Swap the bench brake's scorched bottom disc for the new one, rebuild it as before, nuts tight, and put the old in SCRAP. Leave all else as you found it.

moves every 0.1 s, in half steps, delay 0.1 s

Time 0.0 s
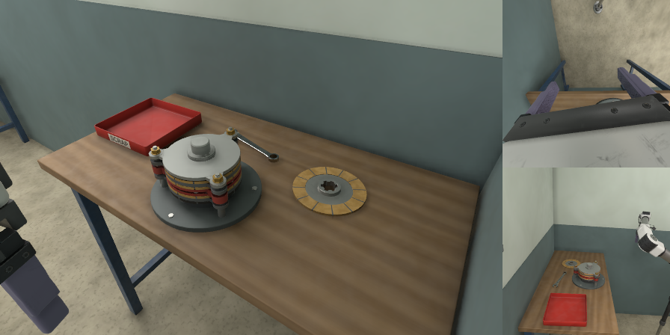C537 R445560287500600500408500538110e386523351

hold
B502498500
B506493500
B513486500
B520479500
B526473500
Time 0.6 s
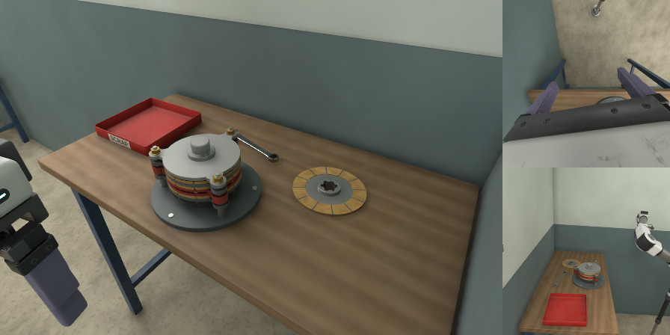C537 R450560288500600500408500538110e390523352

B530468500
B534464500
B537461499
B538460499
B538460500
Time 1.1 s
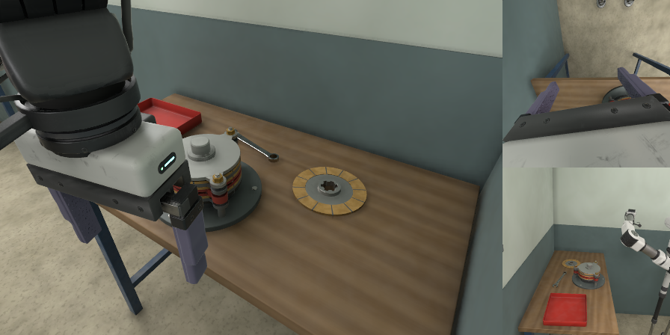C537 R475560298500600500408500538110e412523361

B538460500
B536462500
B533466500
B528470500
B523475500
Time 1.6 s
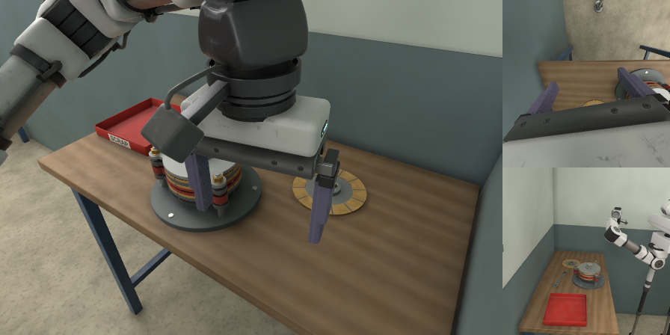C537 R501560308499600500408499538110e439523371

B517481500
B511488500
B505495500
hold
hold
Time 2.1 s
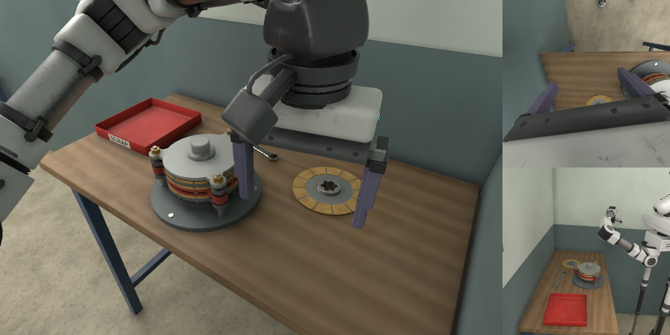C537 R510560311499600500408499538110e451523375

hold
hold
R482512534500512500460
R461524569500522500460
R453530585498528499460
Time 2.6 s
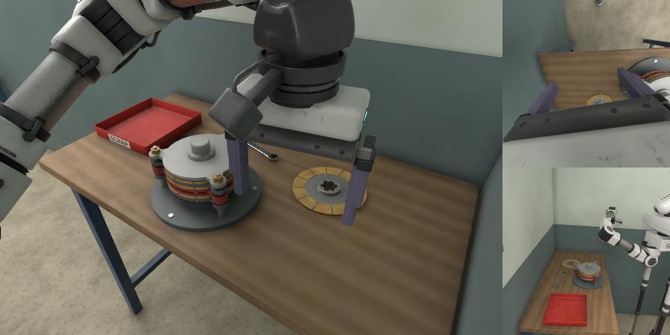C537 R507562315500600500410500544110e449524377

R453530585500528500500
R453530583502528501500e427544548
R453530583502526501500e414522537
R453530583502526501500e409514529
R454528581500528500460e403506521
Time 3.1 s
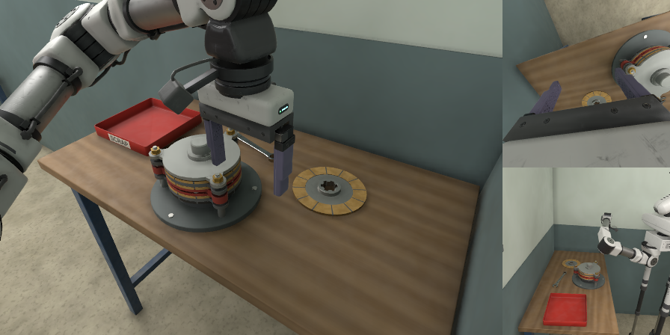C537 R495570338500600500424500565093e429536391

R456528582500528500460e407512518
R453528583502528501462e407506509
R455528579502526501500e417516506
R459526572500524500500e425512501
R470520555500518500500e438496495
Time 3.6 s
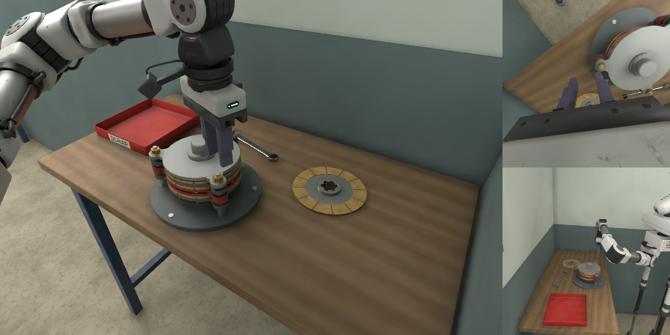C537 R482578360500600500443500582034e404539395

R480512538502512501500e462494495
R489506517e484500498
R498502506
hold
hold
hold
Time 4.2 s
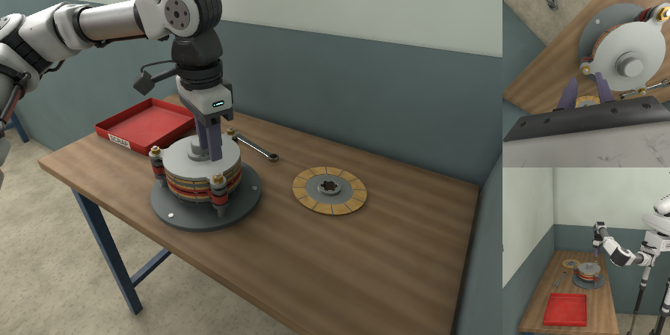C537 R479580367500600500449500586034e395539395

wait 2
R502516501500536500494
R506532502500570500500
R508540503500582500500
R508540503500578500500
R504540501500548500500
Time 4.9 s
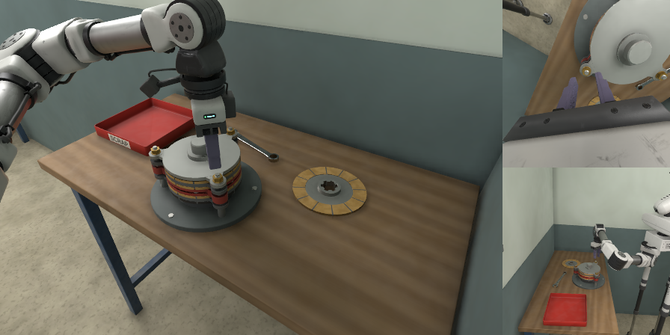C537 R480585367500600500487500599034e397547397

R502538501500518500500
R500530500
R500522500500500500481
R500512500
hold
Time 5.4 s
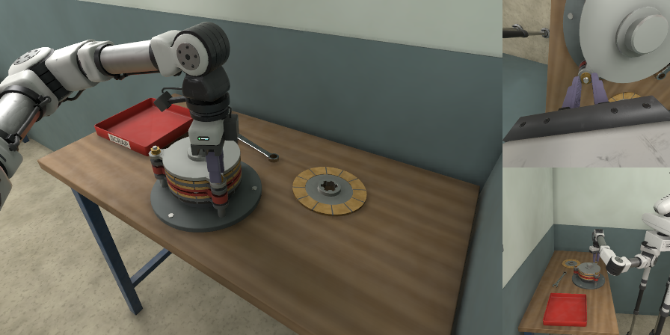C537 R480594367500600499510500600017e398555399

hold
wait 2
R500504500500482500500
R500504500500460500500
R500504500499426502500
R500504500499398502500
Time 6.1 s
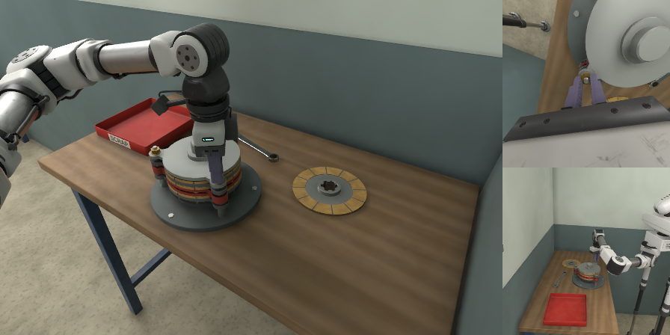C537 R480594367501600500490500600016e397554398

R500504500500386500500
R500504500500384500500e489458490
R500504500500384500500
R500504500498384499500
R500504500498384499500
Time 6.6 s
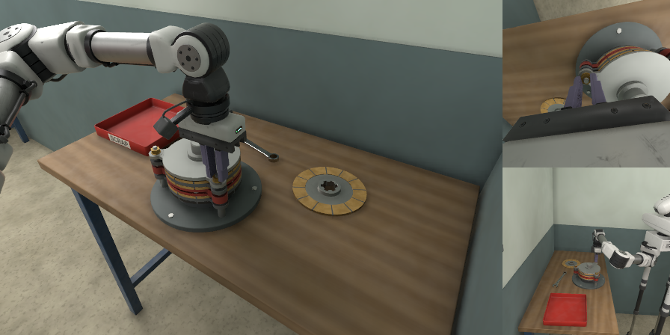C537 R480594367500600500409500542016e395543396

R500504500497384501500
R500504500499384502500e499484496
R500504500500384500500e499492497
R500504500500384500500e501506503
R500504500500384500500
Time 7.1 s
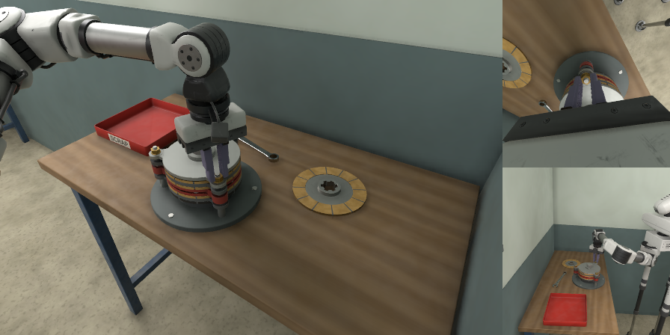C537 R480594367500600500419500442016e394536394

R500504500500384500500e500502500
R500504500498384499500e500502500
R500504500498384499500e501508503
R500504500500384500500e500500500
R500504500500384500500e501508503
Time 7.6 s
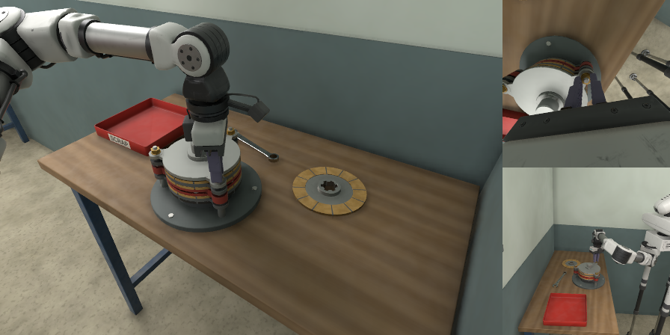C537 R480594367500600500511500401016e394536394

R500504500500384500500e500500500
R500504500500384500500e501496498
R500504500498384499500e501498498
R500504500498384499500e500502500
R500504500498384499500e502504501
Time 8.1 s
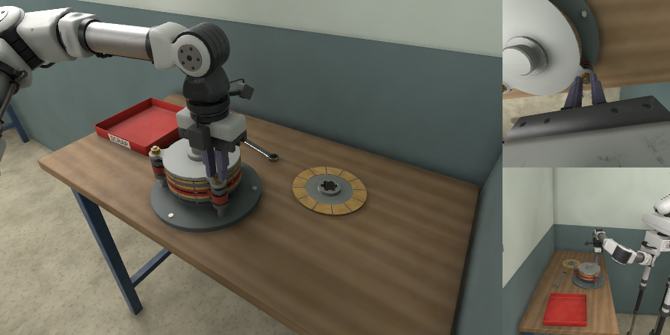C537 R480594367500600500592500460016e394536394

R500504500500384500500e501506503
R500504500500384500500e501504503
R500504500498384499500
R500504500498392499510e496470488
R500504500499430502509
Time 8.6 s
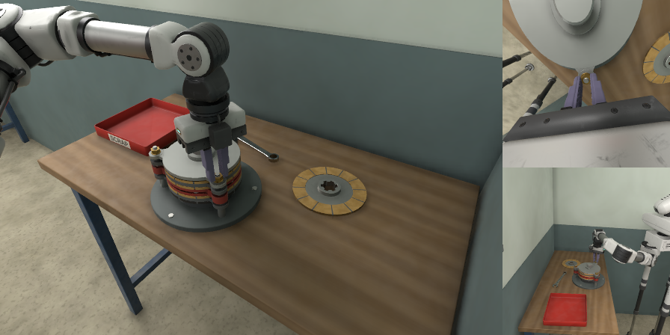C537 R480594367500600500580500560016e394535393

R500504500499472502500
hold
hold
hold
R500500500500508500500
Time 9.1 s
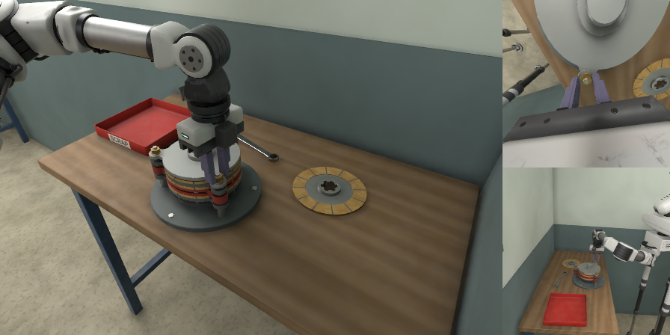C537 R480594367500600500566500575025e394532392

R500500500500548500500
R500500500500592500500
R500500500500614500500
R500500500500618500500e507550517
R500500500500618500500
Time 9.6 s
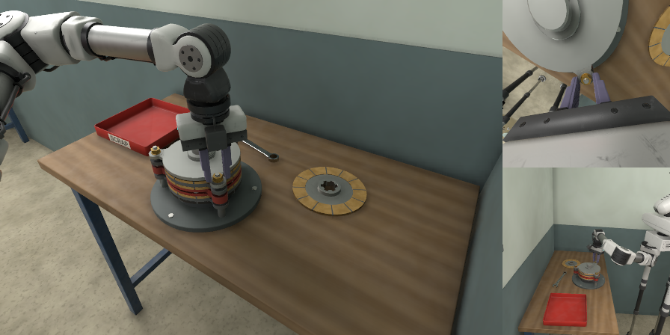C537 R480594367500600500598500518025e394538394

R500500500501616498500
R500500500501616498500
R500500500500618500500
R500502500502618501500e506510502
R500502500502618501500
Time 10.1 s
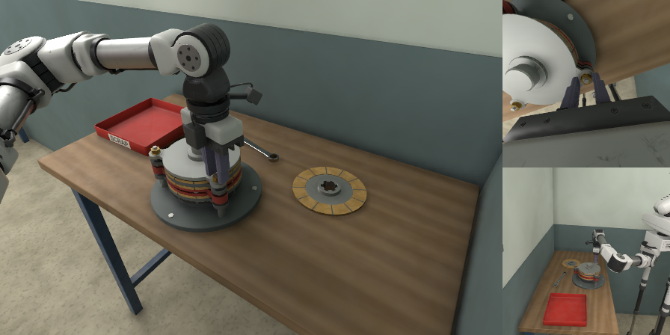C537 R480594367500600500562500421025e396549398

R500500500500618500500e500500500
R500500500500618500500e496494499
R499500502500618500500
R500500500500618500500e500500500
R502500501500618500500e500498500
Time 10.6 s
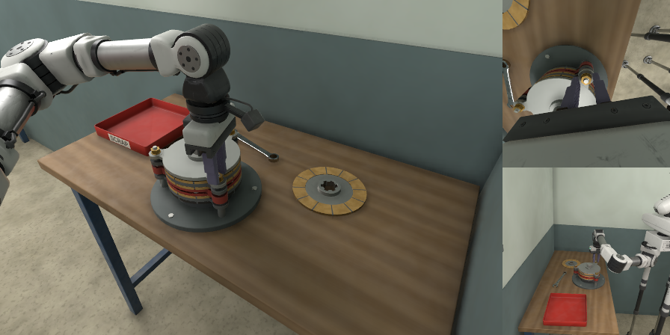C537 R480594367500600500458500409025e397550398

R500500500500618500500e496492499
R500500500500618500500e498496499
R500500500500616500500
R498500499500618500500e498498499
R500500500500618500500
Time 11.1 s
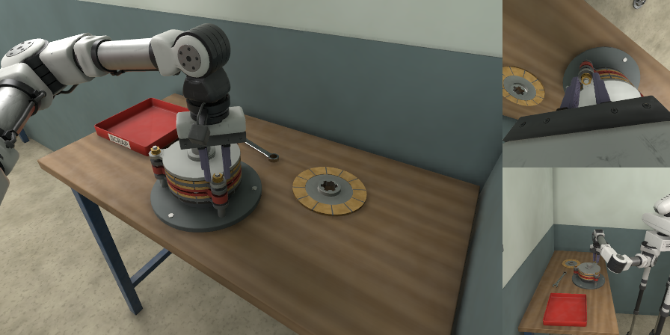C537 R480594367500600499400500495025e397550398

R500498500500618500500e500500500
R500500500500618500500e498496499
R500500500501618498500
R500500500501610498483e499492497
R500502500500568500500e498478495
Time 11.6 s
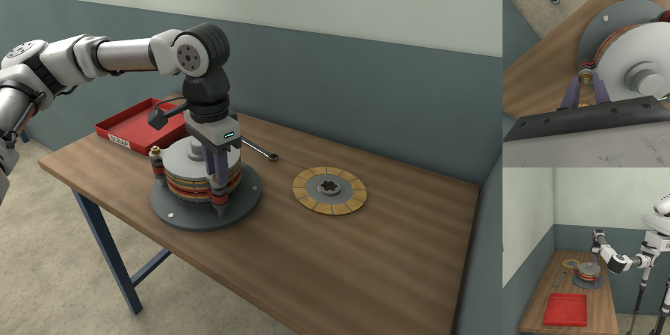C537 R480594367500600499449501586025e397551398

R500500500502524501500
R500500500500504500500
hold
hold
R500500500500452500500
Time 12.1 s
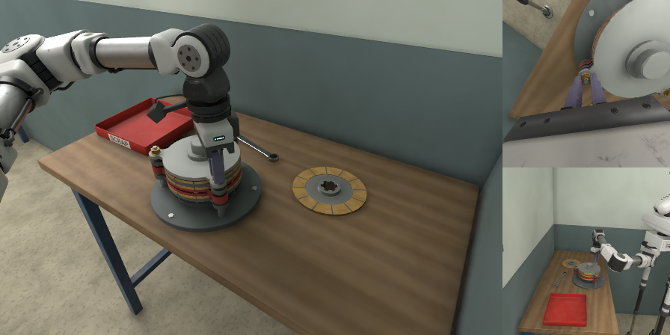C537 R480594367500600499468501595016e396548397

R500500500500402500500
R500500500500384500500
R500500500500382500500
R500500500500382500500
R500500500500382500500e495470490
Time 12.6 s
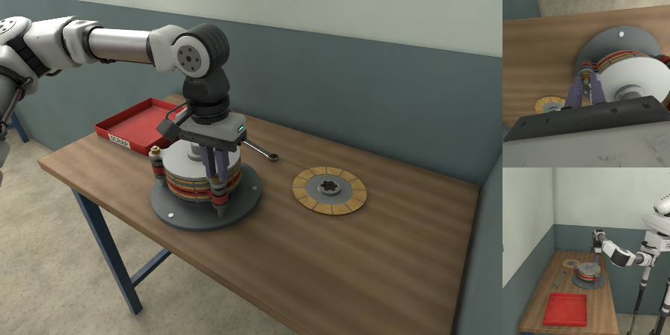C537 R480594367500600500406500534016e394540395

R500500500500382500500e498484495
R500500500498382499500e500502500
R500500500498382499500e498500499
R500500500498382499500e500502500
R500500500500382500500e502500501
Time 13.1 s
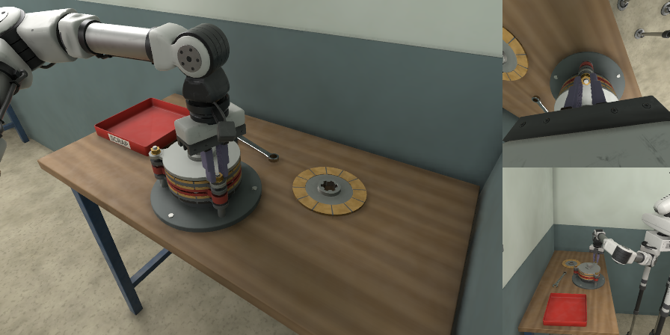C537 R480594367500600500427500432016e394536394

R500500500500382500500e504504501
R500500500498382499500e501498498
R500500500498382499500e500502500
R500500500500382500500e500500500
R500500500500382500500e504504501
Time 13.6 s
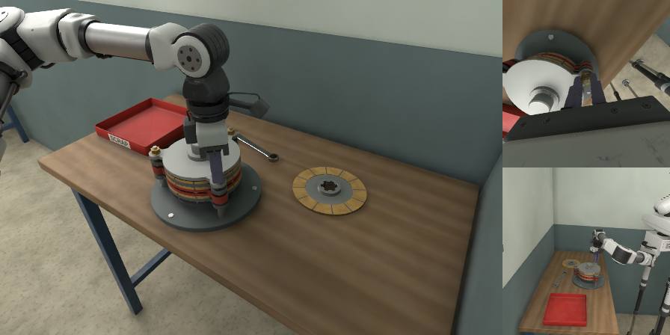C537 R480594367500600500526500404016e394536394

R500500500498382499500e498498499
R500500500498382499500e500502500
R500500500500382500500e502500501
R500500500500382500500e504504501
R500500500498380499500e501498498
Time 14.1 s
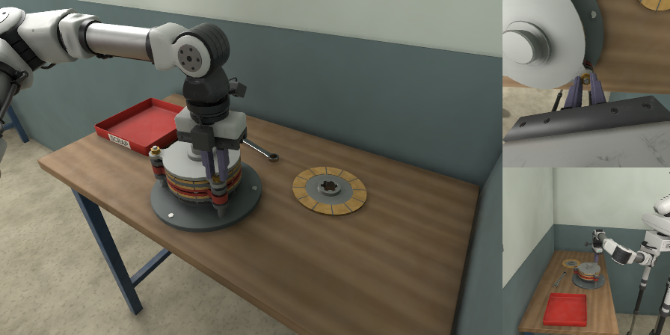C537 R480594367500600500598500479016e394537394

R500500500498380499500e499490496
R500500500500382500500e501496498
R500500500499390502510
R500500500497430501509
R500500500500474500500
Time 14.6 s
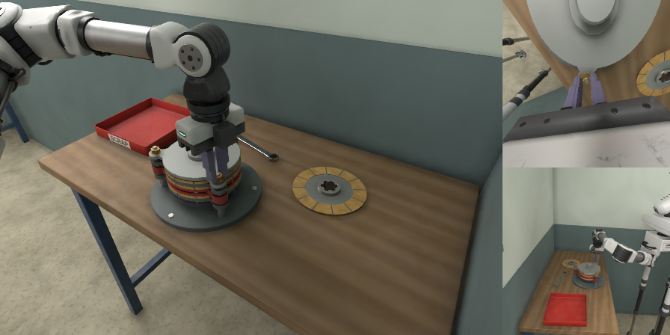C537 R480594367500600500568500573016e394535393

hold
hold
hold
R500500500500508500500
R500500500500548500500e502528511
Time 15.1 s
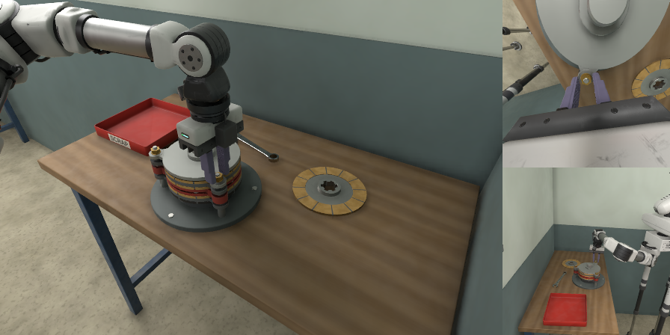C537 R480594367500600500565500576025e394533392

R500500500500592500500
R500500500500614500500
R500500500500618500500
R500500500500618500500
R499502502500618500500e510546512
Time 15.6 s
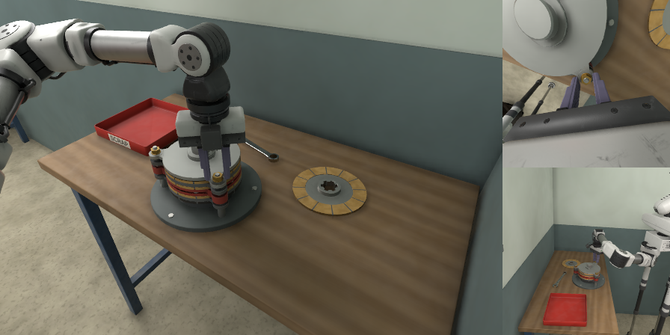C537 R480594367500600500600500498025e395542396

R500500500500618500500
R500500500501618498500e504510501
R500500500503618499500
R500500500502618501500e501506503
R500500500500618500500e501494498
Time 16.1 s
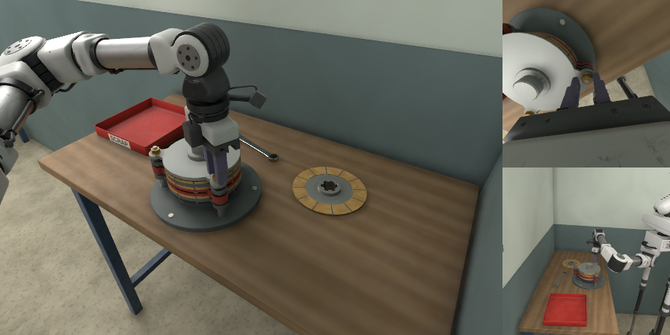C537 R480594367500600500544500410025e396549398

R500500500500616500500
R498500499500616500500e498498499
R500502500500618500500e498498499
R500500500500618500500e498496499
R500500500500618500500e501494498
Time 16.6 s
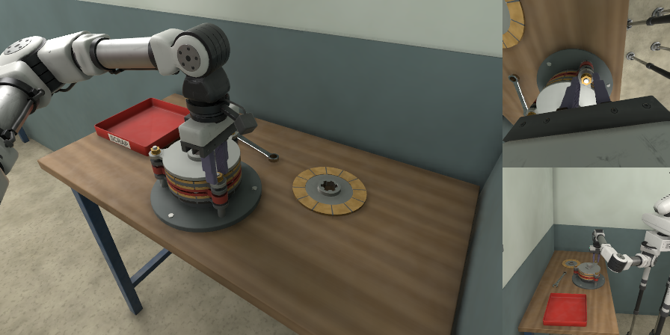C537 R480594367500600500441500419025e396549398

R500500500500618500500
R500500500500618500500e500500500
R500500500500618500500e500500500
R500500500500618500500e502504501
R500500500500618500500e500498500
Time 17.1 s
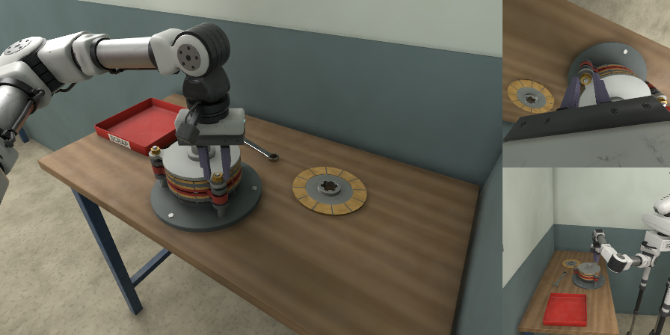C537 R480594367500600500401500515025e396549398

R502500501501618498500
R500500500501618498500e499492497
R500500500500610500483
R500498500502568501500
R500500500500526500500e503498499
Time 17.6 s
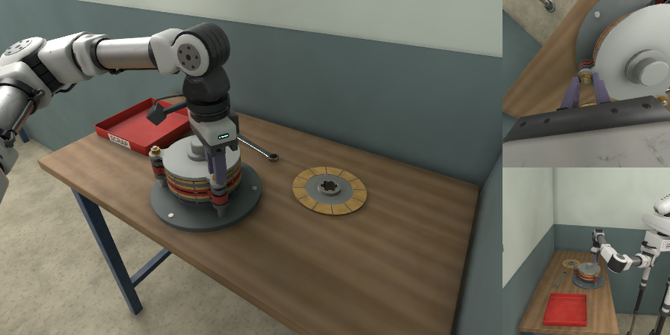C537 R480594367500600499462501592025e396550398

hold
hold
hold
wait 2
R500500500500452500500
R500500500500402500500
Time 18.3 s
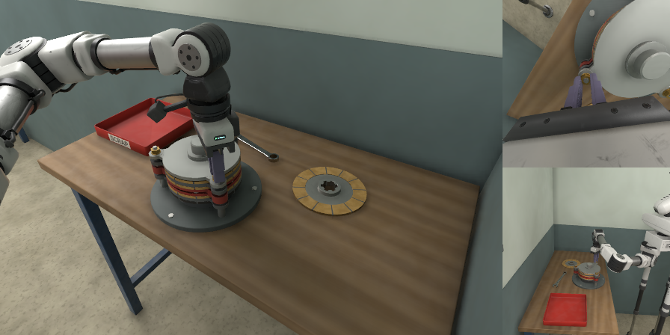C537 R480594367500600499466501594016e396549398

R500500500500384500500
R500500500500384500500
R500500500500382500500
R500500500500382500500
R500500500500382500500e496482494
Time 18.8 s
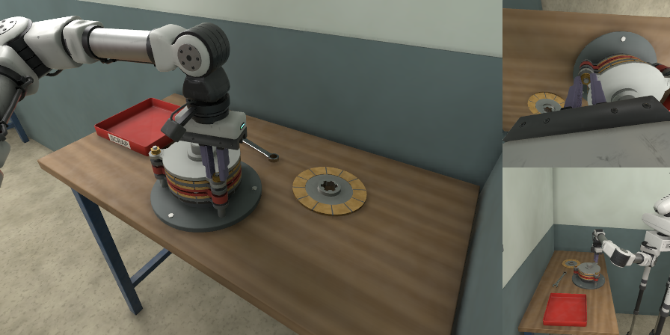C537 R480594367500600500403500523016e394539395

R500500500500382500500e499492497
R500500500498382499500e500502500
R500500500498382499500e498498499
R500500500500382500500e501506503
R500500500500382500500e501496498
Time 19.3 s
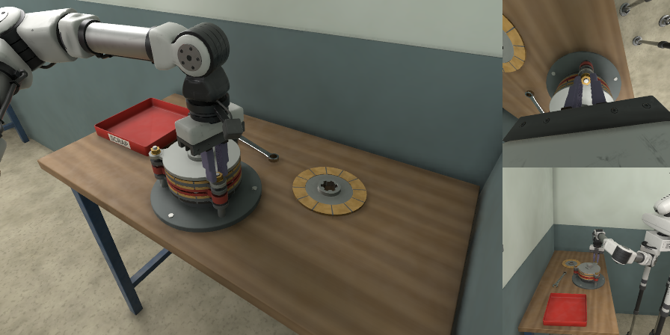C537 R480594367500600500435500424016e394536394

R502500501498382499500e502504501
R502500501500382500500e500498500
R502500501500382500500e501504503
R502500501500382500500e498498499
R502500501500382500500e499504502
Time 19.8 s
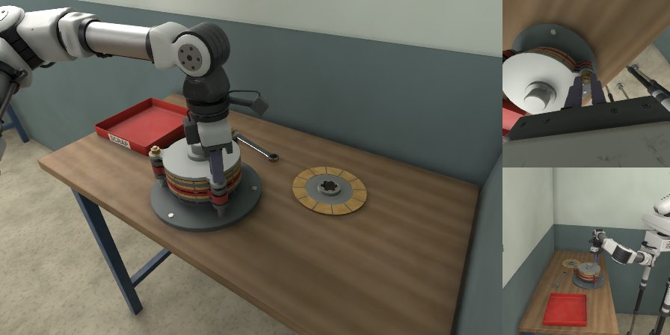C537 R480594367500600500547500412016e394536394

R502500501500382500500e500498500
R500500500500382500500e499502502
R500500500500382500500e498496499
R500500500500382500500e499504502
R500500500500382500500e498498499
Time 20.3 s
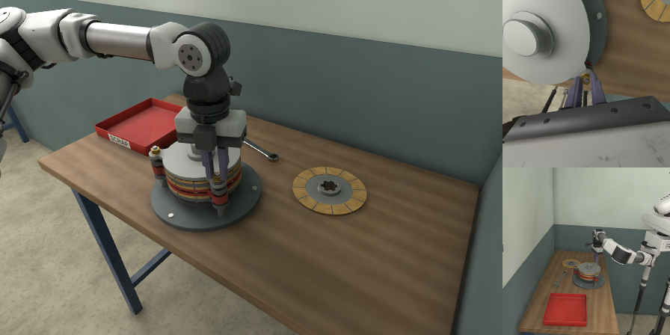C537 R480594367499600500600501491016e394536394

R500500500498382499500
R500500500500390500510
R500500500500432500509
R500500500500474500500
hold
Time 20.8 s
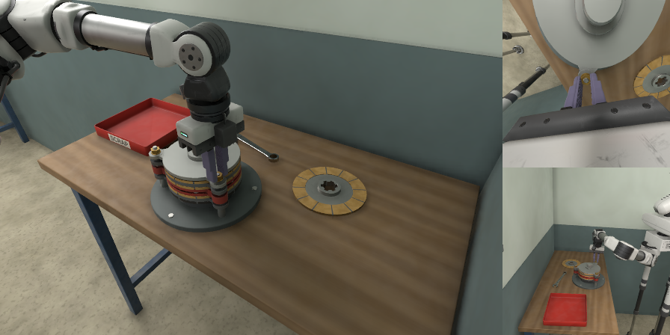C537 R480594367500600500566500575016e393530391

R500500500500508500500
R500500500500550500500e502528511
R499500502500594500500
R499500502500614500500
R500500500500616500500
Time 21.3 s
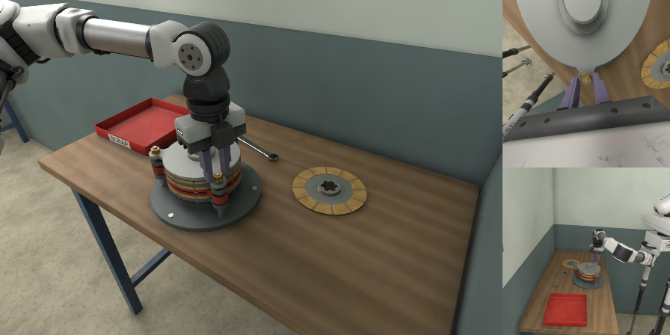C537 R480594367500600500587500550025e394535393

R501500498502618501500e508548518
R500500500501618498500
R500502500500618500500
R500500500500618500500
R502500501500618500500e503512503
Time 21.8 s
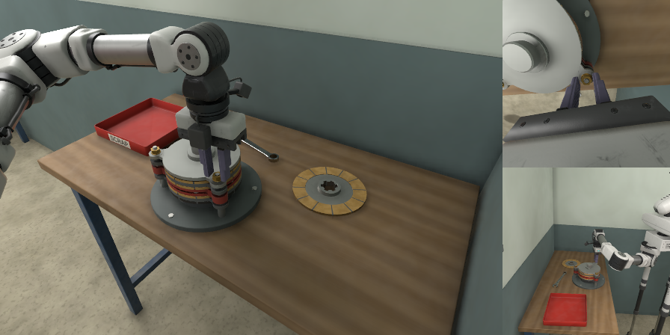C537 R480594367500600500584500446025e396547397

R500500500500618500500e500500500
R500500500503618499500e498498499
R500500500501618498500e498498499
R500500500500616500500
R500500500500616500500e503498499
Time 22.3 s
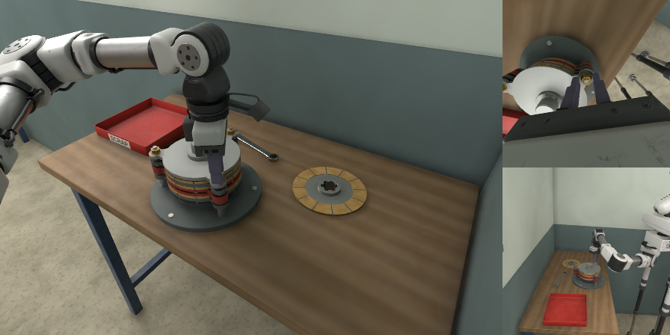C537 R480594367500600500491500400025e396549397

R500500500500618500500e498498499
R498500499500618500500e500502500
R500500500500618500500e500498500
R500500500500618500500
R500500500500618500500e498494499
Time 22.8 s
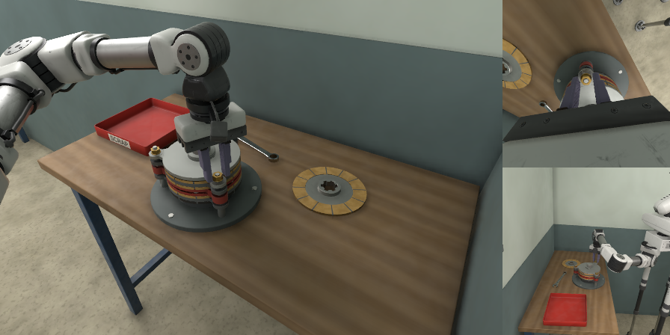C537 R480594367500600499408500462025e396549398

R500500500501618498500
R500500500503618499500e500502500
R500500500500618500500e501494498
R500500500500618500500e503498499
R500500500500610500483e499490497
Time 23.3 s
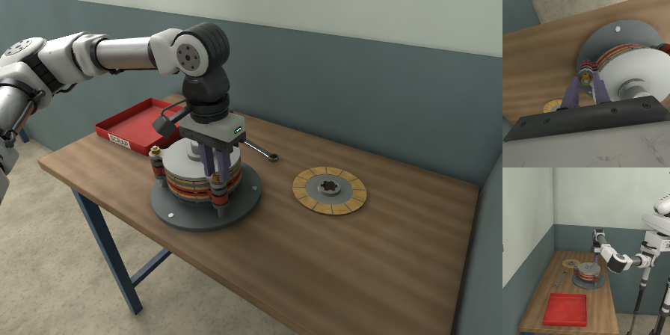C537 R480594367500600500423500564025e396549398

R500500500500570500500
hold
R500500500
hold
hold
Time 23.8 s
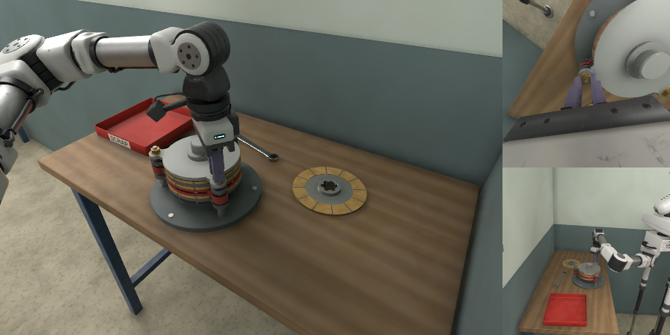C537 R480594367500600499466501594017e396548397

hold
hold
R500500500500452500500
R500500500500404500500
R500500500500384500500e490450486
R500500500500382500500
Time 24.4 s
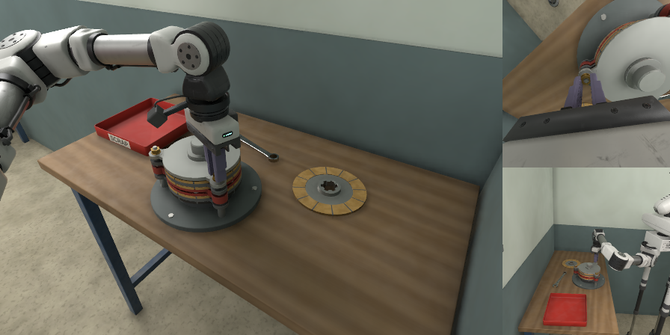C537 R480594367500600499436501577016e395545397

R500500500500382500500
R500500500500382500500e500484494
R500500500499382502500e501492498
R500500500500384500500e501506503
R500500500500382500500
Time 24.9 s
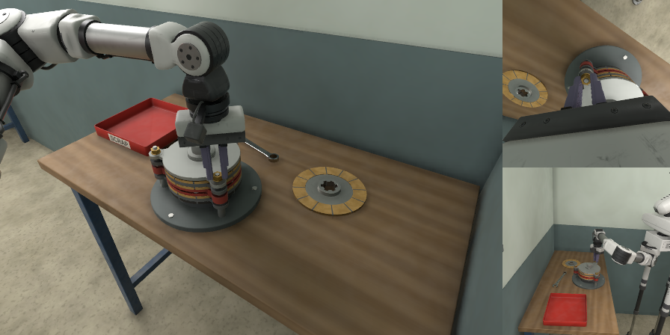C537 R480594367500600500402500479016e394536394

R500500500498382499500e501498498
R500500500500382500500e500498500
R500500500500382500500e501506503
R500500500500382500500e500498500
R500500500498382499500e501508503
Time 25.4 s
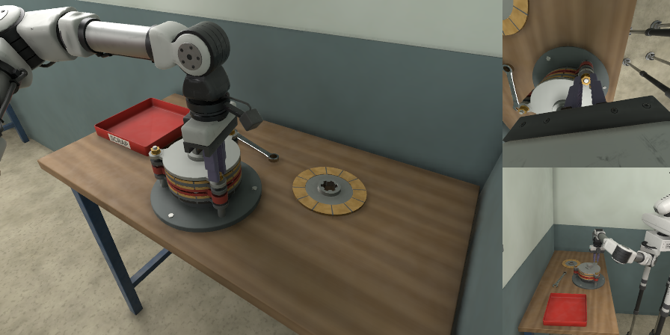C537 R480594367500600500474500404016e394536394

R500500500498382499500e498500499
R500500500500382500500e501498498
R500500500500382500500e501496498
R500500500500382500500e501510504
R500500500500382500500e500498500
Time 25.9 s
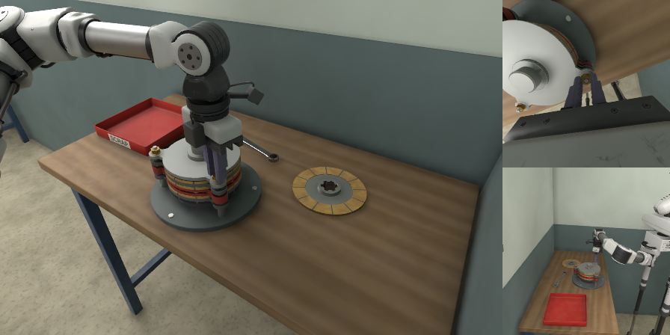C537 R480593367500600500573500432016e394536394

R500500500498382499500e496496499
R500500500498382499500e499494497
R500500500500382500500e502502501
R500500500500382500500e500500500
R500500500500390500510
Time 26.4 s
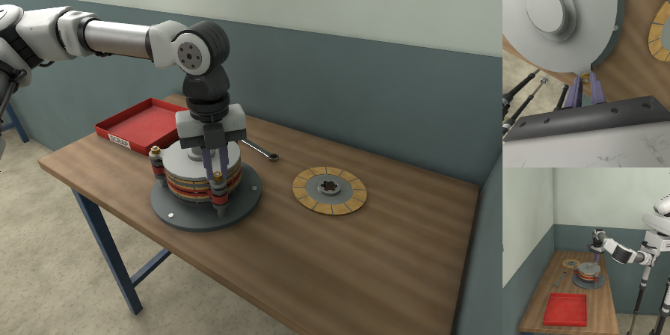C537 R480593367500600500594500534016e394536394

R500500500500432500509
R500500500500476500500
R500500500500496500500
R500500500500508500500
R500500500500546500500
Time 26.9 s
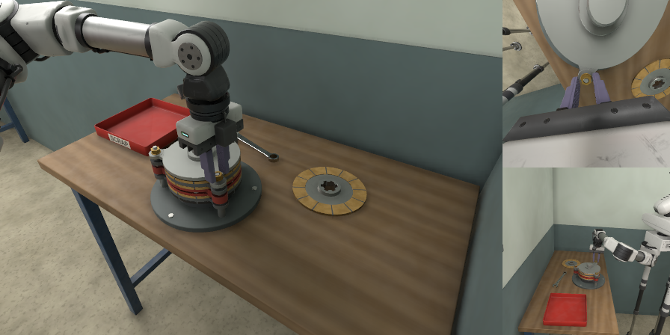C537 R480593367500600500564500576025e393532392

R500500500500588500500e505542517
R500500500500610500500
R500502500500614500500
R500500500500612500500
R500500500500612500500e509542512
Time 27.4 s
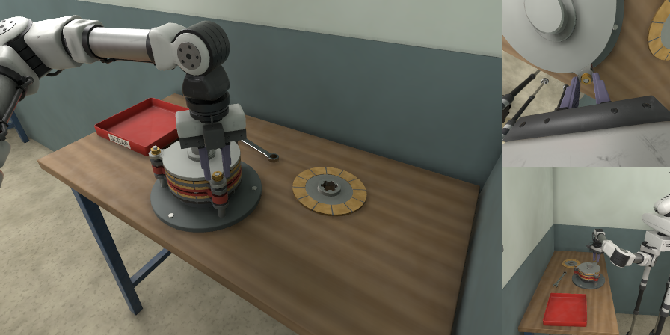C537 R480594367500600500599500512025e395542396

R500500500502614501500
R500500500502614501500e507518505
R500500500500612500500e500500500
R500500500500612500500
R499500502500612500500e496500501
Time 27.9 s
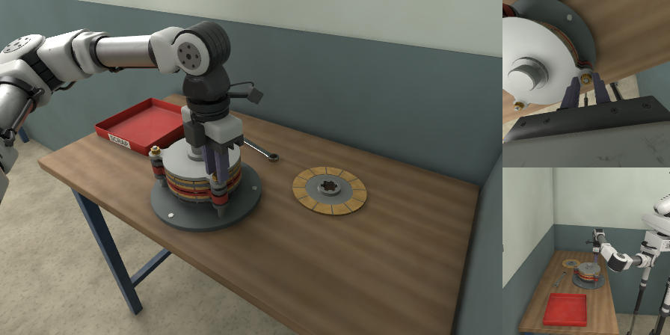C537 R480593367500600500560500420025e396548397

R500500500500614500500
R500500500500614500500e498496499
R501500498500612500500e501492498
R500500500500612500500
R500500500500614500500e498498499
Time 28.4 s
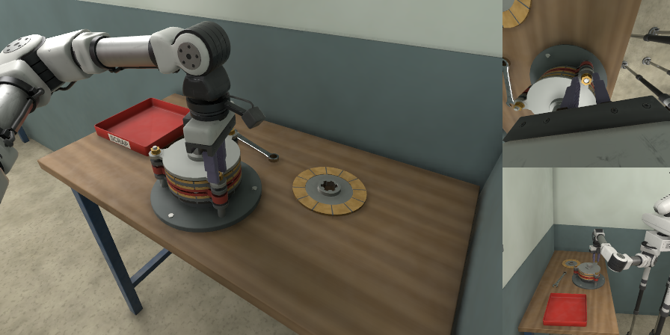C537 R480593367500600500461500408025e396548397

R502500501500614500500e498496499
R500500500500612500500e499506502
R500500500500612500500e497502501
R500500500500606500483
R500500500500568500500e499506502
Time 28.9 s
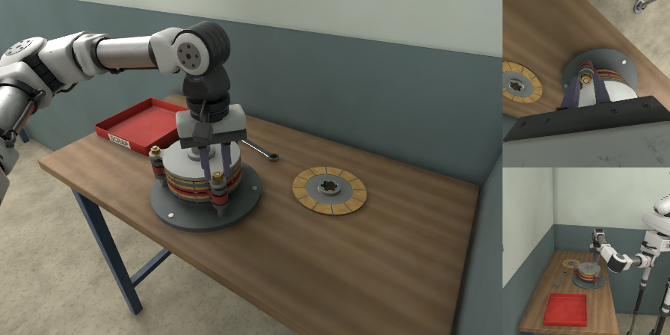C537 R480594367500600500401500488025e397549398

hold
hold
hold
hold
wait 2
R500500500500454500500
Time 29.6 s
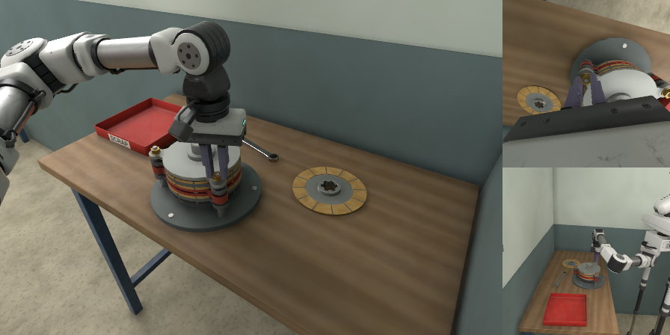C537 R480594367500600500402500518016e397550398

R500500500500408500500
R500500500500388500500
R500500500500388500500
R500500500500388500500
R500500500500388500500
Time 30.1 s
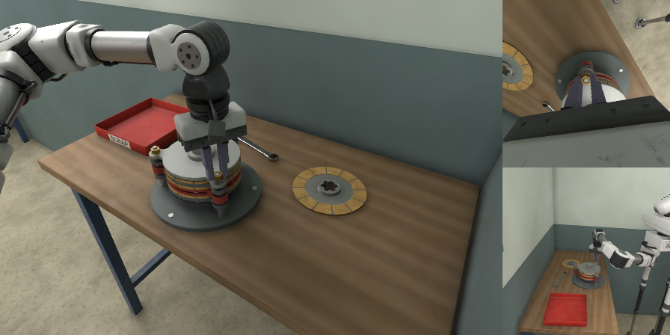C537 R480593367500600500416500446016e395542396

R500500500500386500500e496468488
R500500500500386500500e499492497
R502500501500388500500e500498500
R502500501500388500500e501504503
R502500501500386500500e499502502
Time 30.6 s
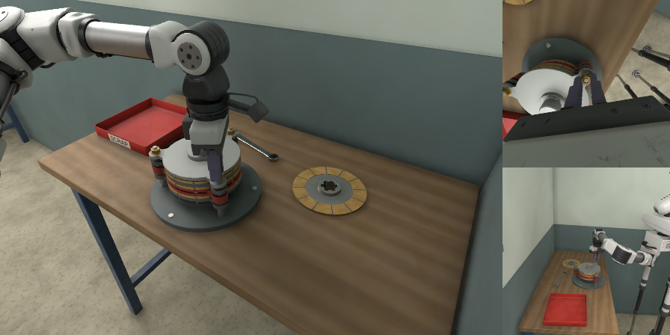C537 R480593367500600500504500400016e394536394

R502500501500386500500e499506504
R502500501500388500500
R502500501500388500500e497500501
R500500500500386500500e498500499
R500500500500386500500e501508503
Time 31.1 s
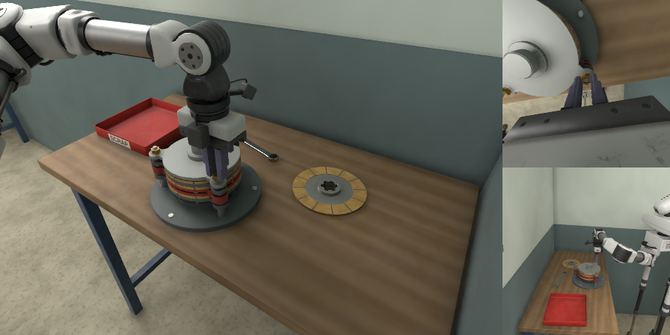C537 R480593367499600500589500454016e394536394

R500500500500388500500e498498499
R500500500500388500500e501506503
R500500500500386500500e498496499
R500498500500394500500
R500492500500434500500
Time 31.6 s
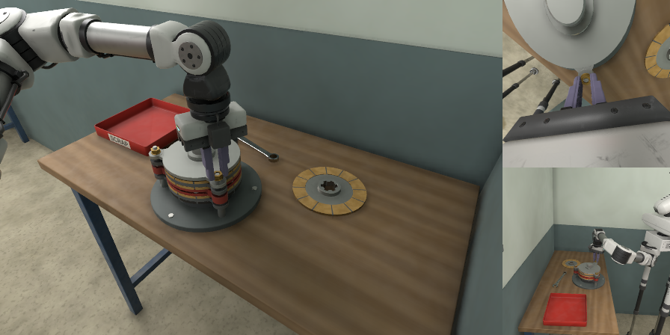C537 R480593367500600500584500554016e394536394

R500488500500476500500
hold
R500496500
R500498500
hold
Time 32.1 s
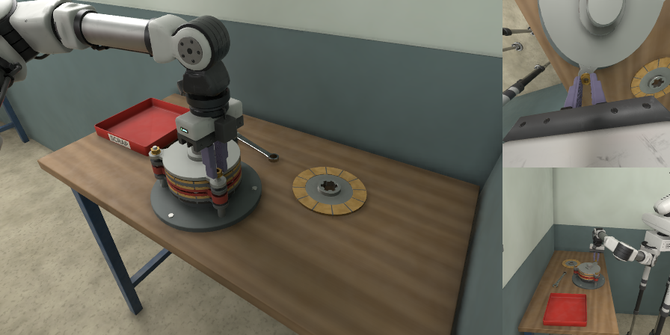C537 R480592367500600500565500576016e394532392

R500498500
R500480500
R504462495
R529470472500506500500
R556490444500514500500e575492504
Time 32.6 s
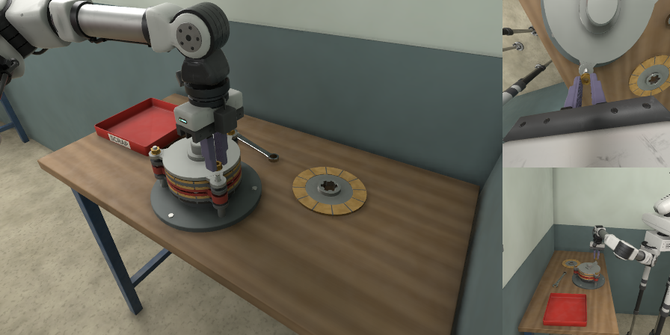C537 R481586366500600500565500576016e394530391

R571512432500518500500
R571526432500518500500
R569534433500518500500
R568536435500518500500
R568538435499518497500e593520489
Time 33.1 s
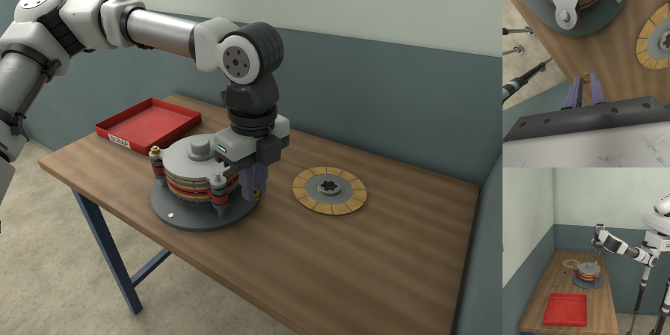C537 R499592348499600500577501564016e418529391

R566540434499518497500e593526484
R566542434501518498500e591522477
R565542436500518500500e590524473
R565544436498516499500e587530470
R565546438499516497500
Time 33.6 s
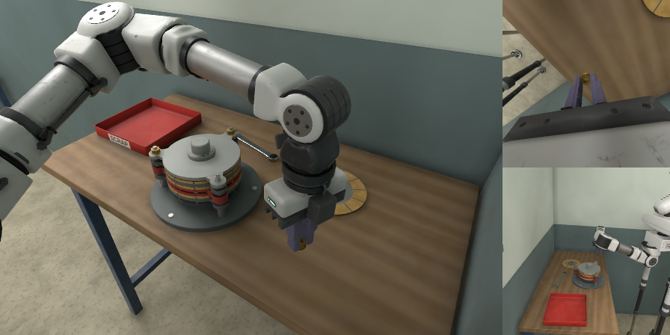C537 R517603331499600500586501550016e443534385

R562550439501518498500
R557554446501516498500
R535554468500510500500
R512550490
R500536500
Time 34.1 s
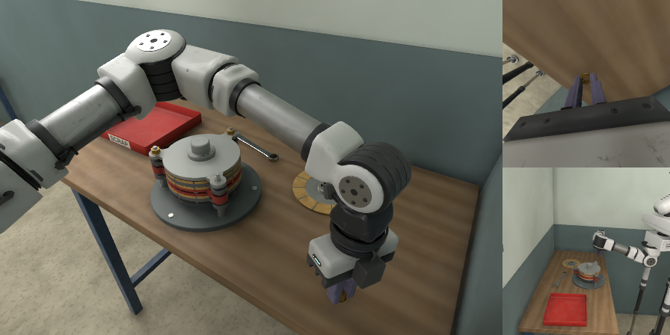C537 R530617318499600500592501539016e462543376

R497524501
R499512502
hold
hold
R500500500500500500512
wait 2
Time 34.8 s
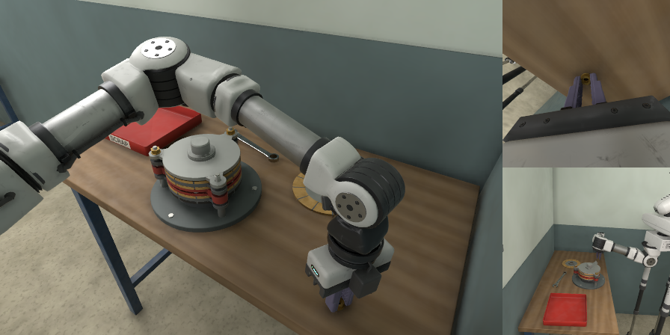C537 R530621318499600500592501539016e463546376

hold
R500496500
R500478500
R494458504501506498500
R472452524501542498500
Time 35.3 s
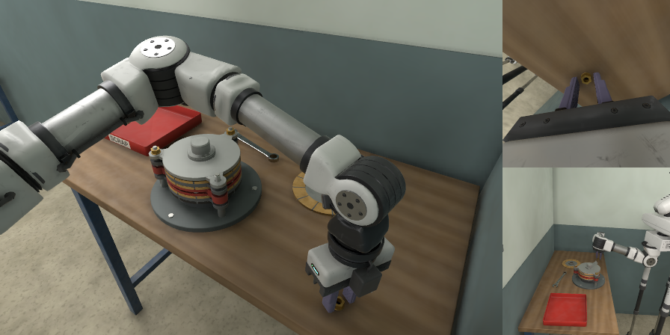C537 R530620318499600500592501539028e463545376

R448456545500580500500
R433460557499598502500e424502551
R430460558500600500500
R432462559500600500500
R432460559502600501500
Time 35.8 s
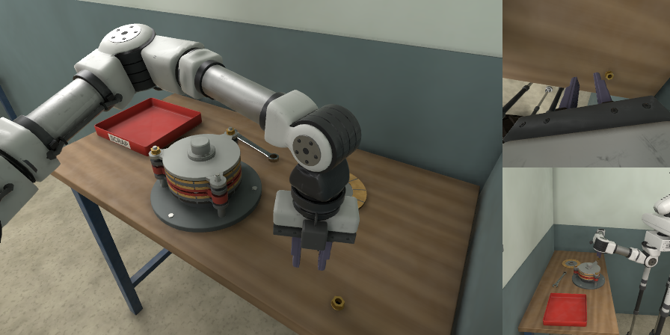C537 R517608330500600500596500473028e447542386

R433460557501602503500
R433462557499602502500
R433462557499602502500e417528530
R432460559500600500500
R433460557500600500500e418516515
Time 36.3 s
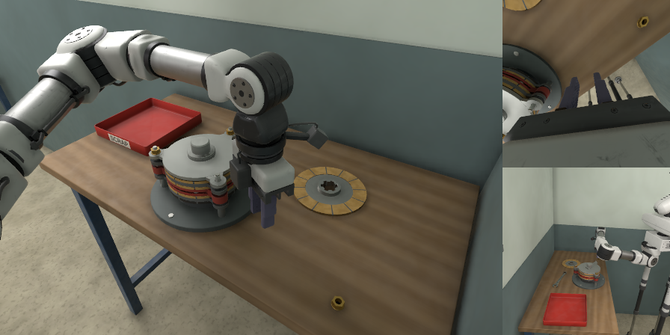C537 R499597345500600500536500407028e424546395

R433462557502602501500e413490505
R432472559502602501500e403476497
R429480562499602502500e397474491
R427486563499602502500e402498490
R427490563500600500500e410522491
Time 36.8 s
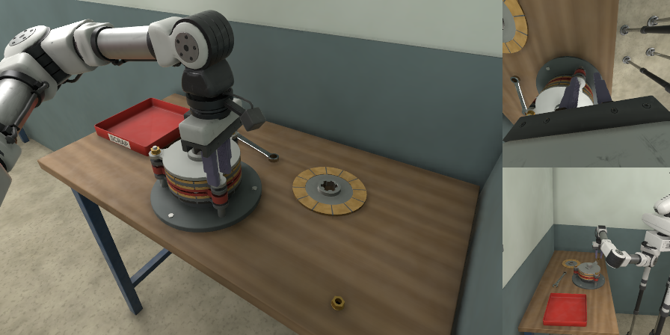C537 R480588361500600500446500416028e399544397

R428494564500600500500e412520485
R427492563502602501500e416518480
R427492561502600501500e420512475
R430492560502598501500e424518475
R430492560502598501500e422494464
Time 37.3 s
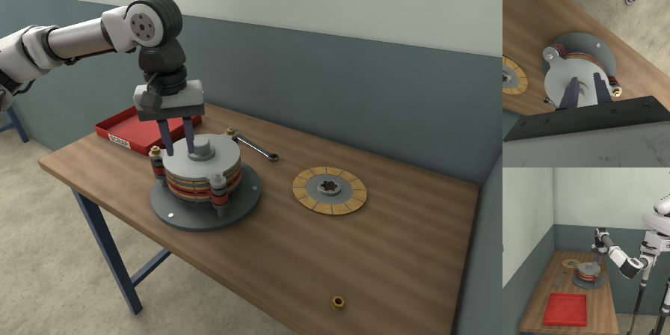C537 R461586378500600500400500493028e374549392

R432492559500594500500e423452447
R445492546499576502500e438438448
R463496531502554501500e463464466
R483498517502530501500e484488486
R494500506
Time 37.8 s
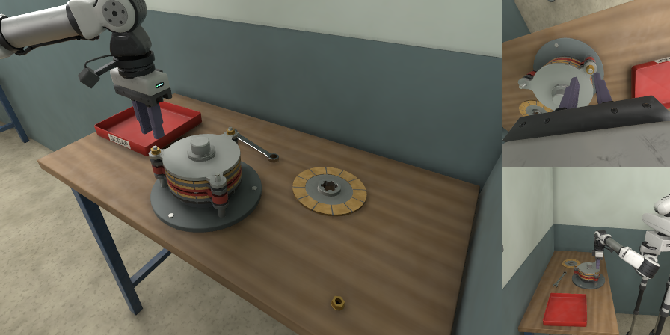C537 R445584391500600500421500562028e357542382

hold
R500500500
hold
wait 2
R500518500500488500500
R499536502500478500500
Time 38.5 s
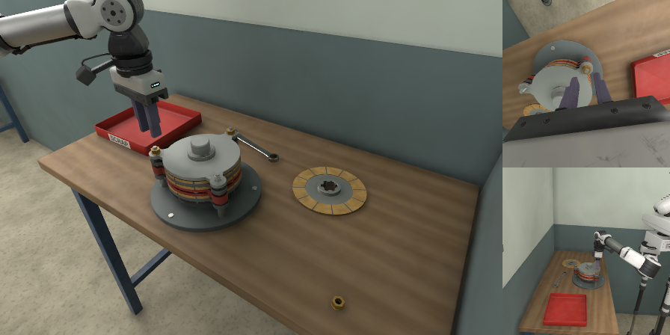C537 R444584392500600500424500565028e357542381

R499542502500484500500
R500538500
R500530500
R500522500
R500512500
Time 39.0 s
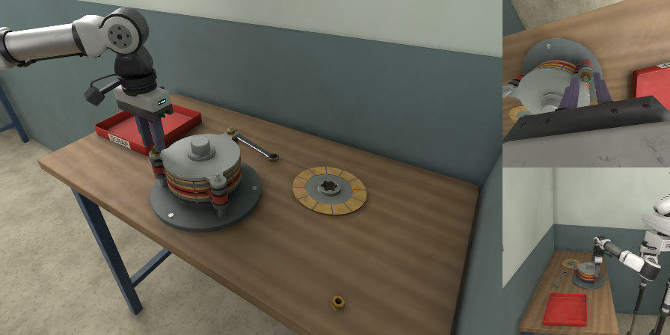C537 R444593392500600500418500557028e356545381

hold
R500500500
R500500500500500500480
hold
hold
hold
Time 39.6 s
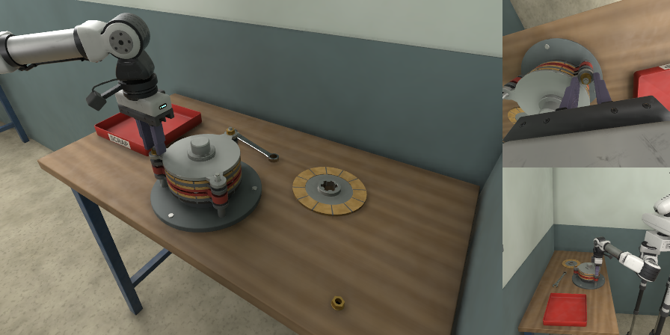C537 R444595392500600500418500557020e356546382

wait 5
R498500499
hold
hold
R497500501500482500500
R497500501500460500500
R497500501500424500500
R498500499500394500500
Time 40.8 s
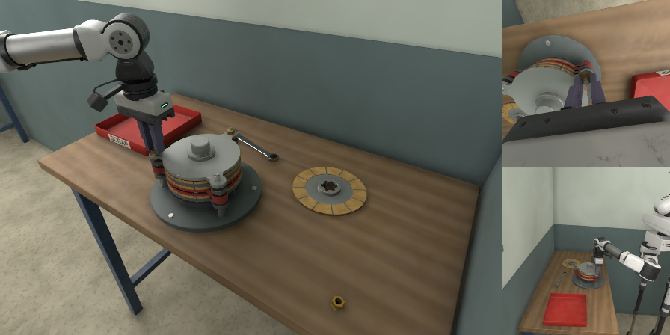C537 R444595392500600500411500546016e355545381

R498500499500380500500e499446478
R498500499500378500500e500468487
R497500501500378500500e500486494
R497500501500378500500e499506502
R499500502500378500500e500500500
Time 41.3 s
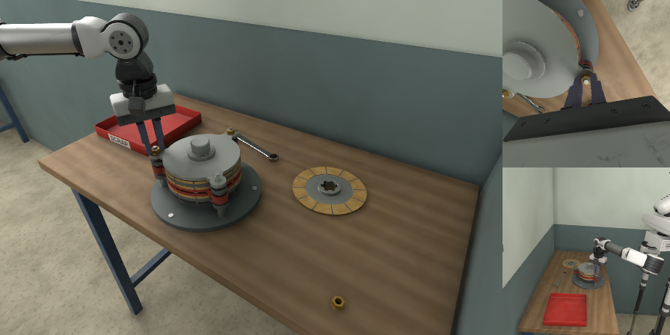C537 R444595392500600500416500446016e355536378

R499500502498378499500e499506502
R499500502500378500500e499494497
R499500502500378500500e500500500
R499500502500378500500e501492496
R499500502500378500500e500500500
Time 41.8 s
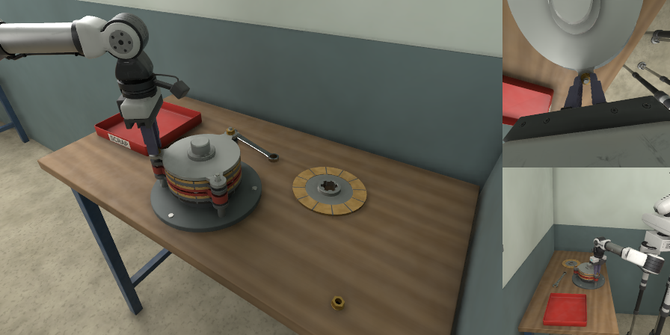C537 R444595392500600500512500401016e355536378

R499500502500378500500e500500500
R499500502500378500500e499508504
R499500502500378500500e500498500
R499500502500378500500e500500500
R499500502500378500500e501496498
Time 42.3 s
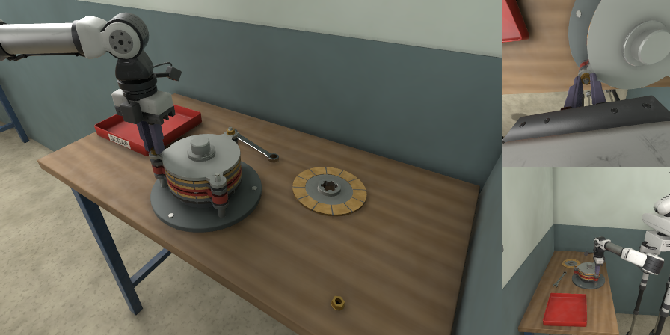C537 R444594392500600500595500468016e355536378

R499500504500378500500e500502500
R499500504500378500500e501494498
R497500503500378500500e500502500
R497500501500378500500
R497500501499388502510e503468486
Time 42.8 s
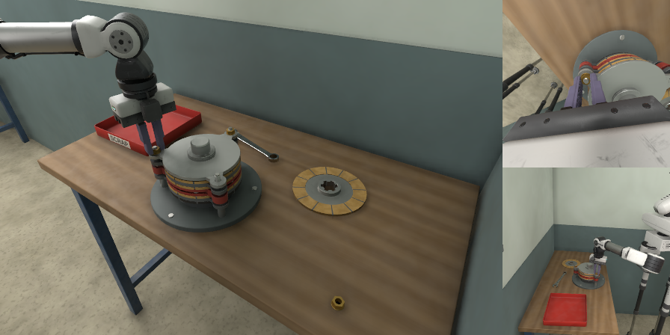C537 R444594392500600500570500571016e355536378

R497500501499428502509
hold
hold
R500500500500508500500
R500500500500548500500
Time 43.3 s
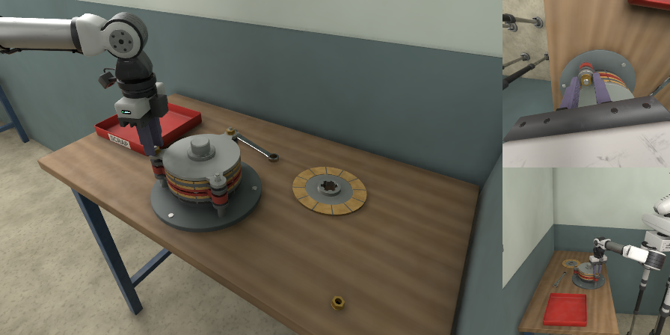C537 R444594392500600500524500597026e355531376

R500500500500592500500
R502500501500614500500
R500500500500618500500e499552521
R500500500502618501500
R500500500502616501500
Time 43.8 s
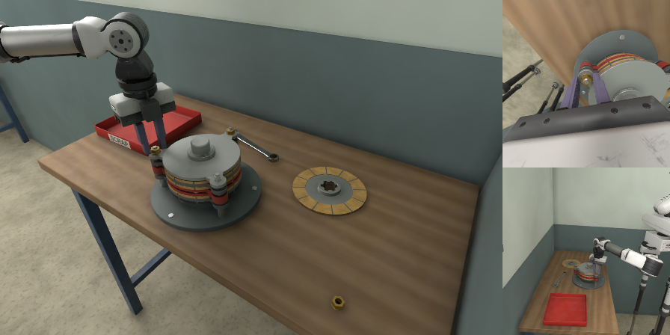C537 R444594392500600500585500552025e355541380

R500500500500616500500
R500500500500618500500
R500502500500618500500e503508503
R500500500500618500500
R500500500500618500500e498500499
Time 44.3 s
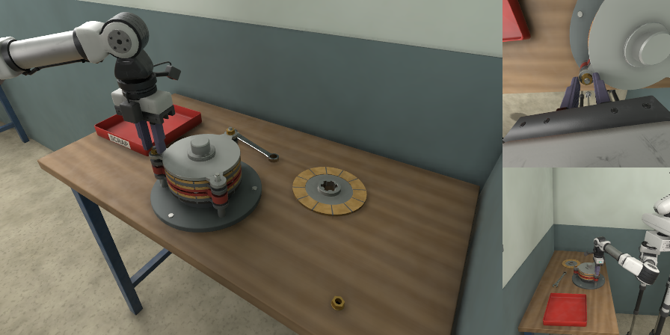C537 R444594392500600500586500449025e356549383

R500500500500618500500e500500500
R500500500500618500500e496498499
R500500500500618500500e501494498
R500500500500618500500
R500500500500618500500e500500500
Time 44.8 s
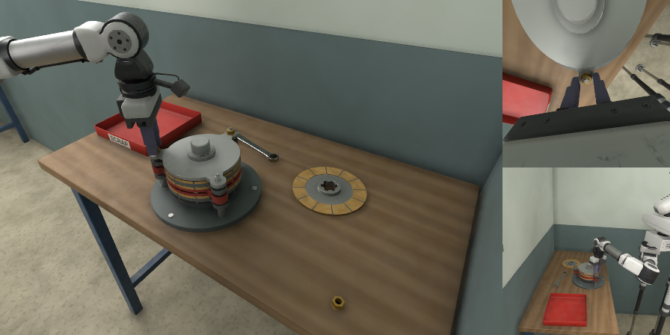C537 R444594392500600500494500400025e356549382

R500500500500618500500e500500500
R500500500500618500500e501492498
R500500500500618500500e500500500
R500500500500616500500e502500501
R500500500500618500500e498498499
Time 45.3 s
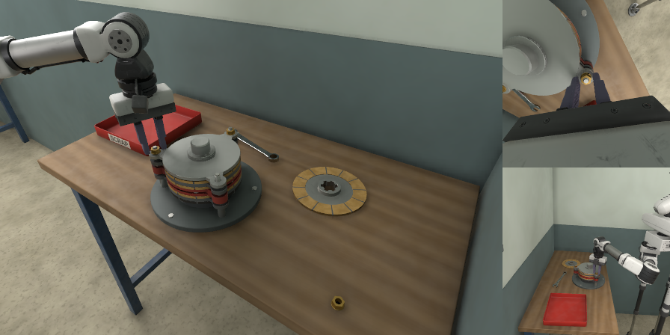C537 R444594392500600500409500459025e356549383

R500500500500618500500
R500500500500618500500e500498500
R500500500500610500483e499492497
R500498500502568501500
R500500500500526500500
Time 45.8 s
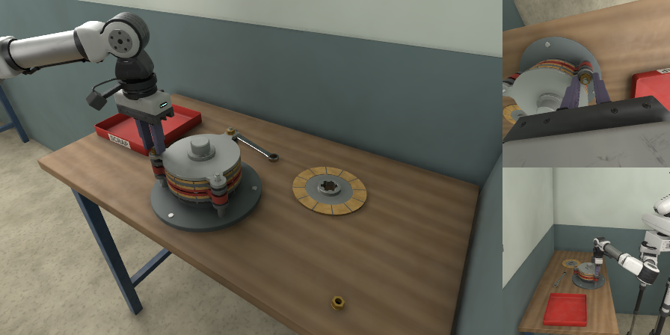C537 R444594392500600499420500560025e356549383

hold
hold
hold
hold
hold
R497500501502450501500
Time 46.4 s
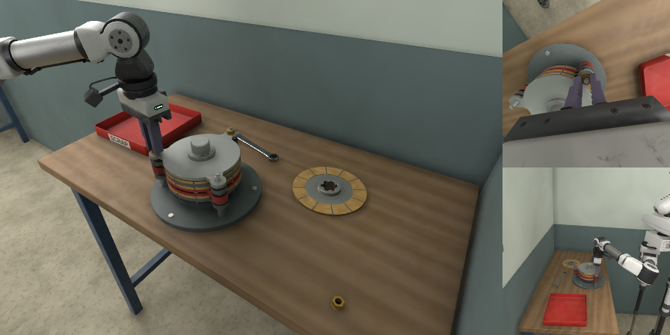C537 R444594392500600499428500569016e356550383

R497500501502402501500
R497500501500382500500
R497500501500380500500
R497500501500380500500
R497500501500380500500
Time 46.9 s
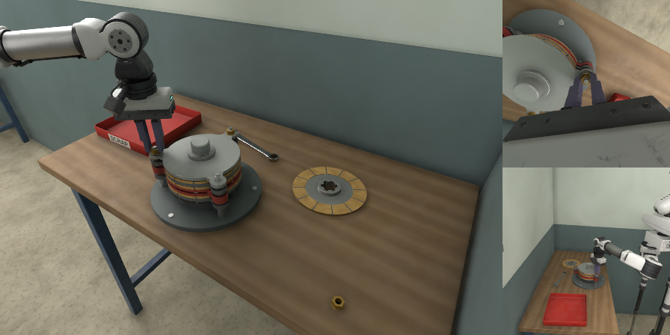C537 R444594392500600500401500488016e355542380

R497500501500380500500e501474490
R497500501500380500500e502484494
R497500501500380500500e500502500
R497500501500380500500e501496498
R497500501498380499500e502502501
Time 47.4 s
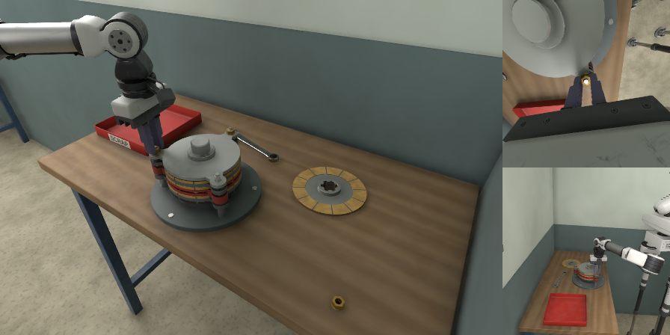C537 R444594392500600500464500407016e355536378

R497500501498380499500e501492496
R497500501499380502500e501504503
R497500501499380502500e503494499
R497500501500380500500e502502501
R497500501500380500500e499506502
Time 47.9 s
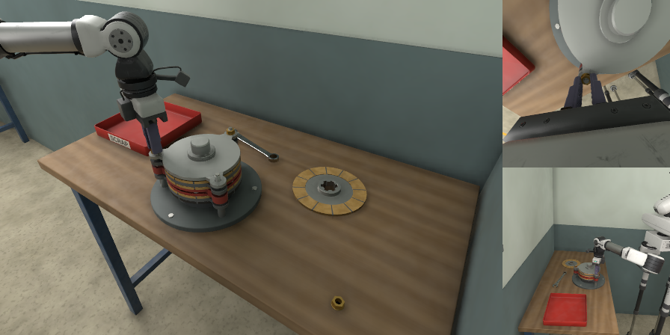C537 R444594392500600500566500425016e355536378

R497500501500380500500e501506503
R497500501500380500500e500500500
R497500501500382500500e500500500
R497500501500382500500e501496498
R497500501500380500500e500500500
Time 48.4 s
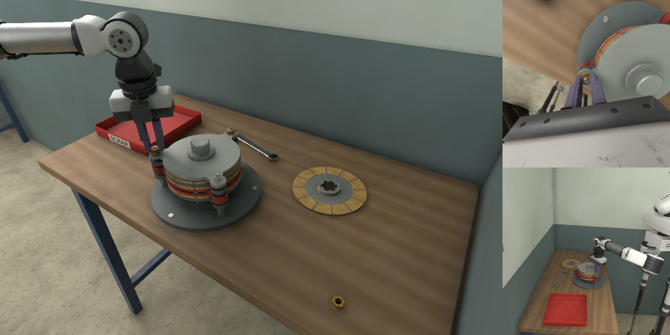C537 R444594392500600500597500524016e355536378

R497500501500380500500
R497500501500380500500e501482492
R497500501500388500510e501498498
R497500501500430500509
R497500501500474500500
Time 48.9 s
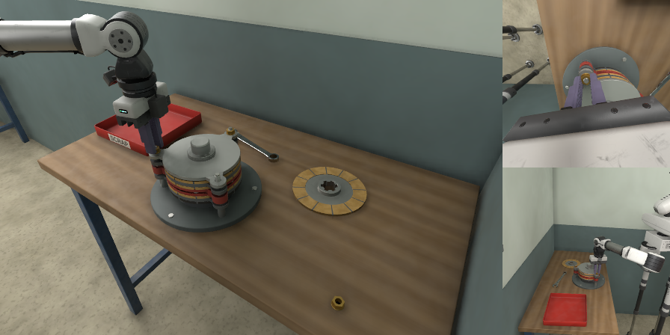C537 R444594392500600500529500596016e355534377

hold
hold
hold
R502500501500508500500
R502500501500548500500
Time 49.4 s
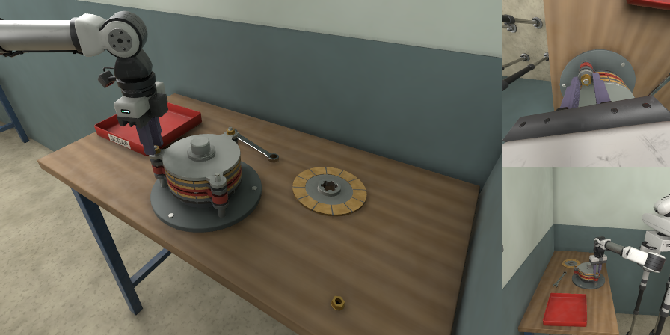C537 R444594392500600500525500597025e355534377

R500500500500592500500
R498502499499612502500
R500500500500616500500e500552519
R500500500500618500500
R500500500502618501500
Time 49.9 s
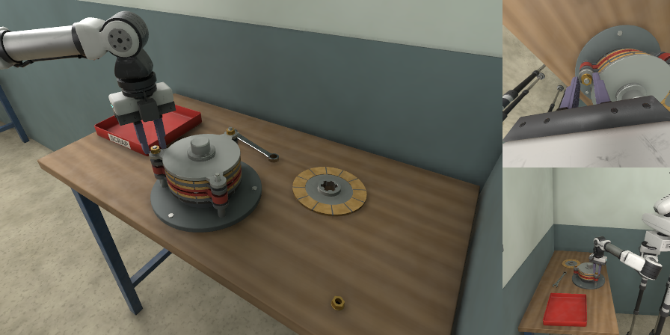C537 R444594392500600500590500543025e355543380

R500500500502618501500e504522508
R500500500500618500500e501508503
R500500500500618500500
R500500500500618500500e500500500
R500502500500618500500e501494498
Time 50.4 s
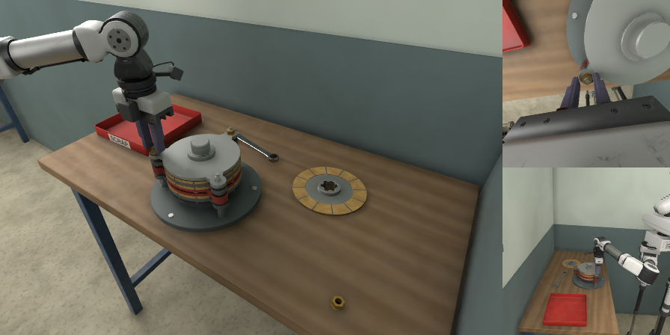C537 R444594392500600500579500439025e356550383

R500500500500618500500e499492497
R500500500500618500500e500500500
R500500500500618500500e502502501
R500500500500618500500e503494499
R500500500500618500500
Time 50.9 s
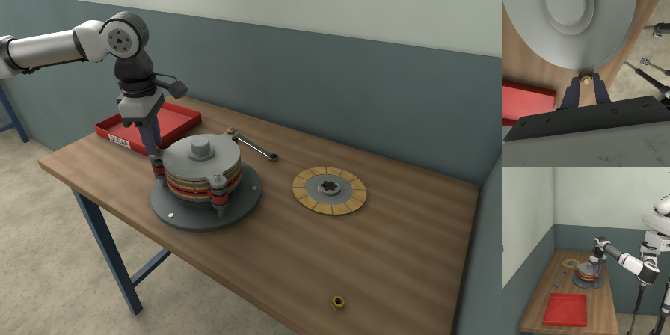C537 R444594392500600500482500402025e356549383

R500500500500616500500e502500501
R500500500500618500500e500500500
R500500500500618500500e498498499
R500500500500618500500e498498499
R500500500500618500500e497506501
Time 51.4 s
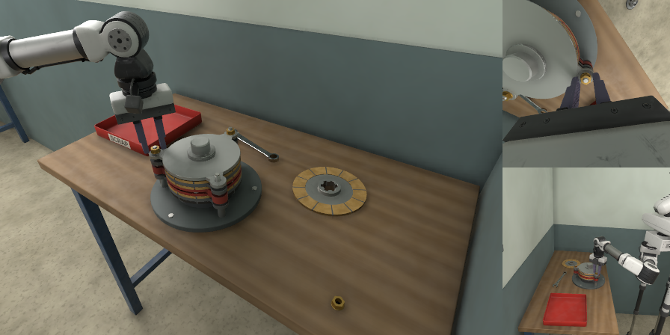C537 R444594392500600500405500470025e356549383

R500500500500618500500e498498499
R500500500500618500500e502500501
R500500500500610500483e501486496
R500500500500568500500
R500500500502524501500e497490497
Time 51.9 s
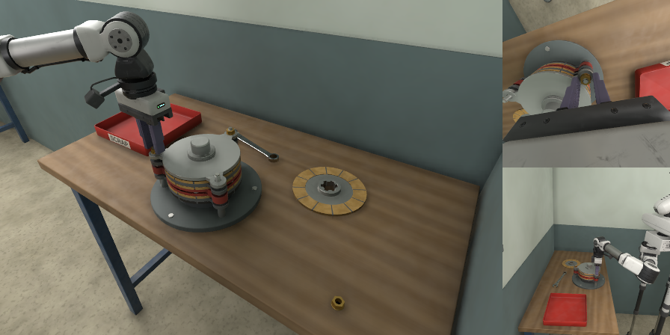C537 R444594392500600499425500566025e356549382

R500500500500504500500
hold
hold
hold
hold
R499500502500450500500
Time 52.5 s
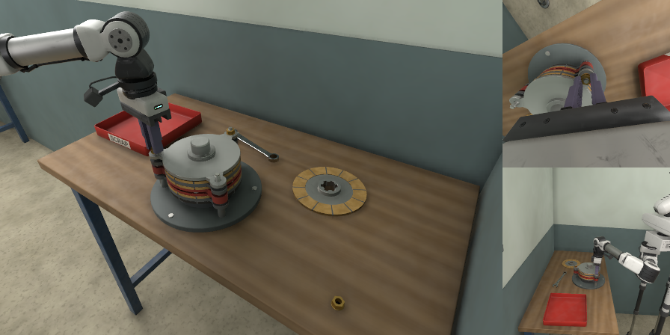C537 R444594392500600499428500570016e356548382

R499500502500402500500
R497500501500382500500
R497500501500382500500e497446478
R499500502500380500500e500452481
R499500502500380500500e501480492
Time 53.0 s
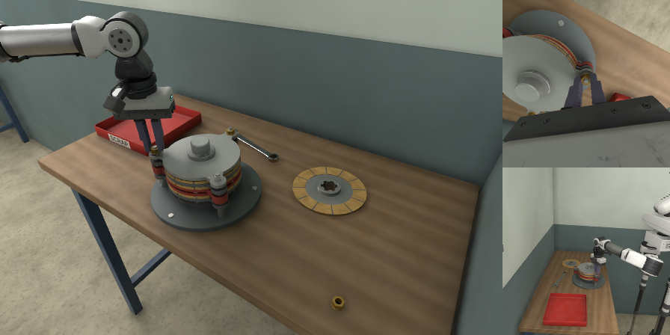C537 R444594392500600499401500489016e355539379

R497500501500380500500e501492496
R497500501500380500500e500502500
R497500501500380500500e501496498
R497500501500380500500e502502501
R497500501500380500500e501506503
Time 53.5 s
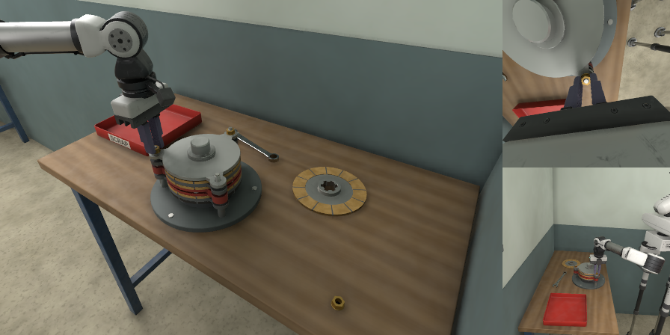C537 R444594392500600500464500407016e355536378

R497500501500380500500e501506503
R497500501500380500500e500500500
R497500501498380499500e501498498
R497500501498380499500e501498498
R497500501500380500500e500500500
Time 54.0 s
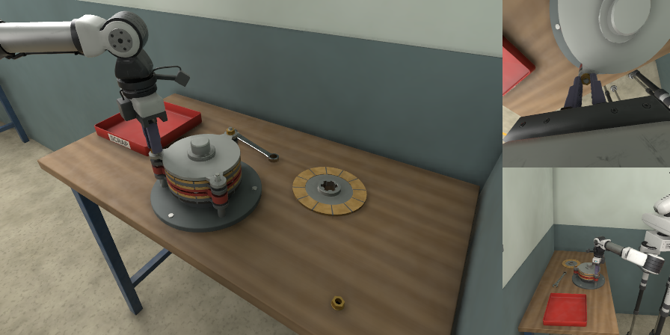C537 R444594392500600500566500425016e355536378

R497500501499380502500e502500501
R497500501499378502500e502500501
R497500501500378500500e501496498
R497500501500380500500e501494498
R497500501500380500500e501506503
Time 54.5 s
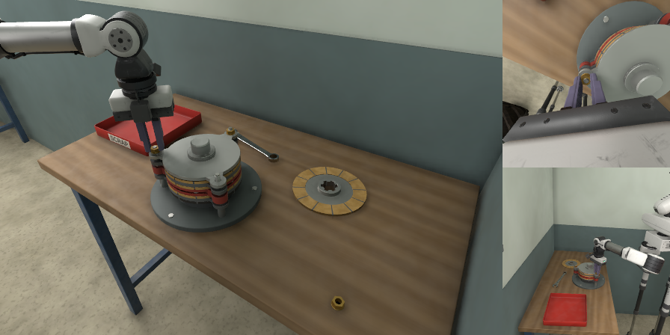C537 R444594392500600500594500535016e355536378

R497500501499380502500e501504503
R497500501499380502500
R499500502500388500510
R499500502500428500509
hold
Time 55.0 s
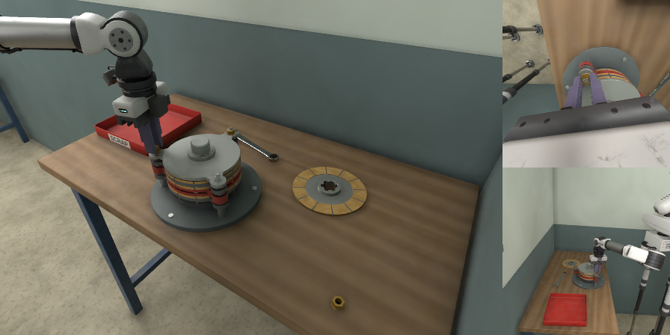C537 R444594392500600500529500596016e355532376

hold
hold
hold
R500500500500506500500
R500500500500548500500
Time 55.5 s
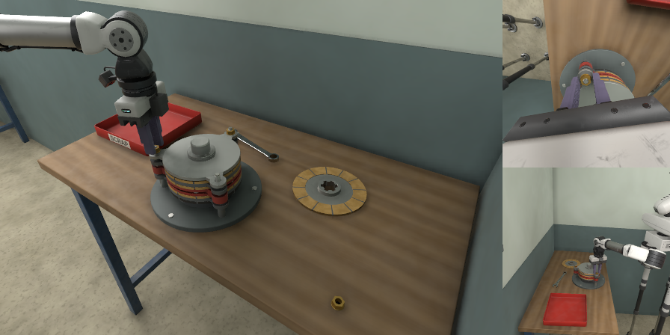C537 R444594392500600500525500597025e356530375

R500500500500592500500e495546520
R500500500500612500500
R500500500500616500500
R500500500502618501500
R500500500502618501500
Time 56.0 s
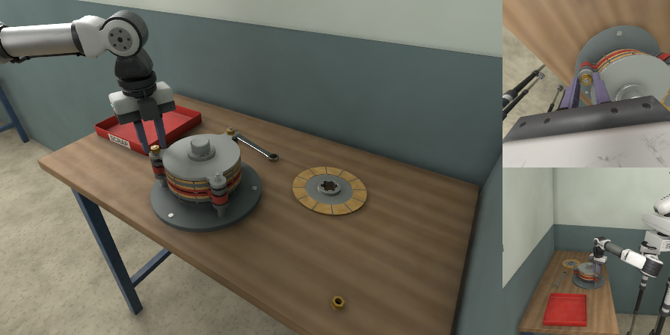C537 R444594392500600500590500543025e355540379

R500500500500618500500e505548517
R500500500500618500500e504536512
R500502500500618500500e501508503
R498500499500618500500
R498500499500618500500e500502500
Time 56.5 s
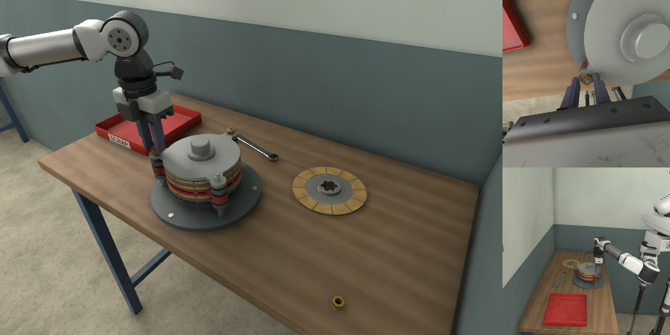C537 R444594392500600500580500439025e356548382

R500500500500618500500e500498500
R500500500502618501500e498498499
R500500500500618500500e500500500
R500500500500618500500e502502501
R502500501500616500500e501492498
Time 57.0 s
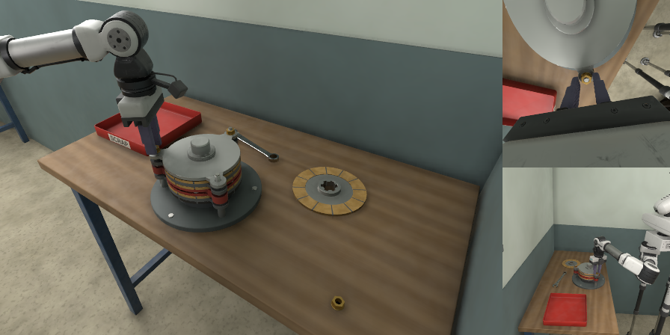C537 R444594392500600500472500404025e356549383

R500500500500618500500
R500500500500618500500e501494498
R500500500500618500500e500498500
R500500500500618500500e503492499
R500500500500618500500e500500500
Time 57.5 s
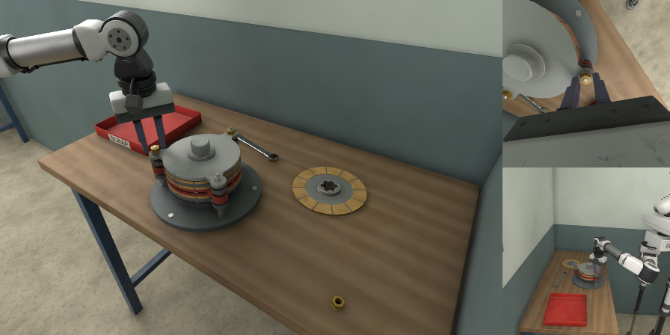C537 R444594392500600500405500470025e356549382

R500500500500618500500
R500500500500618500500e500500500
R500500500500610500483
R500500500502568501500e502500501
R500500500500526500500
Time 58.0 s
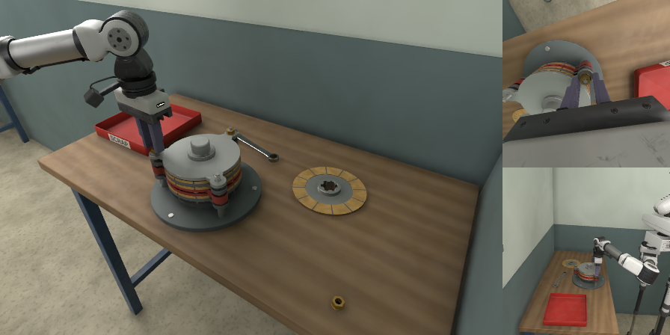C537 R444594392500600500425500566025e356550383

R500500500500504500500
hold
hold
hold
hold
R497500501500450500500
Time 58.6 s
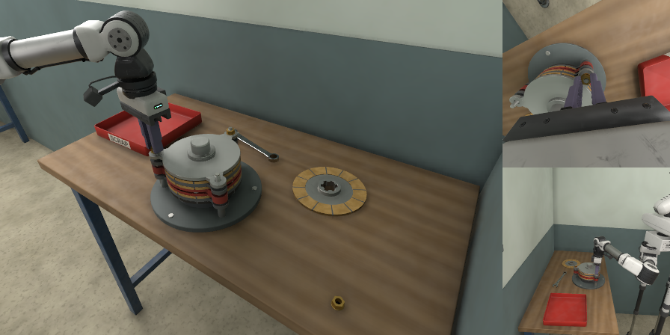C537 R444594392500600500428500569016e356550383

R497500501500402500500
R497500501500384500500
R497500501500382500500
R497500501499380502500
R499500502499380502500
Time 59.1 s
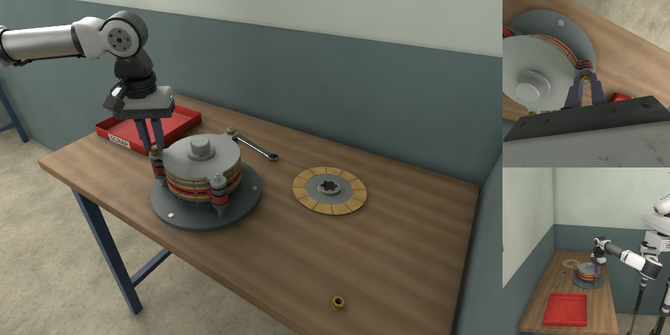C537 R444594392500600500401500489016e355542380

R497500501500380500500e501478492
R497500501500380500500e500486494
R497500501500380500500e500500500
R497500501500380500500e501492496
R497500501500380500500e500502500
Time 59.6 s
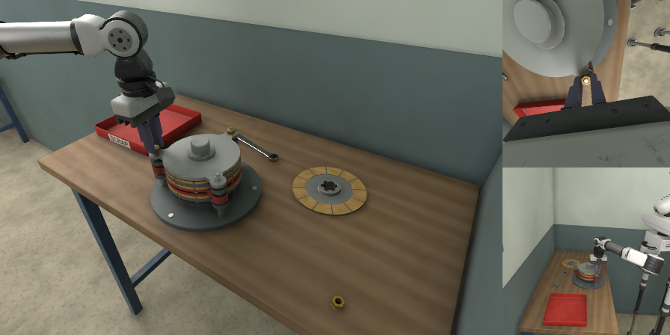C537 R444594392500600500464500407016e355537378

R497500501500380500500e501496498
R497500501500380500500e501506503
R497500501500380500500
R497500501498380499500e501498498
R497500501500380500500e501506503
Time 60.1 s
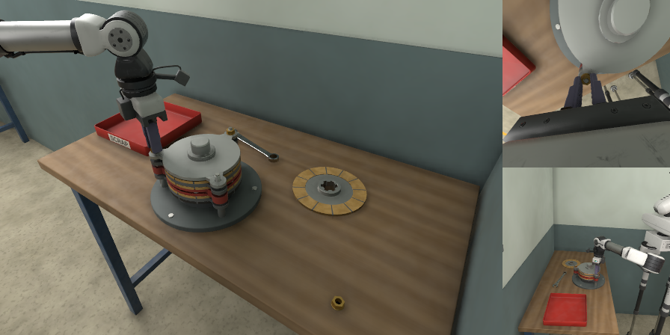C537 R444594392500600500566500425016e355535377

R497500501499380502500e501508504
R497500501500380500500e500500500
R497500501500380500500e500502500
R497500501500382500500e501496498
R497500501500382500500e500500500
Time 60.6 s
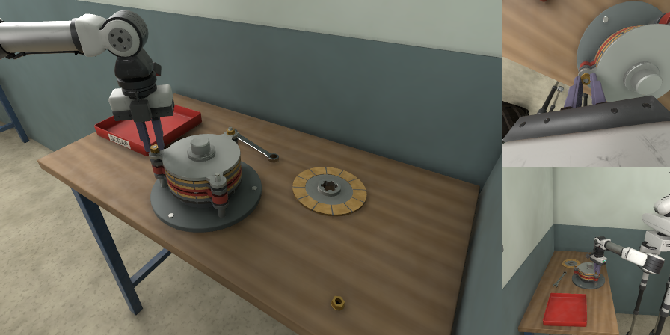C537 R444594392500600500597500524016e355536378

R497500501500380500500
R497500501498380499500e502488494
R497500501500388500510e501498498
R497500501499428502509
hold
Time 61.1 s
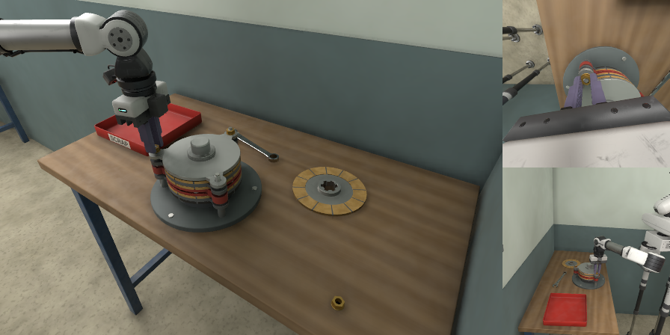C537 R444593392500600500530500595016e355534377

R500500500500494500500
R500500500500508500500
R500500500500548500500
R500500500500592500500
R500500500500614500500e499552521
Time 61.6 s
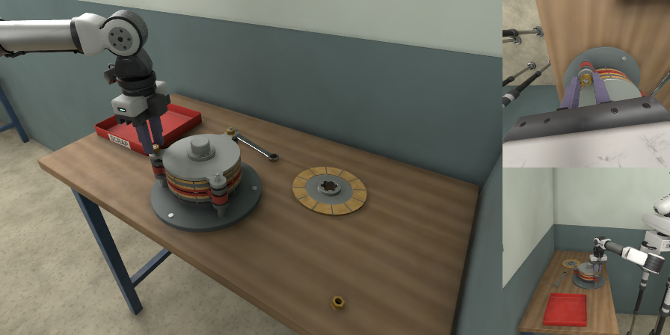C537 R444593392500600500547500588025e355535377

R500500500500618500500
R500500500500618500500
R500500500502618501500
R500500500500616500500e501528509
R500500500500616500500e501508503
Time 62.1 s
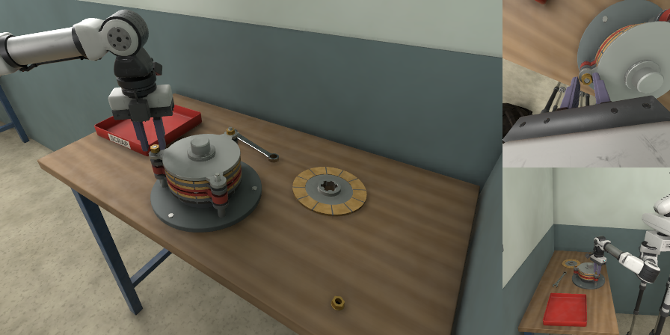C537 R444593392500600500600500499025e355547382

R500500500500618500500e501508503
R500500500500618500500e499492497
R500500500500618500500
R500500500500618500500e499492497
R500502500500618500500
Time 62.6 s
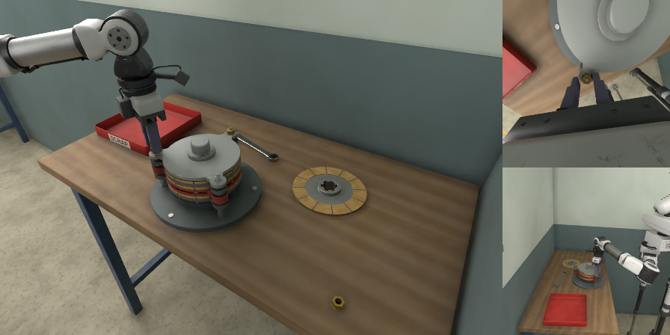C537 R444593392500600500546500411025e356549383

R500500500500618500500e496498499
R500500500500618500500e501494498
R500500500500618500500e500500500
R500500500500618500500e498498499
R500500500500618500500
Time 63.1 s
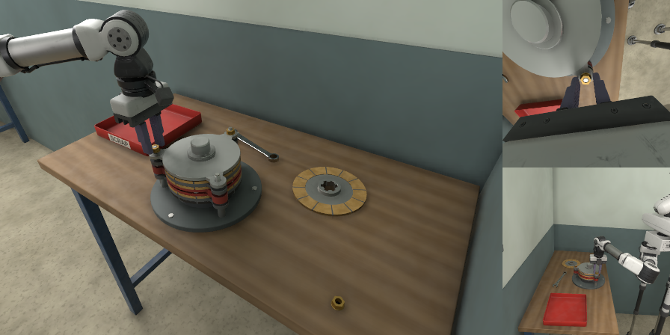C537 R444594392500600500434500425025e356548382

R500500500500618500500e501494498
R502500501500618500500
R500498500500616500500e499492497
R500500500500618500500e496498499
R500500500500618500500e498498499
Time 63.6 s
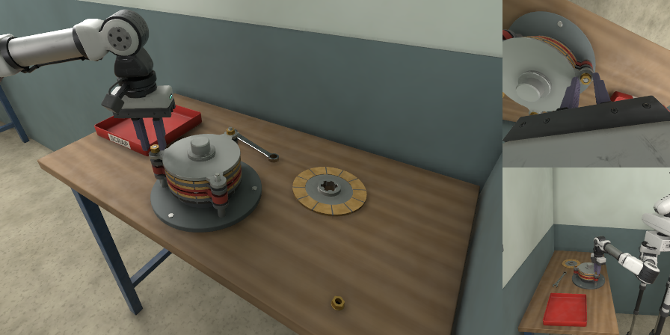C537 R444593392500600500401500513025e356549383

R500500500500610500483e501494498
R500500500500568500500
R500500500500526500500
hold
hold
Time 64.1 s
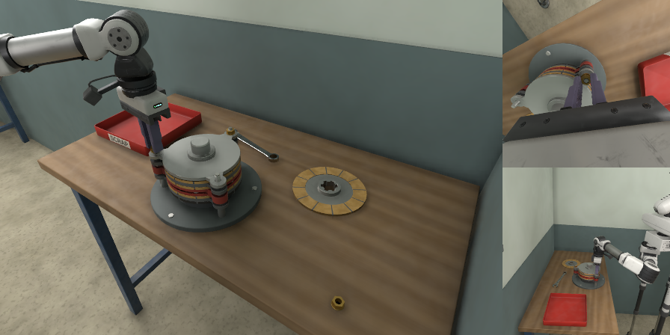C537 R444593392500600499429500570017e356548382

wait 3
R499500502500450500500
R499500502500402500500
R499500502500382500500
R499500502500380500500
R499500502500380500500e501446479
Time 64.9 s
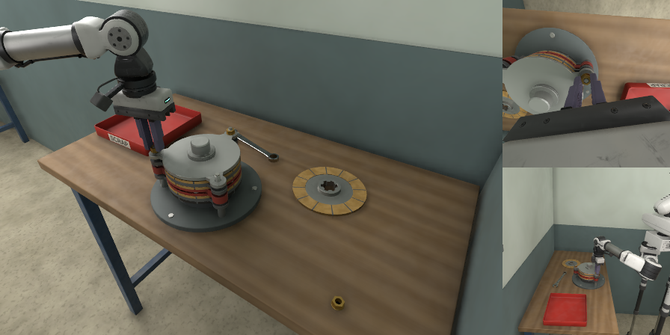C537 R444593392500600499402501522016e355543380

R499500502499380502500e500470489
R497500501499380502500e500484494
R497500501500380500500e500502500
R497500501500380500500e501492496
R497500501500380500500e502502501
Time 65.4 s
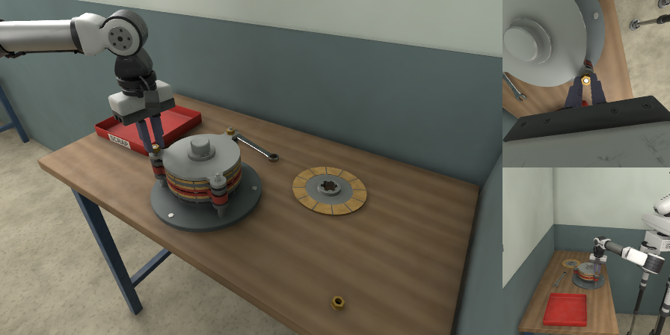C537 R444593392500600500436500423016e355536378

R497500501500380500500e501498498
R497500501499382502500e501504503
R497500501499382502500e502498501
R497500501500380500500e501506503
R497500501500380500500e501496498
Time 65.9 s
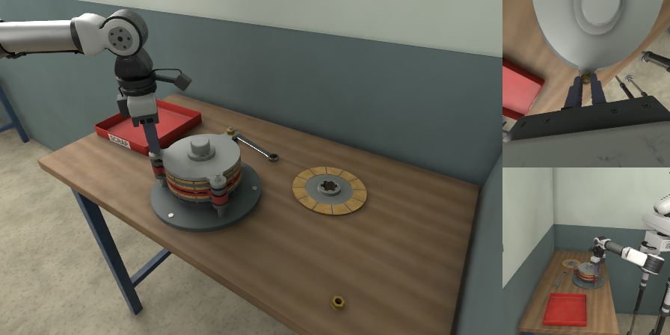C537 R444593392500600500538500408016e355536378

R497500501500380500500e500500500
R497500501500380500500e501492496
R497500501500380500500e500500500
R497500501500380500500e501506503
R497500501500382500500e499506502
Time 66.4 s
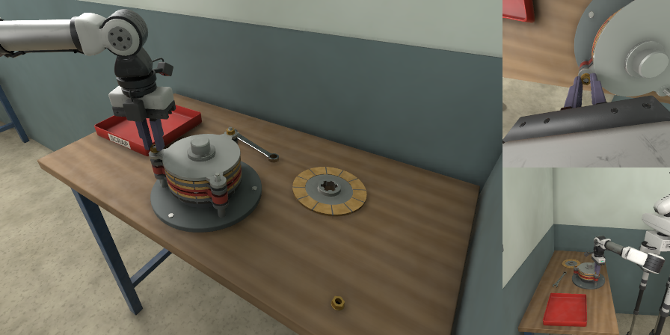C537 R444593392500600500600500492016e355536378

R497500501498382499500e501498498
R497500501498380499500e501496498
R500500500500380500500
R500500500499388502500e505462485
R500494500499430502500
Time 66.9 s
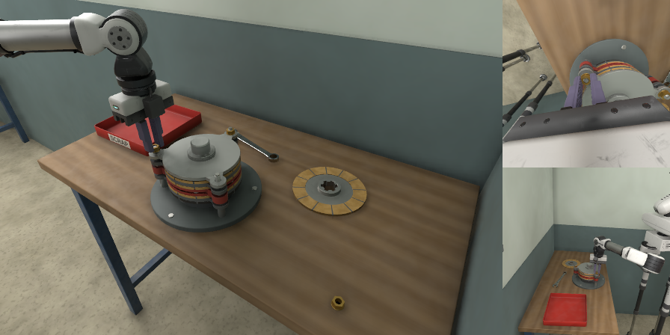C537 R444593392500600500552500585016e355534377

R499488502
R499490502500496500500
hold
hold
R500478500
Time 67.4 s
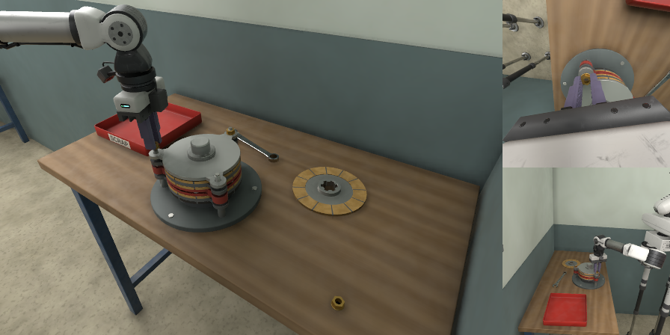C537 R444591392500600499523501597016e356530375

R493462502
R458474517
R423504532e441526464
R415538535e436544466
R423566532
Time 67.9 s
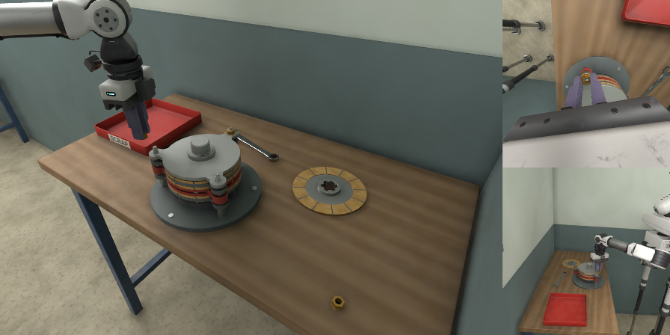C537 R436587396500600499523501597016e349531370

R428580529
R430582530
R433582527
R441582523
R463570514
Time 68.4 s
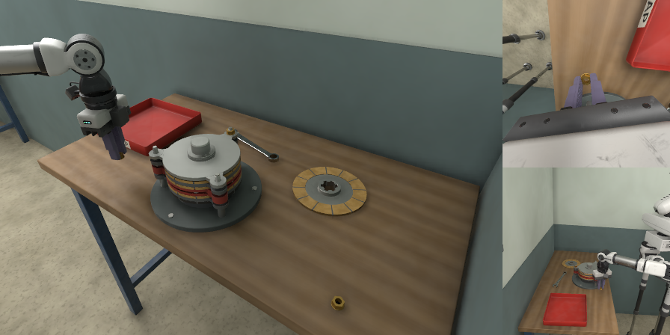C537 R416607404500600499524501597016e336543363

R487554506
R499538502
R500524500
R501510498
hold
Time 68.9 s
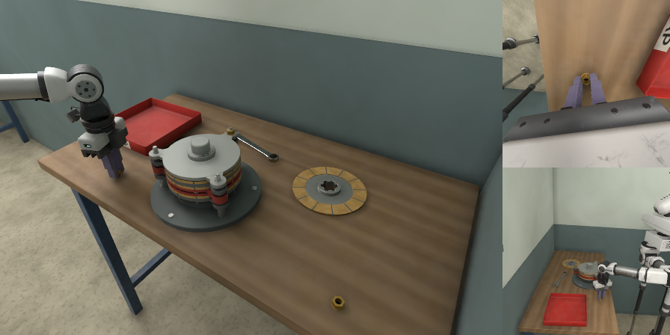C537 R412621406500600499524501597016e334550362

hold
R500502500500500500512
hold
hold
hold
R502496501
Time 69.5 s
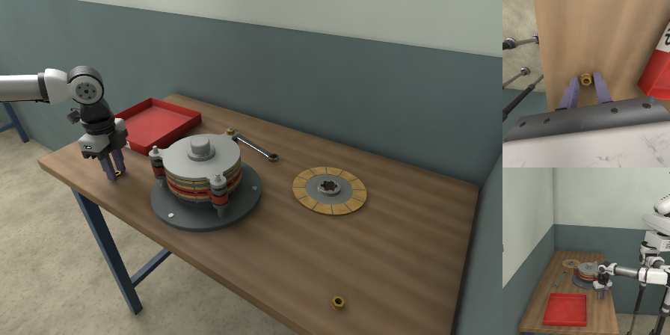C537 R412621406500600499524501597028e334550362

R502478501
R504458501500508500500e503488499
R516450502500544500500e506490506
R531454503500582500500e516496521
R542460502500602500500e522500529
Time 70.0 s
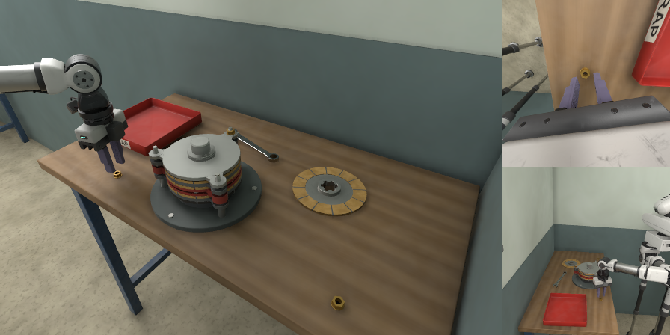C537 R413614406500600500536500593028e335548362

R544462503500604500500e526502533
R545462504500604500500e530504536
R545464504500606500500e531506537
R547466504500606500500e535508538
R548464502500606500500
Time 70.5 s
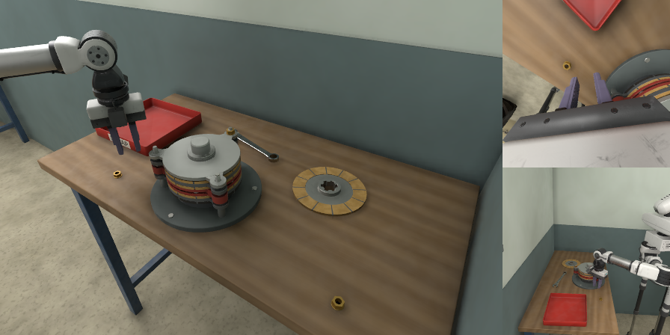C537 R425603407500600500597500524028e342548371

R548464502500606500500
R545466504500604500500
R547466504500604500500
R548466502500606500500e542478526
R548468502500606500500e544476524
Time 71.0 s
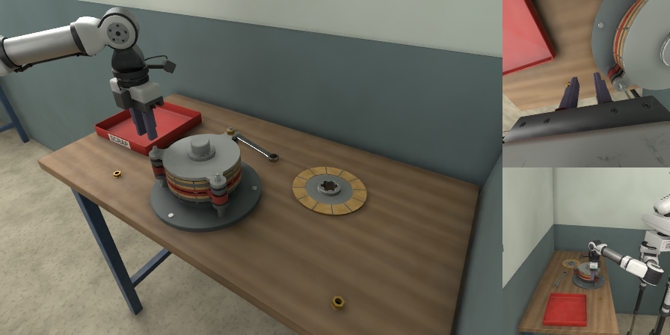C537 R437594408499600500574500433028e353549381

R550470503500604500500e544482524
R554478504501604498500e546476521
R557488506500606500500e549486524
R558492504500606500500
R558494504500606500500e553500525
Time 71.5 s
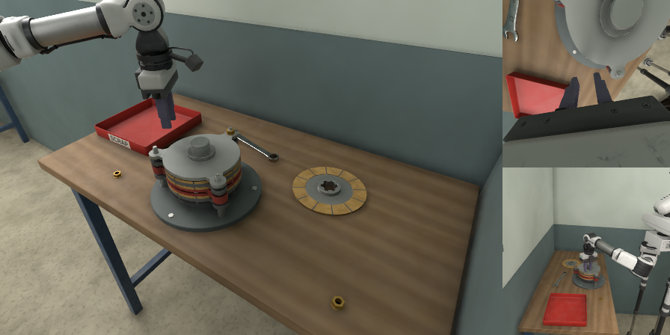C537 R451587409500600500486500401028e365543387

R558496504500606500500e553488519
R558494504500604500500e556496520
R558496504500604500500
R560498504501606498500e555502518
R560502504501606498500e553492513
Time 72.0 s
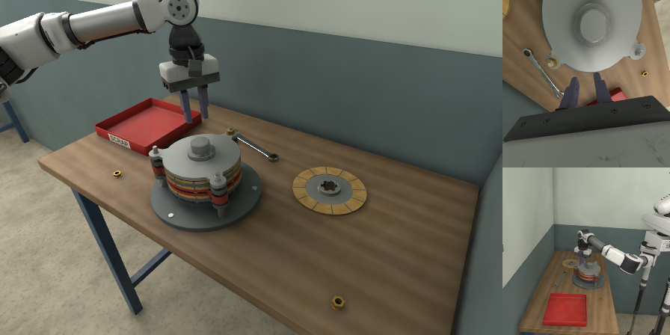C537 R467586410499600500410499457028e381544393

R558506504500606500500e555502513
R556512505500606500500
R552518504500598500500
R531528503501562498500
R511534500
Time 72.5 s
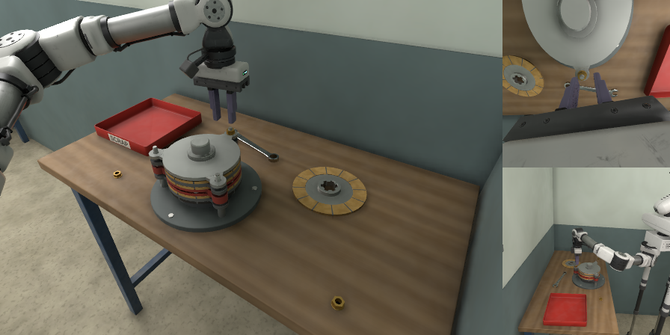C537 R483588411499600499413500549028e395547397

R500532500
R500522500502500501480
R500512500
R500504500500500500500
hold
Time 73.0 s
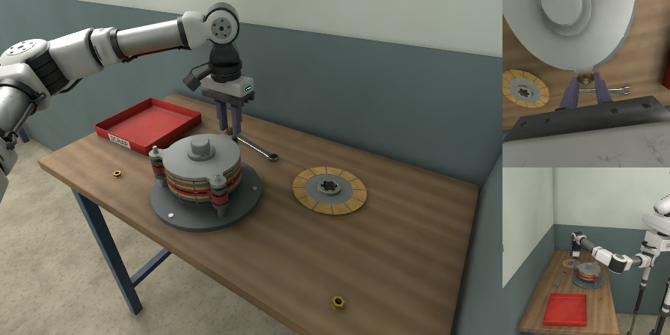C537 R484595411499600500418500558024e396550398

hold
hold
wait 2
R497500501500482500500
R497500501500460500500
R499500502500428500500
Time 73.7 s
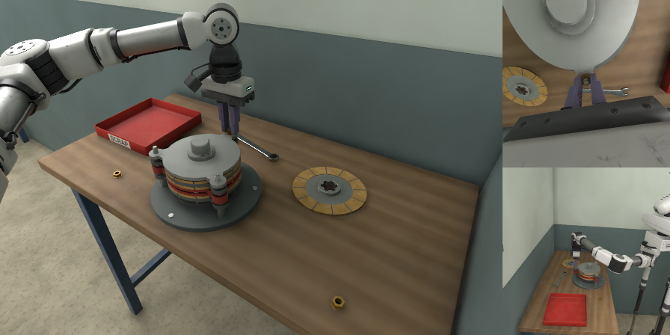C537 R484595411500600500414500551016e396550398

R499500502500402500500
R499500502500390500500
R499500502500386500500
R499500502500386500500
R499500502500388500500
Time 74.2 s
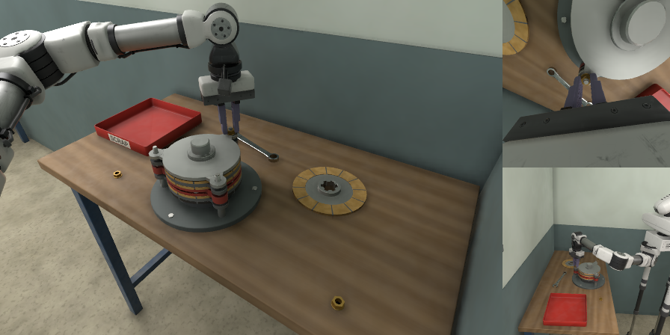C537 R484595411500600500407500463016e395546397

R499500502500388500500
R499500502500386500500
R499500502500386500500
R499500502500388500500
R499500502500388500500
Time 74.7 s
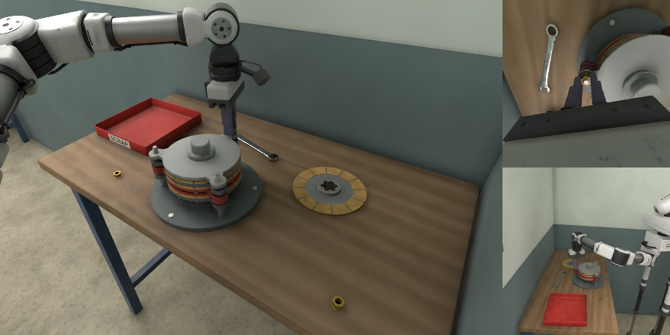C537 R484595411500600500485500401016e395540395

R499500502500388500500e500482494
R499500502500386500500e500502500
R499500502500388500500
R499500502500388500500e499492497
R499500502500388500500e499504502
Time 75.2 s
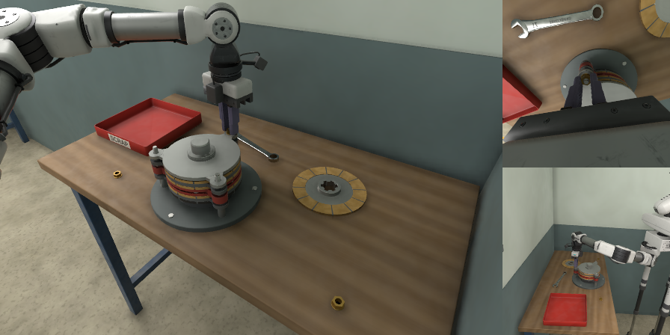C537 R484595411499600500577500436016e395537394

R499500502500388500500
R499500502500388500500e500502500
R499500502500388500500e499508502
R499500502500388500500
R499500502500388500500e498496499
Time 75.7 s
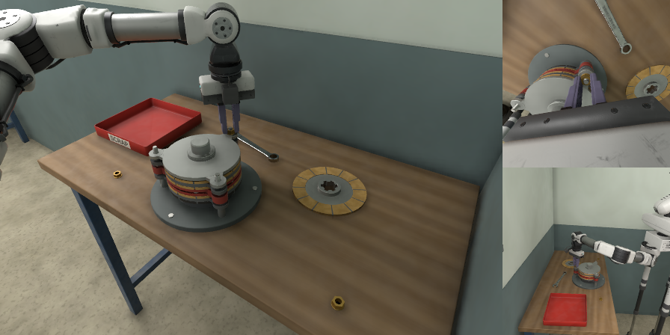C537 R484595411500600499590501543016e395536394

R499500502500388500500e499504502
R499500502500388500500
R499500502500396500510
R499500502500434500509
Re500498500
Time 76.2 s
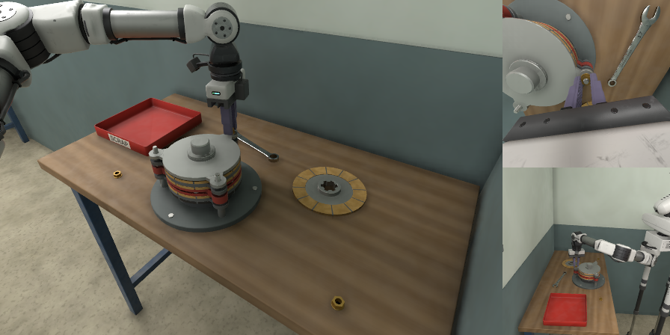C537 R484595411500600500525500597016e395534393

hold
hold
hold
R501500498500508500500
R501500498500548500500
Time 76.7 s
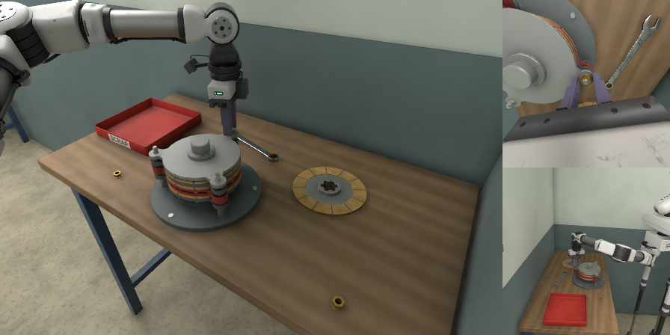C537 R484595411500600500522500598026e395534393

R500500500500592500500
R500500500500614500500
R500500500502618501500
R500500500502618501500
R500500500500618500500
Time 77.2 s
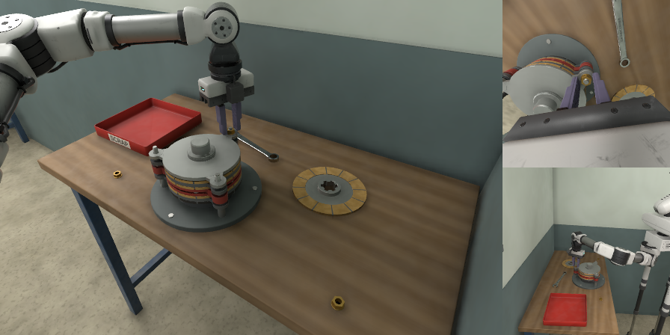C537 R484595411499600500594500535025e395540395

R500500500500618500500e499532508
R500500500500618500500
R500500500500618500500
R500500500500618500500
R500500500500618500500
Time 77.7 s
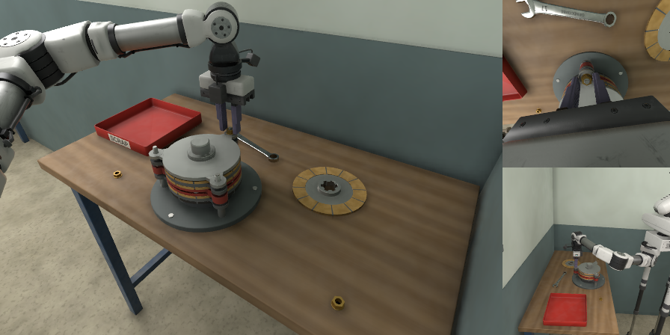C537 R484595411500600500581500442025e395546397

R500500500500616500500
R500500500500616500500
R500500500500618500500
R500500500500618500500
R500502500500618500500e498496499
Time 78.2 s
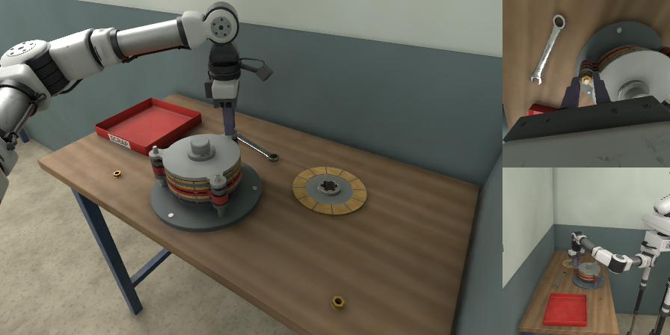C537 R484595411500600500486500401025e396551398

R500500500500618500500
R500500500500618500500
R500502500500618500500
R500500500500618500500e498500499
R500498500500618500500e493480495
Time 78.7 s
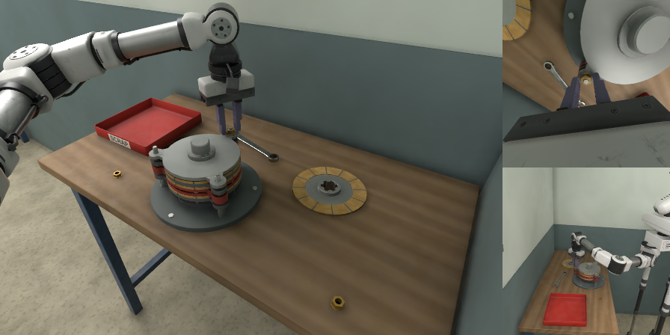C537 R484595411500600500403499477025e396552398

R500498500500618500500
R500500500500618500500
R500502500500610500483
R500502500500568500500
R500500500500526500500
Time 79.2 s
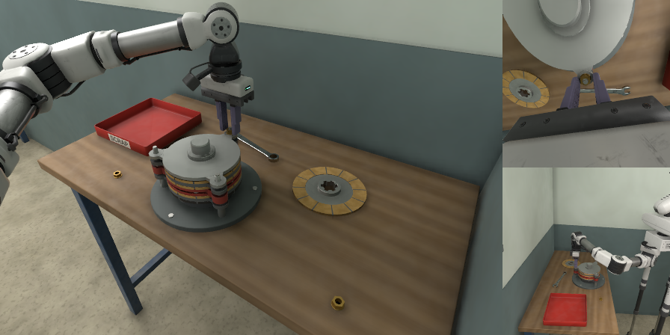C537 R484595411499600499423500564025e396552398

hold
hold
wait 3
R497498501500450500500
R497498501500402500500
R499498502500382500500
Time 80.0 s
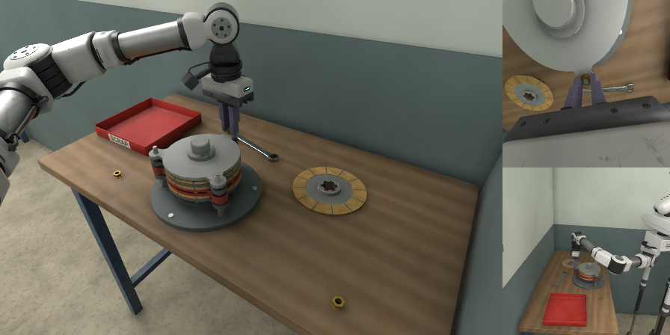C537 R484595411500600499418500557016e396552398

R499498502500380500500
R499498502500380500500
R499498502500380500500
R499498502500380500500
R499498502500380500500
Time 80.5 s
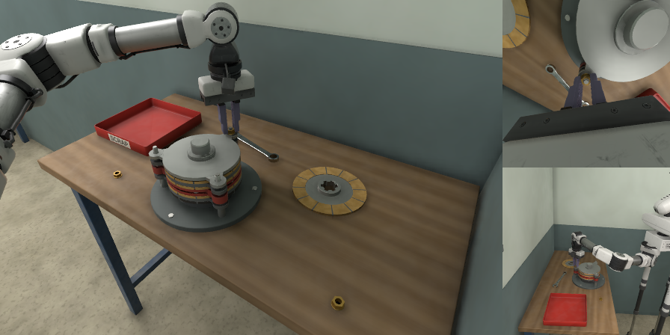C537 R484595411500600500411500455016e395547397

R499498502500380500500
R499498502500380500500
R499498502500380500500
R499498502500380500500
R499498502500380500500
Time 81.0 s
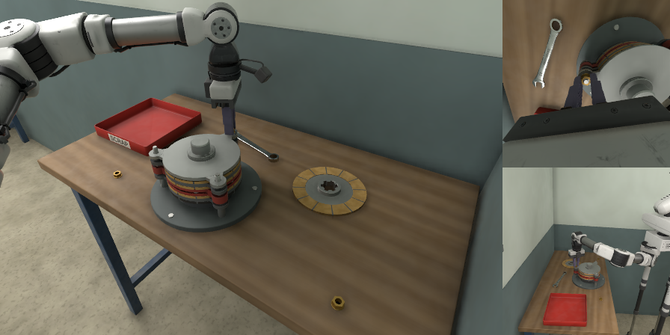C537 R484595411500600500499500400016e395540395

R499498502500378500500
R499498502500378500500e503498499
R499498502500380500500
R499498502500382500500e502500501
R499498502500382500500e501506503
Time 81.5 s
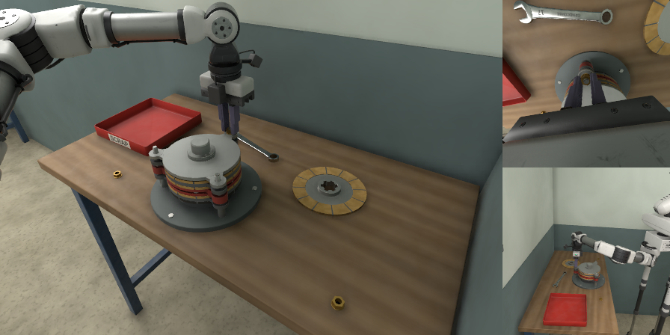C537 R484595410500600500589500454016e395536394

R499498502500380500500
R499498502500382500500e501494498
R499498502500382500500e499502502
R499498502500382500500
R499498502500382500500
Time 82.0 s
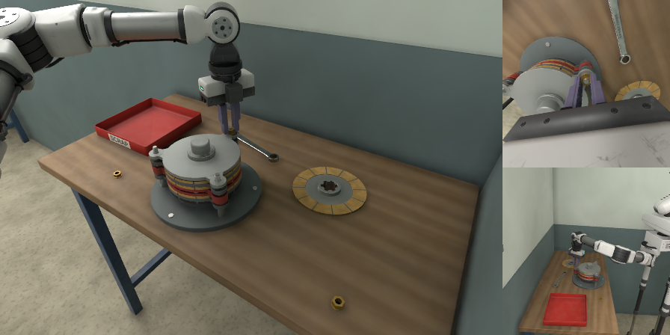C537 R484595410499600500582501557016e395537394

R499498502500390500510
R499498502500430500509
R499498502500474500500
hold
R500500500500500500500
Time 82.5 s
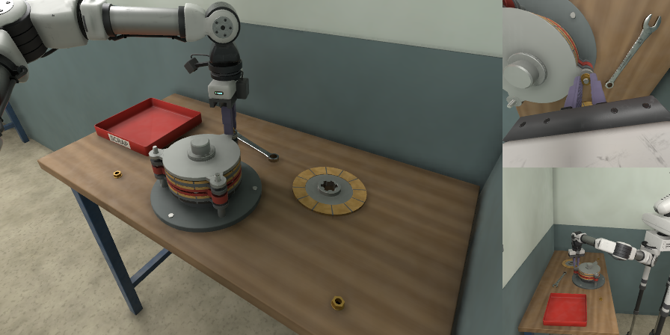C537 R484595411500600500521500598019e396531392

hold
R500500500500508500500
R500500500500548500500
R500500500500592500500e496532511
R500500500500614500500
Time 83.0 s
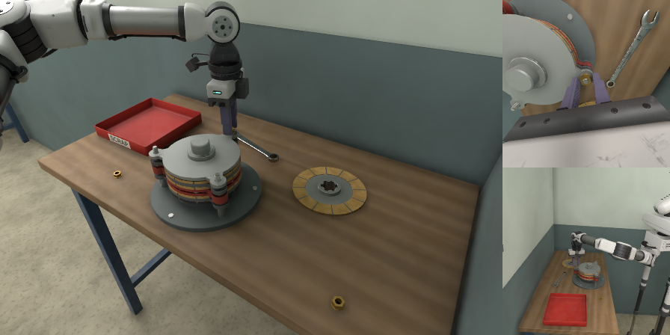C537 R484595411500600500535500594025e396532393

R500500500500618500500
R500500500500618500500
R498500499500618500500
R500502500502618501500
R500500500500618500500
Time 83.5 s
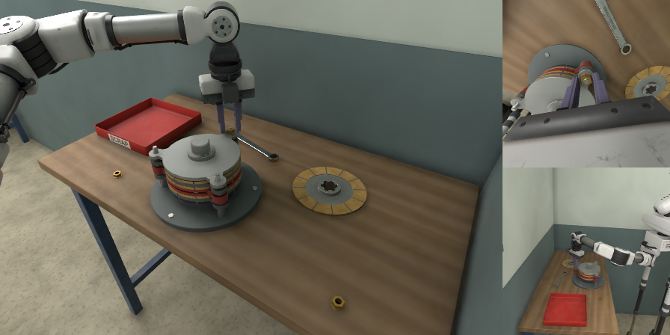C537 R484595411499600499599501514025e395541395

R500500500500618500500
R500500500500618500500
R500500500500618500500
R500500500500618500500
R500500500500618500500
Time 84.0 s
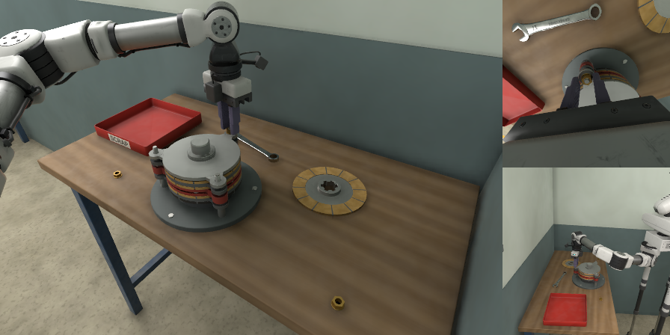C537 R484595411499600500558500419025e396546397

R500500500500618500500
R500500500500618500500
R500500500500616500500
R500500500500616500500e498498499
R500502500500618500500
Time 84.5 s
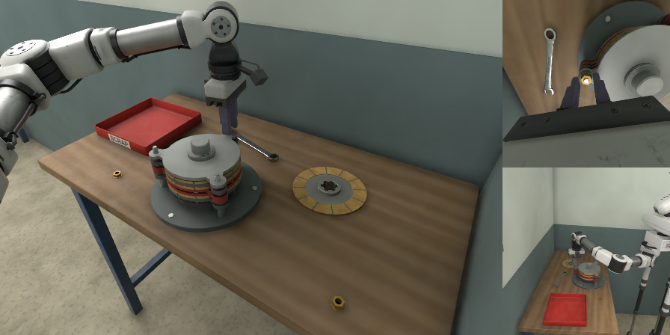C537 R484594411500600500455500411025e396551398

R500500500500618500500
R500500500500618500500
R500500500500618500500e502502501
R500500500500618500500e495482496
R500500500500618500500
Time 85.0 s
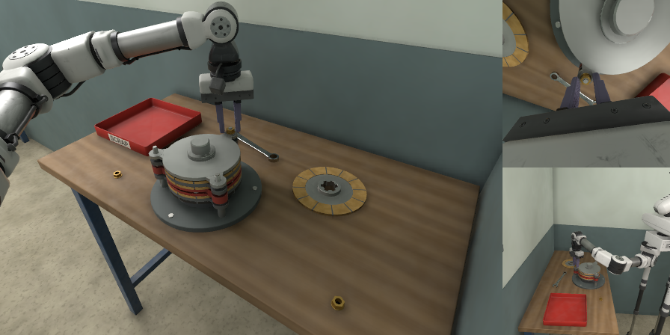C537 R484595411500600500400500499025e396552398

R500500500500610500483
R500500500500570500500
R500500500
hold
R500500500500500500500
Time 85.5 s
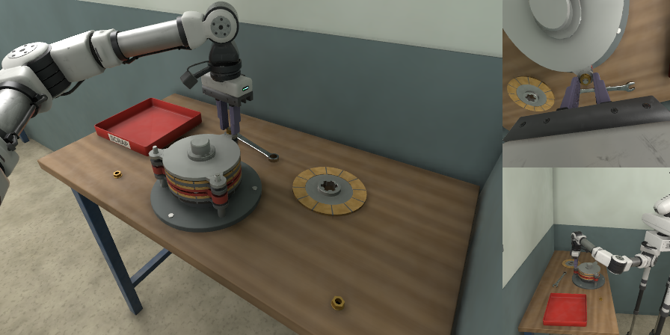C537 R484595411500600499426500567025e396552398

hold
hold
hold
hold
hold
R499500502500452500500
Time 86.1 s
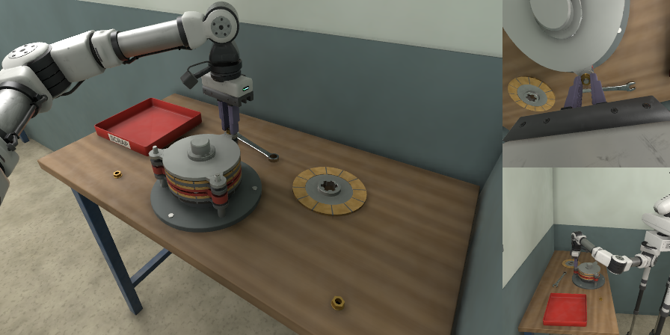C537 R484595411500600499426500567016e396552398

R499500502500402500500
R499500502500382500500
R499500502500382500500
R499500502500382500500
R499500502500380500500
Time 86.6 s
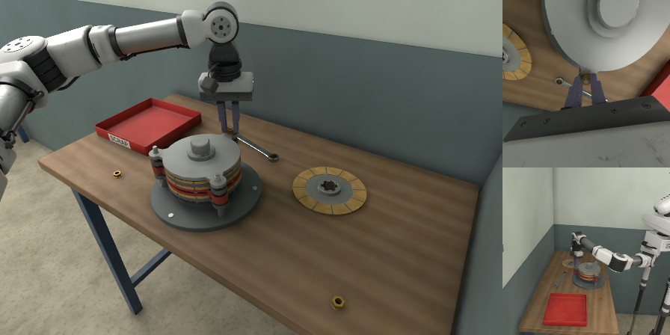C537 R484595411500600500400500496016e396548397

R499500502500380500500
R499500502500380500500
R499500502500380500500
R499500502500382500500
R499500502500382500500
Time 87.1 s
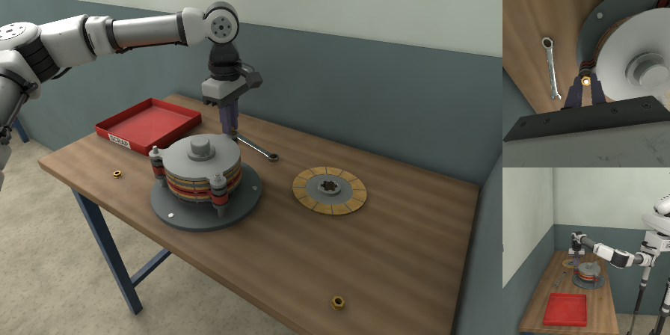C537 R484595411500600500457500410016e395542396

R499500502500380500500
R499500502500380500500e500480494
R499500502500382500500e500498500
R499500502500382500500
R499500502500382500500e501496498
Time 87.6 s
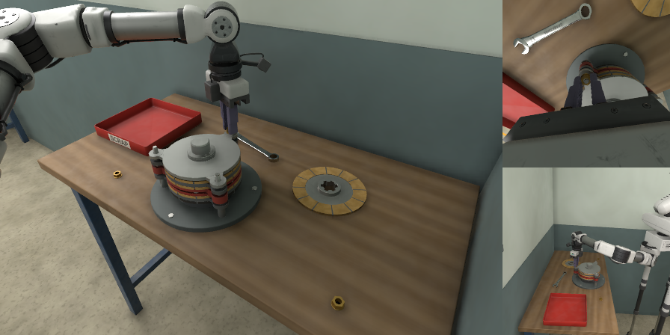C537 R484594411499600500561500420016e395537394

R499500502500382500500e500504500
R499500502500382500500
R499500502500382500500e499504502
R499500502500382500500e497508503
R499500502500382500500
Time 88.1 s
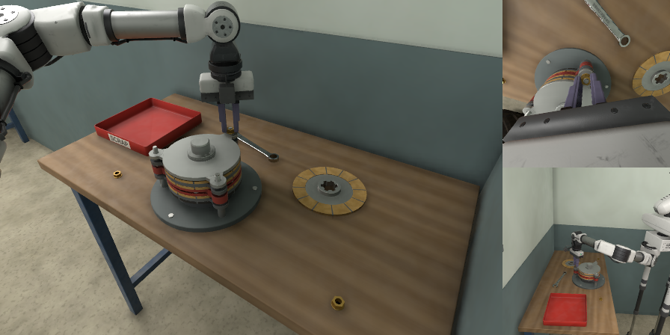C537 R484594411499600500599501517016e395537394

R499500502500382500500e498500499
R499500502500382500500
R499500502500390500510e499488496
R499500502500430500509
R499500502500474500500
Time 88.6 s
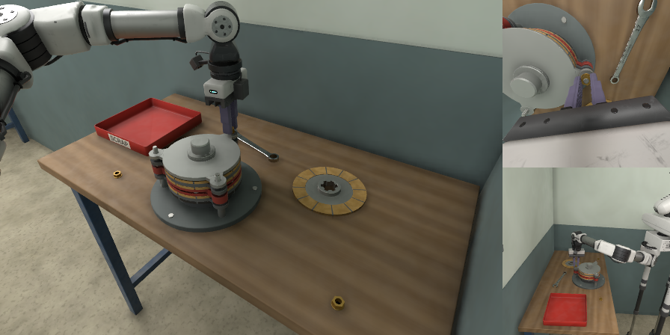C537 R484594411500600500533500595016e395535394

hold
hold
hold
R501500498500508500500
R501500498500548500500
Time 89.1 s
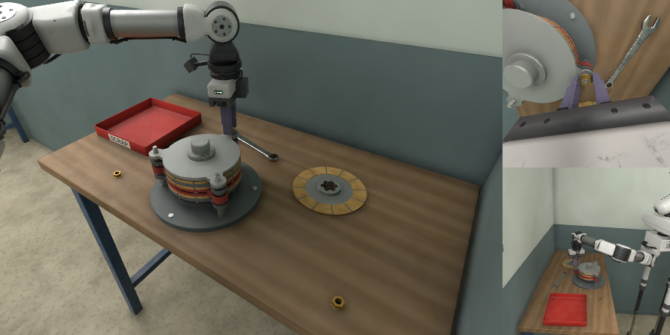C537 R484594411500600500521500598025e395535393

R500500500500592500500
R500500500500614500500
R500500500500618500500
R500500500502618501500
R500500500502618501500
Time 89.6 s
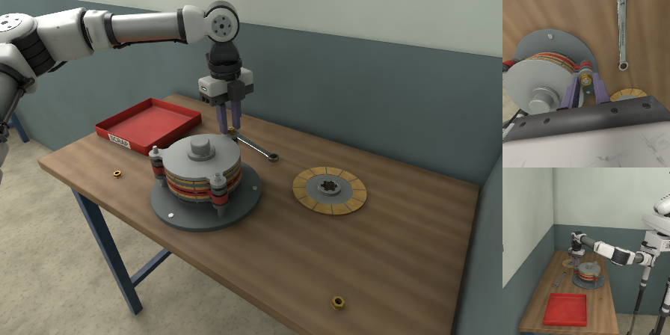C537 R484594411500600500589501545025e395541395

R500500500500618500500
R500500500500618500500
R500500500500618500500e502528507
R500500500500618500500
R500500500500618500500
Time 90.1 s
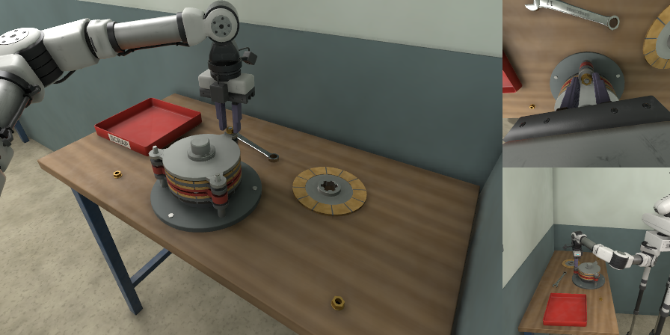C537 R484594411499600500587501450025e396546397

R500500500500616500500
R500502500500616500500
R500502500500618500500
R500500500500618500500e500498500
R500500500500618500500e499488497
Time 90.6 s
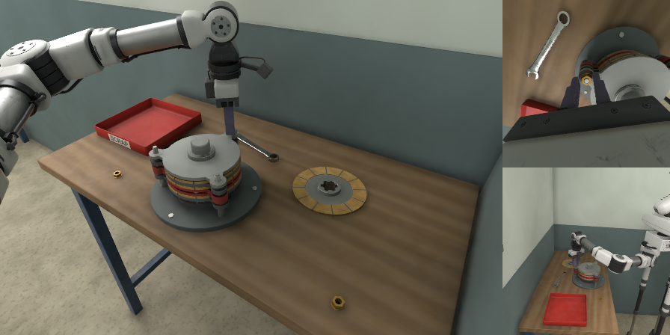C537 R484594411500600500497500400025e396551398

R500500500500618500500
R500500500500618500500
R500500500500618500500
R500500500500618500500e499486497
R500500500500618500500
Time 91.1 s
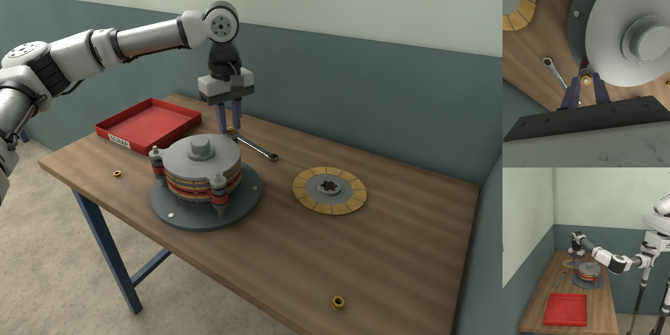C537 R484594411500600500410500457025e396552398

R500498500500618500500
R500500500500618500500
R500500500500610500483
R500500500500570500500
hold
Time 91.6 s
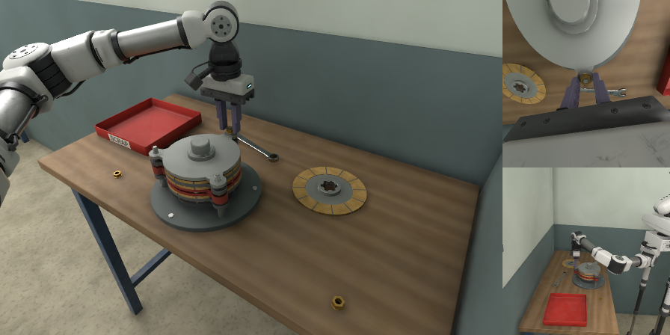C537 R484594411500600499419500559025e396552398

hold
hold
hold
hold
hold
R498500499500452500500e490462492
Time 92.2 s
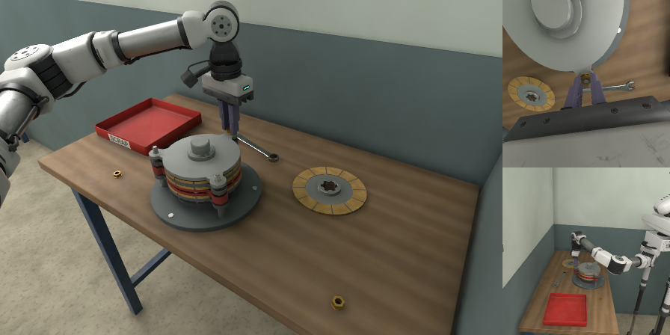C537 R484594411500600499426500567016e397553398

R497500501500404500500
R497500501500384500500
R500500500500382500500
R500500500500380500500
R500500500500380500500
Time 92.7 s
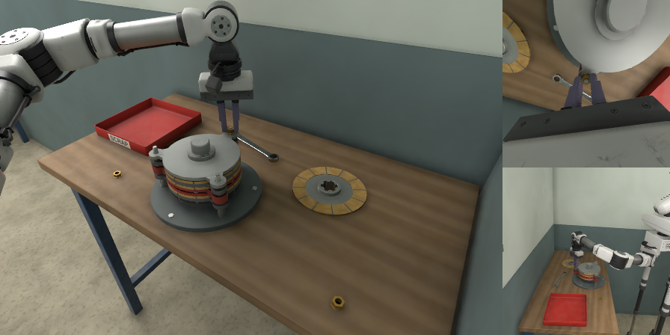C537 R484594411500600500401500485016e395545397

R499500502500382500500e499484496
R499500502500382500500
R500500500500382500500
R500500500500382500500
R500500500500382500500
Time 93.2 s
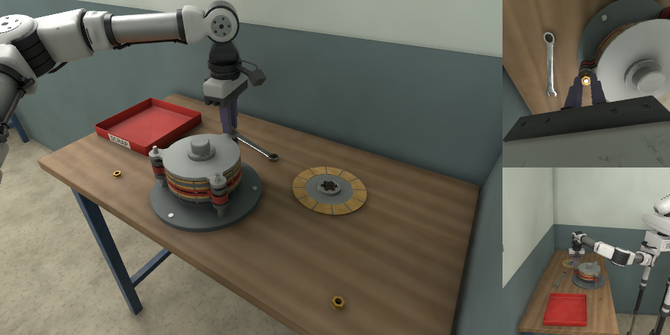C537 R484594411500600500468500405016e395539395

R499500502500382500500e500482494
R499500502500384500500e500502500
R499500502500384500500e499512504
R499500502500382500500
R499500502500382500500e500498500
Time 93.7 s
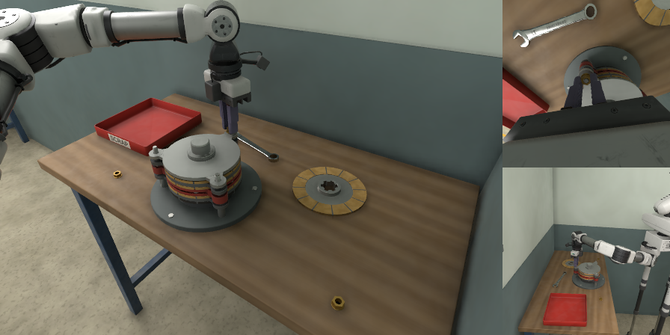C537 R484594410499600500569500427016e395537394

R499500502500382500500e499506502
R499500502500382500500
R499500502500382500500e499506502
R499500502500382500500
R499500502500382500500e499492497
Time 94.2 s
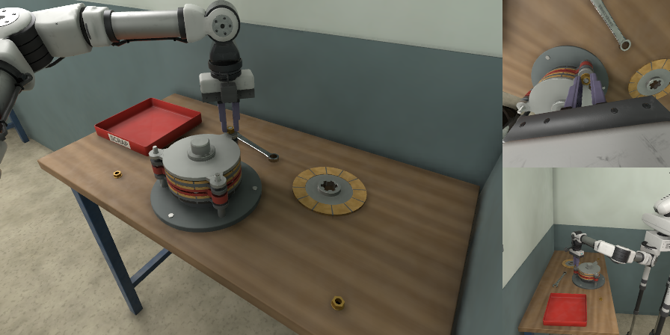C537 R484594410499600500596501527016e395537394

R499500502500382500500e497504501
R499500502500382500500
R499500502500390500510e500484494
R499500502500430500509
R499500502500474500500
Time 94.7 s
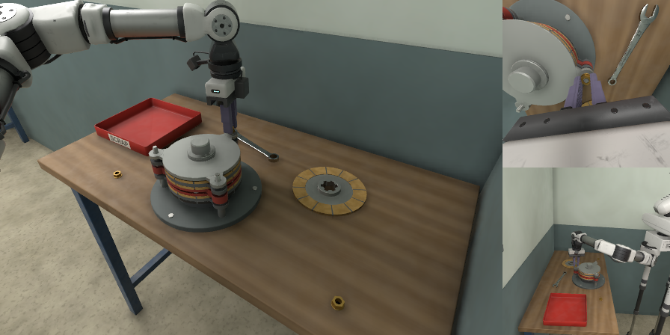C537 R484594411500600500526500596016e395535393

hold
R500500500500508500500
R501500498500548500500
R500500500502592501500
R498500499502614501500
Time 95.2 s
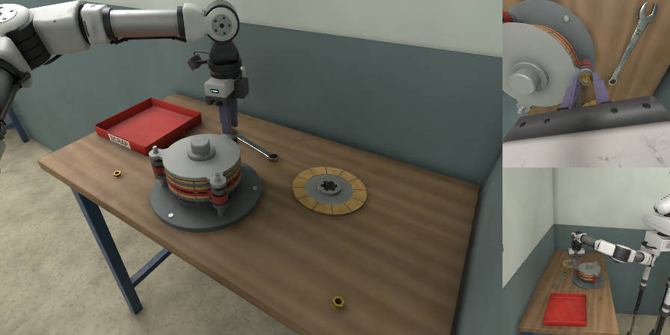C537 R484594411500600500544500590025e395535394

R500500500500618500500
R500500500500618500500
R500500500500618500500e501530509
R500500500500618500500
R500502500500618500500
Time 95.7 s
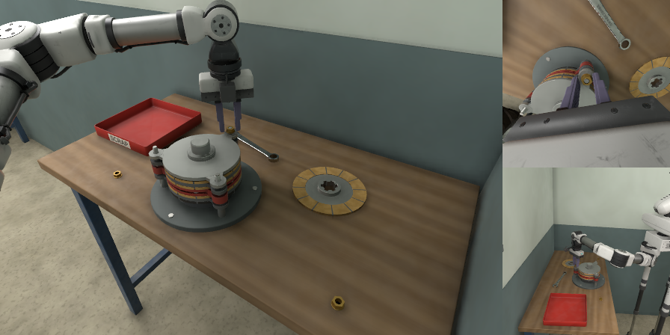C537 R484594411500600500600500503025e395542396

R500502500500618500500
R500500500502618501500
R500500500500618500500
R500500500500618500500
R500500500500618500500
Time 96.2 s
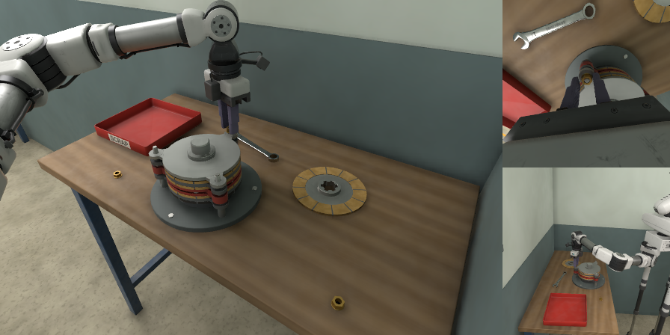C537 R484594411499600500548500412025e396548397

R501500498500618500500
R500500500500618500500e498496499
R500500500500618500500
R500500500500618500500
R500500500500618500500
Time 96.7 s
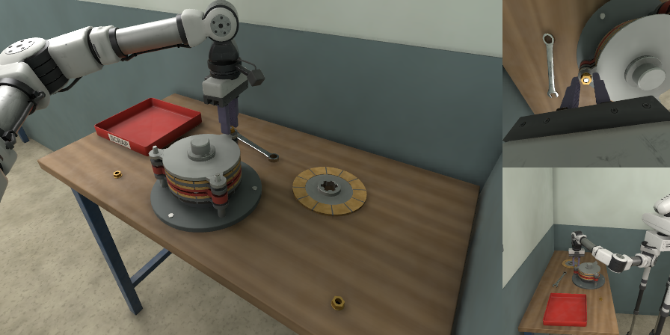C537 R484594411500600500445500417025e396550398

R500500500500616500500e498498499
R500500500500616500500e495484496
R500500500500618500500
R500500500500618500500
R500500500500618500500
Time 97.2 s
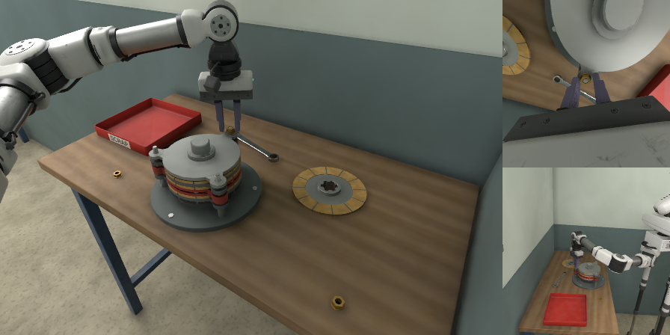C537 R484594411500600500401500510025e396550398

R500500500500610500483e499486497
R500500500500570500500
Re497484497
R500500500500504500500
hold
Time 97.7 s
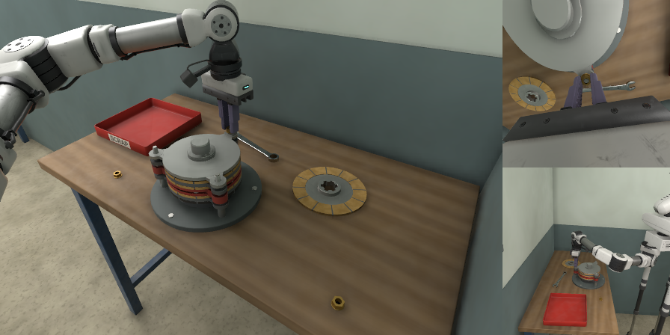C537 R484594410500600499426500568016e396549397

hold
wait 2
R499500502500450500500
R499500502500402500500
R499500502500382500500
R499500502500380500500
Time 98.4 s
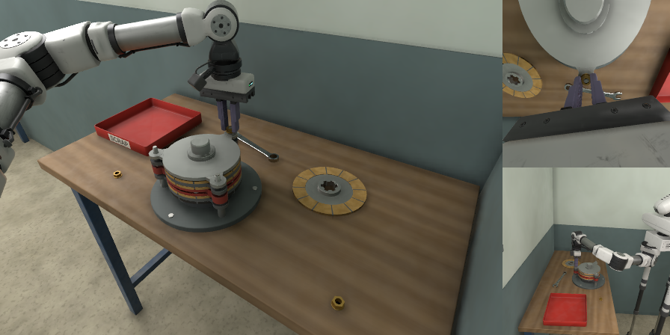C537 R484594410500600500404500529016e396547397

R499500502500380500500
R499500502500380500500
R499500502500380500500
R499500502500380500500
R499500502500380500500
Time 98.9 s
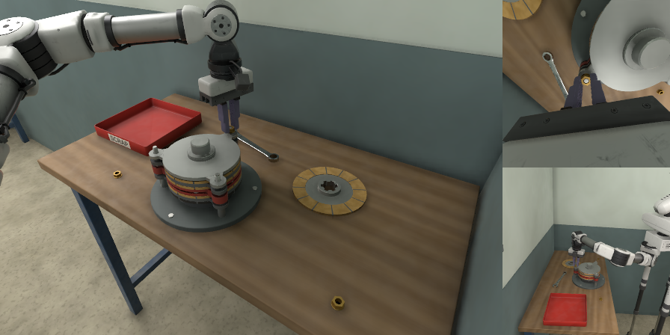C537 R484594411500600500430500428016e395540395

R499500502500380500500
R499500502500380500500e501494498
R499500502500380500500
R499500502500382500500e500500500
R499500502500382500500e499508502
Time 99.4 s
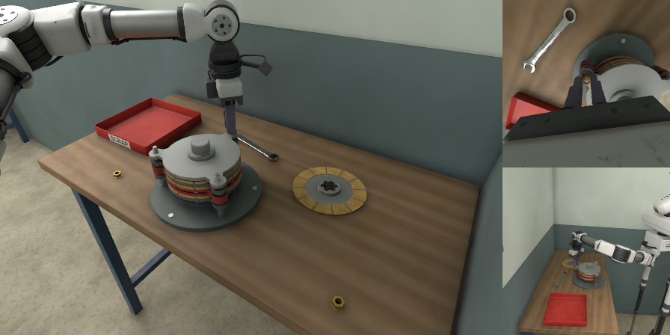C537 R484594411500600500533500405016e395536394

R499500502500382500500
R499500502500382500500e499504502
R499500502500382500500
R499500502500382500500e499490496
R499500502500382500500e500502500
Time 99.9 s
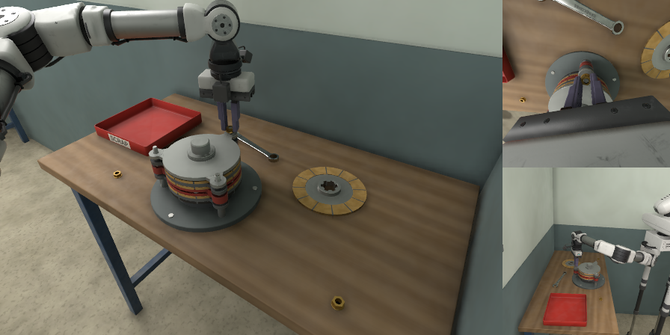C537 R484594411499600500599500485016e395536394

R499500502500382500500e499504502
R500500500500382500500e502500501
R500500500500380500500e499506502
R500500500500382500500
R500498500500390500500
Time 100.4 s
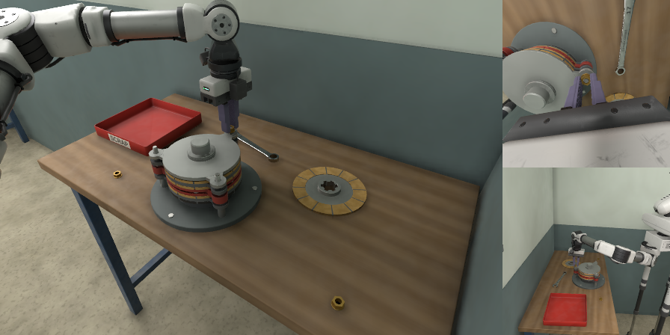C537 R484594411500600500558500581016e395537394

R500494500500430500500
R500488500500474500500
hold
R500496500
hold
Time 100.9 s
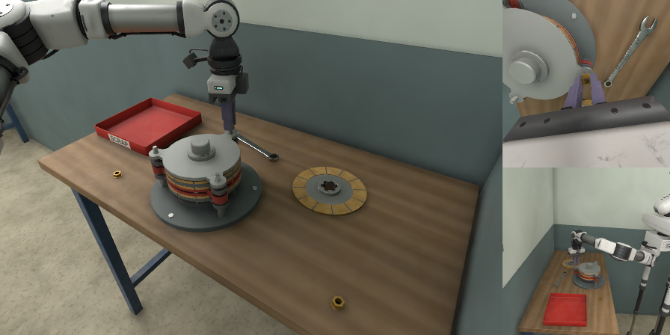C537 R484592411500600500520500598016e396533393

hold
R500478500
R495462507
R476474538
R457502572
R452538581
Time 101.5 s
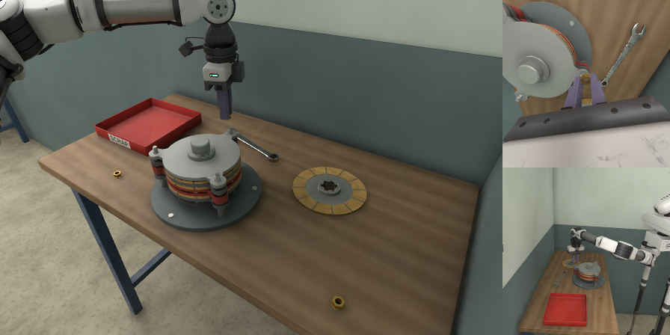C537 R481587416500600500520500598016e395531392

R455566573
R459580568e482552515
R462582565500500500500
R463584563
R465584556
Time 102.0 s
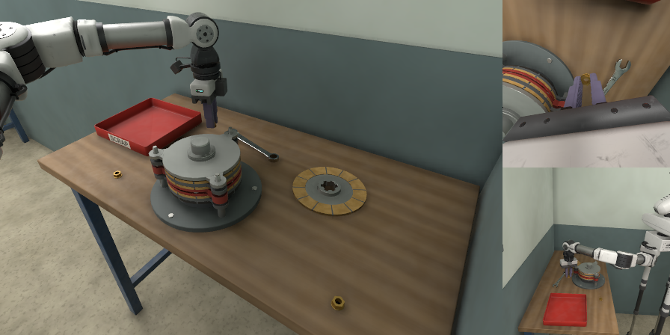C537 R469605435500600499520501598016e389542395

R479572535
R493556513
R500536500
R501522498
R500510500
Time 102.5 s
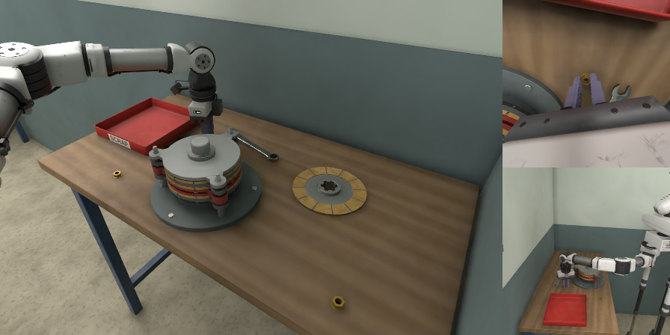C537 R466621441500600499521501598016e388551397

R500504500
hold
hold
R500502500500500500512
hold
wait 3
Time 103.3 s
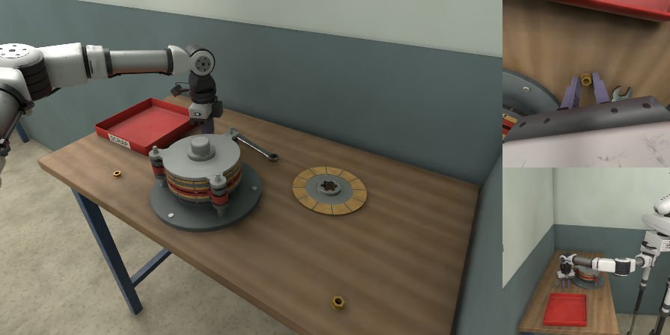C537 R465622441500600499520501598028e388552397

hold
R500488500
R500466500
R502440488500506500530
R503422467500516500500
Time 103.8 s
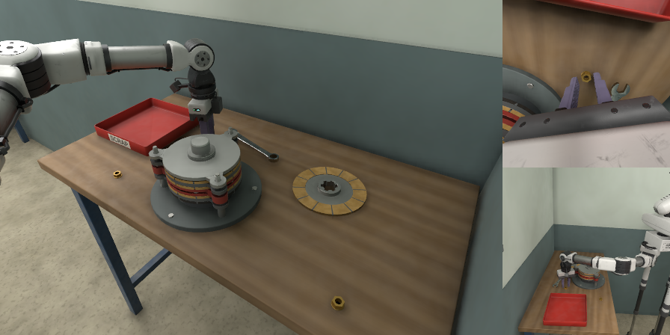C537 R465617441500600499521501598028e388550396

R504412448500524500500
R504410442500526500500
R505414438499526502500
R506418436499526502500
R505428427500526500500e486468485
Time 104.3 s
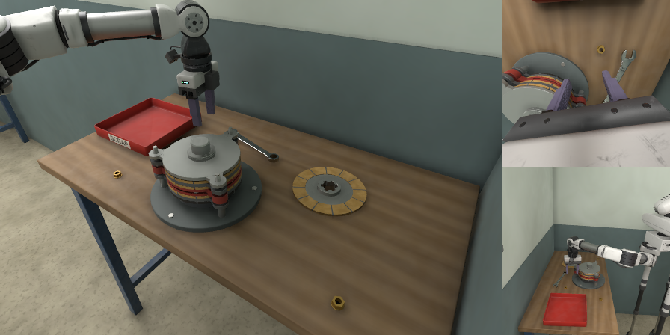C537 R467594427499600500542500591058e384538392

R507442415498526499500
R508460407498526499500
R508476401499526502500e489508500
R509494399499526502500e493524508
R508514401498526499500e497520508
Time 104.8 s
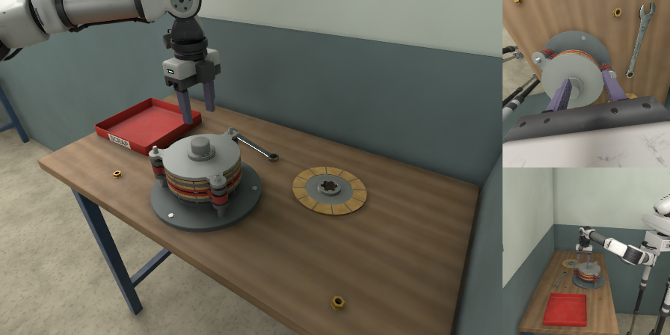C537 R468582403499600500563500578058e380532389

R507530422498520499500
R503542461
R501544492
R500536500
R500522500
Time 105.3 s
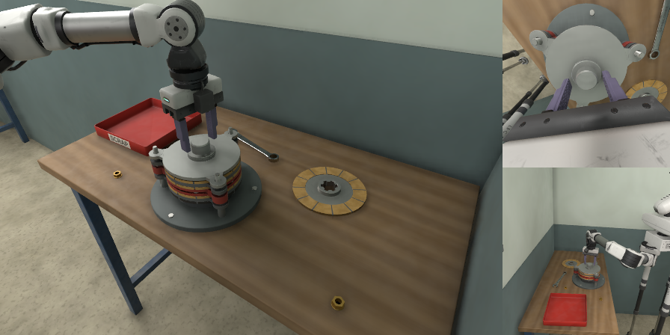C537 R469591390500600500571500570058e380536391

hold
hold
R500500500500500500470
hold
hold
hold
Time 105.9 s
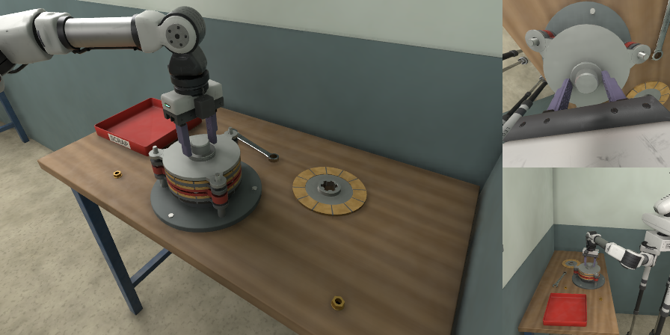C537 R469592390500600500571501571049e379538391

hold
hold
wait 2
R500478500
R500456500
R500442500
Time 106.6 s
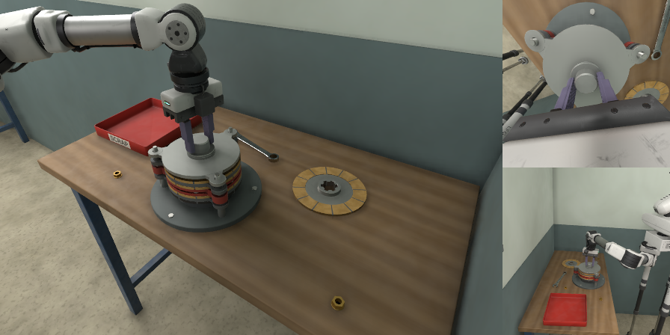C537 R469590390499600499571501570039e379537391

R505440498
R538454484500502500500e541480504
R573472467500506500500e576484512
R594484457500508500500e595484513
R595488455500508500500e597486509
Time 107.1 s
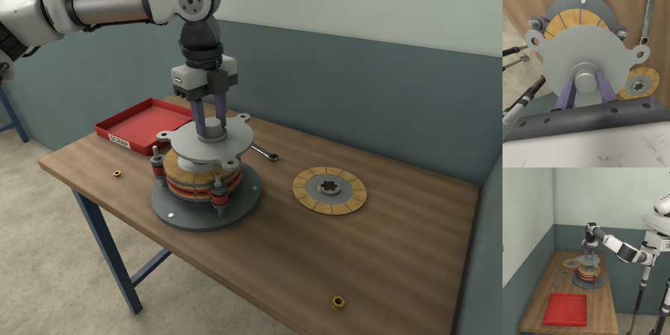C537 R480579385499600500573501569039e388531391

R592492456501506498500
R594496457501506498500
R594498457500508500500
R594500457500508500500
R589508458501506498500
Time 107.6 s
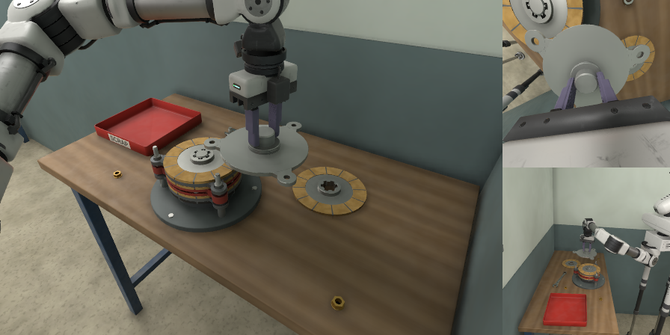C537 R505579374499600499577501563039e415528391

R587518459501506498500e591514484
R586530461500508500500e591526484
R584540462500508500500
R581544463501506498500
R582544461501506498500
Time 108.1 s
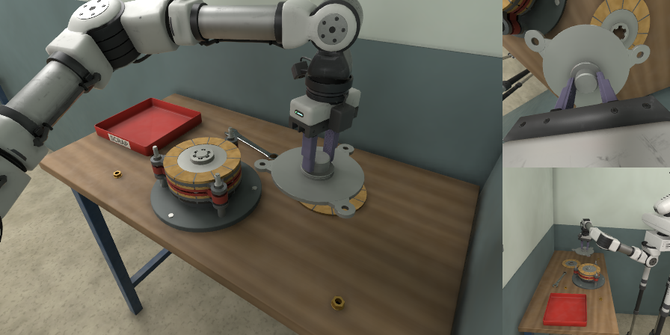C537 R530588362499600500581501558039e444534385

R582546461500508500500
R581548463500508500500
R580548465501506498500
R580548465501506498500
R579552464500508500500
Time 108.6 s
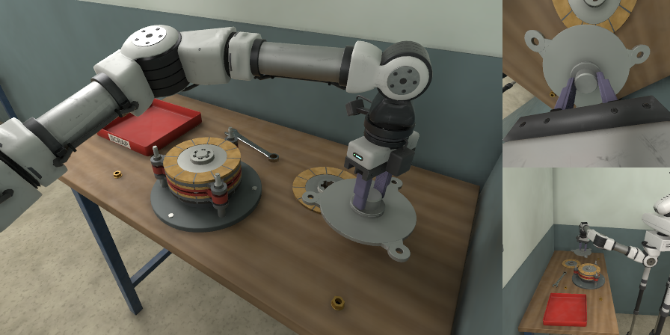C537 R550600353499600500585501553039e461541376

R571556468500508500500
R543554481
R515548495
R499534504
R497520501
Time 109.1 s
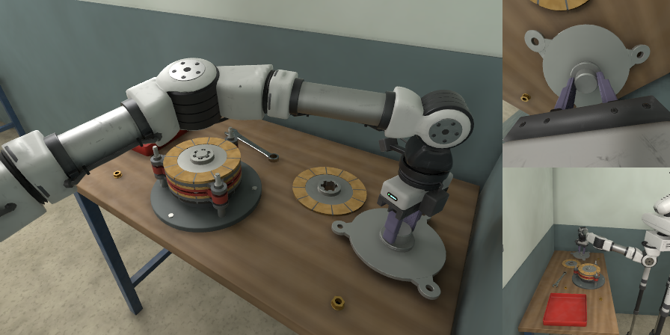C537 R562615347499600500587501550039e475551366

R499506502
R499500502
hold
hold
R498500499500500500519
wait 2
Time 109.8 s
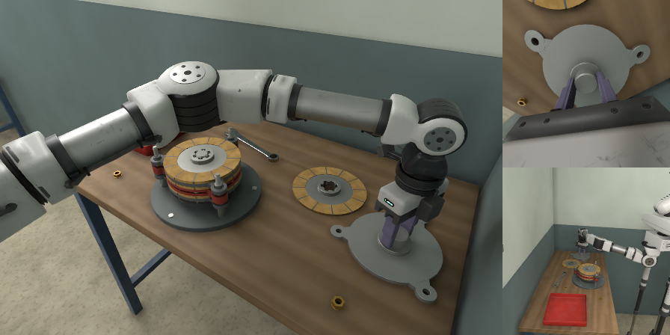C537 R562617347499600500587501550039e474553367

R500500500
hold
hold
R500490500
R500470500
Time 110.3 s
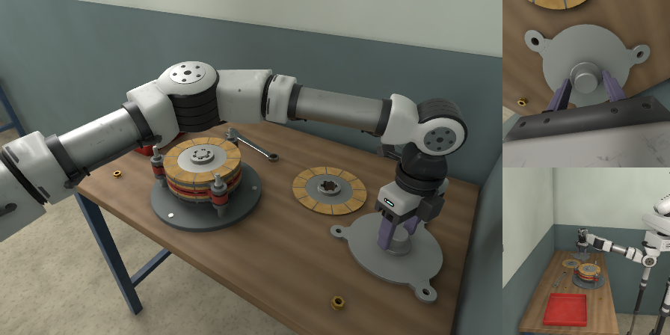C537 R562617347499600500587501550058e474553367

R500454500
R500450500
R480452510500512500507
R444456527500534500500
R416460540500548500500
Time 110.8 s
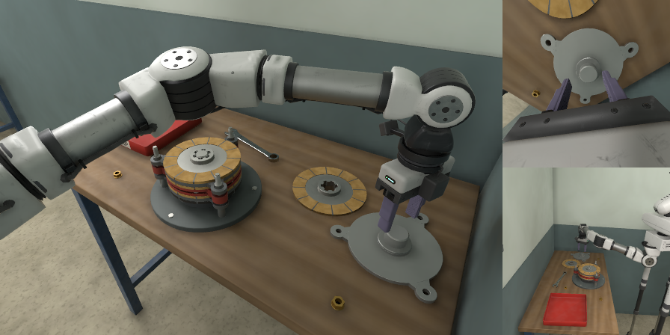C537 R559605348499600500590500544058e473547367

R406464543500554500500
R404468542499556502500
R404470544499556502500e410492557
R401472545499554502500
R401474545499554502500
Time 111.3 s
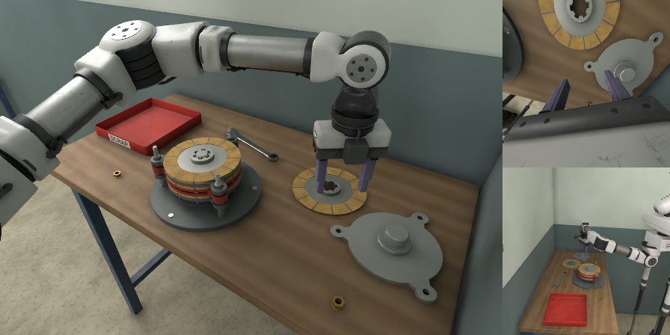C537 R531595361500600500600500490065e445541387

R402474543499556502500
R404476544499556502500
R403478546499554502500
R401478545500554500500
R402480543500554500500
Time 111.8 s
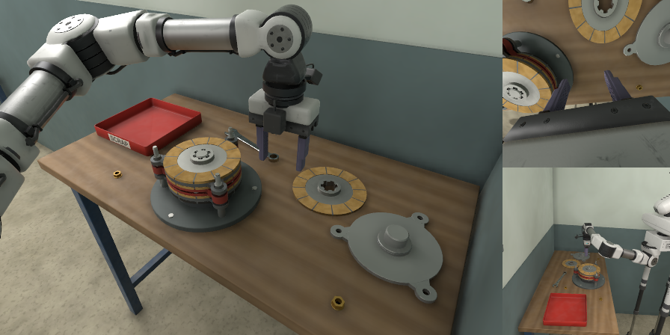C537 R508589372500600500585501447065e424540394

R402480543499554502500
R403488546499556502500e404526508
R403500546499556502500e398518500
R403516546499554502500e398506489
R404526544499554502500e399516485
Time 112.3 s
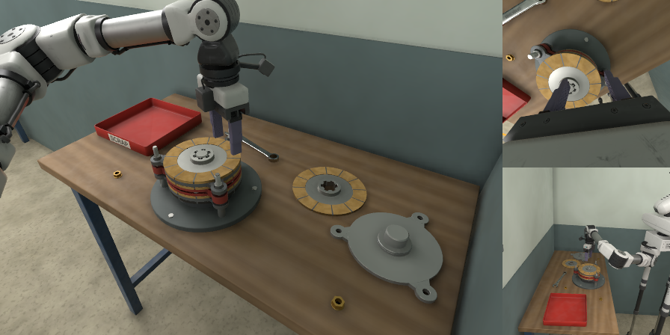C537 R482587384500600500548500412065e397544396

R427536533500542500500e423534489
R465544515500520500500
R493544502
R502534501
R500522500500500500475
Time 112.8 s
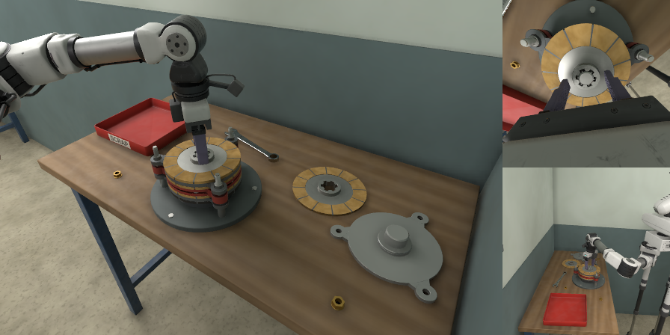C537 R469597390500600500526500403065e380550395

hold
hold
hold
hold
hold
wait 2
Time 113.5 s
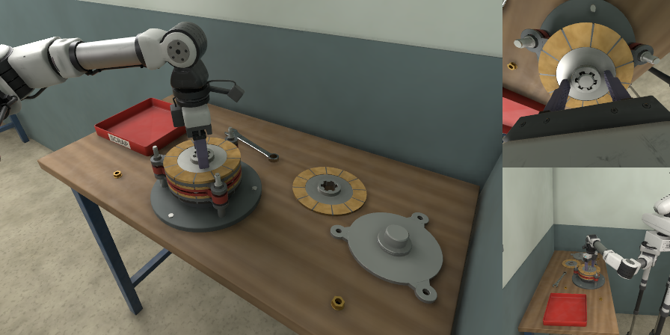C537 R469598390500600500526500403059e380551395

hold
hold
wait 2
R500476500
R500454500
R500440500e503454491
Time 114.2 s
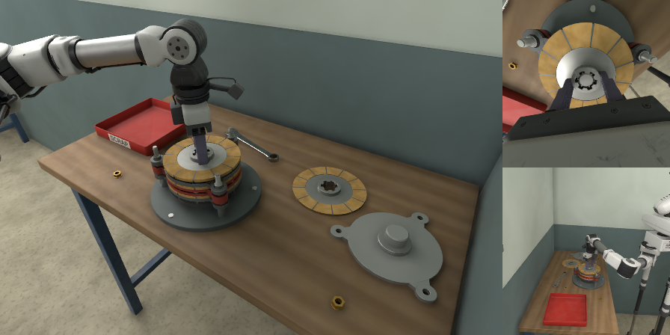C537 R469596390500600500526500403051e380551395

R506438496500498500500e507440487
R530448470500488500500e531440492
R557464442500476500500e561454501
R571480426500472500500e580472507
R574486423500470500500e587476506
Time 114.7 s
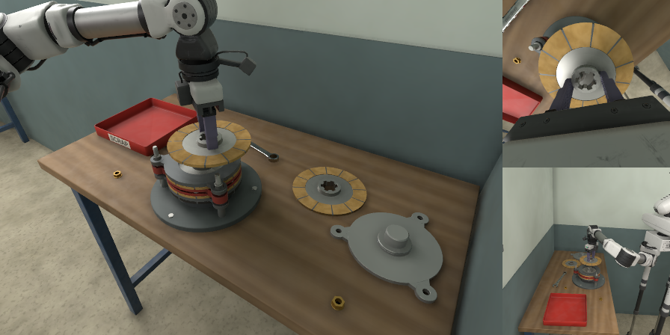C537 R477583382499600500537500407051e387538393

R574492423500470500500
R574496423500470500500
R574500423500470500500e593488495
R571506426501470498500e596516500
R558534438501472498500e582536504
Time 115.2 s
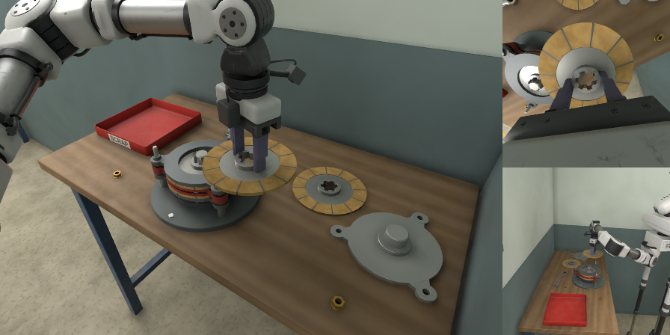C537 R497583361499600500562501421051e411532393

R545564452500470500500e563534501
R536584464500470500500
R533590467500470500500
R528594470500470500500
R525592473501474498500
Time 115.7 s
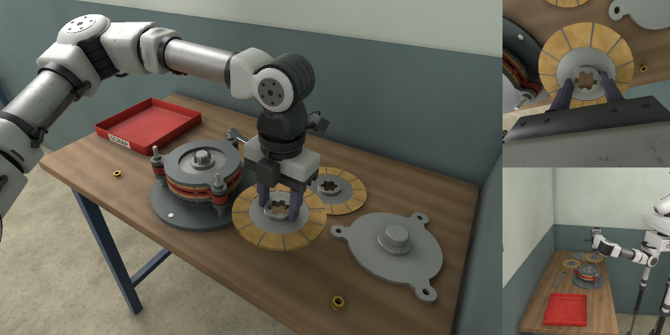C537 R509603349499600500581501441051e429540392

R514578484501484498500
R504558495
R500538500
R500522500
hold
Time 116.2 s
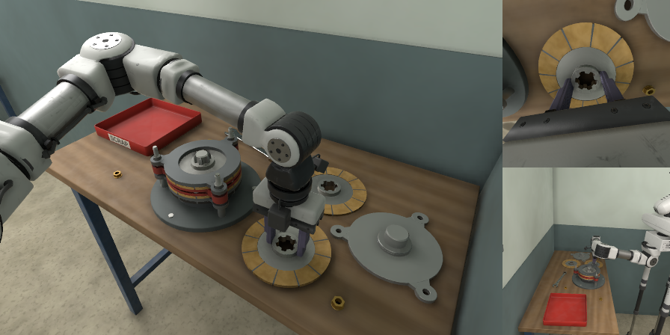C537 R511620346499600501586501450051e436547392

R499500502
R499498502
hold
R500500500500500500514
hold
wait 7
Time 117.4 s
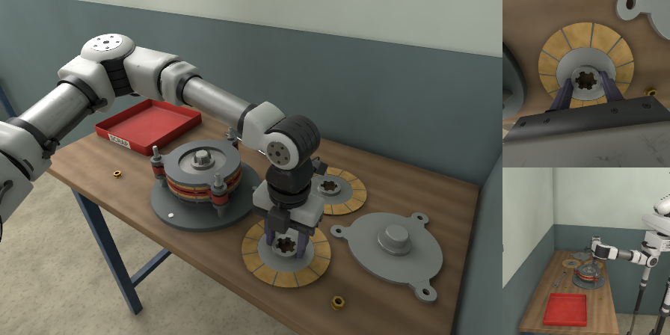C537 R511621346500600500586501449056e436548393

hold
R500496500
R500474500
R497448503
R483428517500512500500e471474503
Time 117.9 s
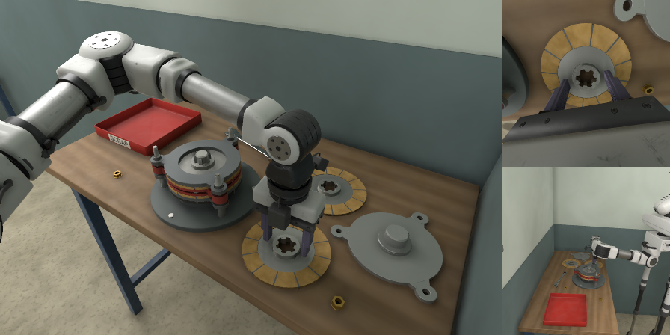C537 R511617346500600500586501449065e435547392

R469420533500524500500e450478510
R459418543499530502500e439476510
R457418544499530502500
R457420544500530500500
R453424547500530500500
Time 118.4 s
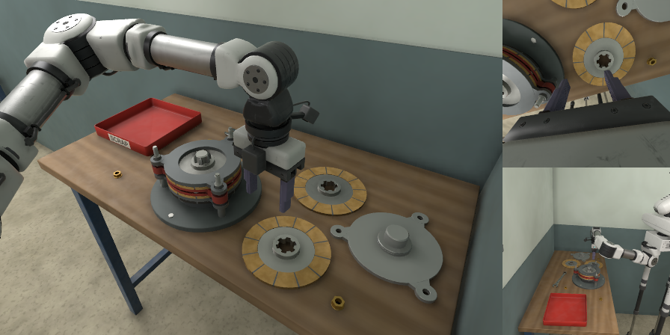C537 R502596356500600500573500431065e423540394

R446442555500530500500
R442464562499530502500
R435486568499530502500
R431498573500530500500
R429508574500530500500
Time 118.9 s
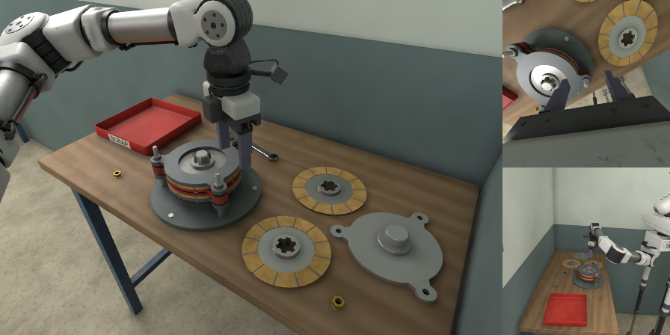C537 R487585372500600500551500414065e403539395

R429514572502530501500e415518493
R433532568502530501500e422510487
R443546558499528502500e434520489
R466554535499516502500e461528497
R489552513500506500500e482530502
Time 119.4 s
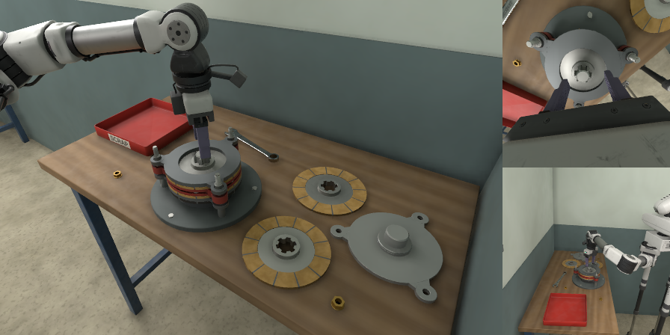C537 R470592389500600499527500404065e382545394

R499542502
R500532500
R500520500
R501510498502500501529
hold
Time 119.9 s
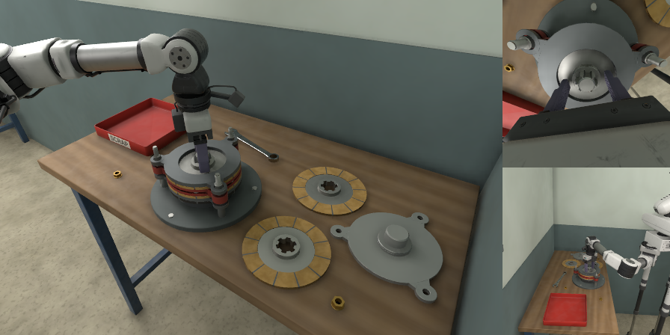C537 R469601390500600500525500403065e380551394

R500502500
hold
hold
hold
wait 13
R500478500
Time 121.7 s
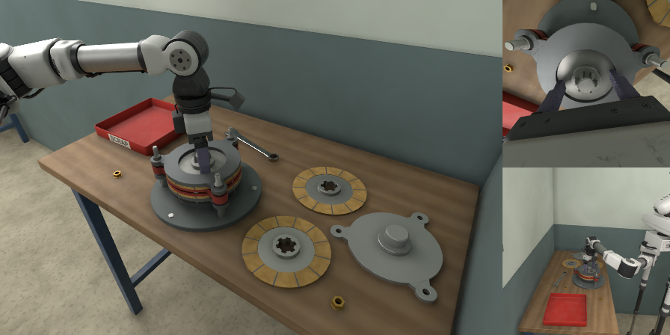C537 R469602390499600500525501403082e380551395

R500452500
R502420501
R506406494500498500500
R531424467500486500500
R559454436500476500500
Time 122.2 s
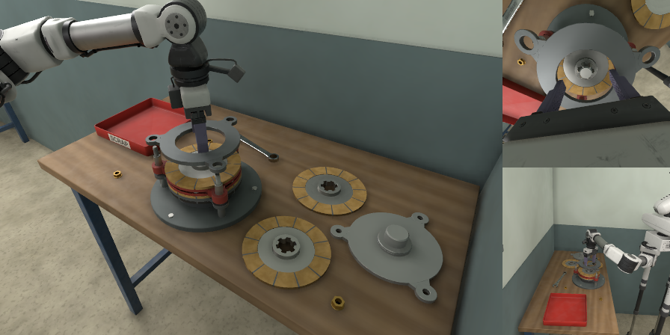C537 R472585387499600500530500405082e384541393

R577478421501472498500
R578486419501470498500
R576492419500470500500
R578496419500472500500e598478495
R578500419500472500500e604508501
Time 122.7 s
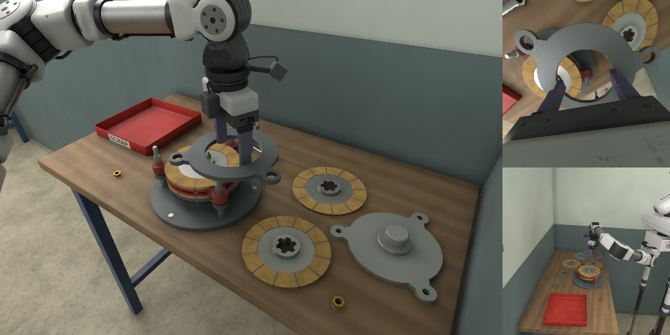C537 R490583368499600500553501415082e402533393

R575504421500472500500e604510495
R569518427500472500500e592498486
R561534437501470498500e576496483
R541564457501470498500e552510491
R521590478500472500500e532526501
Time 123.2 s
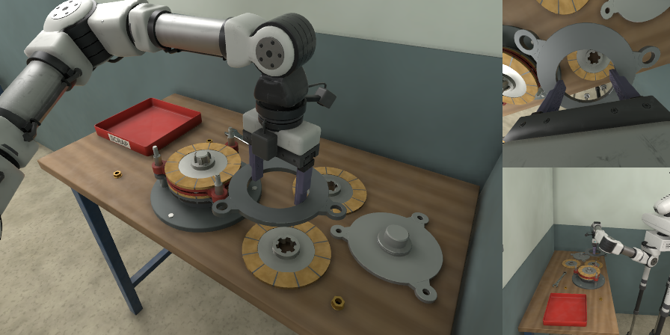C537 R509590349499600500574501433082e427533391

R510602489500472500500e523538506
R510600491501474498500
R506582494501484498500
R501560498
R498536499
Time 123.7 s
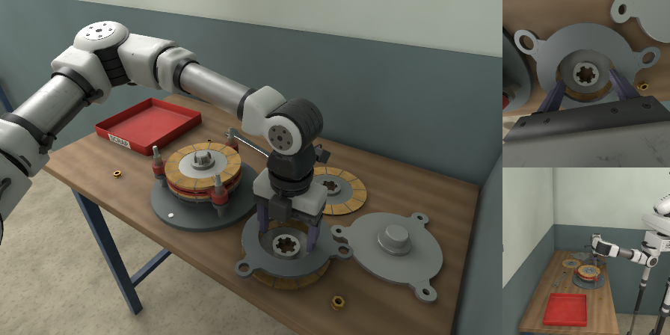C537 R512616346499600501587501450082e435542391

R497520501
R498506499500500500500
hold
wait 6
R499498502500500500490
R499496502500500500490
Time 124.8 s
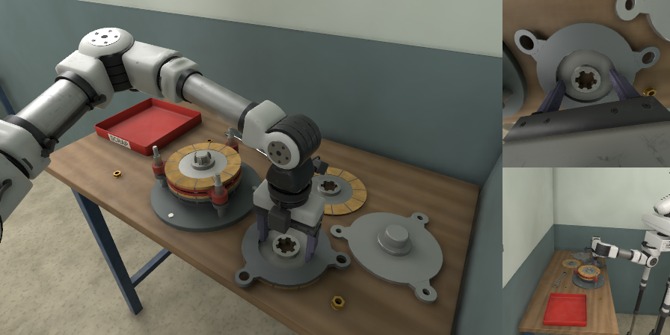C537 R512621346499600501586501450082e436545392

R499494502500500500490
R500494500500500500491
R500494500
R500490500
R500474500
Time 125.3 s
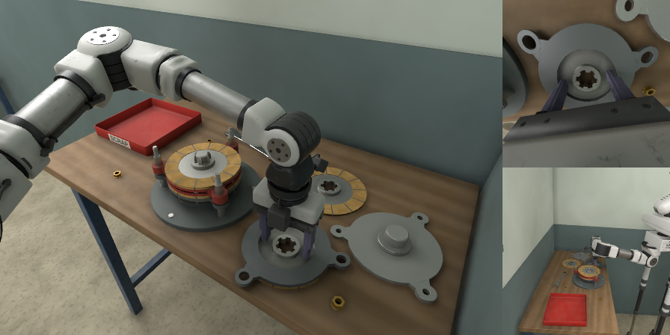C537 R511619346499600501586501450066e436545392

R497456501500502500500
R484434515500512500500
R469420533499524502500
R460416541497530501500
R457418542498530499500
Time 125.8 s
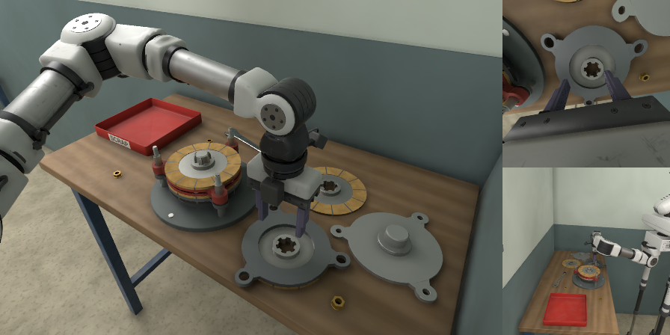C537 R508606350499600501582501442065e429538392

R457420544500530500500
R455424548502530501500
R448446556500530500500e433502508
R438472565499530502500e424516511
R432492571499530502500e420526510
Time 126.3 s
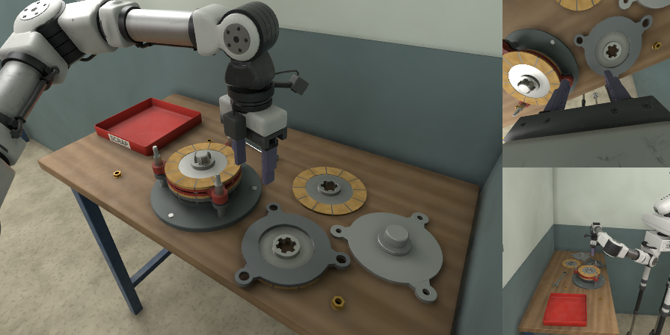C537 R496586362500600500562500422065e411534394

R429502574500530500500e417532506
R427506574500530500500
R429512572502530501500
R436530566502530501500
R446550557499528502500
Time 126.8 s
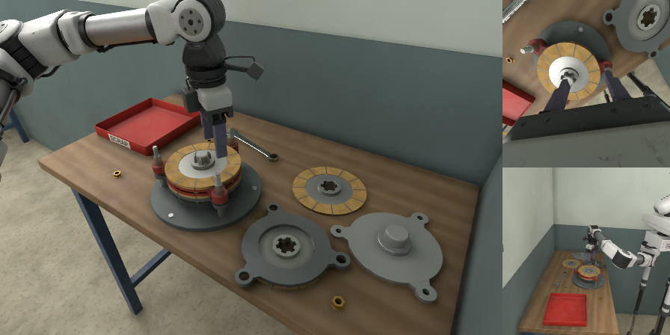C537 R477586382500600500538500408065e389542395

R466562535499516502500
R487562512
R500548500
R500532500500500500500
R500516500
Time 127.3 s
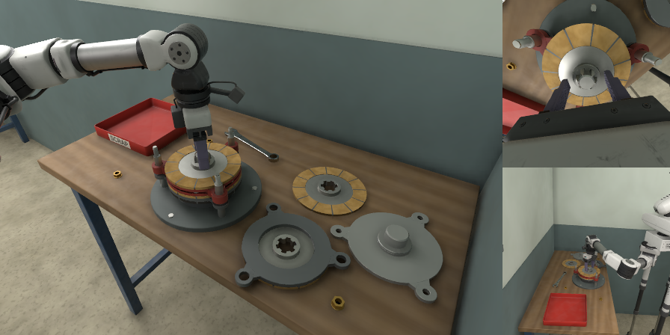C537 R469600390499600500526500403065e380552395

hold
hold
R500500500500500500475
hold
hold
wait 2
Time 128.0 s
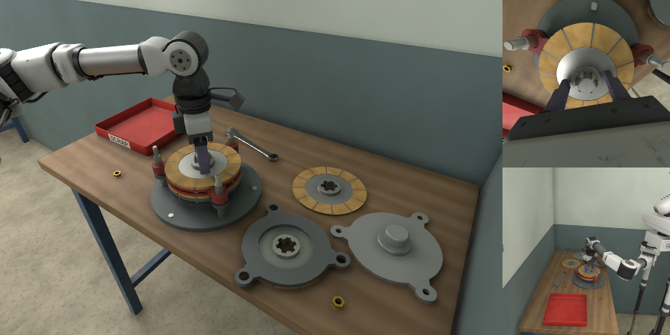C537 R469602390499600500526500403061e380553395

hold
hold
hold
R500478500
R502454501
R502426501
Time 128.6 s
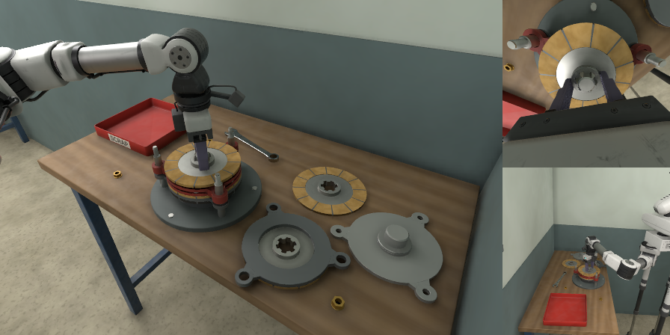C537 R469600390499600499526500403051e380553395

R504414495500498500500e507430486
R528428470500488500500e528422487
R554454443502476501500e556446499
R570476429502472501500e576472508
R571486428500470500500e581478506
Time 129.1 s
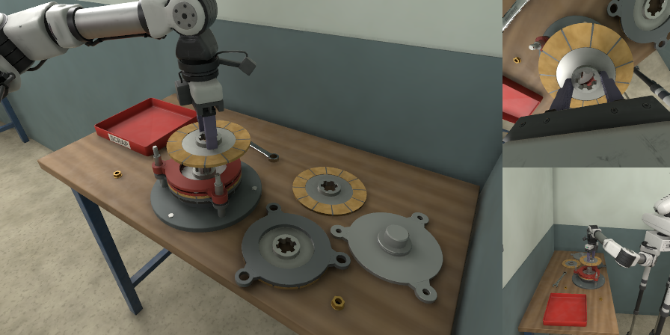C537 R477583382499600500537501407051e387538393

R571492426500470500500
R571496426501470498500
R571498426501472498500e587486495
R568504429501472498500e589500496
R560526439498470499500e584528502
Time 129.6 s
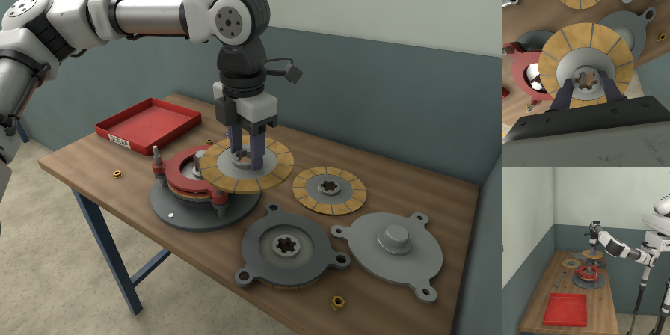C537 R496583362499600501561501421051e410532393

R550548448498470499500e571534502
R541570457500470500500e559532500
R535580462500470500500
R531586467500470500500
R529586472501472498500
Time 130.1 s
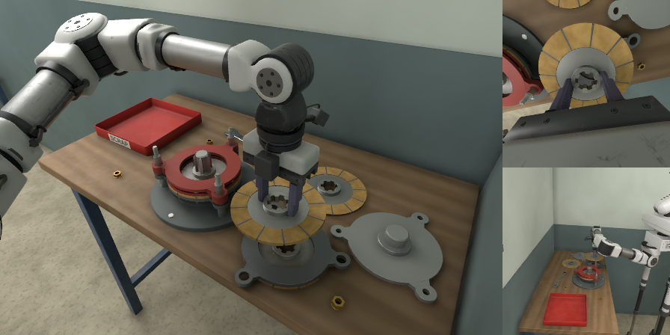C537 R508600349499600500581501441051e428539393

R517574483501484498500
R505558493500494500500
R498538499
R499522502
hold
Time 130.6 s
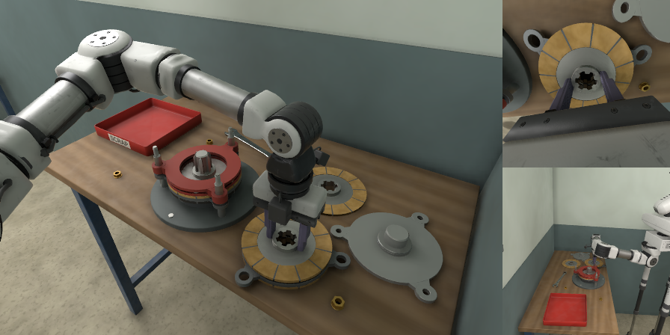C537 R511617346499600500587501450051e435546392

R500498500
hold
hold
R500500500500500500514
hold
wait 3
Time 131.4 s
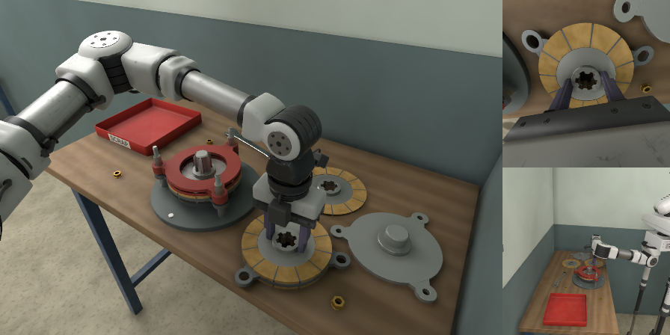C537 R512617346499600500587501450061e435546392

hold
R500486500
R500462500
R490440509500508500500
R473428527500520500500
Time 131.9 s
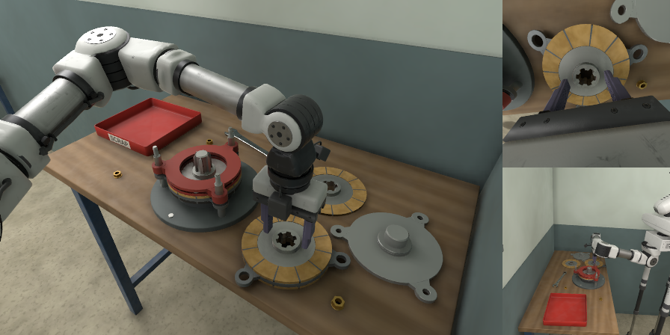C537 R511612346499600500586501450065e435545392

R460424541500528500500
R454424545500530500500
R453426547499530502500e438486508
R453428549499530502500e440490506
R449442554499530502500e436496507
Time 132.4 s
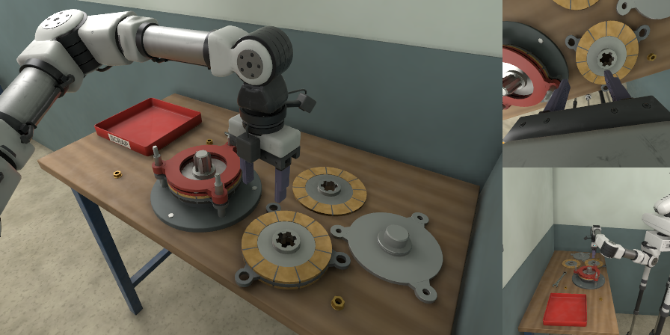C537 R501591357500600500571500429065e420538394

R442464560500530500500e430506507
R438486567500528500500e423520508
R435498570500528500500e421526506
R433506569500530500500e423530502
R433510569502530501500e422514493
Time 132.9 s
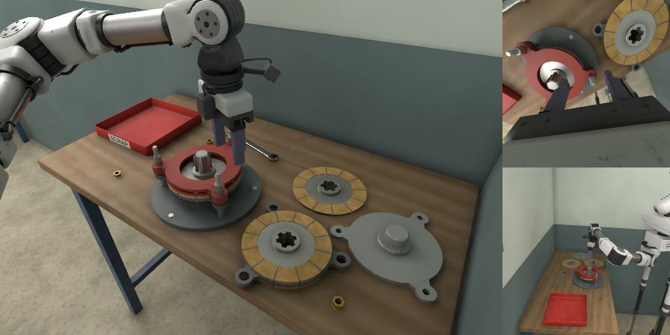C537 R484585375500600500549500413065e400541396

R433522568501530503500e422502487
R437538563499530502500e427518489
R455558548500524500500
R479578522
R496578505
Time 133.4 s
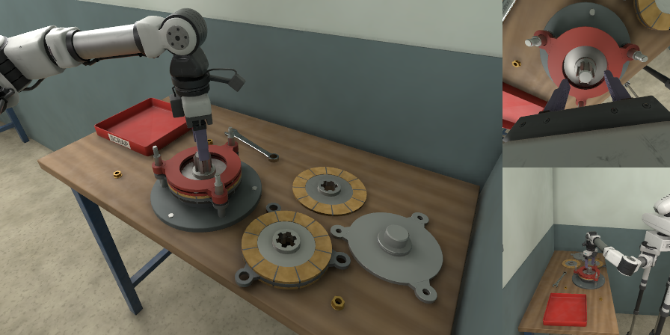C537 R469595390500600500526500403065e381547394

R500562500
R500540500
R500518500
R501506498500500500529
R501504498
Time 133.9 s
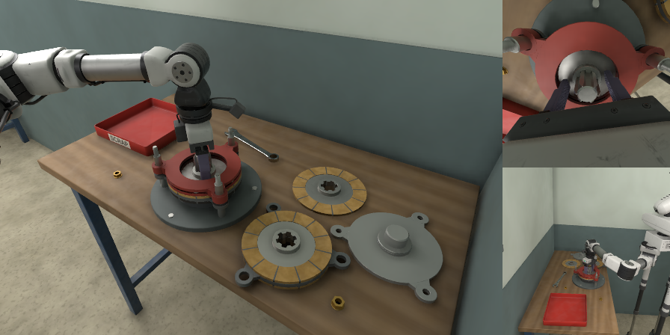C537 R469607390499600500526500403065e380554395

hold
hold
hold
hold
hold
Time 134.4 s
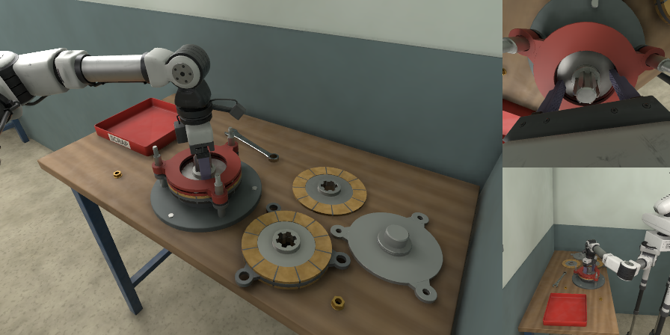C537 R469608390499600500526500403082e380554395

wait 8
R500480500
R502458501
R502430501
R500412500
R500402500
R504406495
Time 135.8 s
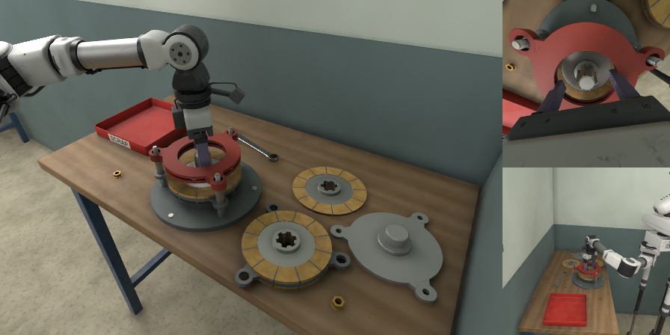C537 R469597390499600499526500403082e380549394

R530428468500488500500
R558454440500476500500
R574472424503472499500
R574482423503470499500e583464500
R573486422500470500500e588470497
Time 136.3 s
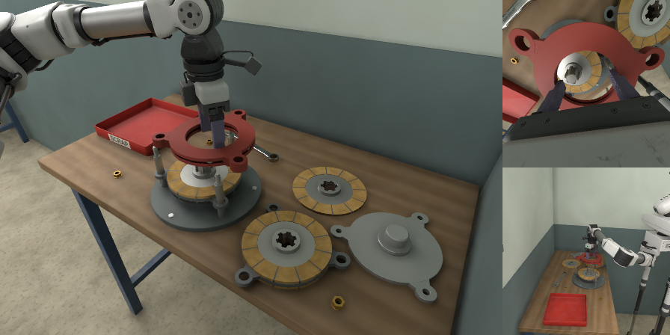C537 R480583380499600500540500408082e392537394

R573490422500472500500
R574494423501472498500e593488495
R574498423501472498500e599506495
R572504424500472500500e598502488
R566514428500472500500
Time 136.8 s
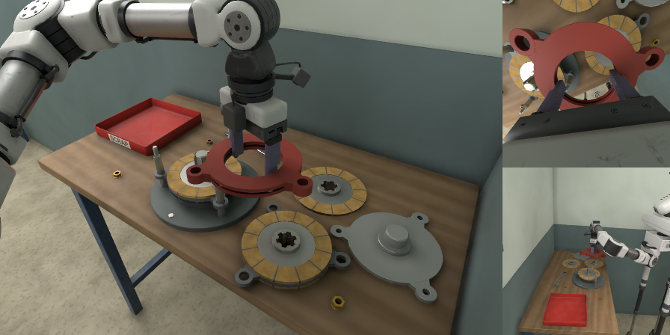C537 R499584359499600500564501423082e417533393

R548544449501472498500
R527576473501472498500
R513594488500472500500
R510592489500474500500
R505576491500484500500
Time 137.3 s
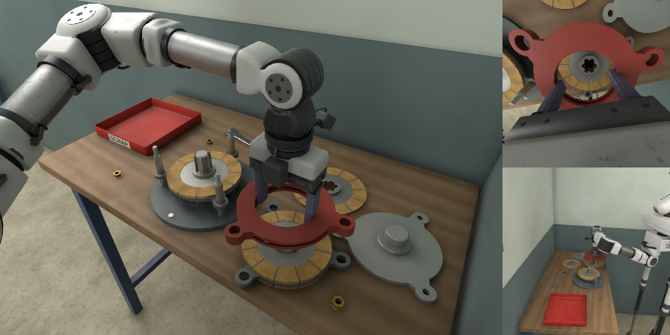C537 R511601347499600500583501444082e432536390

R501556498
R497534501
R497518501
R498504499
R498498499500500500500
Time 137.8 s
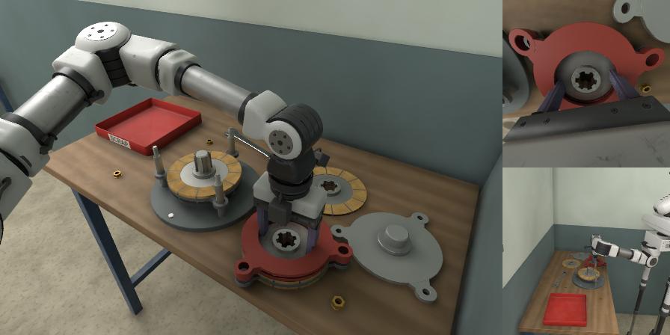C537 R512617346499600500587501450082e435543391

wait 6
R498496499500500500483
hold
R498494499
R498492499
R498488499
R499488502
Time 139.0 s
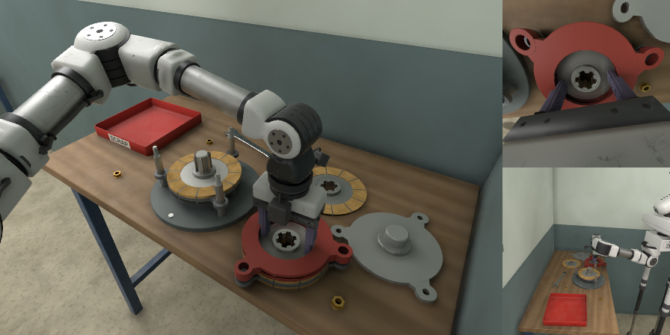C537 R512616346499600500587501450068e435542391

R499472502
R497450503500502500500
R483432517500512500500e471480503
R467426533500524500500
R457426544500530500500
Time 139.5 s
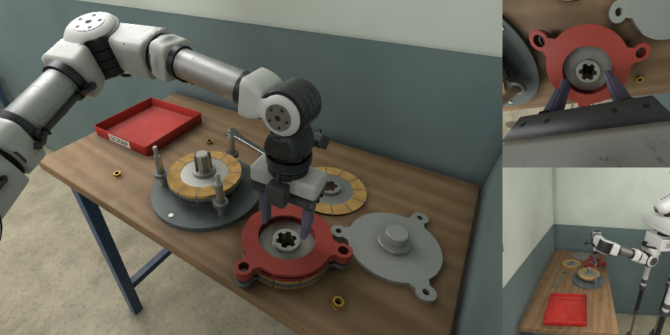C537 R510606348500600500585501447065e432538391

R453428547500530500500
R453430549499530502500
R452436551499530502500
R445460559500530500500
R436486566500530500500
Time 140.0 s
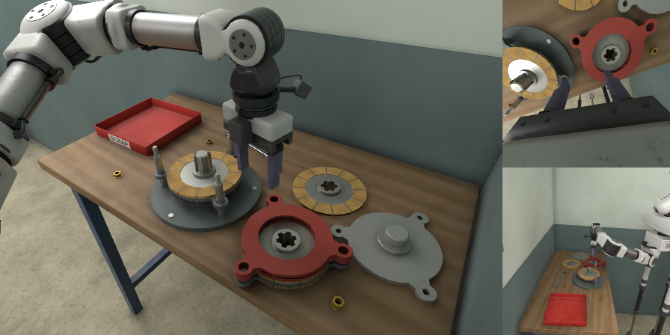C537 R498587360500600500567500425065e414534393

R432500571499530502500
R433502569501530503500
R433506569502530501500
R433512569500530500500e426538499
R438530565500530500500e433542497
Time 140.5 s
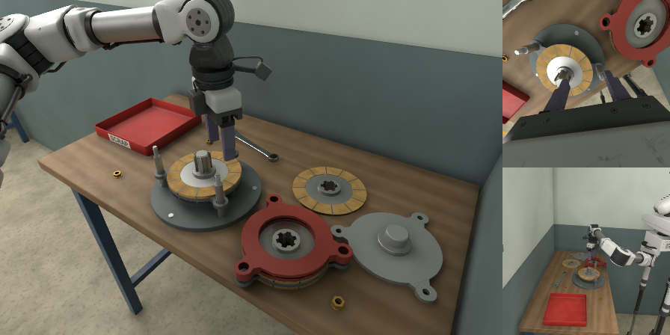C537 R478586381500600500541500409065e389543395

R449550554500528500500e440518489
R470562532e461506490
R488564510502506501500e485516499
R500562500
R503556499500500500500
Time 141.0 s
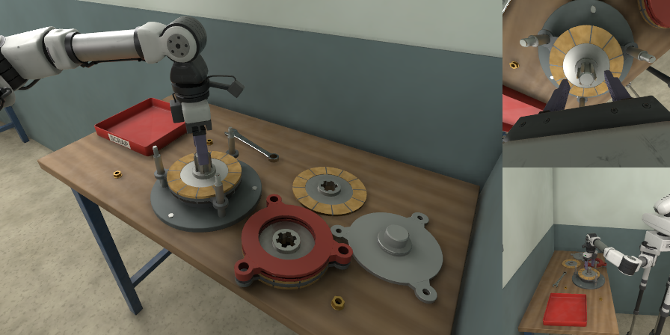C537 R469598390500600500526500403065e380547394

R500542500
R500528500
R500514500
hold
R500500500
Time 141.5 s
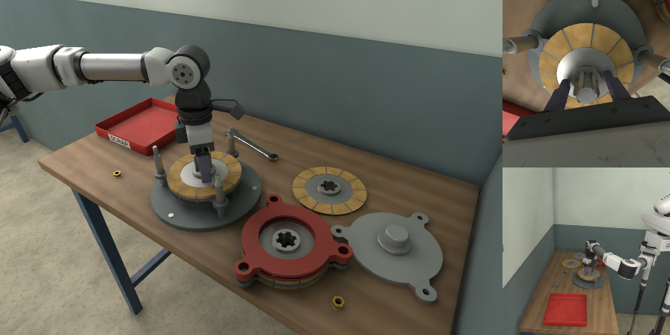C537 R469608390500600500526500403065e380552395

R500500500500500500475
hold
hold
hold
hold
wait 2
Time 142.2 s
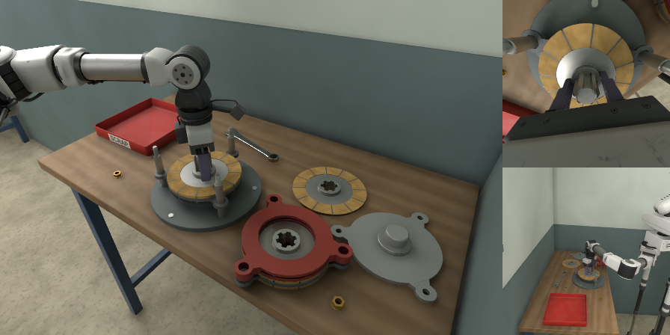C537 R469608390500600500526500403051e380552395

hold
R500482500
R500460500
R500438500
R500428500
R500418500
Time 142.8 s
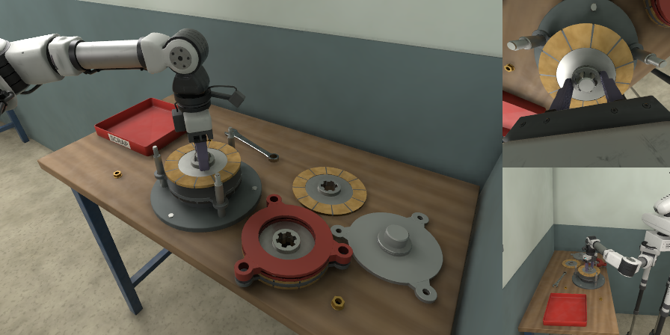C537 R469599390500600500526500403051e380548394

R504416495500498500500
R530434468500486500500
R560460439500472500500
R576478423500466500500
R578486419500466500500
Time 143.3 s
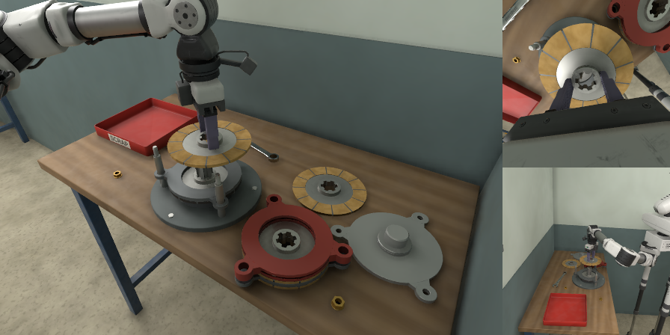C537 R478583381499600500539500408051e387537393

R576492419500466500500e594488504
R576496419500466500500e600506506
R578502419500466500500e599496497
R574508423501464498500e598502493
R562538433501464498500e588528497
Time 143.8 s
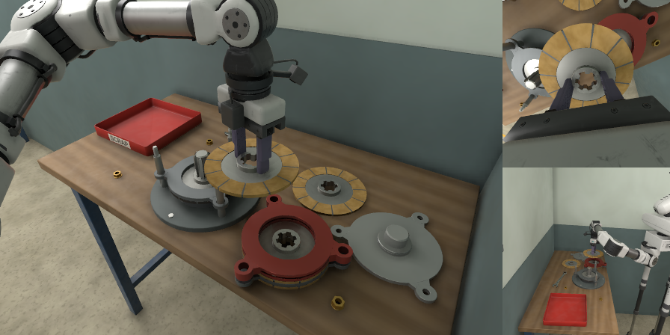C537 R499583360499600500566501425051e413532393

R550572448500466500500e573536498
R543590456500466500500
R538588460500468500500
R522576474498480499500
R507560492
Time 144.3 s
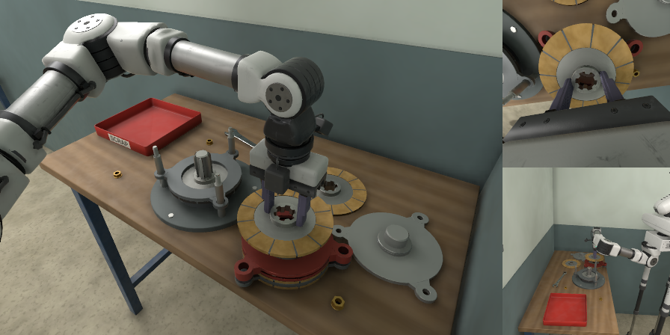C537 R511603346499600500586501449051e433539391

R499538502
R499522502
R499508502
hold
hold
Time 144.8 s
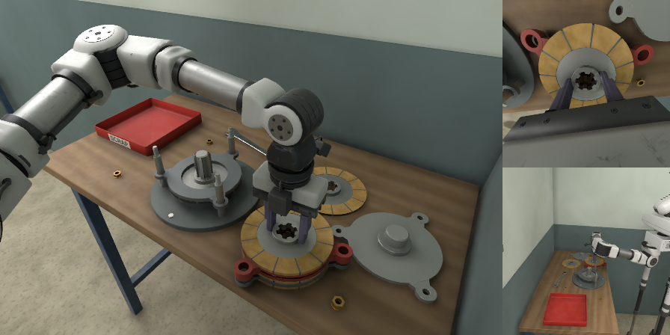C537 R512611346499600500586500449051e435544392

R498500499500500500514
hold
hold
R500500500
hold
hold
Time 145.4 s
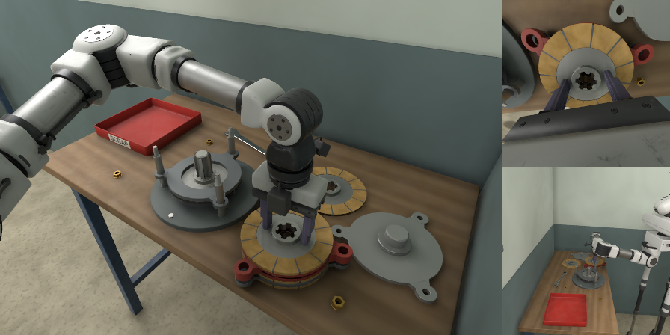C537 R511611346499600500586500450065e434544392

R500486500
R500462500
R487440512502506501500
R467428533502520501500
R452424551500532500500
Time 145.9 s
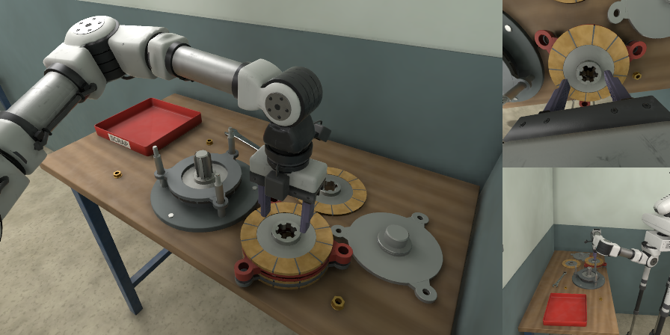C537 R510602348499600500584501446065e433540392

R445428559498536499500
R439438563500536500500e421502514
R436452566500534500500e421510512
R432470571499534502500
R428488576499534502500
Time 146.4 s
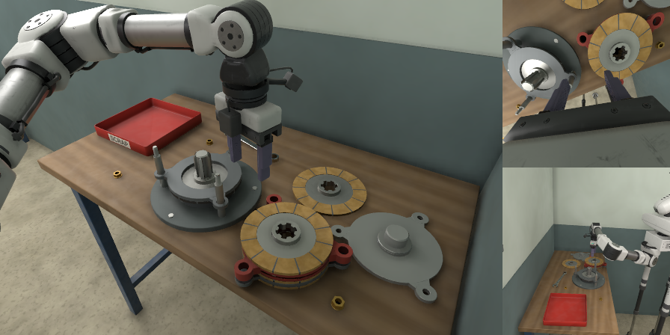C537 R494585365500600500563500422065e412538395

R426502577500536500500
R424508577500536500500e408516495
R427520574502534501500e411506487
R432540571502534501500e426522488
R451558553499528502500
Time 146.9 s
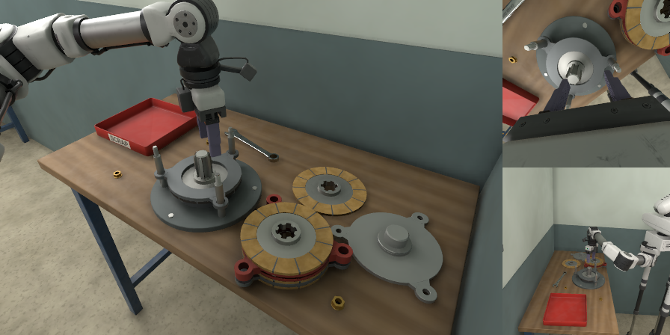C537 R474588385500600500535500406065e388543395

R478568526499514502500
R496570505
R501568498
R500560500
R500544500
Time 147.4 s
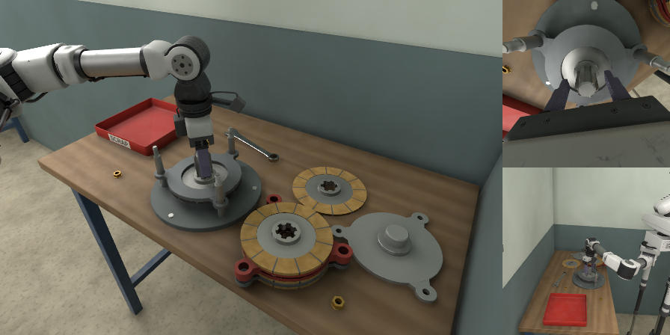C537 R469606390499600500526500403065e380553395

R500528500
R500514500
R500506500500500500529
R500504500
hold
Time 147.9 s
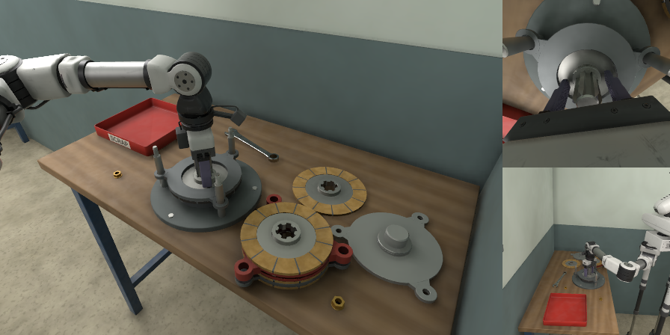C537 R469611390499600500526500403065e380556395

hold
hold
hold
R500500500
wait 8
R500496500
R500478500
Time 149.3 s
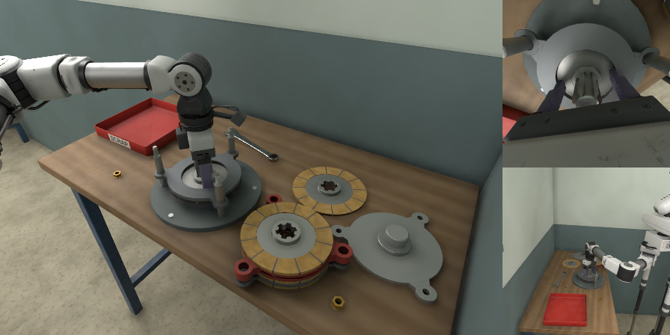C537 R469612390499600500526500403082e380556395

R500454500
R500424500
R500406500
R500398500
R504402495501498498500
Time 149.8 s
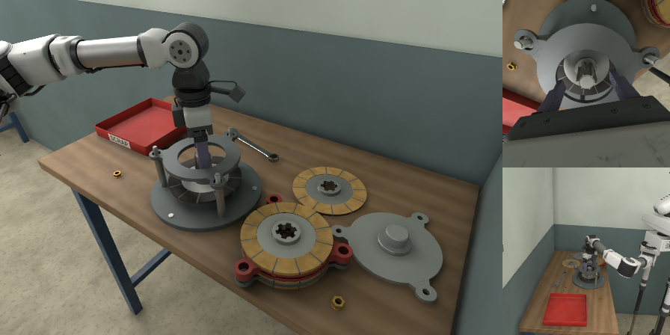C537 R469596390499600499526500403082e380550394

R527426471501488498500
R554456445500476500500
R569478431502472501500e575464505
R570486429502470501500e580468503
R567490426500470500500
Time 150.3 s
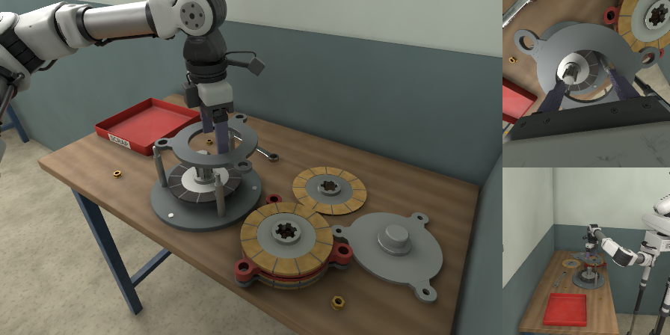C537 R481583379499600500542501409082e391538394

R567494426500472500500
R568498429501472498500e581478493
R570500429501472498500e590506498
R568502429500472500500e593510495
R565510432500472500500
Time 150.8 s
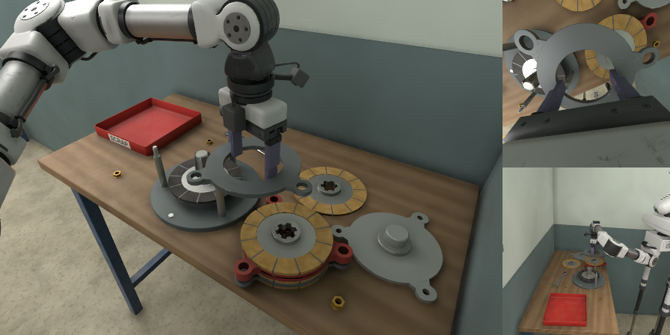C537 R499584359499600500566501425082e414533393

R554528443501470498500
R539552457500470500500
R527572473498472499500
R519582483500474500500
R508574490500484500500
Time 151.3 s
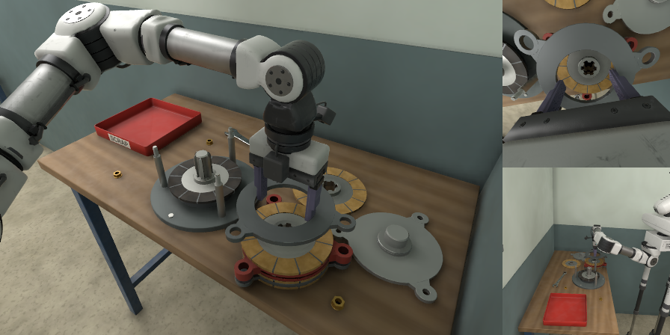C537 R511598347499600500584501446082e431535390

R501558496
R497536501
R497520501
R498506499
hold
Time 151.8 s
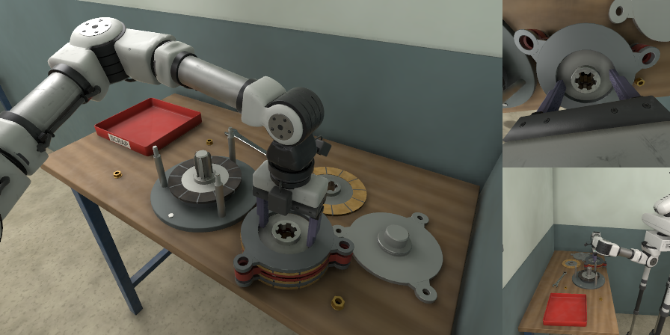C537 R512611346499600500586500450082e434541391

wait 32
R500498500500500500483
R499496502
R499494502
R500492500
R500492500
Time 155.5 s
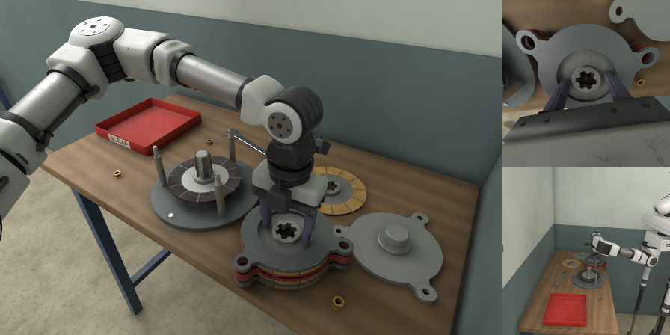C537 R511610346499600500586500450065e434541391

R500490500
R500474500
R497456503500502500500
R477440522500514500500e466484505
R457430544500528500500
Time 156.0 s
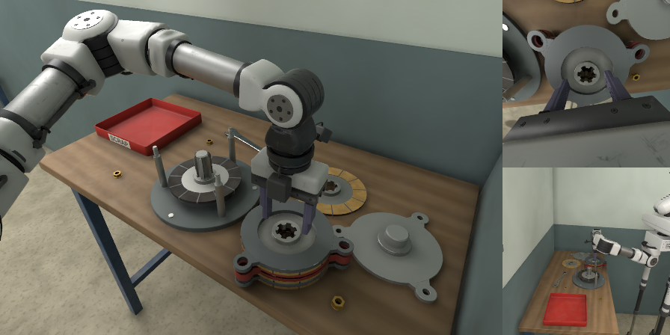C537 R511603347499600500585500448065e433538391

R446426557500534500500
R442432560500534500500
R438448565500534500500
R432466571499536502500
R429484574499536502500
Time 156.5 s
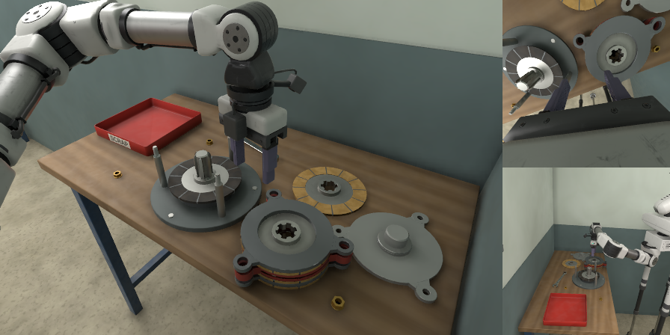C537 R496586363500600500565500424065e413535394

R426498576502534501500
R426506577502534501500e413540505
R426512577500536500500
R431530573499536502500e420528493
R439550563501532503500e431510486
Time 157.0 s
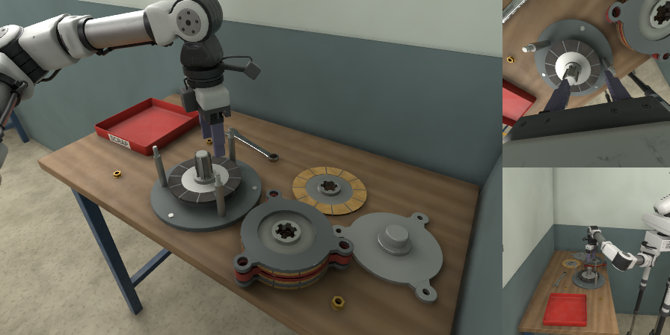C537 R476587384500600500537500407065e390544395

R464566536502520501500e454518492
R489576513
R499578502
R501572498
R500554500500500500500
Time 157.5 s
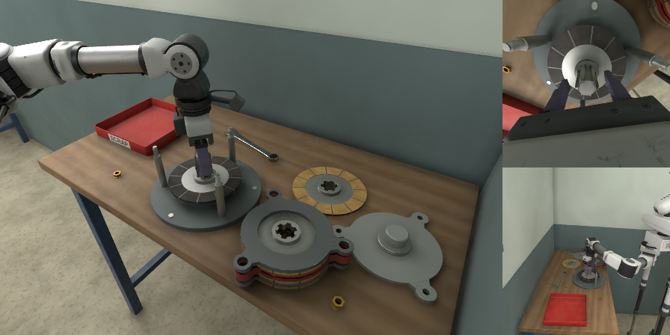C537 R469605390499600500526500403065e380550394

R502536501
R501518498
R501506498
hold
R500500500500500500475
hold
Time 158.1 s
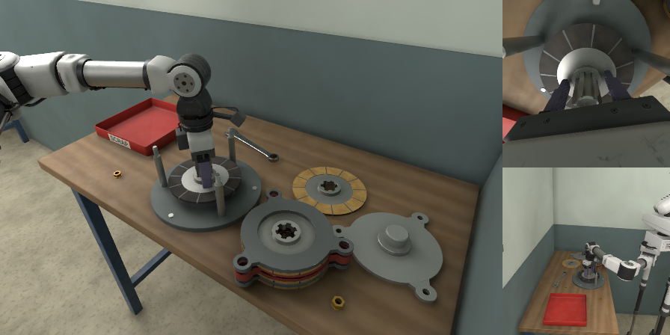C537 R469612390500600500526500403065e380554395

hold
hold
hold
hold
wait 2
R500478500
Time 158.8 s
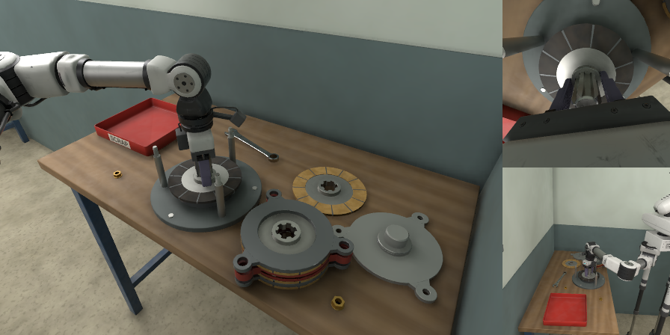C537 R470612390500600500526500403051e380554395

R500454500
R500428500
R500410500
R500402500
R495408507
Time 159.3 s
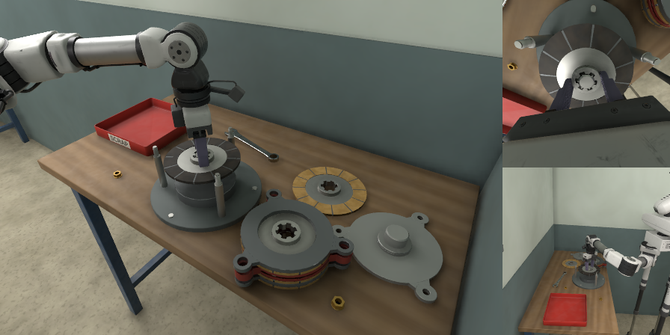C537 R470596390500600500526500403051e380548394

R474442537
R452478570
R440498585
R437500586e454494479
R439500587e461484478
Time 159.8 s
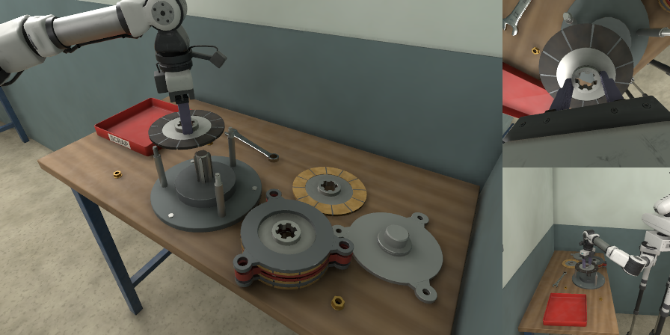C537 R459586405500600500526500403051e373544391

R439502587
R440516585
R441528581
R441532581
R444532580
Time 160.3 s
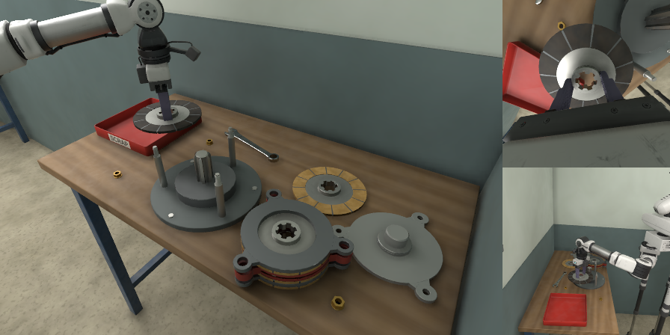C537 R443591427500600499526500403051e364545387

R444532580
R443532582
R441532581
R444532580
R445532578
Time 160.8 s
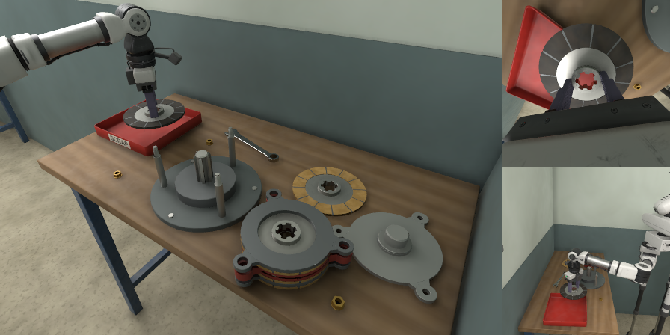C537 R428601449500600499526499403051e363552387

R450528574
R463520557
R476512536
R489504517
hold
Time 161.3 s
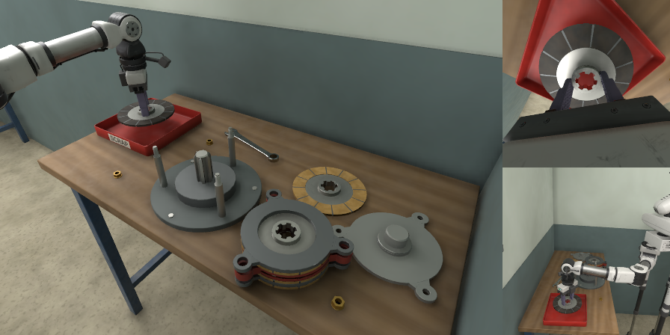C537 R417607464500600499526499403051e366556390

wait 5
R501496498
hold
hold
hold
R506530500
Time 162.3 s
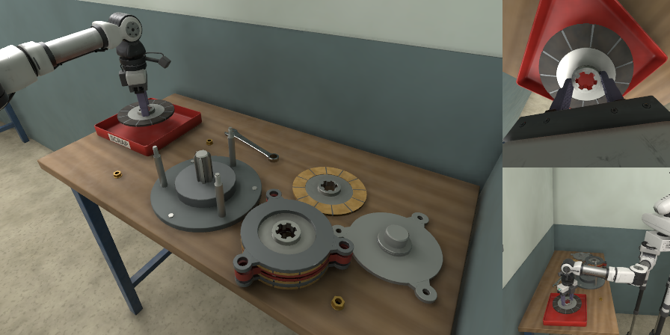C537 R417607464499600500526500403051e367556390

R508562501
R506564500
R502542501
R501518498
hold
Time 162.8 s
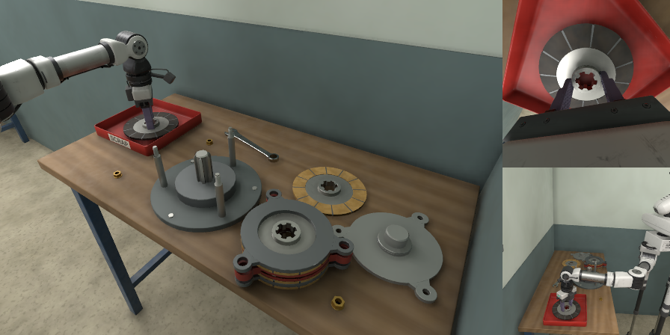C537 R418620464499600500526500403051e367562391

R500498500
hold
R500500500500500500514
hold
hold
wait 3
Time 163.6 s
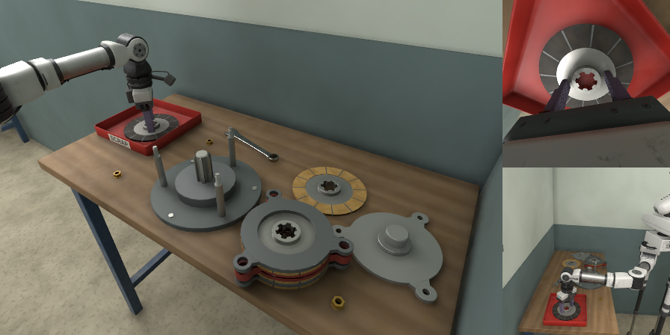C537 R418620464500600500526500403065e367562391

R500496500
R500480500
R500464500
R500454500
R506454496
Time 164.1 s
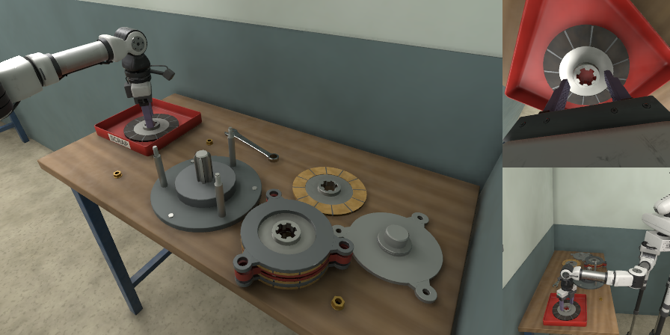C537 R419615464500600500526500403065e367560391

R538460477
R574466454
R592468444
R595468443
R593468442
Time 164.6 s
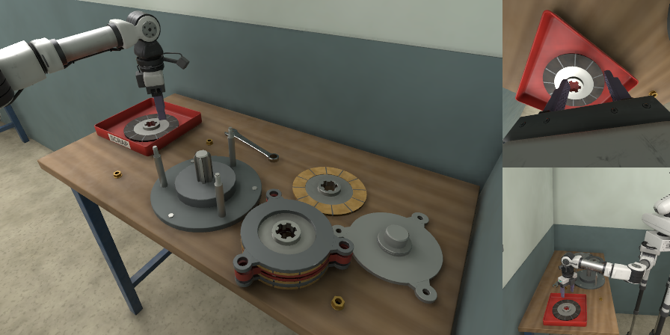C537 R434605455499600500526500403065e370554391

R592468444
R592468444e542488513
R593468442
R593468442
R593468442
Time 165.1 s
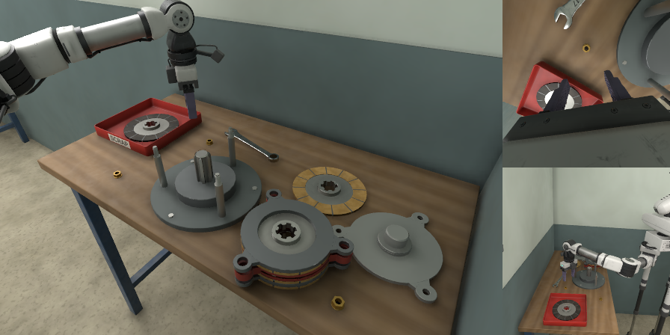C537 R459596439499600500526500403065e380550394

R594470444
R594470444
R595478443
R596488441
R596496441
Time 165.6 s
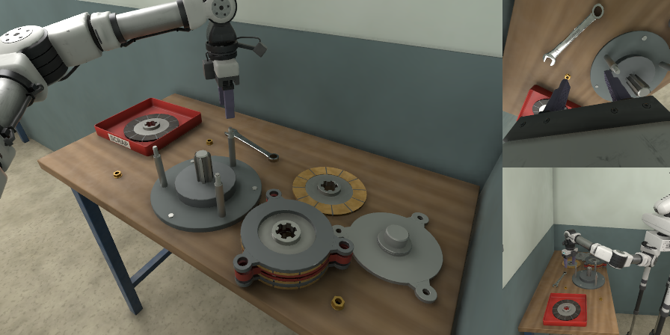C537 R484589424499600500526500403065e398544397

R596502441
R595514443
R592526444
R592532444
R592534444
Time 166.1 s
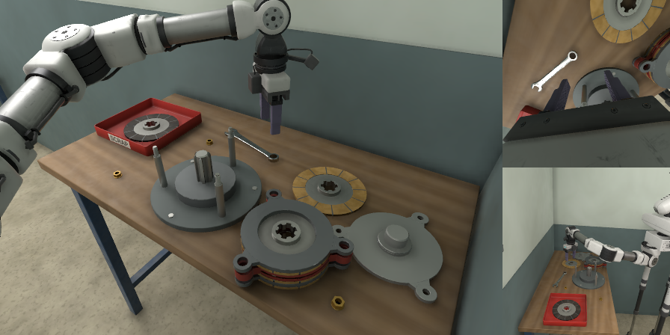C537 R509592408499600500526500403065e419544396

R592534444
R590534443500500500500
R590534443
R587534446
R567526460
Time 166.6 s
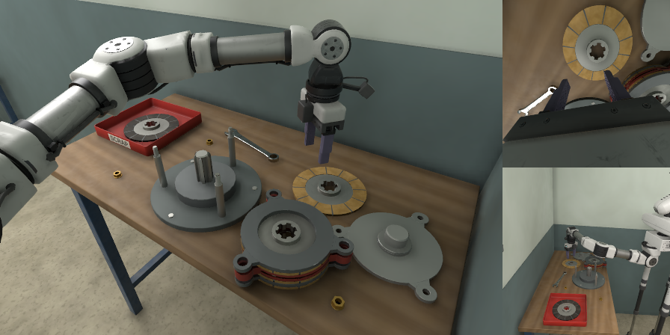C537 R534602393498600500526500403065e442548390

R541516474
R519506488
R506502496
hold
hold
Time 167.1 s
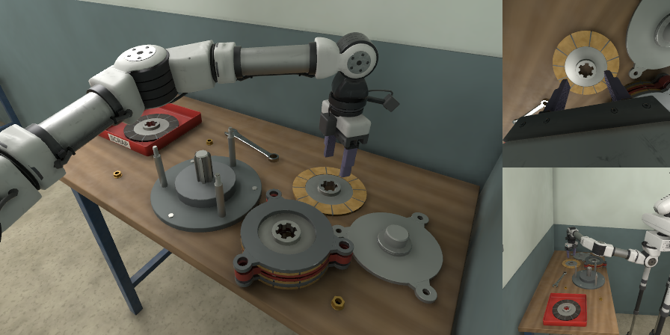C537 R542605388499600500526500403065e452551385

hold
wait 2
R494532500
R489562500
R491568501
R497556503
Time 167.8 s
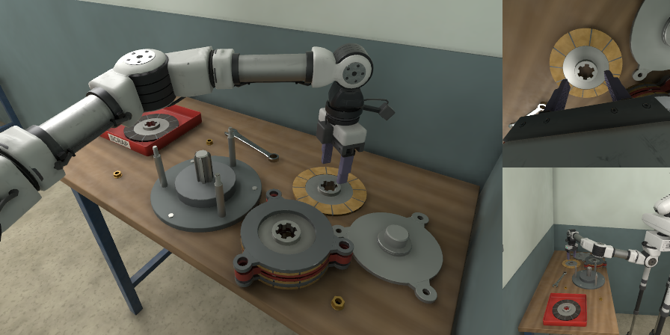C537 R541611388499600500525500403065e451554387

R500540500
R500528500
R500514500
hold
hold
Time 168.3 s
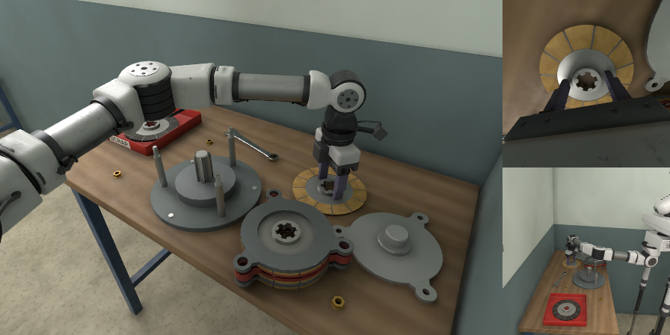C537 R540621388499600500526500403065e451558387

R500500500500500500475
hold
hold
hold
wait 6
R500476500
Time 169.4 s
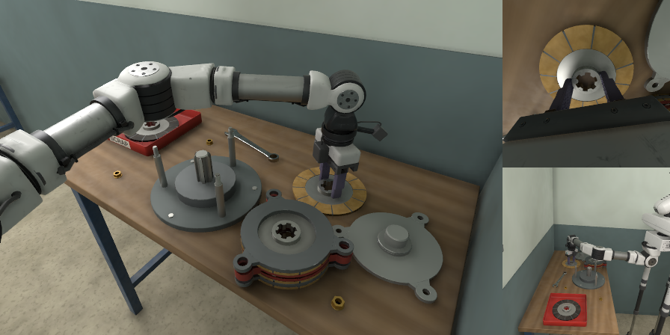C537 R540621388499600500526500403051e451559387

R500448500
R500414500
R494398500e495460496
R458414500500508500500e459466515
R419442501500518500500e420472533
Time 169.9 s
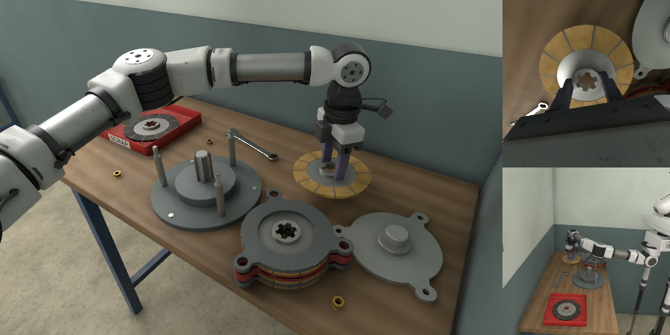C537 R540606388499600500526500403051e450552387

R401456505500522500500e400476536
R399458502498522499500e400478530
R397460502499520502500
R397460502499520502500
R397460502500522500500
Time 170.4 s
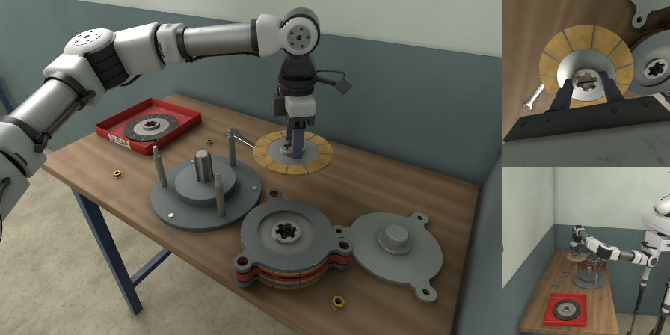C537 R516593389499600500508500400051e426545395

R397462502500522500500
R395476503499522502500
R393490502497522501500
R391498501497522501500
R396498501500520500500e395500484
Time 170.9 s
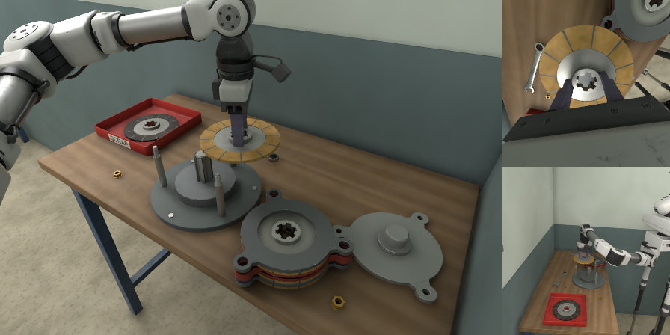C537 R488586390500600500488500401051e400543396

R419498501500516500500e416484479
R449498501499510502500e445484482
R477498500e476492491
Re492498497
hold
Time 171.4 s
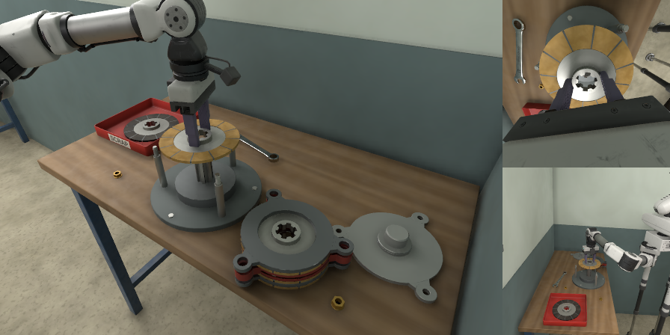C537 R470586390499600500476500403051e381542393

R500498500
hold
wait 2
R498508499
R498518499
R500524500500502500500
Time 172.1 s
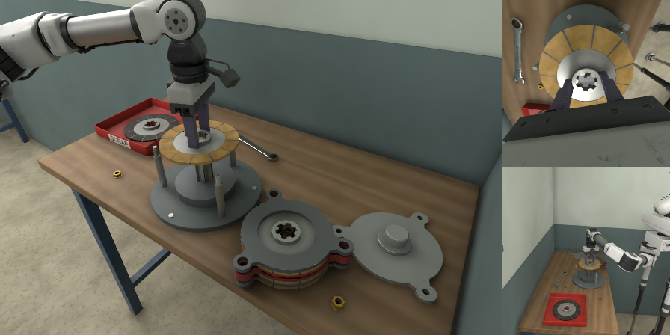C537 R470588390499600500476500403051e381542393

R500524500
R501524498
R498528499
R498536499
R500546500
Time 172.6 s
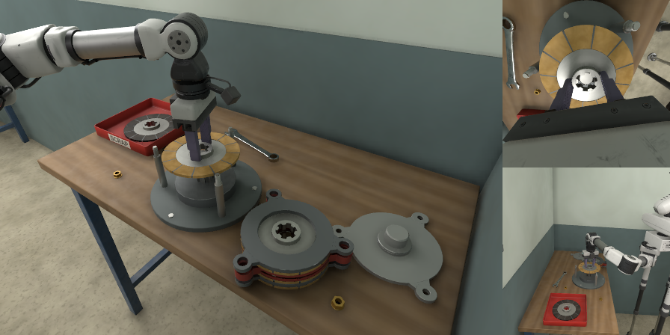C537 R470596390499600500475500403051e380546394

R498560499
R498566499500500500500
R498552499
R498532499
R500512500
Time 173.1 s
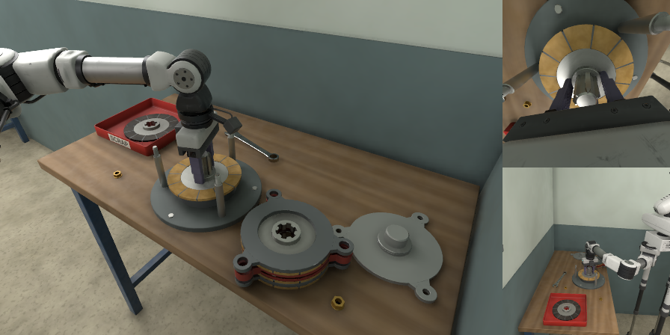C537 R470611390500600500475500403051e380553395

R500502500
hold
hold
R498500499500500500514
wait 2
R500500500
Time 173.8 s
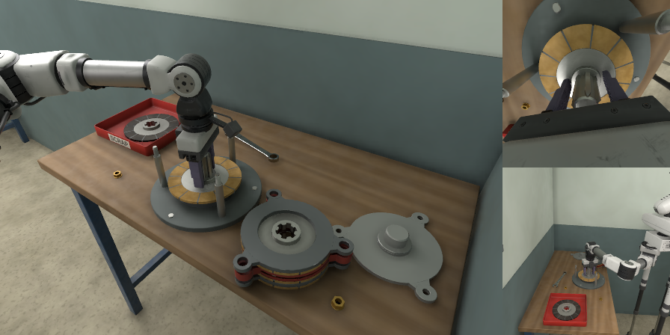C537 R470612390500600500475500403065e380554395

hold
hold
R500490500
R500474500
R500456500
R500444500
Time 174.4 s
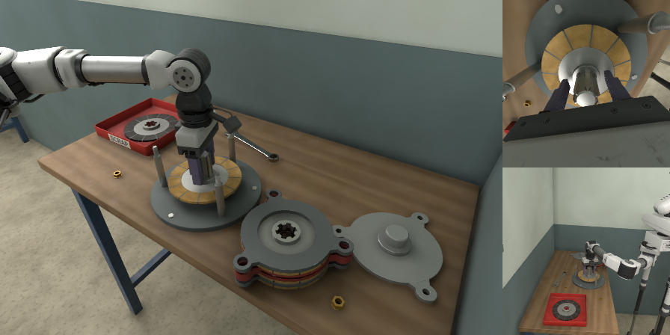C537 R470608390499600500475500403065e380552395

R500436500
R500428500
R516432485500486500500
R547450457500460500500
R570470436500440500500
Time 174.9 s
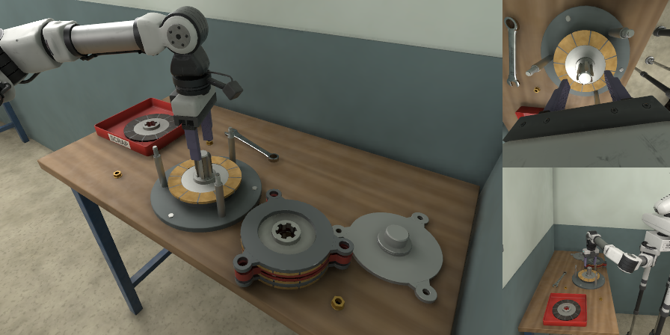C537 R472591387500600500483500401065e381543393

R578488426500434500500
R578498426500434500500e589466500
R578500426500434500500e595494507
R577506428498434499500e594504504
R577512428498434499500e597516501
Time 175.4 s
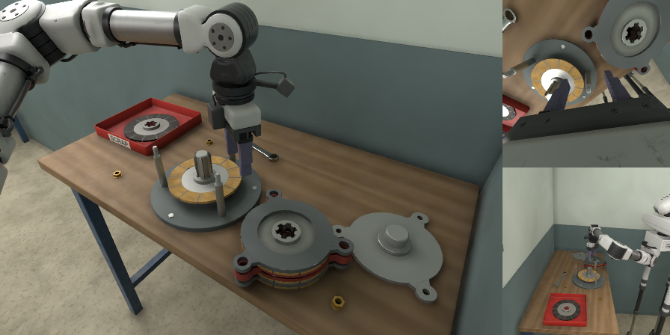C537 R495589366499600500547500412065e409534394

R574518429500436500500e598512493
R574522429501436498500e595504485
R561520441501444498500e581514487
R543516458500460500500e558520491
R525510477500478500500e532512494
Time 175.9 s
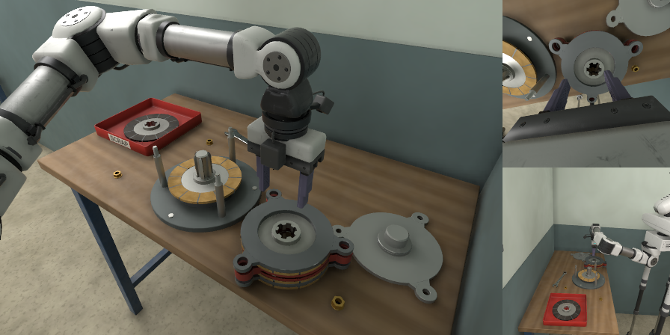C537 R511593350499600500583501444065e429537391

Re511504498
hold
hold
R500500500
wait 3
R496530492
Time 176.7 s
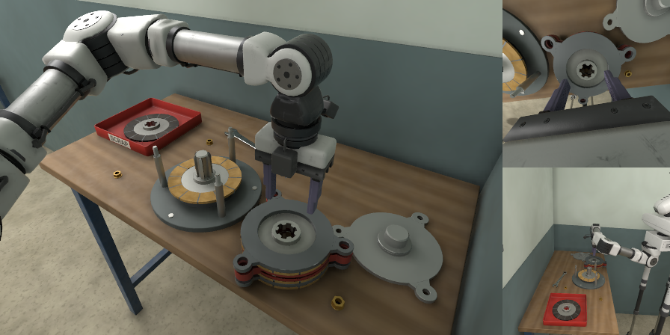C537 R513594348499600500586501450065e434538391

R492558487500498500500
R493562489
R497550497
R500538500
R500530500
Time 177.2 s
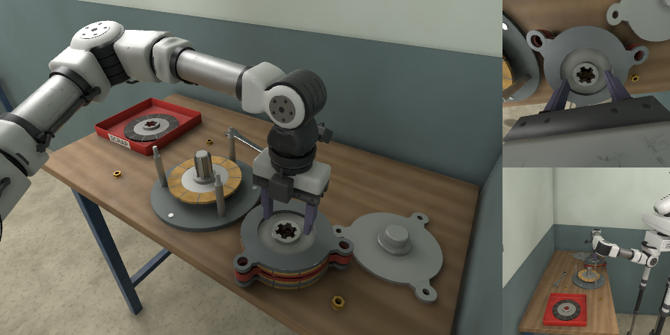C537 R512606346499600500587501450065e434543392

R500518500
R500508500500500500529
R502504501
hold
R500502500
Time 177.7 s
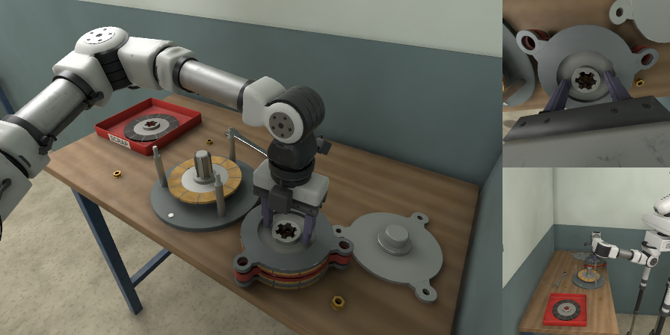C537 R512610346499600500587501450065e435545392

hold
hold
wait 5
R500484500
R500466500
R500450500
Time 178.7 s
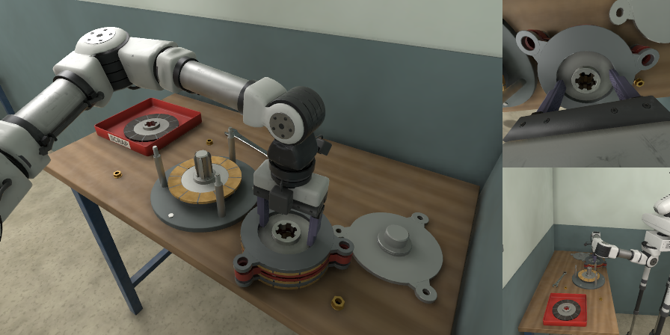C537 R512610346499600500587501450082e435545392

R498442499501502498500
R493424508501514498500
R483410519500526500500
R464422536500532500500e452486508
R448446549500532500500
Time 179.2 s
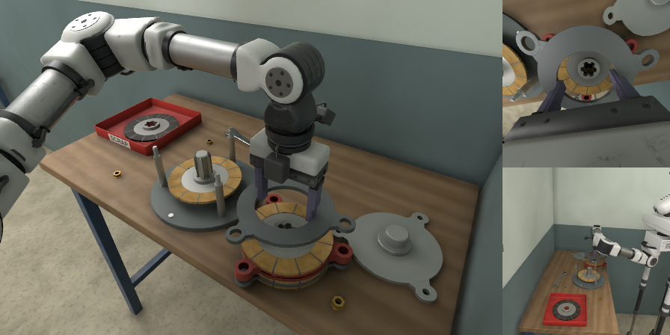C537 R510594348499600500581501442082e431538391

R437474564500532500500
R429488572500532500500
R426494576500532500500
R426494576500532500500
R427494574500532500500
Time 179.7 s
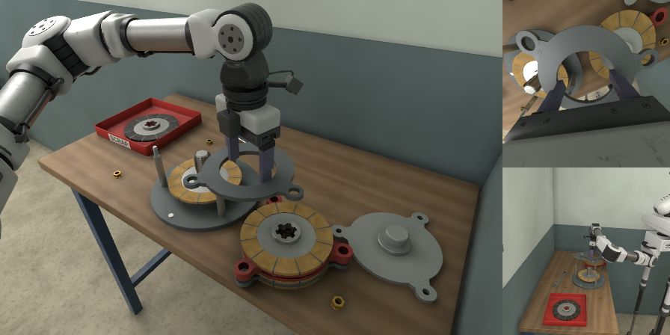C537 R493587366500600500559500420082e410541396

R427494574499530502500e409500493
R428494572500530500500e411496487
R431494569500530500500e422504487
R447494553500522500500e441496485
R466494535500514500500e462476482
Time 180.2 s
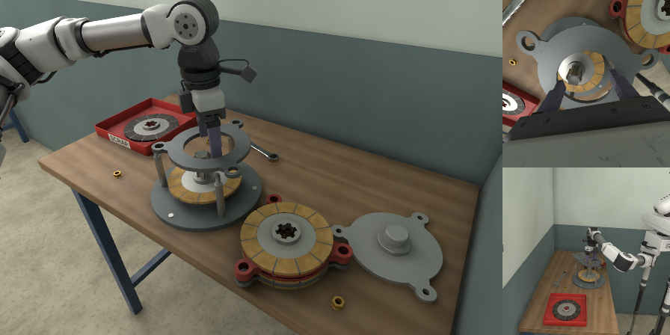C537 R474588385500600500533500406082e386545395

R484492515e483476488
hold
hold
hold
hold
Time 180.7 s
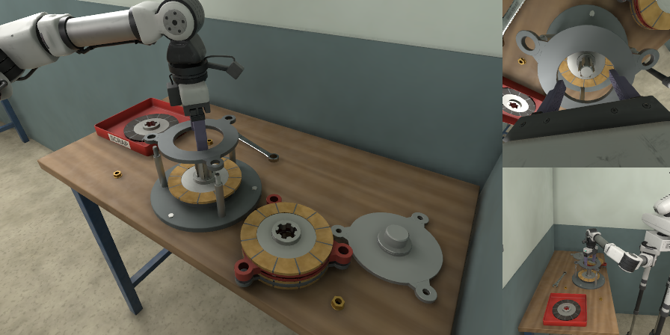C537 R470588390500600499527499404082e380542393

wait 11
R501500498
R501508498
R501516498
R500520500
R500524500
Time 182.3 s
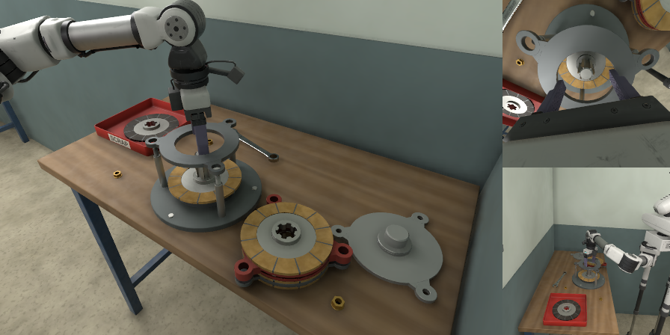C537 R470590390500600499527499404082e380543393

R498530499
R499542497
R500554500
R500556500
R501548498
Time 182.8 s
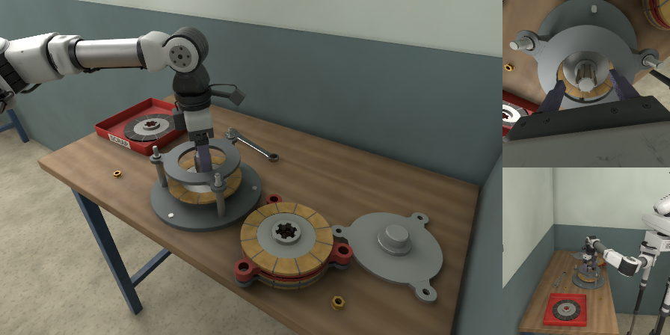C537 R470602390500600500527500404082e380549394

R499532497
R498518499
R498504499
R500500500499500502500
hold
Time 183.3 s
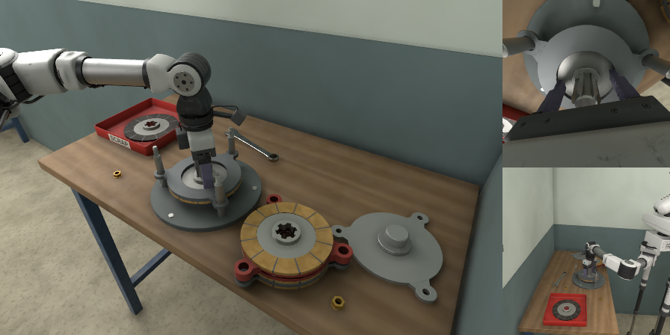C537 R470611390500600500527500404082e380553395

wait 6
R500498500500500500490
R500496500500500500490
R500494500500500500490
R500494500499500502490
R500494500497500501493
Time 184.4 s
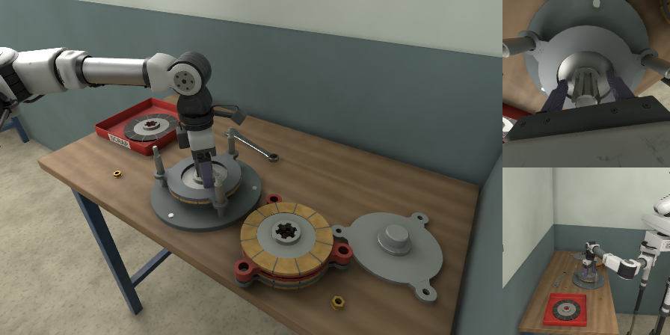C537 R470611390500600500527500404072e380552395

R500490500
R498470499
R500446500
R500422500
R504412495500498500500
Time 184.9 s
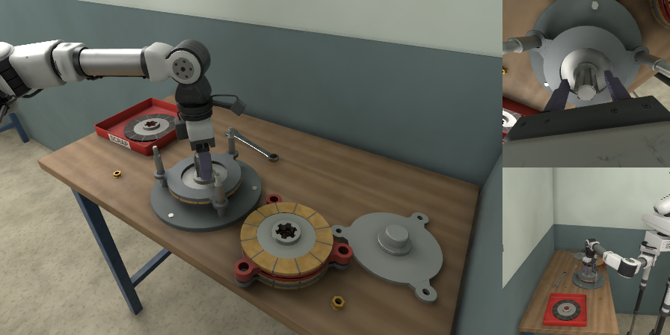C537 R470604390499600499527499404065e380549394

R530428470500484500500
R558454444500470500500
R574480429500462500500e583466506
R578494426500462500500
R577500428500462500500
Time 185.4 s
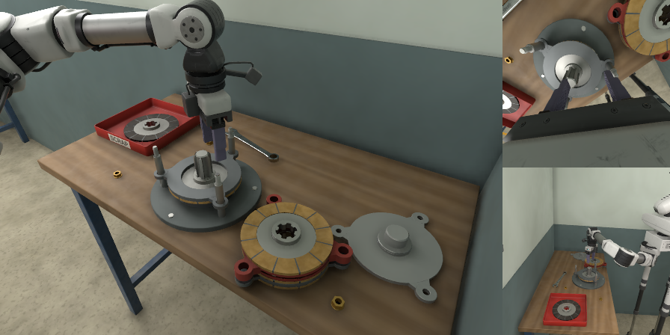C537 R480588380499600500544500410065e391538394

R577502428500460500500e593490501
R575508427500460500500e597510503
R575514427500462500500e598506495
R574520429501462498500e593494484
R570524434501464498500e588506485
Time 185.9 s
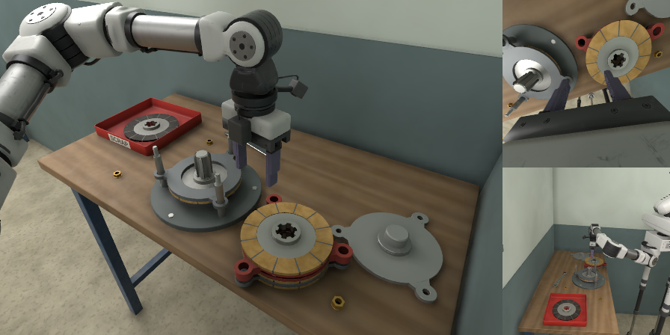C537 R500590360499600500573501432065e417535393

R554522449500472500500e573528492
R536516466500480500500e548526496
R517508483
hold
hold
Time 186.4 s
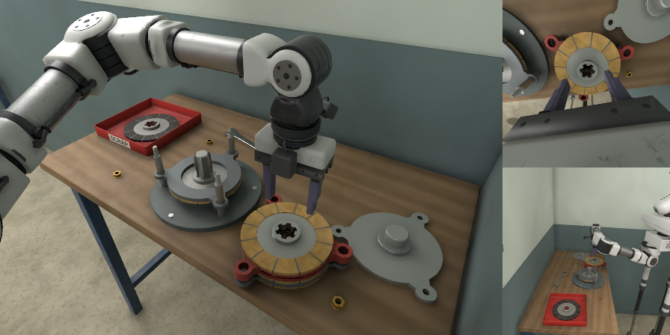C537 R513595348499600500587501450065e434538391

hold
hold
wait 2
R496532494
R492564487
R493568489
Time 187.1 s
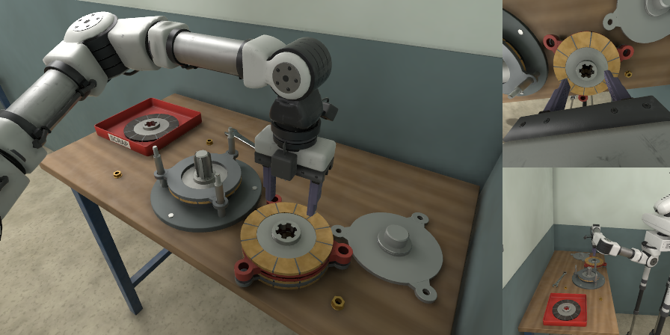C537 R513597348499600500587501450065e434539391

R497554497
R500540500
R500528500
R500514500
hold
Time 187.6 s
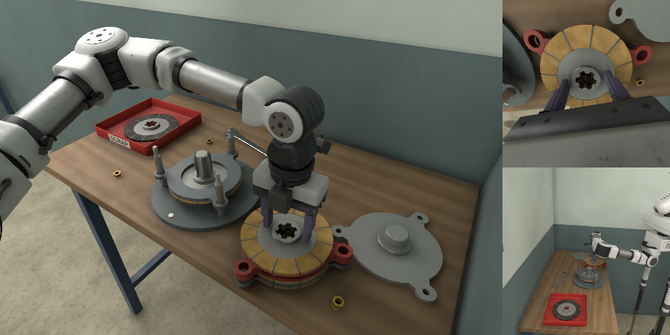C537 R512611346499600500586501450065e435545392

hold
R500500500498500499475
hold
hold
hold
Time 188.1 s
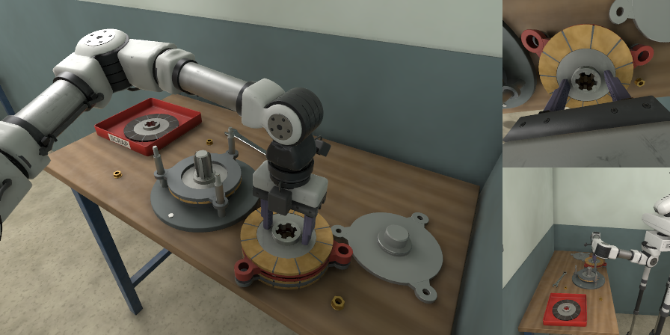C537 R512611346499600499586500450065e434546393

hold
hold
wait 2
R500482500
R500466500
R500456500
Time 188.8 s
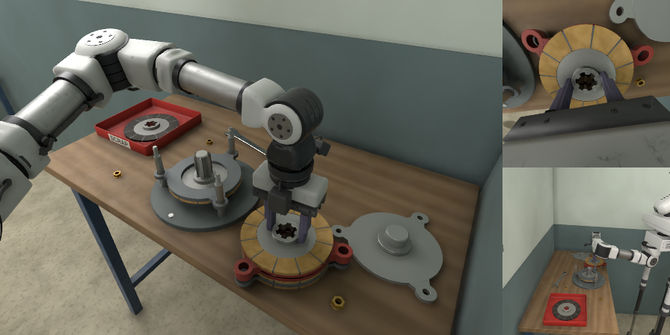C537 R512610346499600499586500450051e434545392

R497452503
R483438519500512500500
R466426537500526500500
R454422545500532500500
R450430550500534500500e439492510
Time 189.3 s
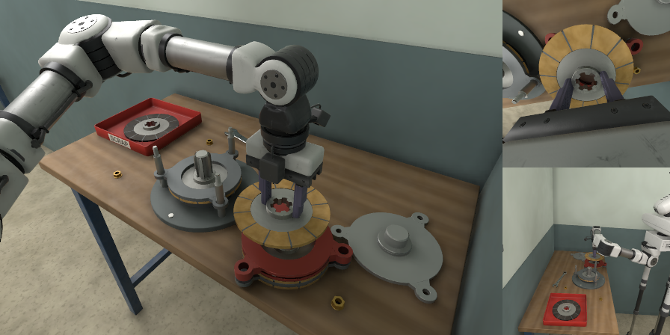C537 R508596350500600499581500442051e428539393

R443456558500534500500
R433484568500532500500
R429496572502532501500
R429498572500532500500
R430498571500534500500e411512500
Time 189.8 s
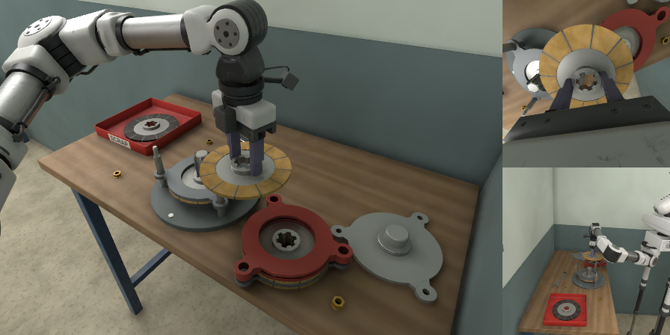C537 R492586367500600500560500420051e408541396

R430498571500534500500e410498491
R433496569502532501500e421502489
R437498564500528500500e429514490
R452498551499522502500e447498487
R469498533499516502500e465478485
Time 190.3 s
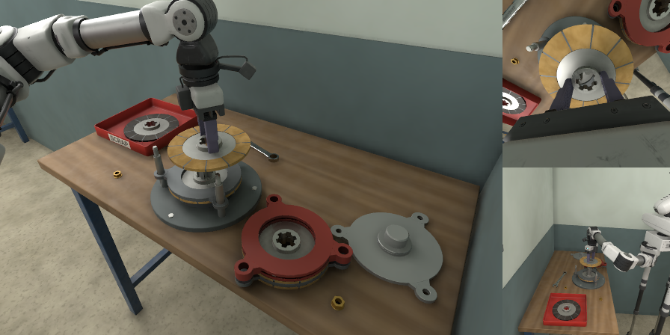C537 R474586385500600500533499406051e386545395

R486496516e483480489
Re493492495
hold
hold
hold
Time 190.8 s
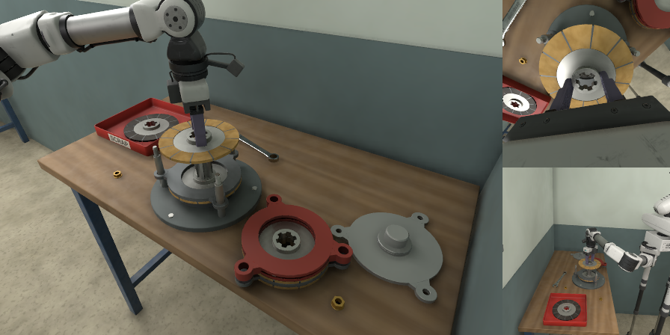C537 R470586390499600499526499404051e381542393

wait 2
R499508497
R499520497500502500500
R500524500
R500522500500502500500
R501522498
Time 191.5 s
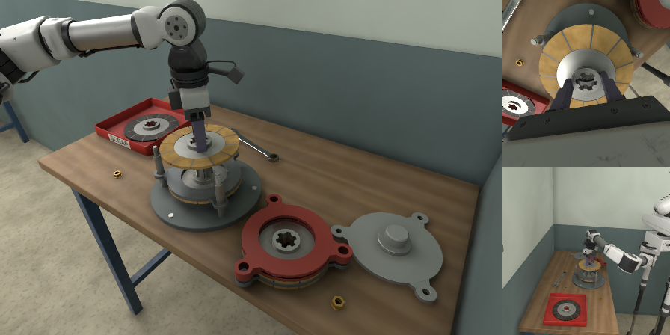C537 R470590390499600499526499403051e381544393

R498526499
R500528500
R500534500
R498546499
R498552499
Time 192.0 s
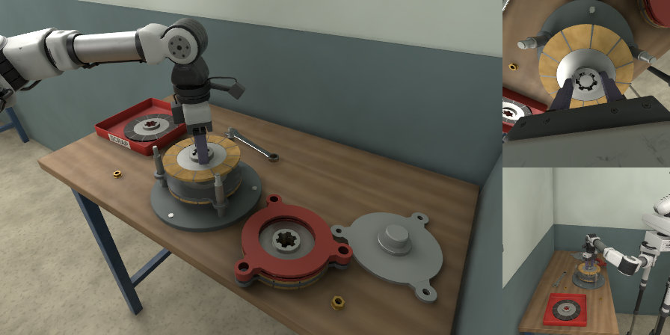C537 R470598390499600499525499403051e380547394

R498542499
R498526499
R500510500
hold
hold
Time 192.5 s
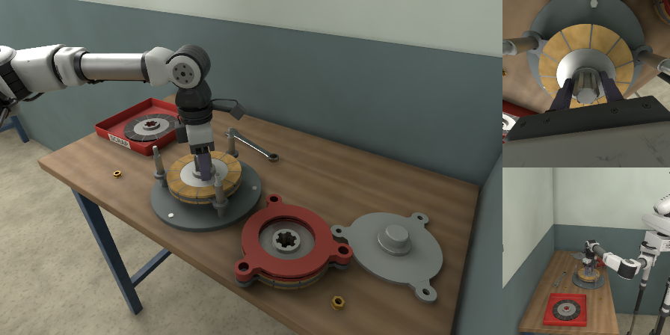C537 R470608390499600499525499403051e380552395

R500500500500500500514
hold
hold
hold
hold
hold
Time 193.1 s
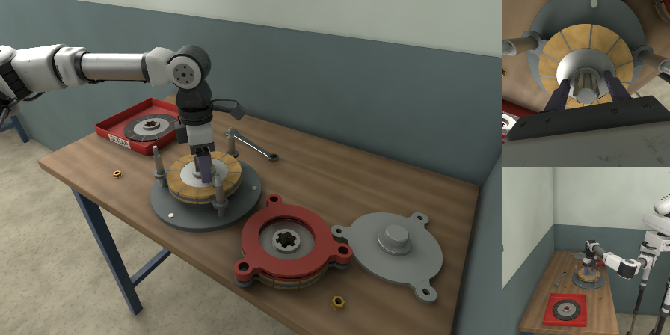C537 R470608390499600500525500403065e380552395

R500498500
R500478500
R500454500
R498430499
R504416495500498500500
R527432473500486500500
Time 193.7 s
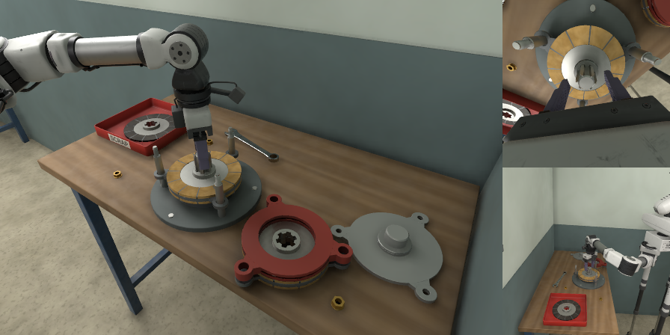C537 R469597390499600500525500403065e380547394

R552458451500472500500
R566480439500466500500
R570492436500466500500
R569498433500466500500
R568502435500466500500e581480499
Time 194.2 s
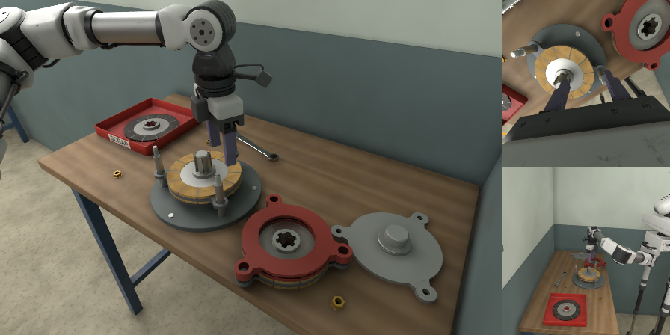C537 R484588376499600500549500413065e394536394

R568506435500466500500e583504504
R567512437501466498500e585518505
R564524440501466498500e581514499
R561536443500466500500
R556540446498468499500
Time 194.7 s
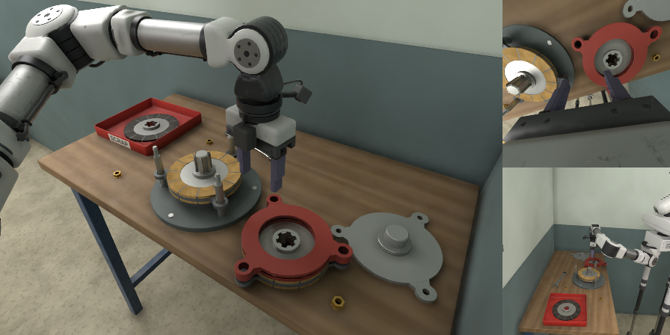C537 R502592359499600500574501433065e417536394

R552536451498472499500
R541526464501478498500
R528518474501484498500
R514510486
R503504497500498500500
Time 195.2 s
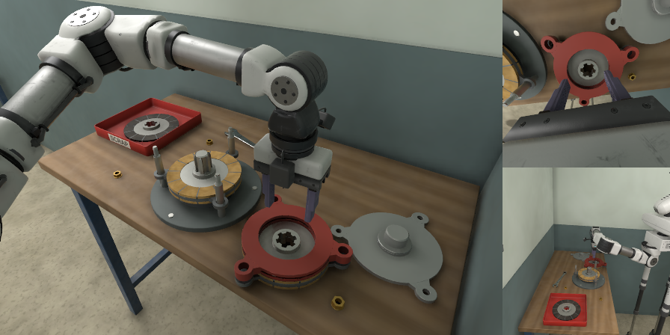C537 R513600348500600500587500450065e432536390

R500500500
hold
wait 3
R496530494
R493558489
R495562490
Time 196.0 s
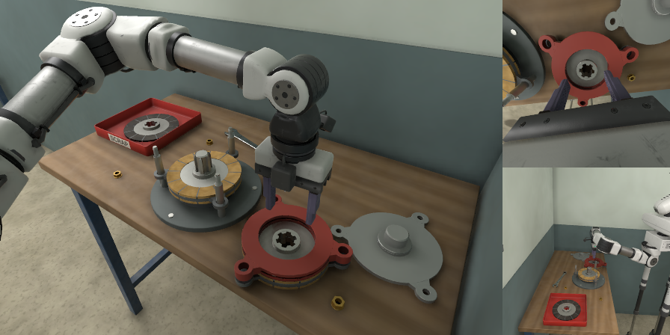C537 R512602348499600500587500450065e433537390

R498550495
R500538500
R500530500
R500518500
R500508500500500500529
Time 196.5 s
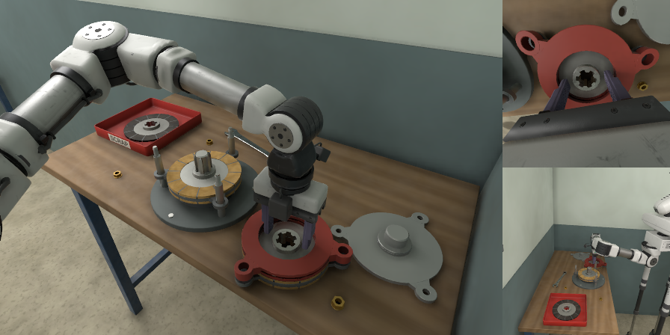C537 R512615346499600500587500450065e435543392

R499504502
R499504502
hold
hold
hold
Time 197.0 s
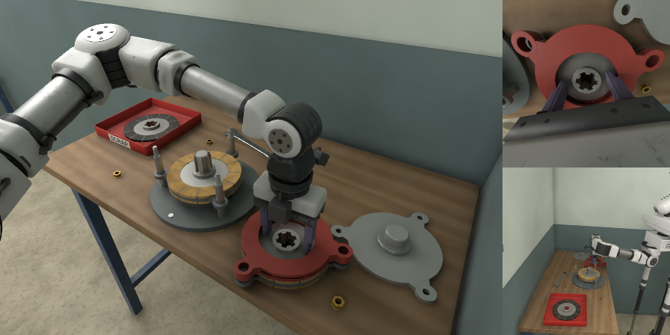C537 R512617347499600500587500450077e435543392

hold
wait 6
R500482500
R500462500
R501444498
R498434499500502500500
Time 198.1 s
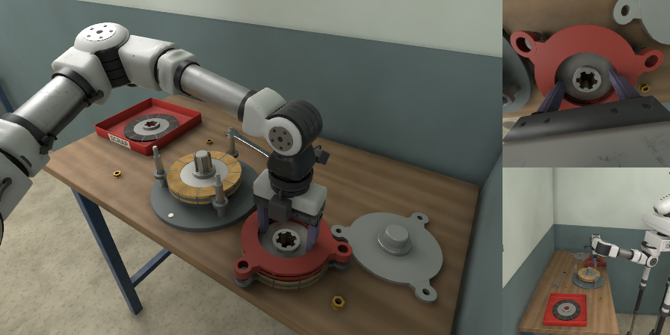C537 R512615347499600500587501450082e435542392

R494414506500514500500
R486394514500526500500
R477390522501532498500e462468499
R468406531501532498500e454480505
R448442551500532500500e433498514
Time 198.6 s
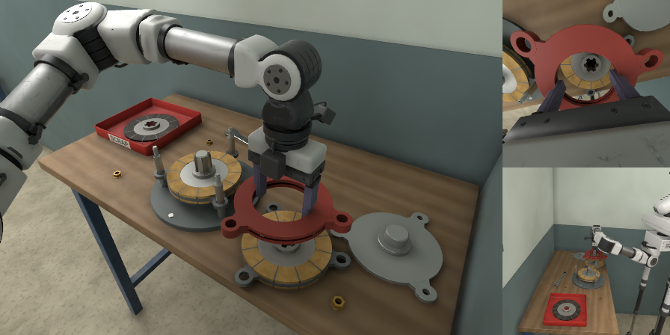C537 R509593350499600500577501437082e429534391

R429474572500532500500
R420490582500530500500
R420492582500530500500
R420490580500530500500
R419490579500530500500
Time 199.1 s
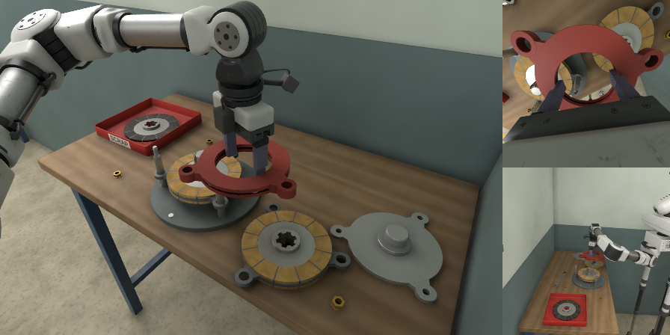C537 R491587368500600500554500416082e406539395

R419490579500530500500
R424490577500530500500e417516489
R443490558500522500500e436492483
R461490537500514500500e459486485
R481488517e482488491
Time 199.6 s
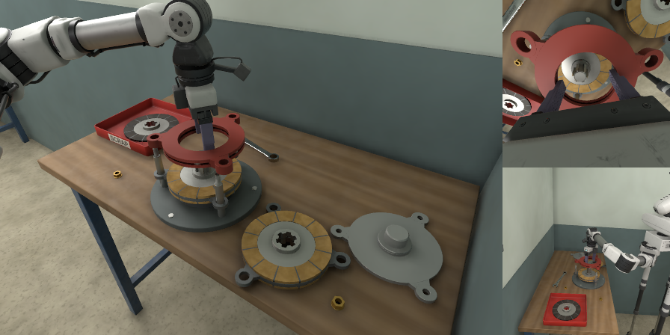C537 R472587388500600499529499404082e383544394

hold
hold
R501490498
hold
hold
hold
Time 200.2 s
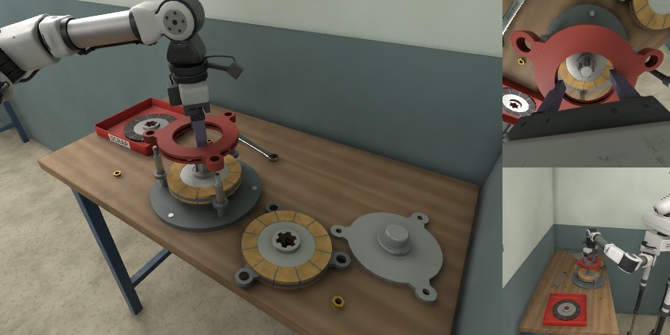C537 R470587390500600499527499404082e381543393

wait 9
R501496498
R501504498
R501512498
R501514498
R499516497
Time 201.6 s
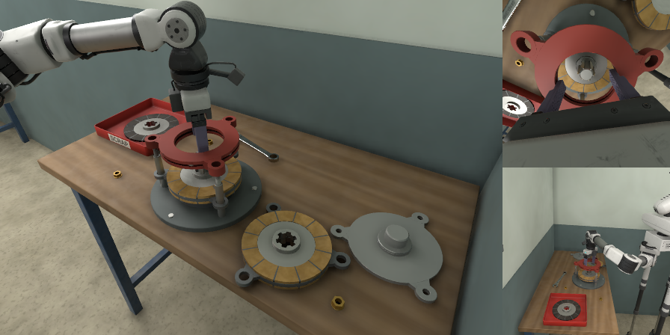C537 R470591390500600499527499404082e381544393

R499522497
R498534499
R500544500
R498540499
R498528499
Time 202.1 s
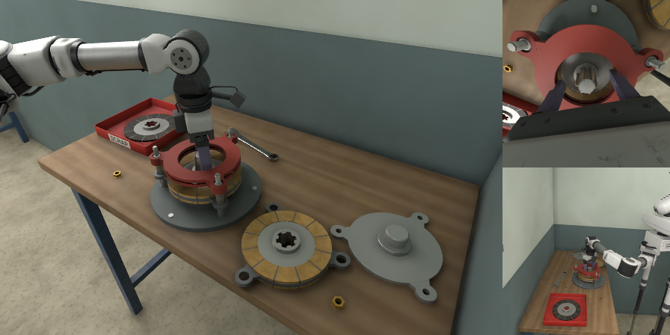C537 R470603390500600499527499404082e380549394

R498516499
R499510497
R499500497
hold
hold
hold
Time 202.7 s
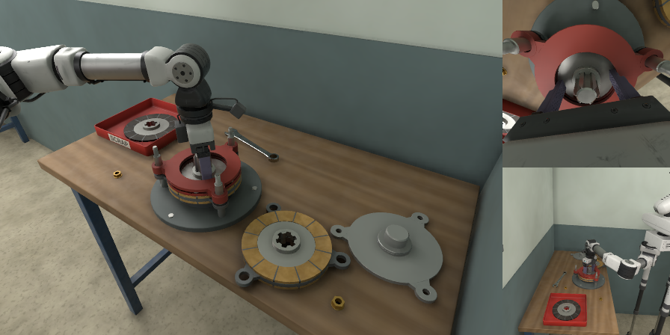C537 R470607390500600500527500404082e380552395

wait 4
R499500497499500502490
R499498497499500502490
R499496497499500502490
R499494497
R499490497
R500488500500500500493
R499478502
R500460500
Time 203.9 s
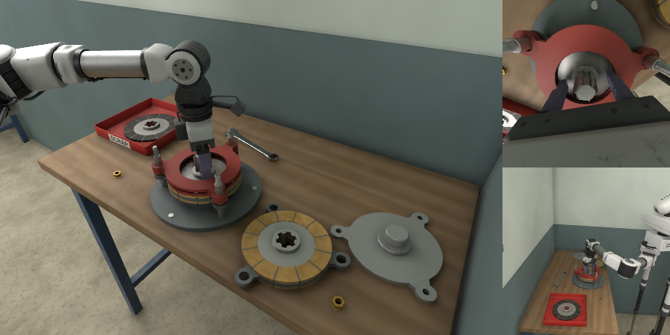C537 R470605390500600500527500404072e380551394

R500440500
R506428496
R527438473499486502500
R552458451499472502500
R565480438500468500500
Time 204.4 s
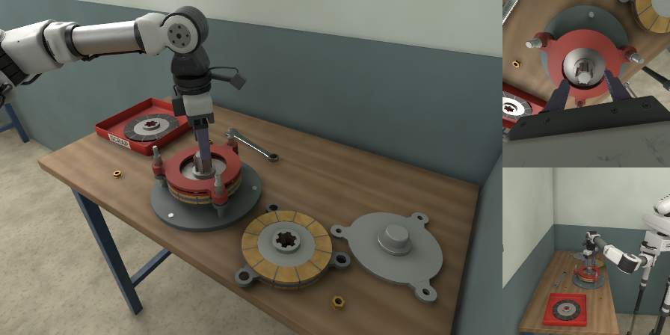C537 R472591388500600499530500405066e383543394

R568494435500466500500e575476505
R569500433500466500500
R570502434500466500500
R570504436500466500500e582482495
R568508435501466498500e587512501
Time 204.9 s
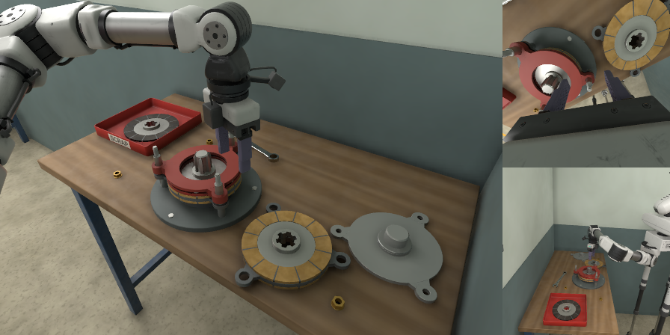C537 R490588370499600500558500419066e404535394

R565524438501466498500e585522501
R561540443500468500500e579514494
R555544447500470500500
R548538454501472498500
R536530464501478498500
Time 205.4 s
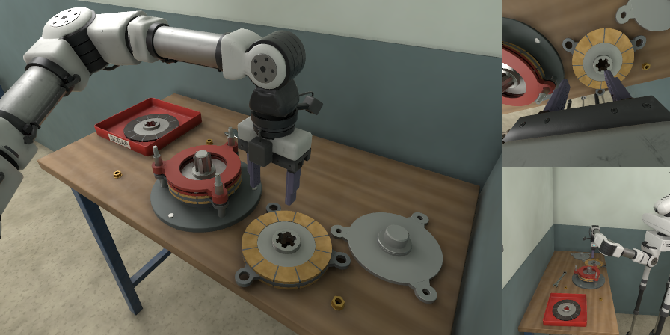C537 R507596354499600500580501440066e426537393

R526520475498486499500
R514510486498492499500
hold
R500500500
hold
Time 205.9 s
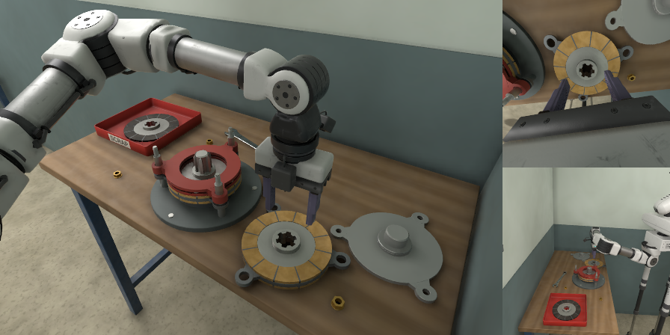C537 R513601348499600500587501450066e433538391

hold
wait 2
R496532494
R491564488
R495568490
R499554496
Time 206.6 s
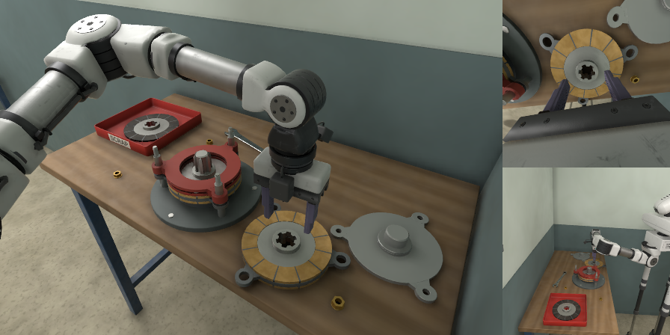C537 R512607347499600500587500450066e434540391

R500540500
R500528500
R500514500
hold
hold
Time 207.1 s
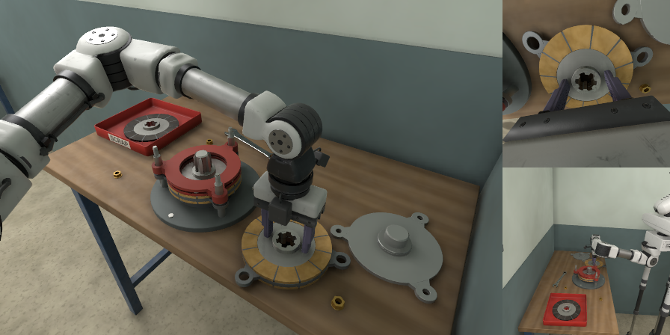C537 R512617346499600500587500450066e435545392

R500500500500500500475
hold
hold
hold
hold
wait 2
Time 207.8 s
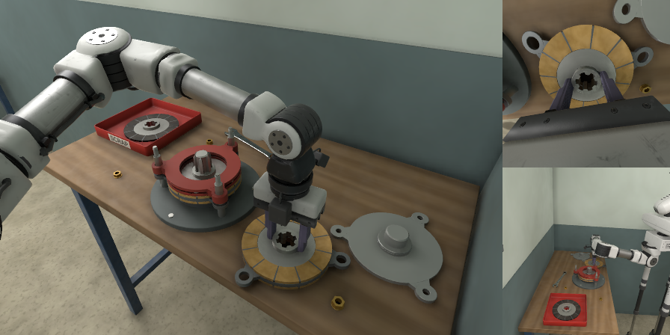C537 R512617346499600500587500450051e435545392

hold
R500482500
R500466500
R500456500
R497450503500502500500
R484432515500514500500
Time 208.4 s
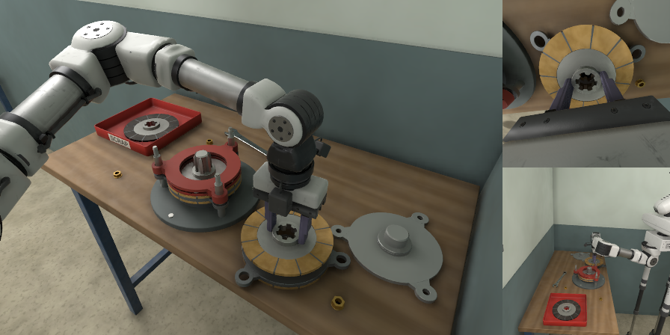C537 R512611347499600500587500450051e434542392

R470414532500526500500e453476507
R462406540500532500500
R460412541500534500500
R450436550500534500500
R437462563500534500500
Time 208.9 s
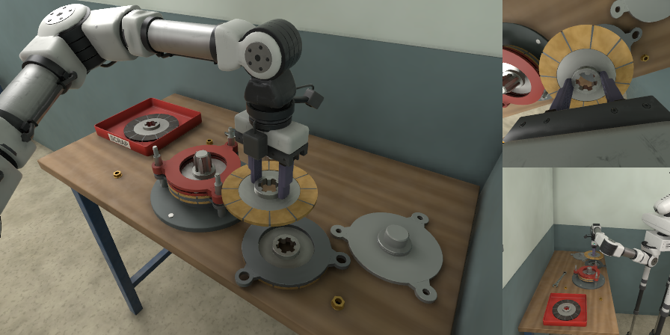C537 R503589356500600500571500429051e423536393

R429484572500532500500
R426494576500532500500
R426498576500534500500
R424498575500534500500
R426498576500532500500
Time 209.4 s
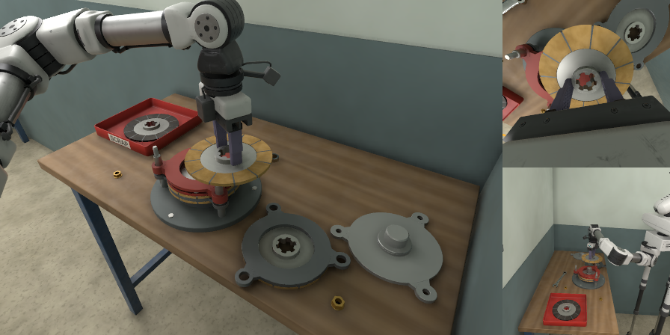C537 R484586375500600499545499411051e399540396

R429498572502530501500e421502484
R446498555502524501500e440490483
R464496534500516500500e464496489
R486496516500508500500
R496498505
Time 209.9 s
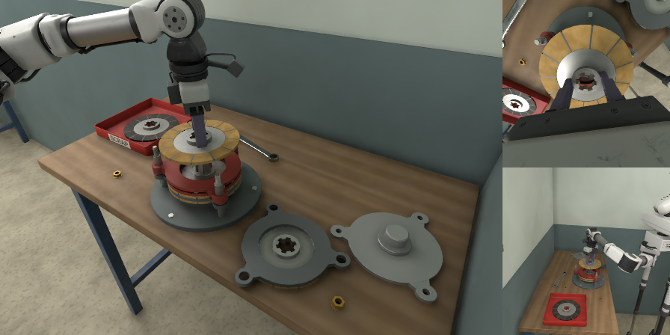C537 R470586390500600499525499403051e381543393

hold
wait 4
R500506500
R500518500
R501524498500502500500
R501524498
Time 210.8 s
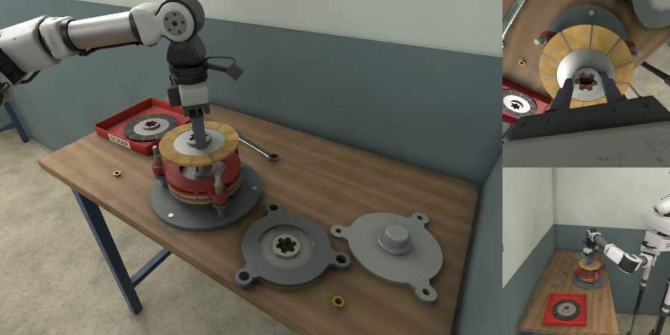C537 R470588390500600500525500403051e381544393

R500524500
R500524500
R500524500
R500522500
R500520500
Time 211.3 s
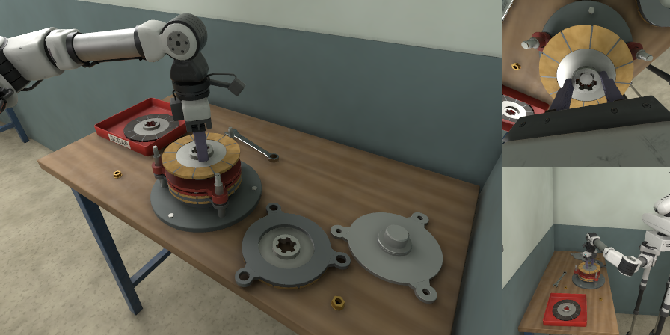C537 R470596390500600500524500403051e380548394

R500518500
R500518500
R499516497
R499508497
hold
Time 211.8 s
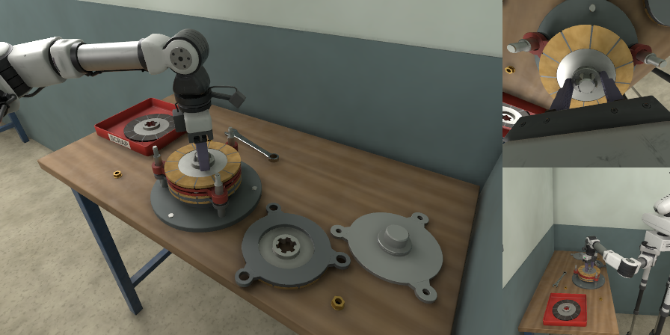C537 R470602390500600500524500403051e380550394

R500498500
hold
R500500500500500500514
hold
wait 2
R500498500
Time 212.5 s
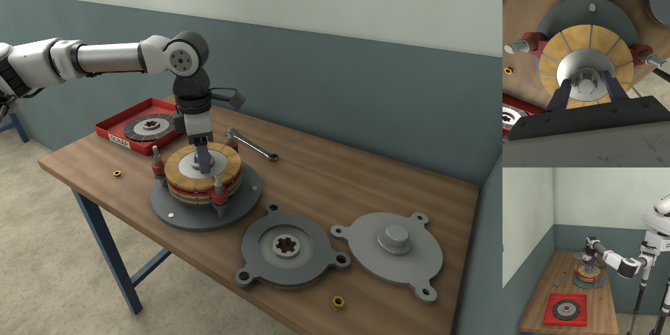C537 R470602390500600500524500403065e380550395

R500482500
R500462500
R500452500
R504454495500498500500
R527460473499486502500
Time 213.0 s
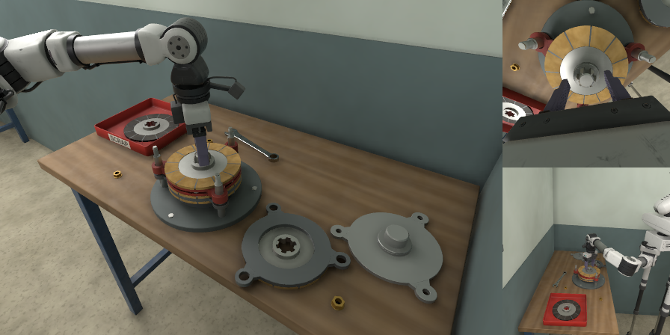C537 R470595390500600500524500403065e380547394

R552468451499474502500
R566482439500468500500
R568492435500466500500
R568498435500466500500
R569500433500466500500
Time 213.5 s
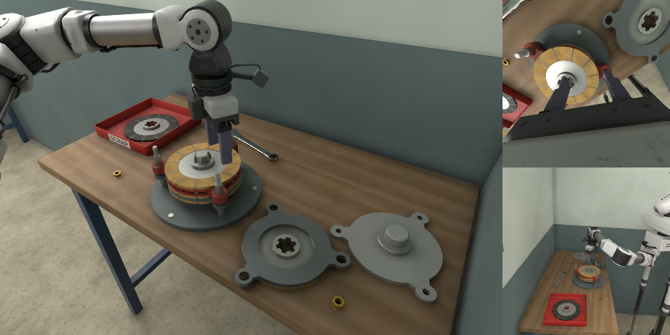C537 R482588378499600500545500411065e395538395

R567506437501466498500e578484496
R565514438501466498500e578496496
R559530441498466499500e580526503
R558544444498468499500e578534502
R557554446500468500500e574524495
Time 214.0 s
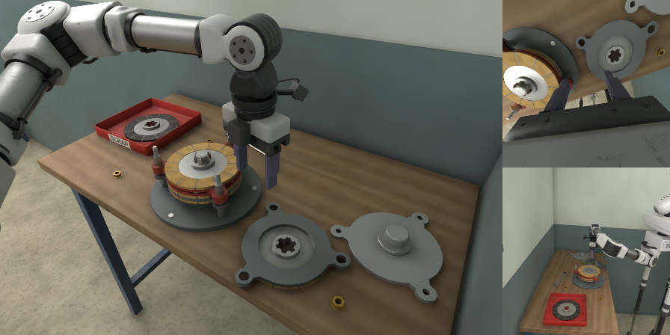C537 R500592361499600500571501429065e417536394

R552552449501468498500
R542540460501474498500
R528526474500482500500
R514512486
R504504495
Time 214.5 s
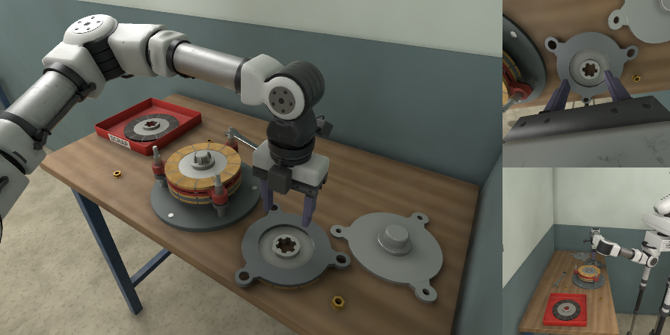C537 R512603349499600500586501449065e433540391

R500500500501500498500
hold
hold
hold
hold
R496530492
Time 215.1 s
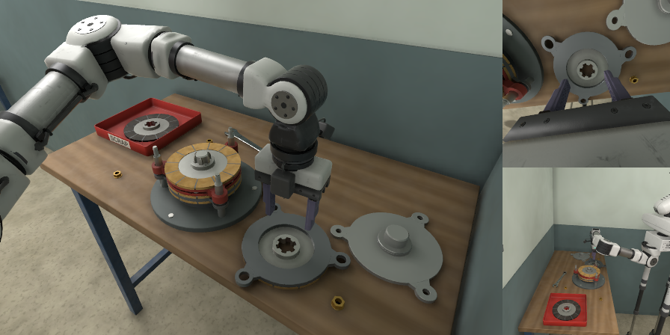C537 R513604348500600500587500450065e434540391

R494558487
R495564490
R497552497
R498538499
R500528500
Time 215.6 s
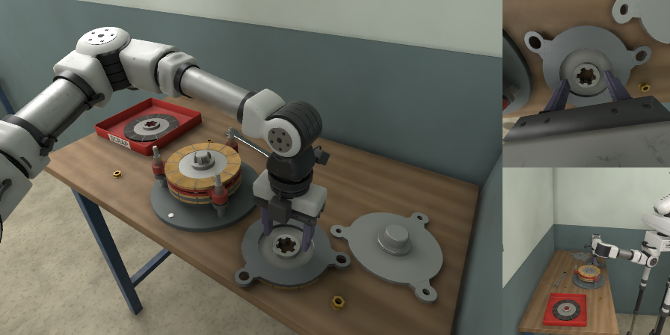C537 R512617346500600500586501450065e435545392

R500518500
R500510500500498500529
R500504500
hold
hold
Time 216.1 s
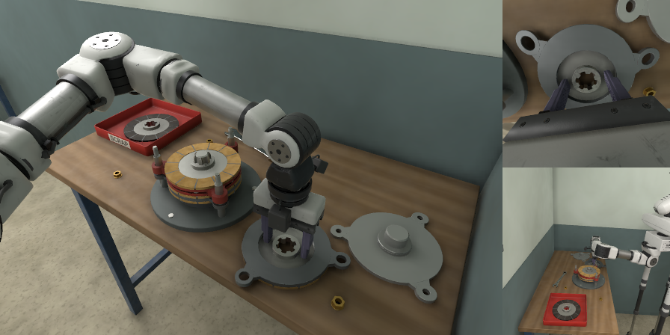C537 R512620346500600500587500450066e436547392

R500500500
hold
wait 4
R500484500
R500466500
R502450501
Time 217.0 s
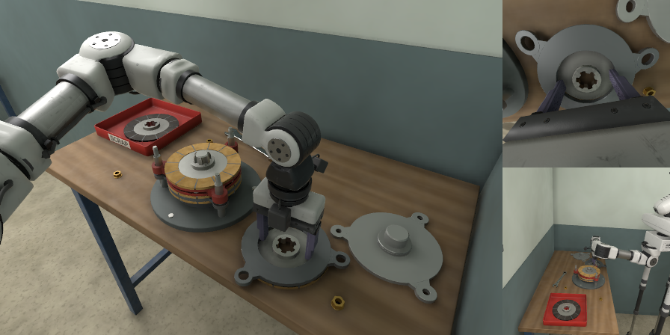C537 R512619346499600500587501450082e435547392

R499444502500502500500
R494426504500512500500
R490404509500524500500
R487392512500528500500e478466496
R483396517500528500500
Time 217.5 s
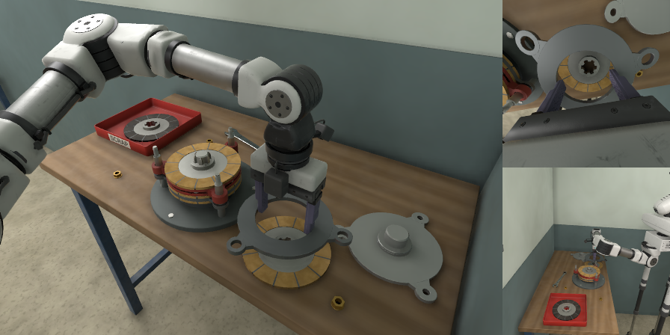C537 R510601348499600500580501441082e432539391

R470426532500528500500
R450456550500528500500
R437480564500528500500
R430490571500528500500
R429494574500528500500
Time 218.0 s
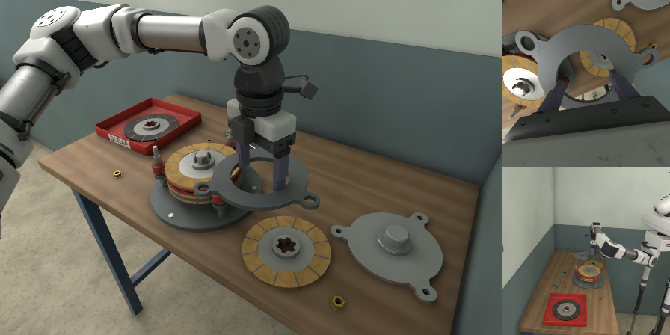C537 R499588360499600500562500421082e418537394

R429494574500528500500
R427494574500528500500
R428494572500526500500
R430494571500526500500e420510491
R434494566500526500500e423494483
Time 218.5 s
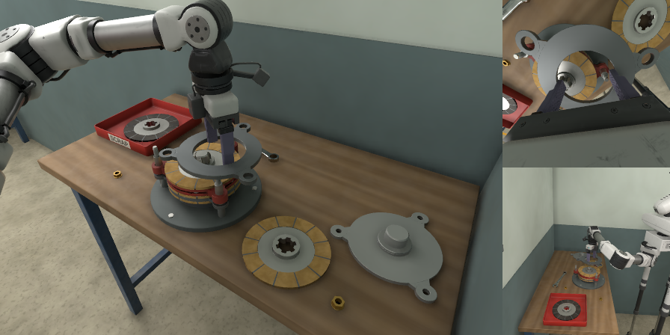C537 R479588380499600500538500408082e394544396

R448492549500518500500e444492484
R467492533500512500500
R486494516
hold
hold
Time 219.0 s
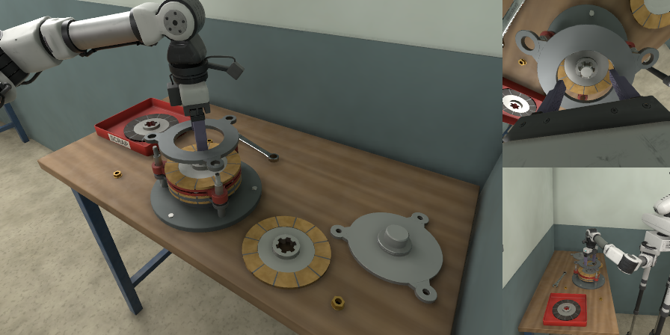C537 R470588390500600499526499403082e381544393

hold
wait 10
R500500500
R500508500
R499516497
R499518497
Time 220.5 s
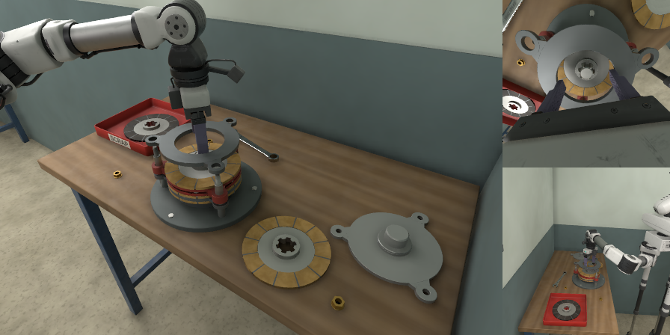C537 R470590390500600499526499403082e381545394

R500518500
R500520500
R498528499
R498534499
R500528500
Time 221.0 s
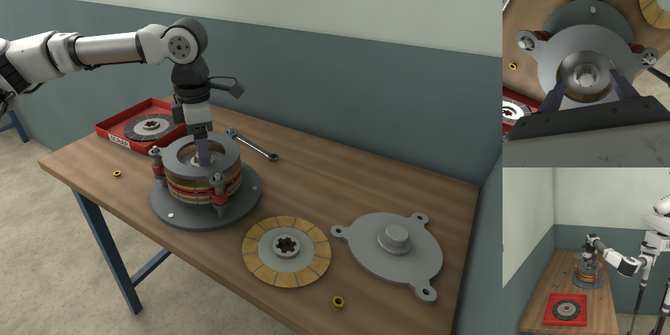C537 R470599390500600499526499403082e380550394

R500516500
R499504497
R499500497
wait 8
R501498498500500500490
R501496498500500500490
R501494498500500500490
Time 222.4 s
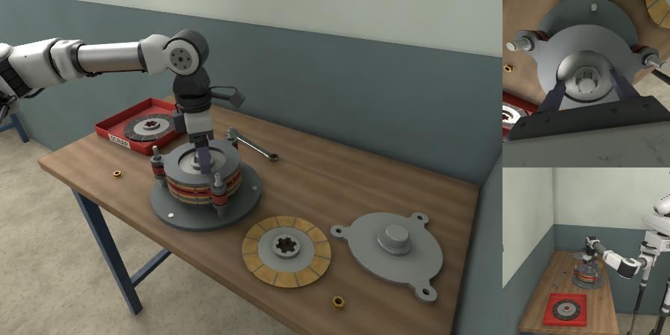C537 R470602390500600500526500403082e380551395

hold
R500492500500500500491
R499488502
R500464500
R504444495500498500500
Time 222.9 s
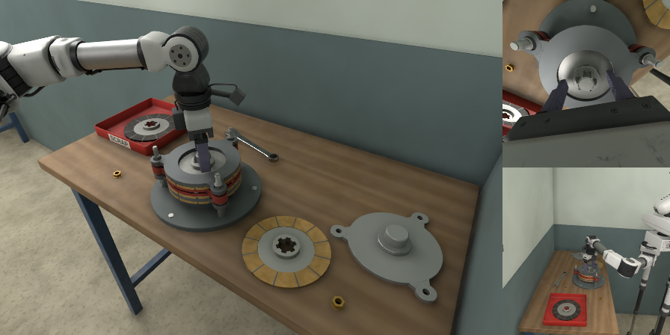C537 R470600390500600500526500403072e380550394

R530446470500484500500
R561460443500470500500
R579480426499462502500
R581494421500462500500
R581500423500462500500e596474500
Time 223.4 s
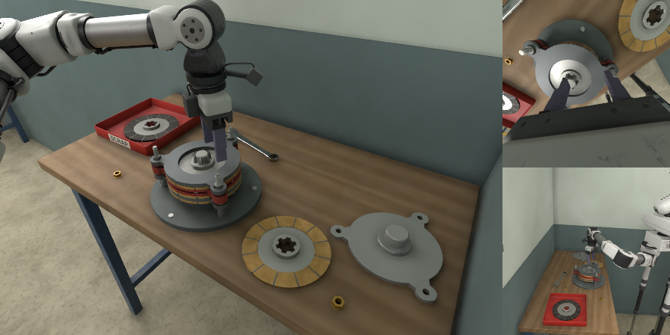C537 R481588380499600500544500410065e392540395

R581502423500462500500
R578520426500460500500
R571540432501460498500e591512496
R567556437501462498500e589542502
R562562439498464499500e584540496
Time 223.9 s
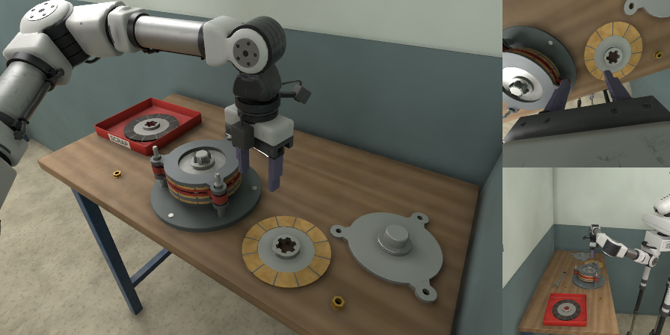C537 R501593359499600500573501431065e418535393

R549552452498470499500
R536536466501478498500
R519518483
R506506496
R500500500500500500500
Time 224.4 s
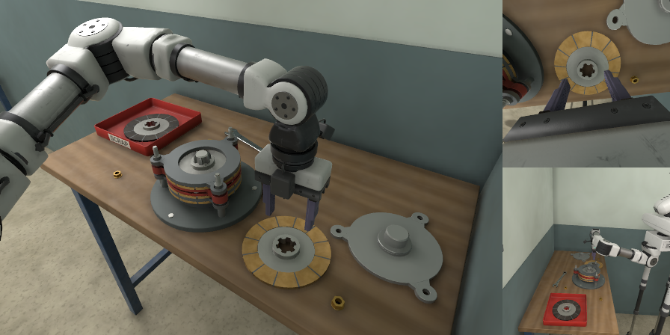C537 R513604348499600500587501450065e434541391

hold
hold
hold
hold
R496532494
R492564487
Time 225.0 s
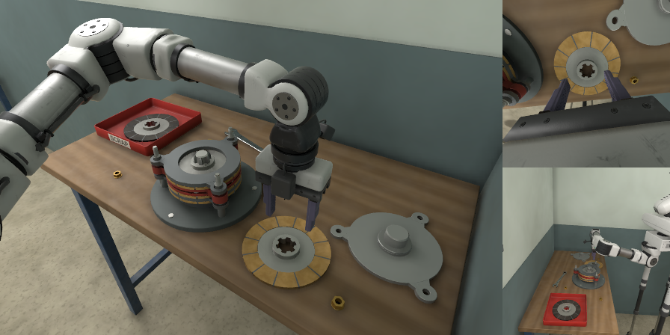C537 R513605348499600500587501450065e434541391

R493568489
R499554497
R500540500
R500528500
R500514500
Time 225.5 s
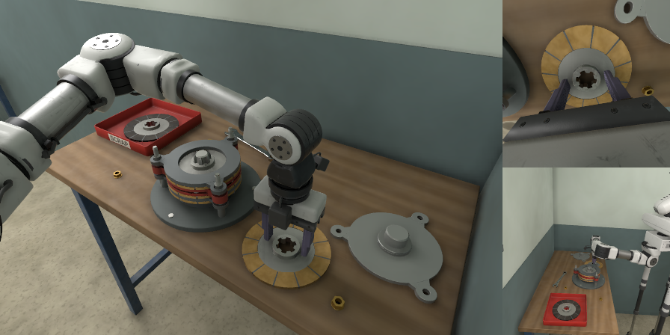C537 R512620346499600500587501450065e436547393

R500504500
hold
R500500500500500500475
hold
hold
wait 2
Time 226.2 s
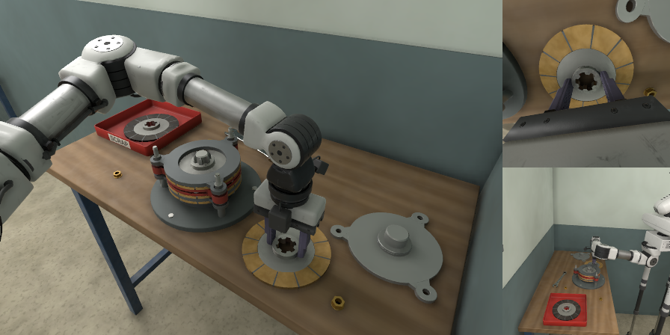C537 R512621346499600500587501450051e436548393

hold
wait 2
R500482500
R500466500
R501456498
R497450501500502500500
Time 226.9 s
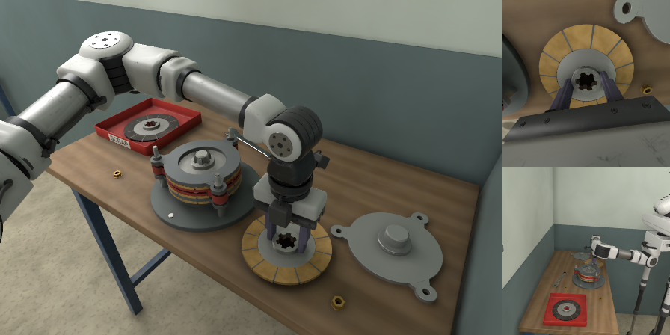C537 R512617346499600500587501450051e435547392

R486428516500514500500
R472408530498526499500
R464398536500532500500
R461402537500532500500e447476505
R453424547500532500500
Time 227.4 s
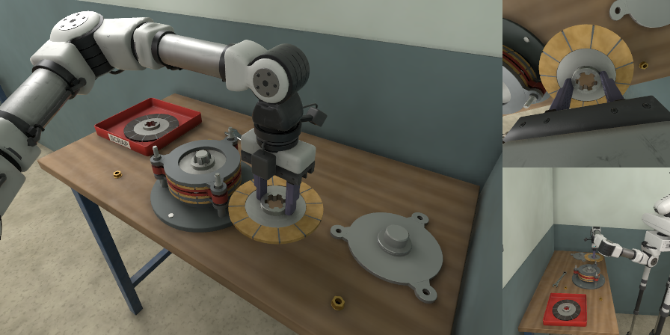C537 R506595353499600500575500434051e427539393

R443448558500532500500
R433474569500532500500
R426490576500534500500
R422498581500534500500
R420498580499532502500
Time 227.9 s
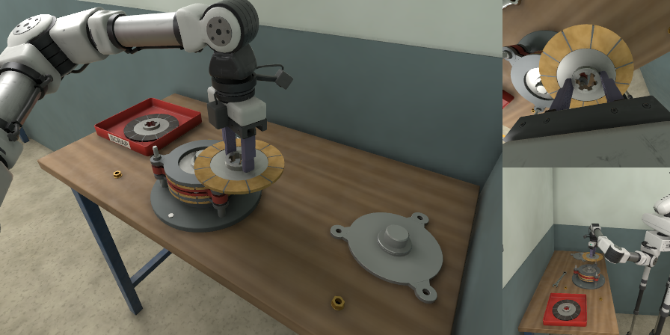C537 R487586372500600500549500413051e401542396

R420498580499532502500e407512492
R426498576500530500500e412496484
R443498558502524501500e435498485
R465496538502516501500e463504491
R485496518
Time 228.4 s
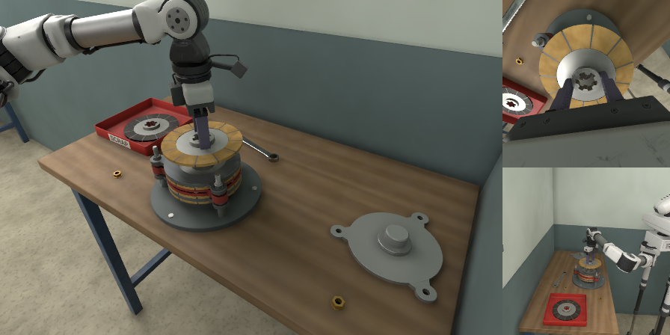C537 R471586389500600500528500404051e383543394

hold
hold
hold
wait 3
R500508500500502500500
R500520500
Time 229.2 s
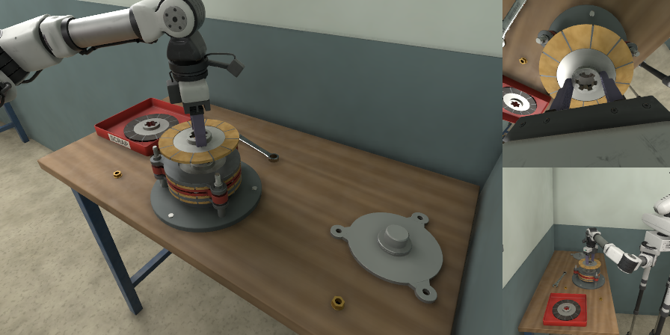C537 R470586390499600500526500404051e381544393

R498524499
R498524499500502500500
R500526500
R500526500
R500526500
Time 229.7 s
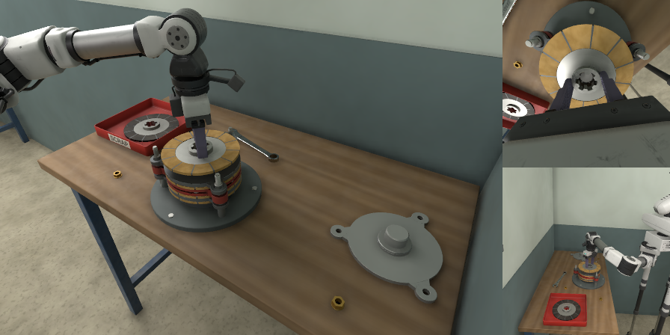C537 R470594390499600500525500403051e381547394

R500524500
R498514499
hold
hold
R500500500500500500514
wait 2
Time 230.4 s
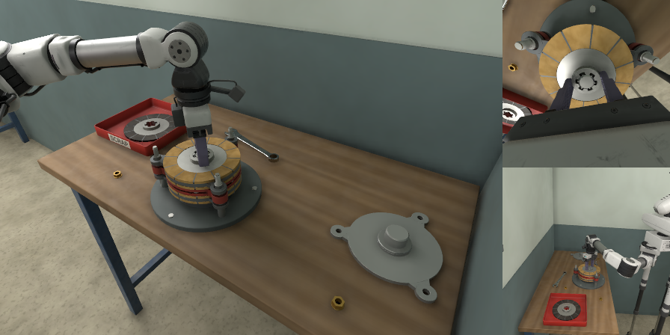C537 R470598390500600500524500403051e380550394

hold
hold
hold
R500486500
R500462500
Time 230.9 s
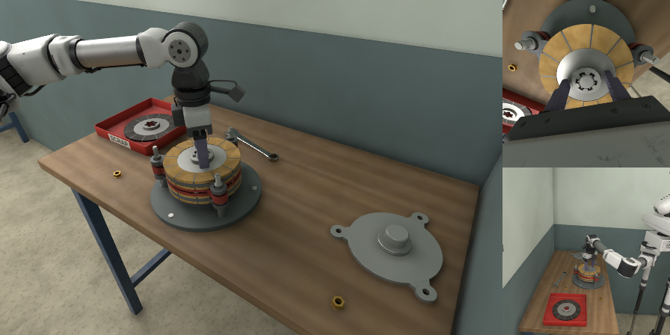C537 R470598390499600500525500403065e380550394

R523456489500486500493
R564476470500462500500
R594498457500446500500
R603506456500442500500
R603508456500442500500
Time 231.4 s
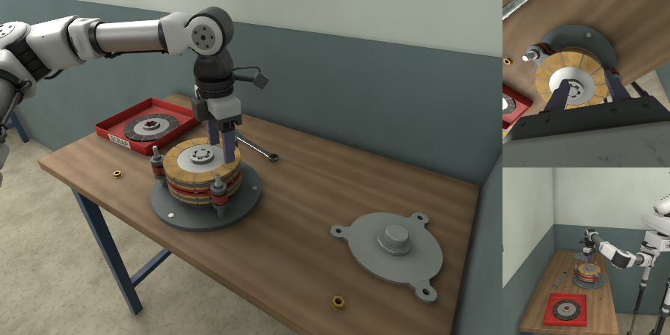C537 R484592383499600500551500414061e392542395

R603510454501440498500e607486498
R603510454501440498500
R601510455501442498500
R601510455501442498500
R601512455501440498500
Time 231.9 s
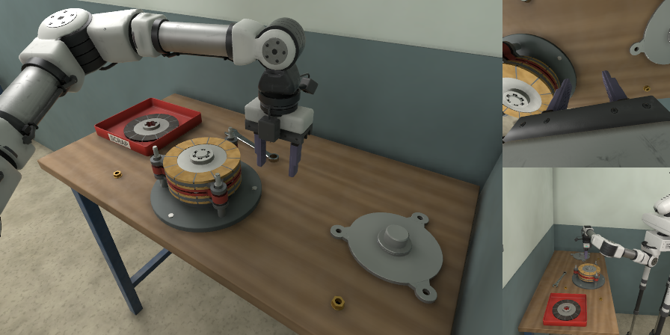C537 R511595371499600500588501453058e421537394

R601512455500440500500
R601510455500440500500
R601510455501442498500
R603512456501442498500
R603512456501440498500
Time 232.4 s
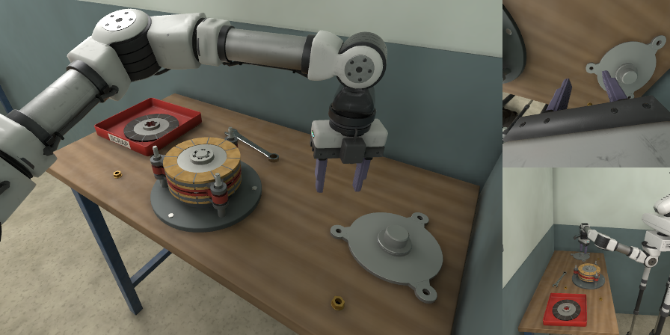C537 R538598359499600500600501507058e449537383

R601512455501440498500
R586510463501450498500
R560506475500466500500
R534504487500480500500
hold
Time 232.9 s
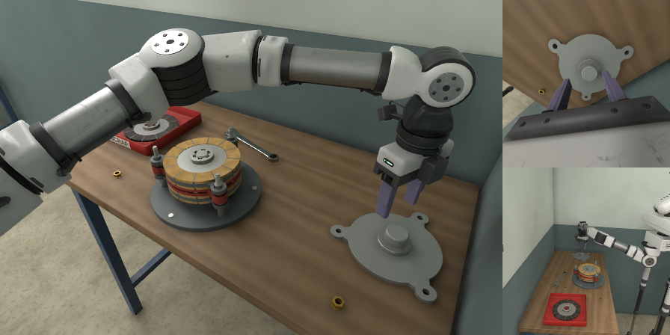C537 R560600350498600500588501548058e471541366

R503500499501498498500
R499500502
hold
hold
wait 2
R505532493
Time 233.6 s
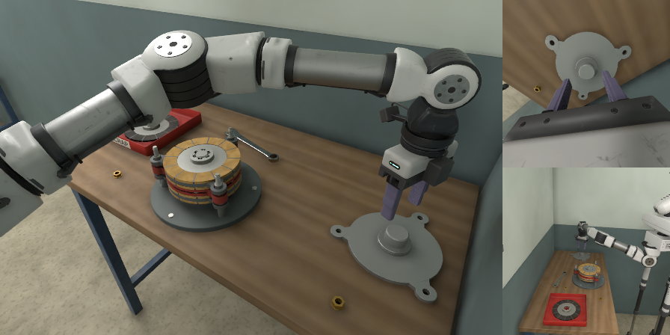C537 R561601349499600500587500550058e472541365

R507564486
R507570487
R504556495
R500540500
R500528500
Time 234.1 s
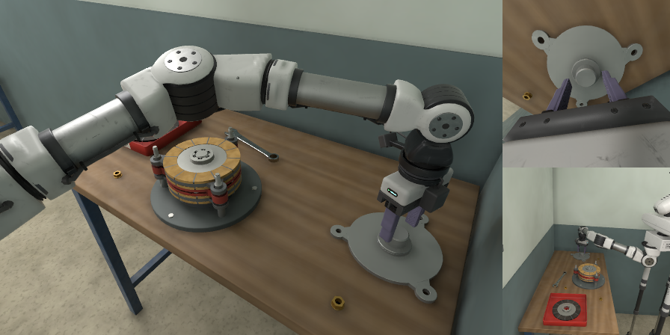C537 R562613347499600500587501550058e474547365

R500514500
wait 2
R500498500500500500470
hold
R500500500
hold
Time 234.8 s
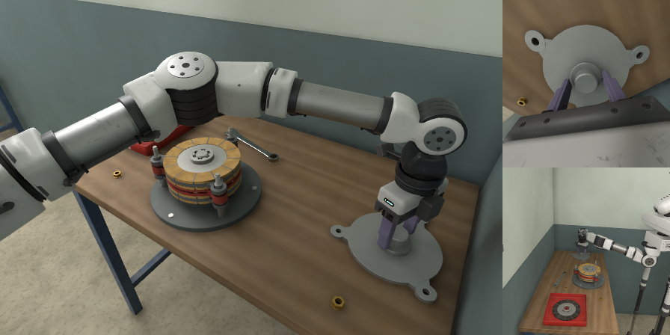C537 R562617347499600500587500550058e474549366

hold
hold
hold
hold
R500468500
R495438502
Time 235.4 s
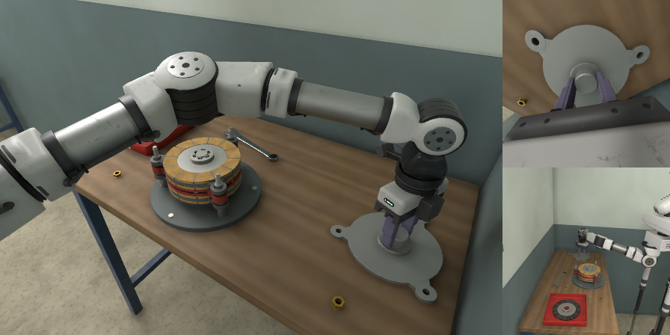C537 R562617347499600500587500550039e474549366

R464426517500496500500
R429436532500494500500
R413444541500492500500
R411448542500492500500e414462556
R411448540500492500500e413470552
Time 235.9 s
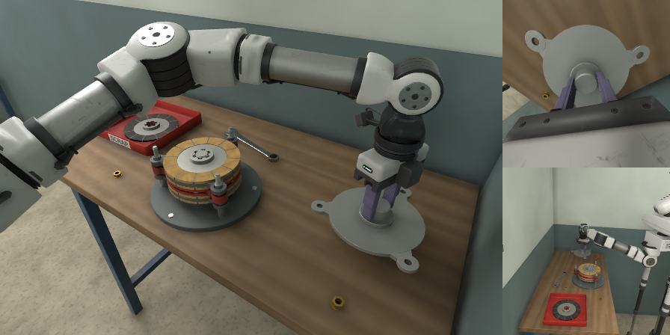C537 R550602353499600500585500553039e463538374

R411450540500492500500e414486550
R411448540500492500500e414488544
R411450540499492502500e413486537
R409448540499492502500e413496535
R409452542500494500500e410500532
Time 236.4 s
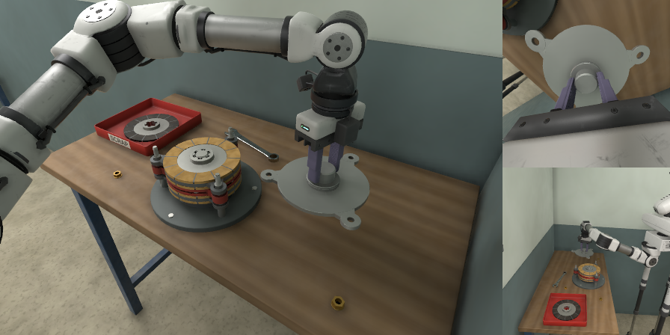C537 R527590364499600500581500559039e439533386

R408466544500492500500
R404482544500492500500
R401492545500492500500
R401496545499492502500
R401496545499492502500e399508504
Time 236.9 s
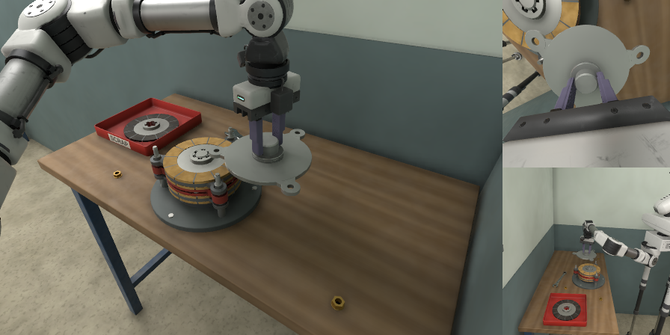C537 R502583375500600500576500565039e413532393

R401496545500492500500
R403496546500492500500
R409496542500494500500
R429496532500494500500
R455496520
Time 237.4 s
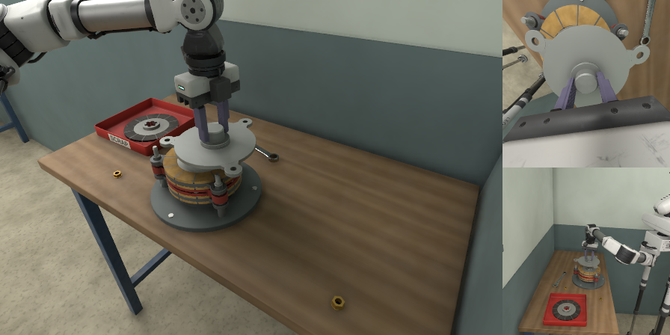C537 R476583387500600500572500570039e386534392

R478496509
hold
hold
hold
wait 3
R500504500
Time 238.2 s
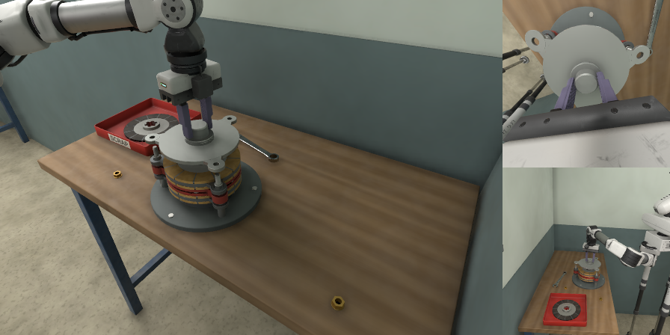C537 R470583390500600500571500571039e380535390

R500512500
R500514500
R500514500
R498514499e502514505
R498514499
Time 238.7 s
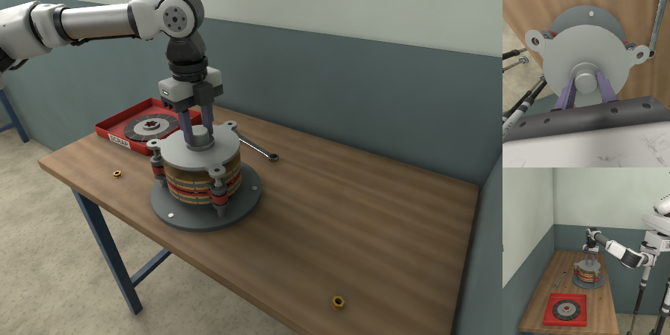C537 R470587390500600500571500571039e380537391

R500514500
R500514500
R501514498
R500512500
R500506500
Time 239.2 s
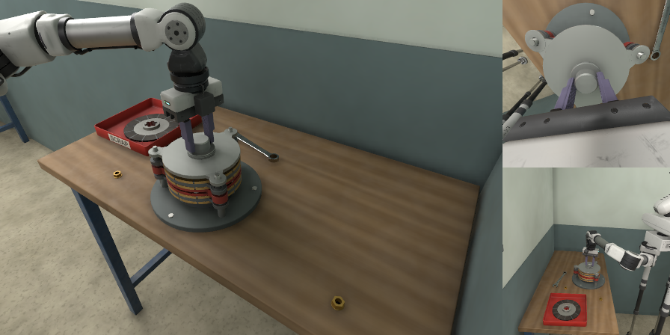C537 R470592390500600500571500571039e380540392

hold
hold
R498500499500500500519
hold
hold
R500500500
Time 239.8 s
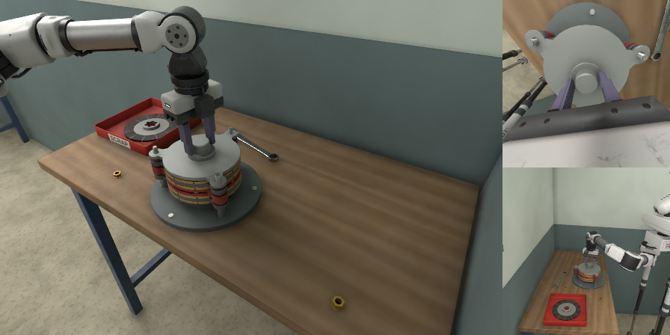C537 R469592390500600500571500571053e380540392

R500498500
R500480500
R500460500
R500452500
R505456493500500500472
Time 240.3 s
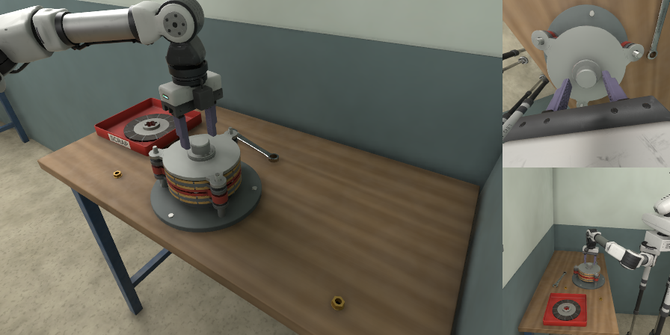C537 R469587390500600500571500571058e380538391

R529478468500504500500
R554504439500510500500
R567518424499512502500e575496516
R568520422500512500500e580498514
R568520422500512500500e586498509
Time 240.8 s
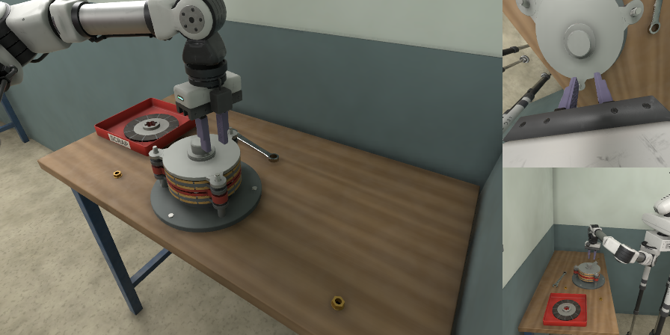C537 R481585377499600500575501566030e390534392

R568520422500512500500
R568524422498512499500
R566526424498512499500
R565528425501514498500
R565528425501514498500
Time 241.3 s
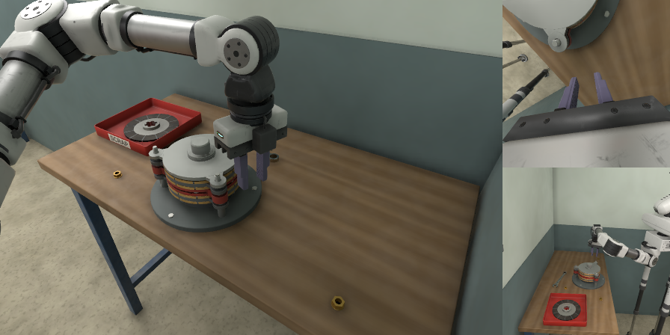C537 R499591356499600500582501557030e414533393

R566530424498512499500e595516485
R566530424500512500500
R567530426501512498500
R565528425501512498500
R562528427498512499500
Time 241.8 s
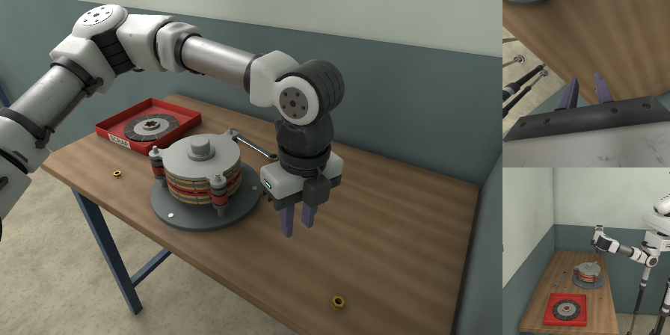C537 R516599336499600501588500547030e440536387

R558528432498510499500
R546522448500508500500
R529512466501506498500
R514506484
hold
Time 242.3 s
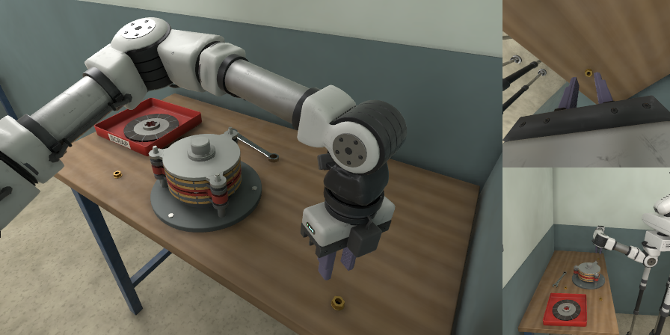C537 R528605322499600500592500540030e458539378

hold
hold
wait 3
R507538487500502500500
R513574477e531542490
R509574480
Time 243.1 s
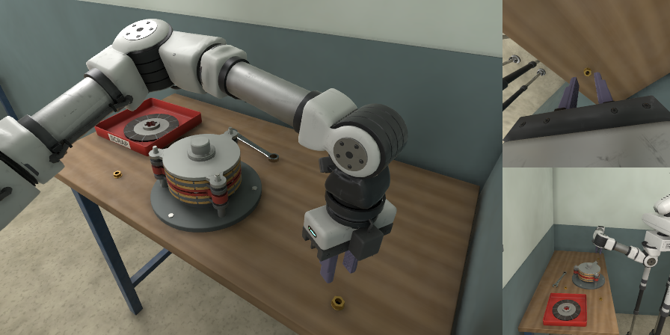C537 R529608321500600500592500539030e459540378

R503550492
R500530500500502500500
R500522500
R500512500500500500500
hold
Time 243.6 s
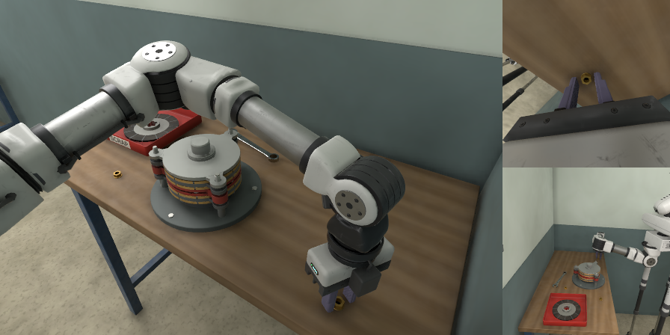C537 R530621318499600500592501538030e463548377

hold
R500500500500500500479
hold
hold
hold
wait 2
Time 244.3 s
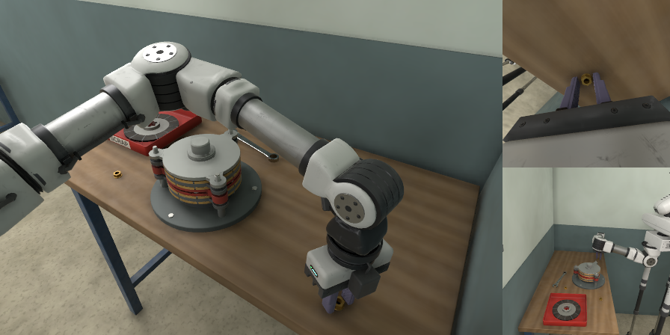C537 R530622318499600500592501538019e463548377

hold
hold
R502474501
R496448505500498500500
R470442530500492500500
R442450556500486500500
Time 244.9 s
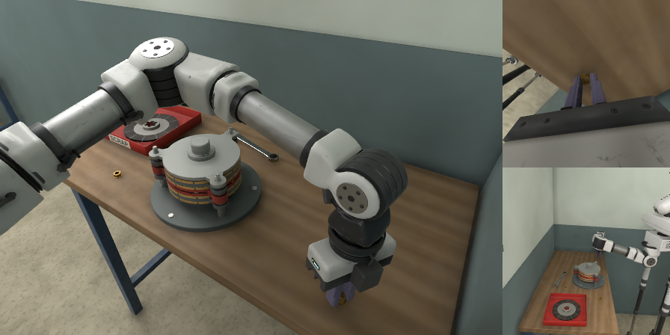C537 R530616319499600500592500539016e462545377

R428454570500482500500
R426456569499480502500
R426456569499480502500e404478538
R426456571499480502500e401480533
R428456572500480500500e399480526
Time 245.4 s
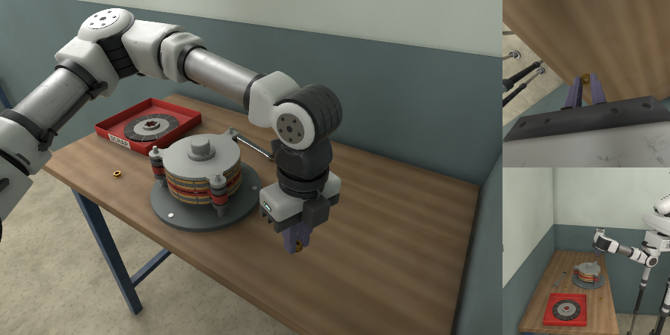C537 R512603336500600500585500553016e439537388

R428456570500480500500
R426458569499482502500
R426458569499482502500
R428462572501482503500
R431468569502482501500e406498496
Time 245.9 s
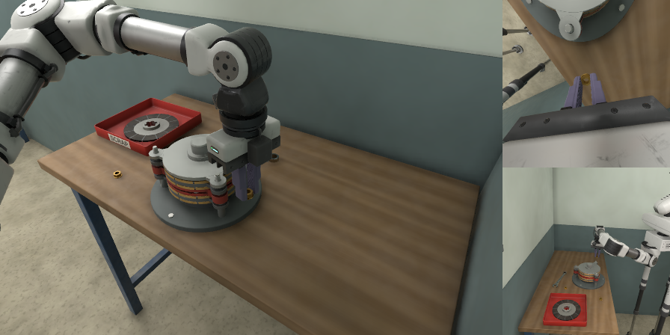C537 R493592355500600499574500568016e410532393

R445480553500486500500
R464492534500490500500
R483498517
hold
hold
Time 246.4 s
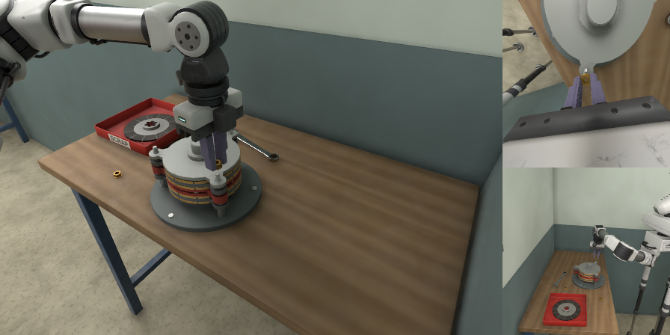C537 R480587367500600500566500575016e393532392

hold
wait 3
R500514500
R500526500499500502500
R500526500
R500518500
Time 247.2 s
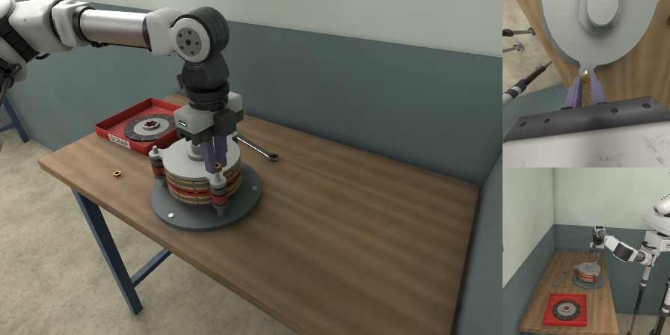C537 R480590367499600500566501575016e394533392

R500516500
R500516500500508500500
R500510500500548500500
R500502500500592500500
R500502500500614500500e506550519
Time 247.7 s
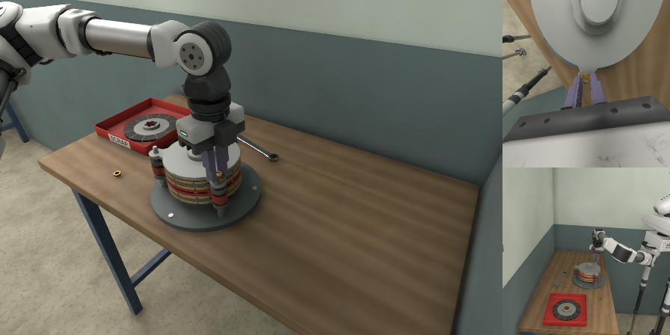C537 R480594367499600500576501565016e394535393

R500502500500618500500
R500502500498618499500
R500502500498618499500
R500502500500618500500e506528506
R500502500500618500500e499508502
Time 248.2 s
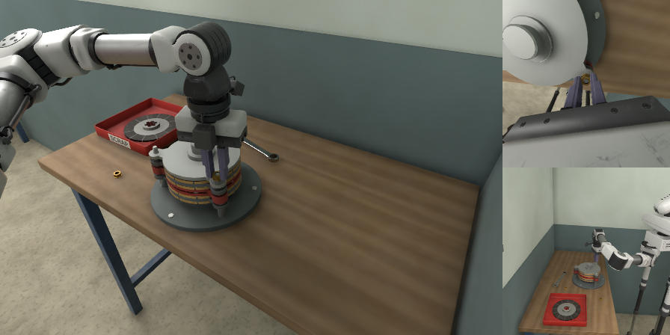C537 R480594367499600500593501464016e396547397

R500502500500618500500
R500502500500618500500e498498499
R500502500500618500500
R500502500500618500500e499508502
R500502500500618500500e498498499
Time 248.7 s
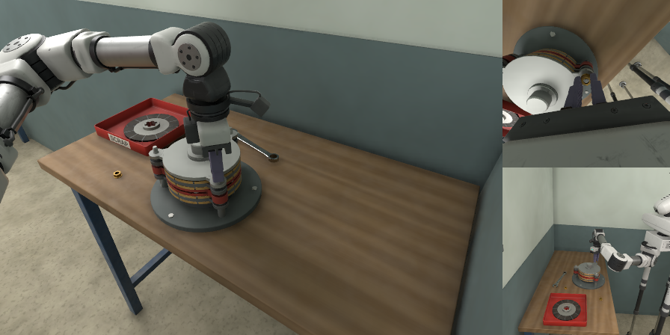C537 R480594367500600501512501401016e397549398

R500502500500616500500
R500502500500618500500e496494499
R500502500500618500500
R500502500500618500500e503500499
R500502500499618502500e498496499
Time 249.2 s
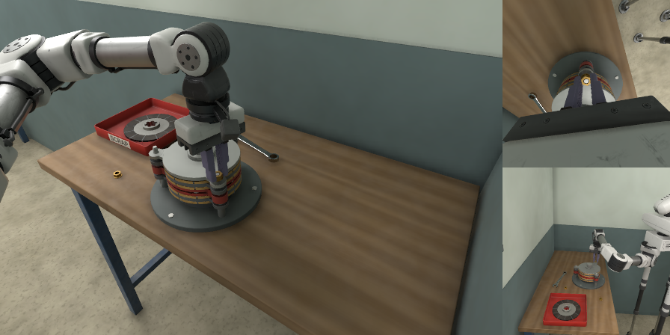C537 R480594367500600500417500444016e396549398

R500502500500618500500
R500502500500618500500e500500500
R500502500500618500500e503496499
R500502500500618500500e496492499
R500502500500618500500e501494498
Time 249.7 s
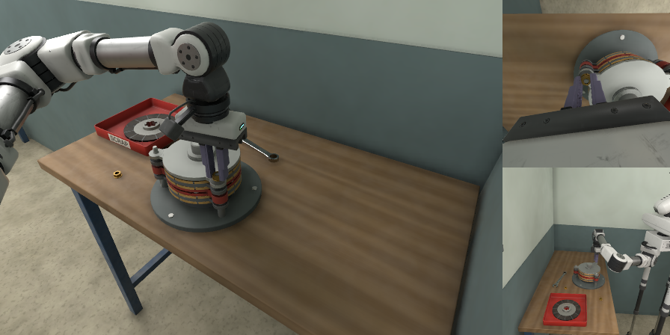C537 R480594367500600500412500547016e396549398

R500502500500616500500
R500502500500618500500
R500502500500610500500
R500502500500570500500
R500502500500526500500
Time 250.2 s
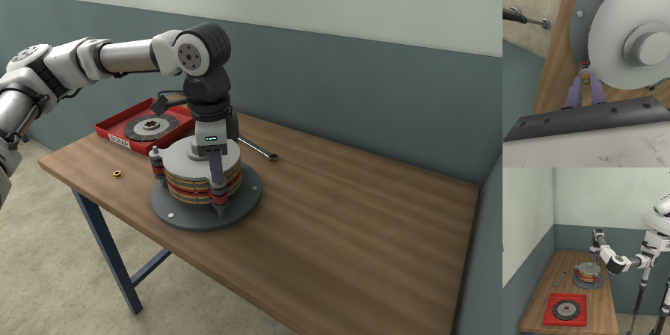C537 R480594367500600499499501600016e398554398

hold
hold
R500502500500500500510
R500502500500500500509
hold
hold
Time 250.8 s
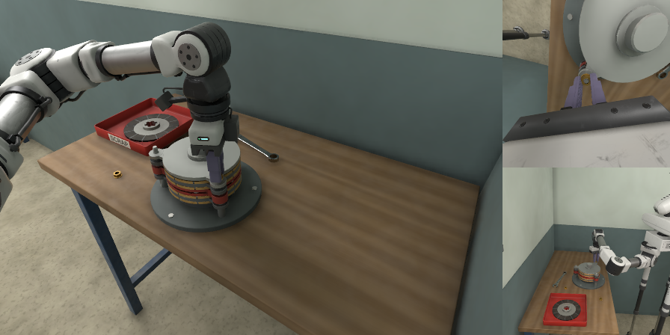C537 R480594367500600500511501599020e398555399

R500500500500490500500
R500498500500450500500
R500498500500408500500
R500500500500386500500
R500500500500382500500
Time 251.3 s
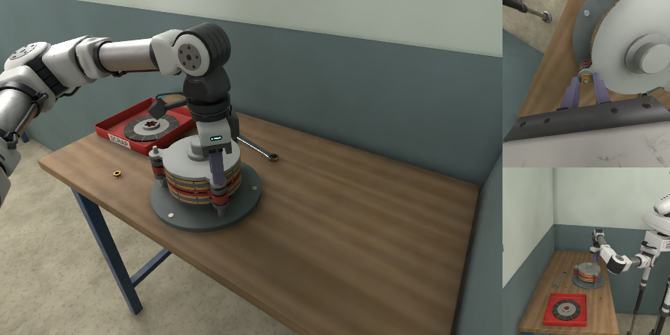C537 R480594367500600499466500594025e397552398

R500498500500382500500
R500498500500382500500
R500500500500382500500
R500500500500382500500
R500500500500382500500e495468490
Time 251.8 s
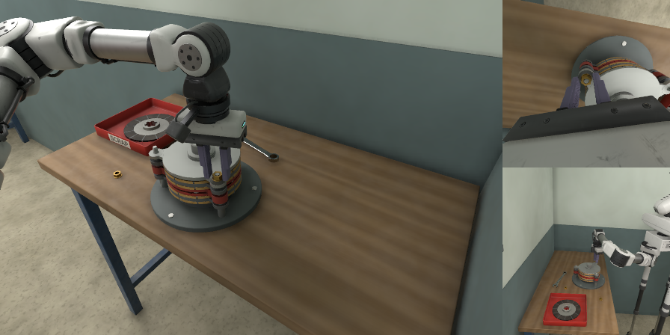C537 R480594367500600500401500513025e395541395

R500500500500382500500e498486495
R500500500500384500500e498486495
R500500500500384500500e498498499
R500498500500382500500e498496499
R502500501501382498500e499506502
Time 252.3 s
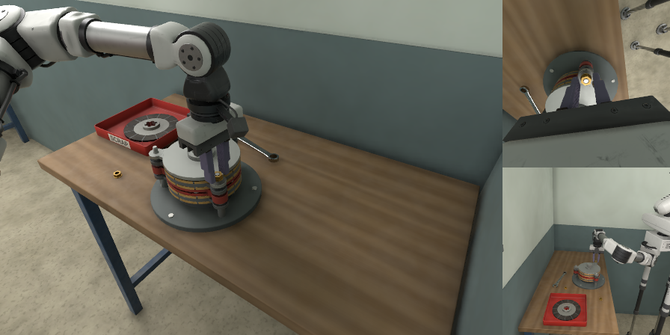C537 R480594367499600500442500418025e394536394

R500500500500382500500e498496499
R500500500500382500500e499504502
R500500500500382500500e501496498
R500502500500382500500e502504501
R500500500500382500500e501496498
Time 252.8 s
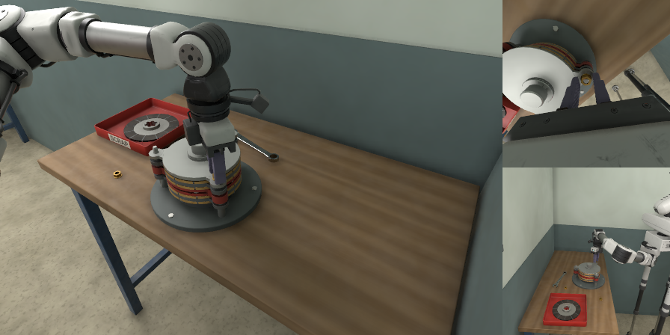C537 R480594367499600500556500417025e394536394

R500500500500382500500e499504502
R500500500500382500500e501496498
R500500500500382500500e502504501
R500500500502382501500e503496499
R500500500500390500483e501506503
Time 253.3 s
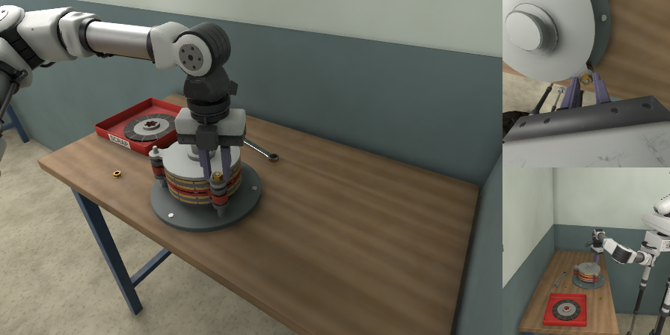C537 R480594367499600500600501500025e394536394

R500500500500432500500e501510504
R500500500500474500500
hold
hold
hold
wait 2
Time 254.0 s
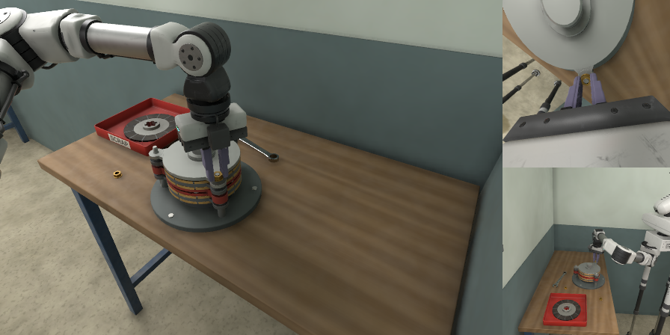C537 R480594367499600500591501541016e394537394

R500500500500550500500
R500500500500598500500
R500500500500618500500
R500500500500618500500e510548514
R500500500500618500500
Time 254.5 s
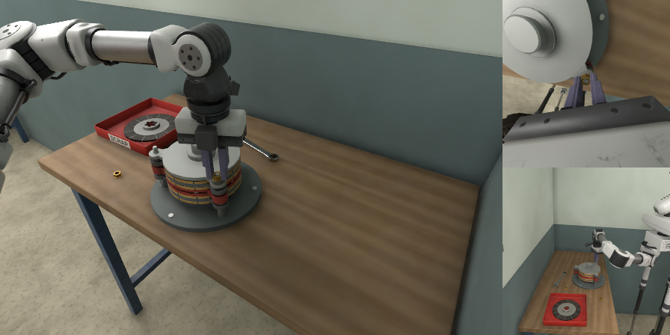C537 R480594367499600500597501474016e395542396

R500500500500618500500
R500500500500618500500e499508502
R500500500500618500500e498498499
R500500500500618500500e497488497
R500500500500620500500
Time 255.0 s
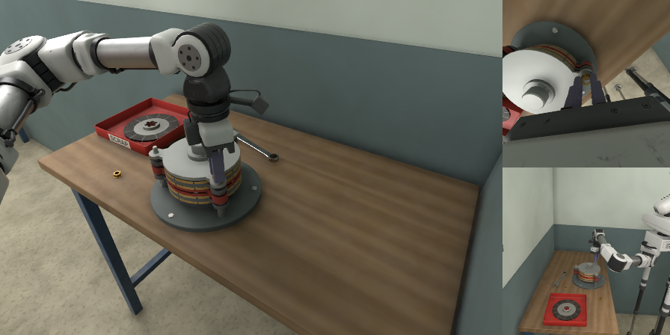C537 R480594367500600500522500402016e397549398

R500500500500620500500e502504501
R500500500500618500500e498496499
R500500500500618500500
R500500500500620500500e498498499
R500500500500620500500
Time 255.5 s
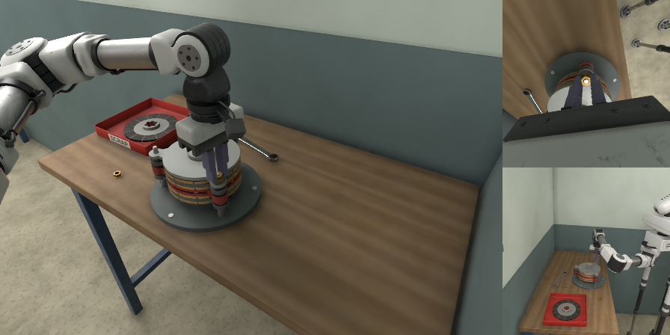C537 R480594367500600500416500446016e397549398

R500500500500618500500e501494498
R500500500500618500500e499490497
R500500500500618500500
R500500500500618500500e500500500
R500500500500618500500e500498500
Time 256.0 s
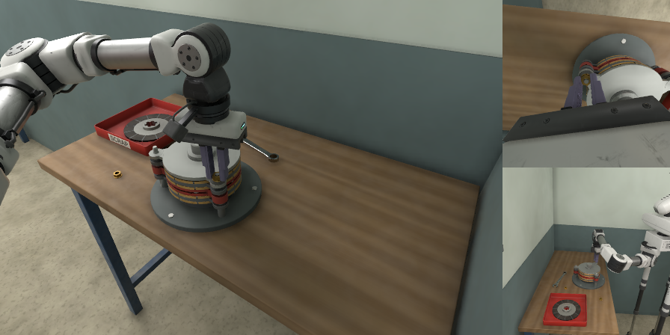C537 R480594367500600500408500540016e397550398

R500500500500620500500e499490497
R500500500500620500500e501494498
R500500500500618500500
R500500500500610500510
R500500500500570500509
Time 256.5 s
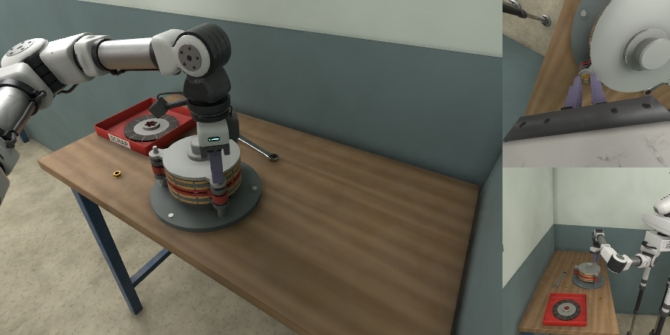C537 R480594367499600500493500600016e397550398

R500500500500526500500
hold
hold
hold
R500500500500492500500
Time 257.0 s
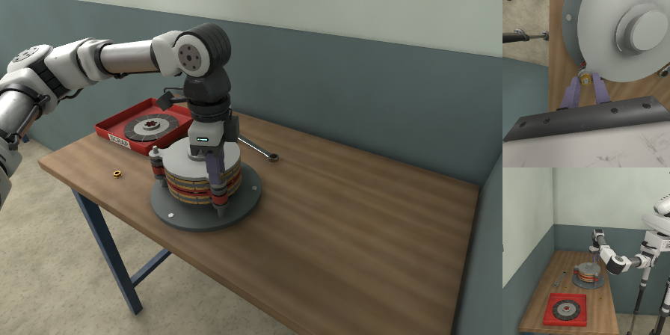C537 R480594367499600500514501599025e398553398

R500500500500452500500
R500500500500408500500
R500500500500386500500
R500500500500382500500
R500500500500382500500
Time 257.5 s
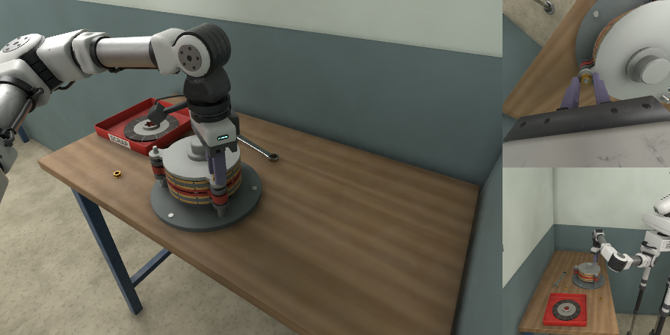C537 R480594367500600500449500586025e396548397

R500500500500382500500
R500500500500382500500
R500500500500382500500
R500498500500384500500e496480492
R500500500500384500500e497490497
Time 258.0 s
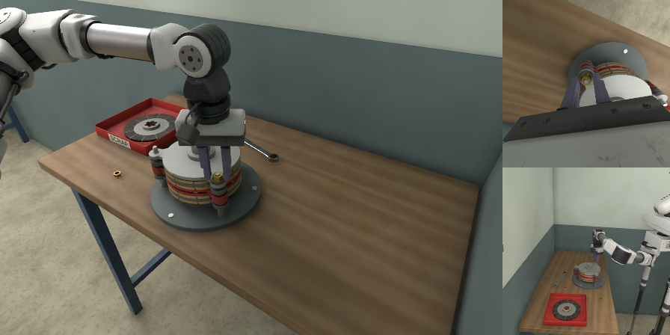C537 R480594367499600500400499494025e394537394

R502500501500382500500e501504503
R500500500500382500500e498496499
R500500500501382498500e499506502
R500500500500382500500e499496497
R500500500500382500500e502504501
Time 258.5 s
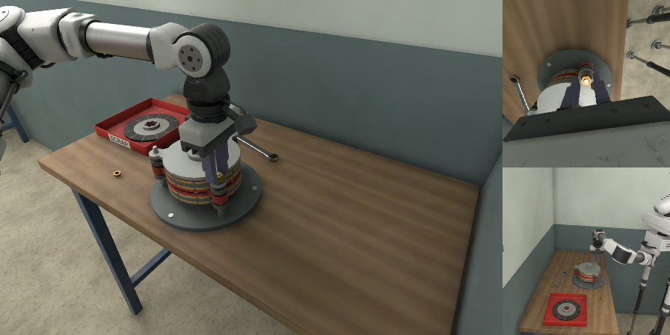C537 R480594367500600500459500409025e394536394

R500500500500382500500e501496498
R500500500500382500500e501506503
R500500500500382500500e501496498
R500500500500382500500e499504502
R500500500500382500500e501496498
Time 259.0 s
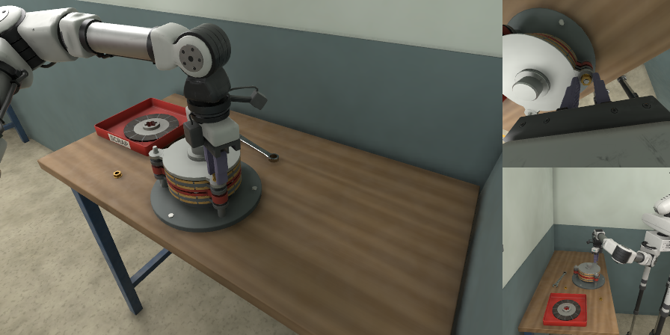C537 R480594367500600500562500421025e394536394

R500500500500382500500e501506503
R500500500502382501500e503496499
R500500500500384500500e499504502
R500500500500390500483e500500500
R500500500500430500500
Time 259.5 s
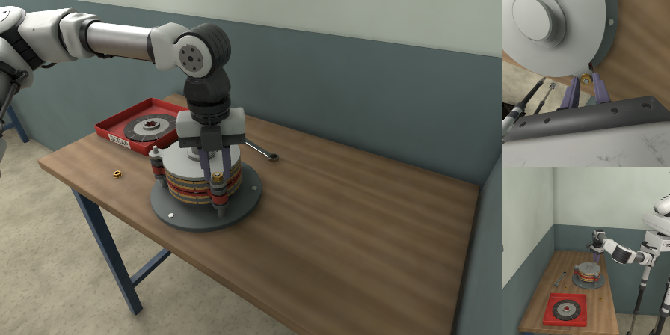C537 R480594367499600500598501517025e394536394

R500500500500474500500
hold
hold
hold
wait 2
R500500500500548500500
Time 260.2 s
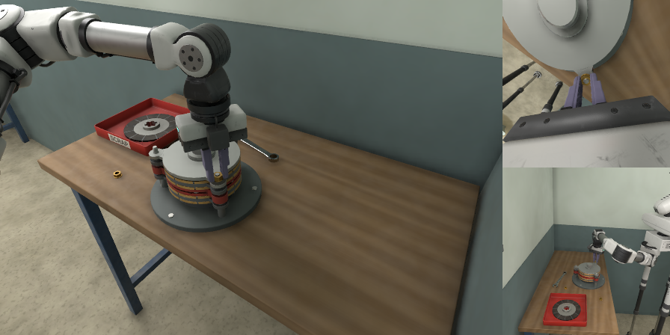C537 R480594367499600500593501538016e394535393

R500500500500598500500
R500500500500616500500
R500500500500616500500
R500500500500618500500e510546512
R500500500500618500500
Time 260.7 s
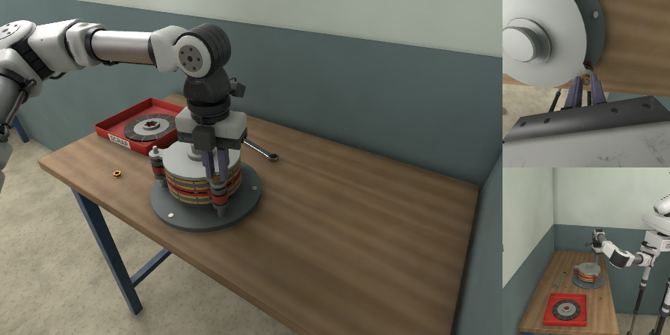C537 R480594367499600500592501462016e395543396

R500500500500618500500e506526506
R500500500500618500500e502502501
R500500500500618500500
R500500500500616500500e498496499
R500500500500616500500e498496499
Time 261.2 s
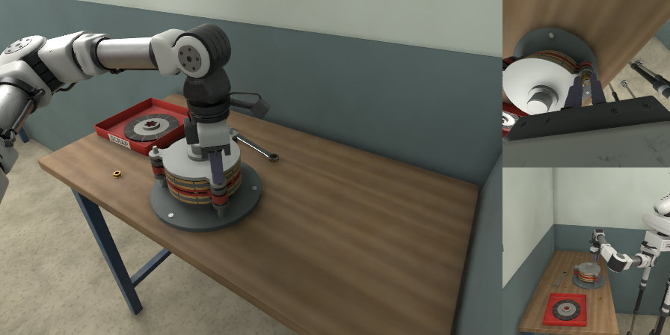C537 R480594367500600500508500400016e397550398

R500500500500618500500e497504501
R500500500500618500500e498498499
R500500500500618500500
R500500500500618500500e501494498
R500500500500618500500e498496499
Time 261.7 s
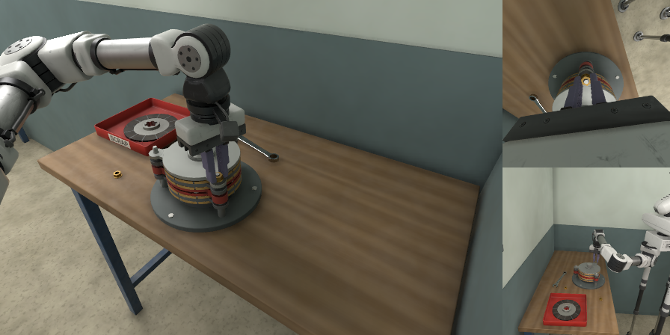C537 R480594367500600500416500446016e397550398

R500500500500618500500e500500500
R500500500500618500500e503498499
R500500500500618500500
R500500500500618500500e498496499
R500500500500616500500e498496499
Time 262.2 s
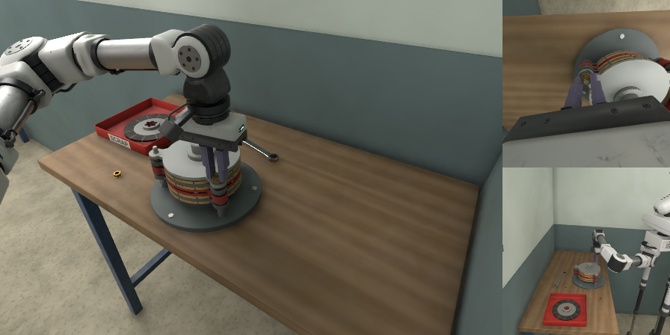C537 R480594367500600500413500550016e397550398

R500500500500616500500
R500500500500618500500
R500500500500610500510
R500500500500570500509
R500500500500526500500
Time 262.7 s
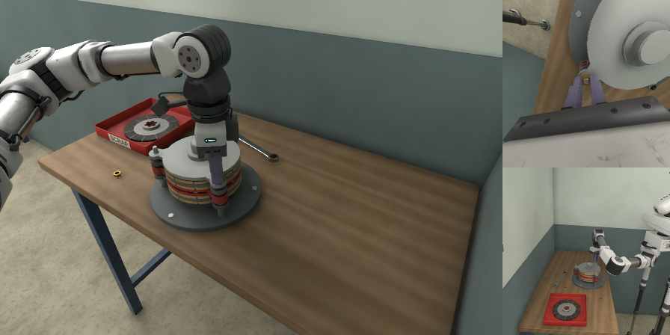C537 R480595367499600500501500600016e398555399

hold
R500500500500492500500
R500500500500452500500
R500500500500408500500
R500500500500386500500
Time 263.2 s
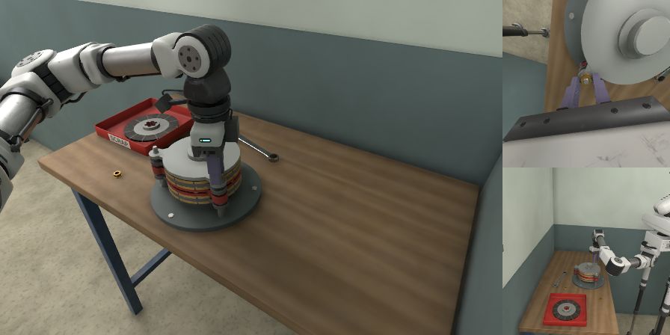C537 R480595367499600500499500600025e398555399

R500500500500382500500
R500500500500382500500
R500500500500382500500
R500498500500382500500
R500498500500382500500
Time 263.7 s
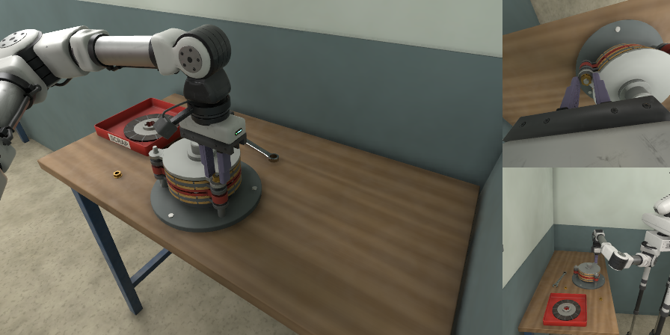C537 R480595367499600500407499537025e395542396

R500500500500382500500
R500500500501382498500e494478492
R500500500501382498500e496486494
R500500500500382500500e498496499
R500500500500382500500e500496500
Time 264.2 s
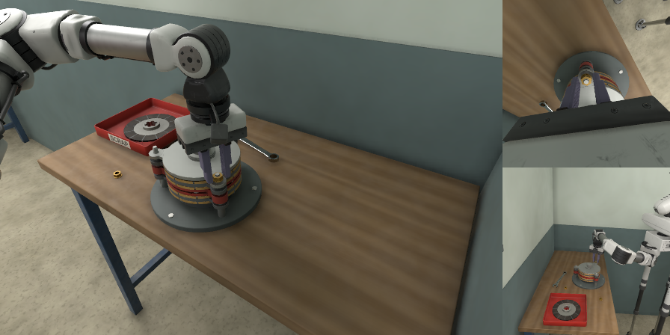C537 R480594367500600500418500443025e394536394

R500500500500384500500e499502502
R500500500500382500500e498498499
R500500500500382500500e502504501
R500500500500382500500e500500500
R502500501501382498500e497502501
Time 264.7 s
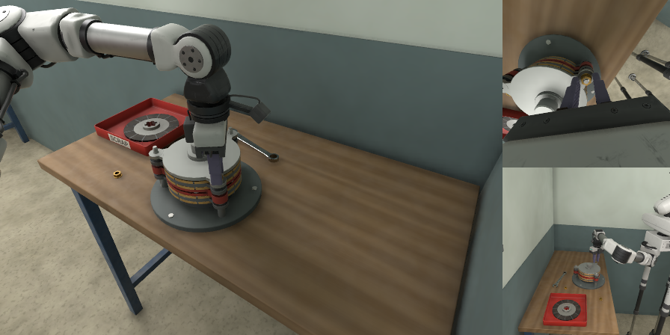C537 R480594367499600500513500401025e394536394

R500500500501382498500e501498498
R500500500500382500500e502504501
R500500500500382500500e500500500
R500500500500382500500e502502501
R500500500500382500500e500498500
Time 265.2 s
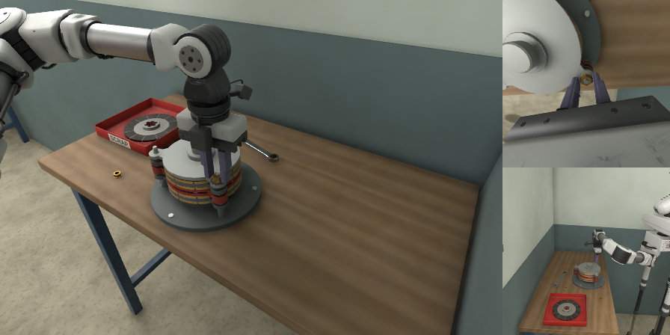C537 R480594367500600500594500466025e394536394

R500500500500392500483
R500500500500432500500
R500500500500474500500
hold
R500500500
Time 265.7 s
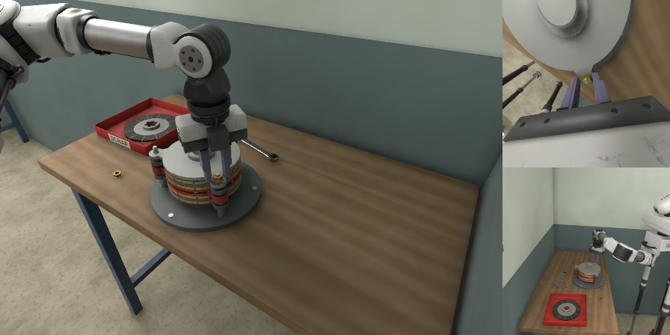C537 R480595367500600500592500539018e394533393

hold
hold
hold
R500500500500548500500
R500500500500596500500e505544517
R500500500500616500500
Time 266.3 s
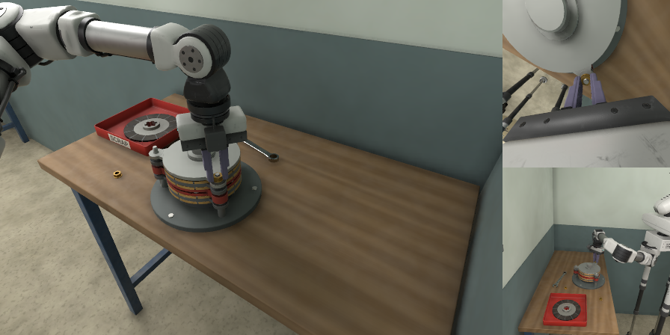C537 R480595367499600500599501516016e394535393

R500500500500618500500
R500500500500618500500
R500500500500618500500
R500500500500618500500e511544510
R500500500500618500500e503514503
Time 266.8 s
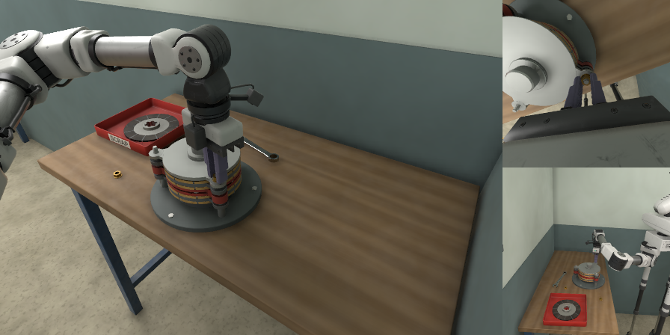C537 R480595367500600500560500420016e396546397

R500500500500616500500
R500500500500616500500e499508502
R500500500500618500500e496494499
R500500500500618500500
R500500500500618500500e498498499
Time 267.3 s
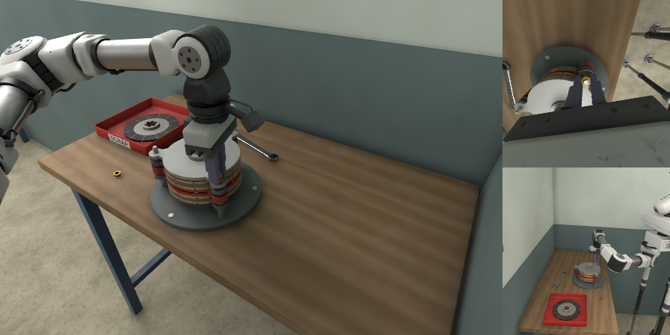C537 R480595367500600500457500410016e397549398

R500500500500618500500e498496499
R500500500500618500500
R500500500500618500500e500498500
R500500500500616500500
R500500500500616500500e498496499
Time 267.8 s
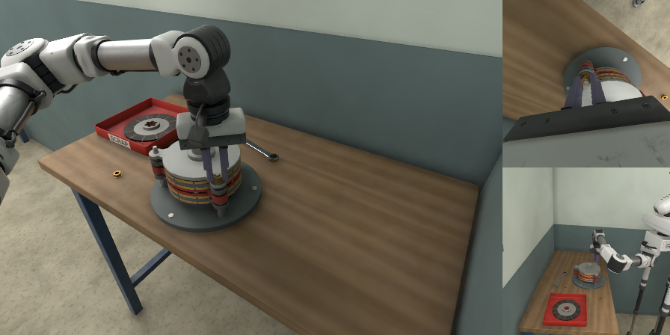C537 R480595367500600500400500497016e397550398

R500500500500618500500e501494498
R500500500500618500500
R500500500500618500500e498496499
R500500500500618500500
R500500500500618500500e508516503
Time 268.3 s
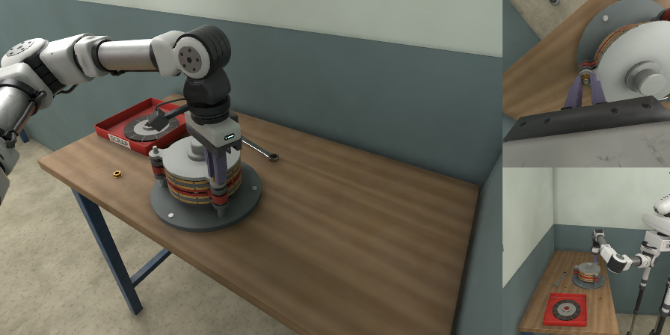C537 R480595367500600500450500587016e397550398

R500500500500610500510
R500500500500570500509
hold
hold
R500500500500500500500
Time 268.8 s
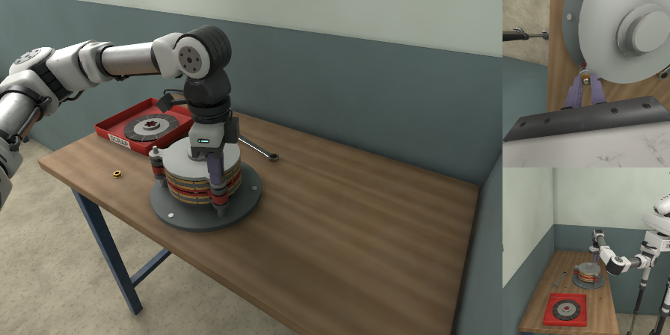C537 R480595367499600500512500599016e398554399

hold
hold
hold
R500500500500492500500
R500500500500454500500
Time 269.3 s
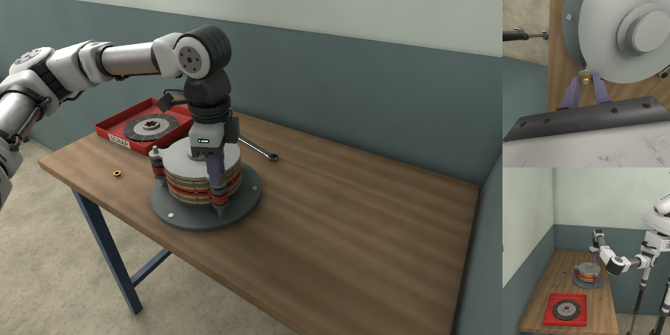C537 R480595367499600500511500599025e398554399

R500500500500412500500
R500498500500390500500
R500498500500386500500
R500500500500388500500
R500500500500388500500
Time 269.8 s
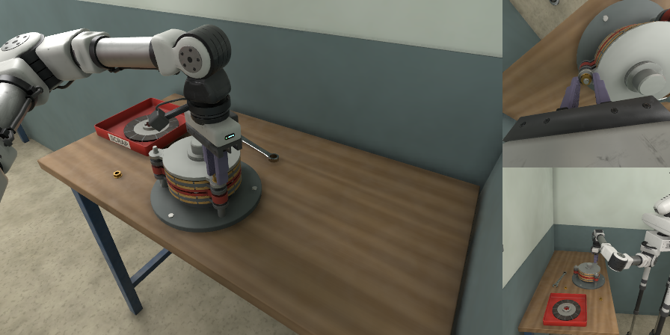C537 R480595367499600500433500574025e396547397

R500500500500386500500
R500500500500386500500
R500500500500388500500
R500500500500388500500e496484494
R500500500501386498500e497492497
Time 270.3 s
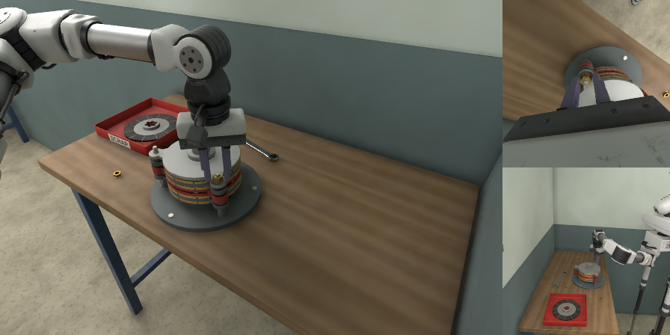C537 R480595367499600500402499479025e394537394

R502500501501386498500e501506503
R500500500500388500500e500500500
R500500500500388500500e501508503
R500500500500386500500e500500500
R500500500500386500500e500500500
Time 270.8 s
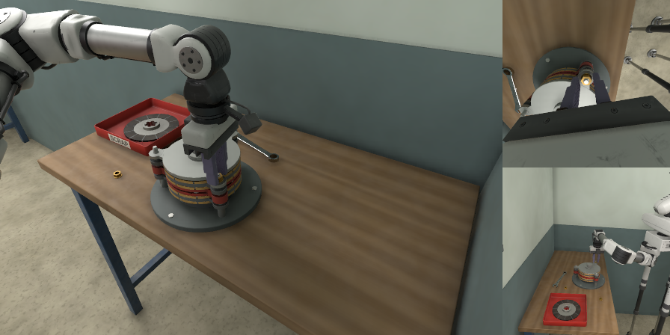C537 R480595367500600500469500405025e394537394

R500500500500388500500e501496498
R500500500500388500500e501506503
R500500500500386500500e500500500
R500500500500394500483
R500500500500434500500
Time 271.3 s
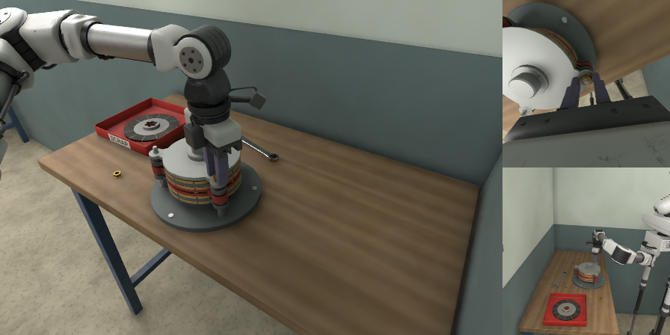C537 R480595367499600500567500426025e394537394

R500498500500476500500
hold
R500500500
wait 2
R500500500500546500500
R500500500500592500500
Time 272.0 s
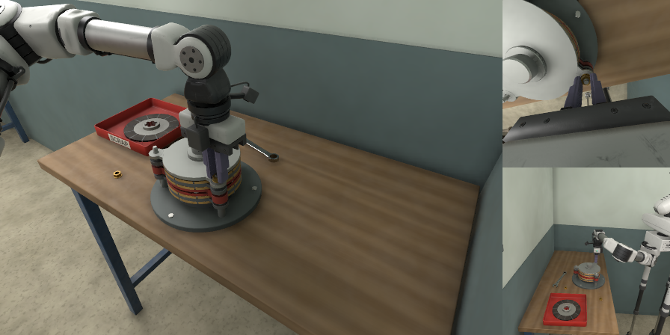C537 R480595367499600500580500440016e394534393

R500500500500610500500
R500500500500610500500
R500500500500610500500e507548515
R500500500500612500500
R500500500500612500500
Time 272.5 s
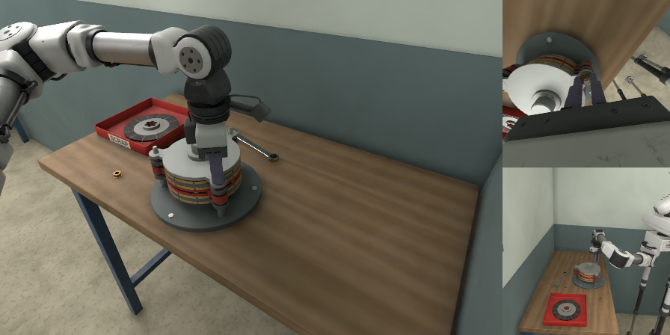C537 R480595367499600500499500400016e396544396

R500500500500612500500e504526506
R500500500498610499500e498500499
R500500500498610499500
R500500500500612500500e500500500
R500500500500612500500e498496499
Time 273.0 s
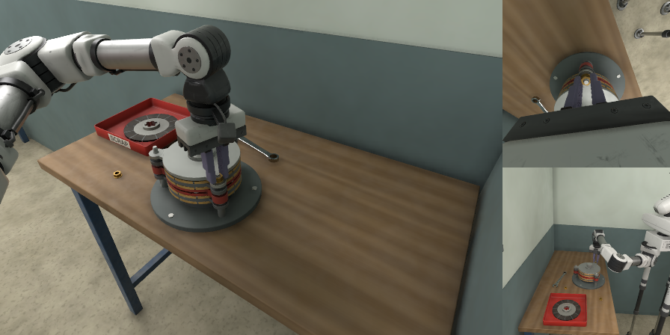C537 R480595367500600500414500450016e397550398

R500500500500612500500
R500500500500612500500e498496499
R500500500500610500500e498494499
R500500500500610500500e502504501
R500500500500612500500e498496499
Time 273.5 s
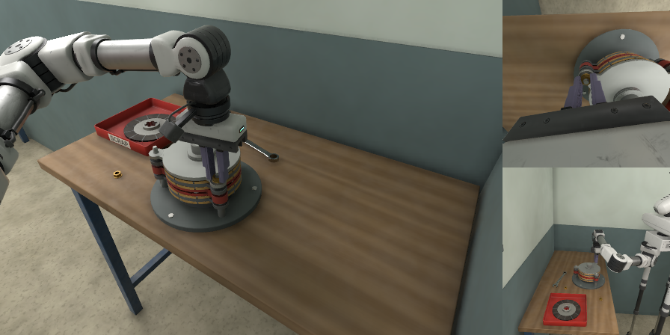C537 R480595367500600500412500548016e397550398

R500500500500612500500
R500500500500612500500
R500500500500604500500
R500500500500566500500
R500500500500528500500
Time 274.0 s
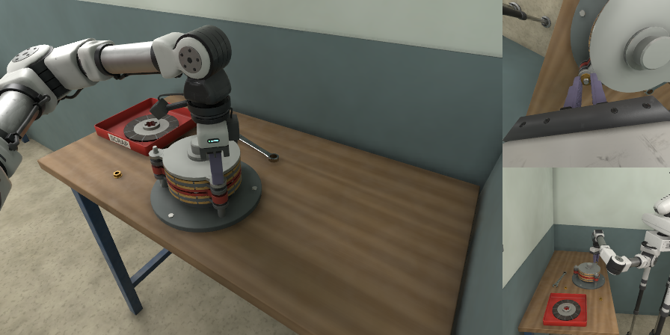C537 R480595367499600500494500600018e398554399

hold
hold
R500500500500500500512
hold
hold
hold
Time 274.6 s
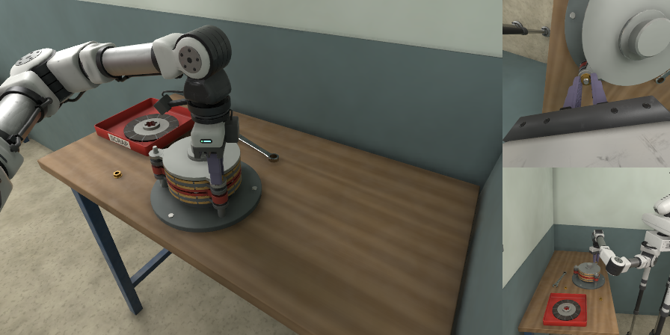C537 R480595367499600500505500600018e398555399

hold
hold
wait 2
R500476500
R495454502500494500500e496466494
R478456513500456500500e462430482
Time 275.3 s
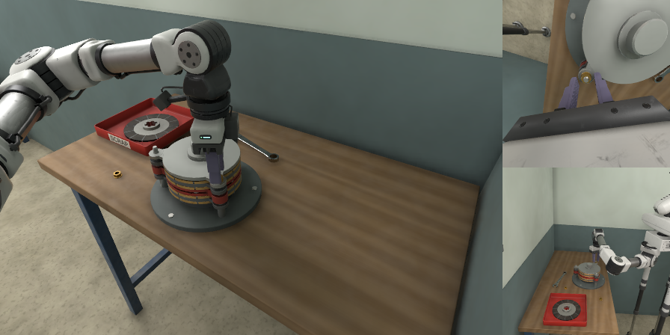C537 R480592367499600499505501600030e398554399

R459474526500416500500e431424473
R446484532500396500500e422442470
R446486532500392500500
R446488532500392500500e434476472
R446490532500392500500e436482471
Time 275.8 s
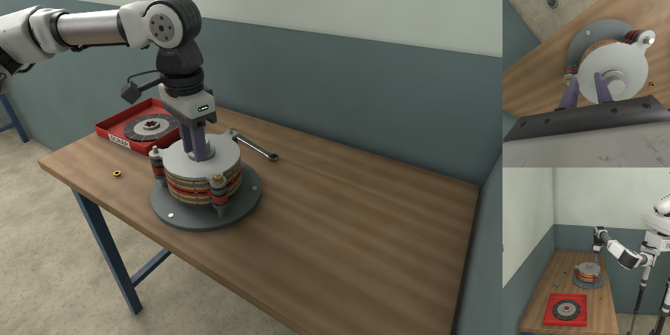C537 R469585374500600500431500572030e383539392

R445496534500392500500
R445500534500392500500
R446506532500392500500e441480462
R445508534499394502500e448494468
R445508534499394502500e449512475
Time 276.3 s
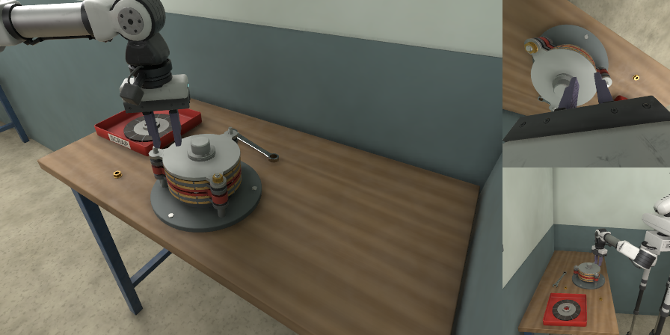C537 R454585383500600500402500480030e365533383

R445508534500392500500e451506470
R446510532500392500500e452506468
R446510532500392500500e456508469
R445510534500392500500e460496464
R445510534502392501500e462506469
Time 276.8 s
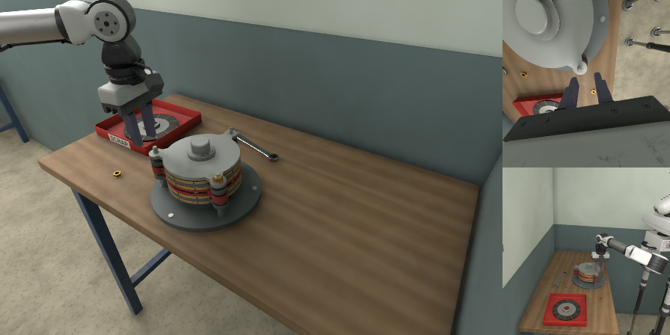C537 R439588392500600499464499407030e352535375

R449518531502392501500e467510473
R454528528500392500500e470500470
R454532528500394500500e472514477
R454532528500394500500e473520480
R454534528500392500500
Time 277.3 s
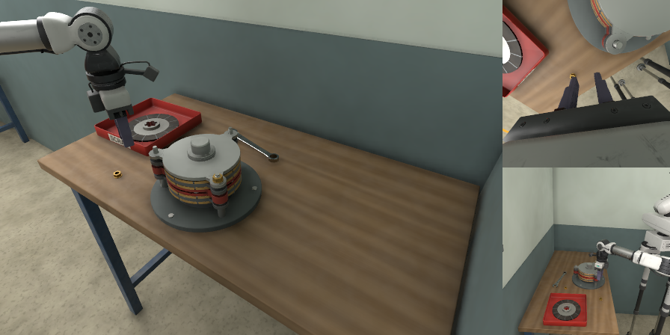C537 R426594400500600500559500419030e343537367

R454532528500392500500
R454530528500394500500e483492475
R455530526500400500500e480520484
R462528523500412500500e483524489
R470524519500428500500e491508490
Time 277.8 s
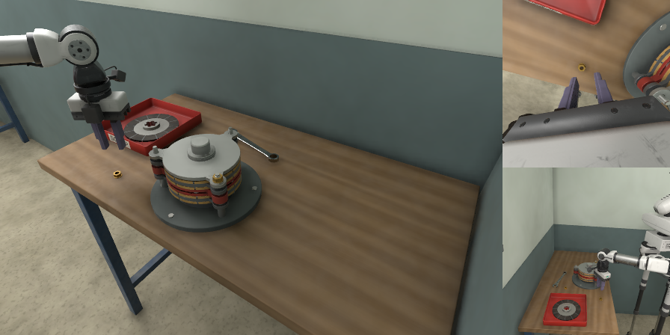C537 R414603407500600499600500502030e337538361

R483512511501458503500e494494492
hold
R500500500500498500500
hold
hold
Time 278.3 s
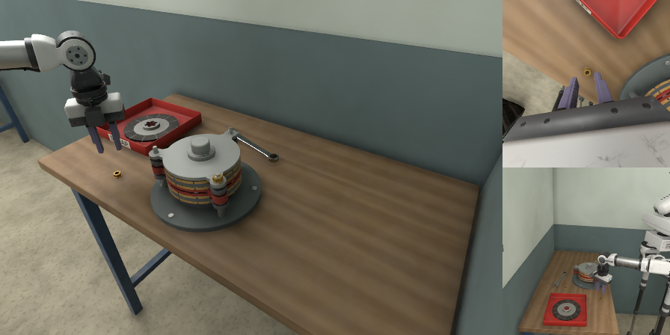C537 R411605409500600500596500528030e336539360

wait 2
R503538486
R506574477500502500500
R505572480
R503550492
R500532500
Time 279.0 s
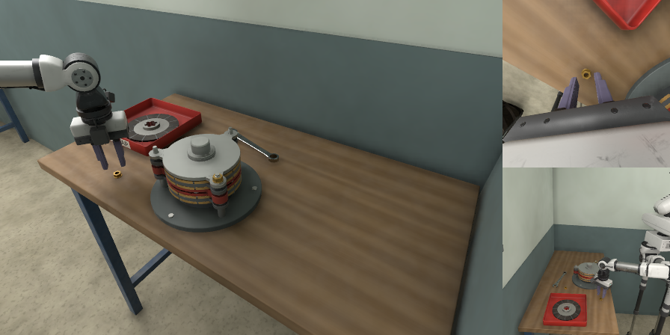C537 R412616406500600499596500527030e335543361

R500522500
R500512500
hold
hold
R500498500500500500479
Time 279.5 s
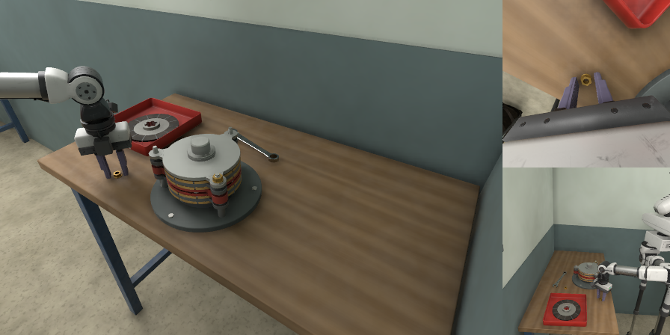C537 R412621406500600499596500527030e335545362

hold
hold
hold
hold
hold
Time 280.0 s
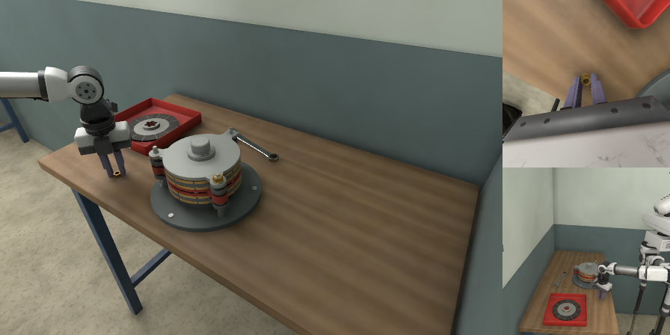C537 R412621406500600499596500527017e335545361

hold
hold
R500474500
R505448498500496500500
R527432489500474500500
R552428478500448500500e528460516
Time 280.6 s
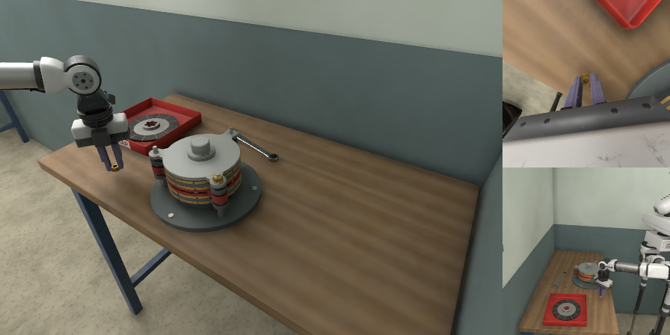C537 R413614405500600500595500531016e335543361

R564428474500438500500e532476529
R565428472500436500500e532494535
R565428472498434499500e536492536
R567430473498434499500e540484536
R570444472500438500500e550480539
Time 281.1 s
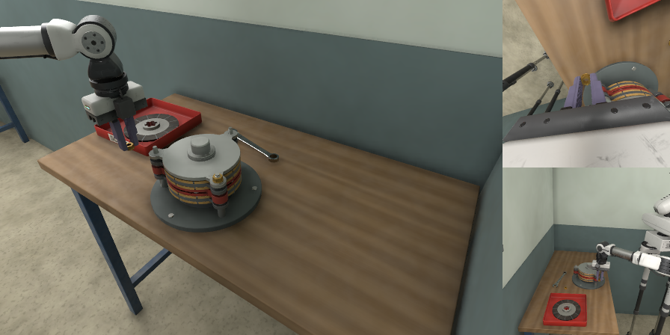C537 R429594398500600500563500578016e343536367

R572460471500442500500e554468532
R559478477500454500500e548466521
R540492483500470500500
R520500490498484499500
hold
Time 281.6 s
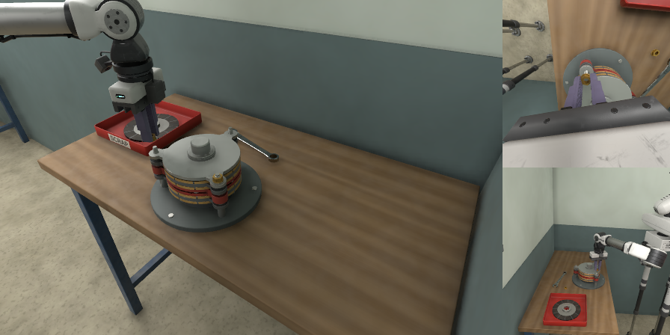C537 R444587392499600500526500597016e356529374

hold
hold
hold
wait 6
R499512502
R499524502
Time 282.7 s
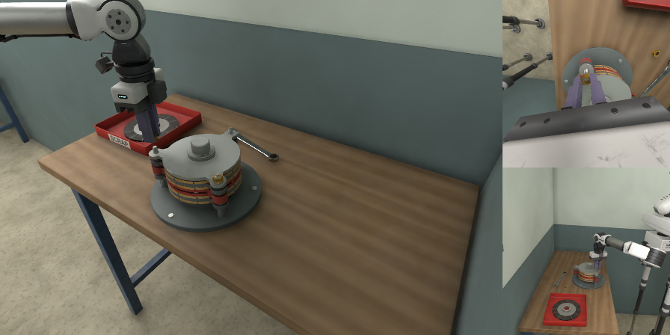C537 R444587392499600499525501597016e356528375

R500526500503500499500
R500520500
R498516499500500500500
R500516500500508500500
R500510500500548500500
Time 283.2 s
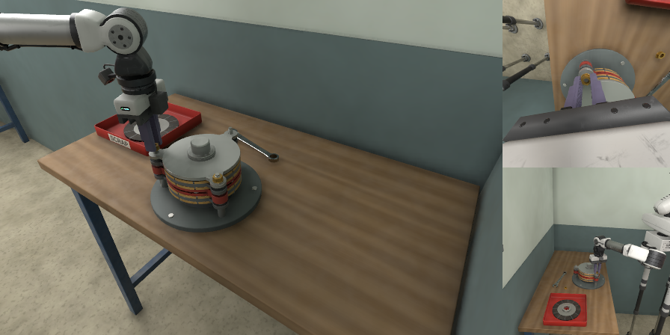C537 R444593392500600500526500597016e356530375

R500504500500592500500
R500504500500614500500
R500504500500618500500e498556523
R500504500500618500500
R500504500500620500500
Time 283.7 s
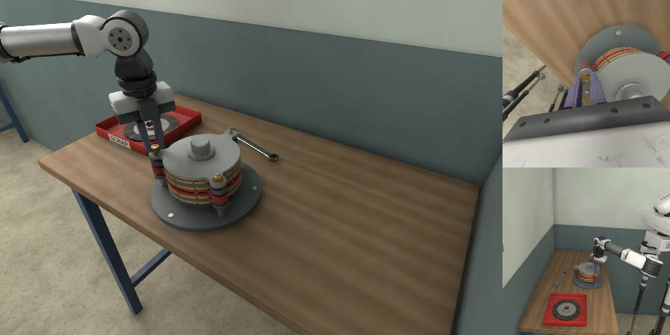C537 R444593392500600500595500532016e355543380

R500504500500620500500
R500504500500618500500
R498504499500618500500e501512503
R498504499500620500500
R498504499499620502500e501492498
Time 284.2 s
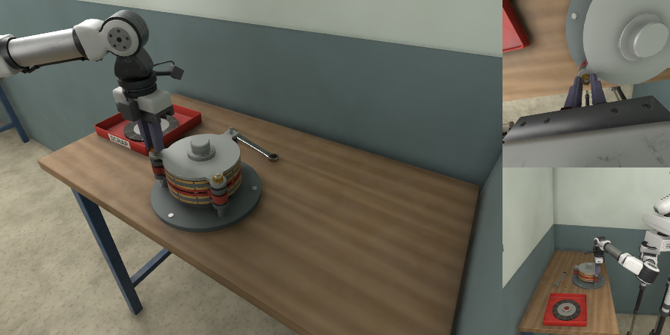C537 R445594392500600500579500439016e356549383

R498504499499618502500
R497504501500618500500e499496497
R497504501500620500500e499496497
R497504501500618500500e501496498
R497504501499618502500e500498500
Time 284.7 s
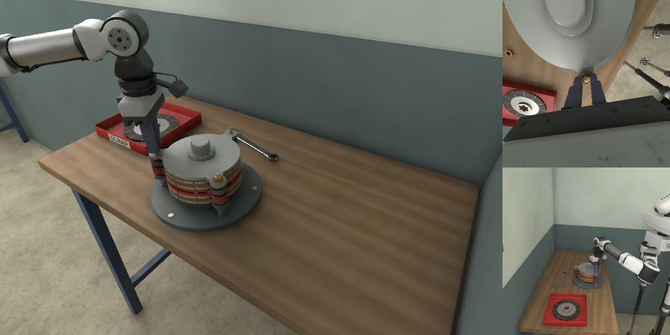C537 R445594392500600500483500402016e356548382

R497504501500618500500
R497504501500620500500e500502500
R497504501502620501500e503496499
R497504501502618501500e501496498
R497504501499618502500e502500501
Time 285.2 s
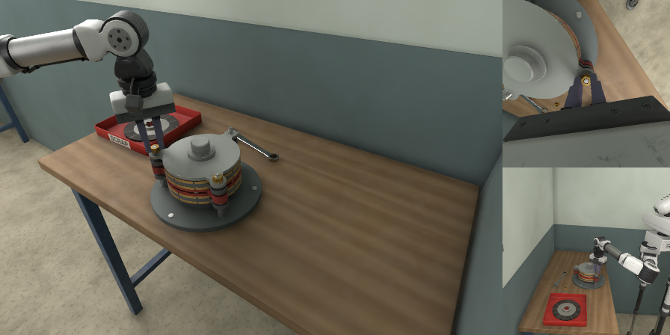C537 R444594392500600500405500470016e356549383

R499504502499618502500e501502503
R499504502500618500500e498498499
R499504502500620500500
R499504502502620501500
R499504502502610501500e503534510
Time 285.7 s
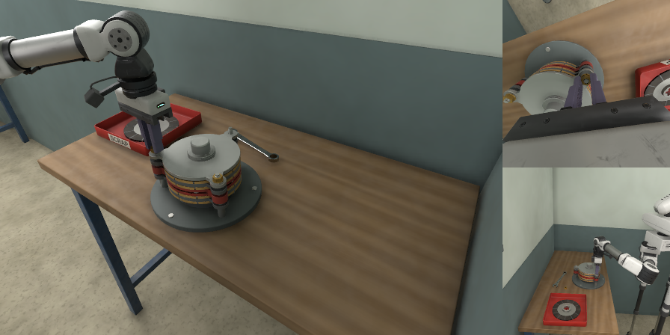C537 R444594392500600499429500570016e356550383

R499504502500570500500
R499504502500528500500
hold
hold
R499504502500500500510
R499504502500500500509
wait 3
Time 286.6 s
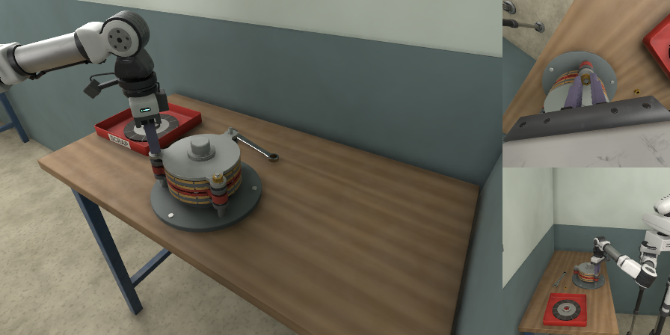C537 R444594392500600500464500593016e357555384

hold
hold
hold
R500498500500492500500
R500498500500450500500
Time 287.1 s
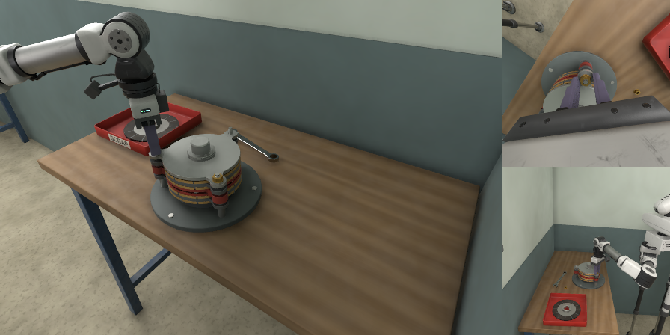C537 R444594392500600500464500593025e357555384

R500500500500408500500
R500500500502388501500
R501500498500382500500
R501498498500382500500e497452484
R500498500500382500500
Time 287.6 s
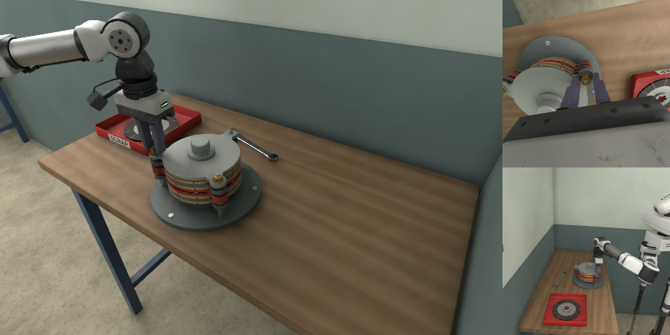C537 R444594392499600500409500541025e356547382

R500500500500382500500
R500500500500382500500
R500500500500382500500e499478491
R499498502501382498500e498488493
R500500500501382498500e498502499
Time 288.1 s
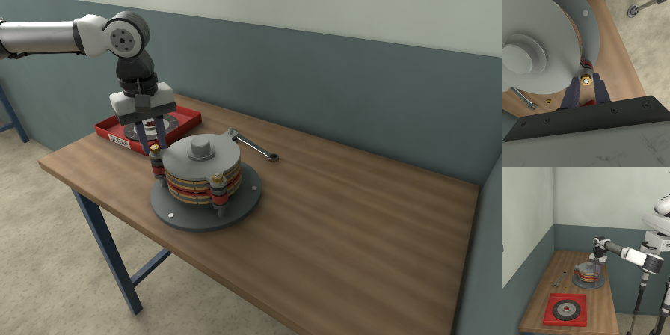C537 R444594392499600500422499438025e356536378

R500500500500382500500e500500500
R500500500500384500500e501506503
R500500500500382500500e501498498
R500500500500382500500e499506502
R500500500500382500500e499496497
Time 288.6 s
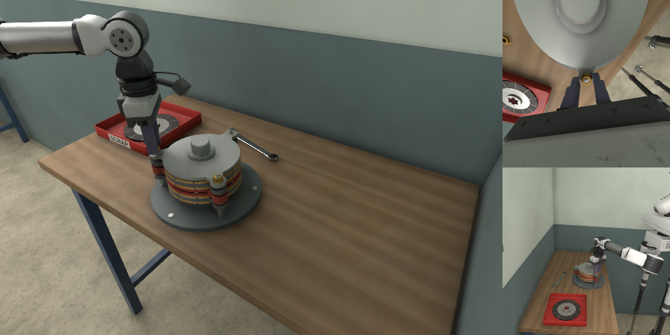C537 R444594392500600500519500402025e355536378

R500500500500382500500e499504502
R500500500500382500500e499494497
R502500501500384500500e499502502
R500500500500382500500e501496498
R500500500500382500500e500502500
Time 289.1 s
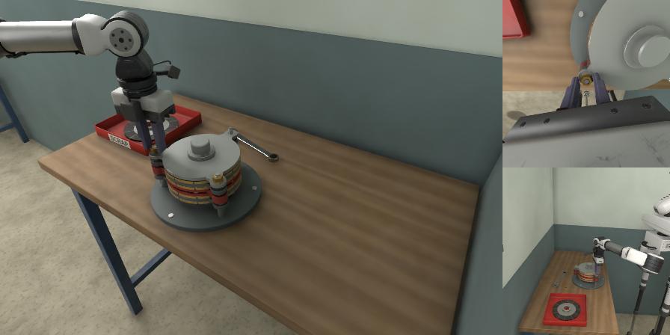C537 R444594392500600499596500471025e355536378

R500500500502382501500e500500500
R500500500500382500500e501506503
R500500500500390500483e501490496
R500500500500430500500
hold
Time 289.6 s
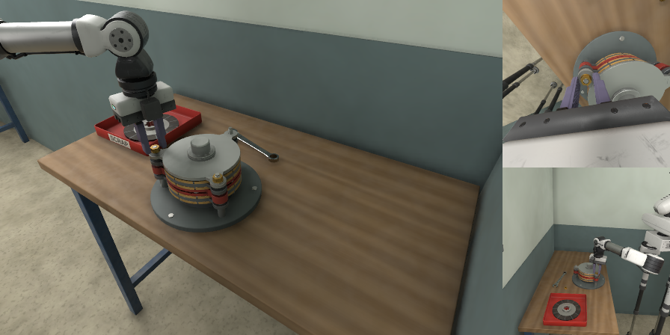C537 R444594392500600500571500570025e355536378

hold
R500502500500500500500
hold
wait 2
R500502500500550500500
R500502500500598500500
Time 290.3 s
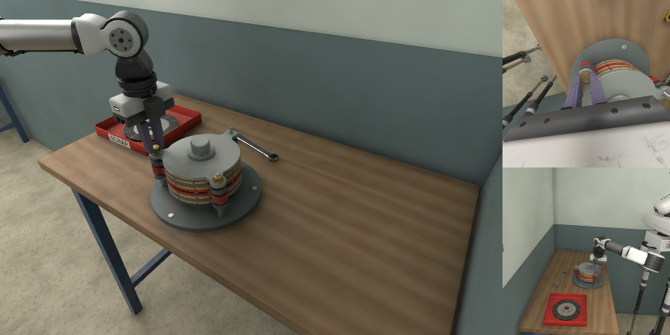C537 R444594392500600500563500578016e355534377

R500502500500618500500e499554521
R500502500500620500500
R500502500500620500500
R500502500500618500500
R500502500500618500500e504516506
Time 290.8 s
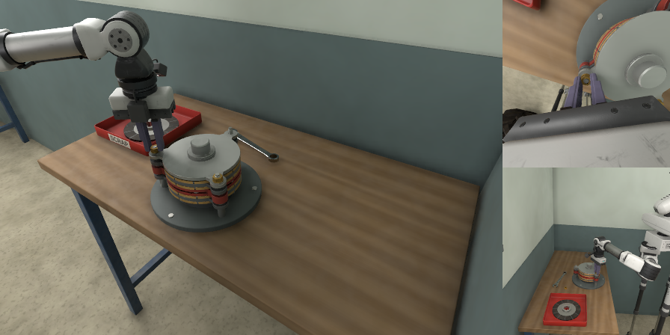C537 R444594392500600500599500489016e355546382

R500502500500620500500e501508503
R500502500500620500500e502502501
R500502500500618500500e500500500
R500502500500618500500
R499502502500620500500e500502500
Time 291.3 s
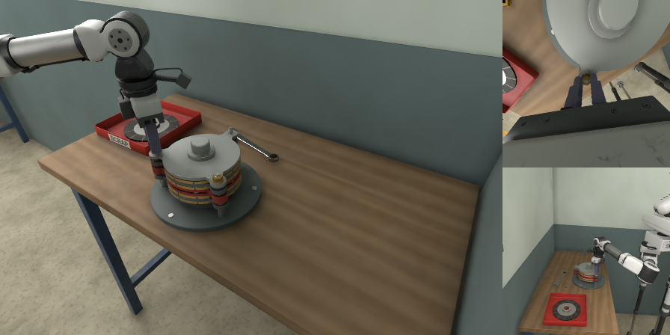C537 R445594392500600500535500406016e356548383

R499502502500620500500e500502500
R499502502500618500500e503494499
R499502502500618500500e498498499
R499502502500618500500e502500501
R499502502500618500500e501494498
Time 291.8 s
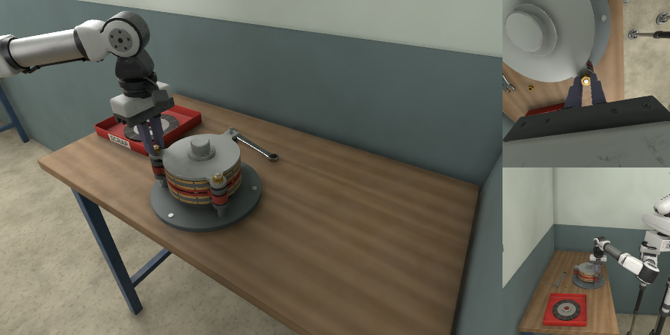C537 R445594392500600499433499426016e356549383

R499502502500618500500
R499502502502618501500e498498499
R499502502500620500500e500500500
R499502502500620500500e499492497
R499502502500618500500e498498499
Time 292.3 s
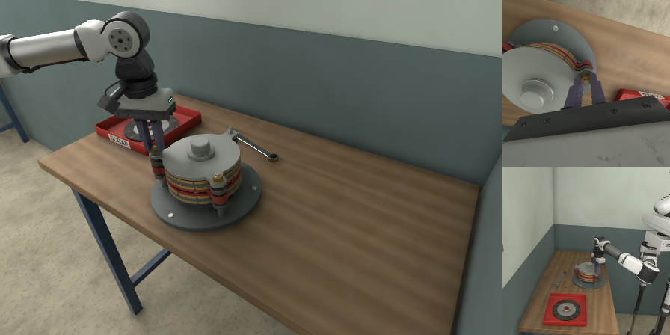C537 R444594392499600499404500526016e356549383

R499502502500618500500
R499502502500610500510
R499502502500570500509
hold
R499502502500504500500
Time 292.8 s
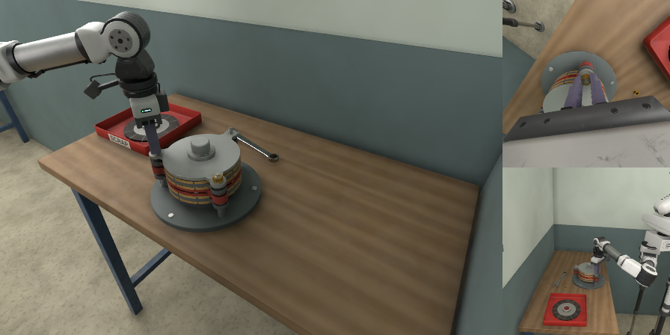C537 R444594392499600500466500594016e357553384

hold
hold
R501498498500492500500
R500498500500452500500
R500500500500408500500
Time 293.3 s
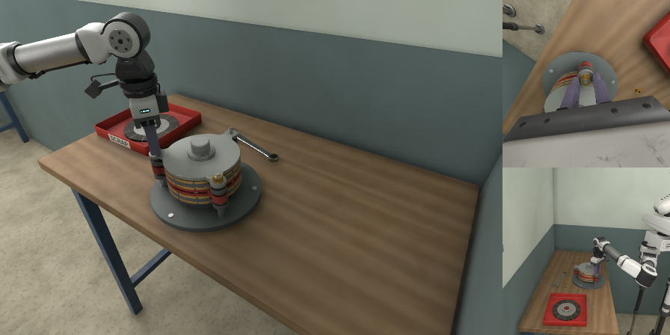C537 R444594392499600500466500594025e357553384

R500500500500386500500
R501500498500382500500e495452483
R500500500502382501500
R500500500500382500500
R500500500501382498500
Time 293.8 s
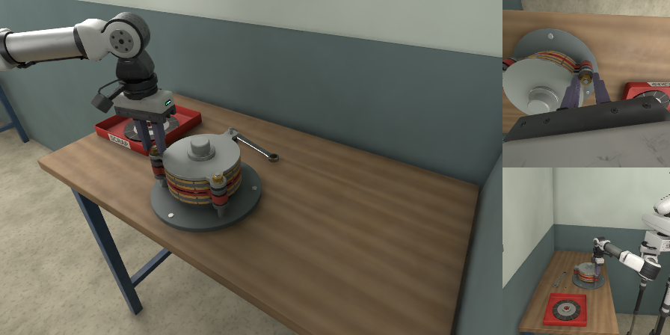C537 R444594392499600500403499524025e356543381

R500500500500382500500e501462485
R500500500500382500500e501488496
R502500501500382500500e498498499
R500500500500382500500e497506501
R500500500500382500500e499496497
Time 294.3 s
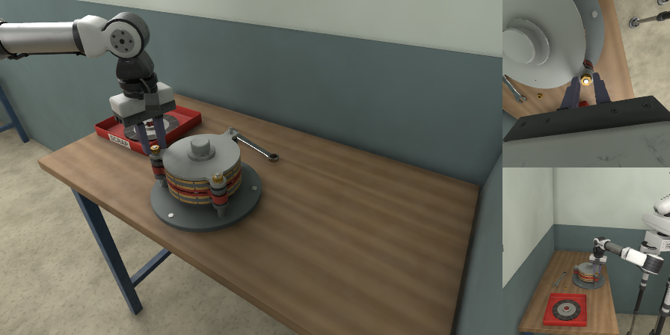C537 R444594392499600500434499425025e356536378

R500500500501384498500e499498497
R500500500500382500500e498500499
R500500500500382500500e499504502
R500500500500382500500e499508502
R500500500500382500500e500502500
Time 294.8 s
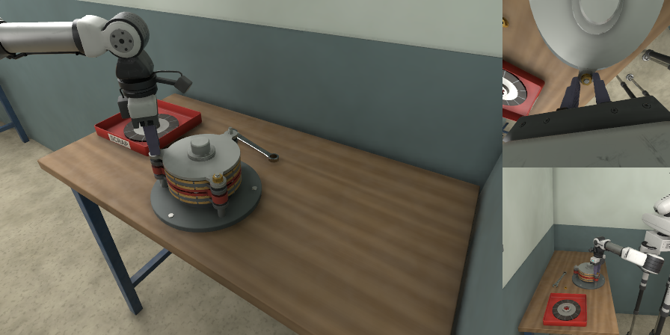C537 R444594392500600499537500407025e355536378

R500500500500382500500e500502500
R500500500500382500500e501494498
R500500500500384500500e499504502
R500500500500382500500e500498500
R500500500500382500500e502500501
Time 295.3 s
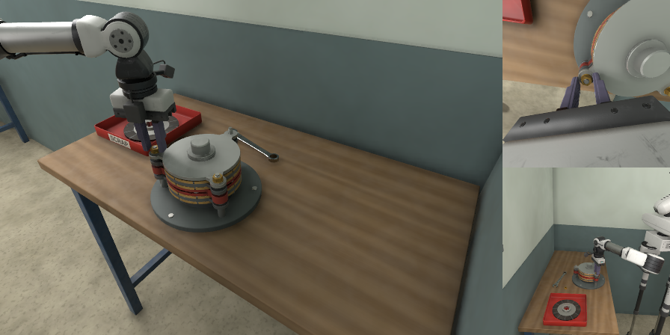C537 R444594392500600500599500489025e355536378

R500500500500382500500e503496499
R500500500500390500483e503496499
R500500500500430500500
Re502502501
hold
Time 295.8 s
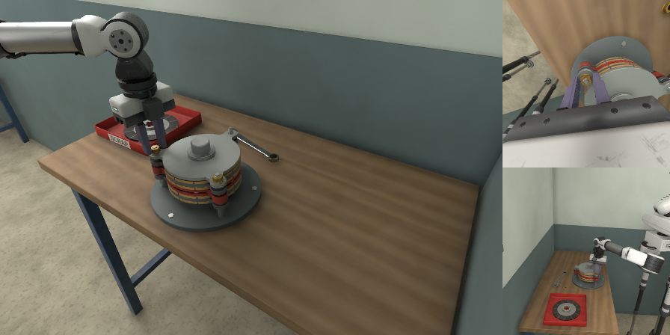C537 R444594392500600500567500575020e355535378

hold
R500500500500500500500
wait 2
R500500500500548500500
R500500500500598500500
R500500500500616500500
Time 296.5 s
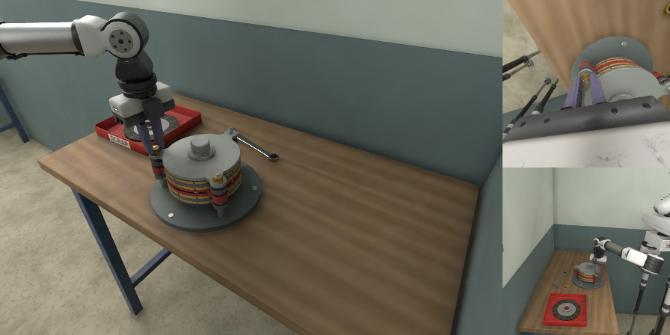C537 R444594392500600500575500566016e355537378

R500500500500616500500
R500500500500618500500e502550518
R500500500500618500500
R500500500500618500500e503508503
R500500500500618500500
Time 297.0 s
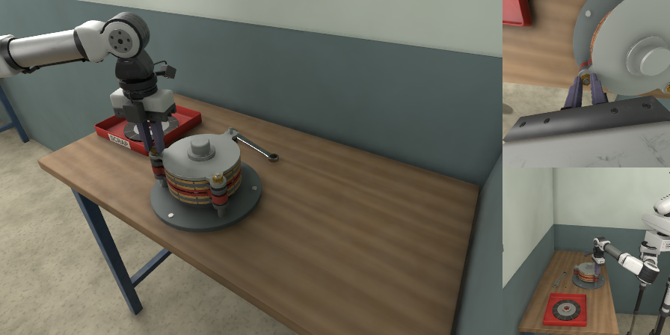C537 R444594392500600500594500465016e356550383

R500500500500618500500e501492498
R500500500500618500500e498496499
R500500500500618500500
R499500502500618500500e500500500
R499500502500618500500
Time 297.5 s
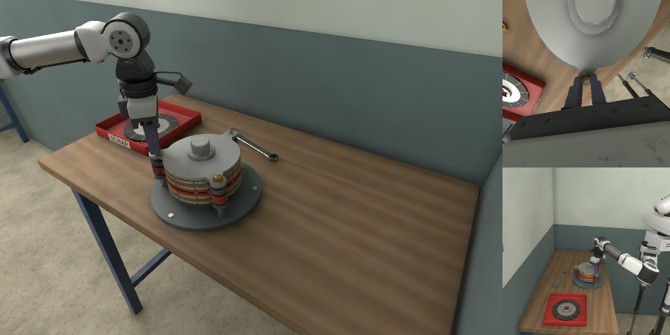C537 R445594392499600500512500401016e356550383

R499500502500618500500e497492497
R499500502500618500500e501494498
R499500502500618500500e499492497
R499500502500618500500e501494498
R499500502500618500500e500500500
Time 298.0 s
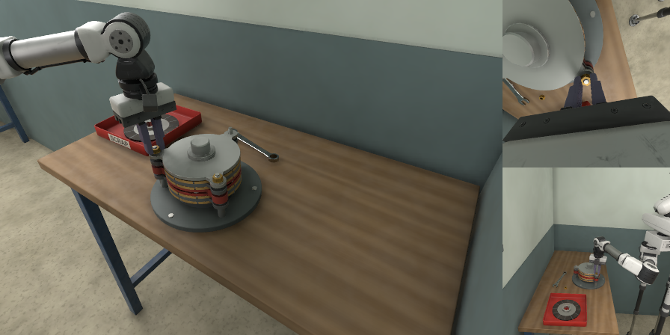C537 R444594392499600499417499444016e356549383

R499500502500618500500e498498499
R499500502500618500500
R499500502500618500500e496498499
R499500502500618500500e499494497
R499500502500616500500
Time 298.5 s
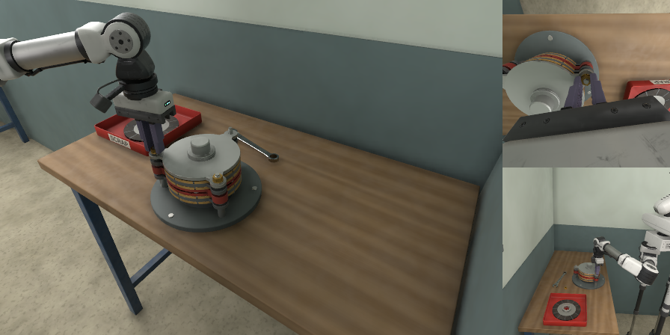C537 R444594392499600499412500548016e356550383

R499500502500610500510
R499500502501570498509
hold
hold
R500500500500500500500
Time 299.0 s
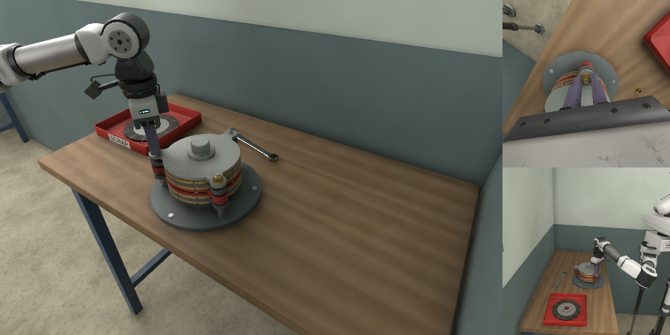C537 R444594392500600500468500595026e356554384

hold
R500500500500492500500
R500500500500452500500
R500500500500408500500
R500500500500386500500e497452486
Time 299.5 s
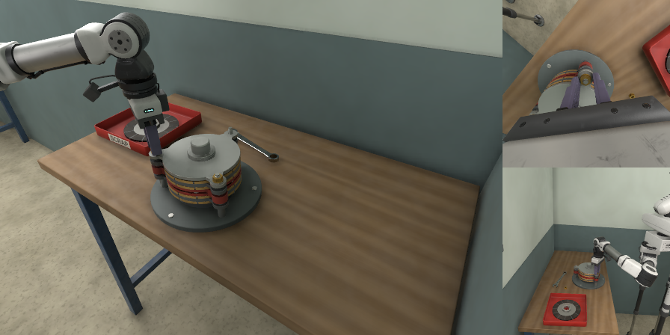C537 R444594392500600500446500584025e356553384

R501500498500382500500
R500500500500382500500
R500500500500382500500
R500500500500382500500
R500500500500382500500
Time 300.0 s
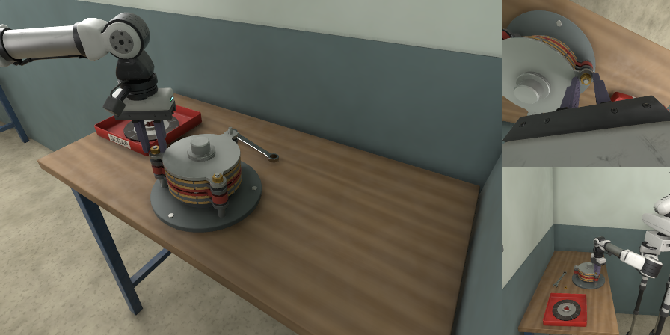C537 R444595392499600500400499491025e355541380

R500500500500382500500e500484494
R500500500500382500500e499494497
R500500500501384498500e497506501
R500500500501382498500e499498497
R500500500500382500500e499506502
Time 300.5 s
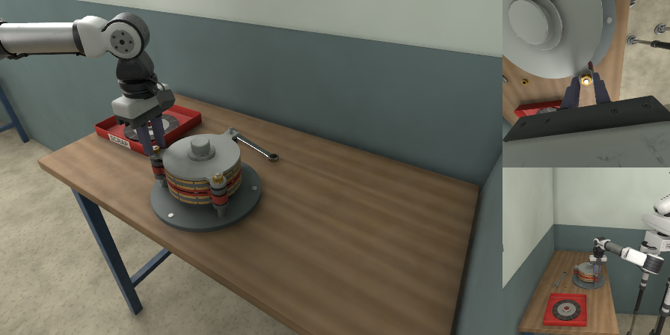C537 R444594392500600500461500408025e356536378

R500500500500382500500e500502500
R500500500500382500500e499506502
R500500500500382500500e500500500
R502500501500382500500e499502502
R500500500500382500500e499496497
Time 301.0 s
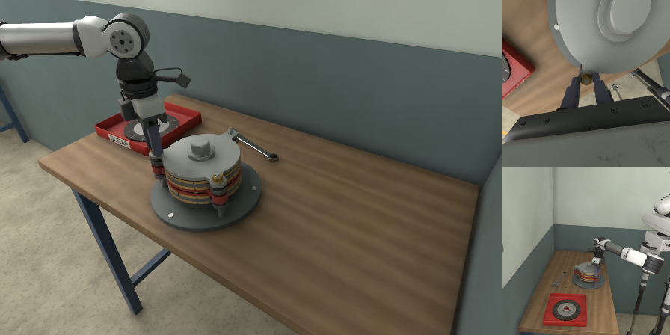C537 R444595392500600500564500423025e355537378

R500500500500384500500e498500499
R500500500500382500500e498498499
R500500500500382500500e499504502
R500500500500382500500e501498498
R500500500500382500500e500500500
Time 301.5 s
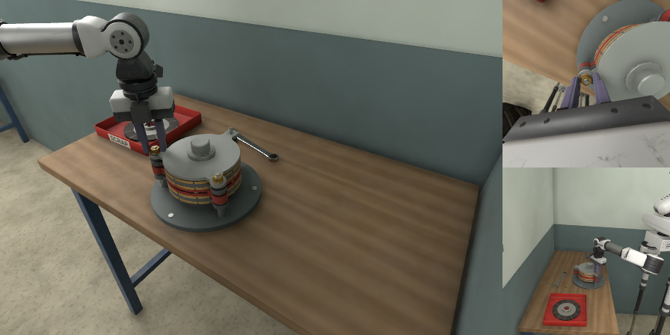C537 R444595392500600500598500521025e355536378

R500500500500390500483e501488496
R500500500500432500500
R500500500500474500500
hold
R500500500
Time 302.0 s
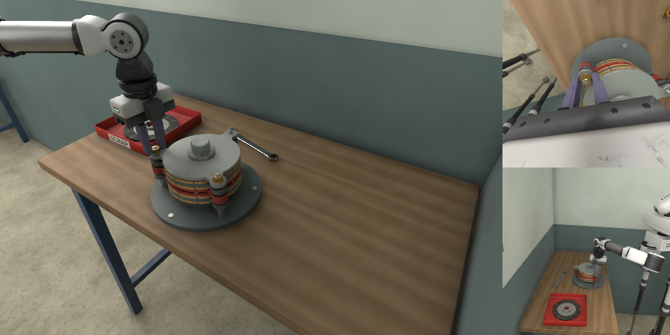C537 R444595392500600500565500576017e355534377

hold
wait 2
R500500500500550500500
R500500500500598500500
R500500500500616500500e500550519
R500500500500616500500
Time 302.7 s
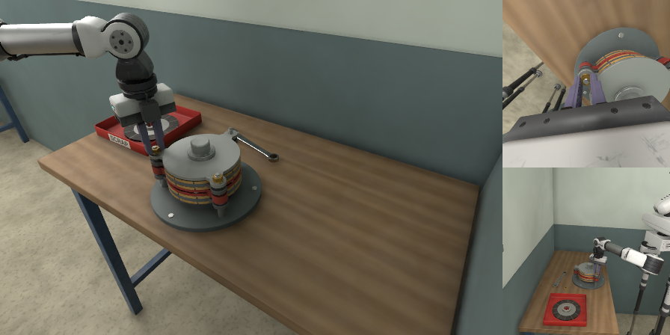C537 R444595392500600500588500548016e355538379

R500500500500618500500
R500500500500618500500
R500500500500618500500
R500500500500618500500e501508503
R500500500500618500500
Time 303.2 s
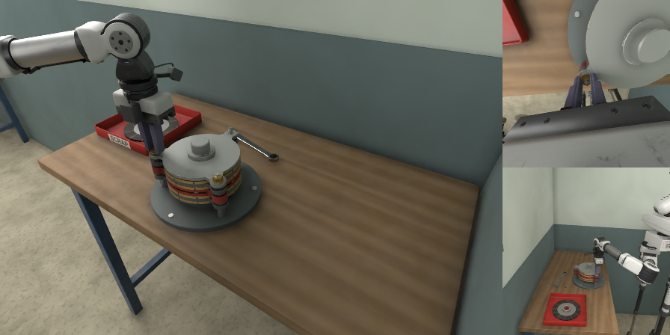C537 R444595392500600500583500445016e356550383

R500500500500616500500e499492497
R500500500500616500500e498498499
R500500500500618500500e498498499
R499500502500618500500e498500499
R499500502500618500500
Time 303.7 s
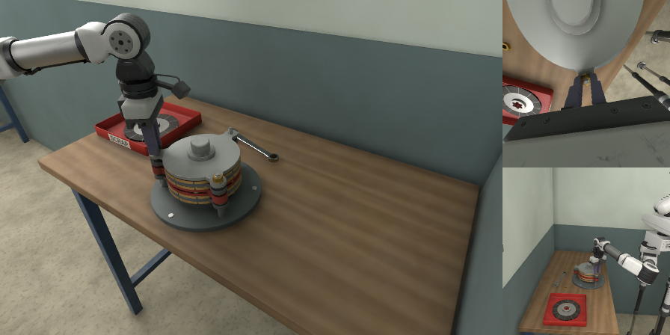C537 R445595392500600500479500402016e356549383

R499500502500618500500e501494498
R499500502500618500500
R499500502500618500500e499492497
R499500502500618500500e499494497
R499500502500618500500e501508503
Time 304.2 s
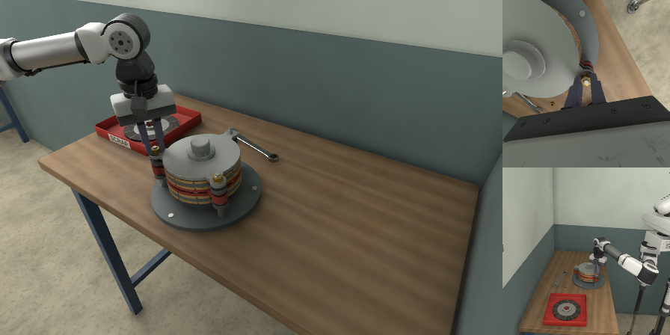C537 R444595392500600500407499463016e356550383

R499500502500618500500e500500500
R499500502500616500500e500500500
R499500502500616500500e499492497
R499500502500618500500e498498499
R499500502500610500510
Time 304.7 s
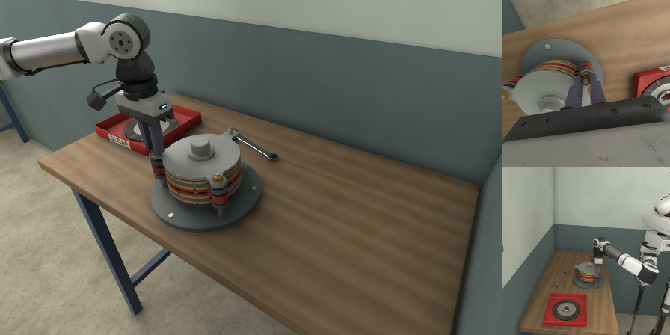C537 R444595392499600499424500565016e356550383

R499500502500570500509
hold
hold
R500500500500500500500
hold
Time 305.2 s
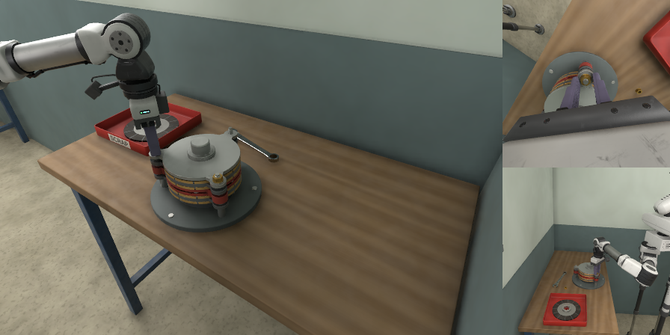C537 R444595392499600500467500594025e356552384

R500500500500492500500
R500500500500454500500
R500500500500412500500
R500500500502390501500
R501500498500386500500
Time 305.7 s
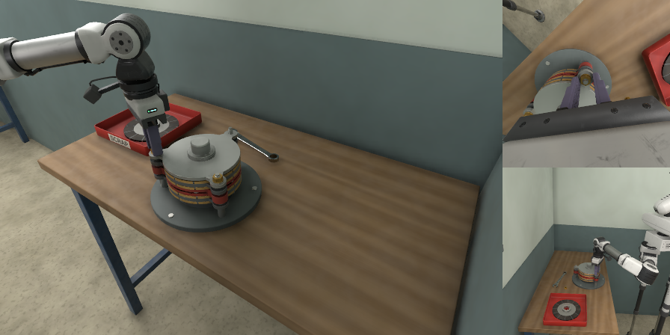C537 R444595392499600500438500579025e356549383

R500500500500388500500e495454483
R500500500500388500500
R500500500500386500500
R500500500501386498500e500478489
R500500500500388500500e499490496
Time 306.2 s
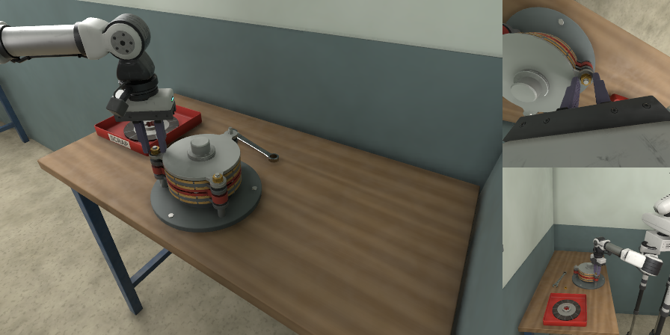C537 R444595392499600500401499486025e356537379

R500500500500388500500e500502500
R500500500500386500500e500502500
R500500500500386500500e497506501
R500500500500388500500e500500500
R500500500500388500500e499492496
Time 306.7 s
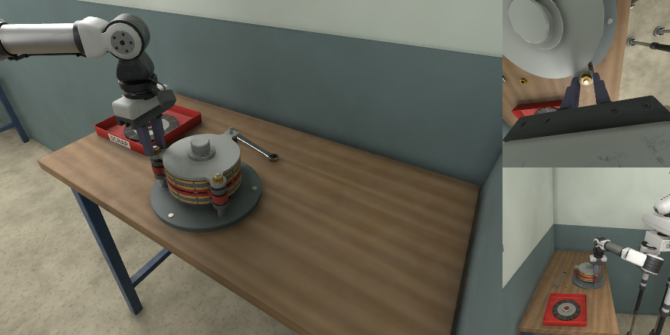C537 R444595392499600499463499407025e355537378

R500500500500386500500e498500499
R500500500500386500500e500498500
R500500500500388500500e500500500
R500500500502388501500e501498498
R500500500502388501500e499506502
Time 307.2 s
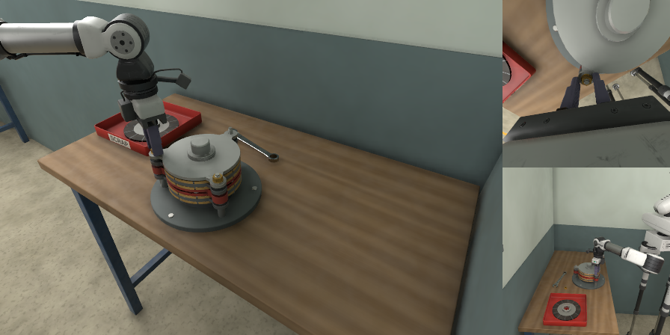C537 R444595392500600499562499421025e355536378

R500500500500394500483
R500500500500432500500
hold
hold
hold
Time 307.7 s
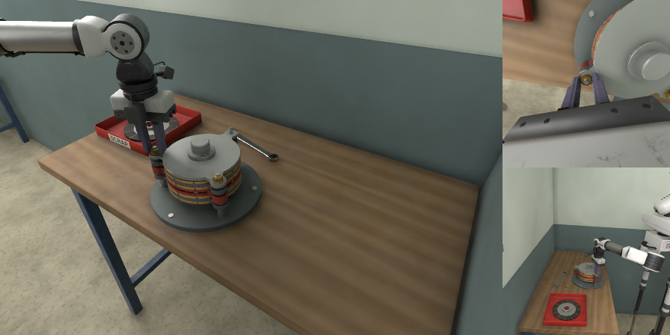C537 R444595392500600500598500481017e356534377

hold
hold
hold
R500500500500546500500
R500500500500590500500e496546518
R500500500500608500500
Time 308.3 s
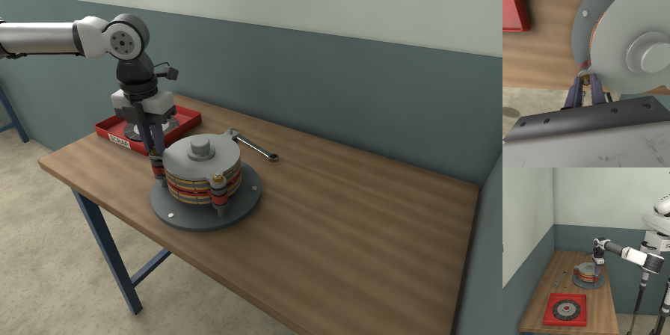C537 R444595392500600500591500459016e355535378

R500500500498610499500
R500500500498612499500
R500500500500612500500
R500500500500610500500
R499500502500610500500e501508503
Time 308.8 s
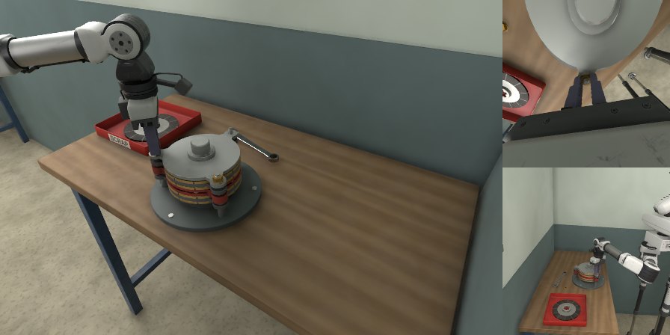C537 R445595392500600500513500401016e356548382

R499500502500612500500e500500500
R499500502500612500500e499508502
R499500502500610500500e503494499
R499500502500610500500
R499500502500610500500e500500500
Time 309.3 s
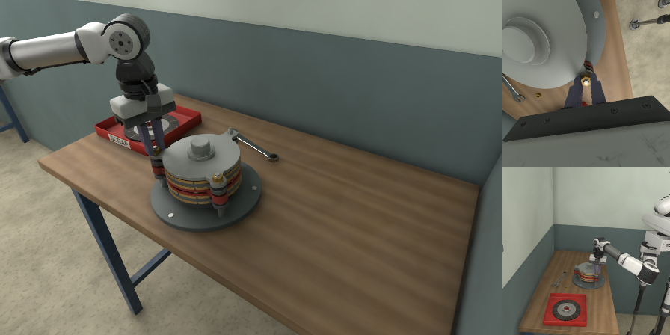C537 R445595392500600500422500438016e356550383

R499500502500612500500e501494498
R499500502500612500500e500500500
R499500502500610500500e499492497
R499500502500610500500
R499500502500612500500e503508503
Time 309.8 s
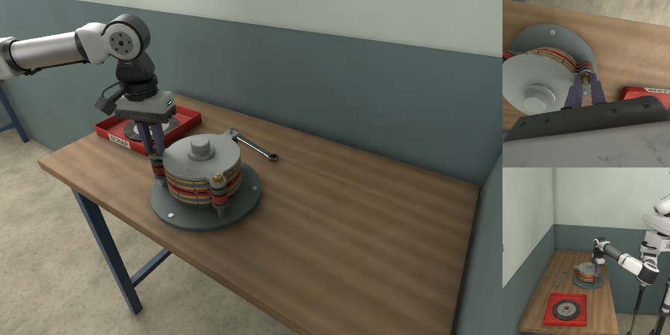C537 R444595392499600499410500544016e356550383

R499500502500612500500e501492498
R499500502500604500500
R499500502502566501500
R499500502502526501500
hold
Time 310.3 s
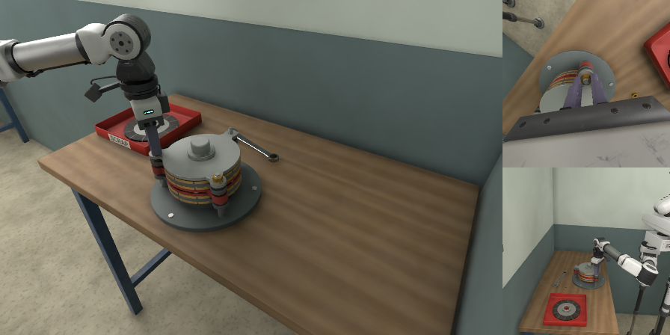C537 R445595392499600500459500591018e356551383

R497500501500502500500
hold
R497500501500502500512
hold
hold
hold
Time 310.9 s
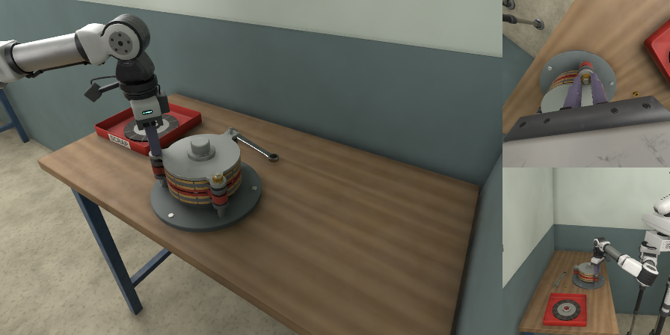C537 R445595392500600500461500592018e356552383

R500500500
hold
hold
hold
R500474500
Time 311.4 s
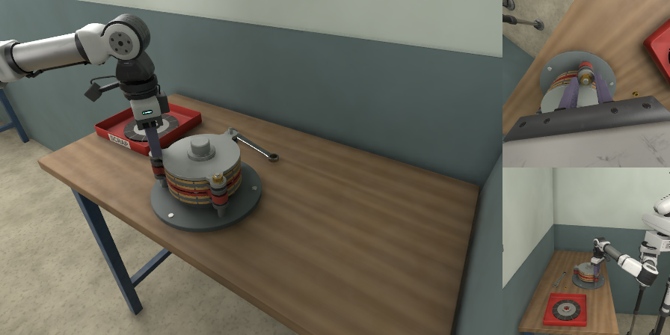C537 R444595392500600500461500592030e356552383

R501452503500492500500
R507464517500456500500
R513488534500416500500
R517500542500398500500e516456497
R516500544500396500500
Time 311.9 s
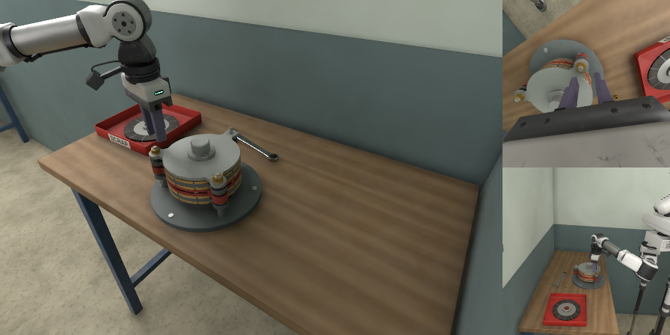C537 R446588397499600500427500568030e358545383

R515502541500396500500
R517508542500396500500
R517512542500394500500
R515512541500394500500e523490508
R515510541502396501500e522506514
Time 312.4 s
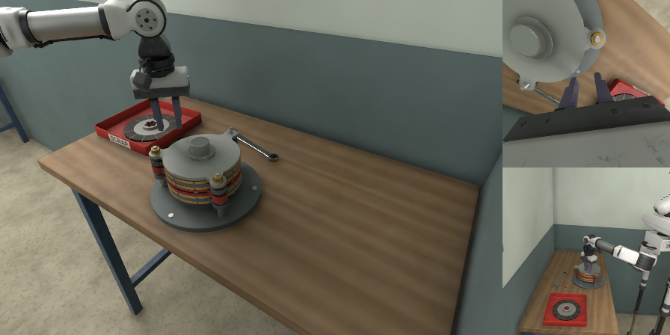C537 R451590408499600499402499478030e364536383

R517512542502396501500
R517514540500396500500
R516516540501394498500e521510514
R514518539503394499500e519520517
R515520541502396501500
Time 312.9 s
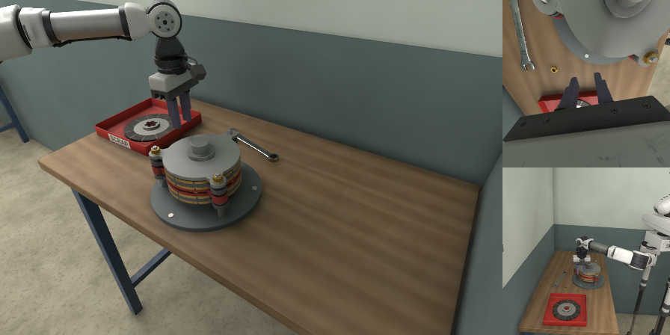C537 R455594419500600499464499407030e370536387

R516516540500396500500
R516516540500396500500
R513516541502396501500e526506511
R516518540502396501500e524520515
R516518540501394498500e525514513
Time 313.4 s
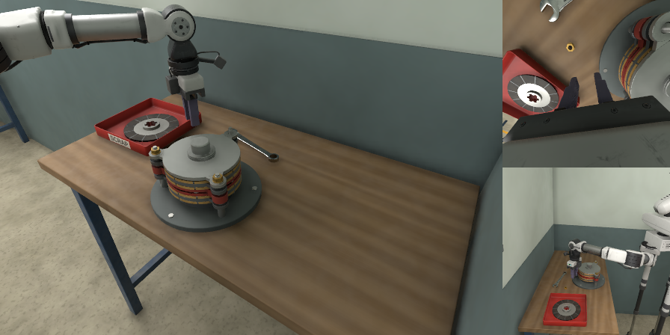C537 R459599430499600499556500417030e378537390

R516518540501394498500e528504510
R516518540502396501500
R516516540502398501500
R514514537500402500500
R511514534500412500500
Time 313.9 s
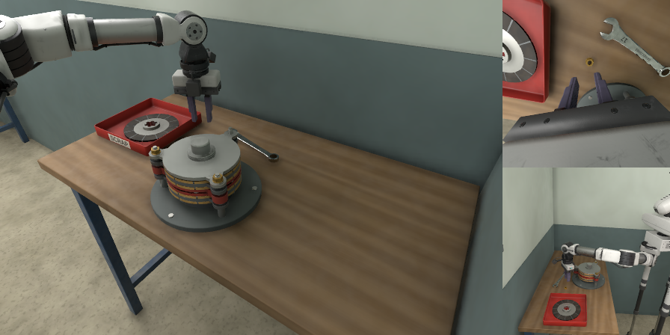C537 R463604441499600500600501499030e386538393

R507510522502446501500
R504502508502480501500
hold
hold
hold
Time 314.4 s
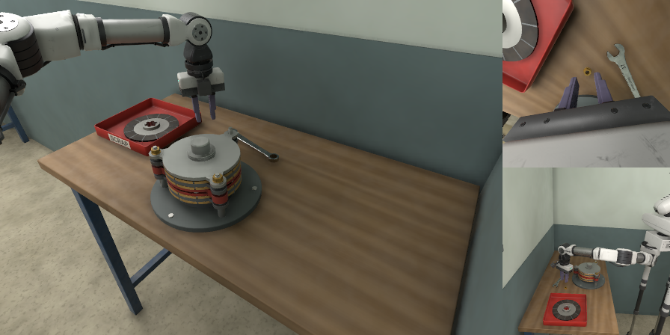C537 R464605445499600500595501532030e391538394

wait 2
R502514494500462500500
R503528491501424498500
R501532490501408498500
R501530490500408500500
R503530491500406500500
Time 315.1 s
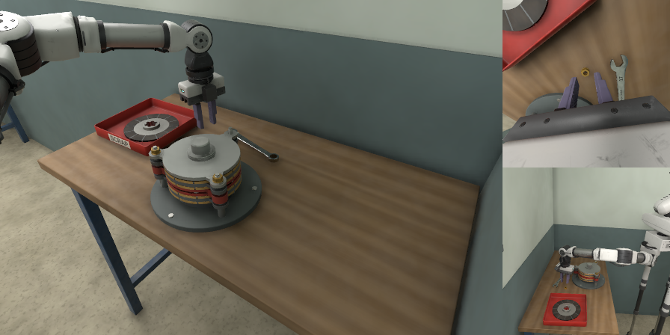C537 R465610443500600500572500569030e390537394

R505532491500412500500
R502536494498446499500
R501538498500480500500
R498532499
R500520500500500500479
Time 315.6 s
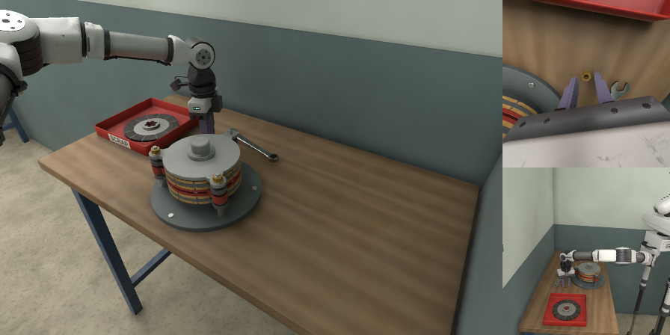C537 R465619441499600500521500598030e392538394

R500510500
R500504500
hold
hold
hold
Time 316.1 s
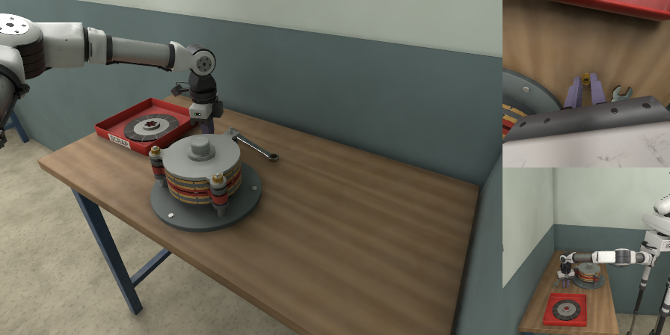C537 R465622441499600500521500598016e392539394

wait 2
R500474500
R501448496
R516432474e493474489
R530428451e492486493
R536428441e494496498
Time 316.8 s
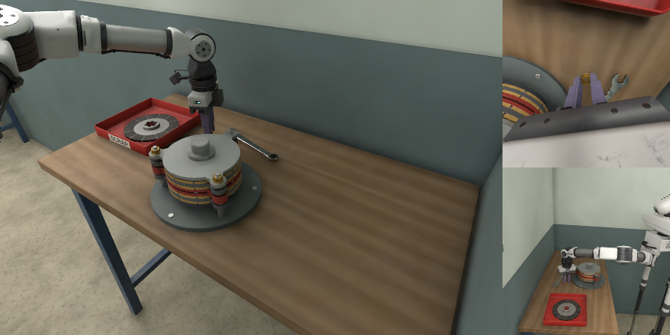C537 R468611437499600500521500598016e391535393

R537428439500498500500e501490496
R537428439e505492498
R537430437e511488498
R538444435498498499500e516494502
R541460434e521504506
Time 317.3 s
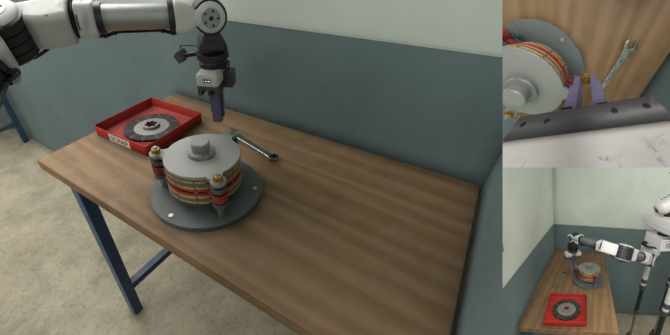C537 R478591421500600501520499598016e392533392

R532478446e520506505
R522492461e515498501
R511498481
hold
hold
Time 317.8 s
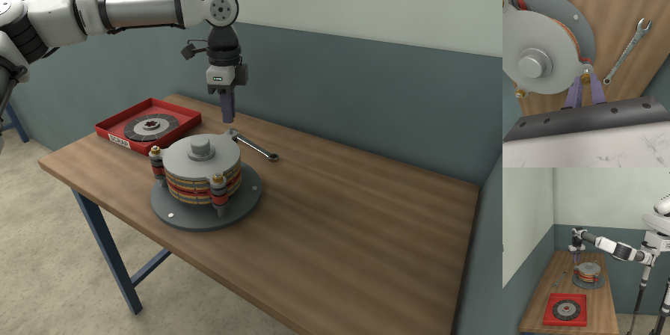C537 R484587410500600500519500598016e396532392

hold
hold
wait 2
R502514501
R502526501
R500526500
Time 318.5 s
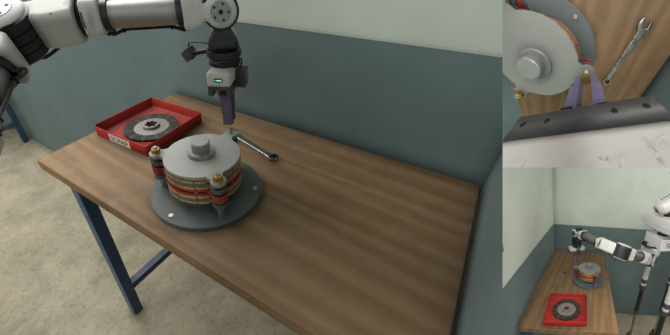C537 R484589411500600500519500598016e396533393

R500518500
R500516500
R500516500499508502500
R500510500499548502500
R500504500500592500500
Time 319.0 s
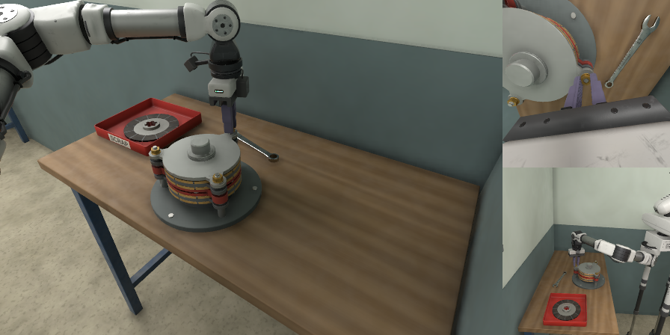C537 R484594411499600500525500597016e396535394

R500504500500614500500
R500504500500620500500
R500504500500620500500
R500504500500620500500
R500504500500620500500e499532508
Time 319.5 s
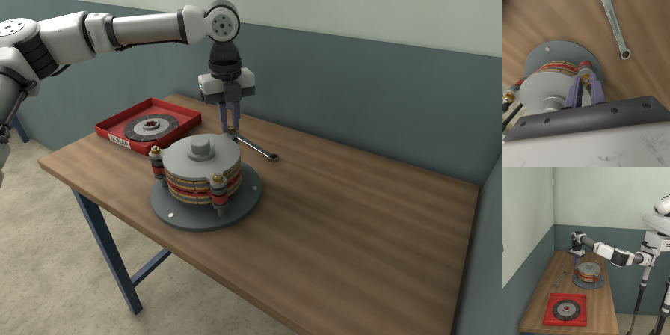C537 R484594410499600500596501527016e396541396

R500504500500620500500
R500504500500620500500
R500504500500622500500
R500504500500622500500
R500504500500620500500
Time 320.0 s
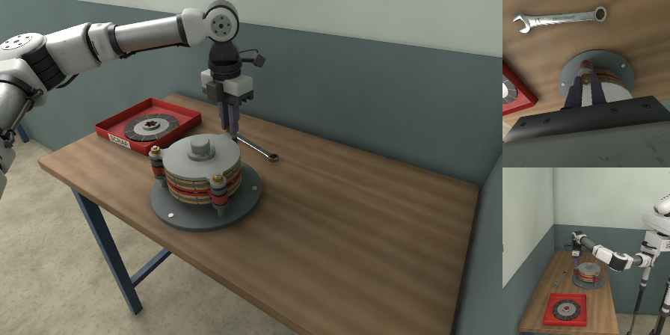C537 R484594410500600500567500426016e396548397

R500504500500620500500
R500504500500620500500e504504501
R500504500500620500500e503492499
R500504500500620500500
R500504500500620500500
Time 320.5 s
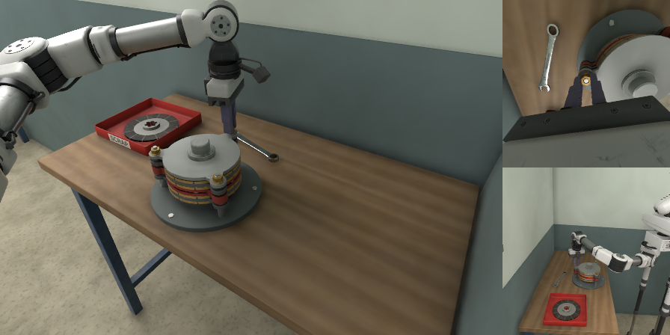C537 R484594411500600500465500406016e396549398

R500504500500620500500e501510503
R500504500500620500500e501488498
R500504500500620500500
R500504500500620500500
R500504500500622500500
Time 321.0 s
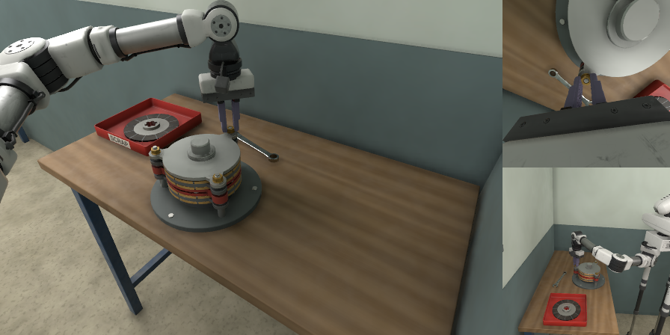C537 R484594411500600500401500488016e396550398

R501504498500622500500e503492499
R500504500500620500500
R498504499500620500500e500500500
R498504499500612500500
R498504499500570500500
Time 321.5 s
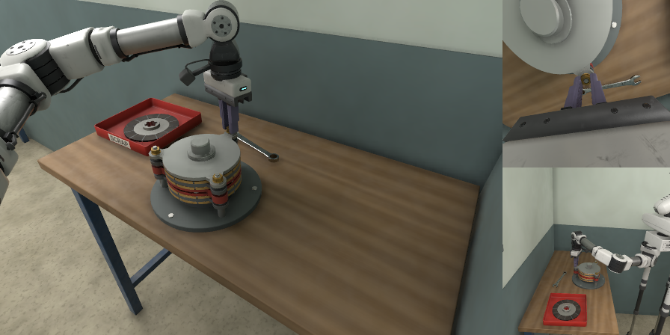C537 R484594411500600500445500583016e396550398

R498504499502526501500
hold
hold
R498504499499500502510
R498504499499500502509
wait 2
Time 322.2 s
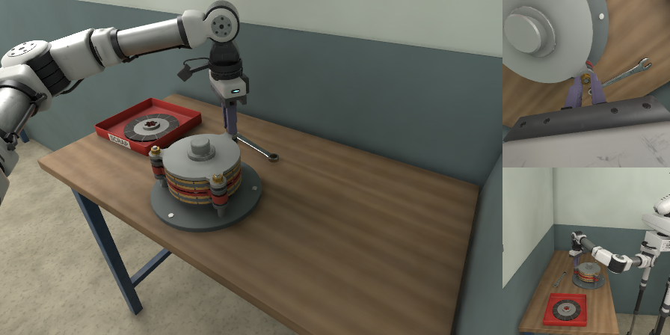C537 R484594411499600500463500593016e396551398

hold
hold
R500498500500474500500
R502498501500428500500
R502500501500396500500
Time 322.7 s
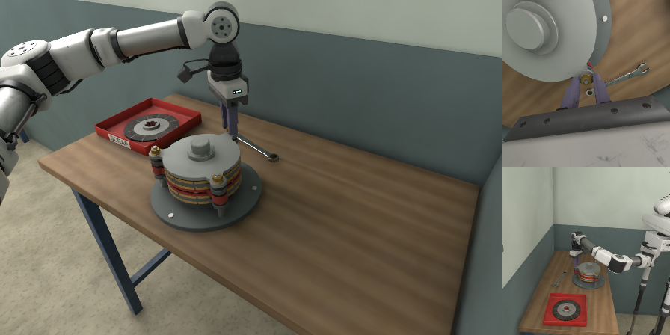C537 R484594410499600500450500587025e396551398

R501500498500384500500
R500498500500382500500
R500498500500382500500
R500498500500382500500
R500500500501382498500
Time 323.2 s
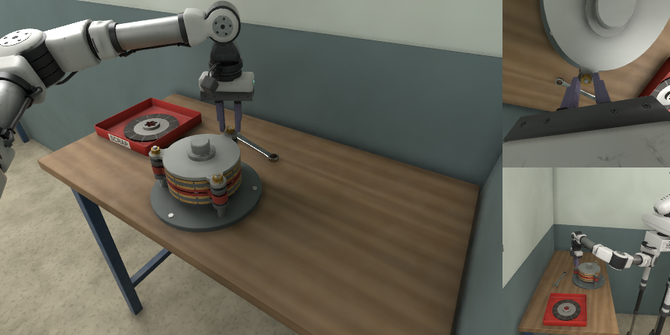C537 R484594410499600500400499498025e396546397

R500500500500382500500
R500500500500382500500
R500500500500382500500
R500500500500382500500
R500498500500382500500
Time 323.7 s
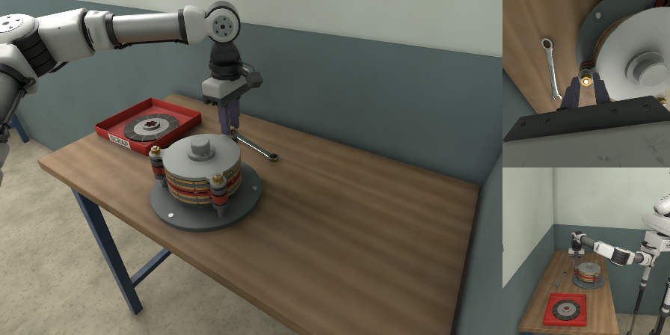C537 R484594410499600499456499410025e396539395

R500500500501382498500e499492497
R500500500500384500500e497504501
R500502500500384500500
R500500500500382500500e499504502
R500498500500382500500
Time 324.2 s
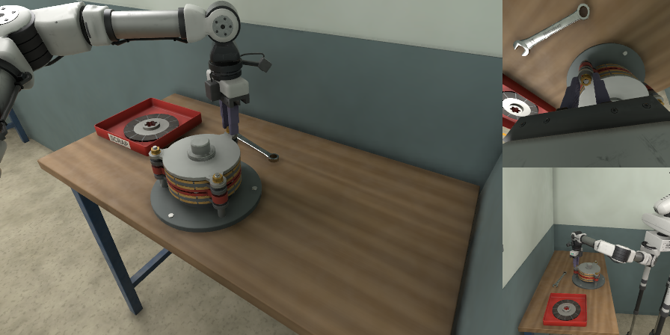C537 R484594410499600500559500419025e396536394

R500502500500382500500e499506502
R500500500502382501500e499508502
R500500500500382500500
R500498500500382500500e500498500
R500500500500382500500e499502502
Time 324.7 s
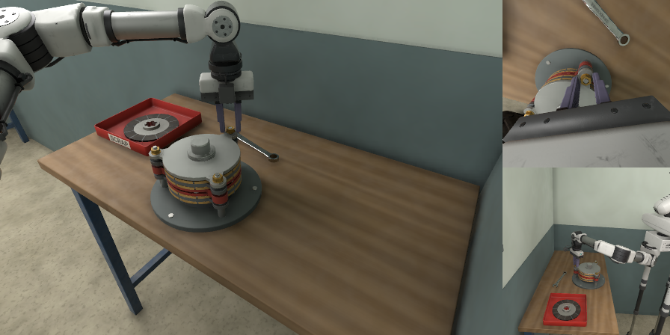C537 R484594411499600500599501515025e396536394

R500502500500382500500
R500500500500408500483
R500498500500454500500
R500500500
hold
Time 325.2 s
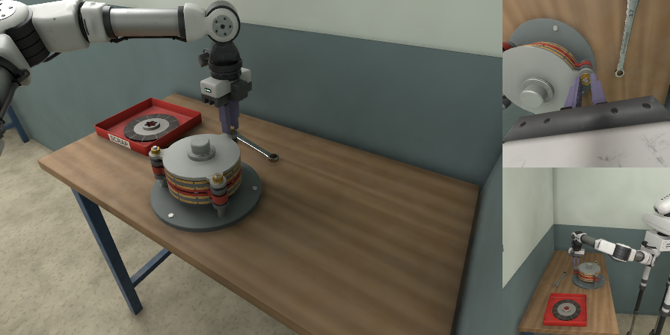C537 R484594410499600500562500578017e396534393

hold
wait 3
R500500500500548500500
R500500500500598500500
R500500500500616500500
R500500500500618500500e500534511
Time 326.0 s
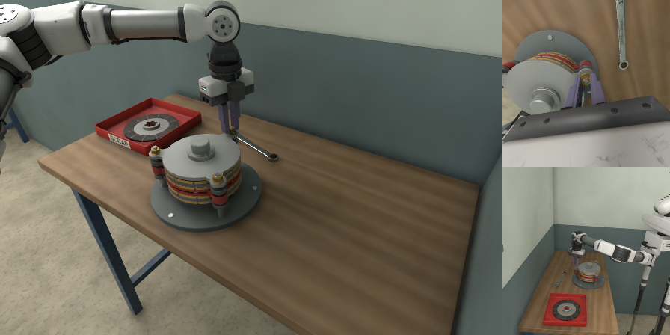C537 R484594410499600500585501552016e395536394

R500500500500618500500
R500500500500618500500
R500500500500618500500
R502500501500618500500
R502500501500618500500
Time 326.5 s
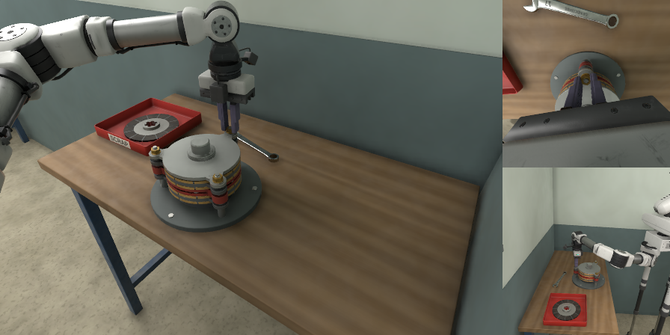C537 R484594410499600500580500439016e396545397

R502500501500618500500
R502500501500618500500
R502500501500618500500
R502500501500618500500
R503500499500618500500
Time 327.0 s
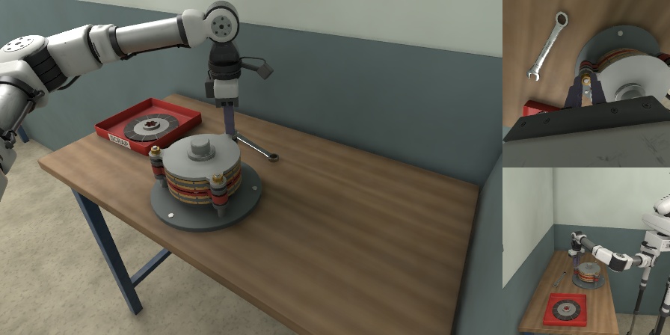C537 R484594411499600500494500400016e396549398

R501500498500618500500e498498499
R501500498500620500500
R501500498500620500500
R501500498500618500500
R501500498500618500500e501488498
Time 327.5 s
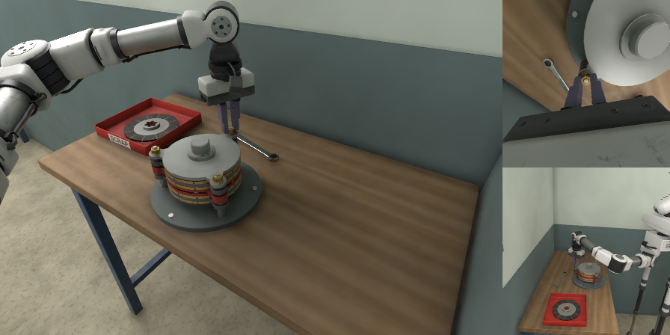C537 R484594411499600500408500460016e396551398

R501500498499618502500e499478496
R501500498499618502500
R501500498500618500500
R501500498500618500500
R501500498499610502510
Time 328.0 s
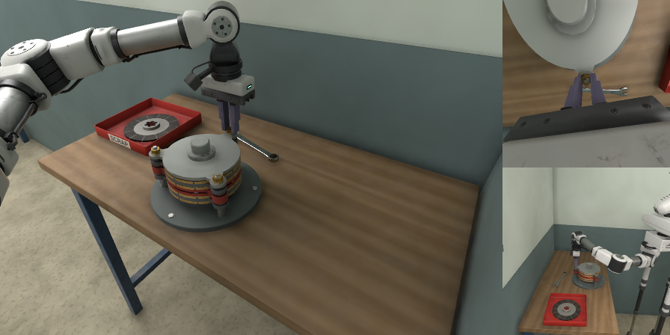C537 R484594411500600500422500563016e396551398

R501500498500570500509
R498500499500526500500
hold
hold
R500500500500500500500
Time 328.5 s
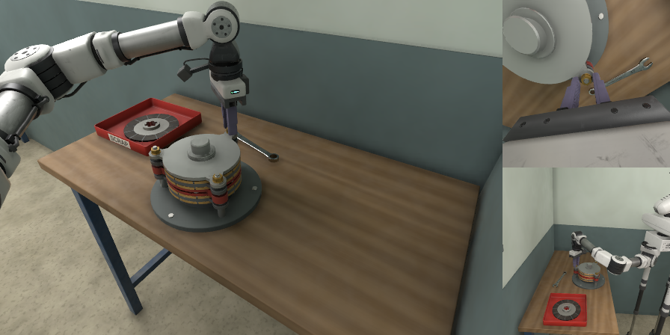C537 R484594410499600500465500594025e397553398

R500500500500492500500
R500500500500452500500
R500500500500408500500
R500500500500386500500
R500500500500382500500
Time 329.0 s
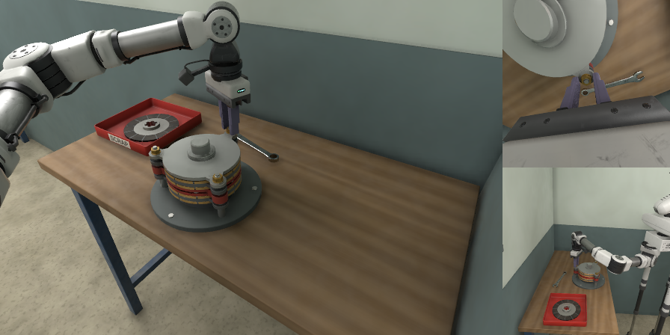C537 R484594410499600500435499576025e396551398

R500500500500382500500
R500500500500382500500
R502500501500382500500
R500500500500382500500
R501500498501382498500
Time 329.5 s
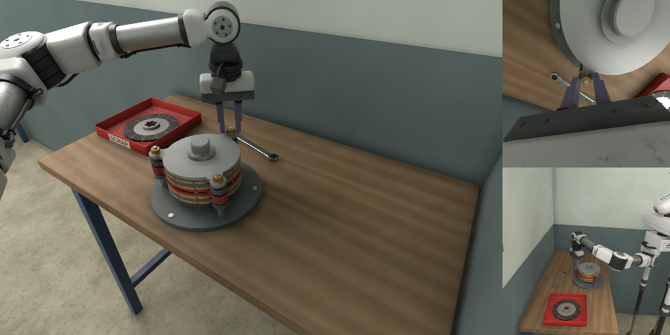C537 R484594411499600500403499478025e396546397

R500500500501382498500
R500500500500382500500
R500500500500384500500
R500500500500384500500
R500500500500382500500
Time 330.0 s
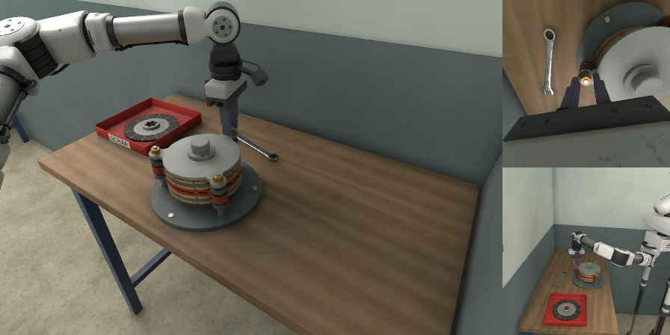C537 R484595410499600500475500403025e396540395

R500500500500382500500e500480494
R500498500500382500500e497502501
R500500500500382500500
R500502500500382500500e499504502
R500500500502382501500e499506502
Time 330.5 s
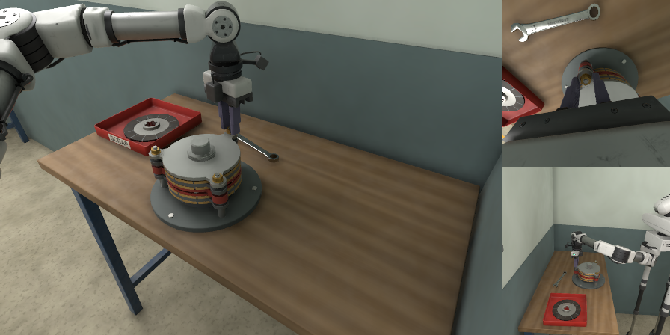C537 R484595410499600499574500433025e396536394

R500500500500382500500
R500498500500382500500e500502500
R500498500500382500500e499504502
R500502500500382500500
R500500500502390501483e499506502
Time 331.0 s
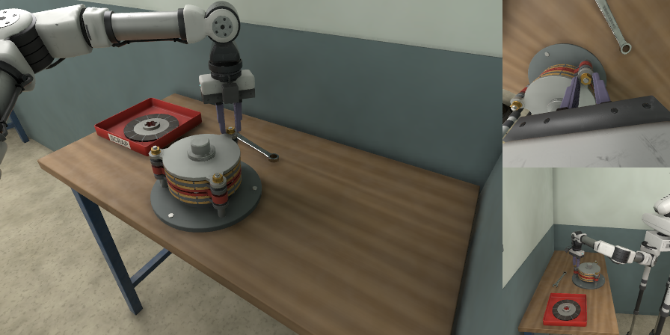C537 R484594410499600500594501535025e396537394

R500500500502432501500
R500502500500474500500
hold
hold
hold
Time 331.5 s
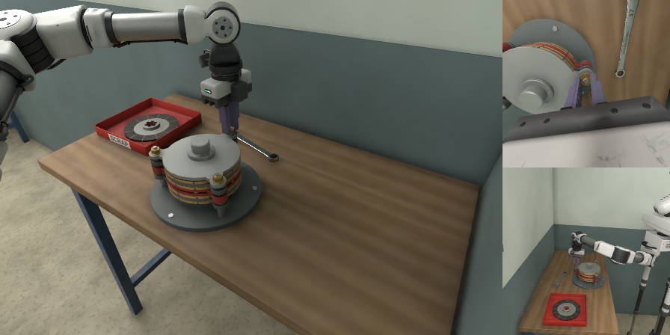C537 R484595410499600500563500578017e396537394

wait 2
R500500500500550500500
R500500500500598500500
R500500500498616499500
R500500500500618500500
R500500500500618500500
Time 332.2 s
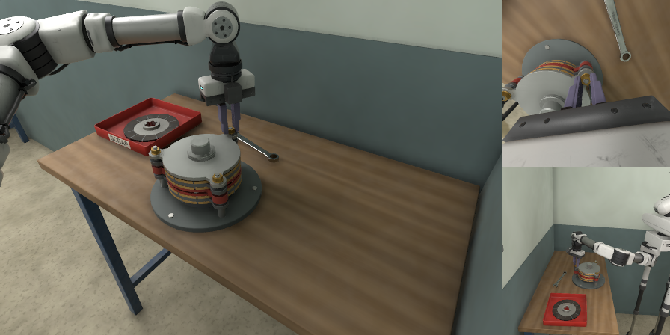C537 R484595410499600500595501532016e395541395

R500500500500618500500
R500500500500618500500
R500500500500618500500e506526506
R500500500500618500500
R502500501500620500500
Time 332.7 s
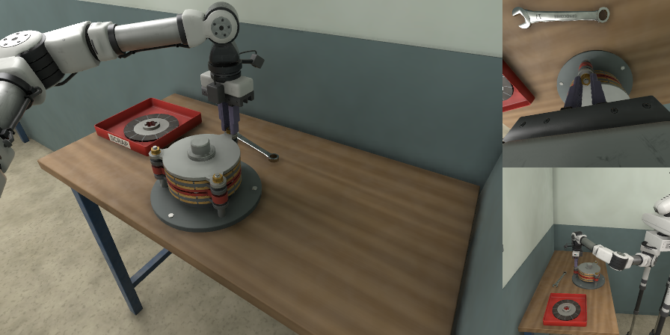C537 R484595410500600500572500430016e396547397

R502500501500620500500
R502500501500618500500
R500500500500618500500e500498500
R501500498500618500500e501488498
R501500498500618500500
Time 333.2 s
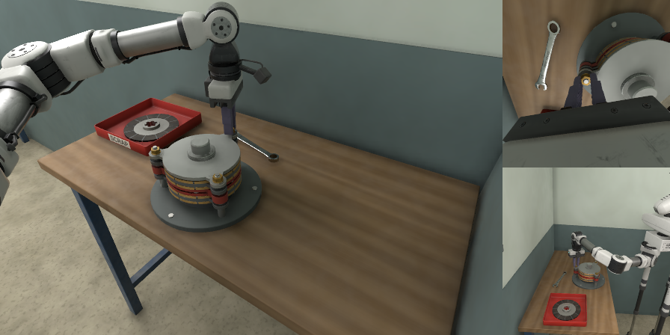C537 R484595411500600500470500404016e396551398

R501500498500618500500
R501500498500618500500e502500501
R501500498500620500500e499486497
R501500498500620500500
R501500498500618500500
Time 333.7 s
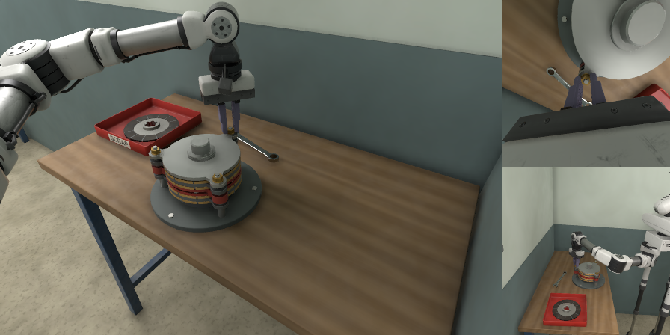C537 R484595411500600500402499483016e396550398

R501500498500618500500
R501500498500618500500
R501500498500618500500
R501500498500610500510
R500500500500570500509
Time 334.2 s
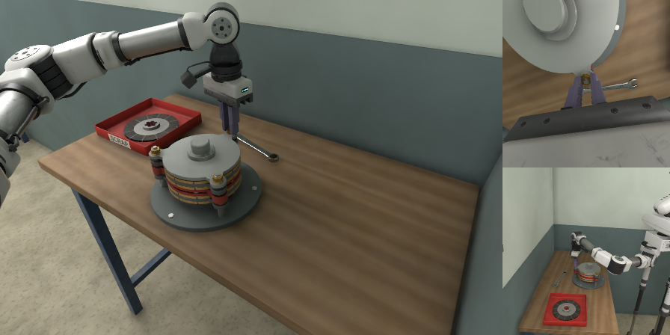C537 R484595411499600500439500579016e397553398

R500500500500526500500
hold
R500500500500500500500
hold
R498498499500492500500
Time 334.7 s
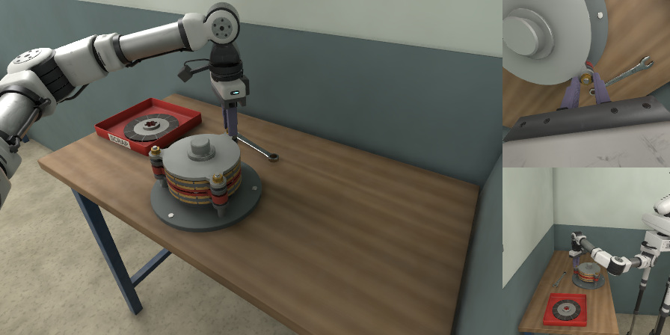C537 R484595411499600500467500594025e397554398

R498498499500452500500
R500500500500408500500e494464494
R500502500500386500500e497448490
R500498500500382500500
R500498500500382500500
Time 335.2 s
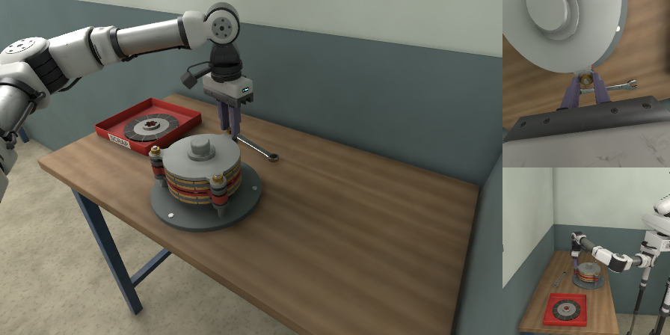C537 R484595410499600500422499562025e396548397

R502500501500382500500
R501500498500382500500
R500500500500382500500e497488497
R500500500500382500500
R500500500500382500500
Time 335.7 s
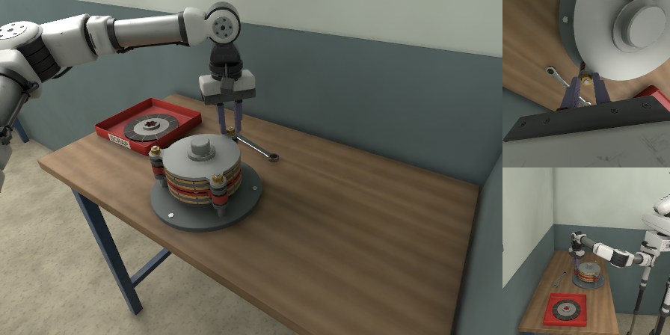C537 R484595410499600500409499459025e396542396

R500500500501382498500
R500500500501384498500
R500500500500384500500
R500500500500382500500e501490496
R500500500500382500500e498500499
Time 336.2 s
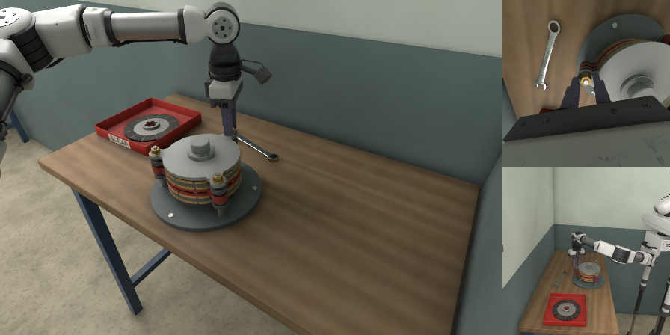C537 R484595410499600500494500400025e396536394

R500500500500382500500e499512504
R500500500500382500500
R500500500500382500500e497504501
R500498500500382500500e499506502
R500502500500382500500
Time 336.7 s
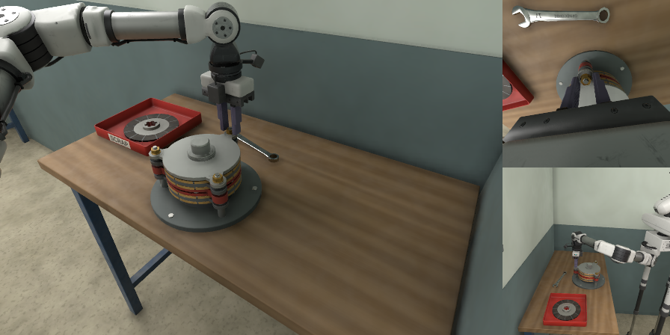C537 R484595410499600500586500449025e395536394

R500500500500382500500e500498500
R500498500500382500500e499504502
R500502500500382500500e501496498
R500500500500390500483e501506503
R500500500500432500500
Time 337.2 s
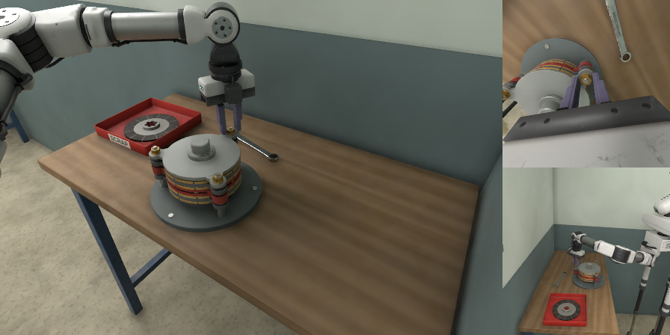C537 R484595410500600500585501553025e395536394

R500500500500474500500
R500500500
hold
hold
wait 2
R500500500500550500500
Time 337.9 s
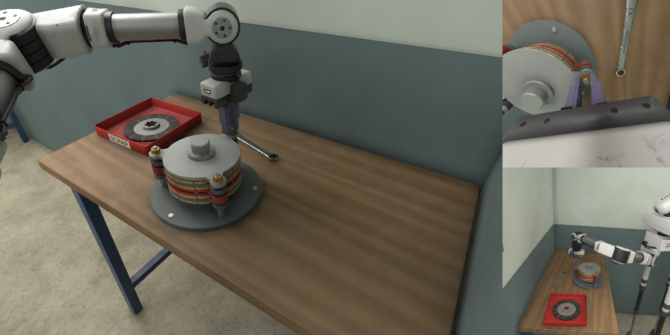C537 R484595410499600500565500576016e395537394

R500500500500598500500
R500500500500616500500
R500500500500616500500e501532509
R500500500500618500500
R500500500500618500500
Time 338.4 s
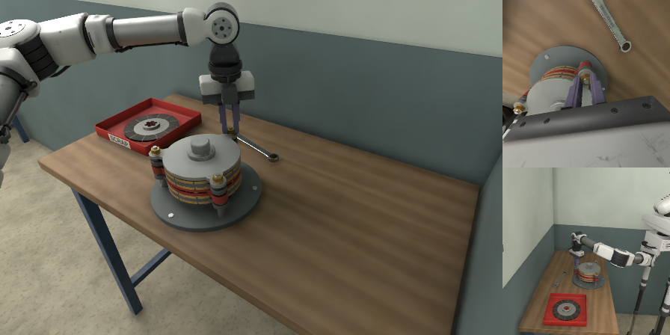C537 R484595410500600500600500508016e395543396

R500500500500618500500
R500500500500618500500
R500500500500618500500
R500500500500618500500
R500500500500616500500
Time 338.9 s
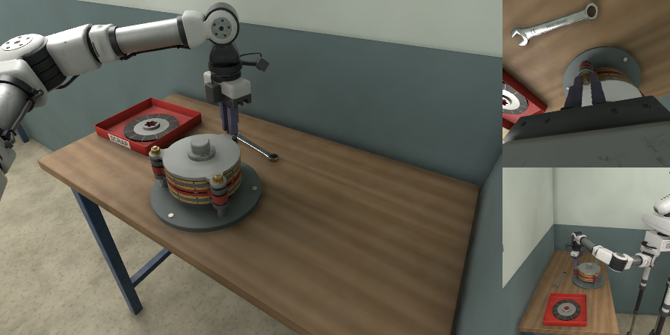C537 R484595410500600500553500415016e396548397

R500500500500616500500
R501500498500618500500e504506501
R501500498500618500500e501490498
R501500498500618500500
R500500500500618500500
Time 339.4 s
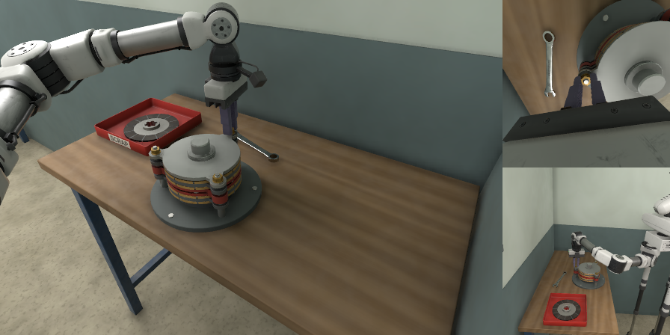C537 R484595411499600500450499413016e396550398

R500500500500618500500
R501500498500618500500e503490499
R501500498500618500500
R501500498500618500500e500498500
R501500498500618500500
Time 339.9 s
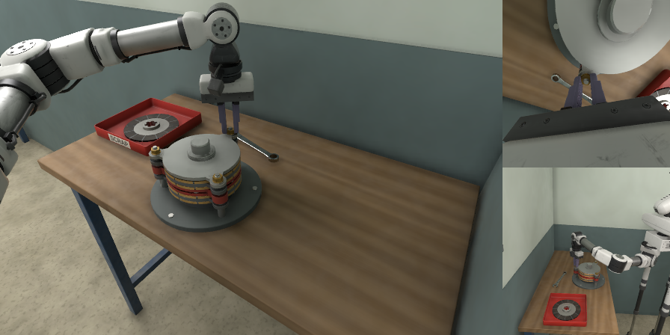C537 R484595411499600500400499504016e396550398

R501500498500618500500
R500500500500618500500
R500500500500610500510
R500500500500570500509
R500500500500526500500
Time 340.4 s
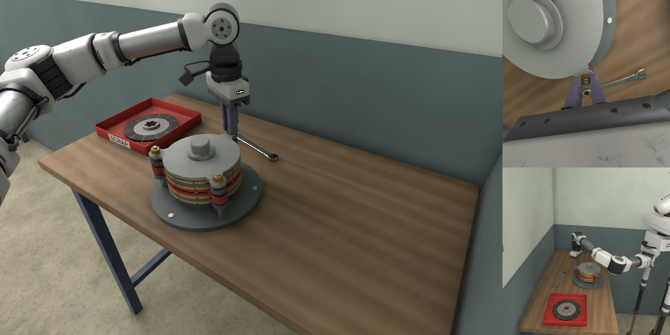C537 R484595411499600500462500592017e397554398

hold
R500500500500492500500
R500500500500452500500
R500500500500412500500
R498500499500392500500
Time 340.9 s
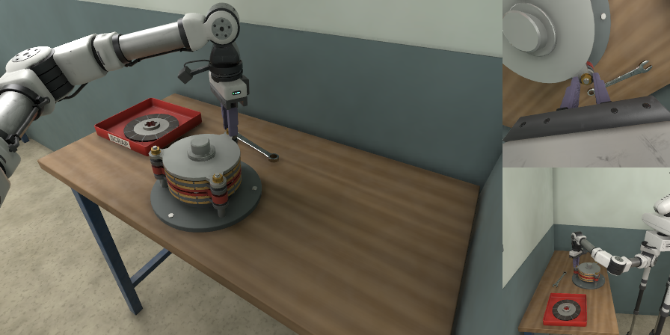C537 R484595410499600500453500589025e397553398

R500500500500388500500
R500500500500386500500
R500500500500386500500
R500498500500386500500
R500498500500388500500
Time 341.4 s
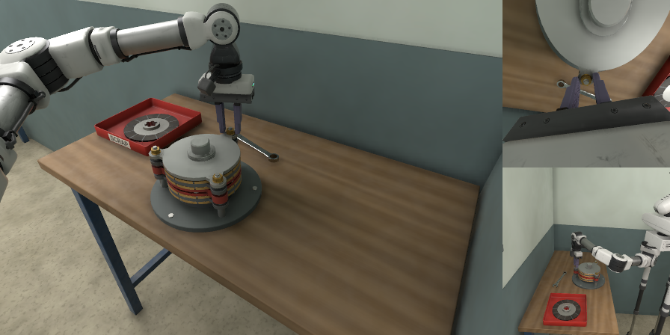C537 R484595410499600500400499506025e396549398

R500500500500388500500
R500500500500386500500
R501500498500386500500e497490497
R500500500501388498500
R502500501501388498500
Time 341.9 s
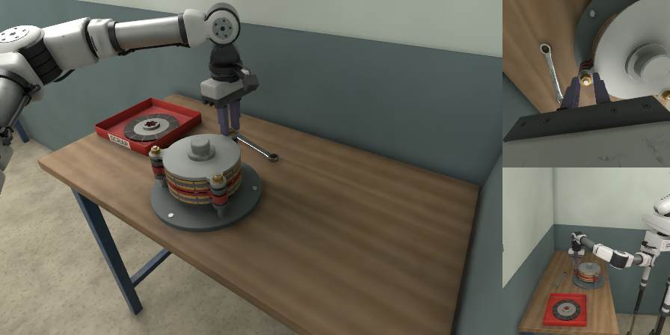C537 R484595410499600500445499416025e396544396

R500500500500386500500
R500500500500386500500
R500500500500388500500
R500500500500388500500
R500500500500386500500e499494497
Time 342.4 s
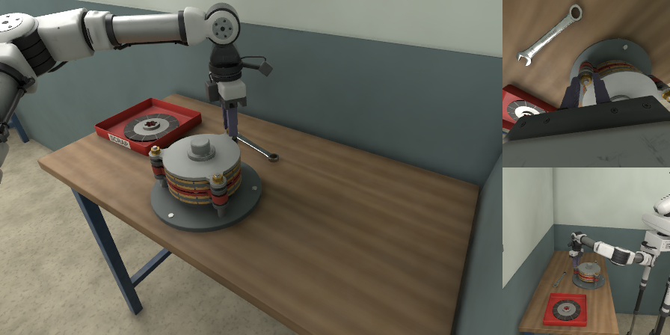C537 R484595410499600500545500411025e396538395

R500500500500386500500e498500499
R500500500500394500483
R500498500500434500500
R500500500500476500500
hold
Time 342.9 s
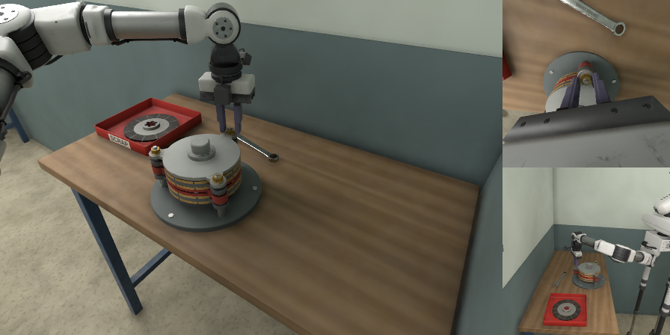C537 R484595410499600500598501481025e396535394

hold
hold
hold
hold
R502500501501546498500
R502500501501590498500
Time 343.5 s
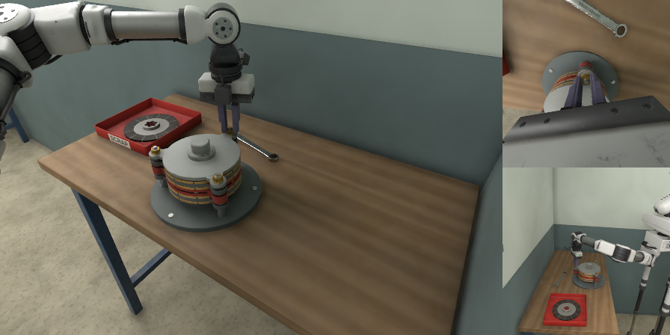C537 R484595410499600500598501479016e396535393

R500500500500608500500
R502500501500610500500
R502500501500610500500
R502500501500610500500
R500500500500610500500
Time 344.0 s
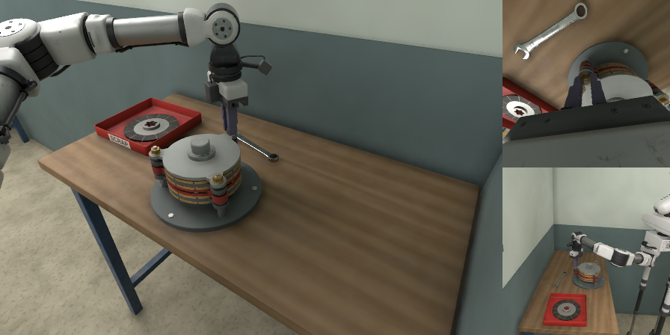C537 R484595410499600500535500406016e395541396

R501500498498610499500
R501500498498610499500
R501500498498610499500
R501500498500608500500
R501500498500608500500
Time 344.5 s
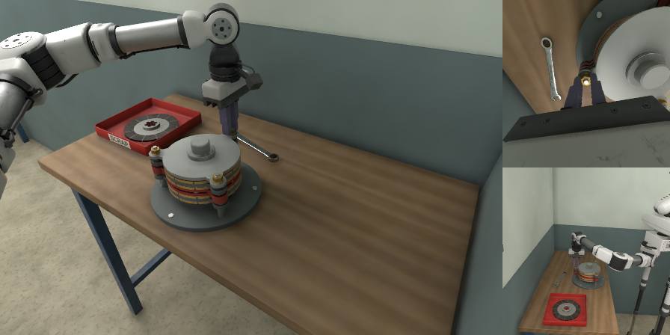C537 R484595411499600500439500421016e396547397

R501500498500610500500
R501500498498610499500
R501500498499610502500
R501500498499610502500e502502501
R501500498500610500500e501488498
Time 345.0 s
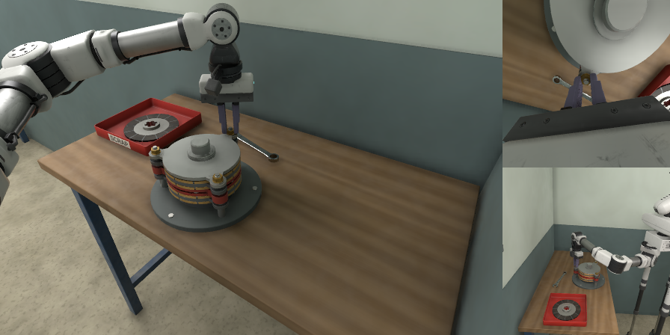C537 R484595411499600500400499510016e396551398

R501500498500610500500
R500500500500610500500
R500500500499602502500
R500500500499566502500
hold
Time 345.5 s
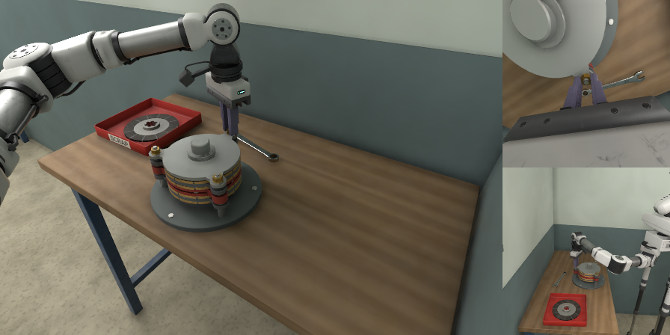C537 R484595411499600500449499586018e397552398

hold
hold
R500500500500502500512
hold
hold
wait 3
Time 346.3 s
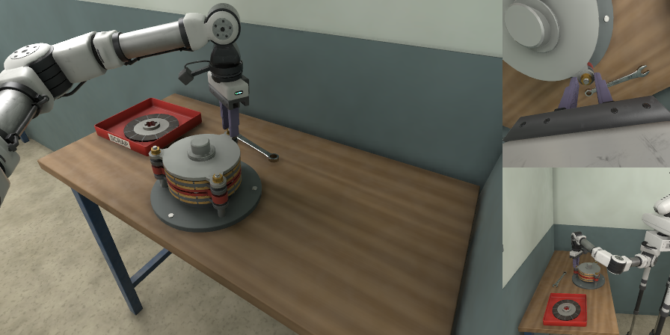C537 R484595411499600500454500589030e397552398

hold
hold
R500474500
R503454503501494498524
R517464519501458498500
R533488539500418500500
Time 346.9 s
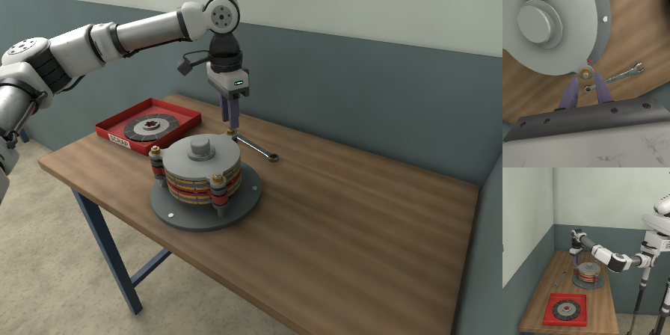C537 R485589411500600500449500586030e397550398

R543500552500398500500
R541506551500394500500
R533522544500394500500
R530542536500396500500
R526552533500398500500
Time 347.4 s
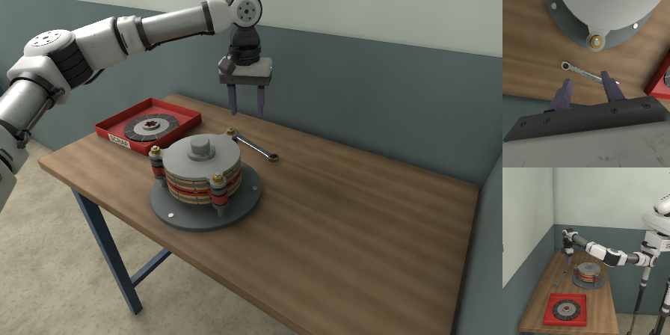C537 R495592423499600499400499510054e409546397

R525552530503400499500
R520544526503412499500
R516534521500432500500
R509518512500462500500
R503506503
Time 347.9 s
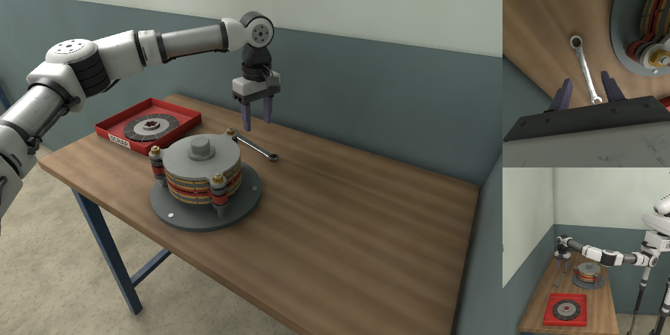C537 R500604430499600499422499438054e416551398

hold
hold
hold
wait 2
R501540504500498500478
R502576507
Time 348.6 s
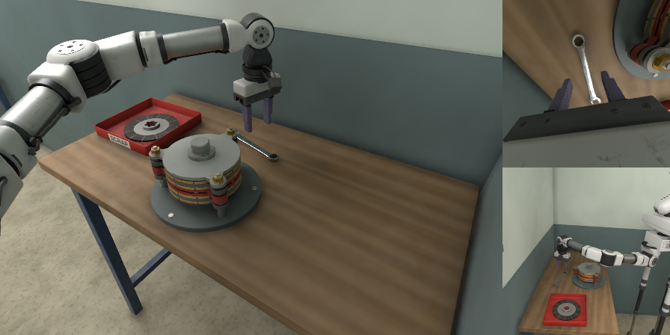C537 R500604430499600500423499436054e417551398

R501582504
R500562500
R500542500
R500528500
R500516500
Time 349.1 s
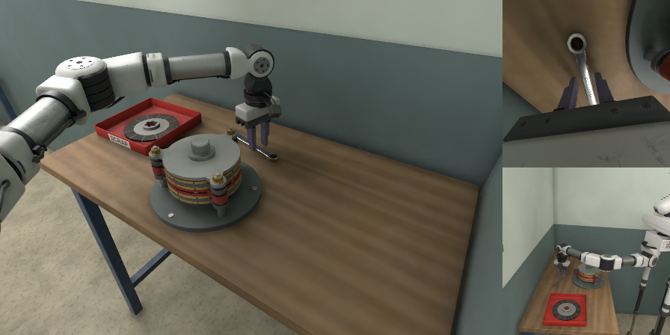C537 R500621431499600500423499436032e417559399

R499508502
hold
hold
R500504500500500500476
hold
hold
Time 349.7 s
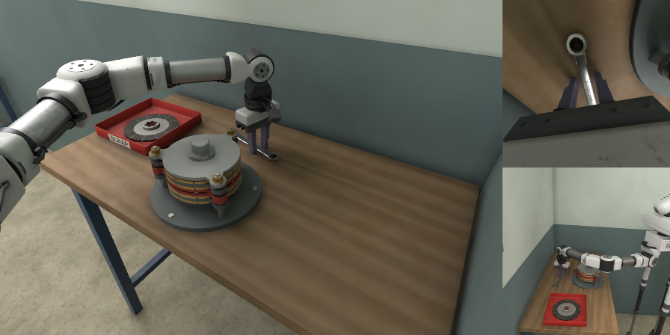C537 R500623431499600500423499436032e417560399

hold
hold
hold
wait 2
R500480500
R500454500
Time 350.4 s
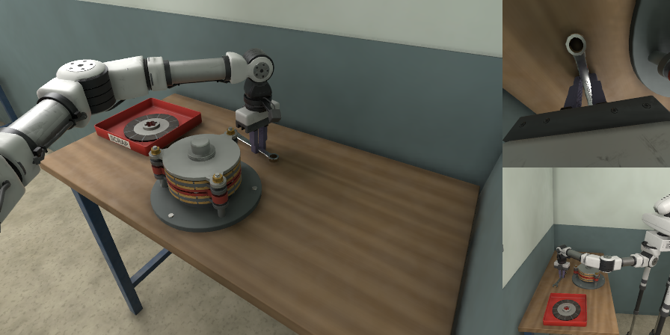C537 R500623431499600500423499436017e417560399

R500424500
R500406500
R502398501
R502398501
R500398500
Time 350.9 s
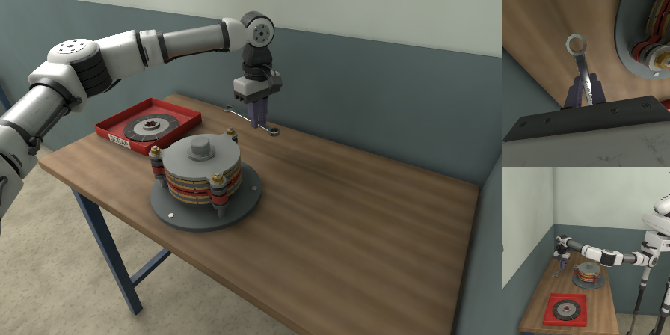C537 R501598431499600500423499436017e418548397

R499404496500492500500
R498440476500458500500
R496480458500420500500
R495498449500402500500
R495500447500398500500
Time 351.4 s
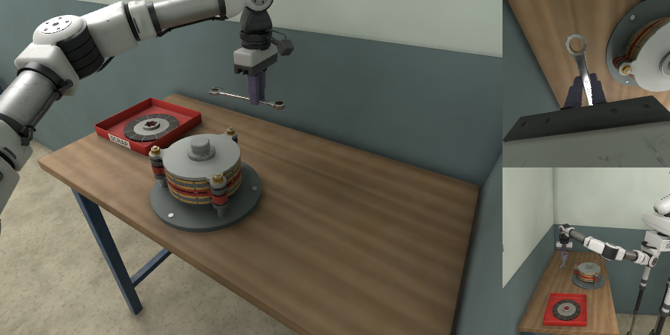C537 R500585425500600500454500411017e417540395

R496500446500398500500
R495500447499398502500
R495500447499396502500
R496500446500396500500e485482495
R495498447500398500500e485500501
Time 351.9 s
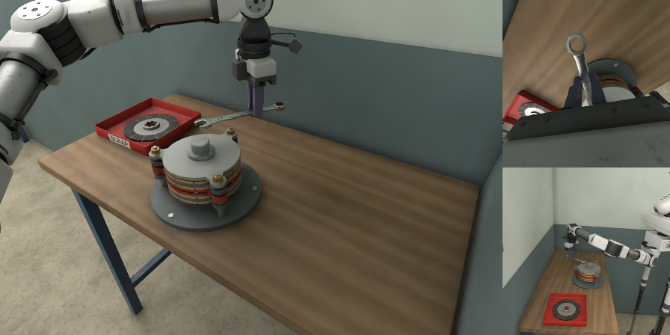C537 R499585411499600500546501411017e411534393

R495504449498406499500e487500500
R495536462498440499500e489506502
R495564477500478500500e491520507
R493552483e493520508
R495520479
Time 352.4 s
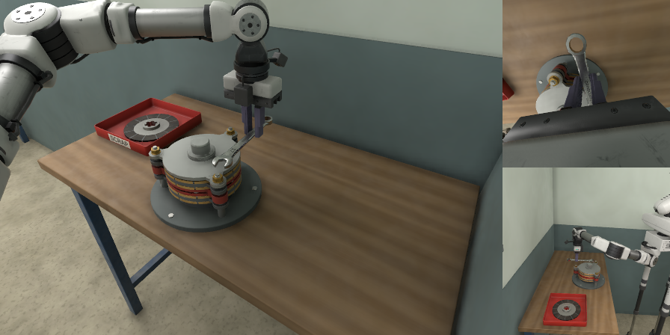C537 R497594401499600500586501449017e408535394

R495502479
R496502482
R495502483
R495500483
R496500488
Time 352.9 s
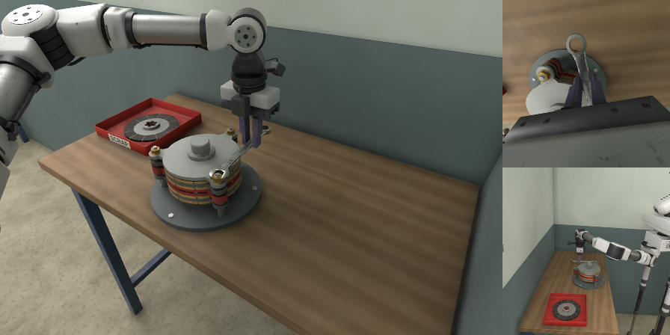C537 R496595396500600500586500448017e406536394

hold
R500500500
hold
R503498499499502502500
R514498490499514502500
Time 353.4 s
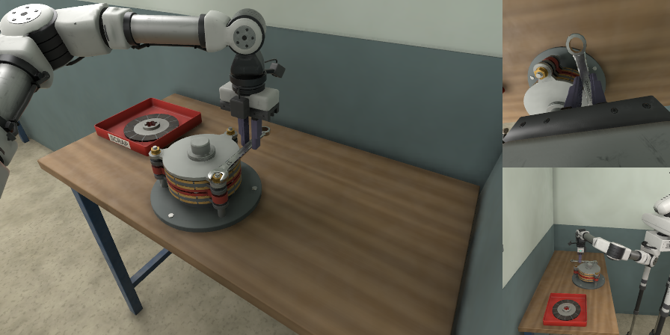C537 R496595395500600500586500448017e406536394

R528500480500530500500
R535500474500536500500
R534500470500538500500
R533500467499538497500
R532500465499538497500
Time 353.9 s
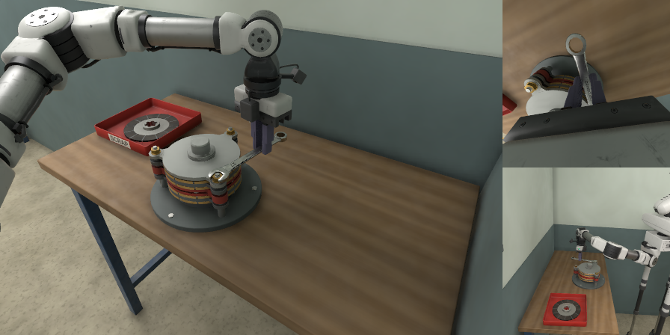C537 R503595389499600500568501427017e413537395

R529500460498538499500
R528500457498538499500
R524500456498538499500
R521500452498538499500
R518500449498538499500
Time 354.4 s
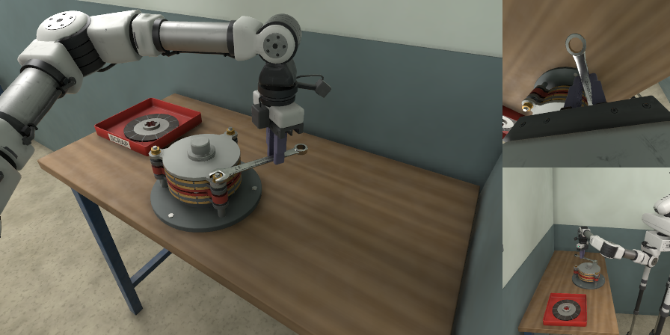C537 R509595380499600501539501408017e420538394

R515500446498540499500
R511500445498540499500
R508500443496540499500
R503500444496538499500
R499500442496538499500
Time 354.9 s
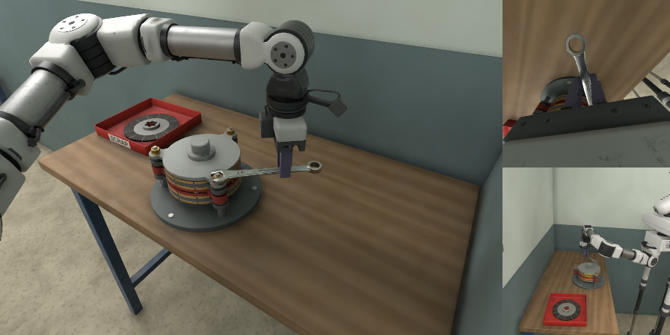C537 R512595370499600502505502400017e425539393

R496500441496538501500
R492500440496540501500
R487500440496540501500
R483500441495538502500
R479500441495538502500
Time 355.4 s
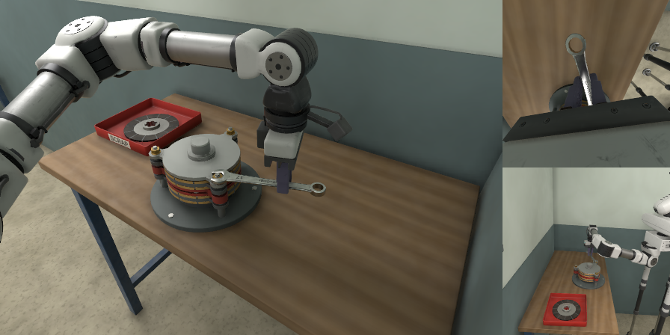C537 R511595359500600502470502405017e428540393

R474500442495540502500
R470500442495540502500
R466500445494538504500
R461500448494538504500
R457500448496538505500
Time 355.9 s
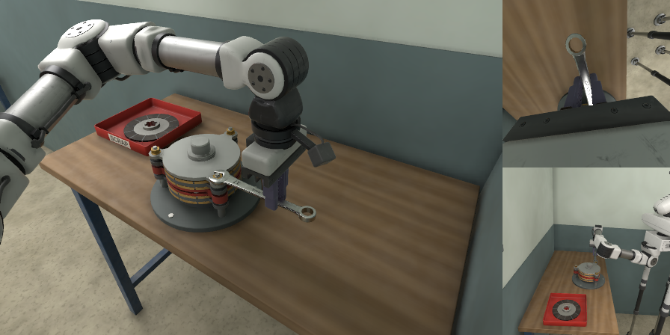C537 R506595349501600502439502421017e428542393

R454500452496538505500
R450500455495538507500
R446500460495538507500
R441500462495540507500
R438500465495540507500
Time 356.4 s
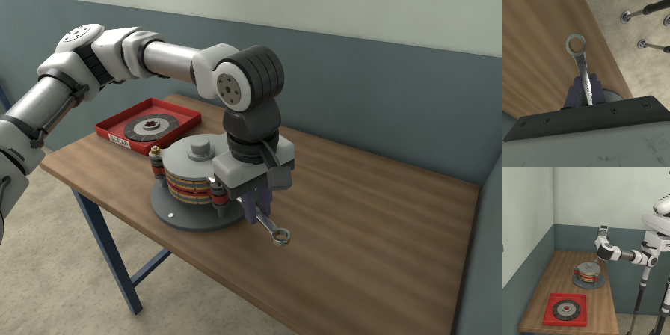C537 R498595341503600502415503447017e426544395

R437500469497538508500
R435500475497538509500
R435500479497536509500
R448500484497522509500
hold
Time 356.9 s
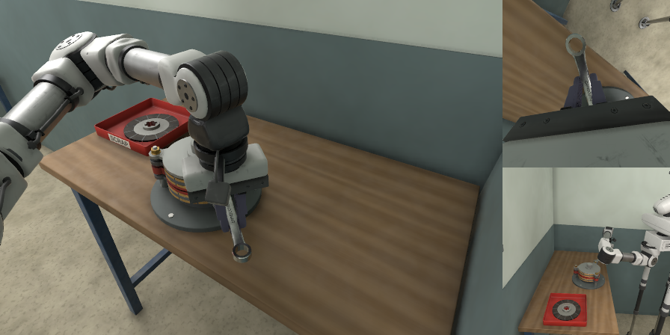C537 R489595336504600501403504477017e420547396

R469500491499502510500
hold
R473500492
R489500496499496510500e513504498
R503500499499492510500
R506500500
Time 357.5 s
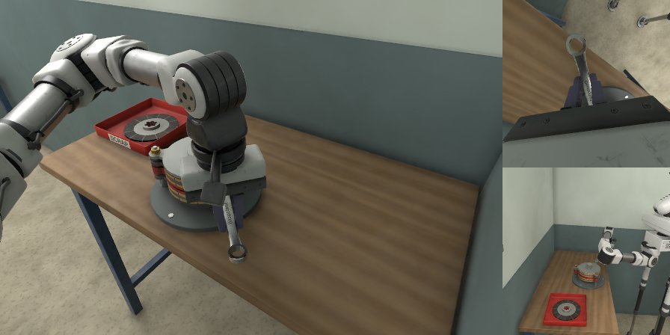C537 R488595336502600501403502477017e421548397

R507500498
R510500484
R516498472
R516498472
R512492479
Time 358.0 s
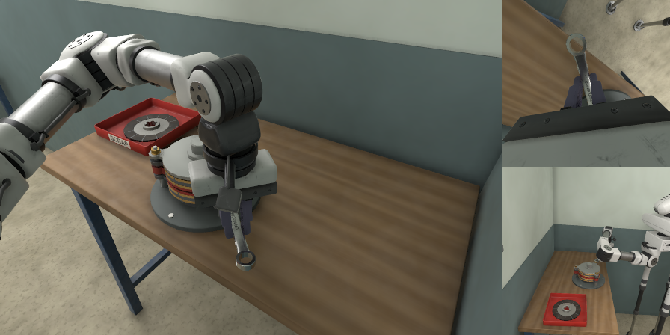C537 R491595332500600500403500475017e426547395

R507458487
R499428497500492500500
R470444530500456500500
R440480561500420500500
R424498577500402500500
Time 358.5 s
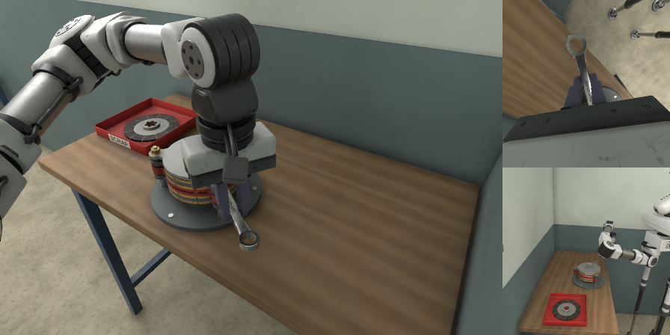C537 R488584334500600500411500454017e425541394

R421500578500398500500
R422500576500398500500
R424500577501398503500
R424498577501398503500
R424498577499398502500
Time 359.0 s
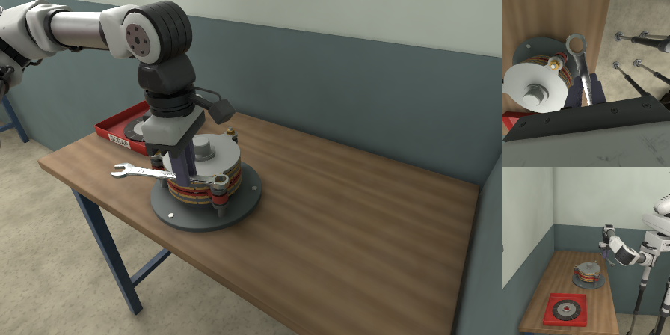C537 R468584355500600500485500401017e389536393

R422500576500398500500e386490451
R424500577502398501500
R424500577501398503500
R424498577499398502500e419512452
R424498577500398500500e431520456
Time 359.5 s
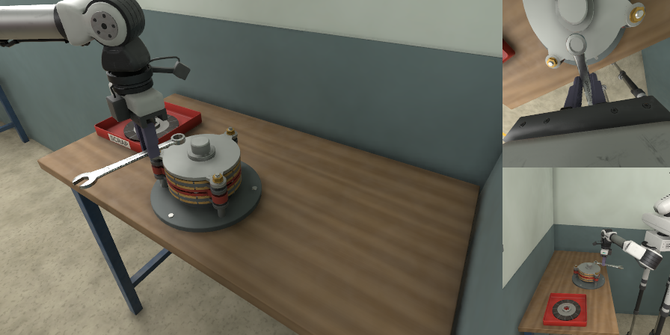C537 R447584376500600500573500431017e359532379

R424500577500398500500e440502449
R424500577501398503500
R424498577501398503500e459498455
R424498577500398500500e465516468
R424500577500398500500e471504468
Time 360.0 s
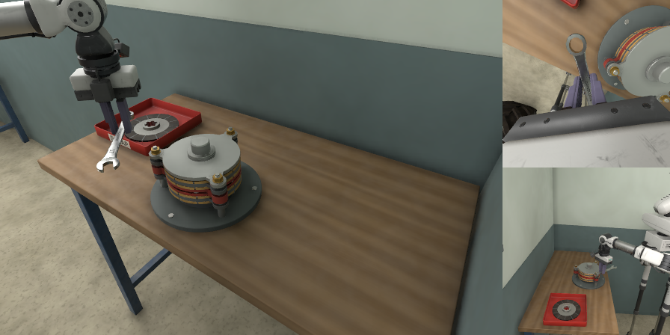C537 R426584397500600500598500520017e343533366

R422500576499398502500
R428504570501406503500e483508483
R462536542502442501500e486536503
R498564512500480500500e493540514
R519550494500498500500
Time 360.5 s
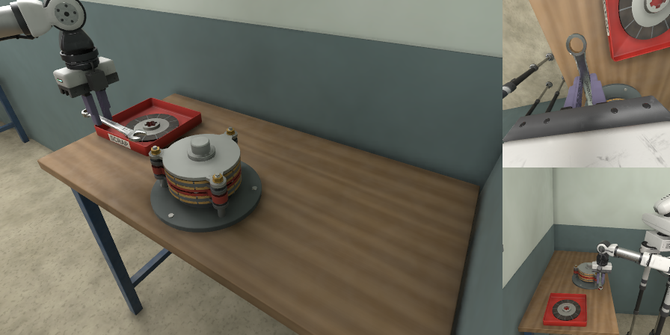C537 R411590413500600500558501581017e337537361

R523520489
R520504490
R520502492
R522502493
R517502493
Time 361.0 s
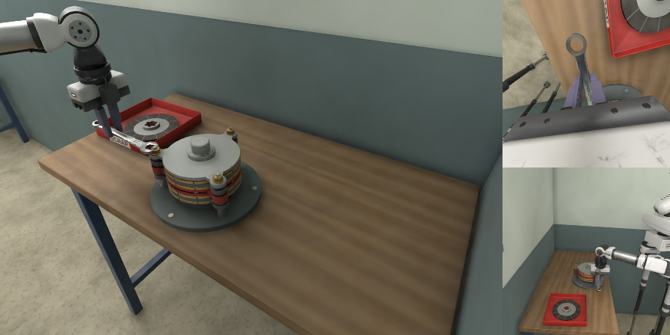C537 R416595411500600500558500581017e339539364

R510500497
hold
hold
hold
R512500513500516500500
R522500527500532500500
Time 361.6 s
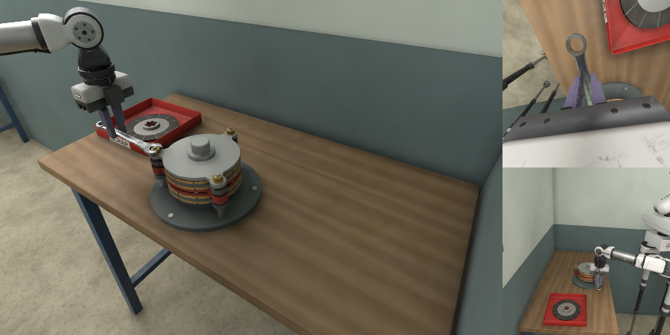C537 R418595410500600500559500581017e340539365

R531500532498538499500
R533498531501538498500
R537498528503538499500
R539498527503538499500
R543498524501538498500
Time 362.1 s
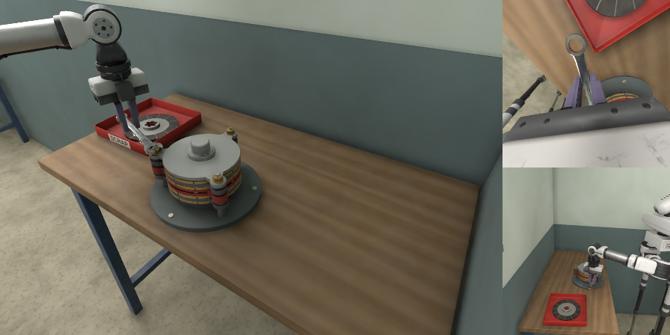C537 R425595417499600499581501558017e347541373

R545498522501538498500
R546498519501538498500
R550498516501538496500
R551498512501538496500
R552498508503538497500
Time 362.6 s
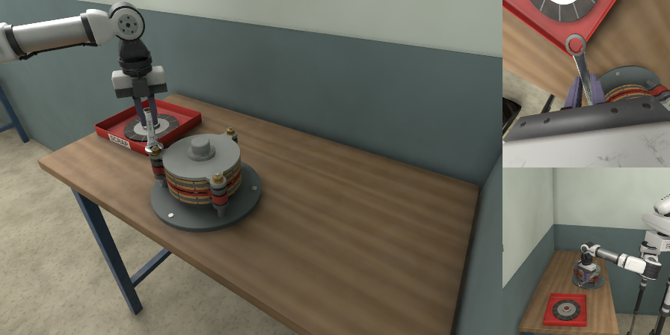C537 R435595423498600498596502527017e356543381

R554496504503538497500
R555498501501538496500
R556498497499540496500
R558498493499540496500
R557498489499540496500
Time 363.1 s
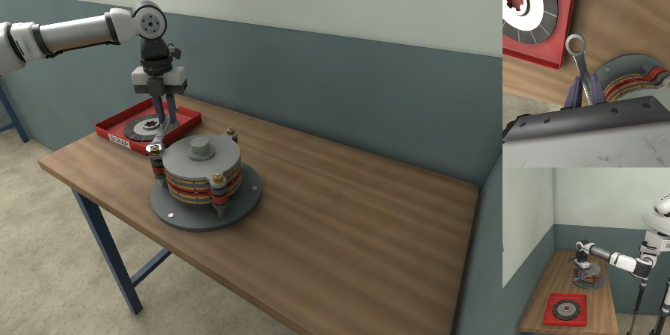C537 R446595424498600499600502492017e365545387

R557498484499538496500
R556498480499538496500
R557498476499540496500e534512517
R558498470499542496500e533514516
R555498466498540495500
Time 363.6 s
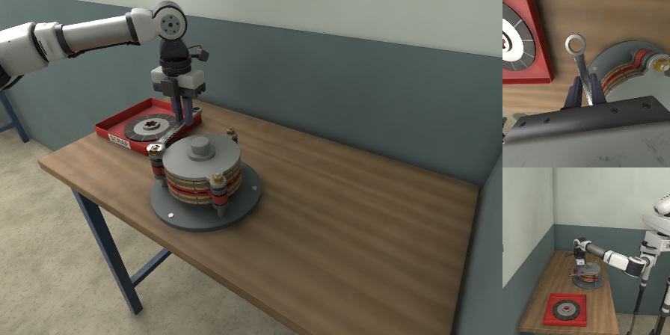C537 R456595422497600500591503459017e374546391

R552498461498540495500
R552498457498540495500
R549498452496542494500
R545498452495538496500
R533498461495526496500
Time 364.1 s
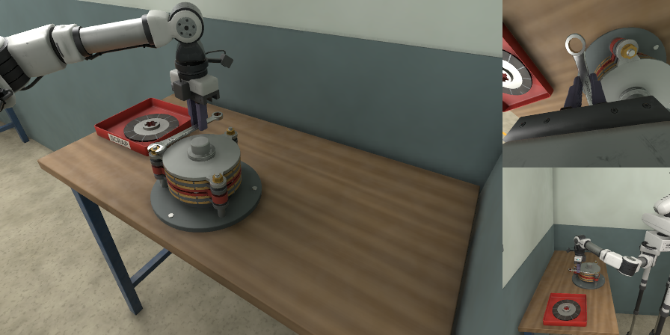C537 R466595416498600502571503430017e380547394

hold
R517498476
hold
R514498479
R503498491493496495500
R496498501495492496500
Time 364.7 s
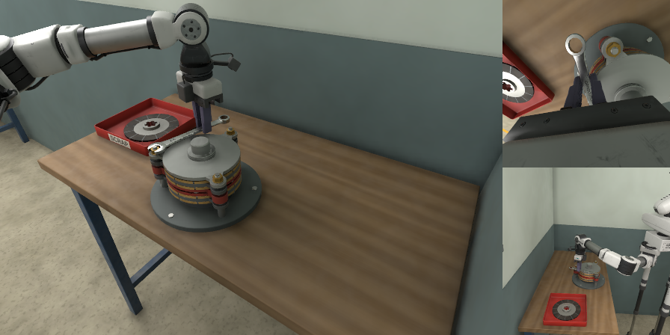C537 R468595414498600502564503424017e382547394

R495498502497492497500
R496498505
R507498515
R516498527
R518498528
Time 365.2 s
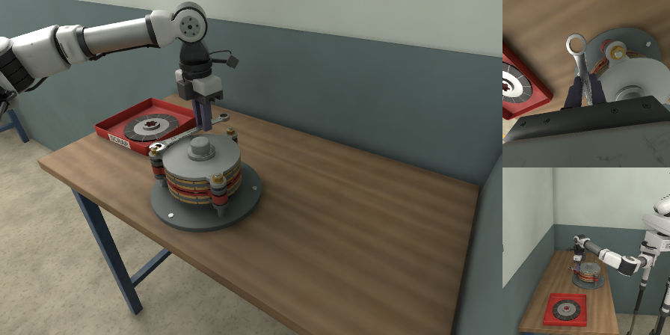C537 R469595416500600500567500426017e381548394

R513492522
R506458513
R497428508500494500500
R464444511500470500500
R430480517500444500500
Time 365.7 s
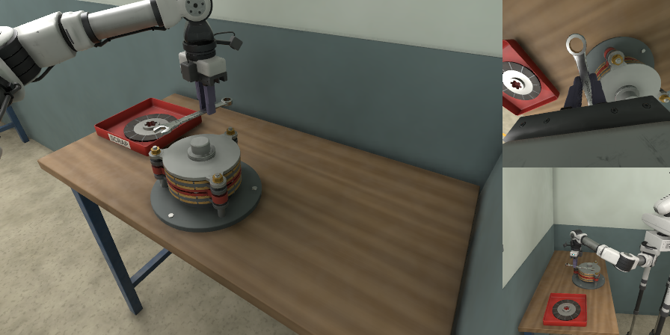C537 R470585421500600500571500429017e386544395

R411498523498432499500
R409500523497432501500
R410500521499432502500e434496470
R412498521499430502500e437498469
R411498523500430500500
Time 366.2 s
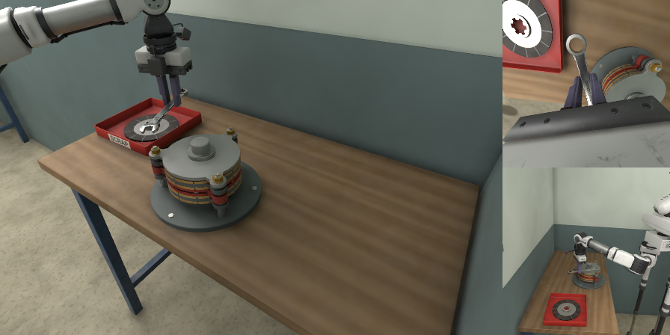C537 R446585427500600500599500484017e369541388

R416506521500436500500
R451536506499460502500
R490562492499486502500
R510552484
R511522481
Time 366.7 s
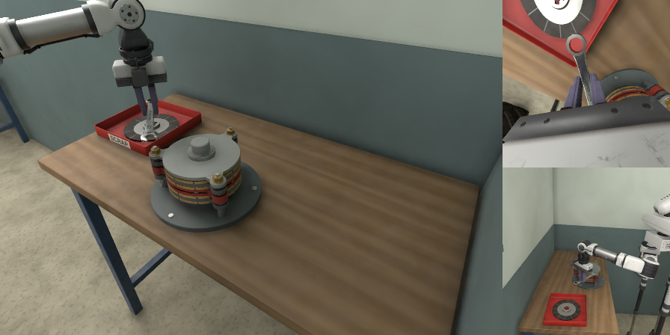C537 R434593429499600500598501522017e357543382

R509504480
R511500483
R511500483
R508500484
R505500491
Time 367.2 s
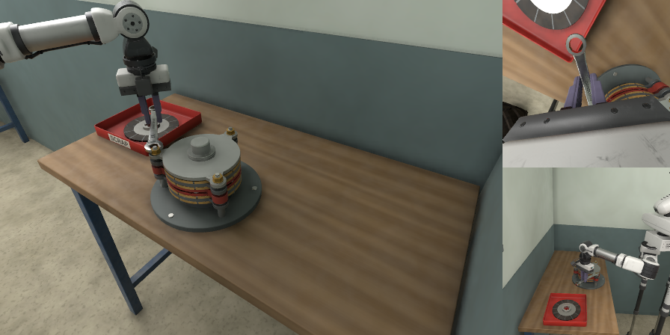C537 R436595424499600500598501521017e357543382

R501500496
hold
hold
R525500502500514500500
R549500507500528500500
R557498506501532498500
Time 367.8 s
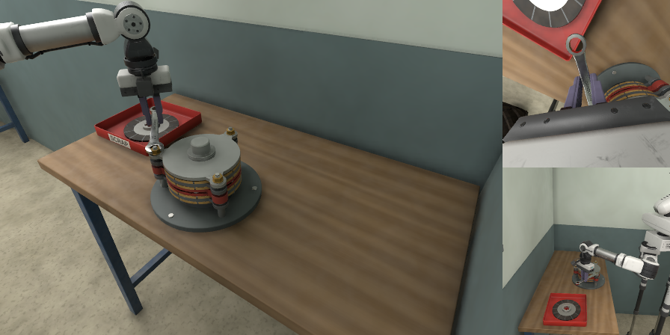C537 R438595423498600499598502518017e358543383

R564496504502536494500
R564496499501536492500
R563496495501536492500
R565496491501536492500
R566496488501538492500
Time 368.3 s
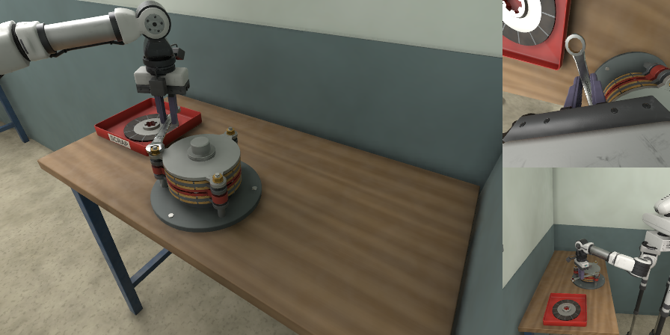C537 R446595424496600499599504490017e367544388

R566496483499538491500
R564496481499534491500
R551496482499524491500
R540496484
hold
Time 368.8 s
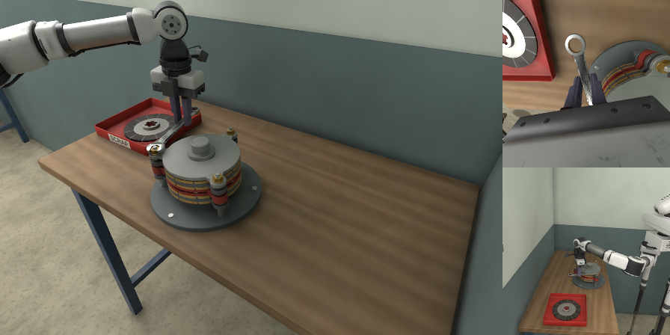C537 R454595422495600500593505464017e373544391

hold
R522496491498502489500
R513496494498498489500
R503498499499494491500
R496498501500492494500
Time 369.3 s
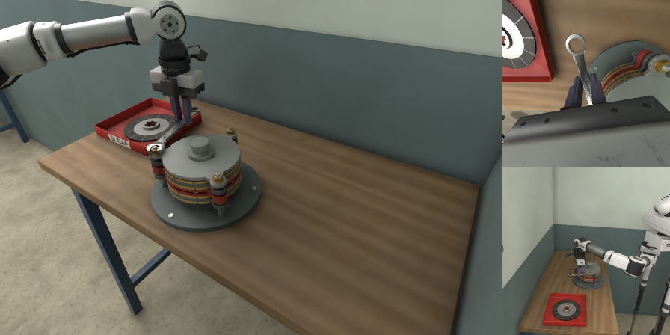C537 R455595422497600500594502465017e372545391

R496498501
R499498504
R500500517
R501500532
R501498532
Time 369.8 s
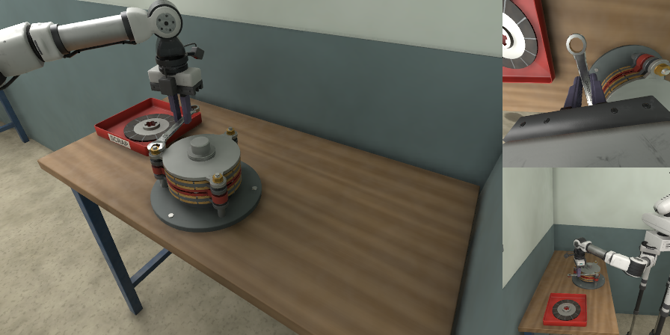C537 R454595425500600500595500468017e371546390

R501490526
R501458515
R500428506500494500500
R495444502500462500500e506472494
R489478500499430502500e496482492
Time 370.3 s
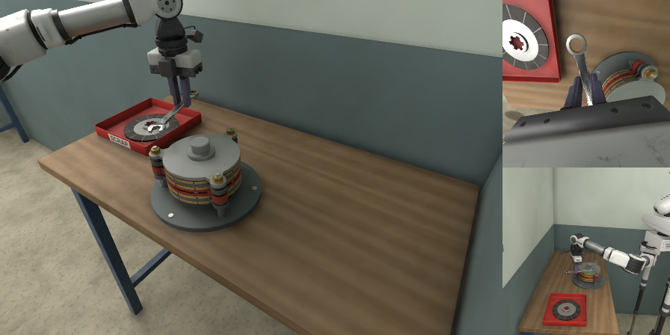C537 R454585430500600500596500473017e374542390

R487498500499414502500
R488500498500412500500
R488500498500412500500
R487500500500412500500
R487500500500412500500
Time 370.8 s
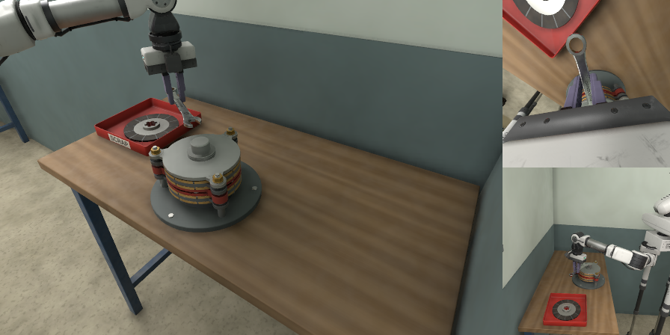C537 R451584430499600500587501550017e372537388

R488504498500418500500
R499534496498448499500
R510564495
R519552494500498500500
R522520493
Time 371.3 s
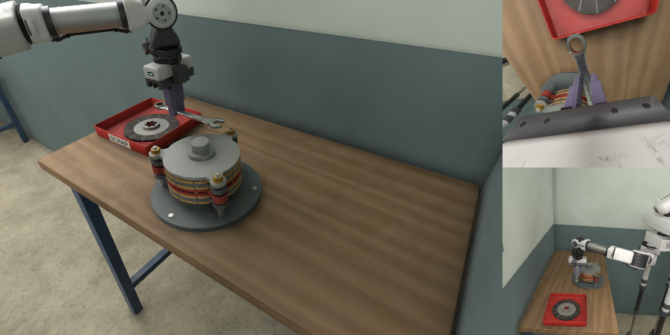C537 R450593429499600499554501584017e371535387

R520502492
R518502496
R519502494
R517502493
R510500497
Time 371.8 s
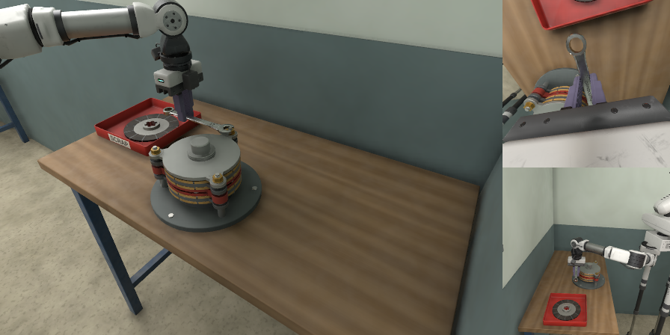C537 R456595427499600500554501584017e374536389

hold
hold
hold
R512498515501516498500
R522500529501530498500
R528500534500536500500
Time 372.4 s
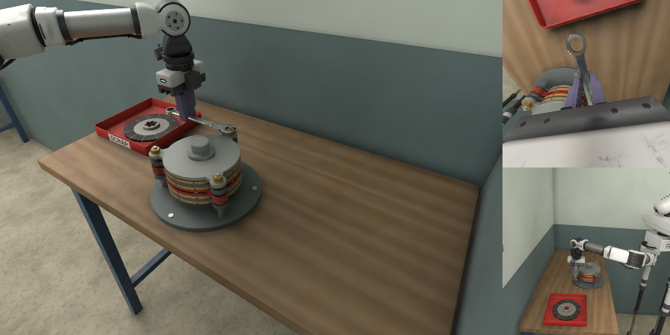C537 R457595428499600500558500582017e376537389

R531500532500538500500
R535498532500538500500
R538498531501538498500
R539498527503538499500
R543498524503536499500
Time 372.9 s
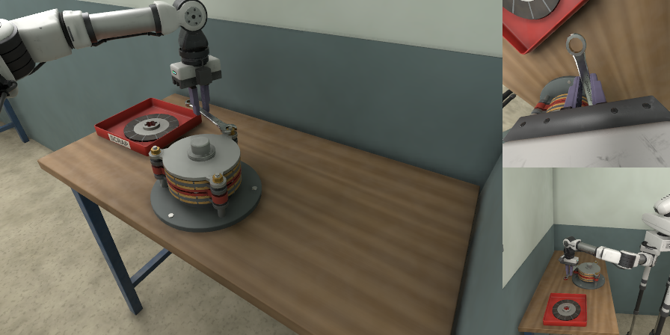C537 R465595436499600498582502557017e386540394

R546498521503538499500
R548498519503538497500
R550498516501538496500
R551498512501538496500
R552498508503538497500
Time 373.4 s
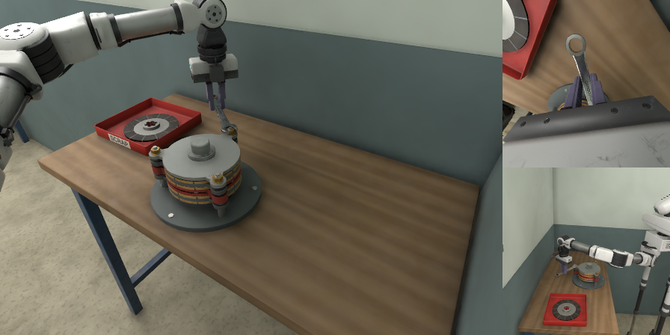C537 R475595441498600499597502525017e398543396

R554496504503538497500
R555496501501538496500
R558498497501540496500
R558496493501540496500
R559496489502540494500
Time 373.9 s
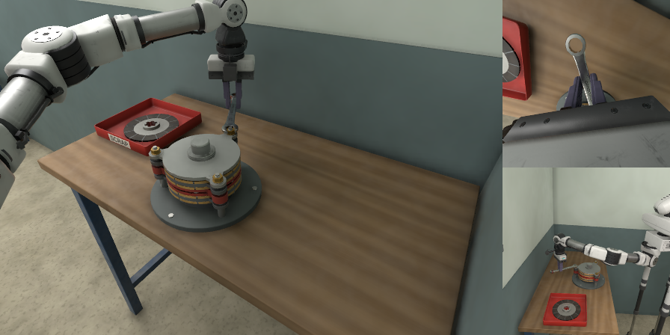C537 R485595443497600499600503491017e410545397

R559496483500540494500
R559496479499540496500
R558496474499540496500
R558496470500542494500
R558496463500542494500
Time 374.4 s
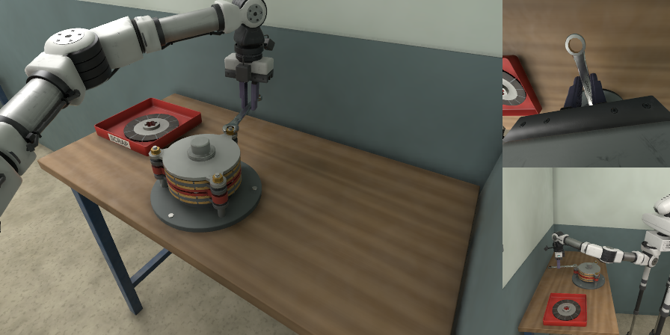C537 R496595440497600500591503459017e420546396

R557496459498542495500
R555496454498544495500
R552496451496544494500
R549496445495542496500
R547496440495544496500
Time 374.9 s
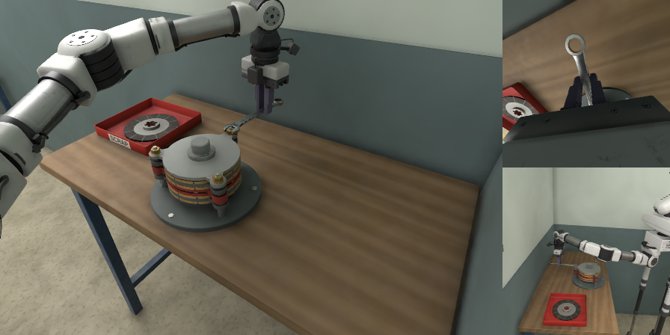C537 R505595435497600502571503430017e425546395

R544496435495544496500
R539496433493544495500
R534496429492544497500
R529496425492544497500
R525496424492544499500
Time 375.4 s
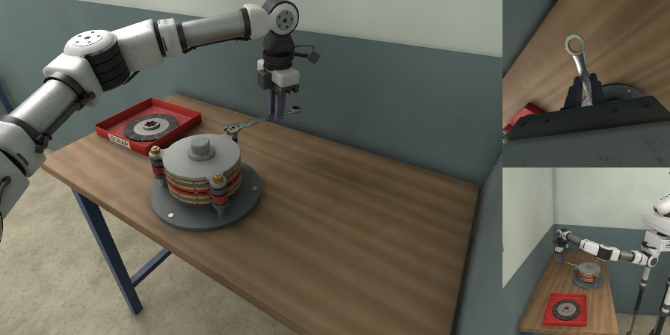C537 R512595426498600503543504410017e428546395

R518496426492540499500
R513496439492526499500
R508496454489512500500
hold
hold
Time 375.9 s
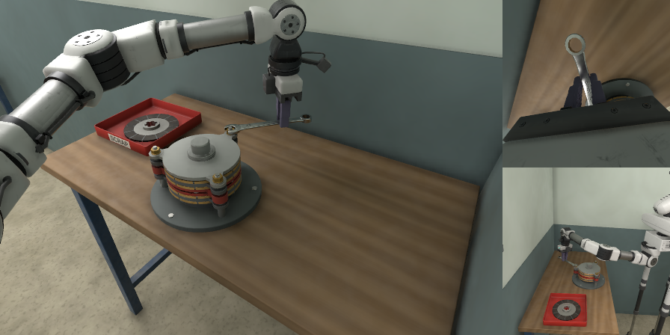C537 R515595419500600504521504402017e428546395

R504496472491502501500
R500496483491498501500
R498496493491494501500
R497498503493492502500
R499498504496492501500
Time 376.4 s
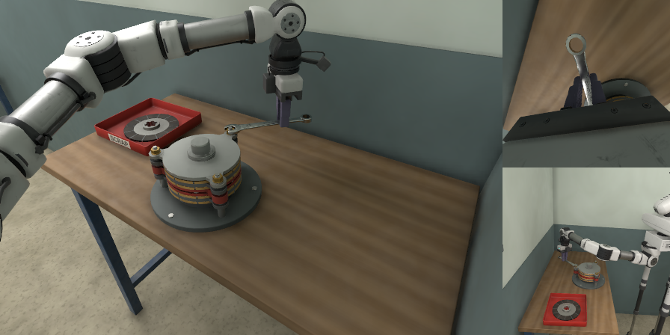C537 R515595419499600501523502403017e428546394

R501498503
R514498507
R529498515
R528498516
R521490512
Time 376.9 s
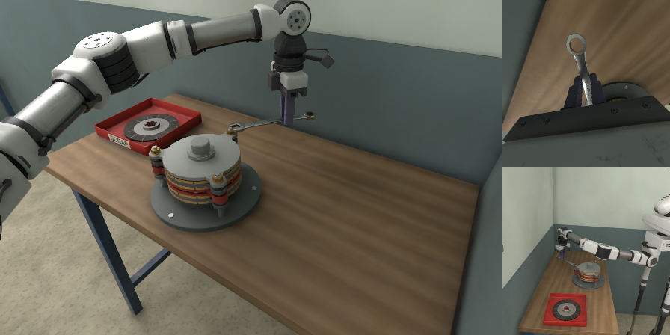C537 R519595421499600500525500403017e433547393

R512458508
R502428507500508500500
R477444511500542500500
R450478520500580500500
R435500528500598500500
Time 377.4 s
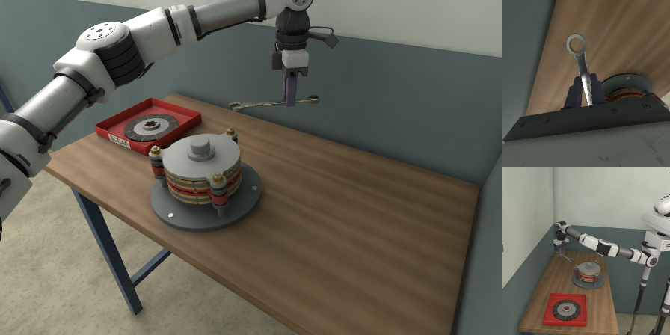C537 R517584424499600500505500400017e437543391

R436502526500600500500
R436500524499600502500
R441506523499594502500
R463536514499560502500
R487568506
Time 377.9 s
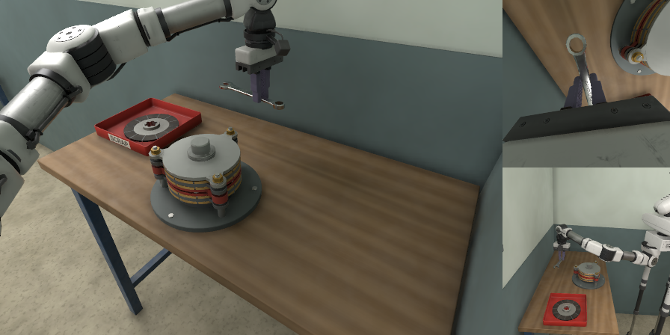C537 R501586431500600500426500433017e421544396

R500584500
R500584500
R498584499e487552508
R500584500e494550506
R500580500
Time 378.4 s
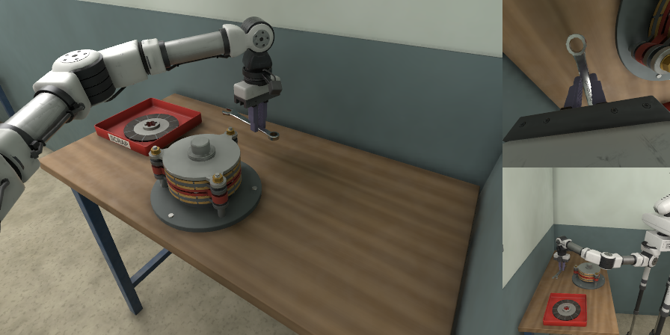C537 R500608431499600499424499436017e417555398

R500570500
R500548500
R500530500
R500512500
hold
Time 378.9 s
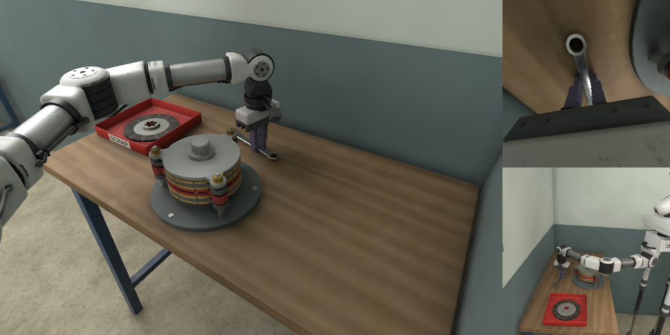C537 R500623431499600499424499436017e417564399

hold
R500500500500500500524
hold
hold
hold
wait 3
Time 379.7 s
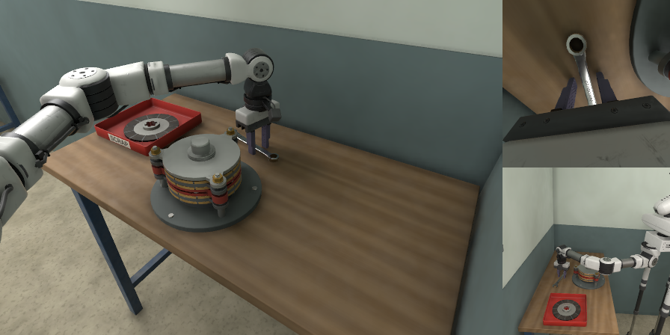C537 R500623431499600499424499436041e416564399

hold
R500484500
R500458500
R496432494
R488416485
R484410479
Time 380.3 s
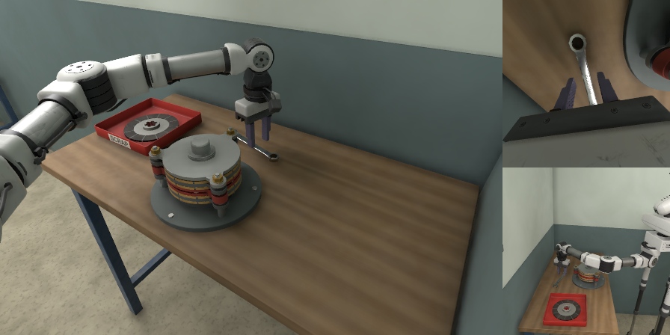C537 R500615431499600499424499436041e416560399

R483410477
R483412477
R483412477
R483410477
R483410477
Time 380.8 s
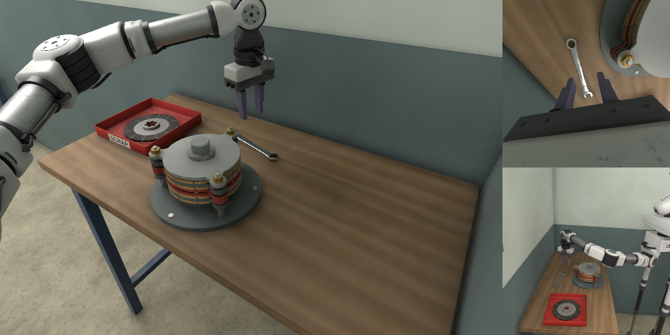C537 R496590425500600500424499435041e411547397

R485432482
R493468491
hold
hold
hold
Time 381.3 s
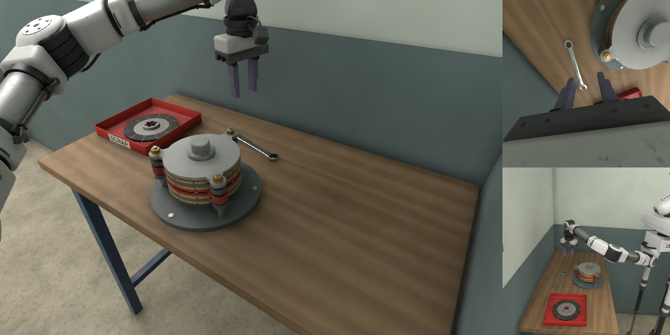C537 R493576421499600500424499435041e410540396

hold
hold
hold
hold
hold
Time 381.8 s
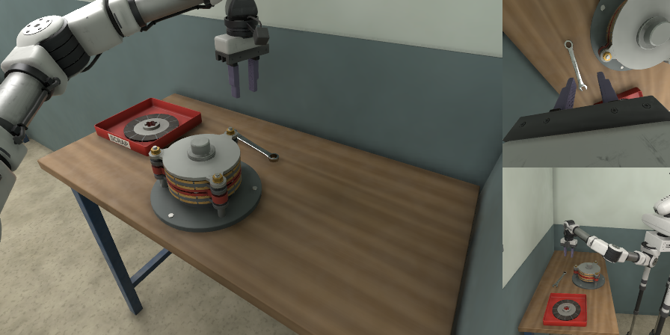C537 R493577421499600499424499435041e410540396

hold
hold
hold
hold
hold
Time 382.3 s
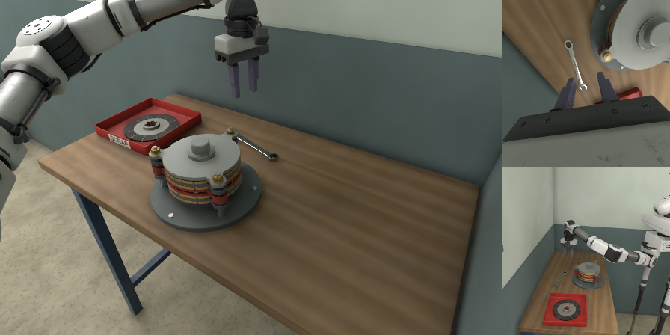C537 R493577421499600499424499435041e410540396

done
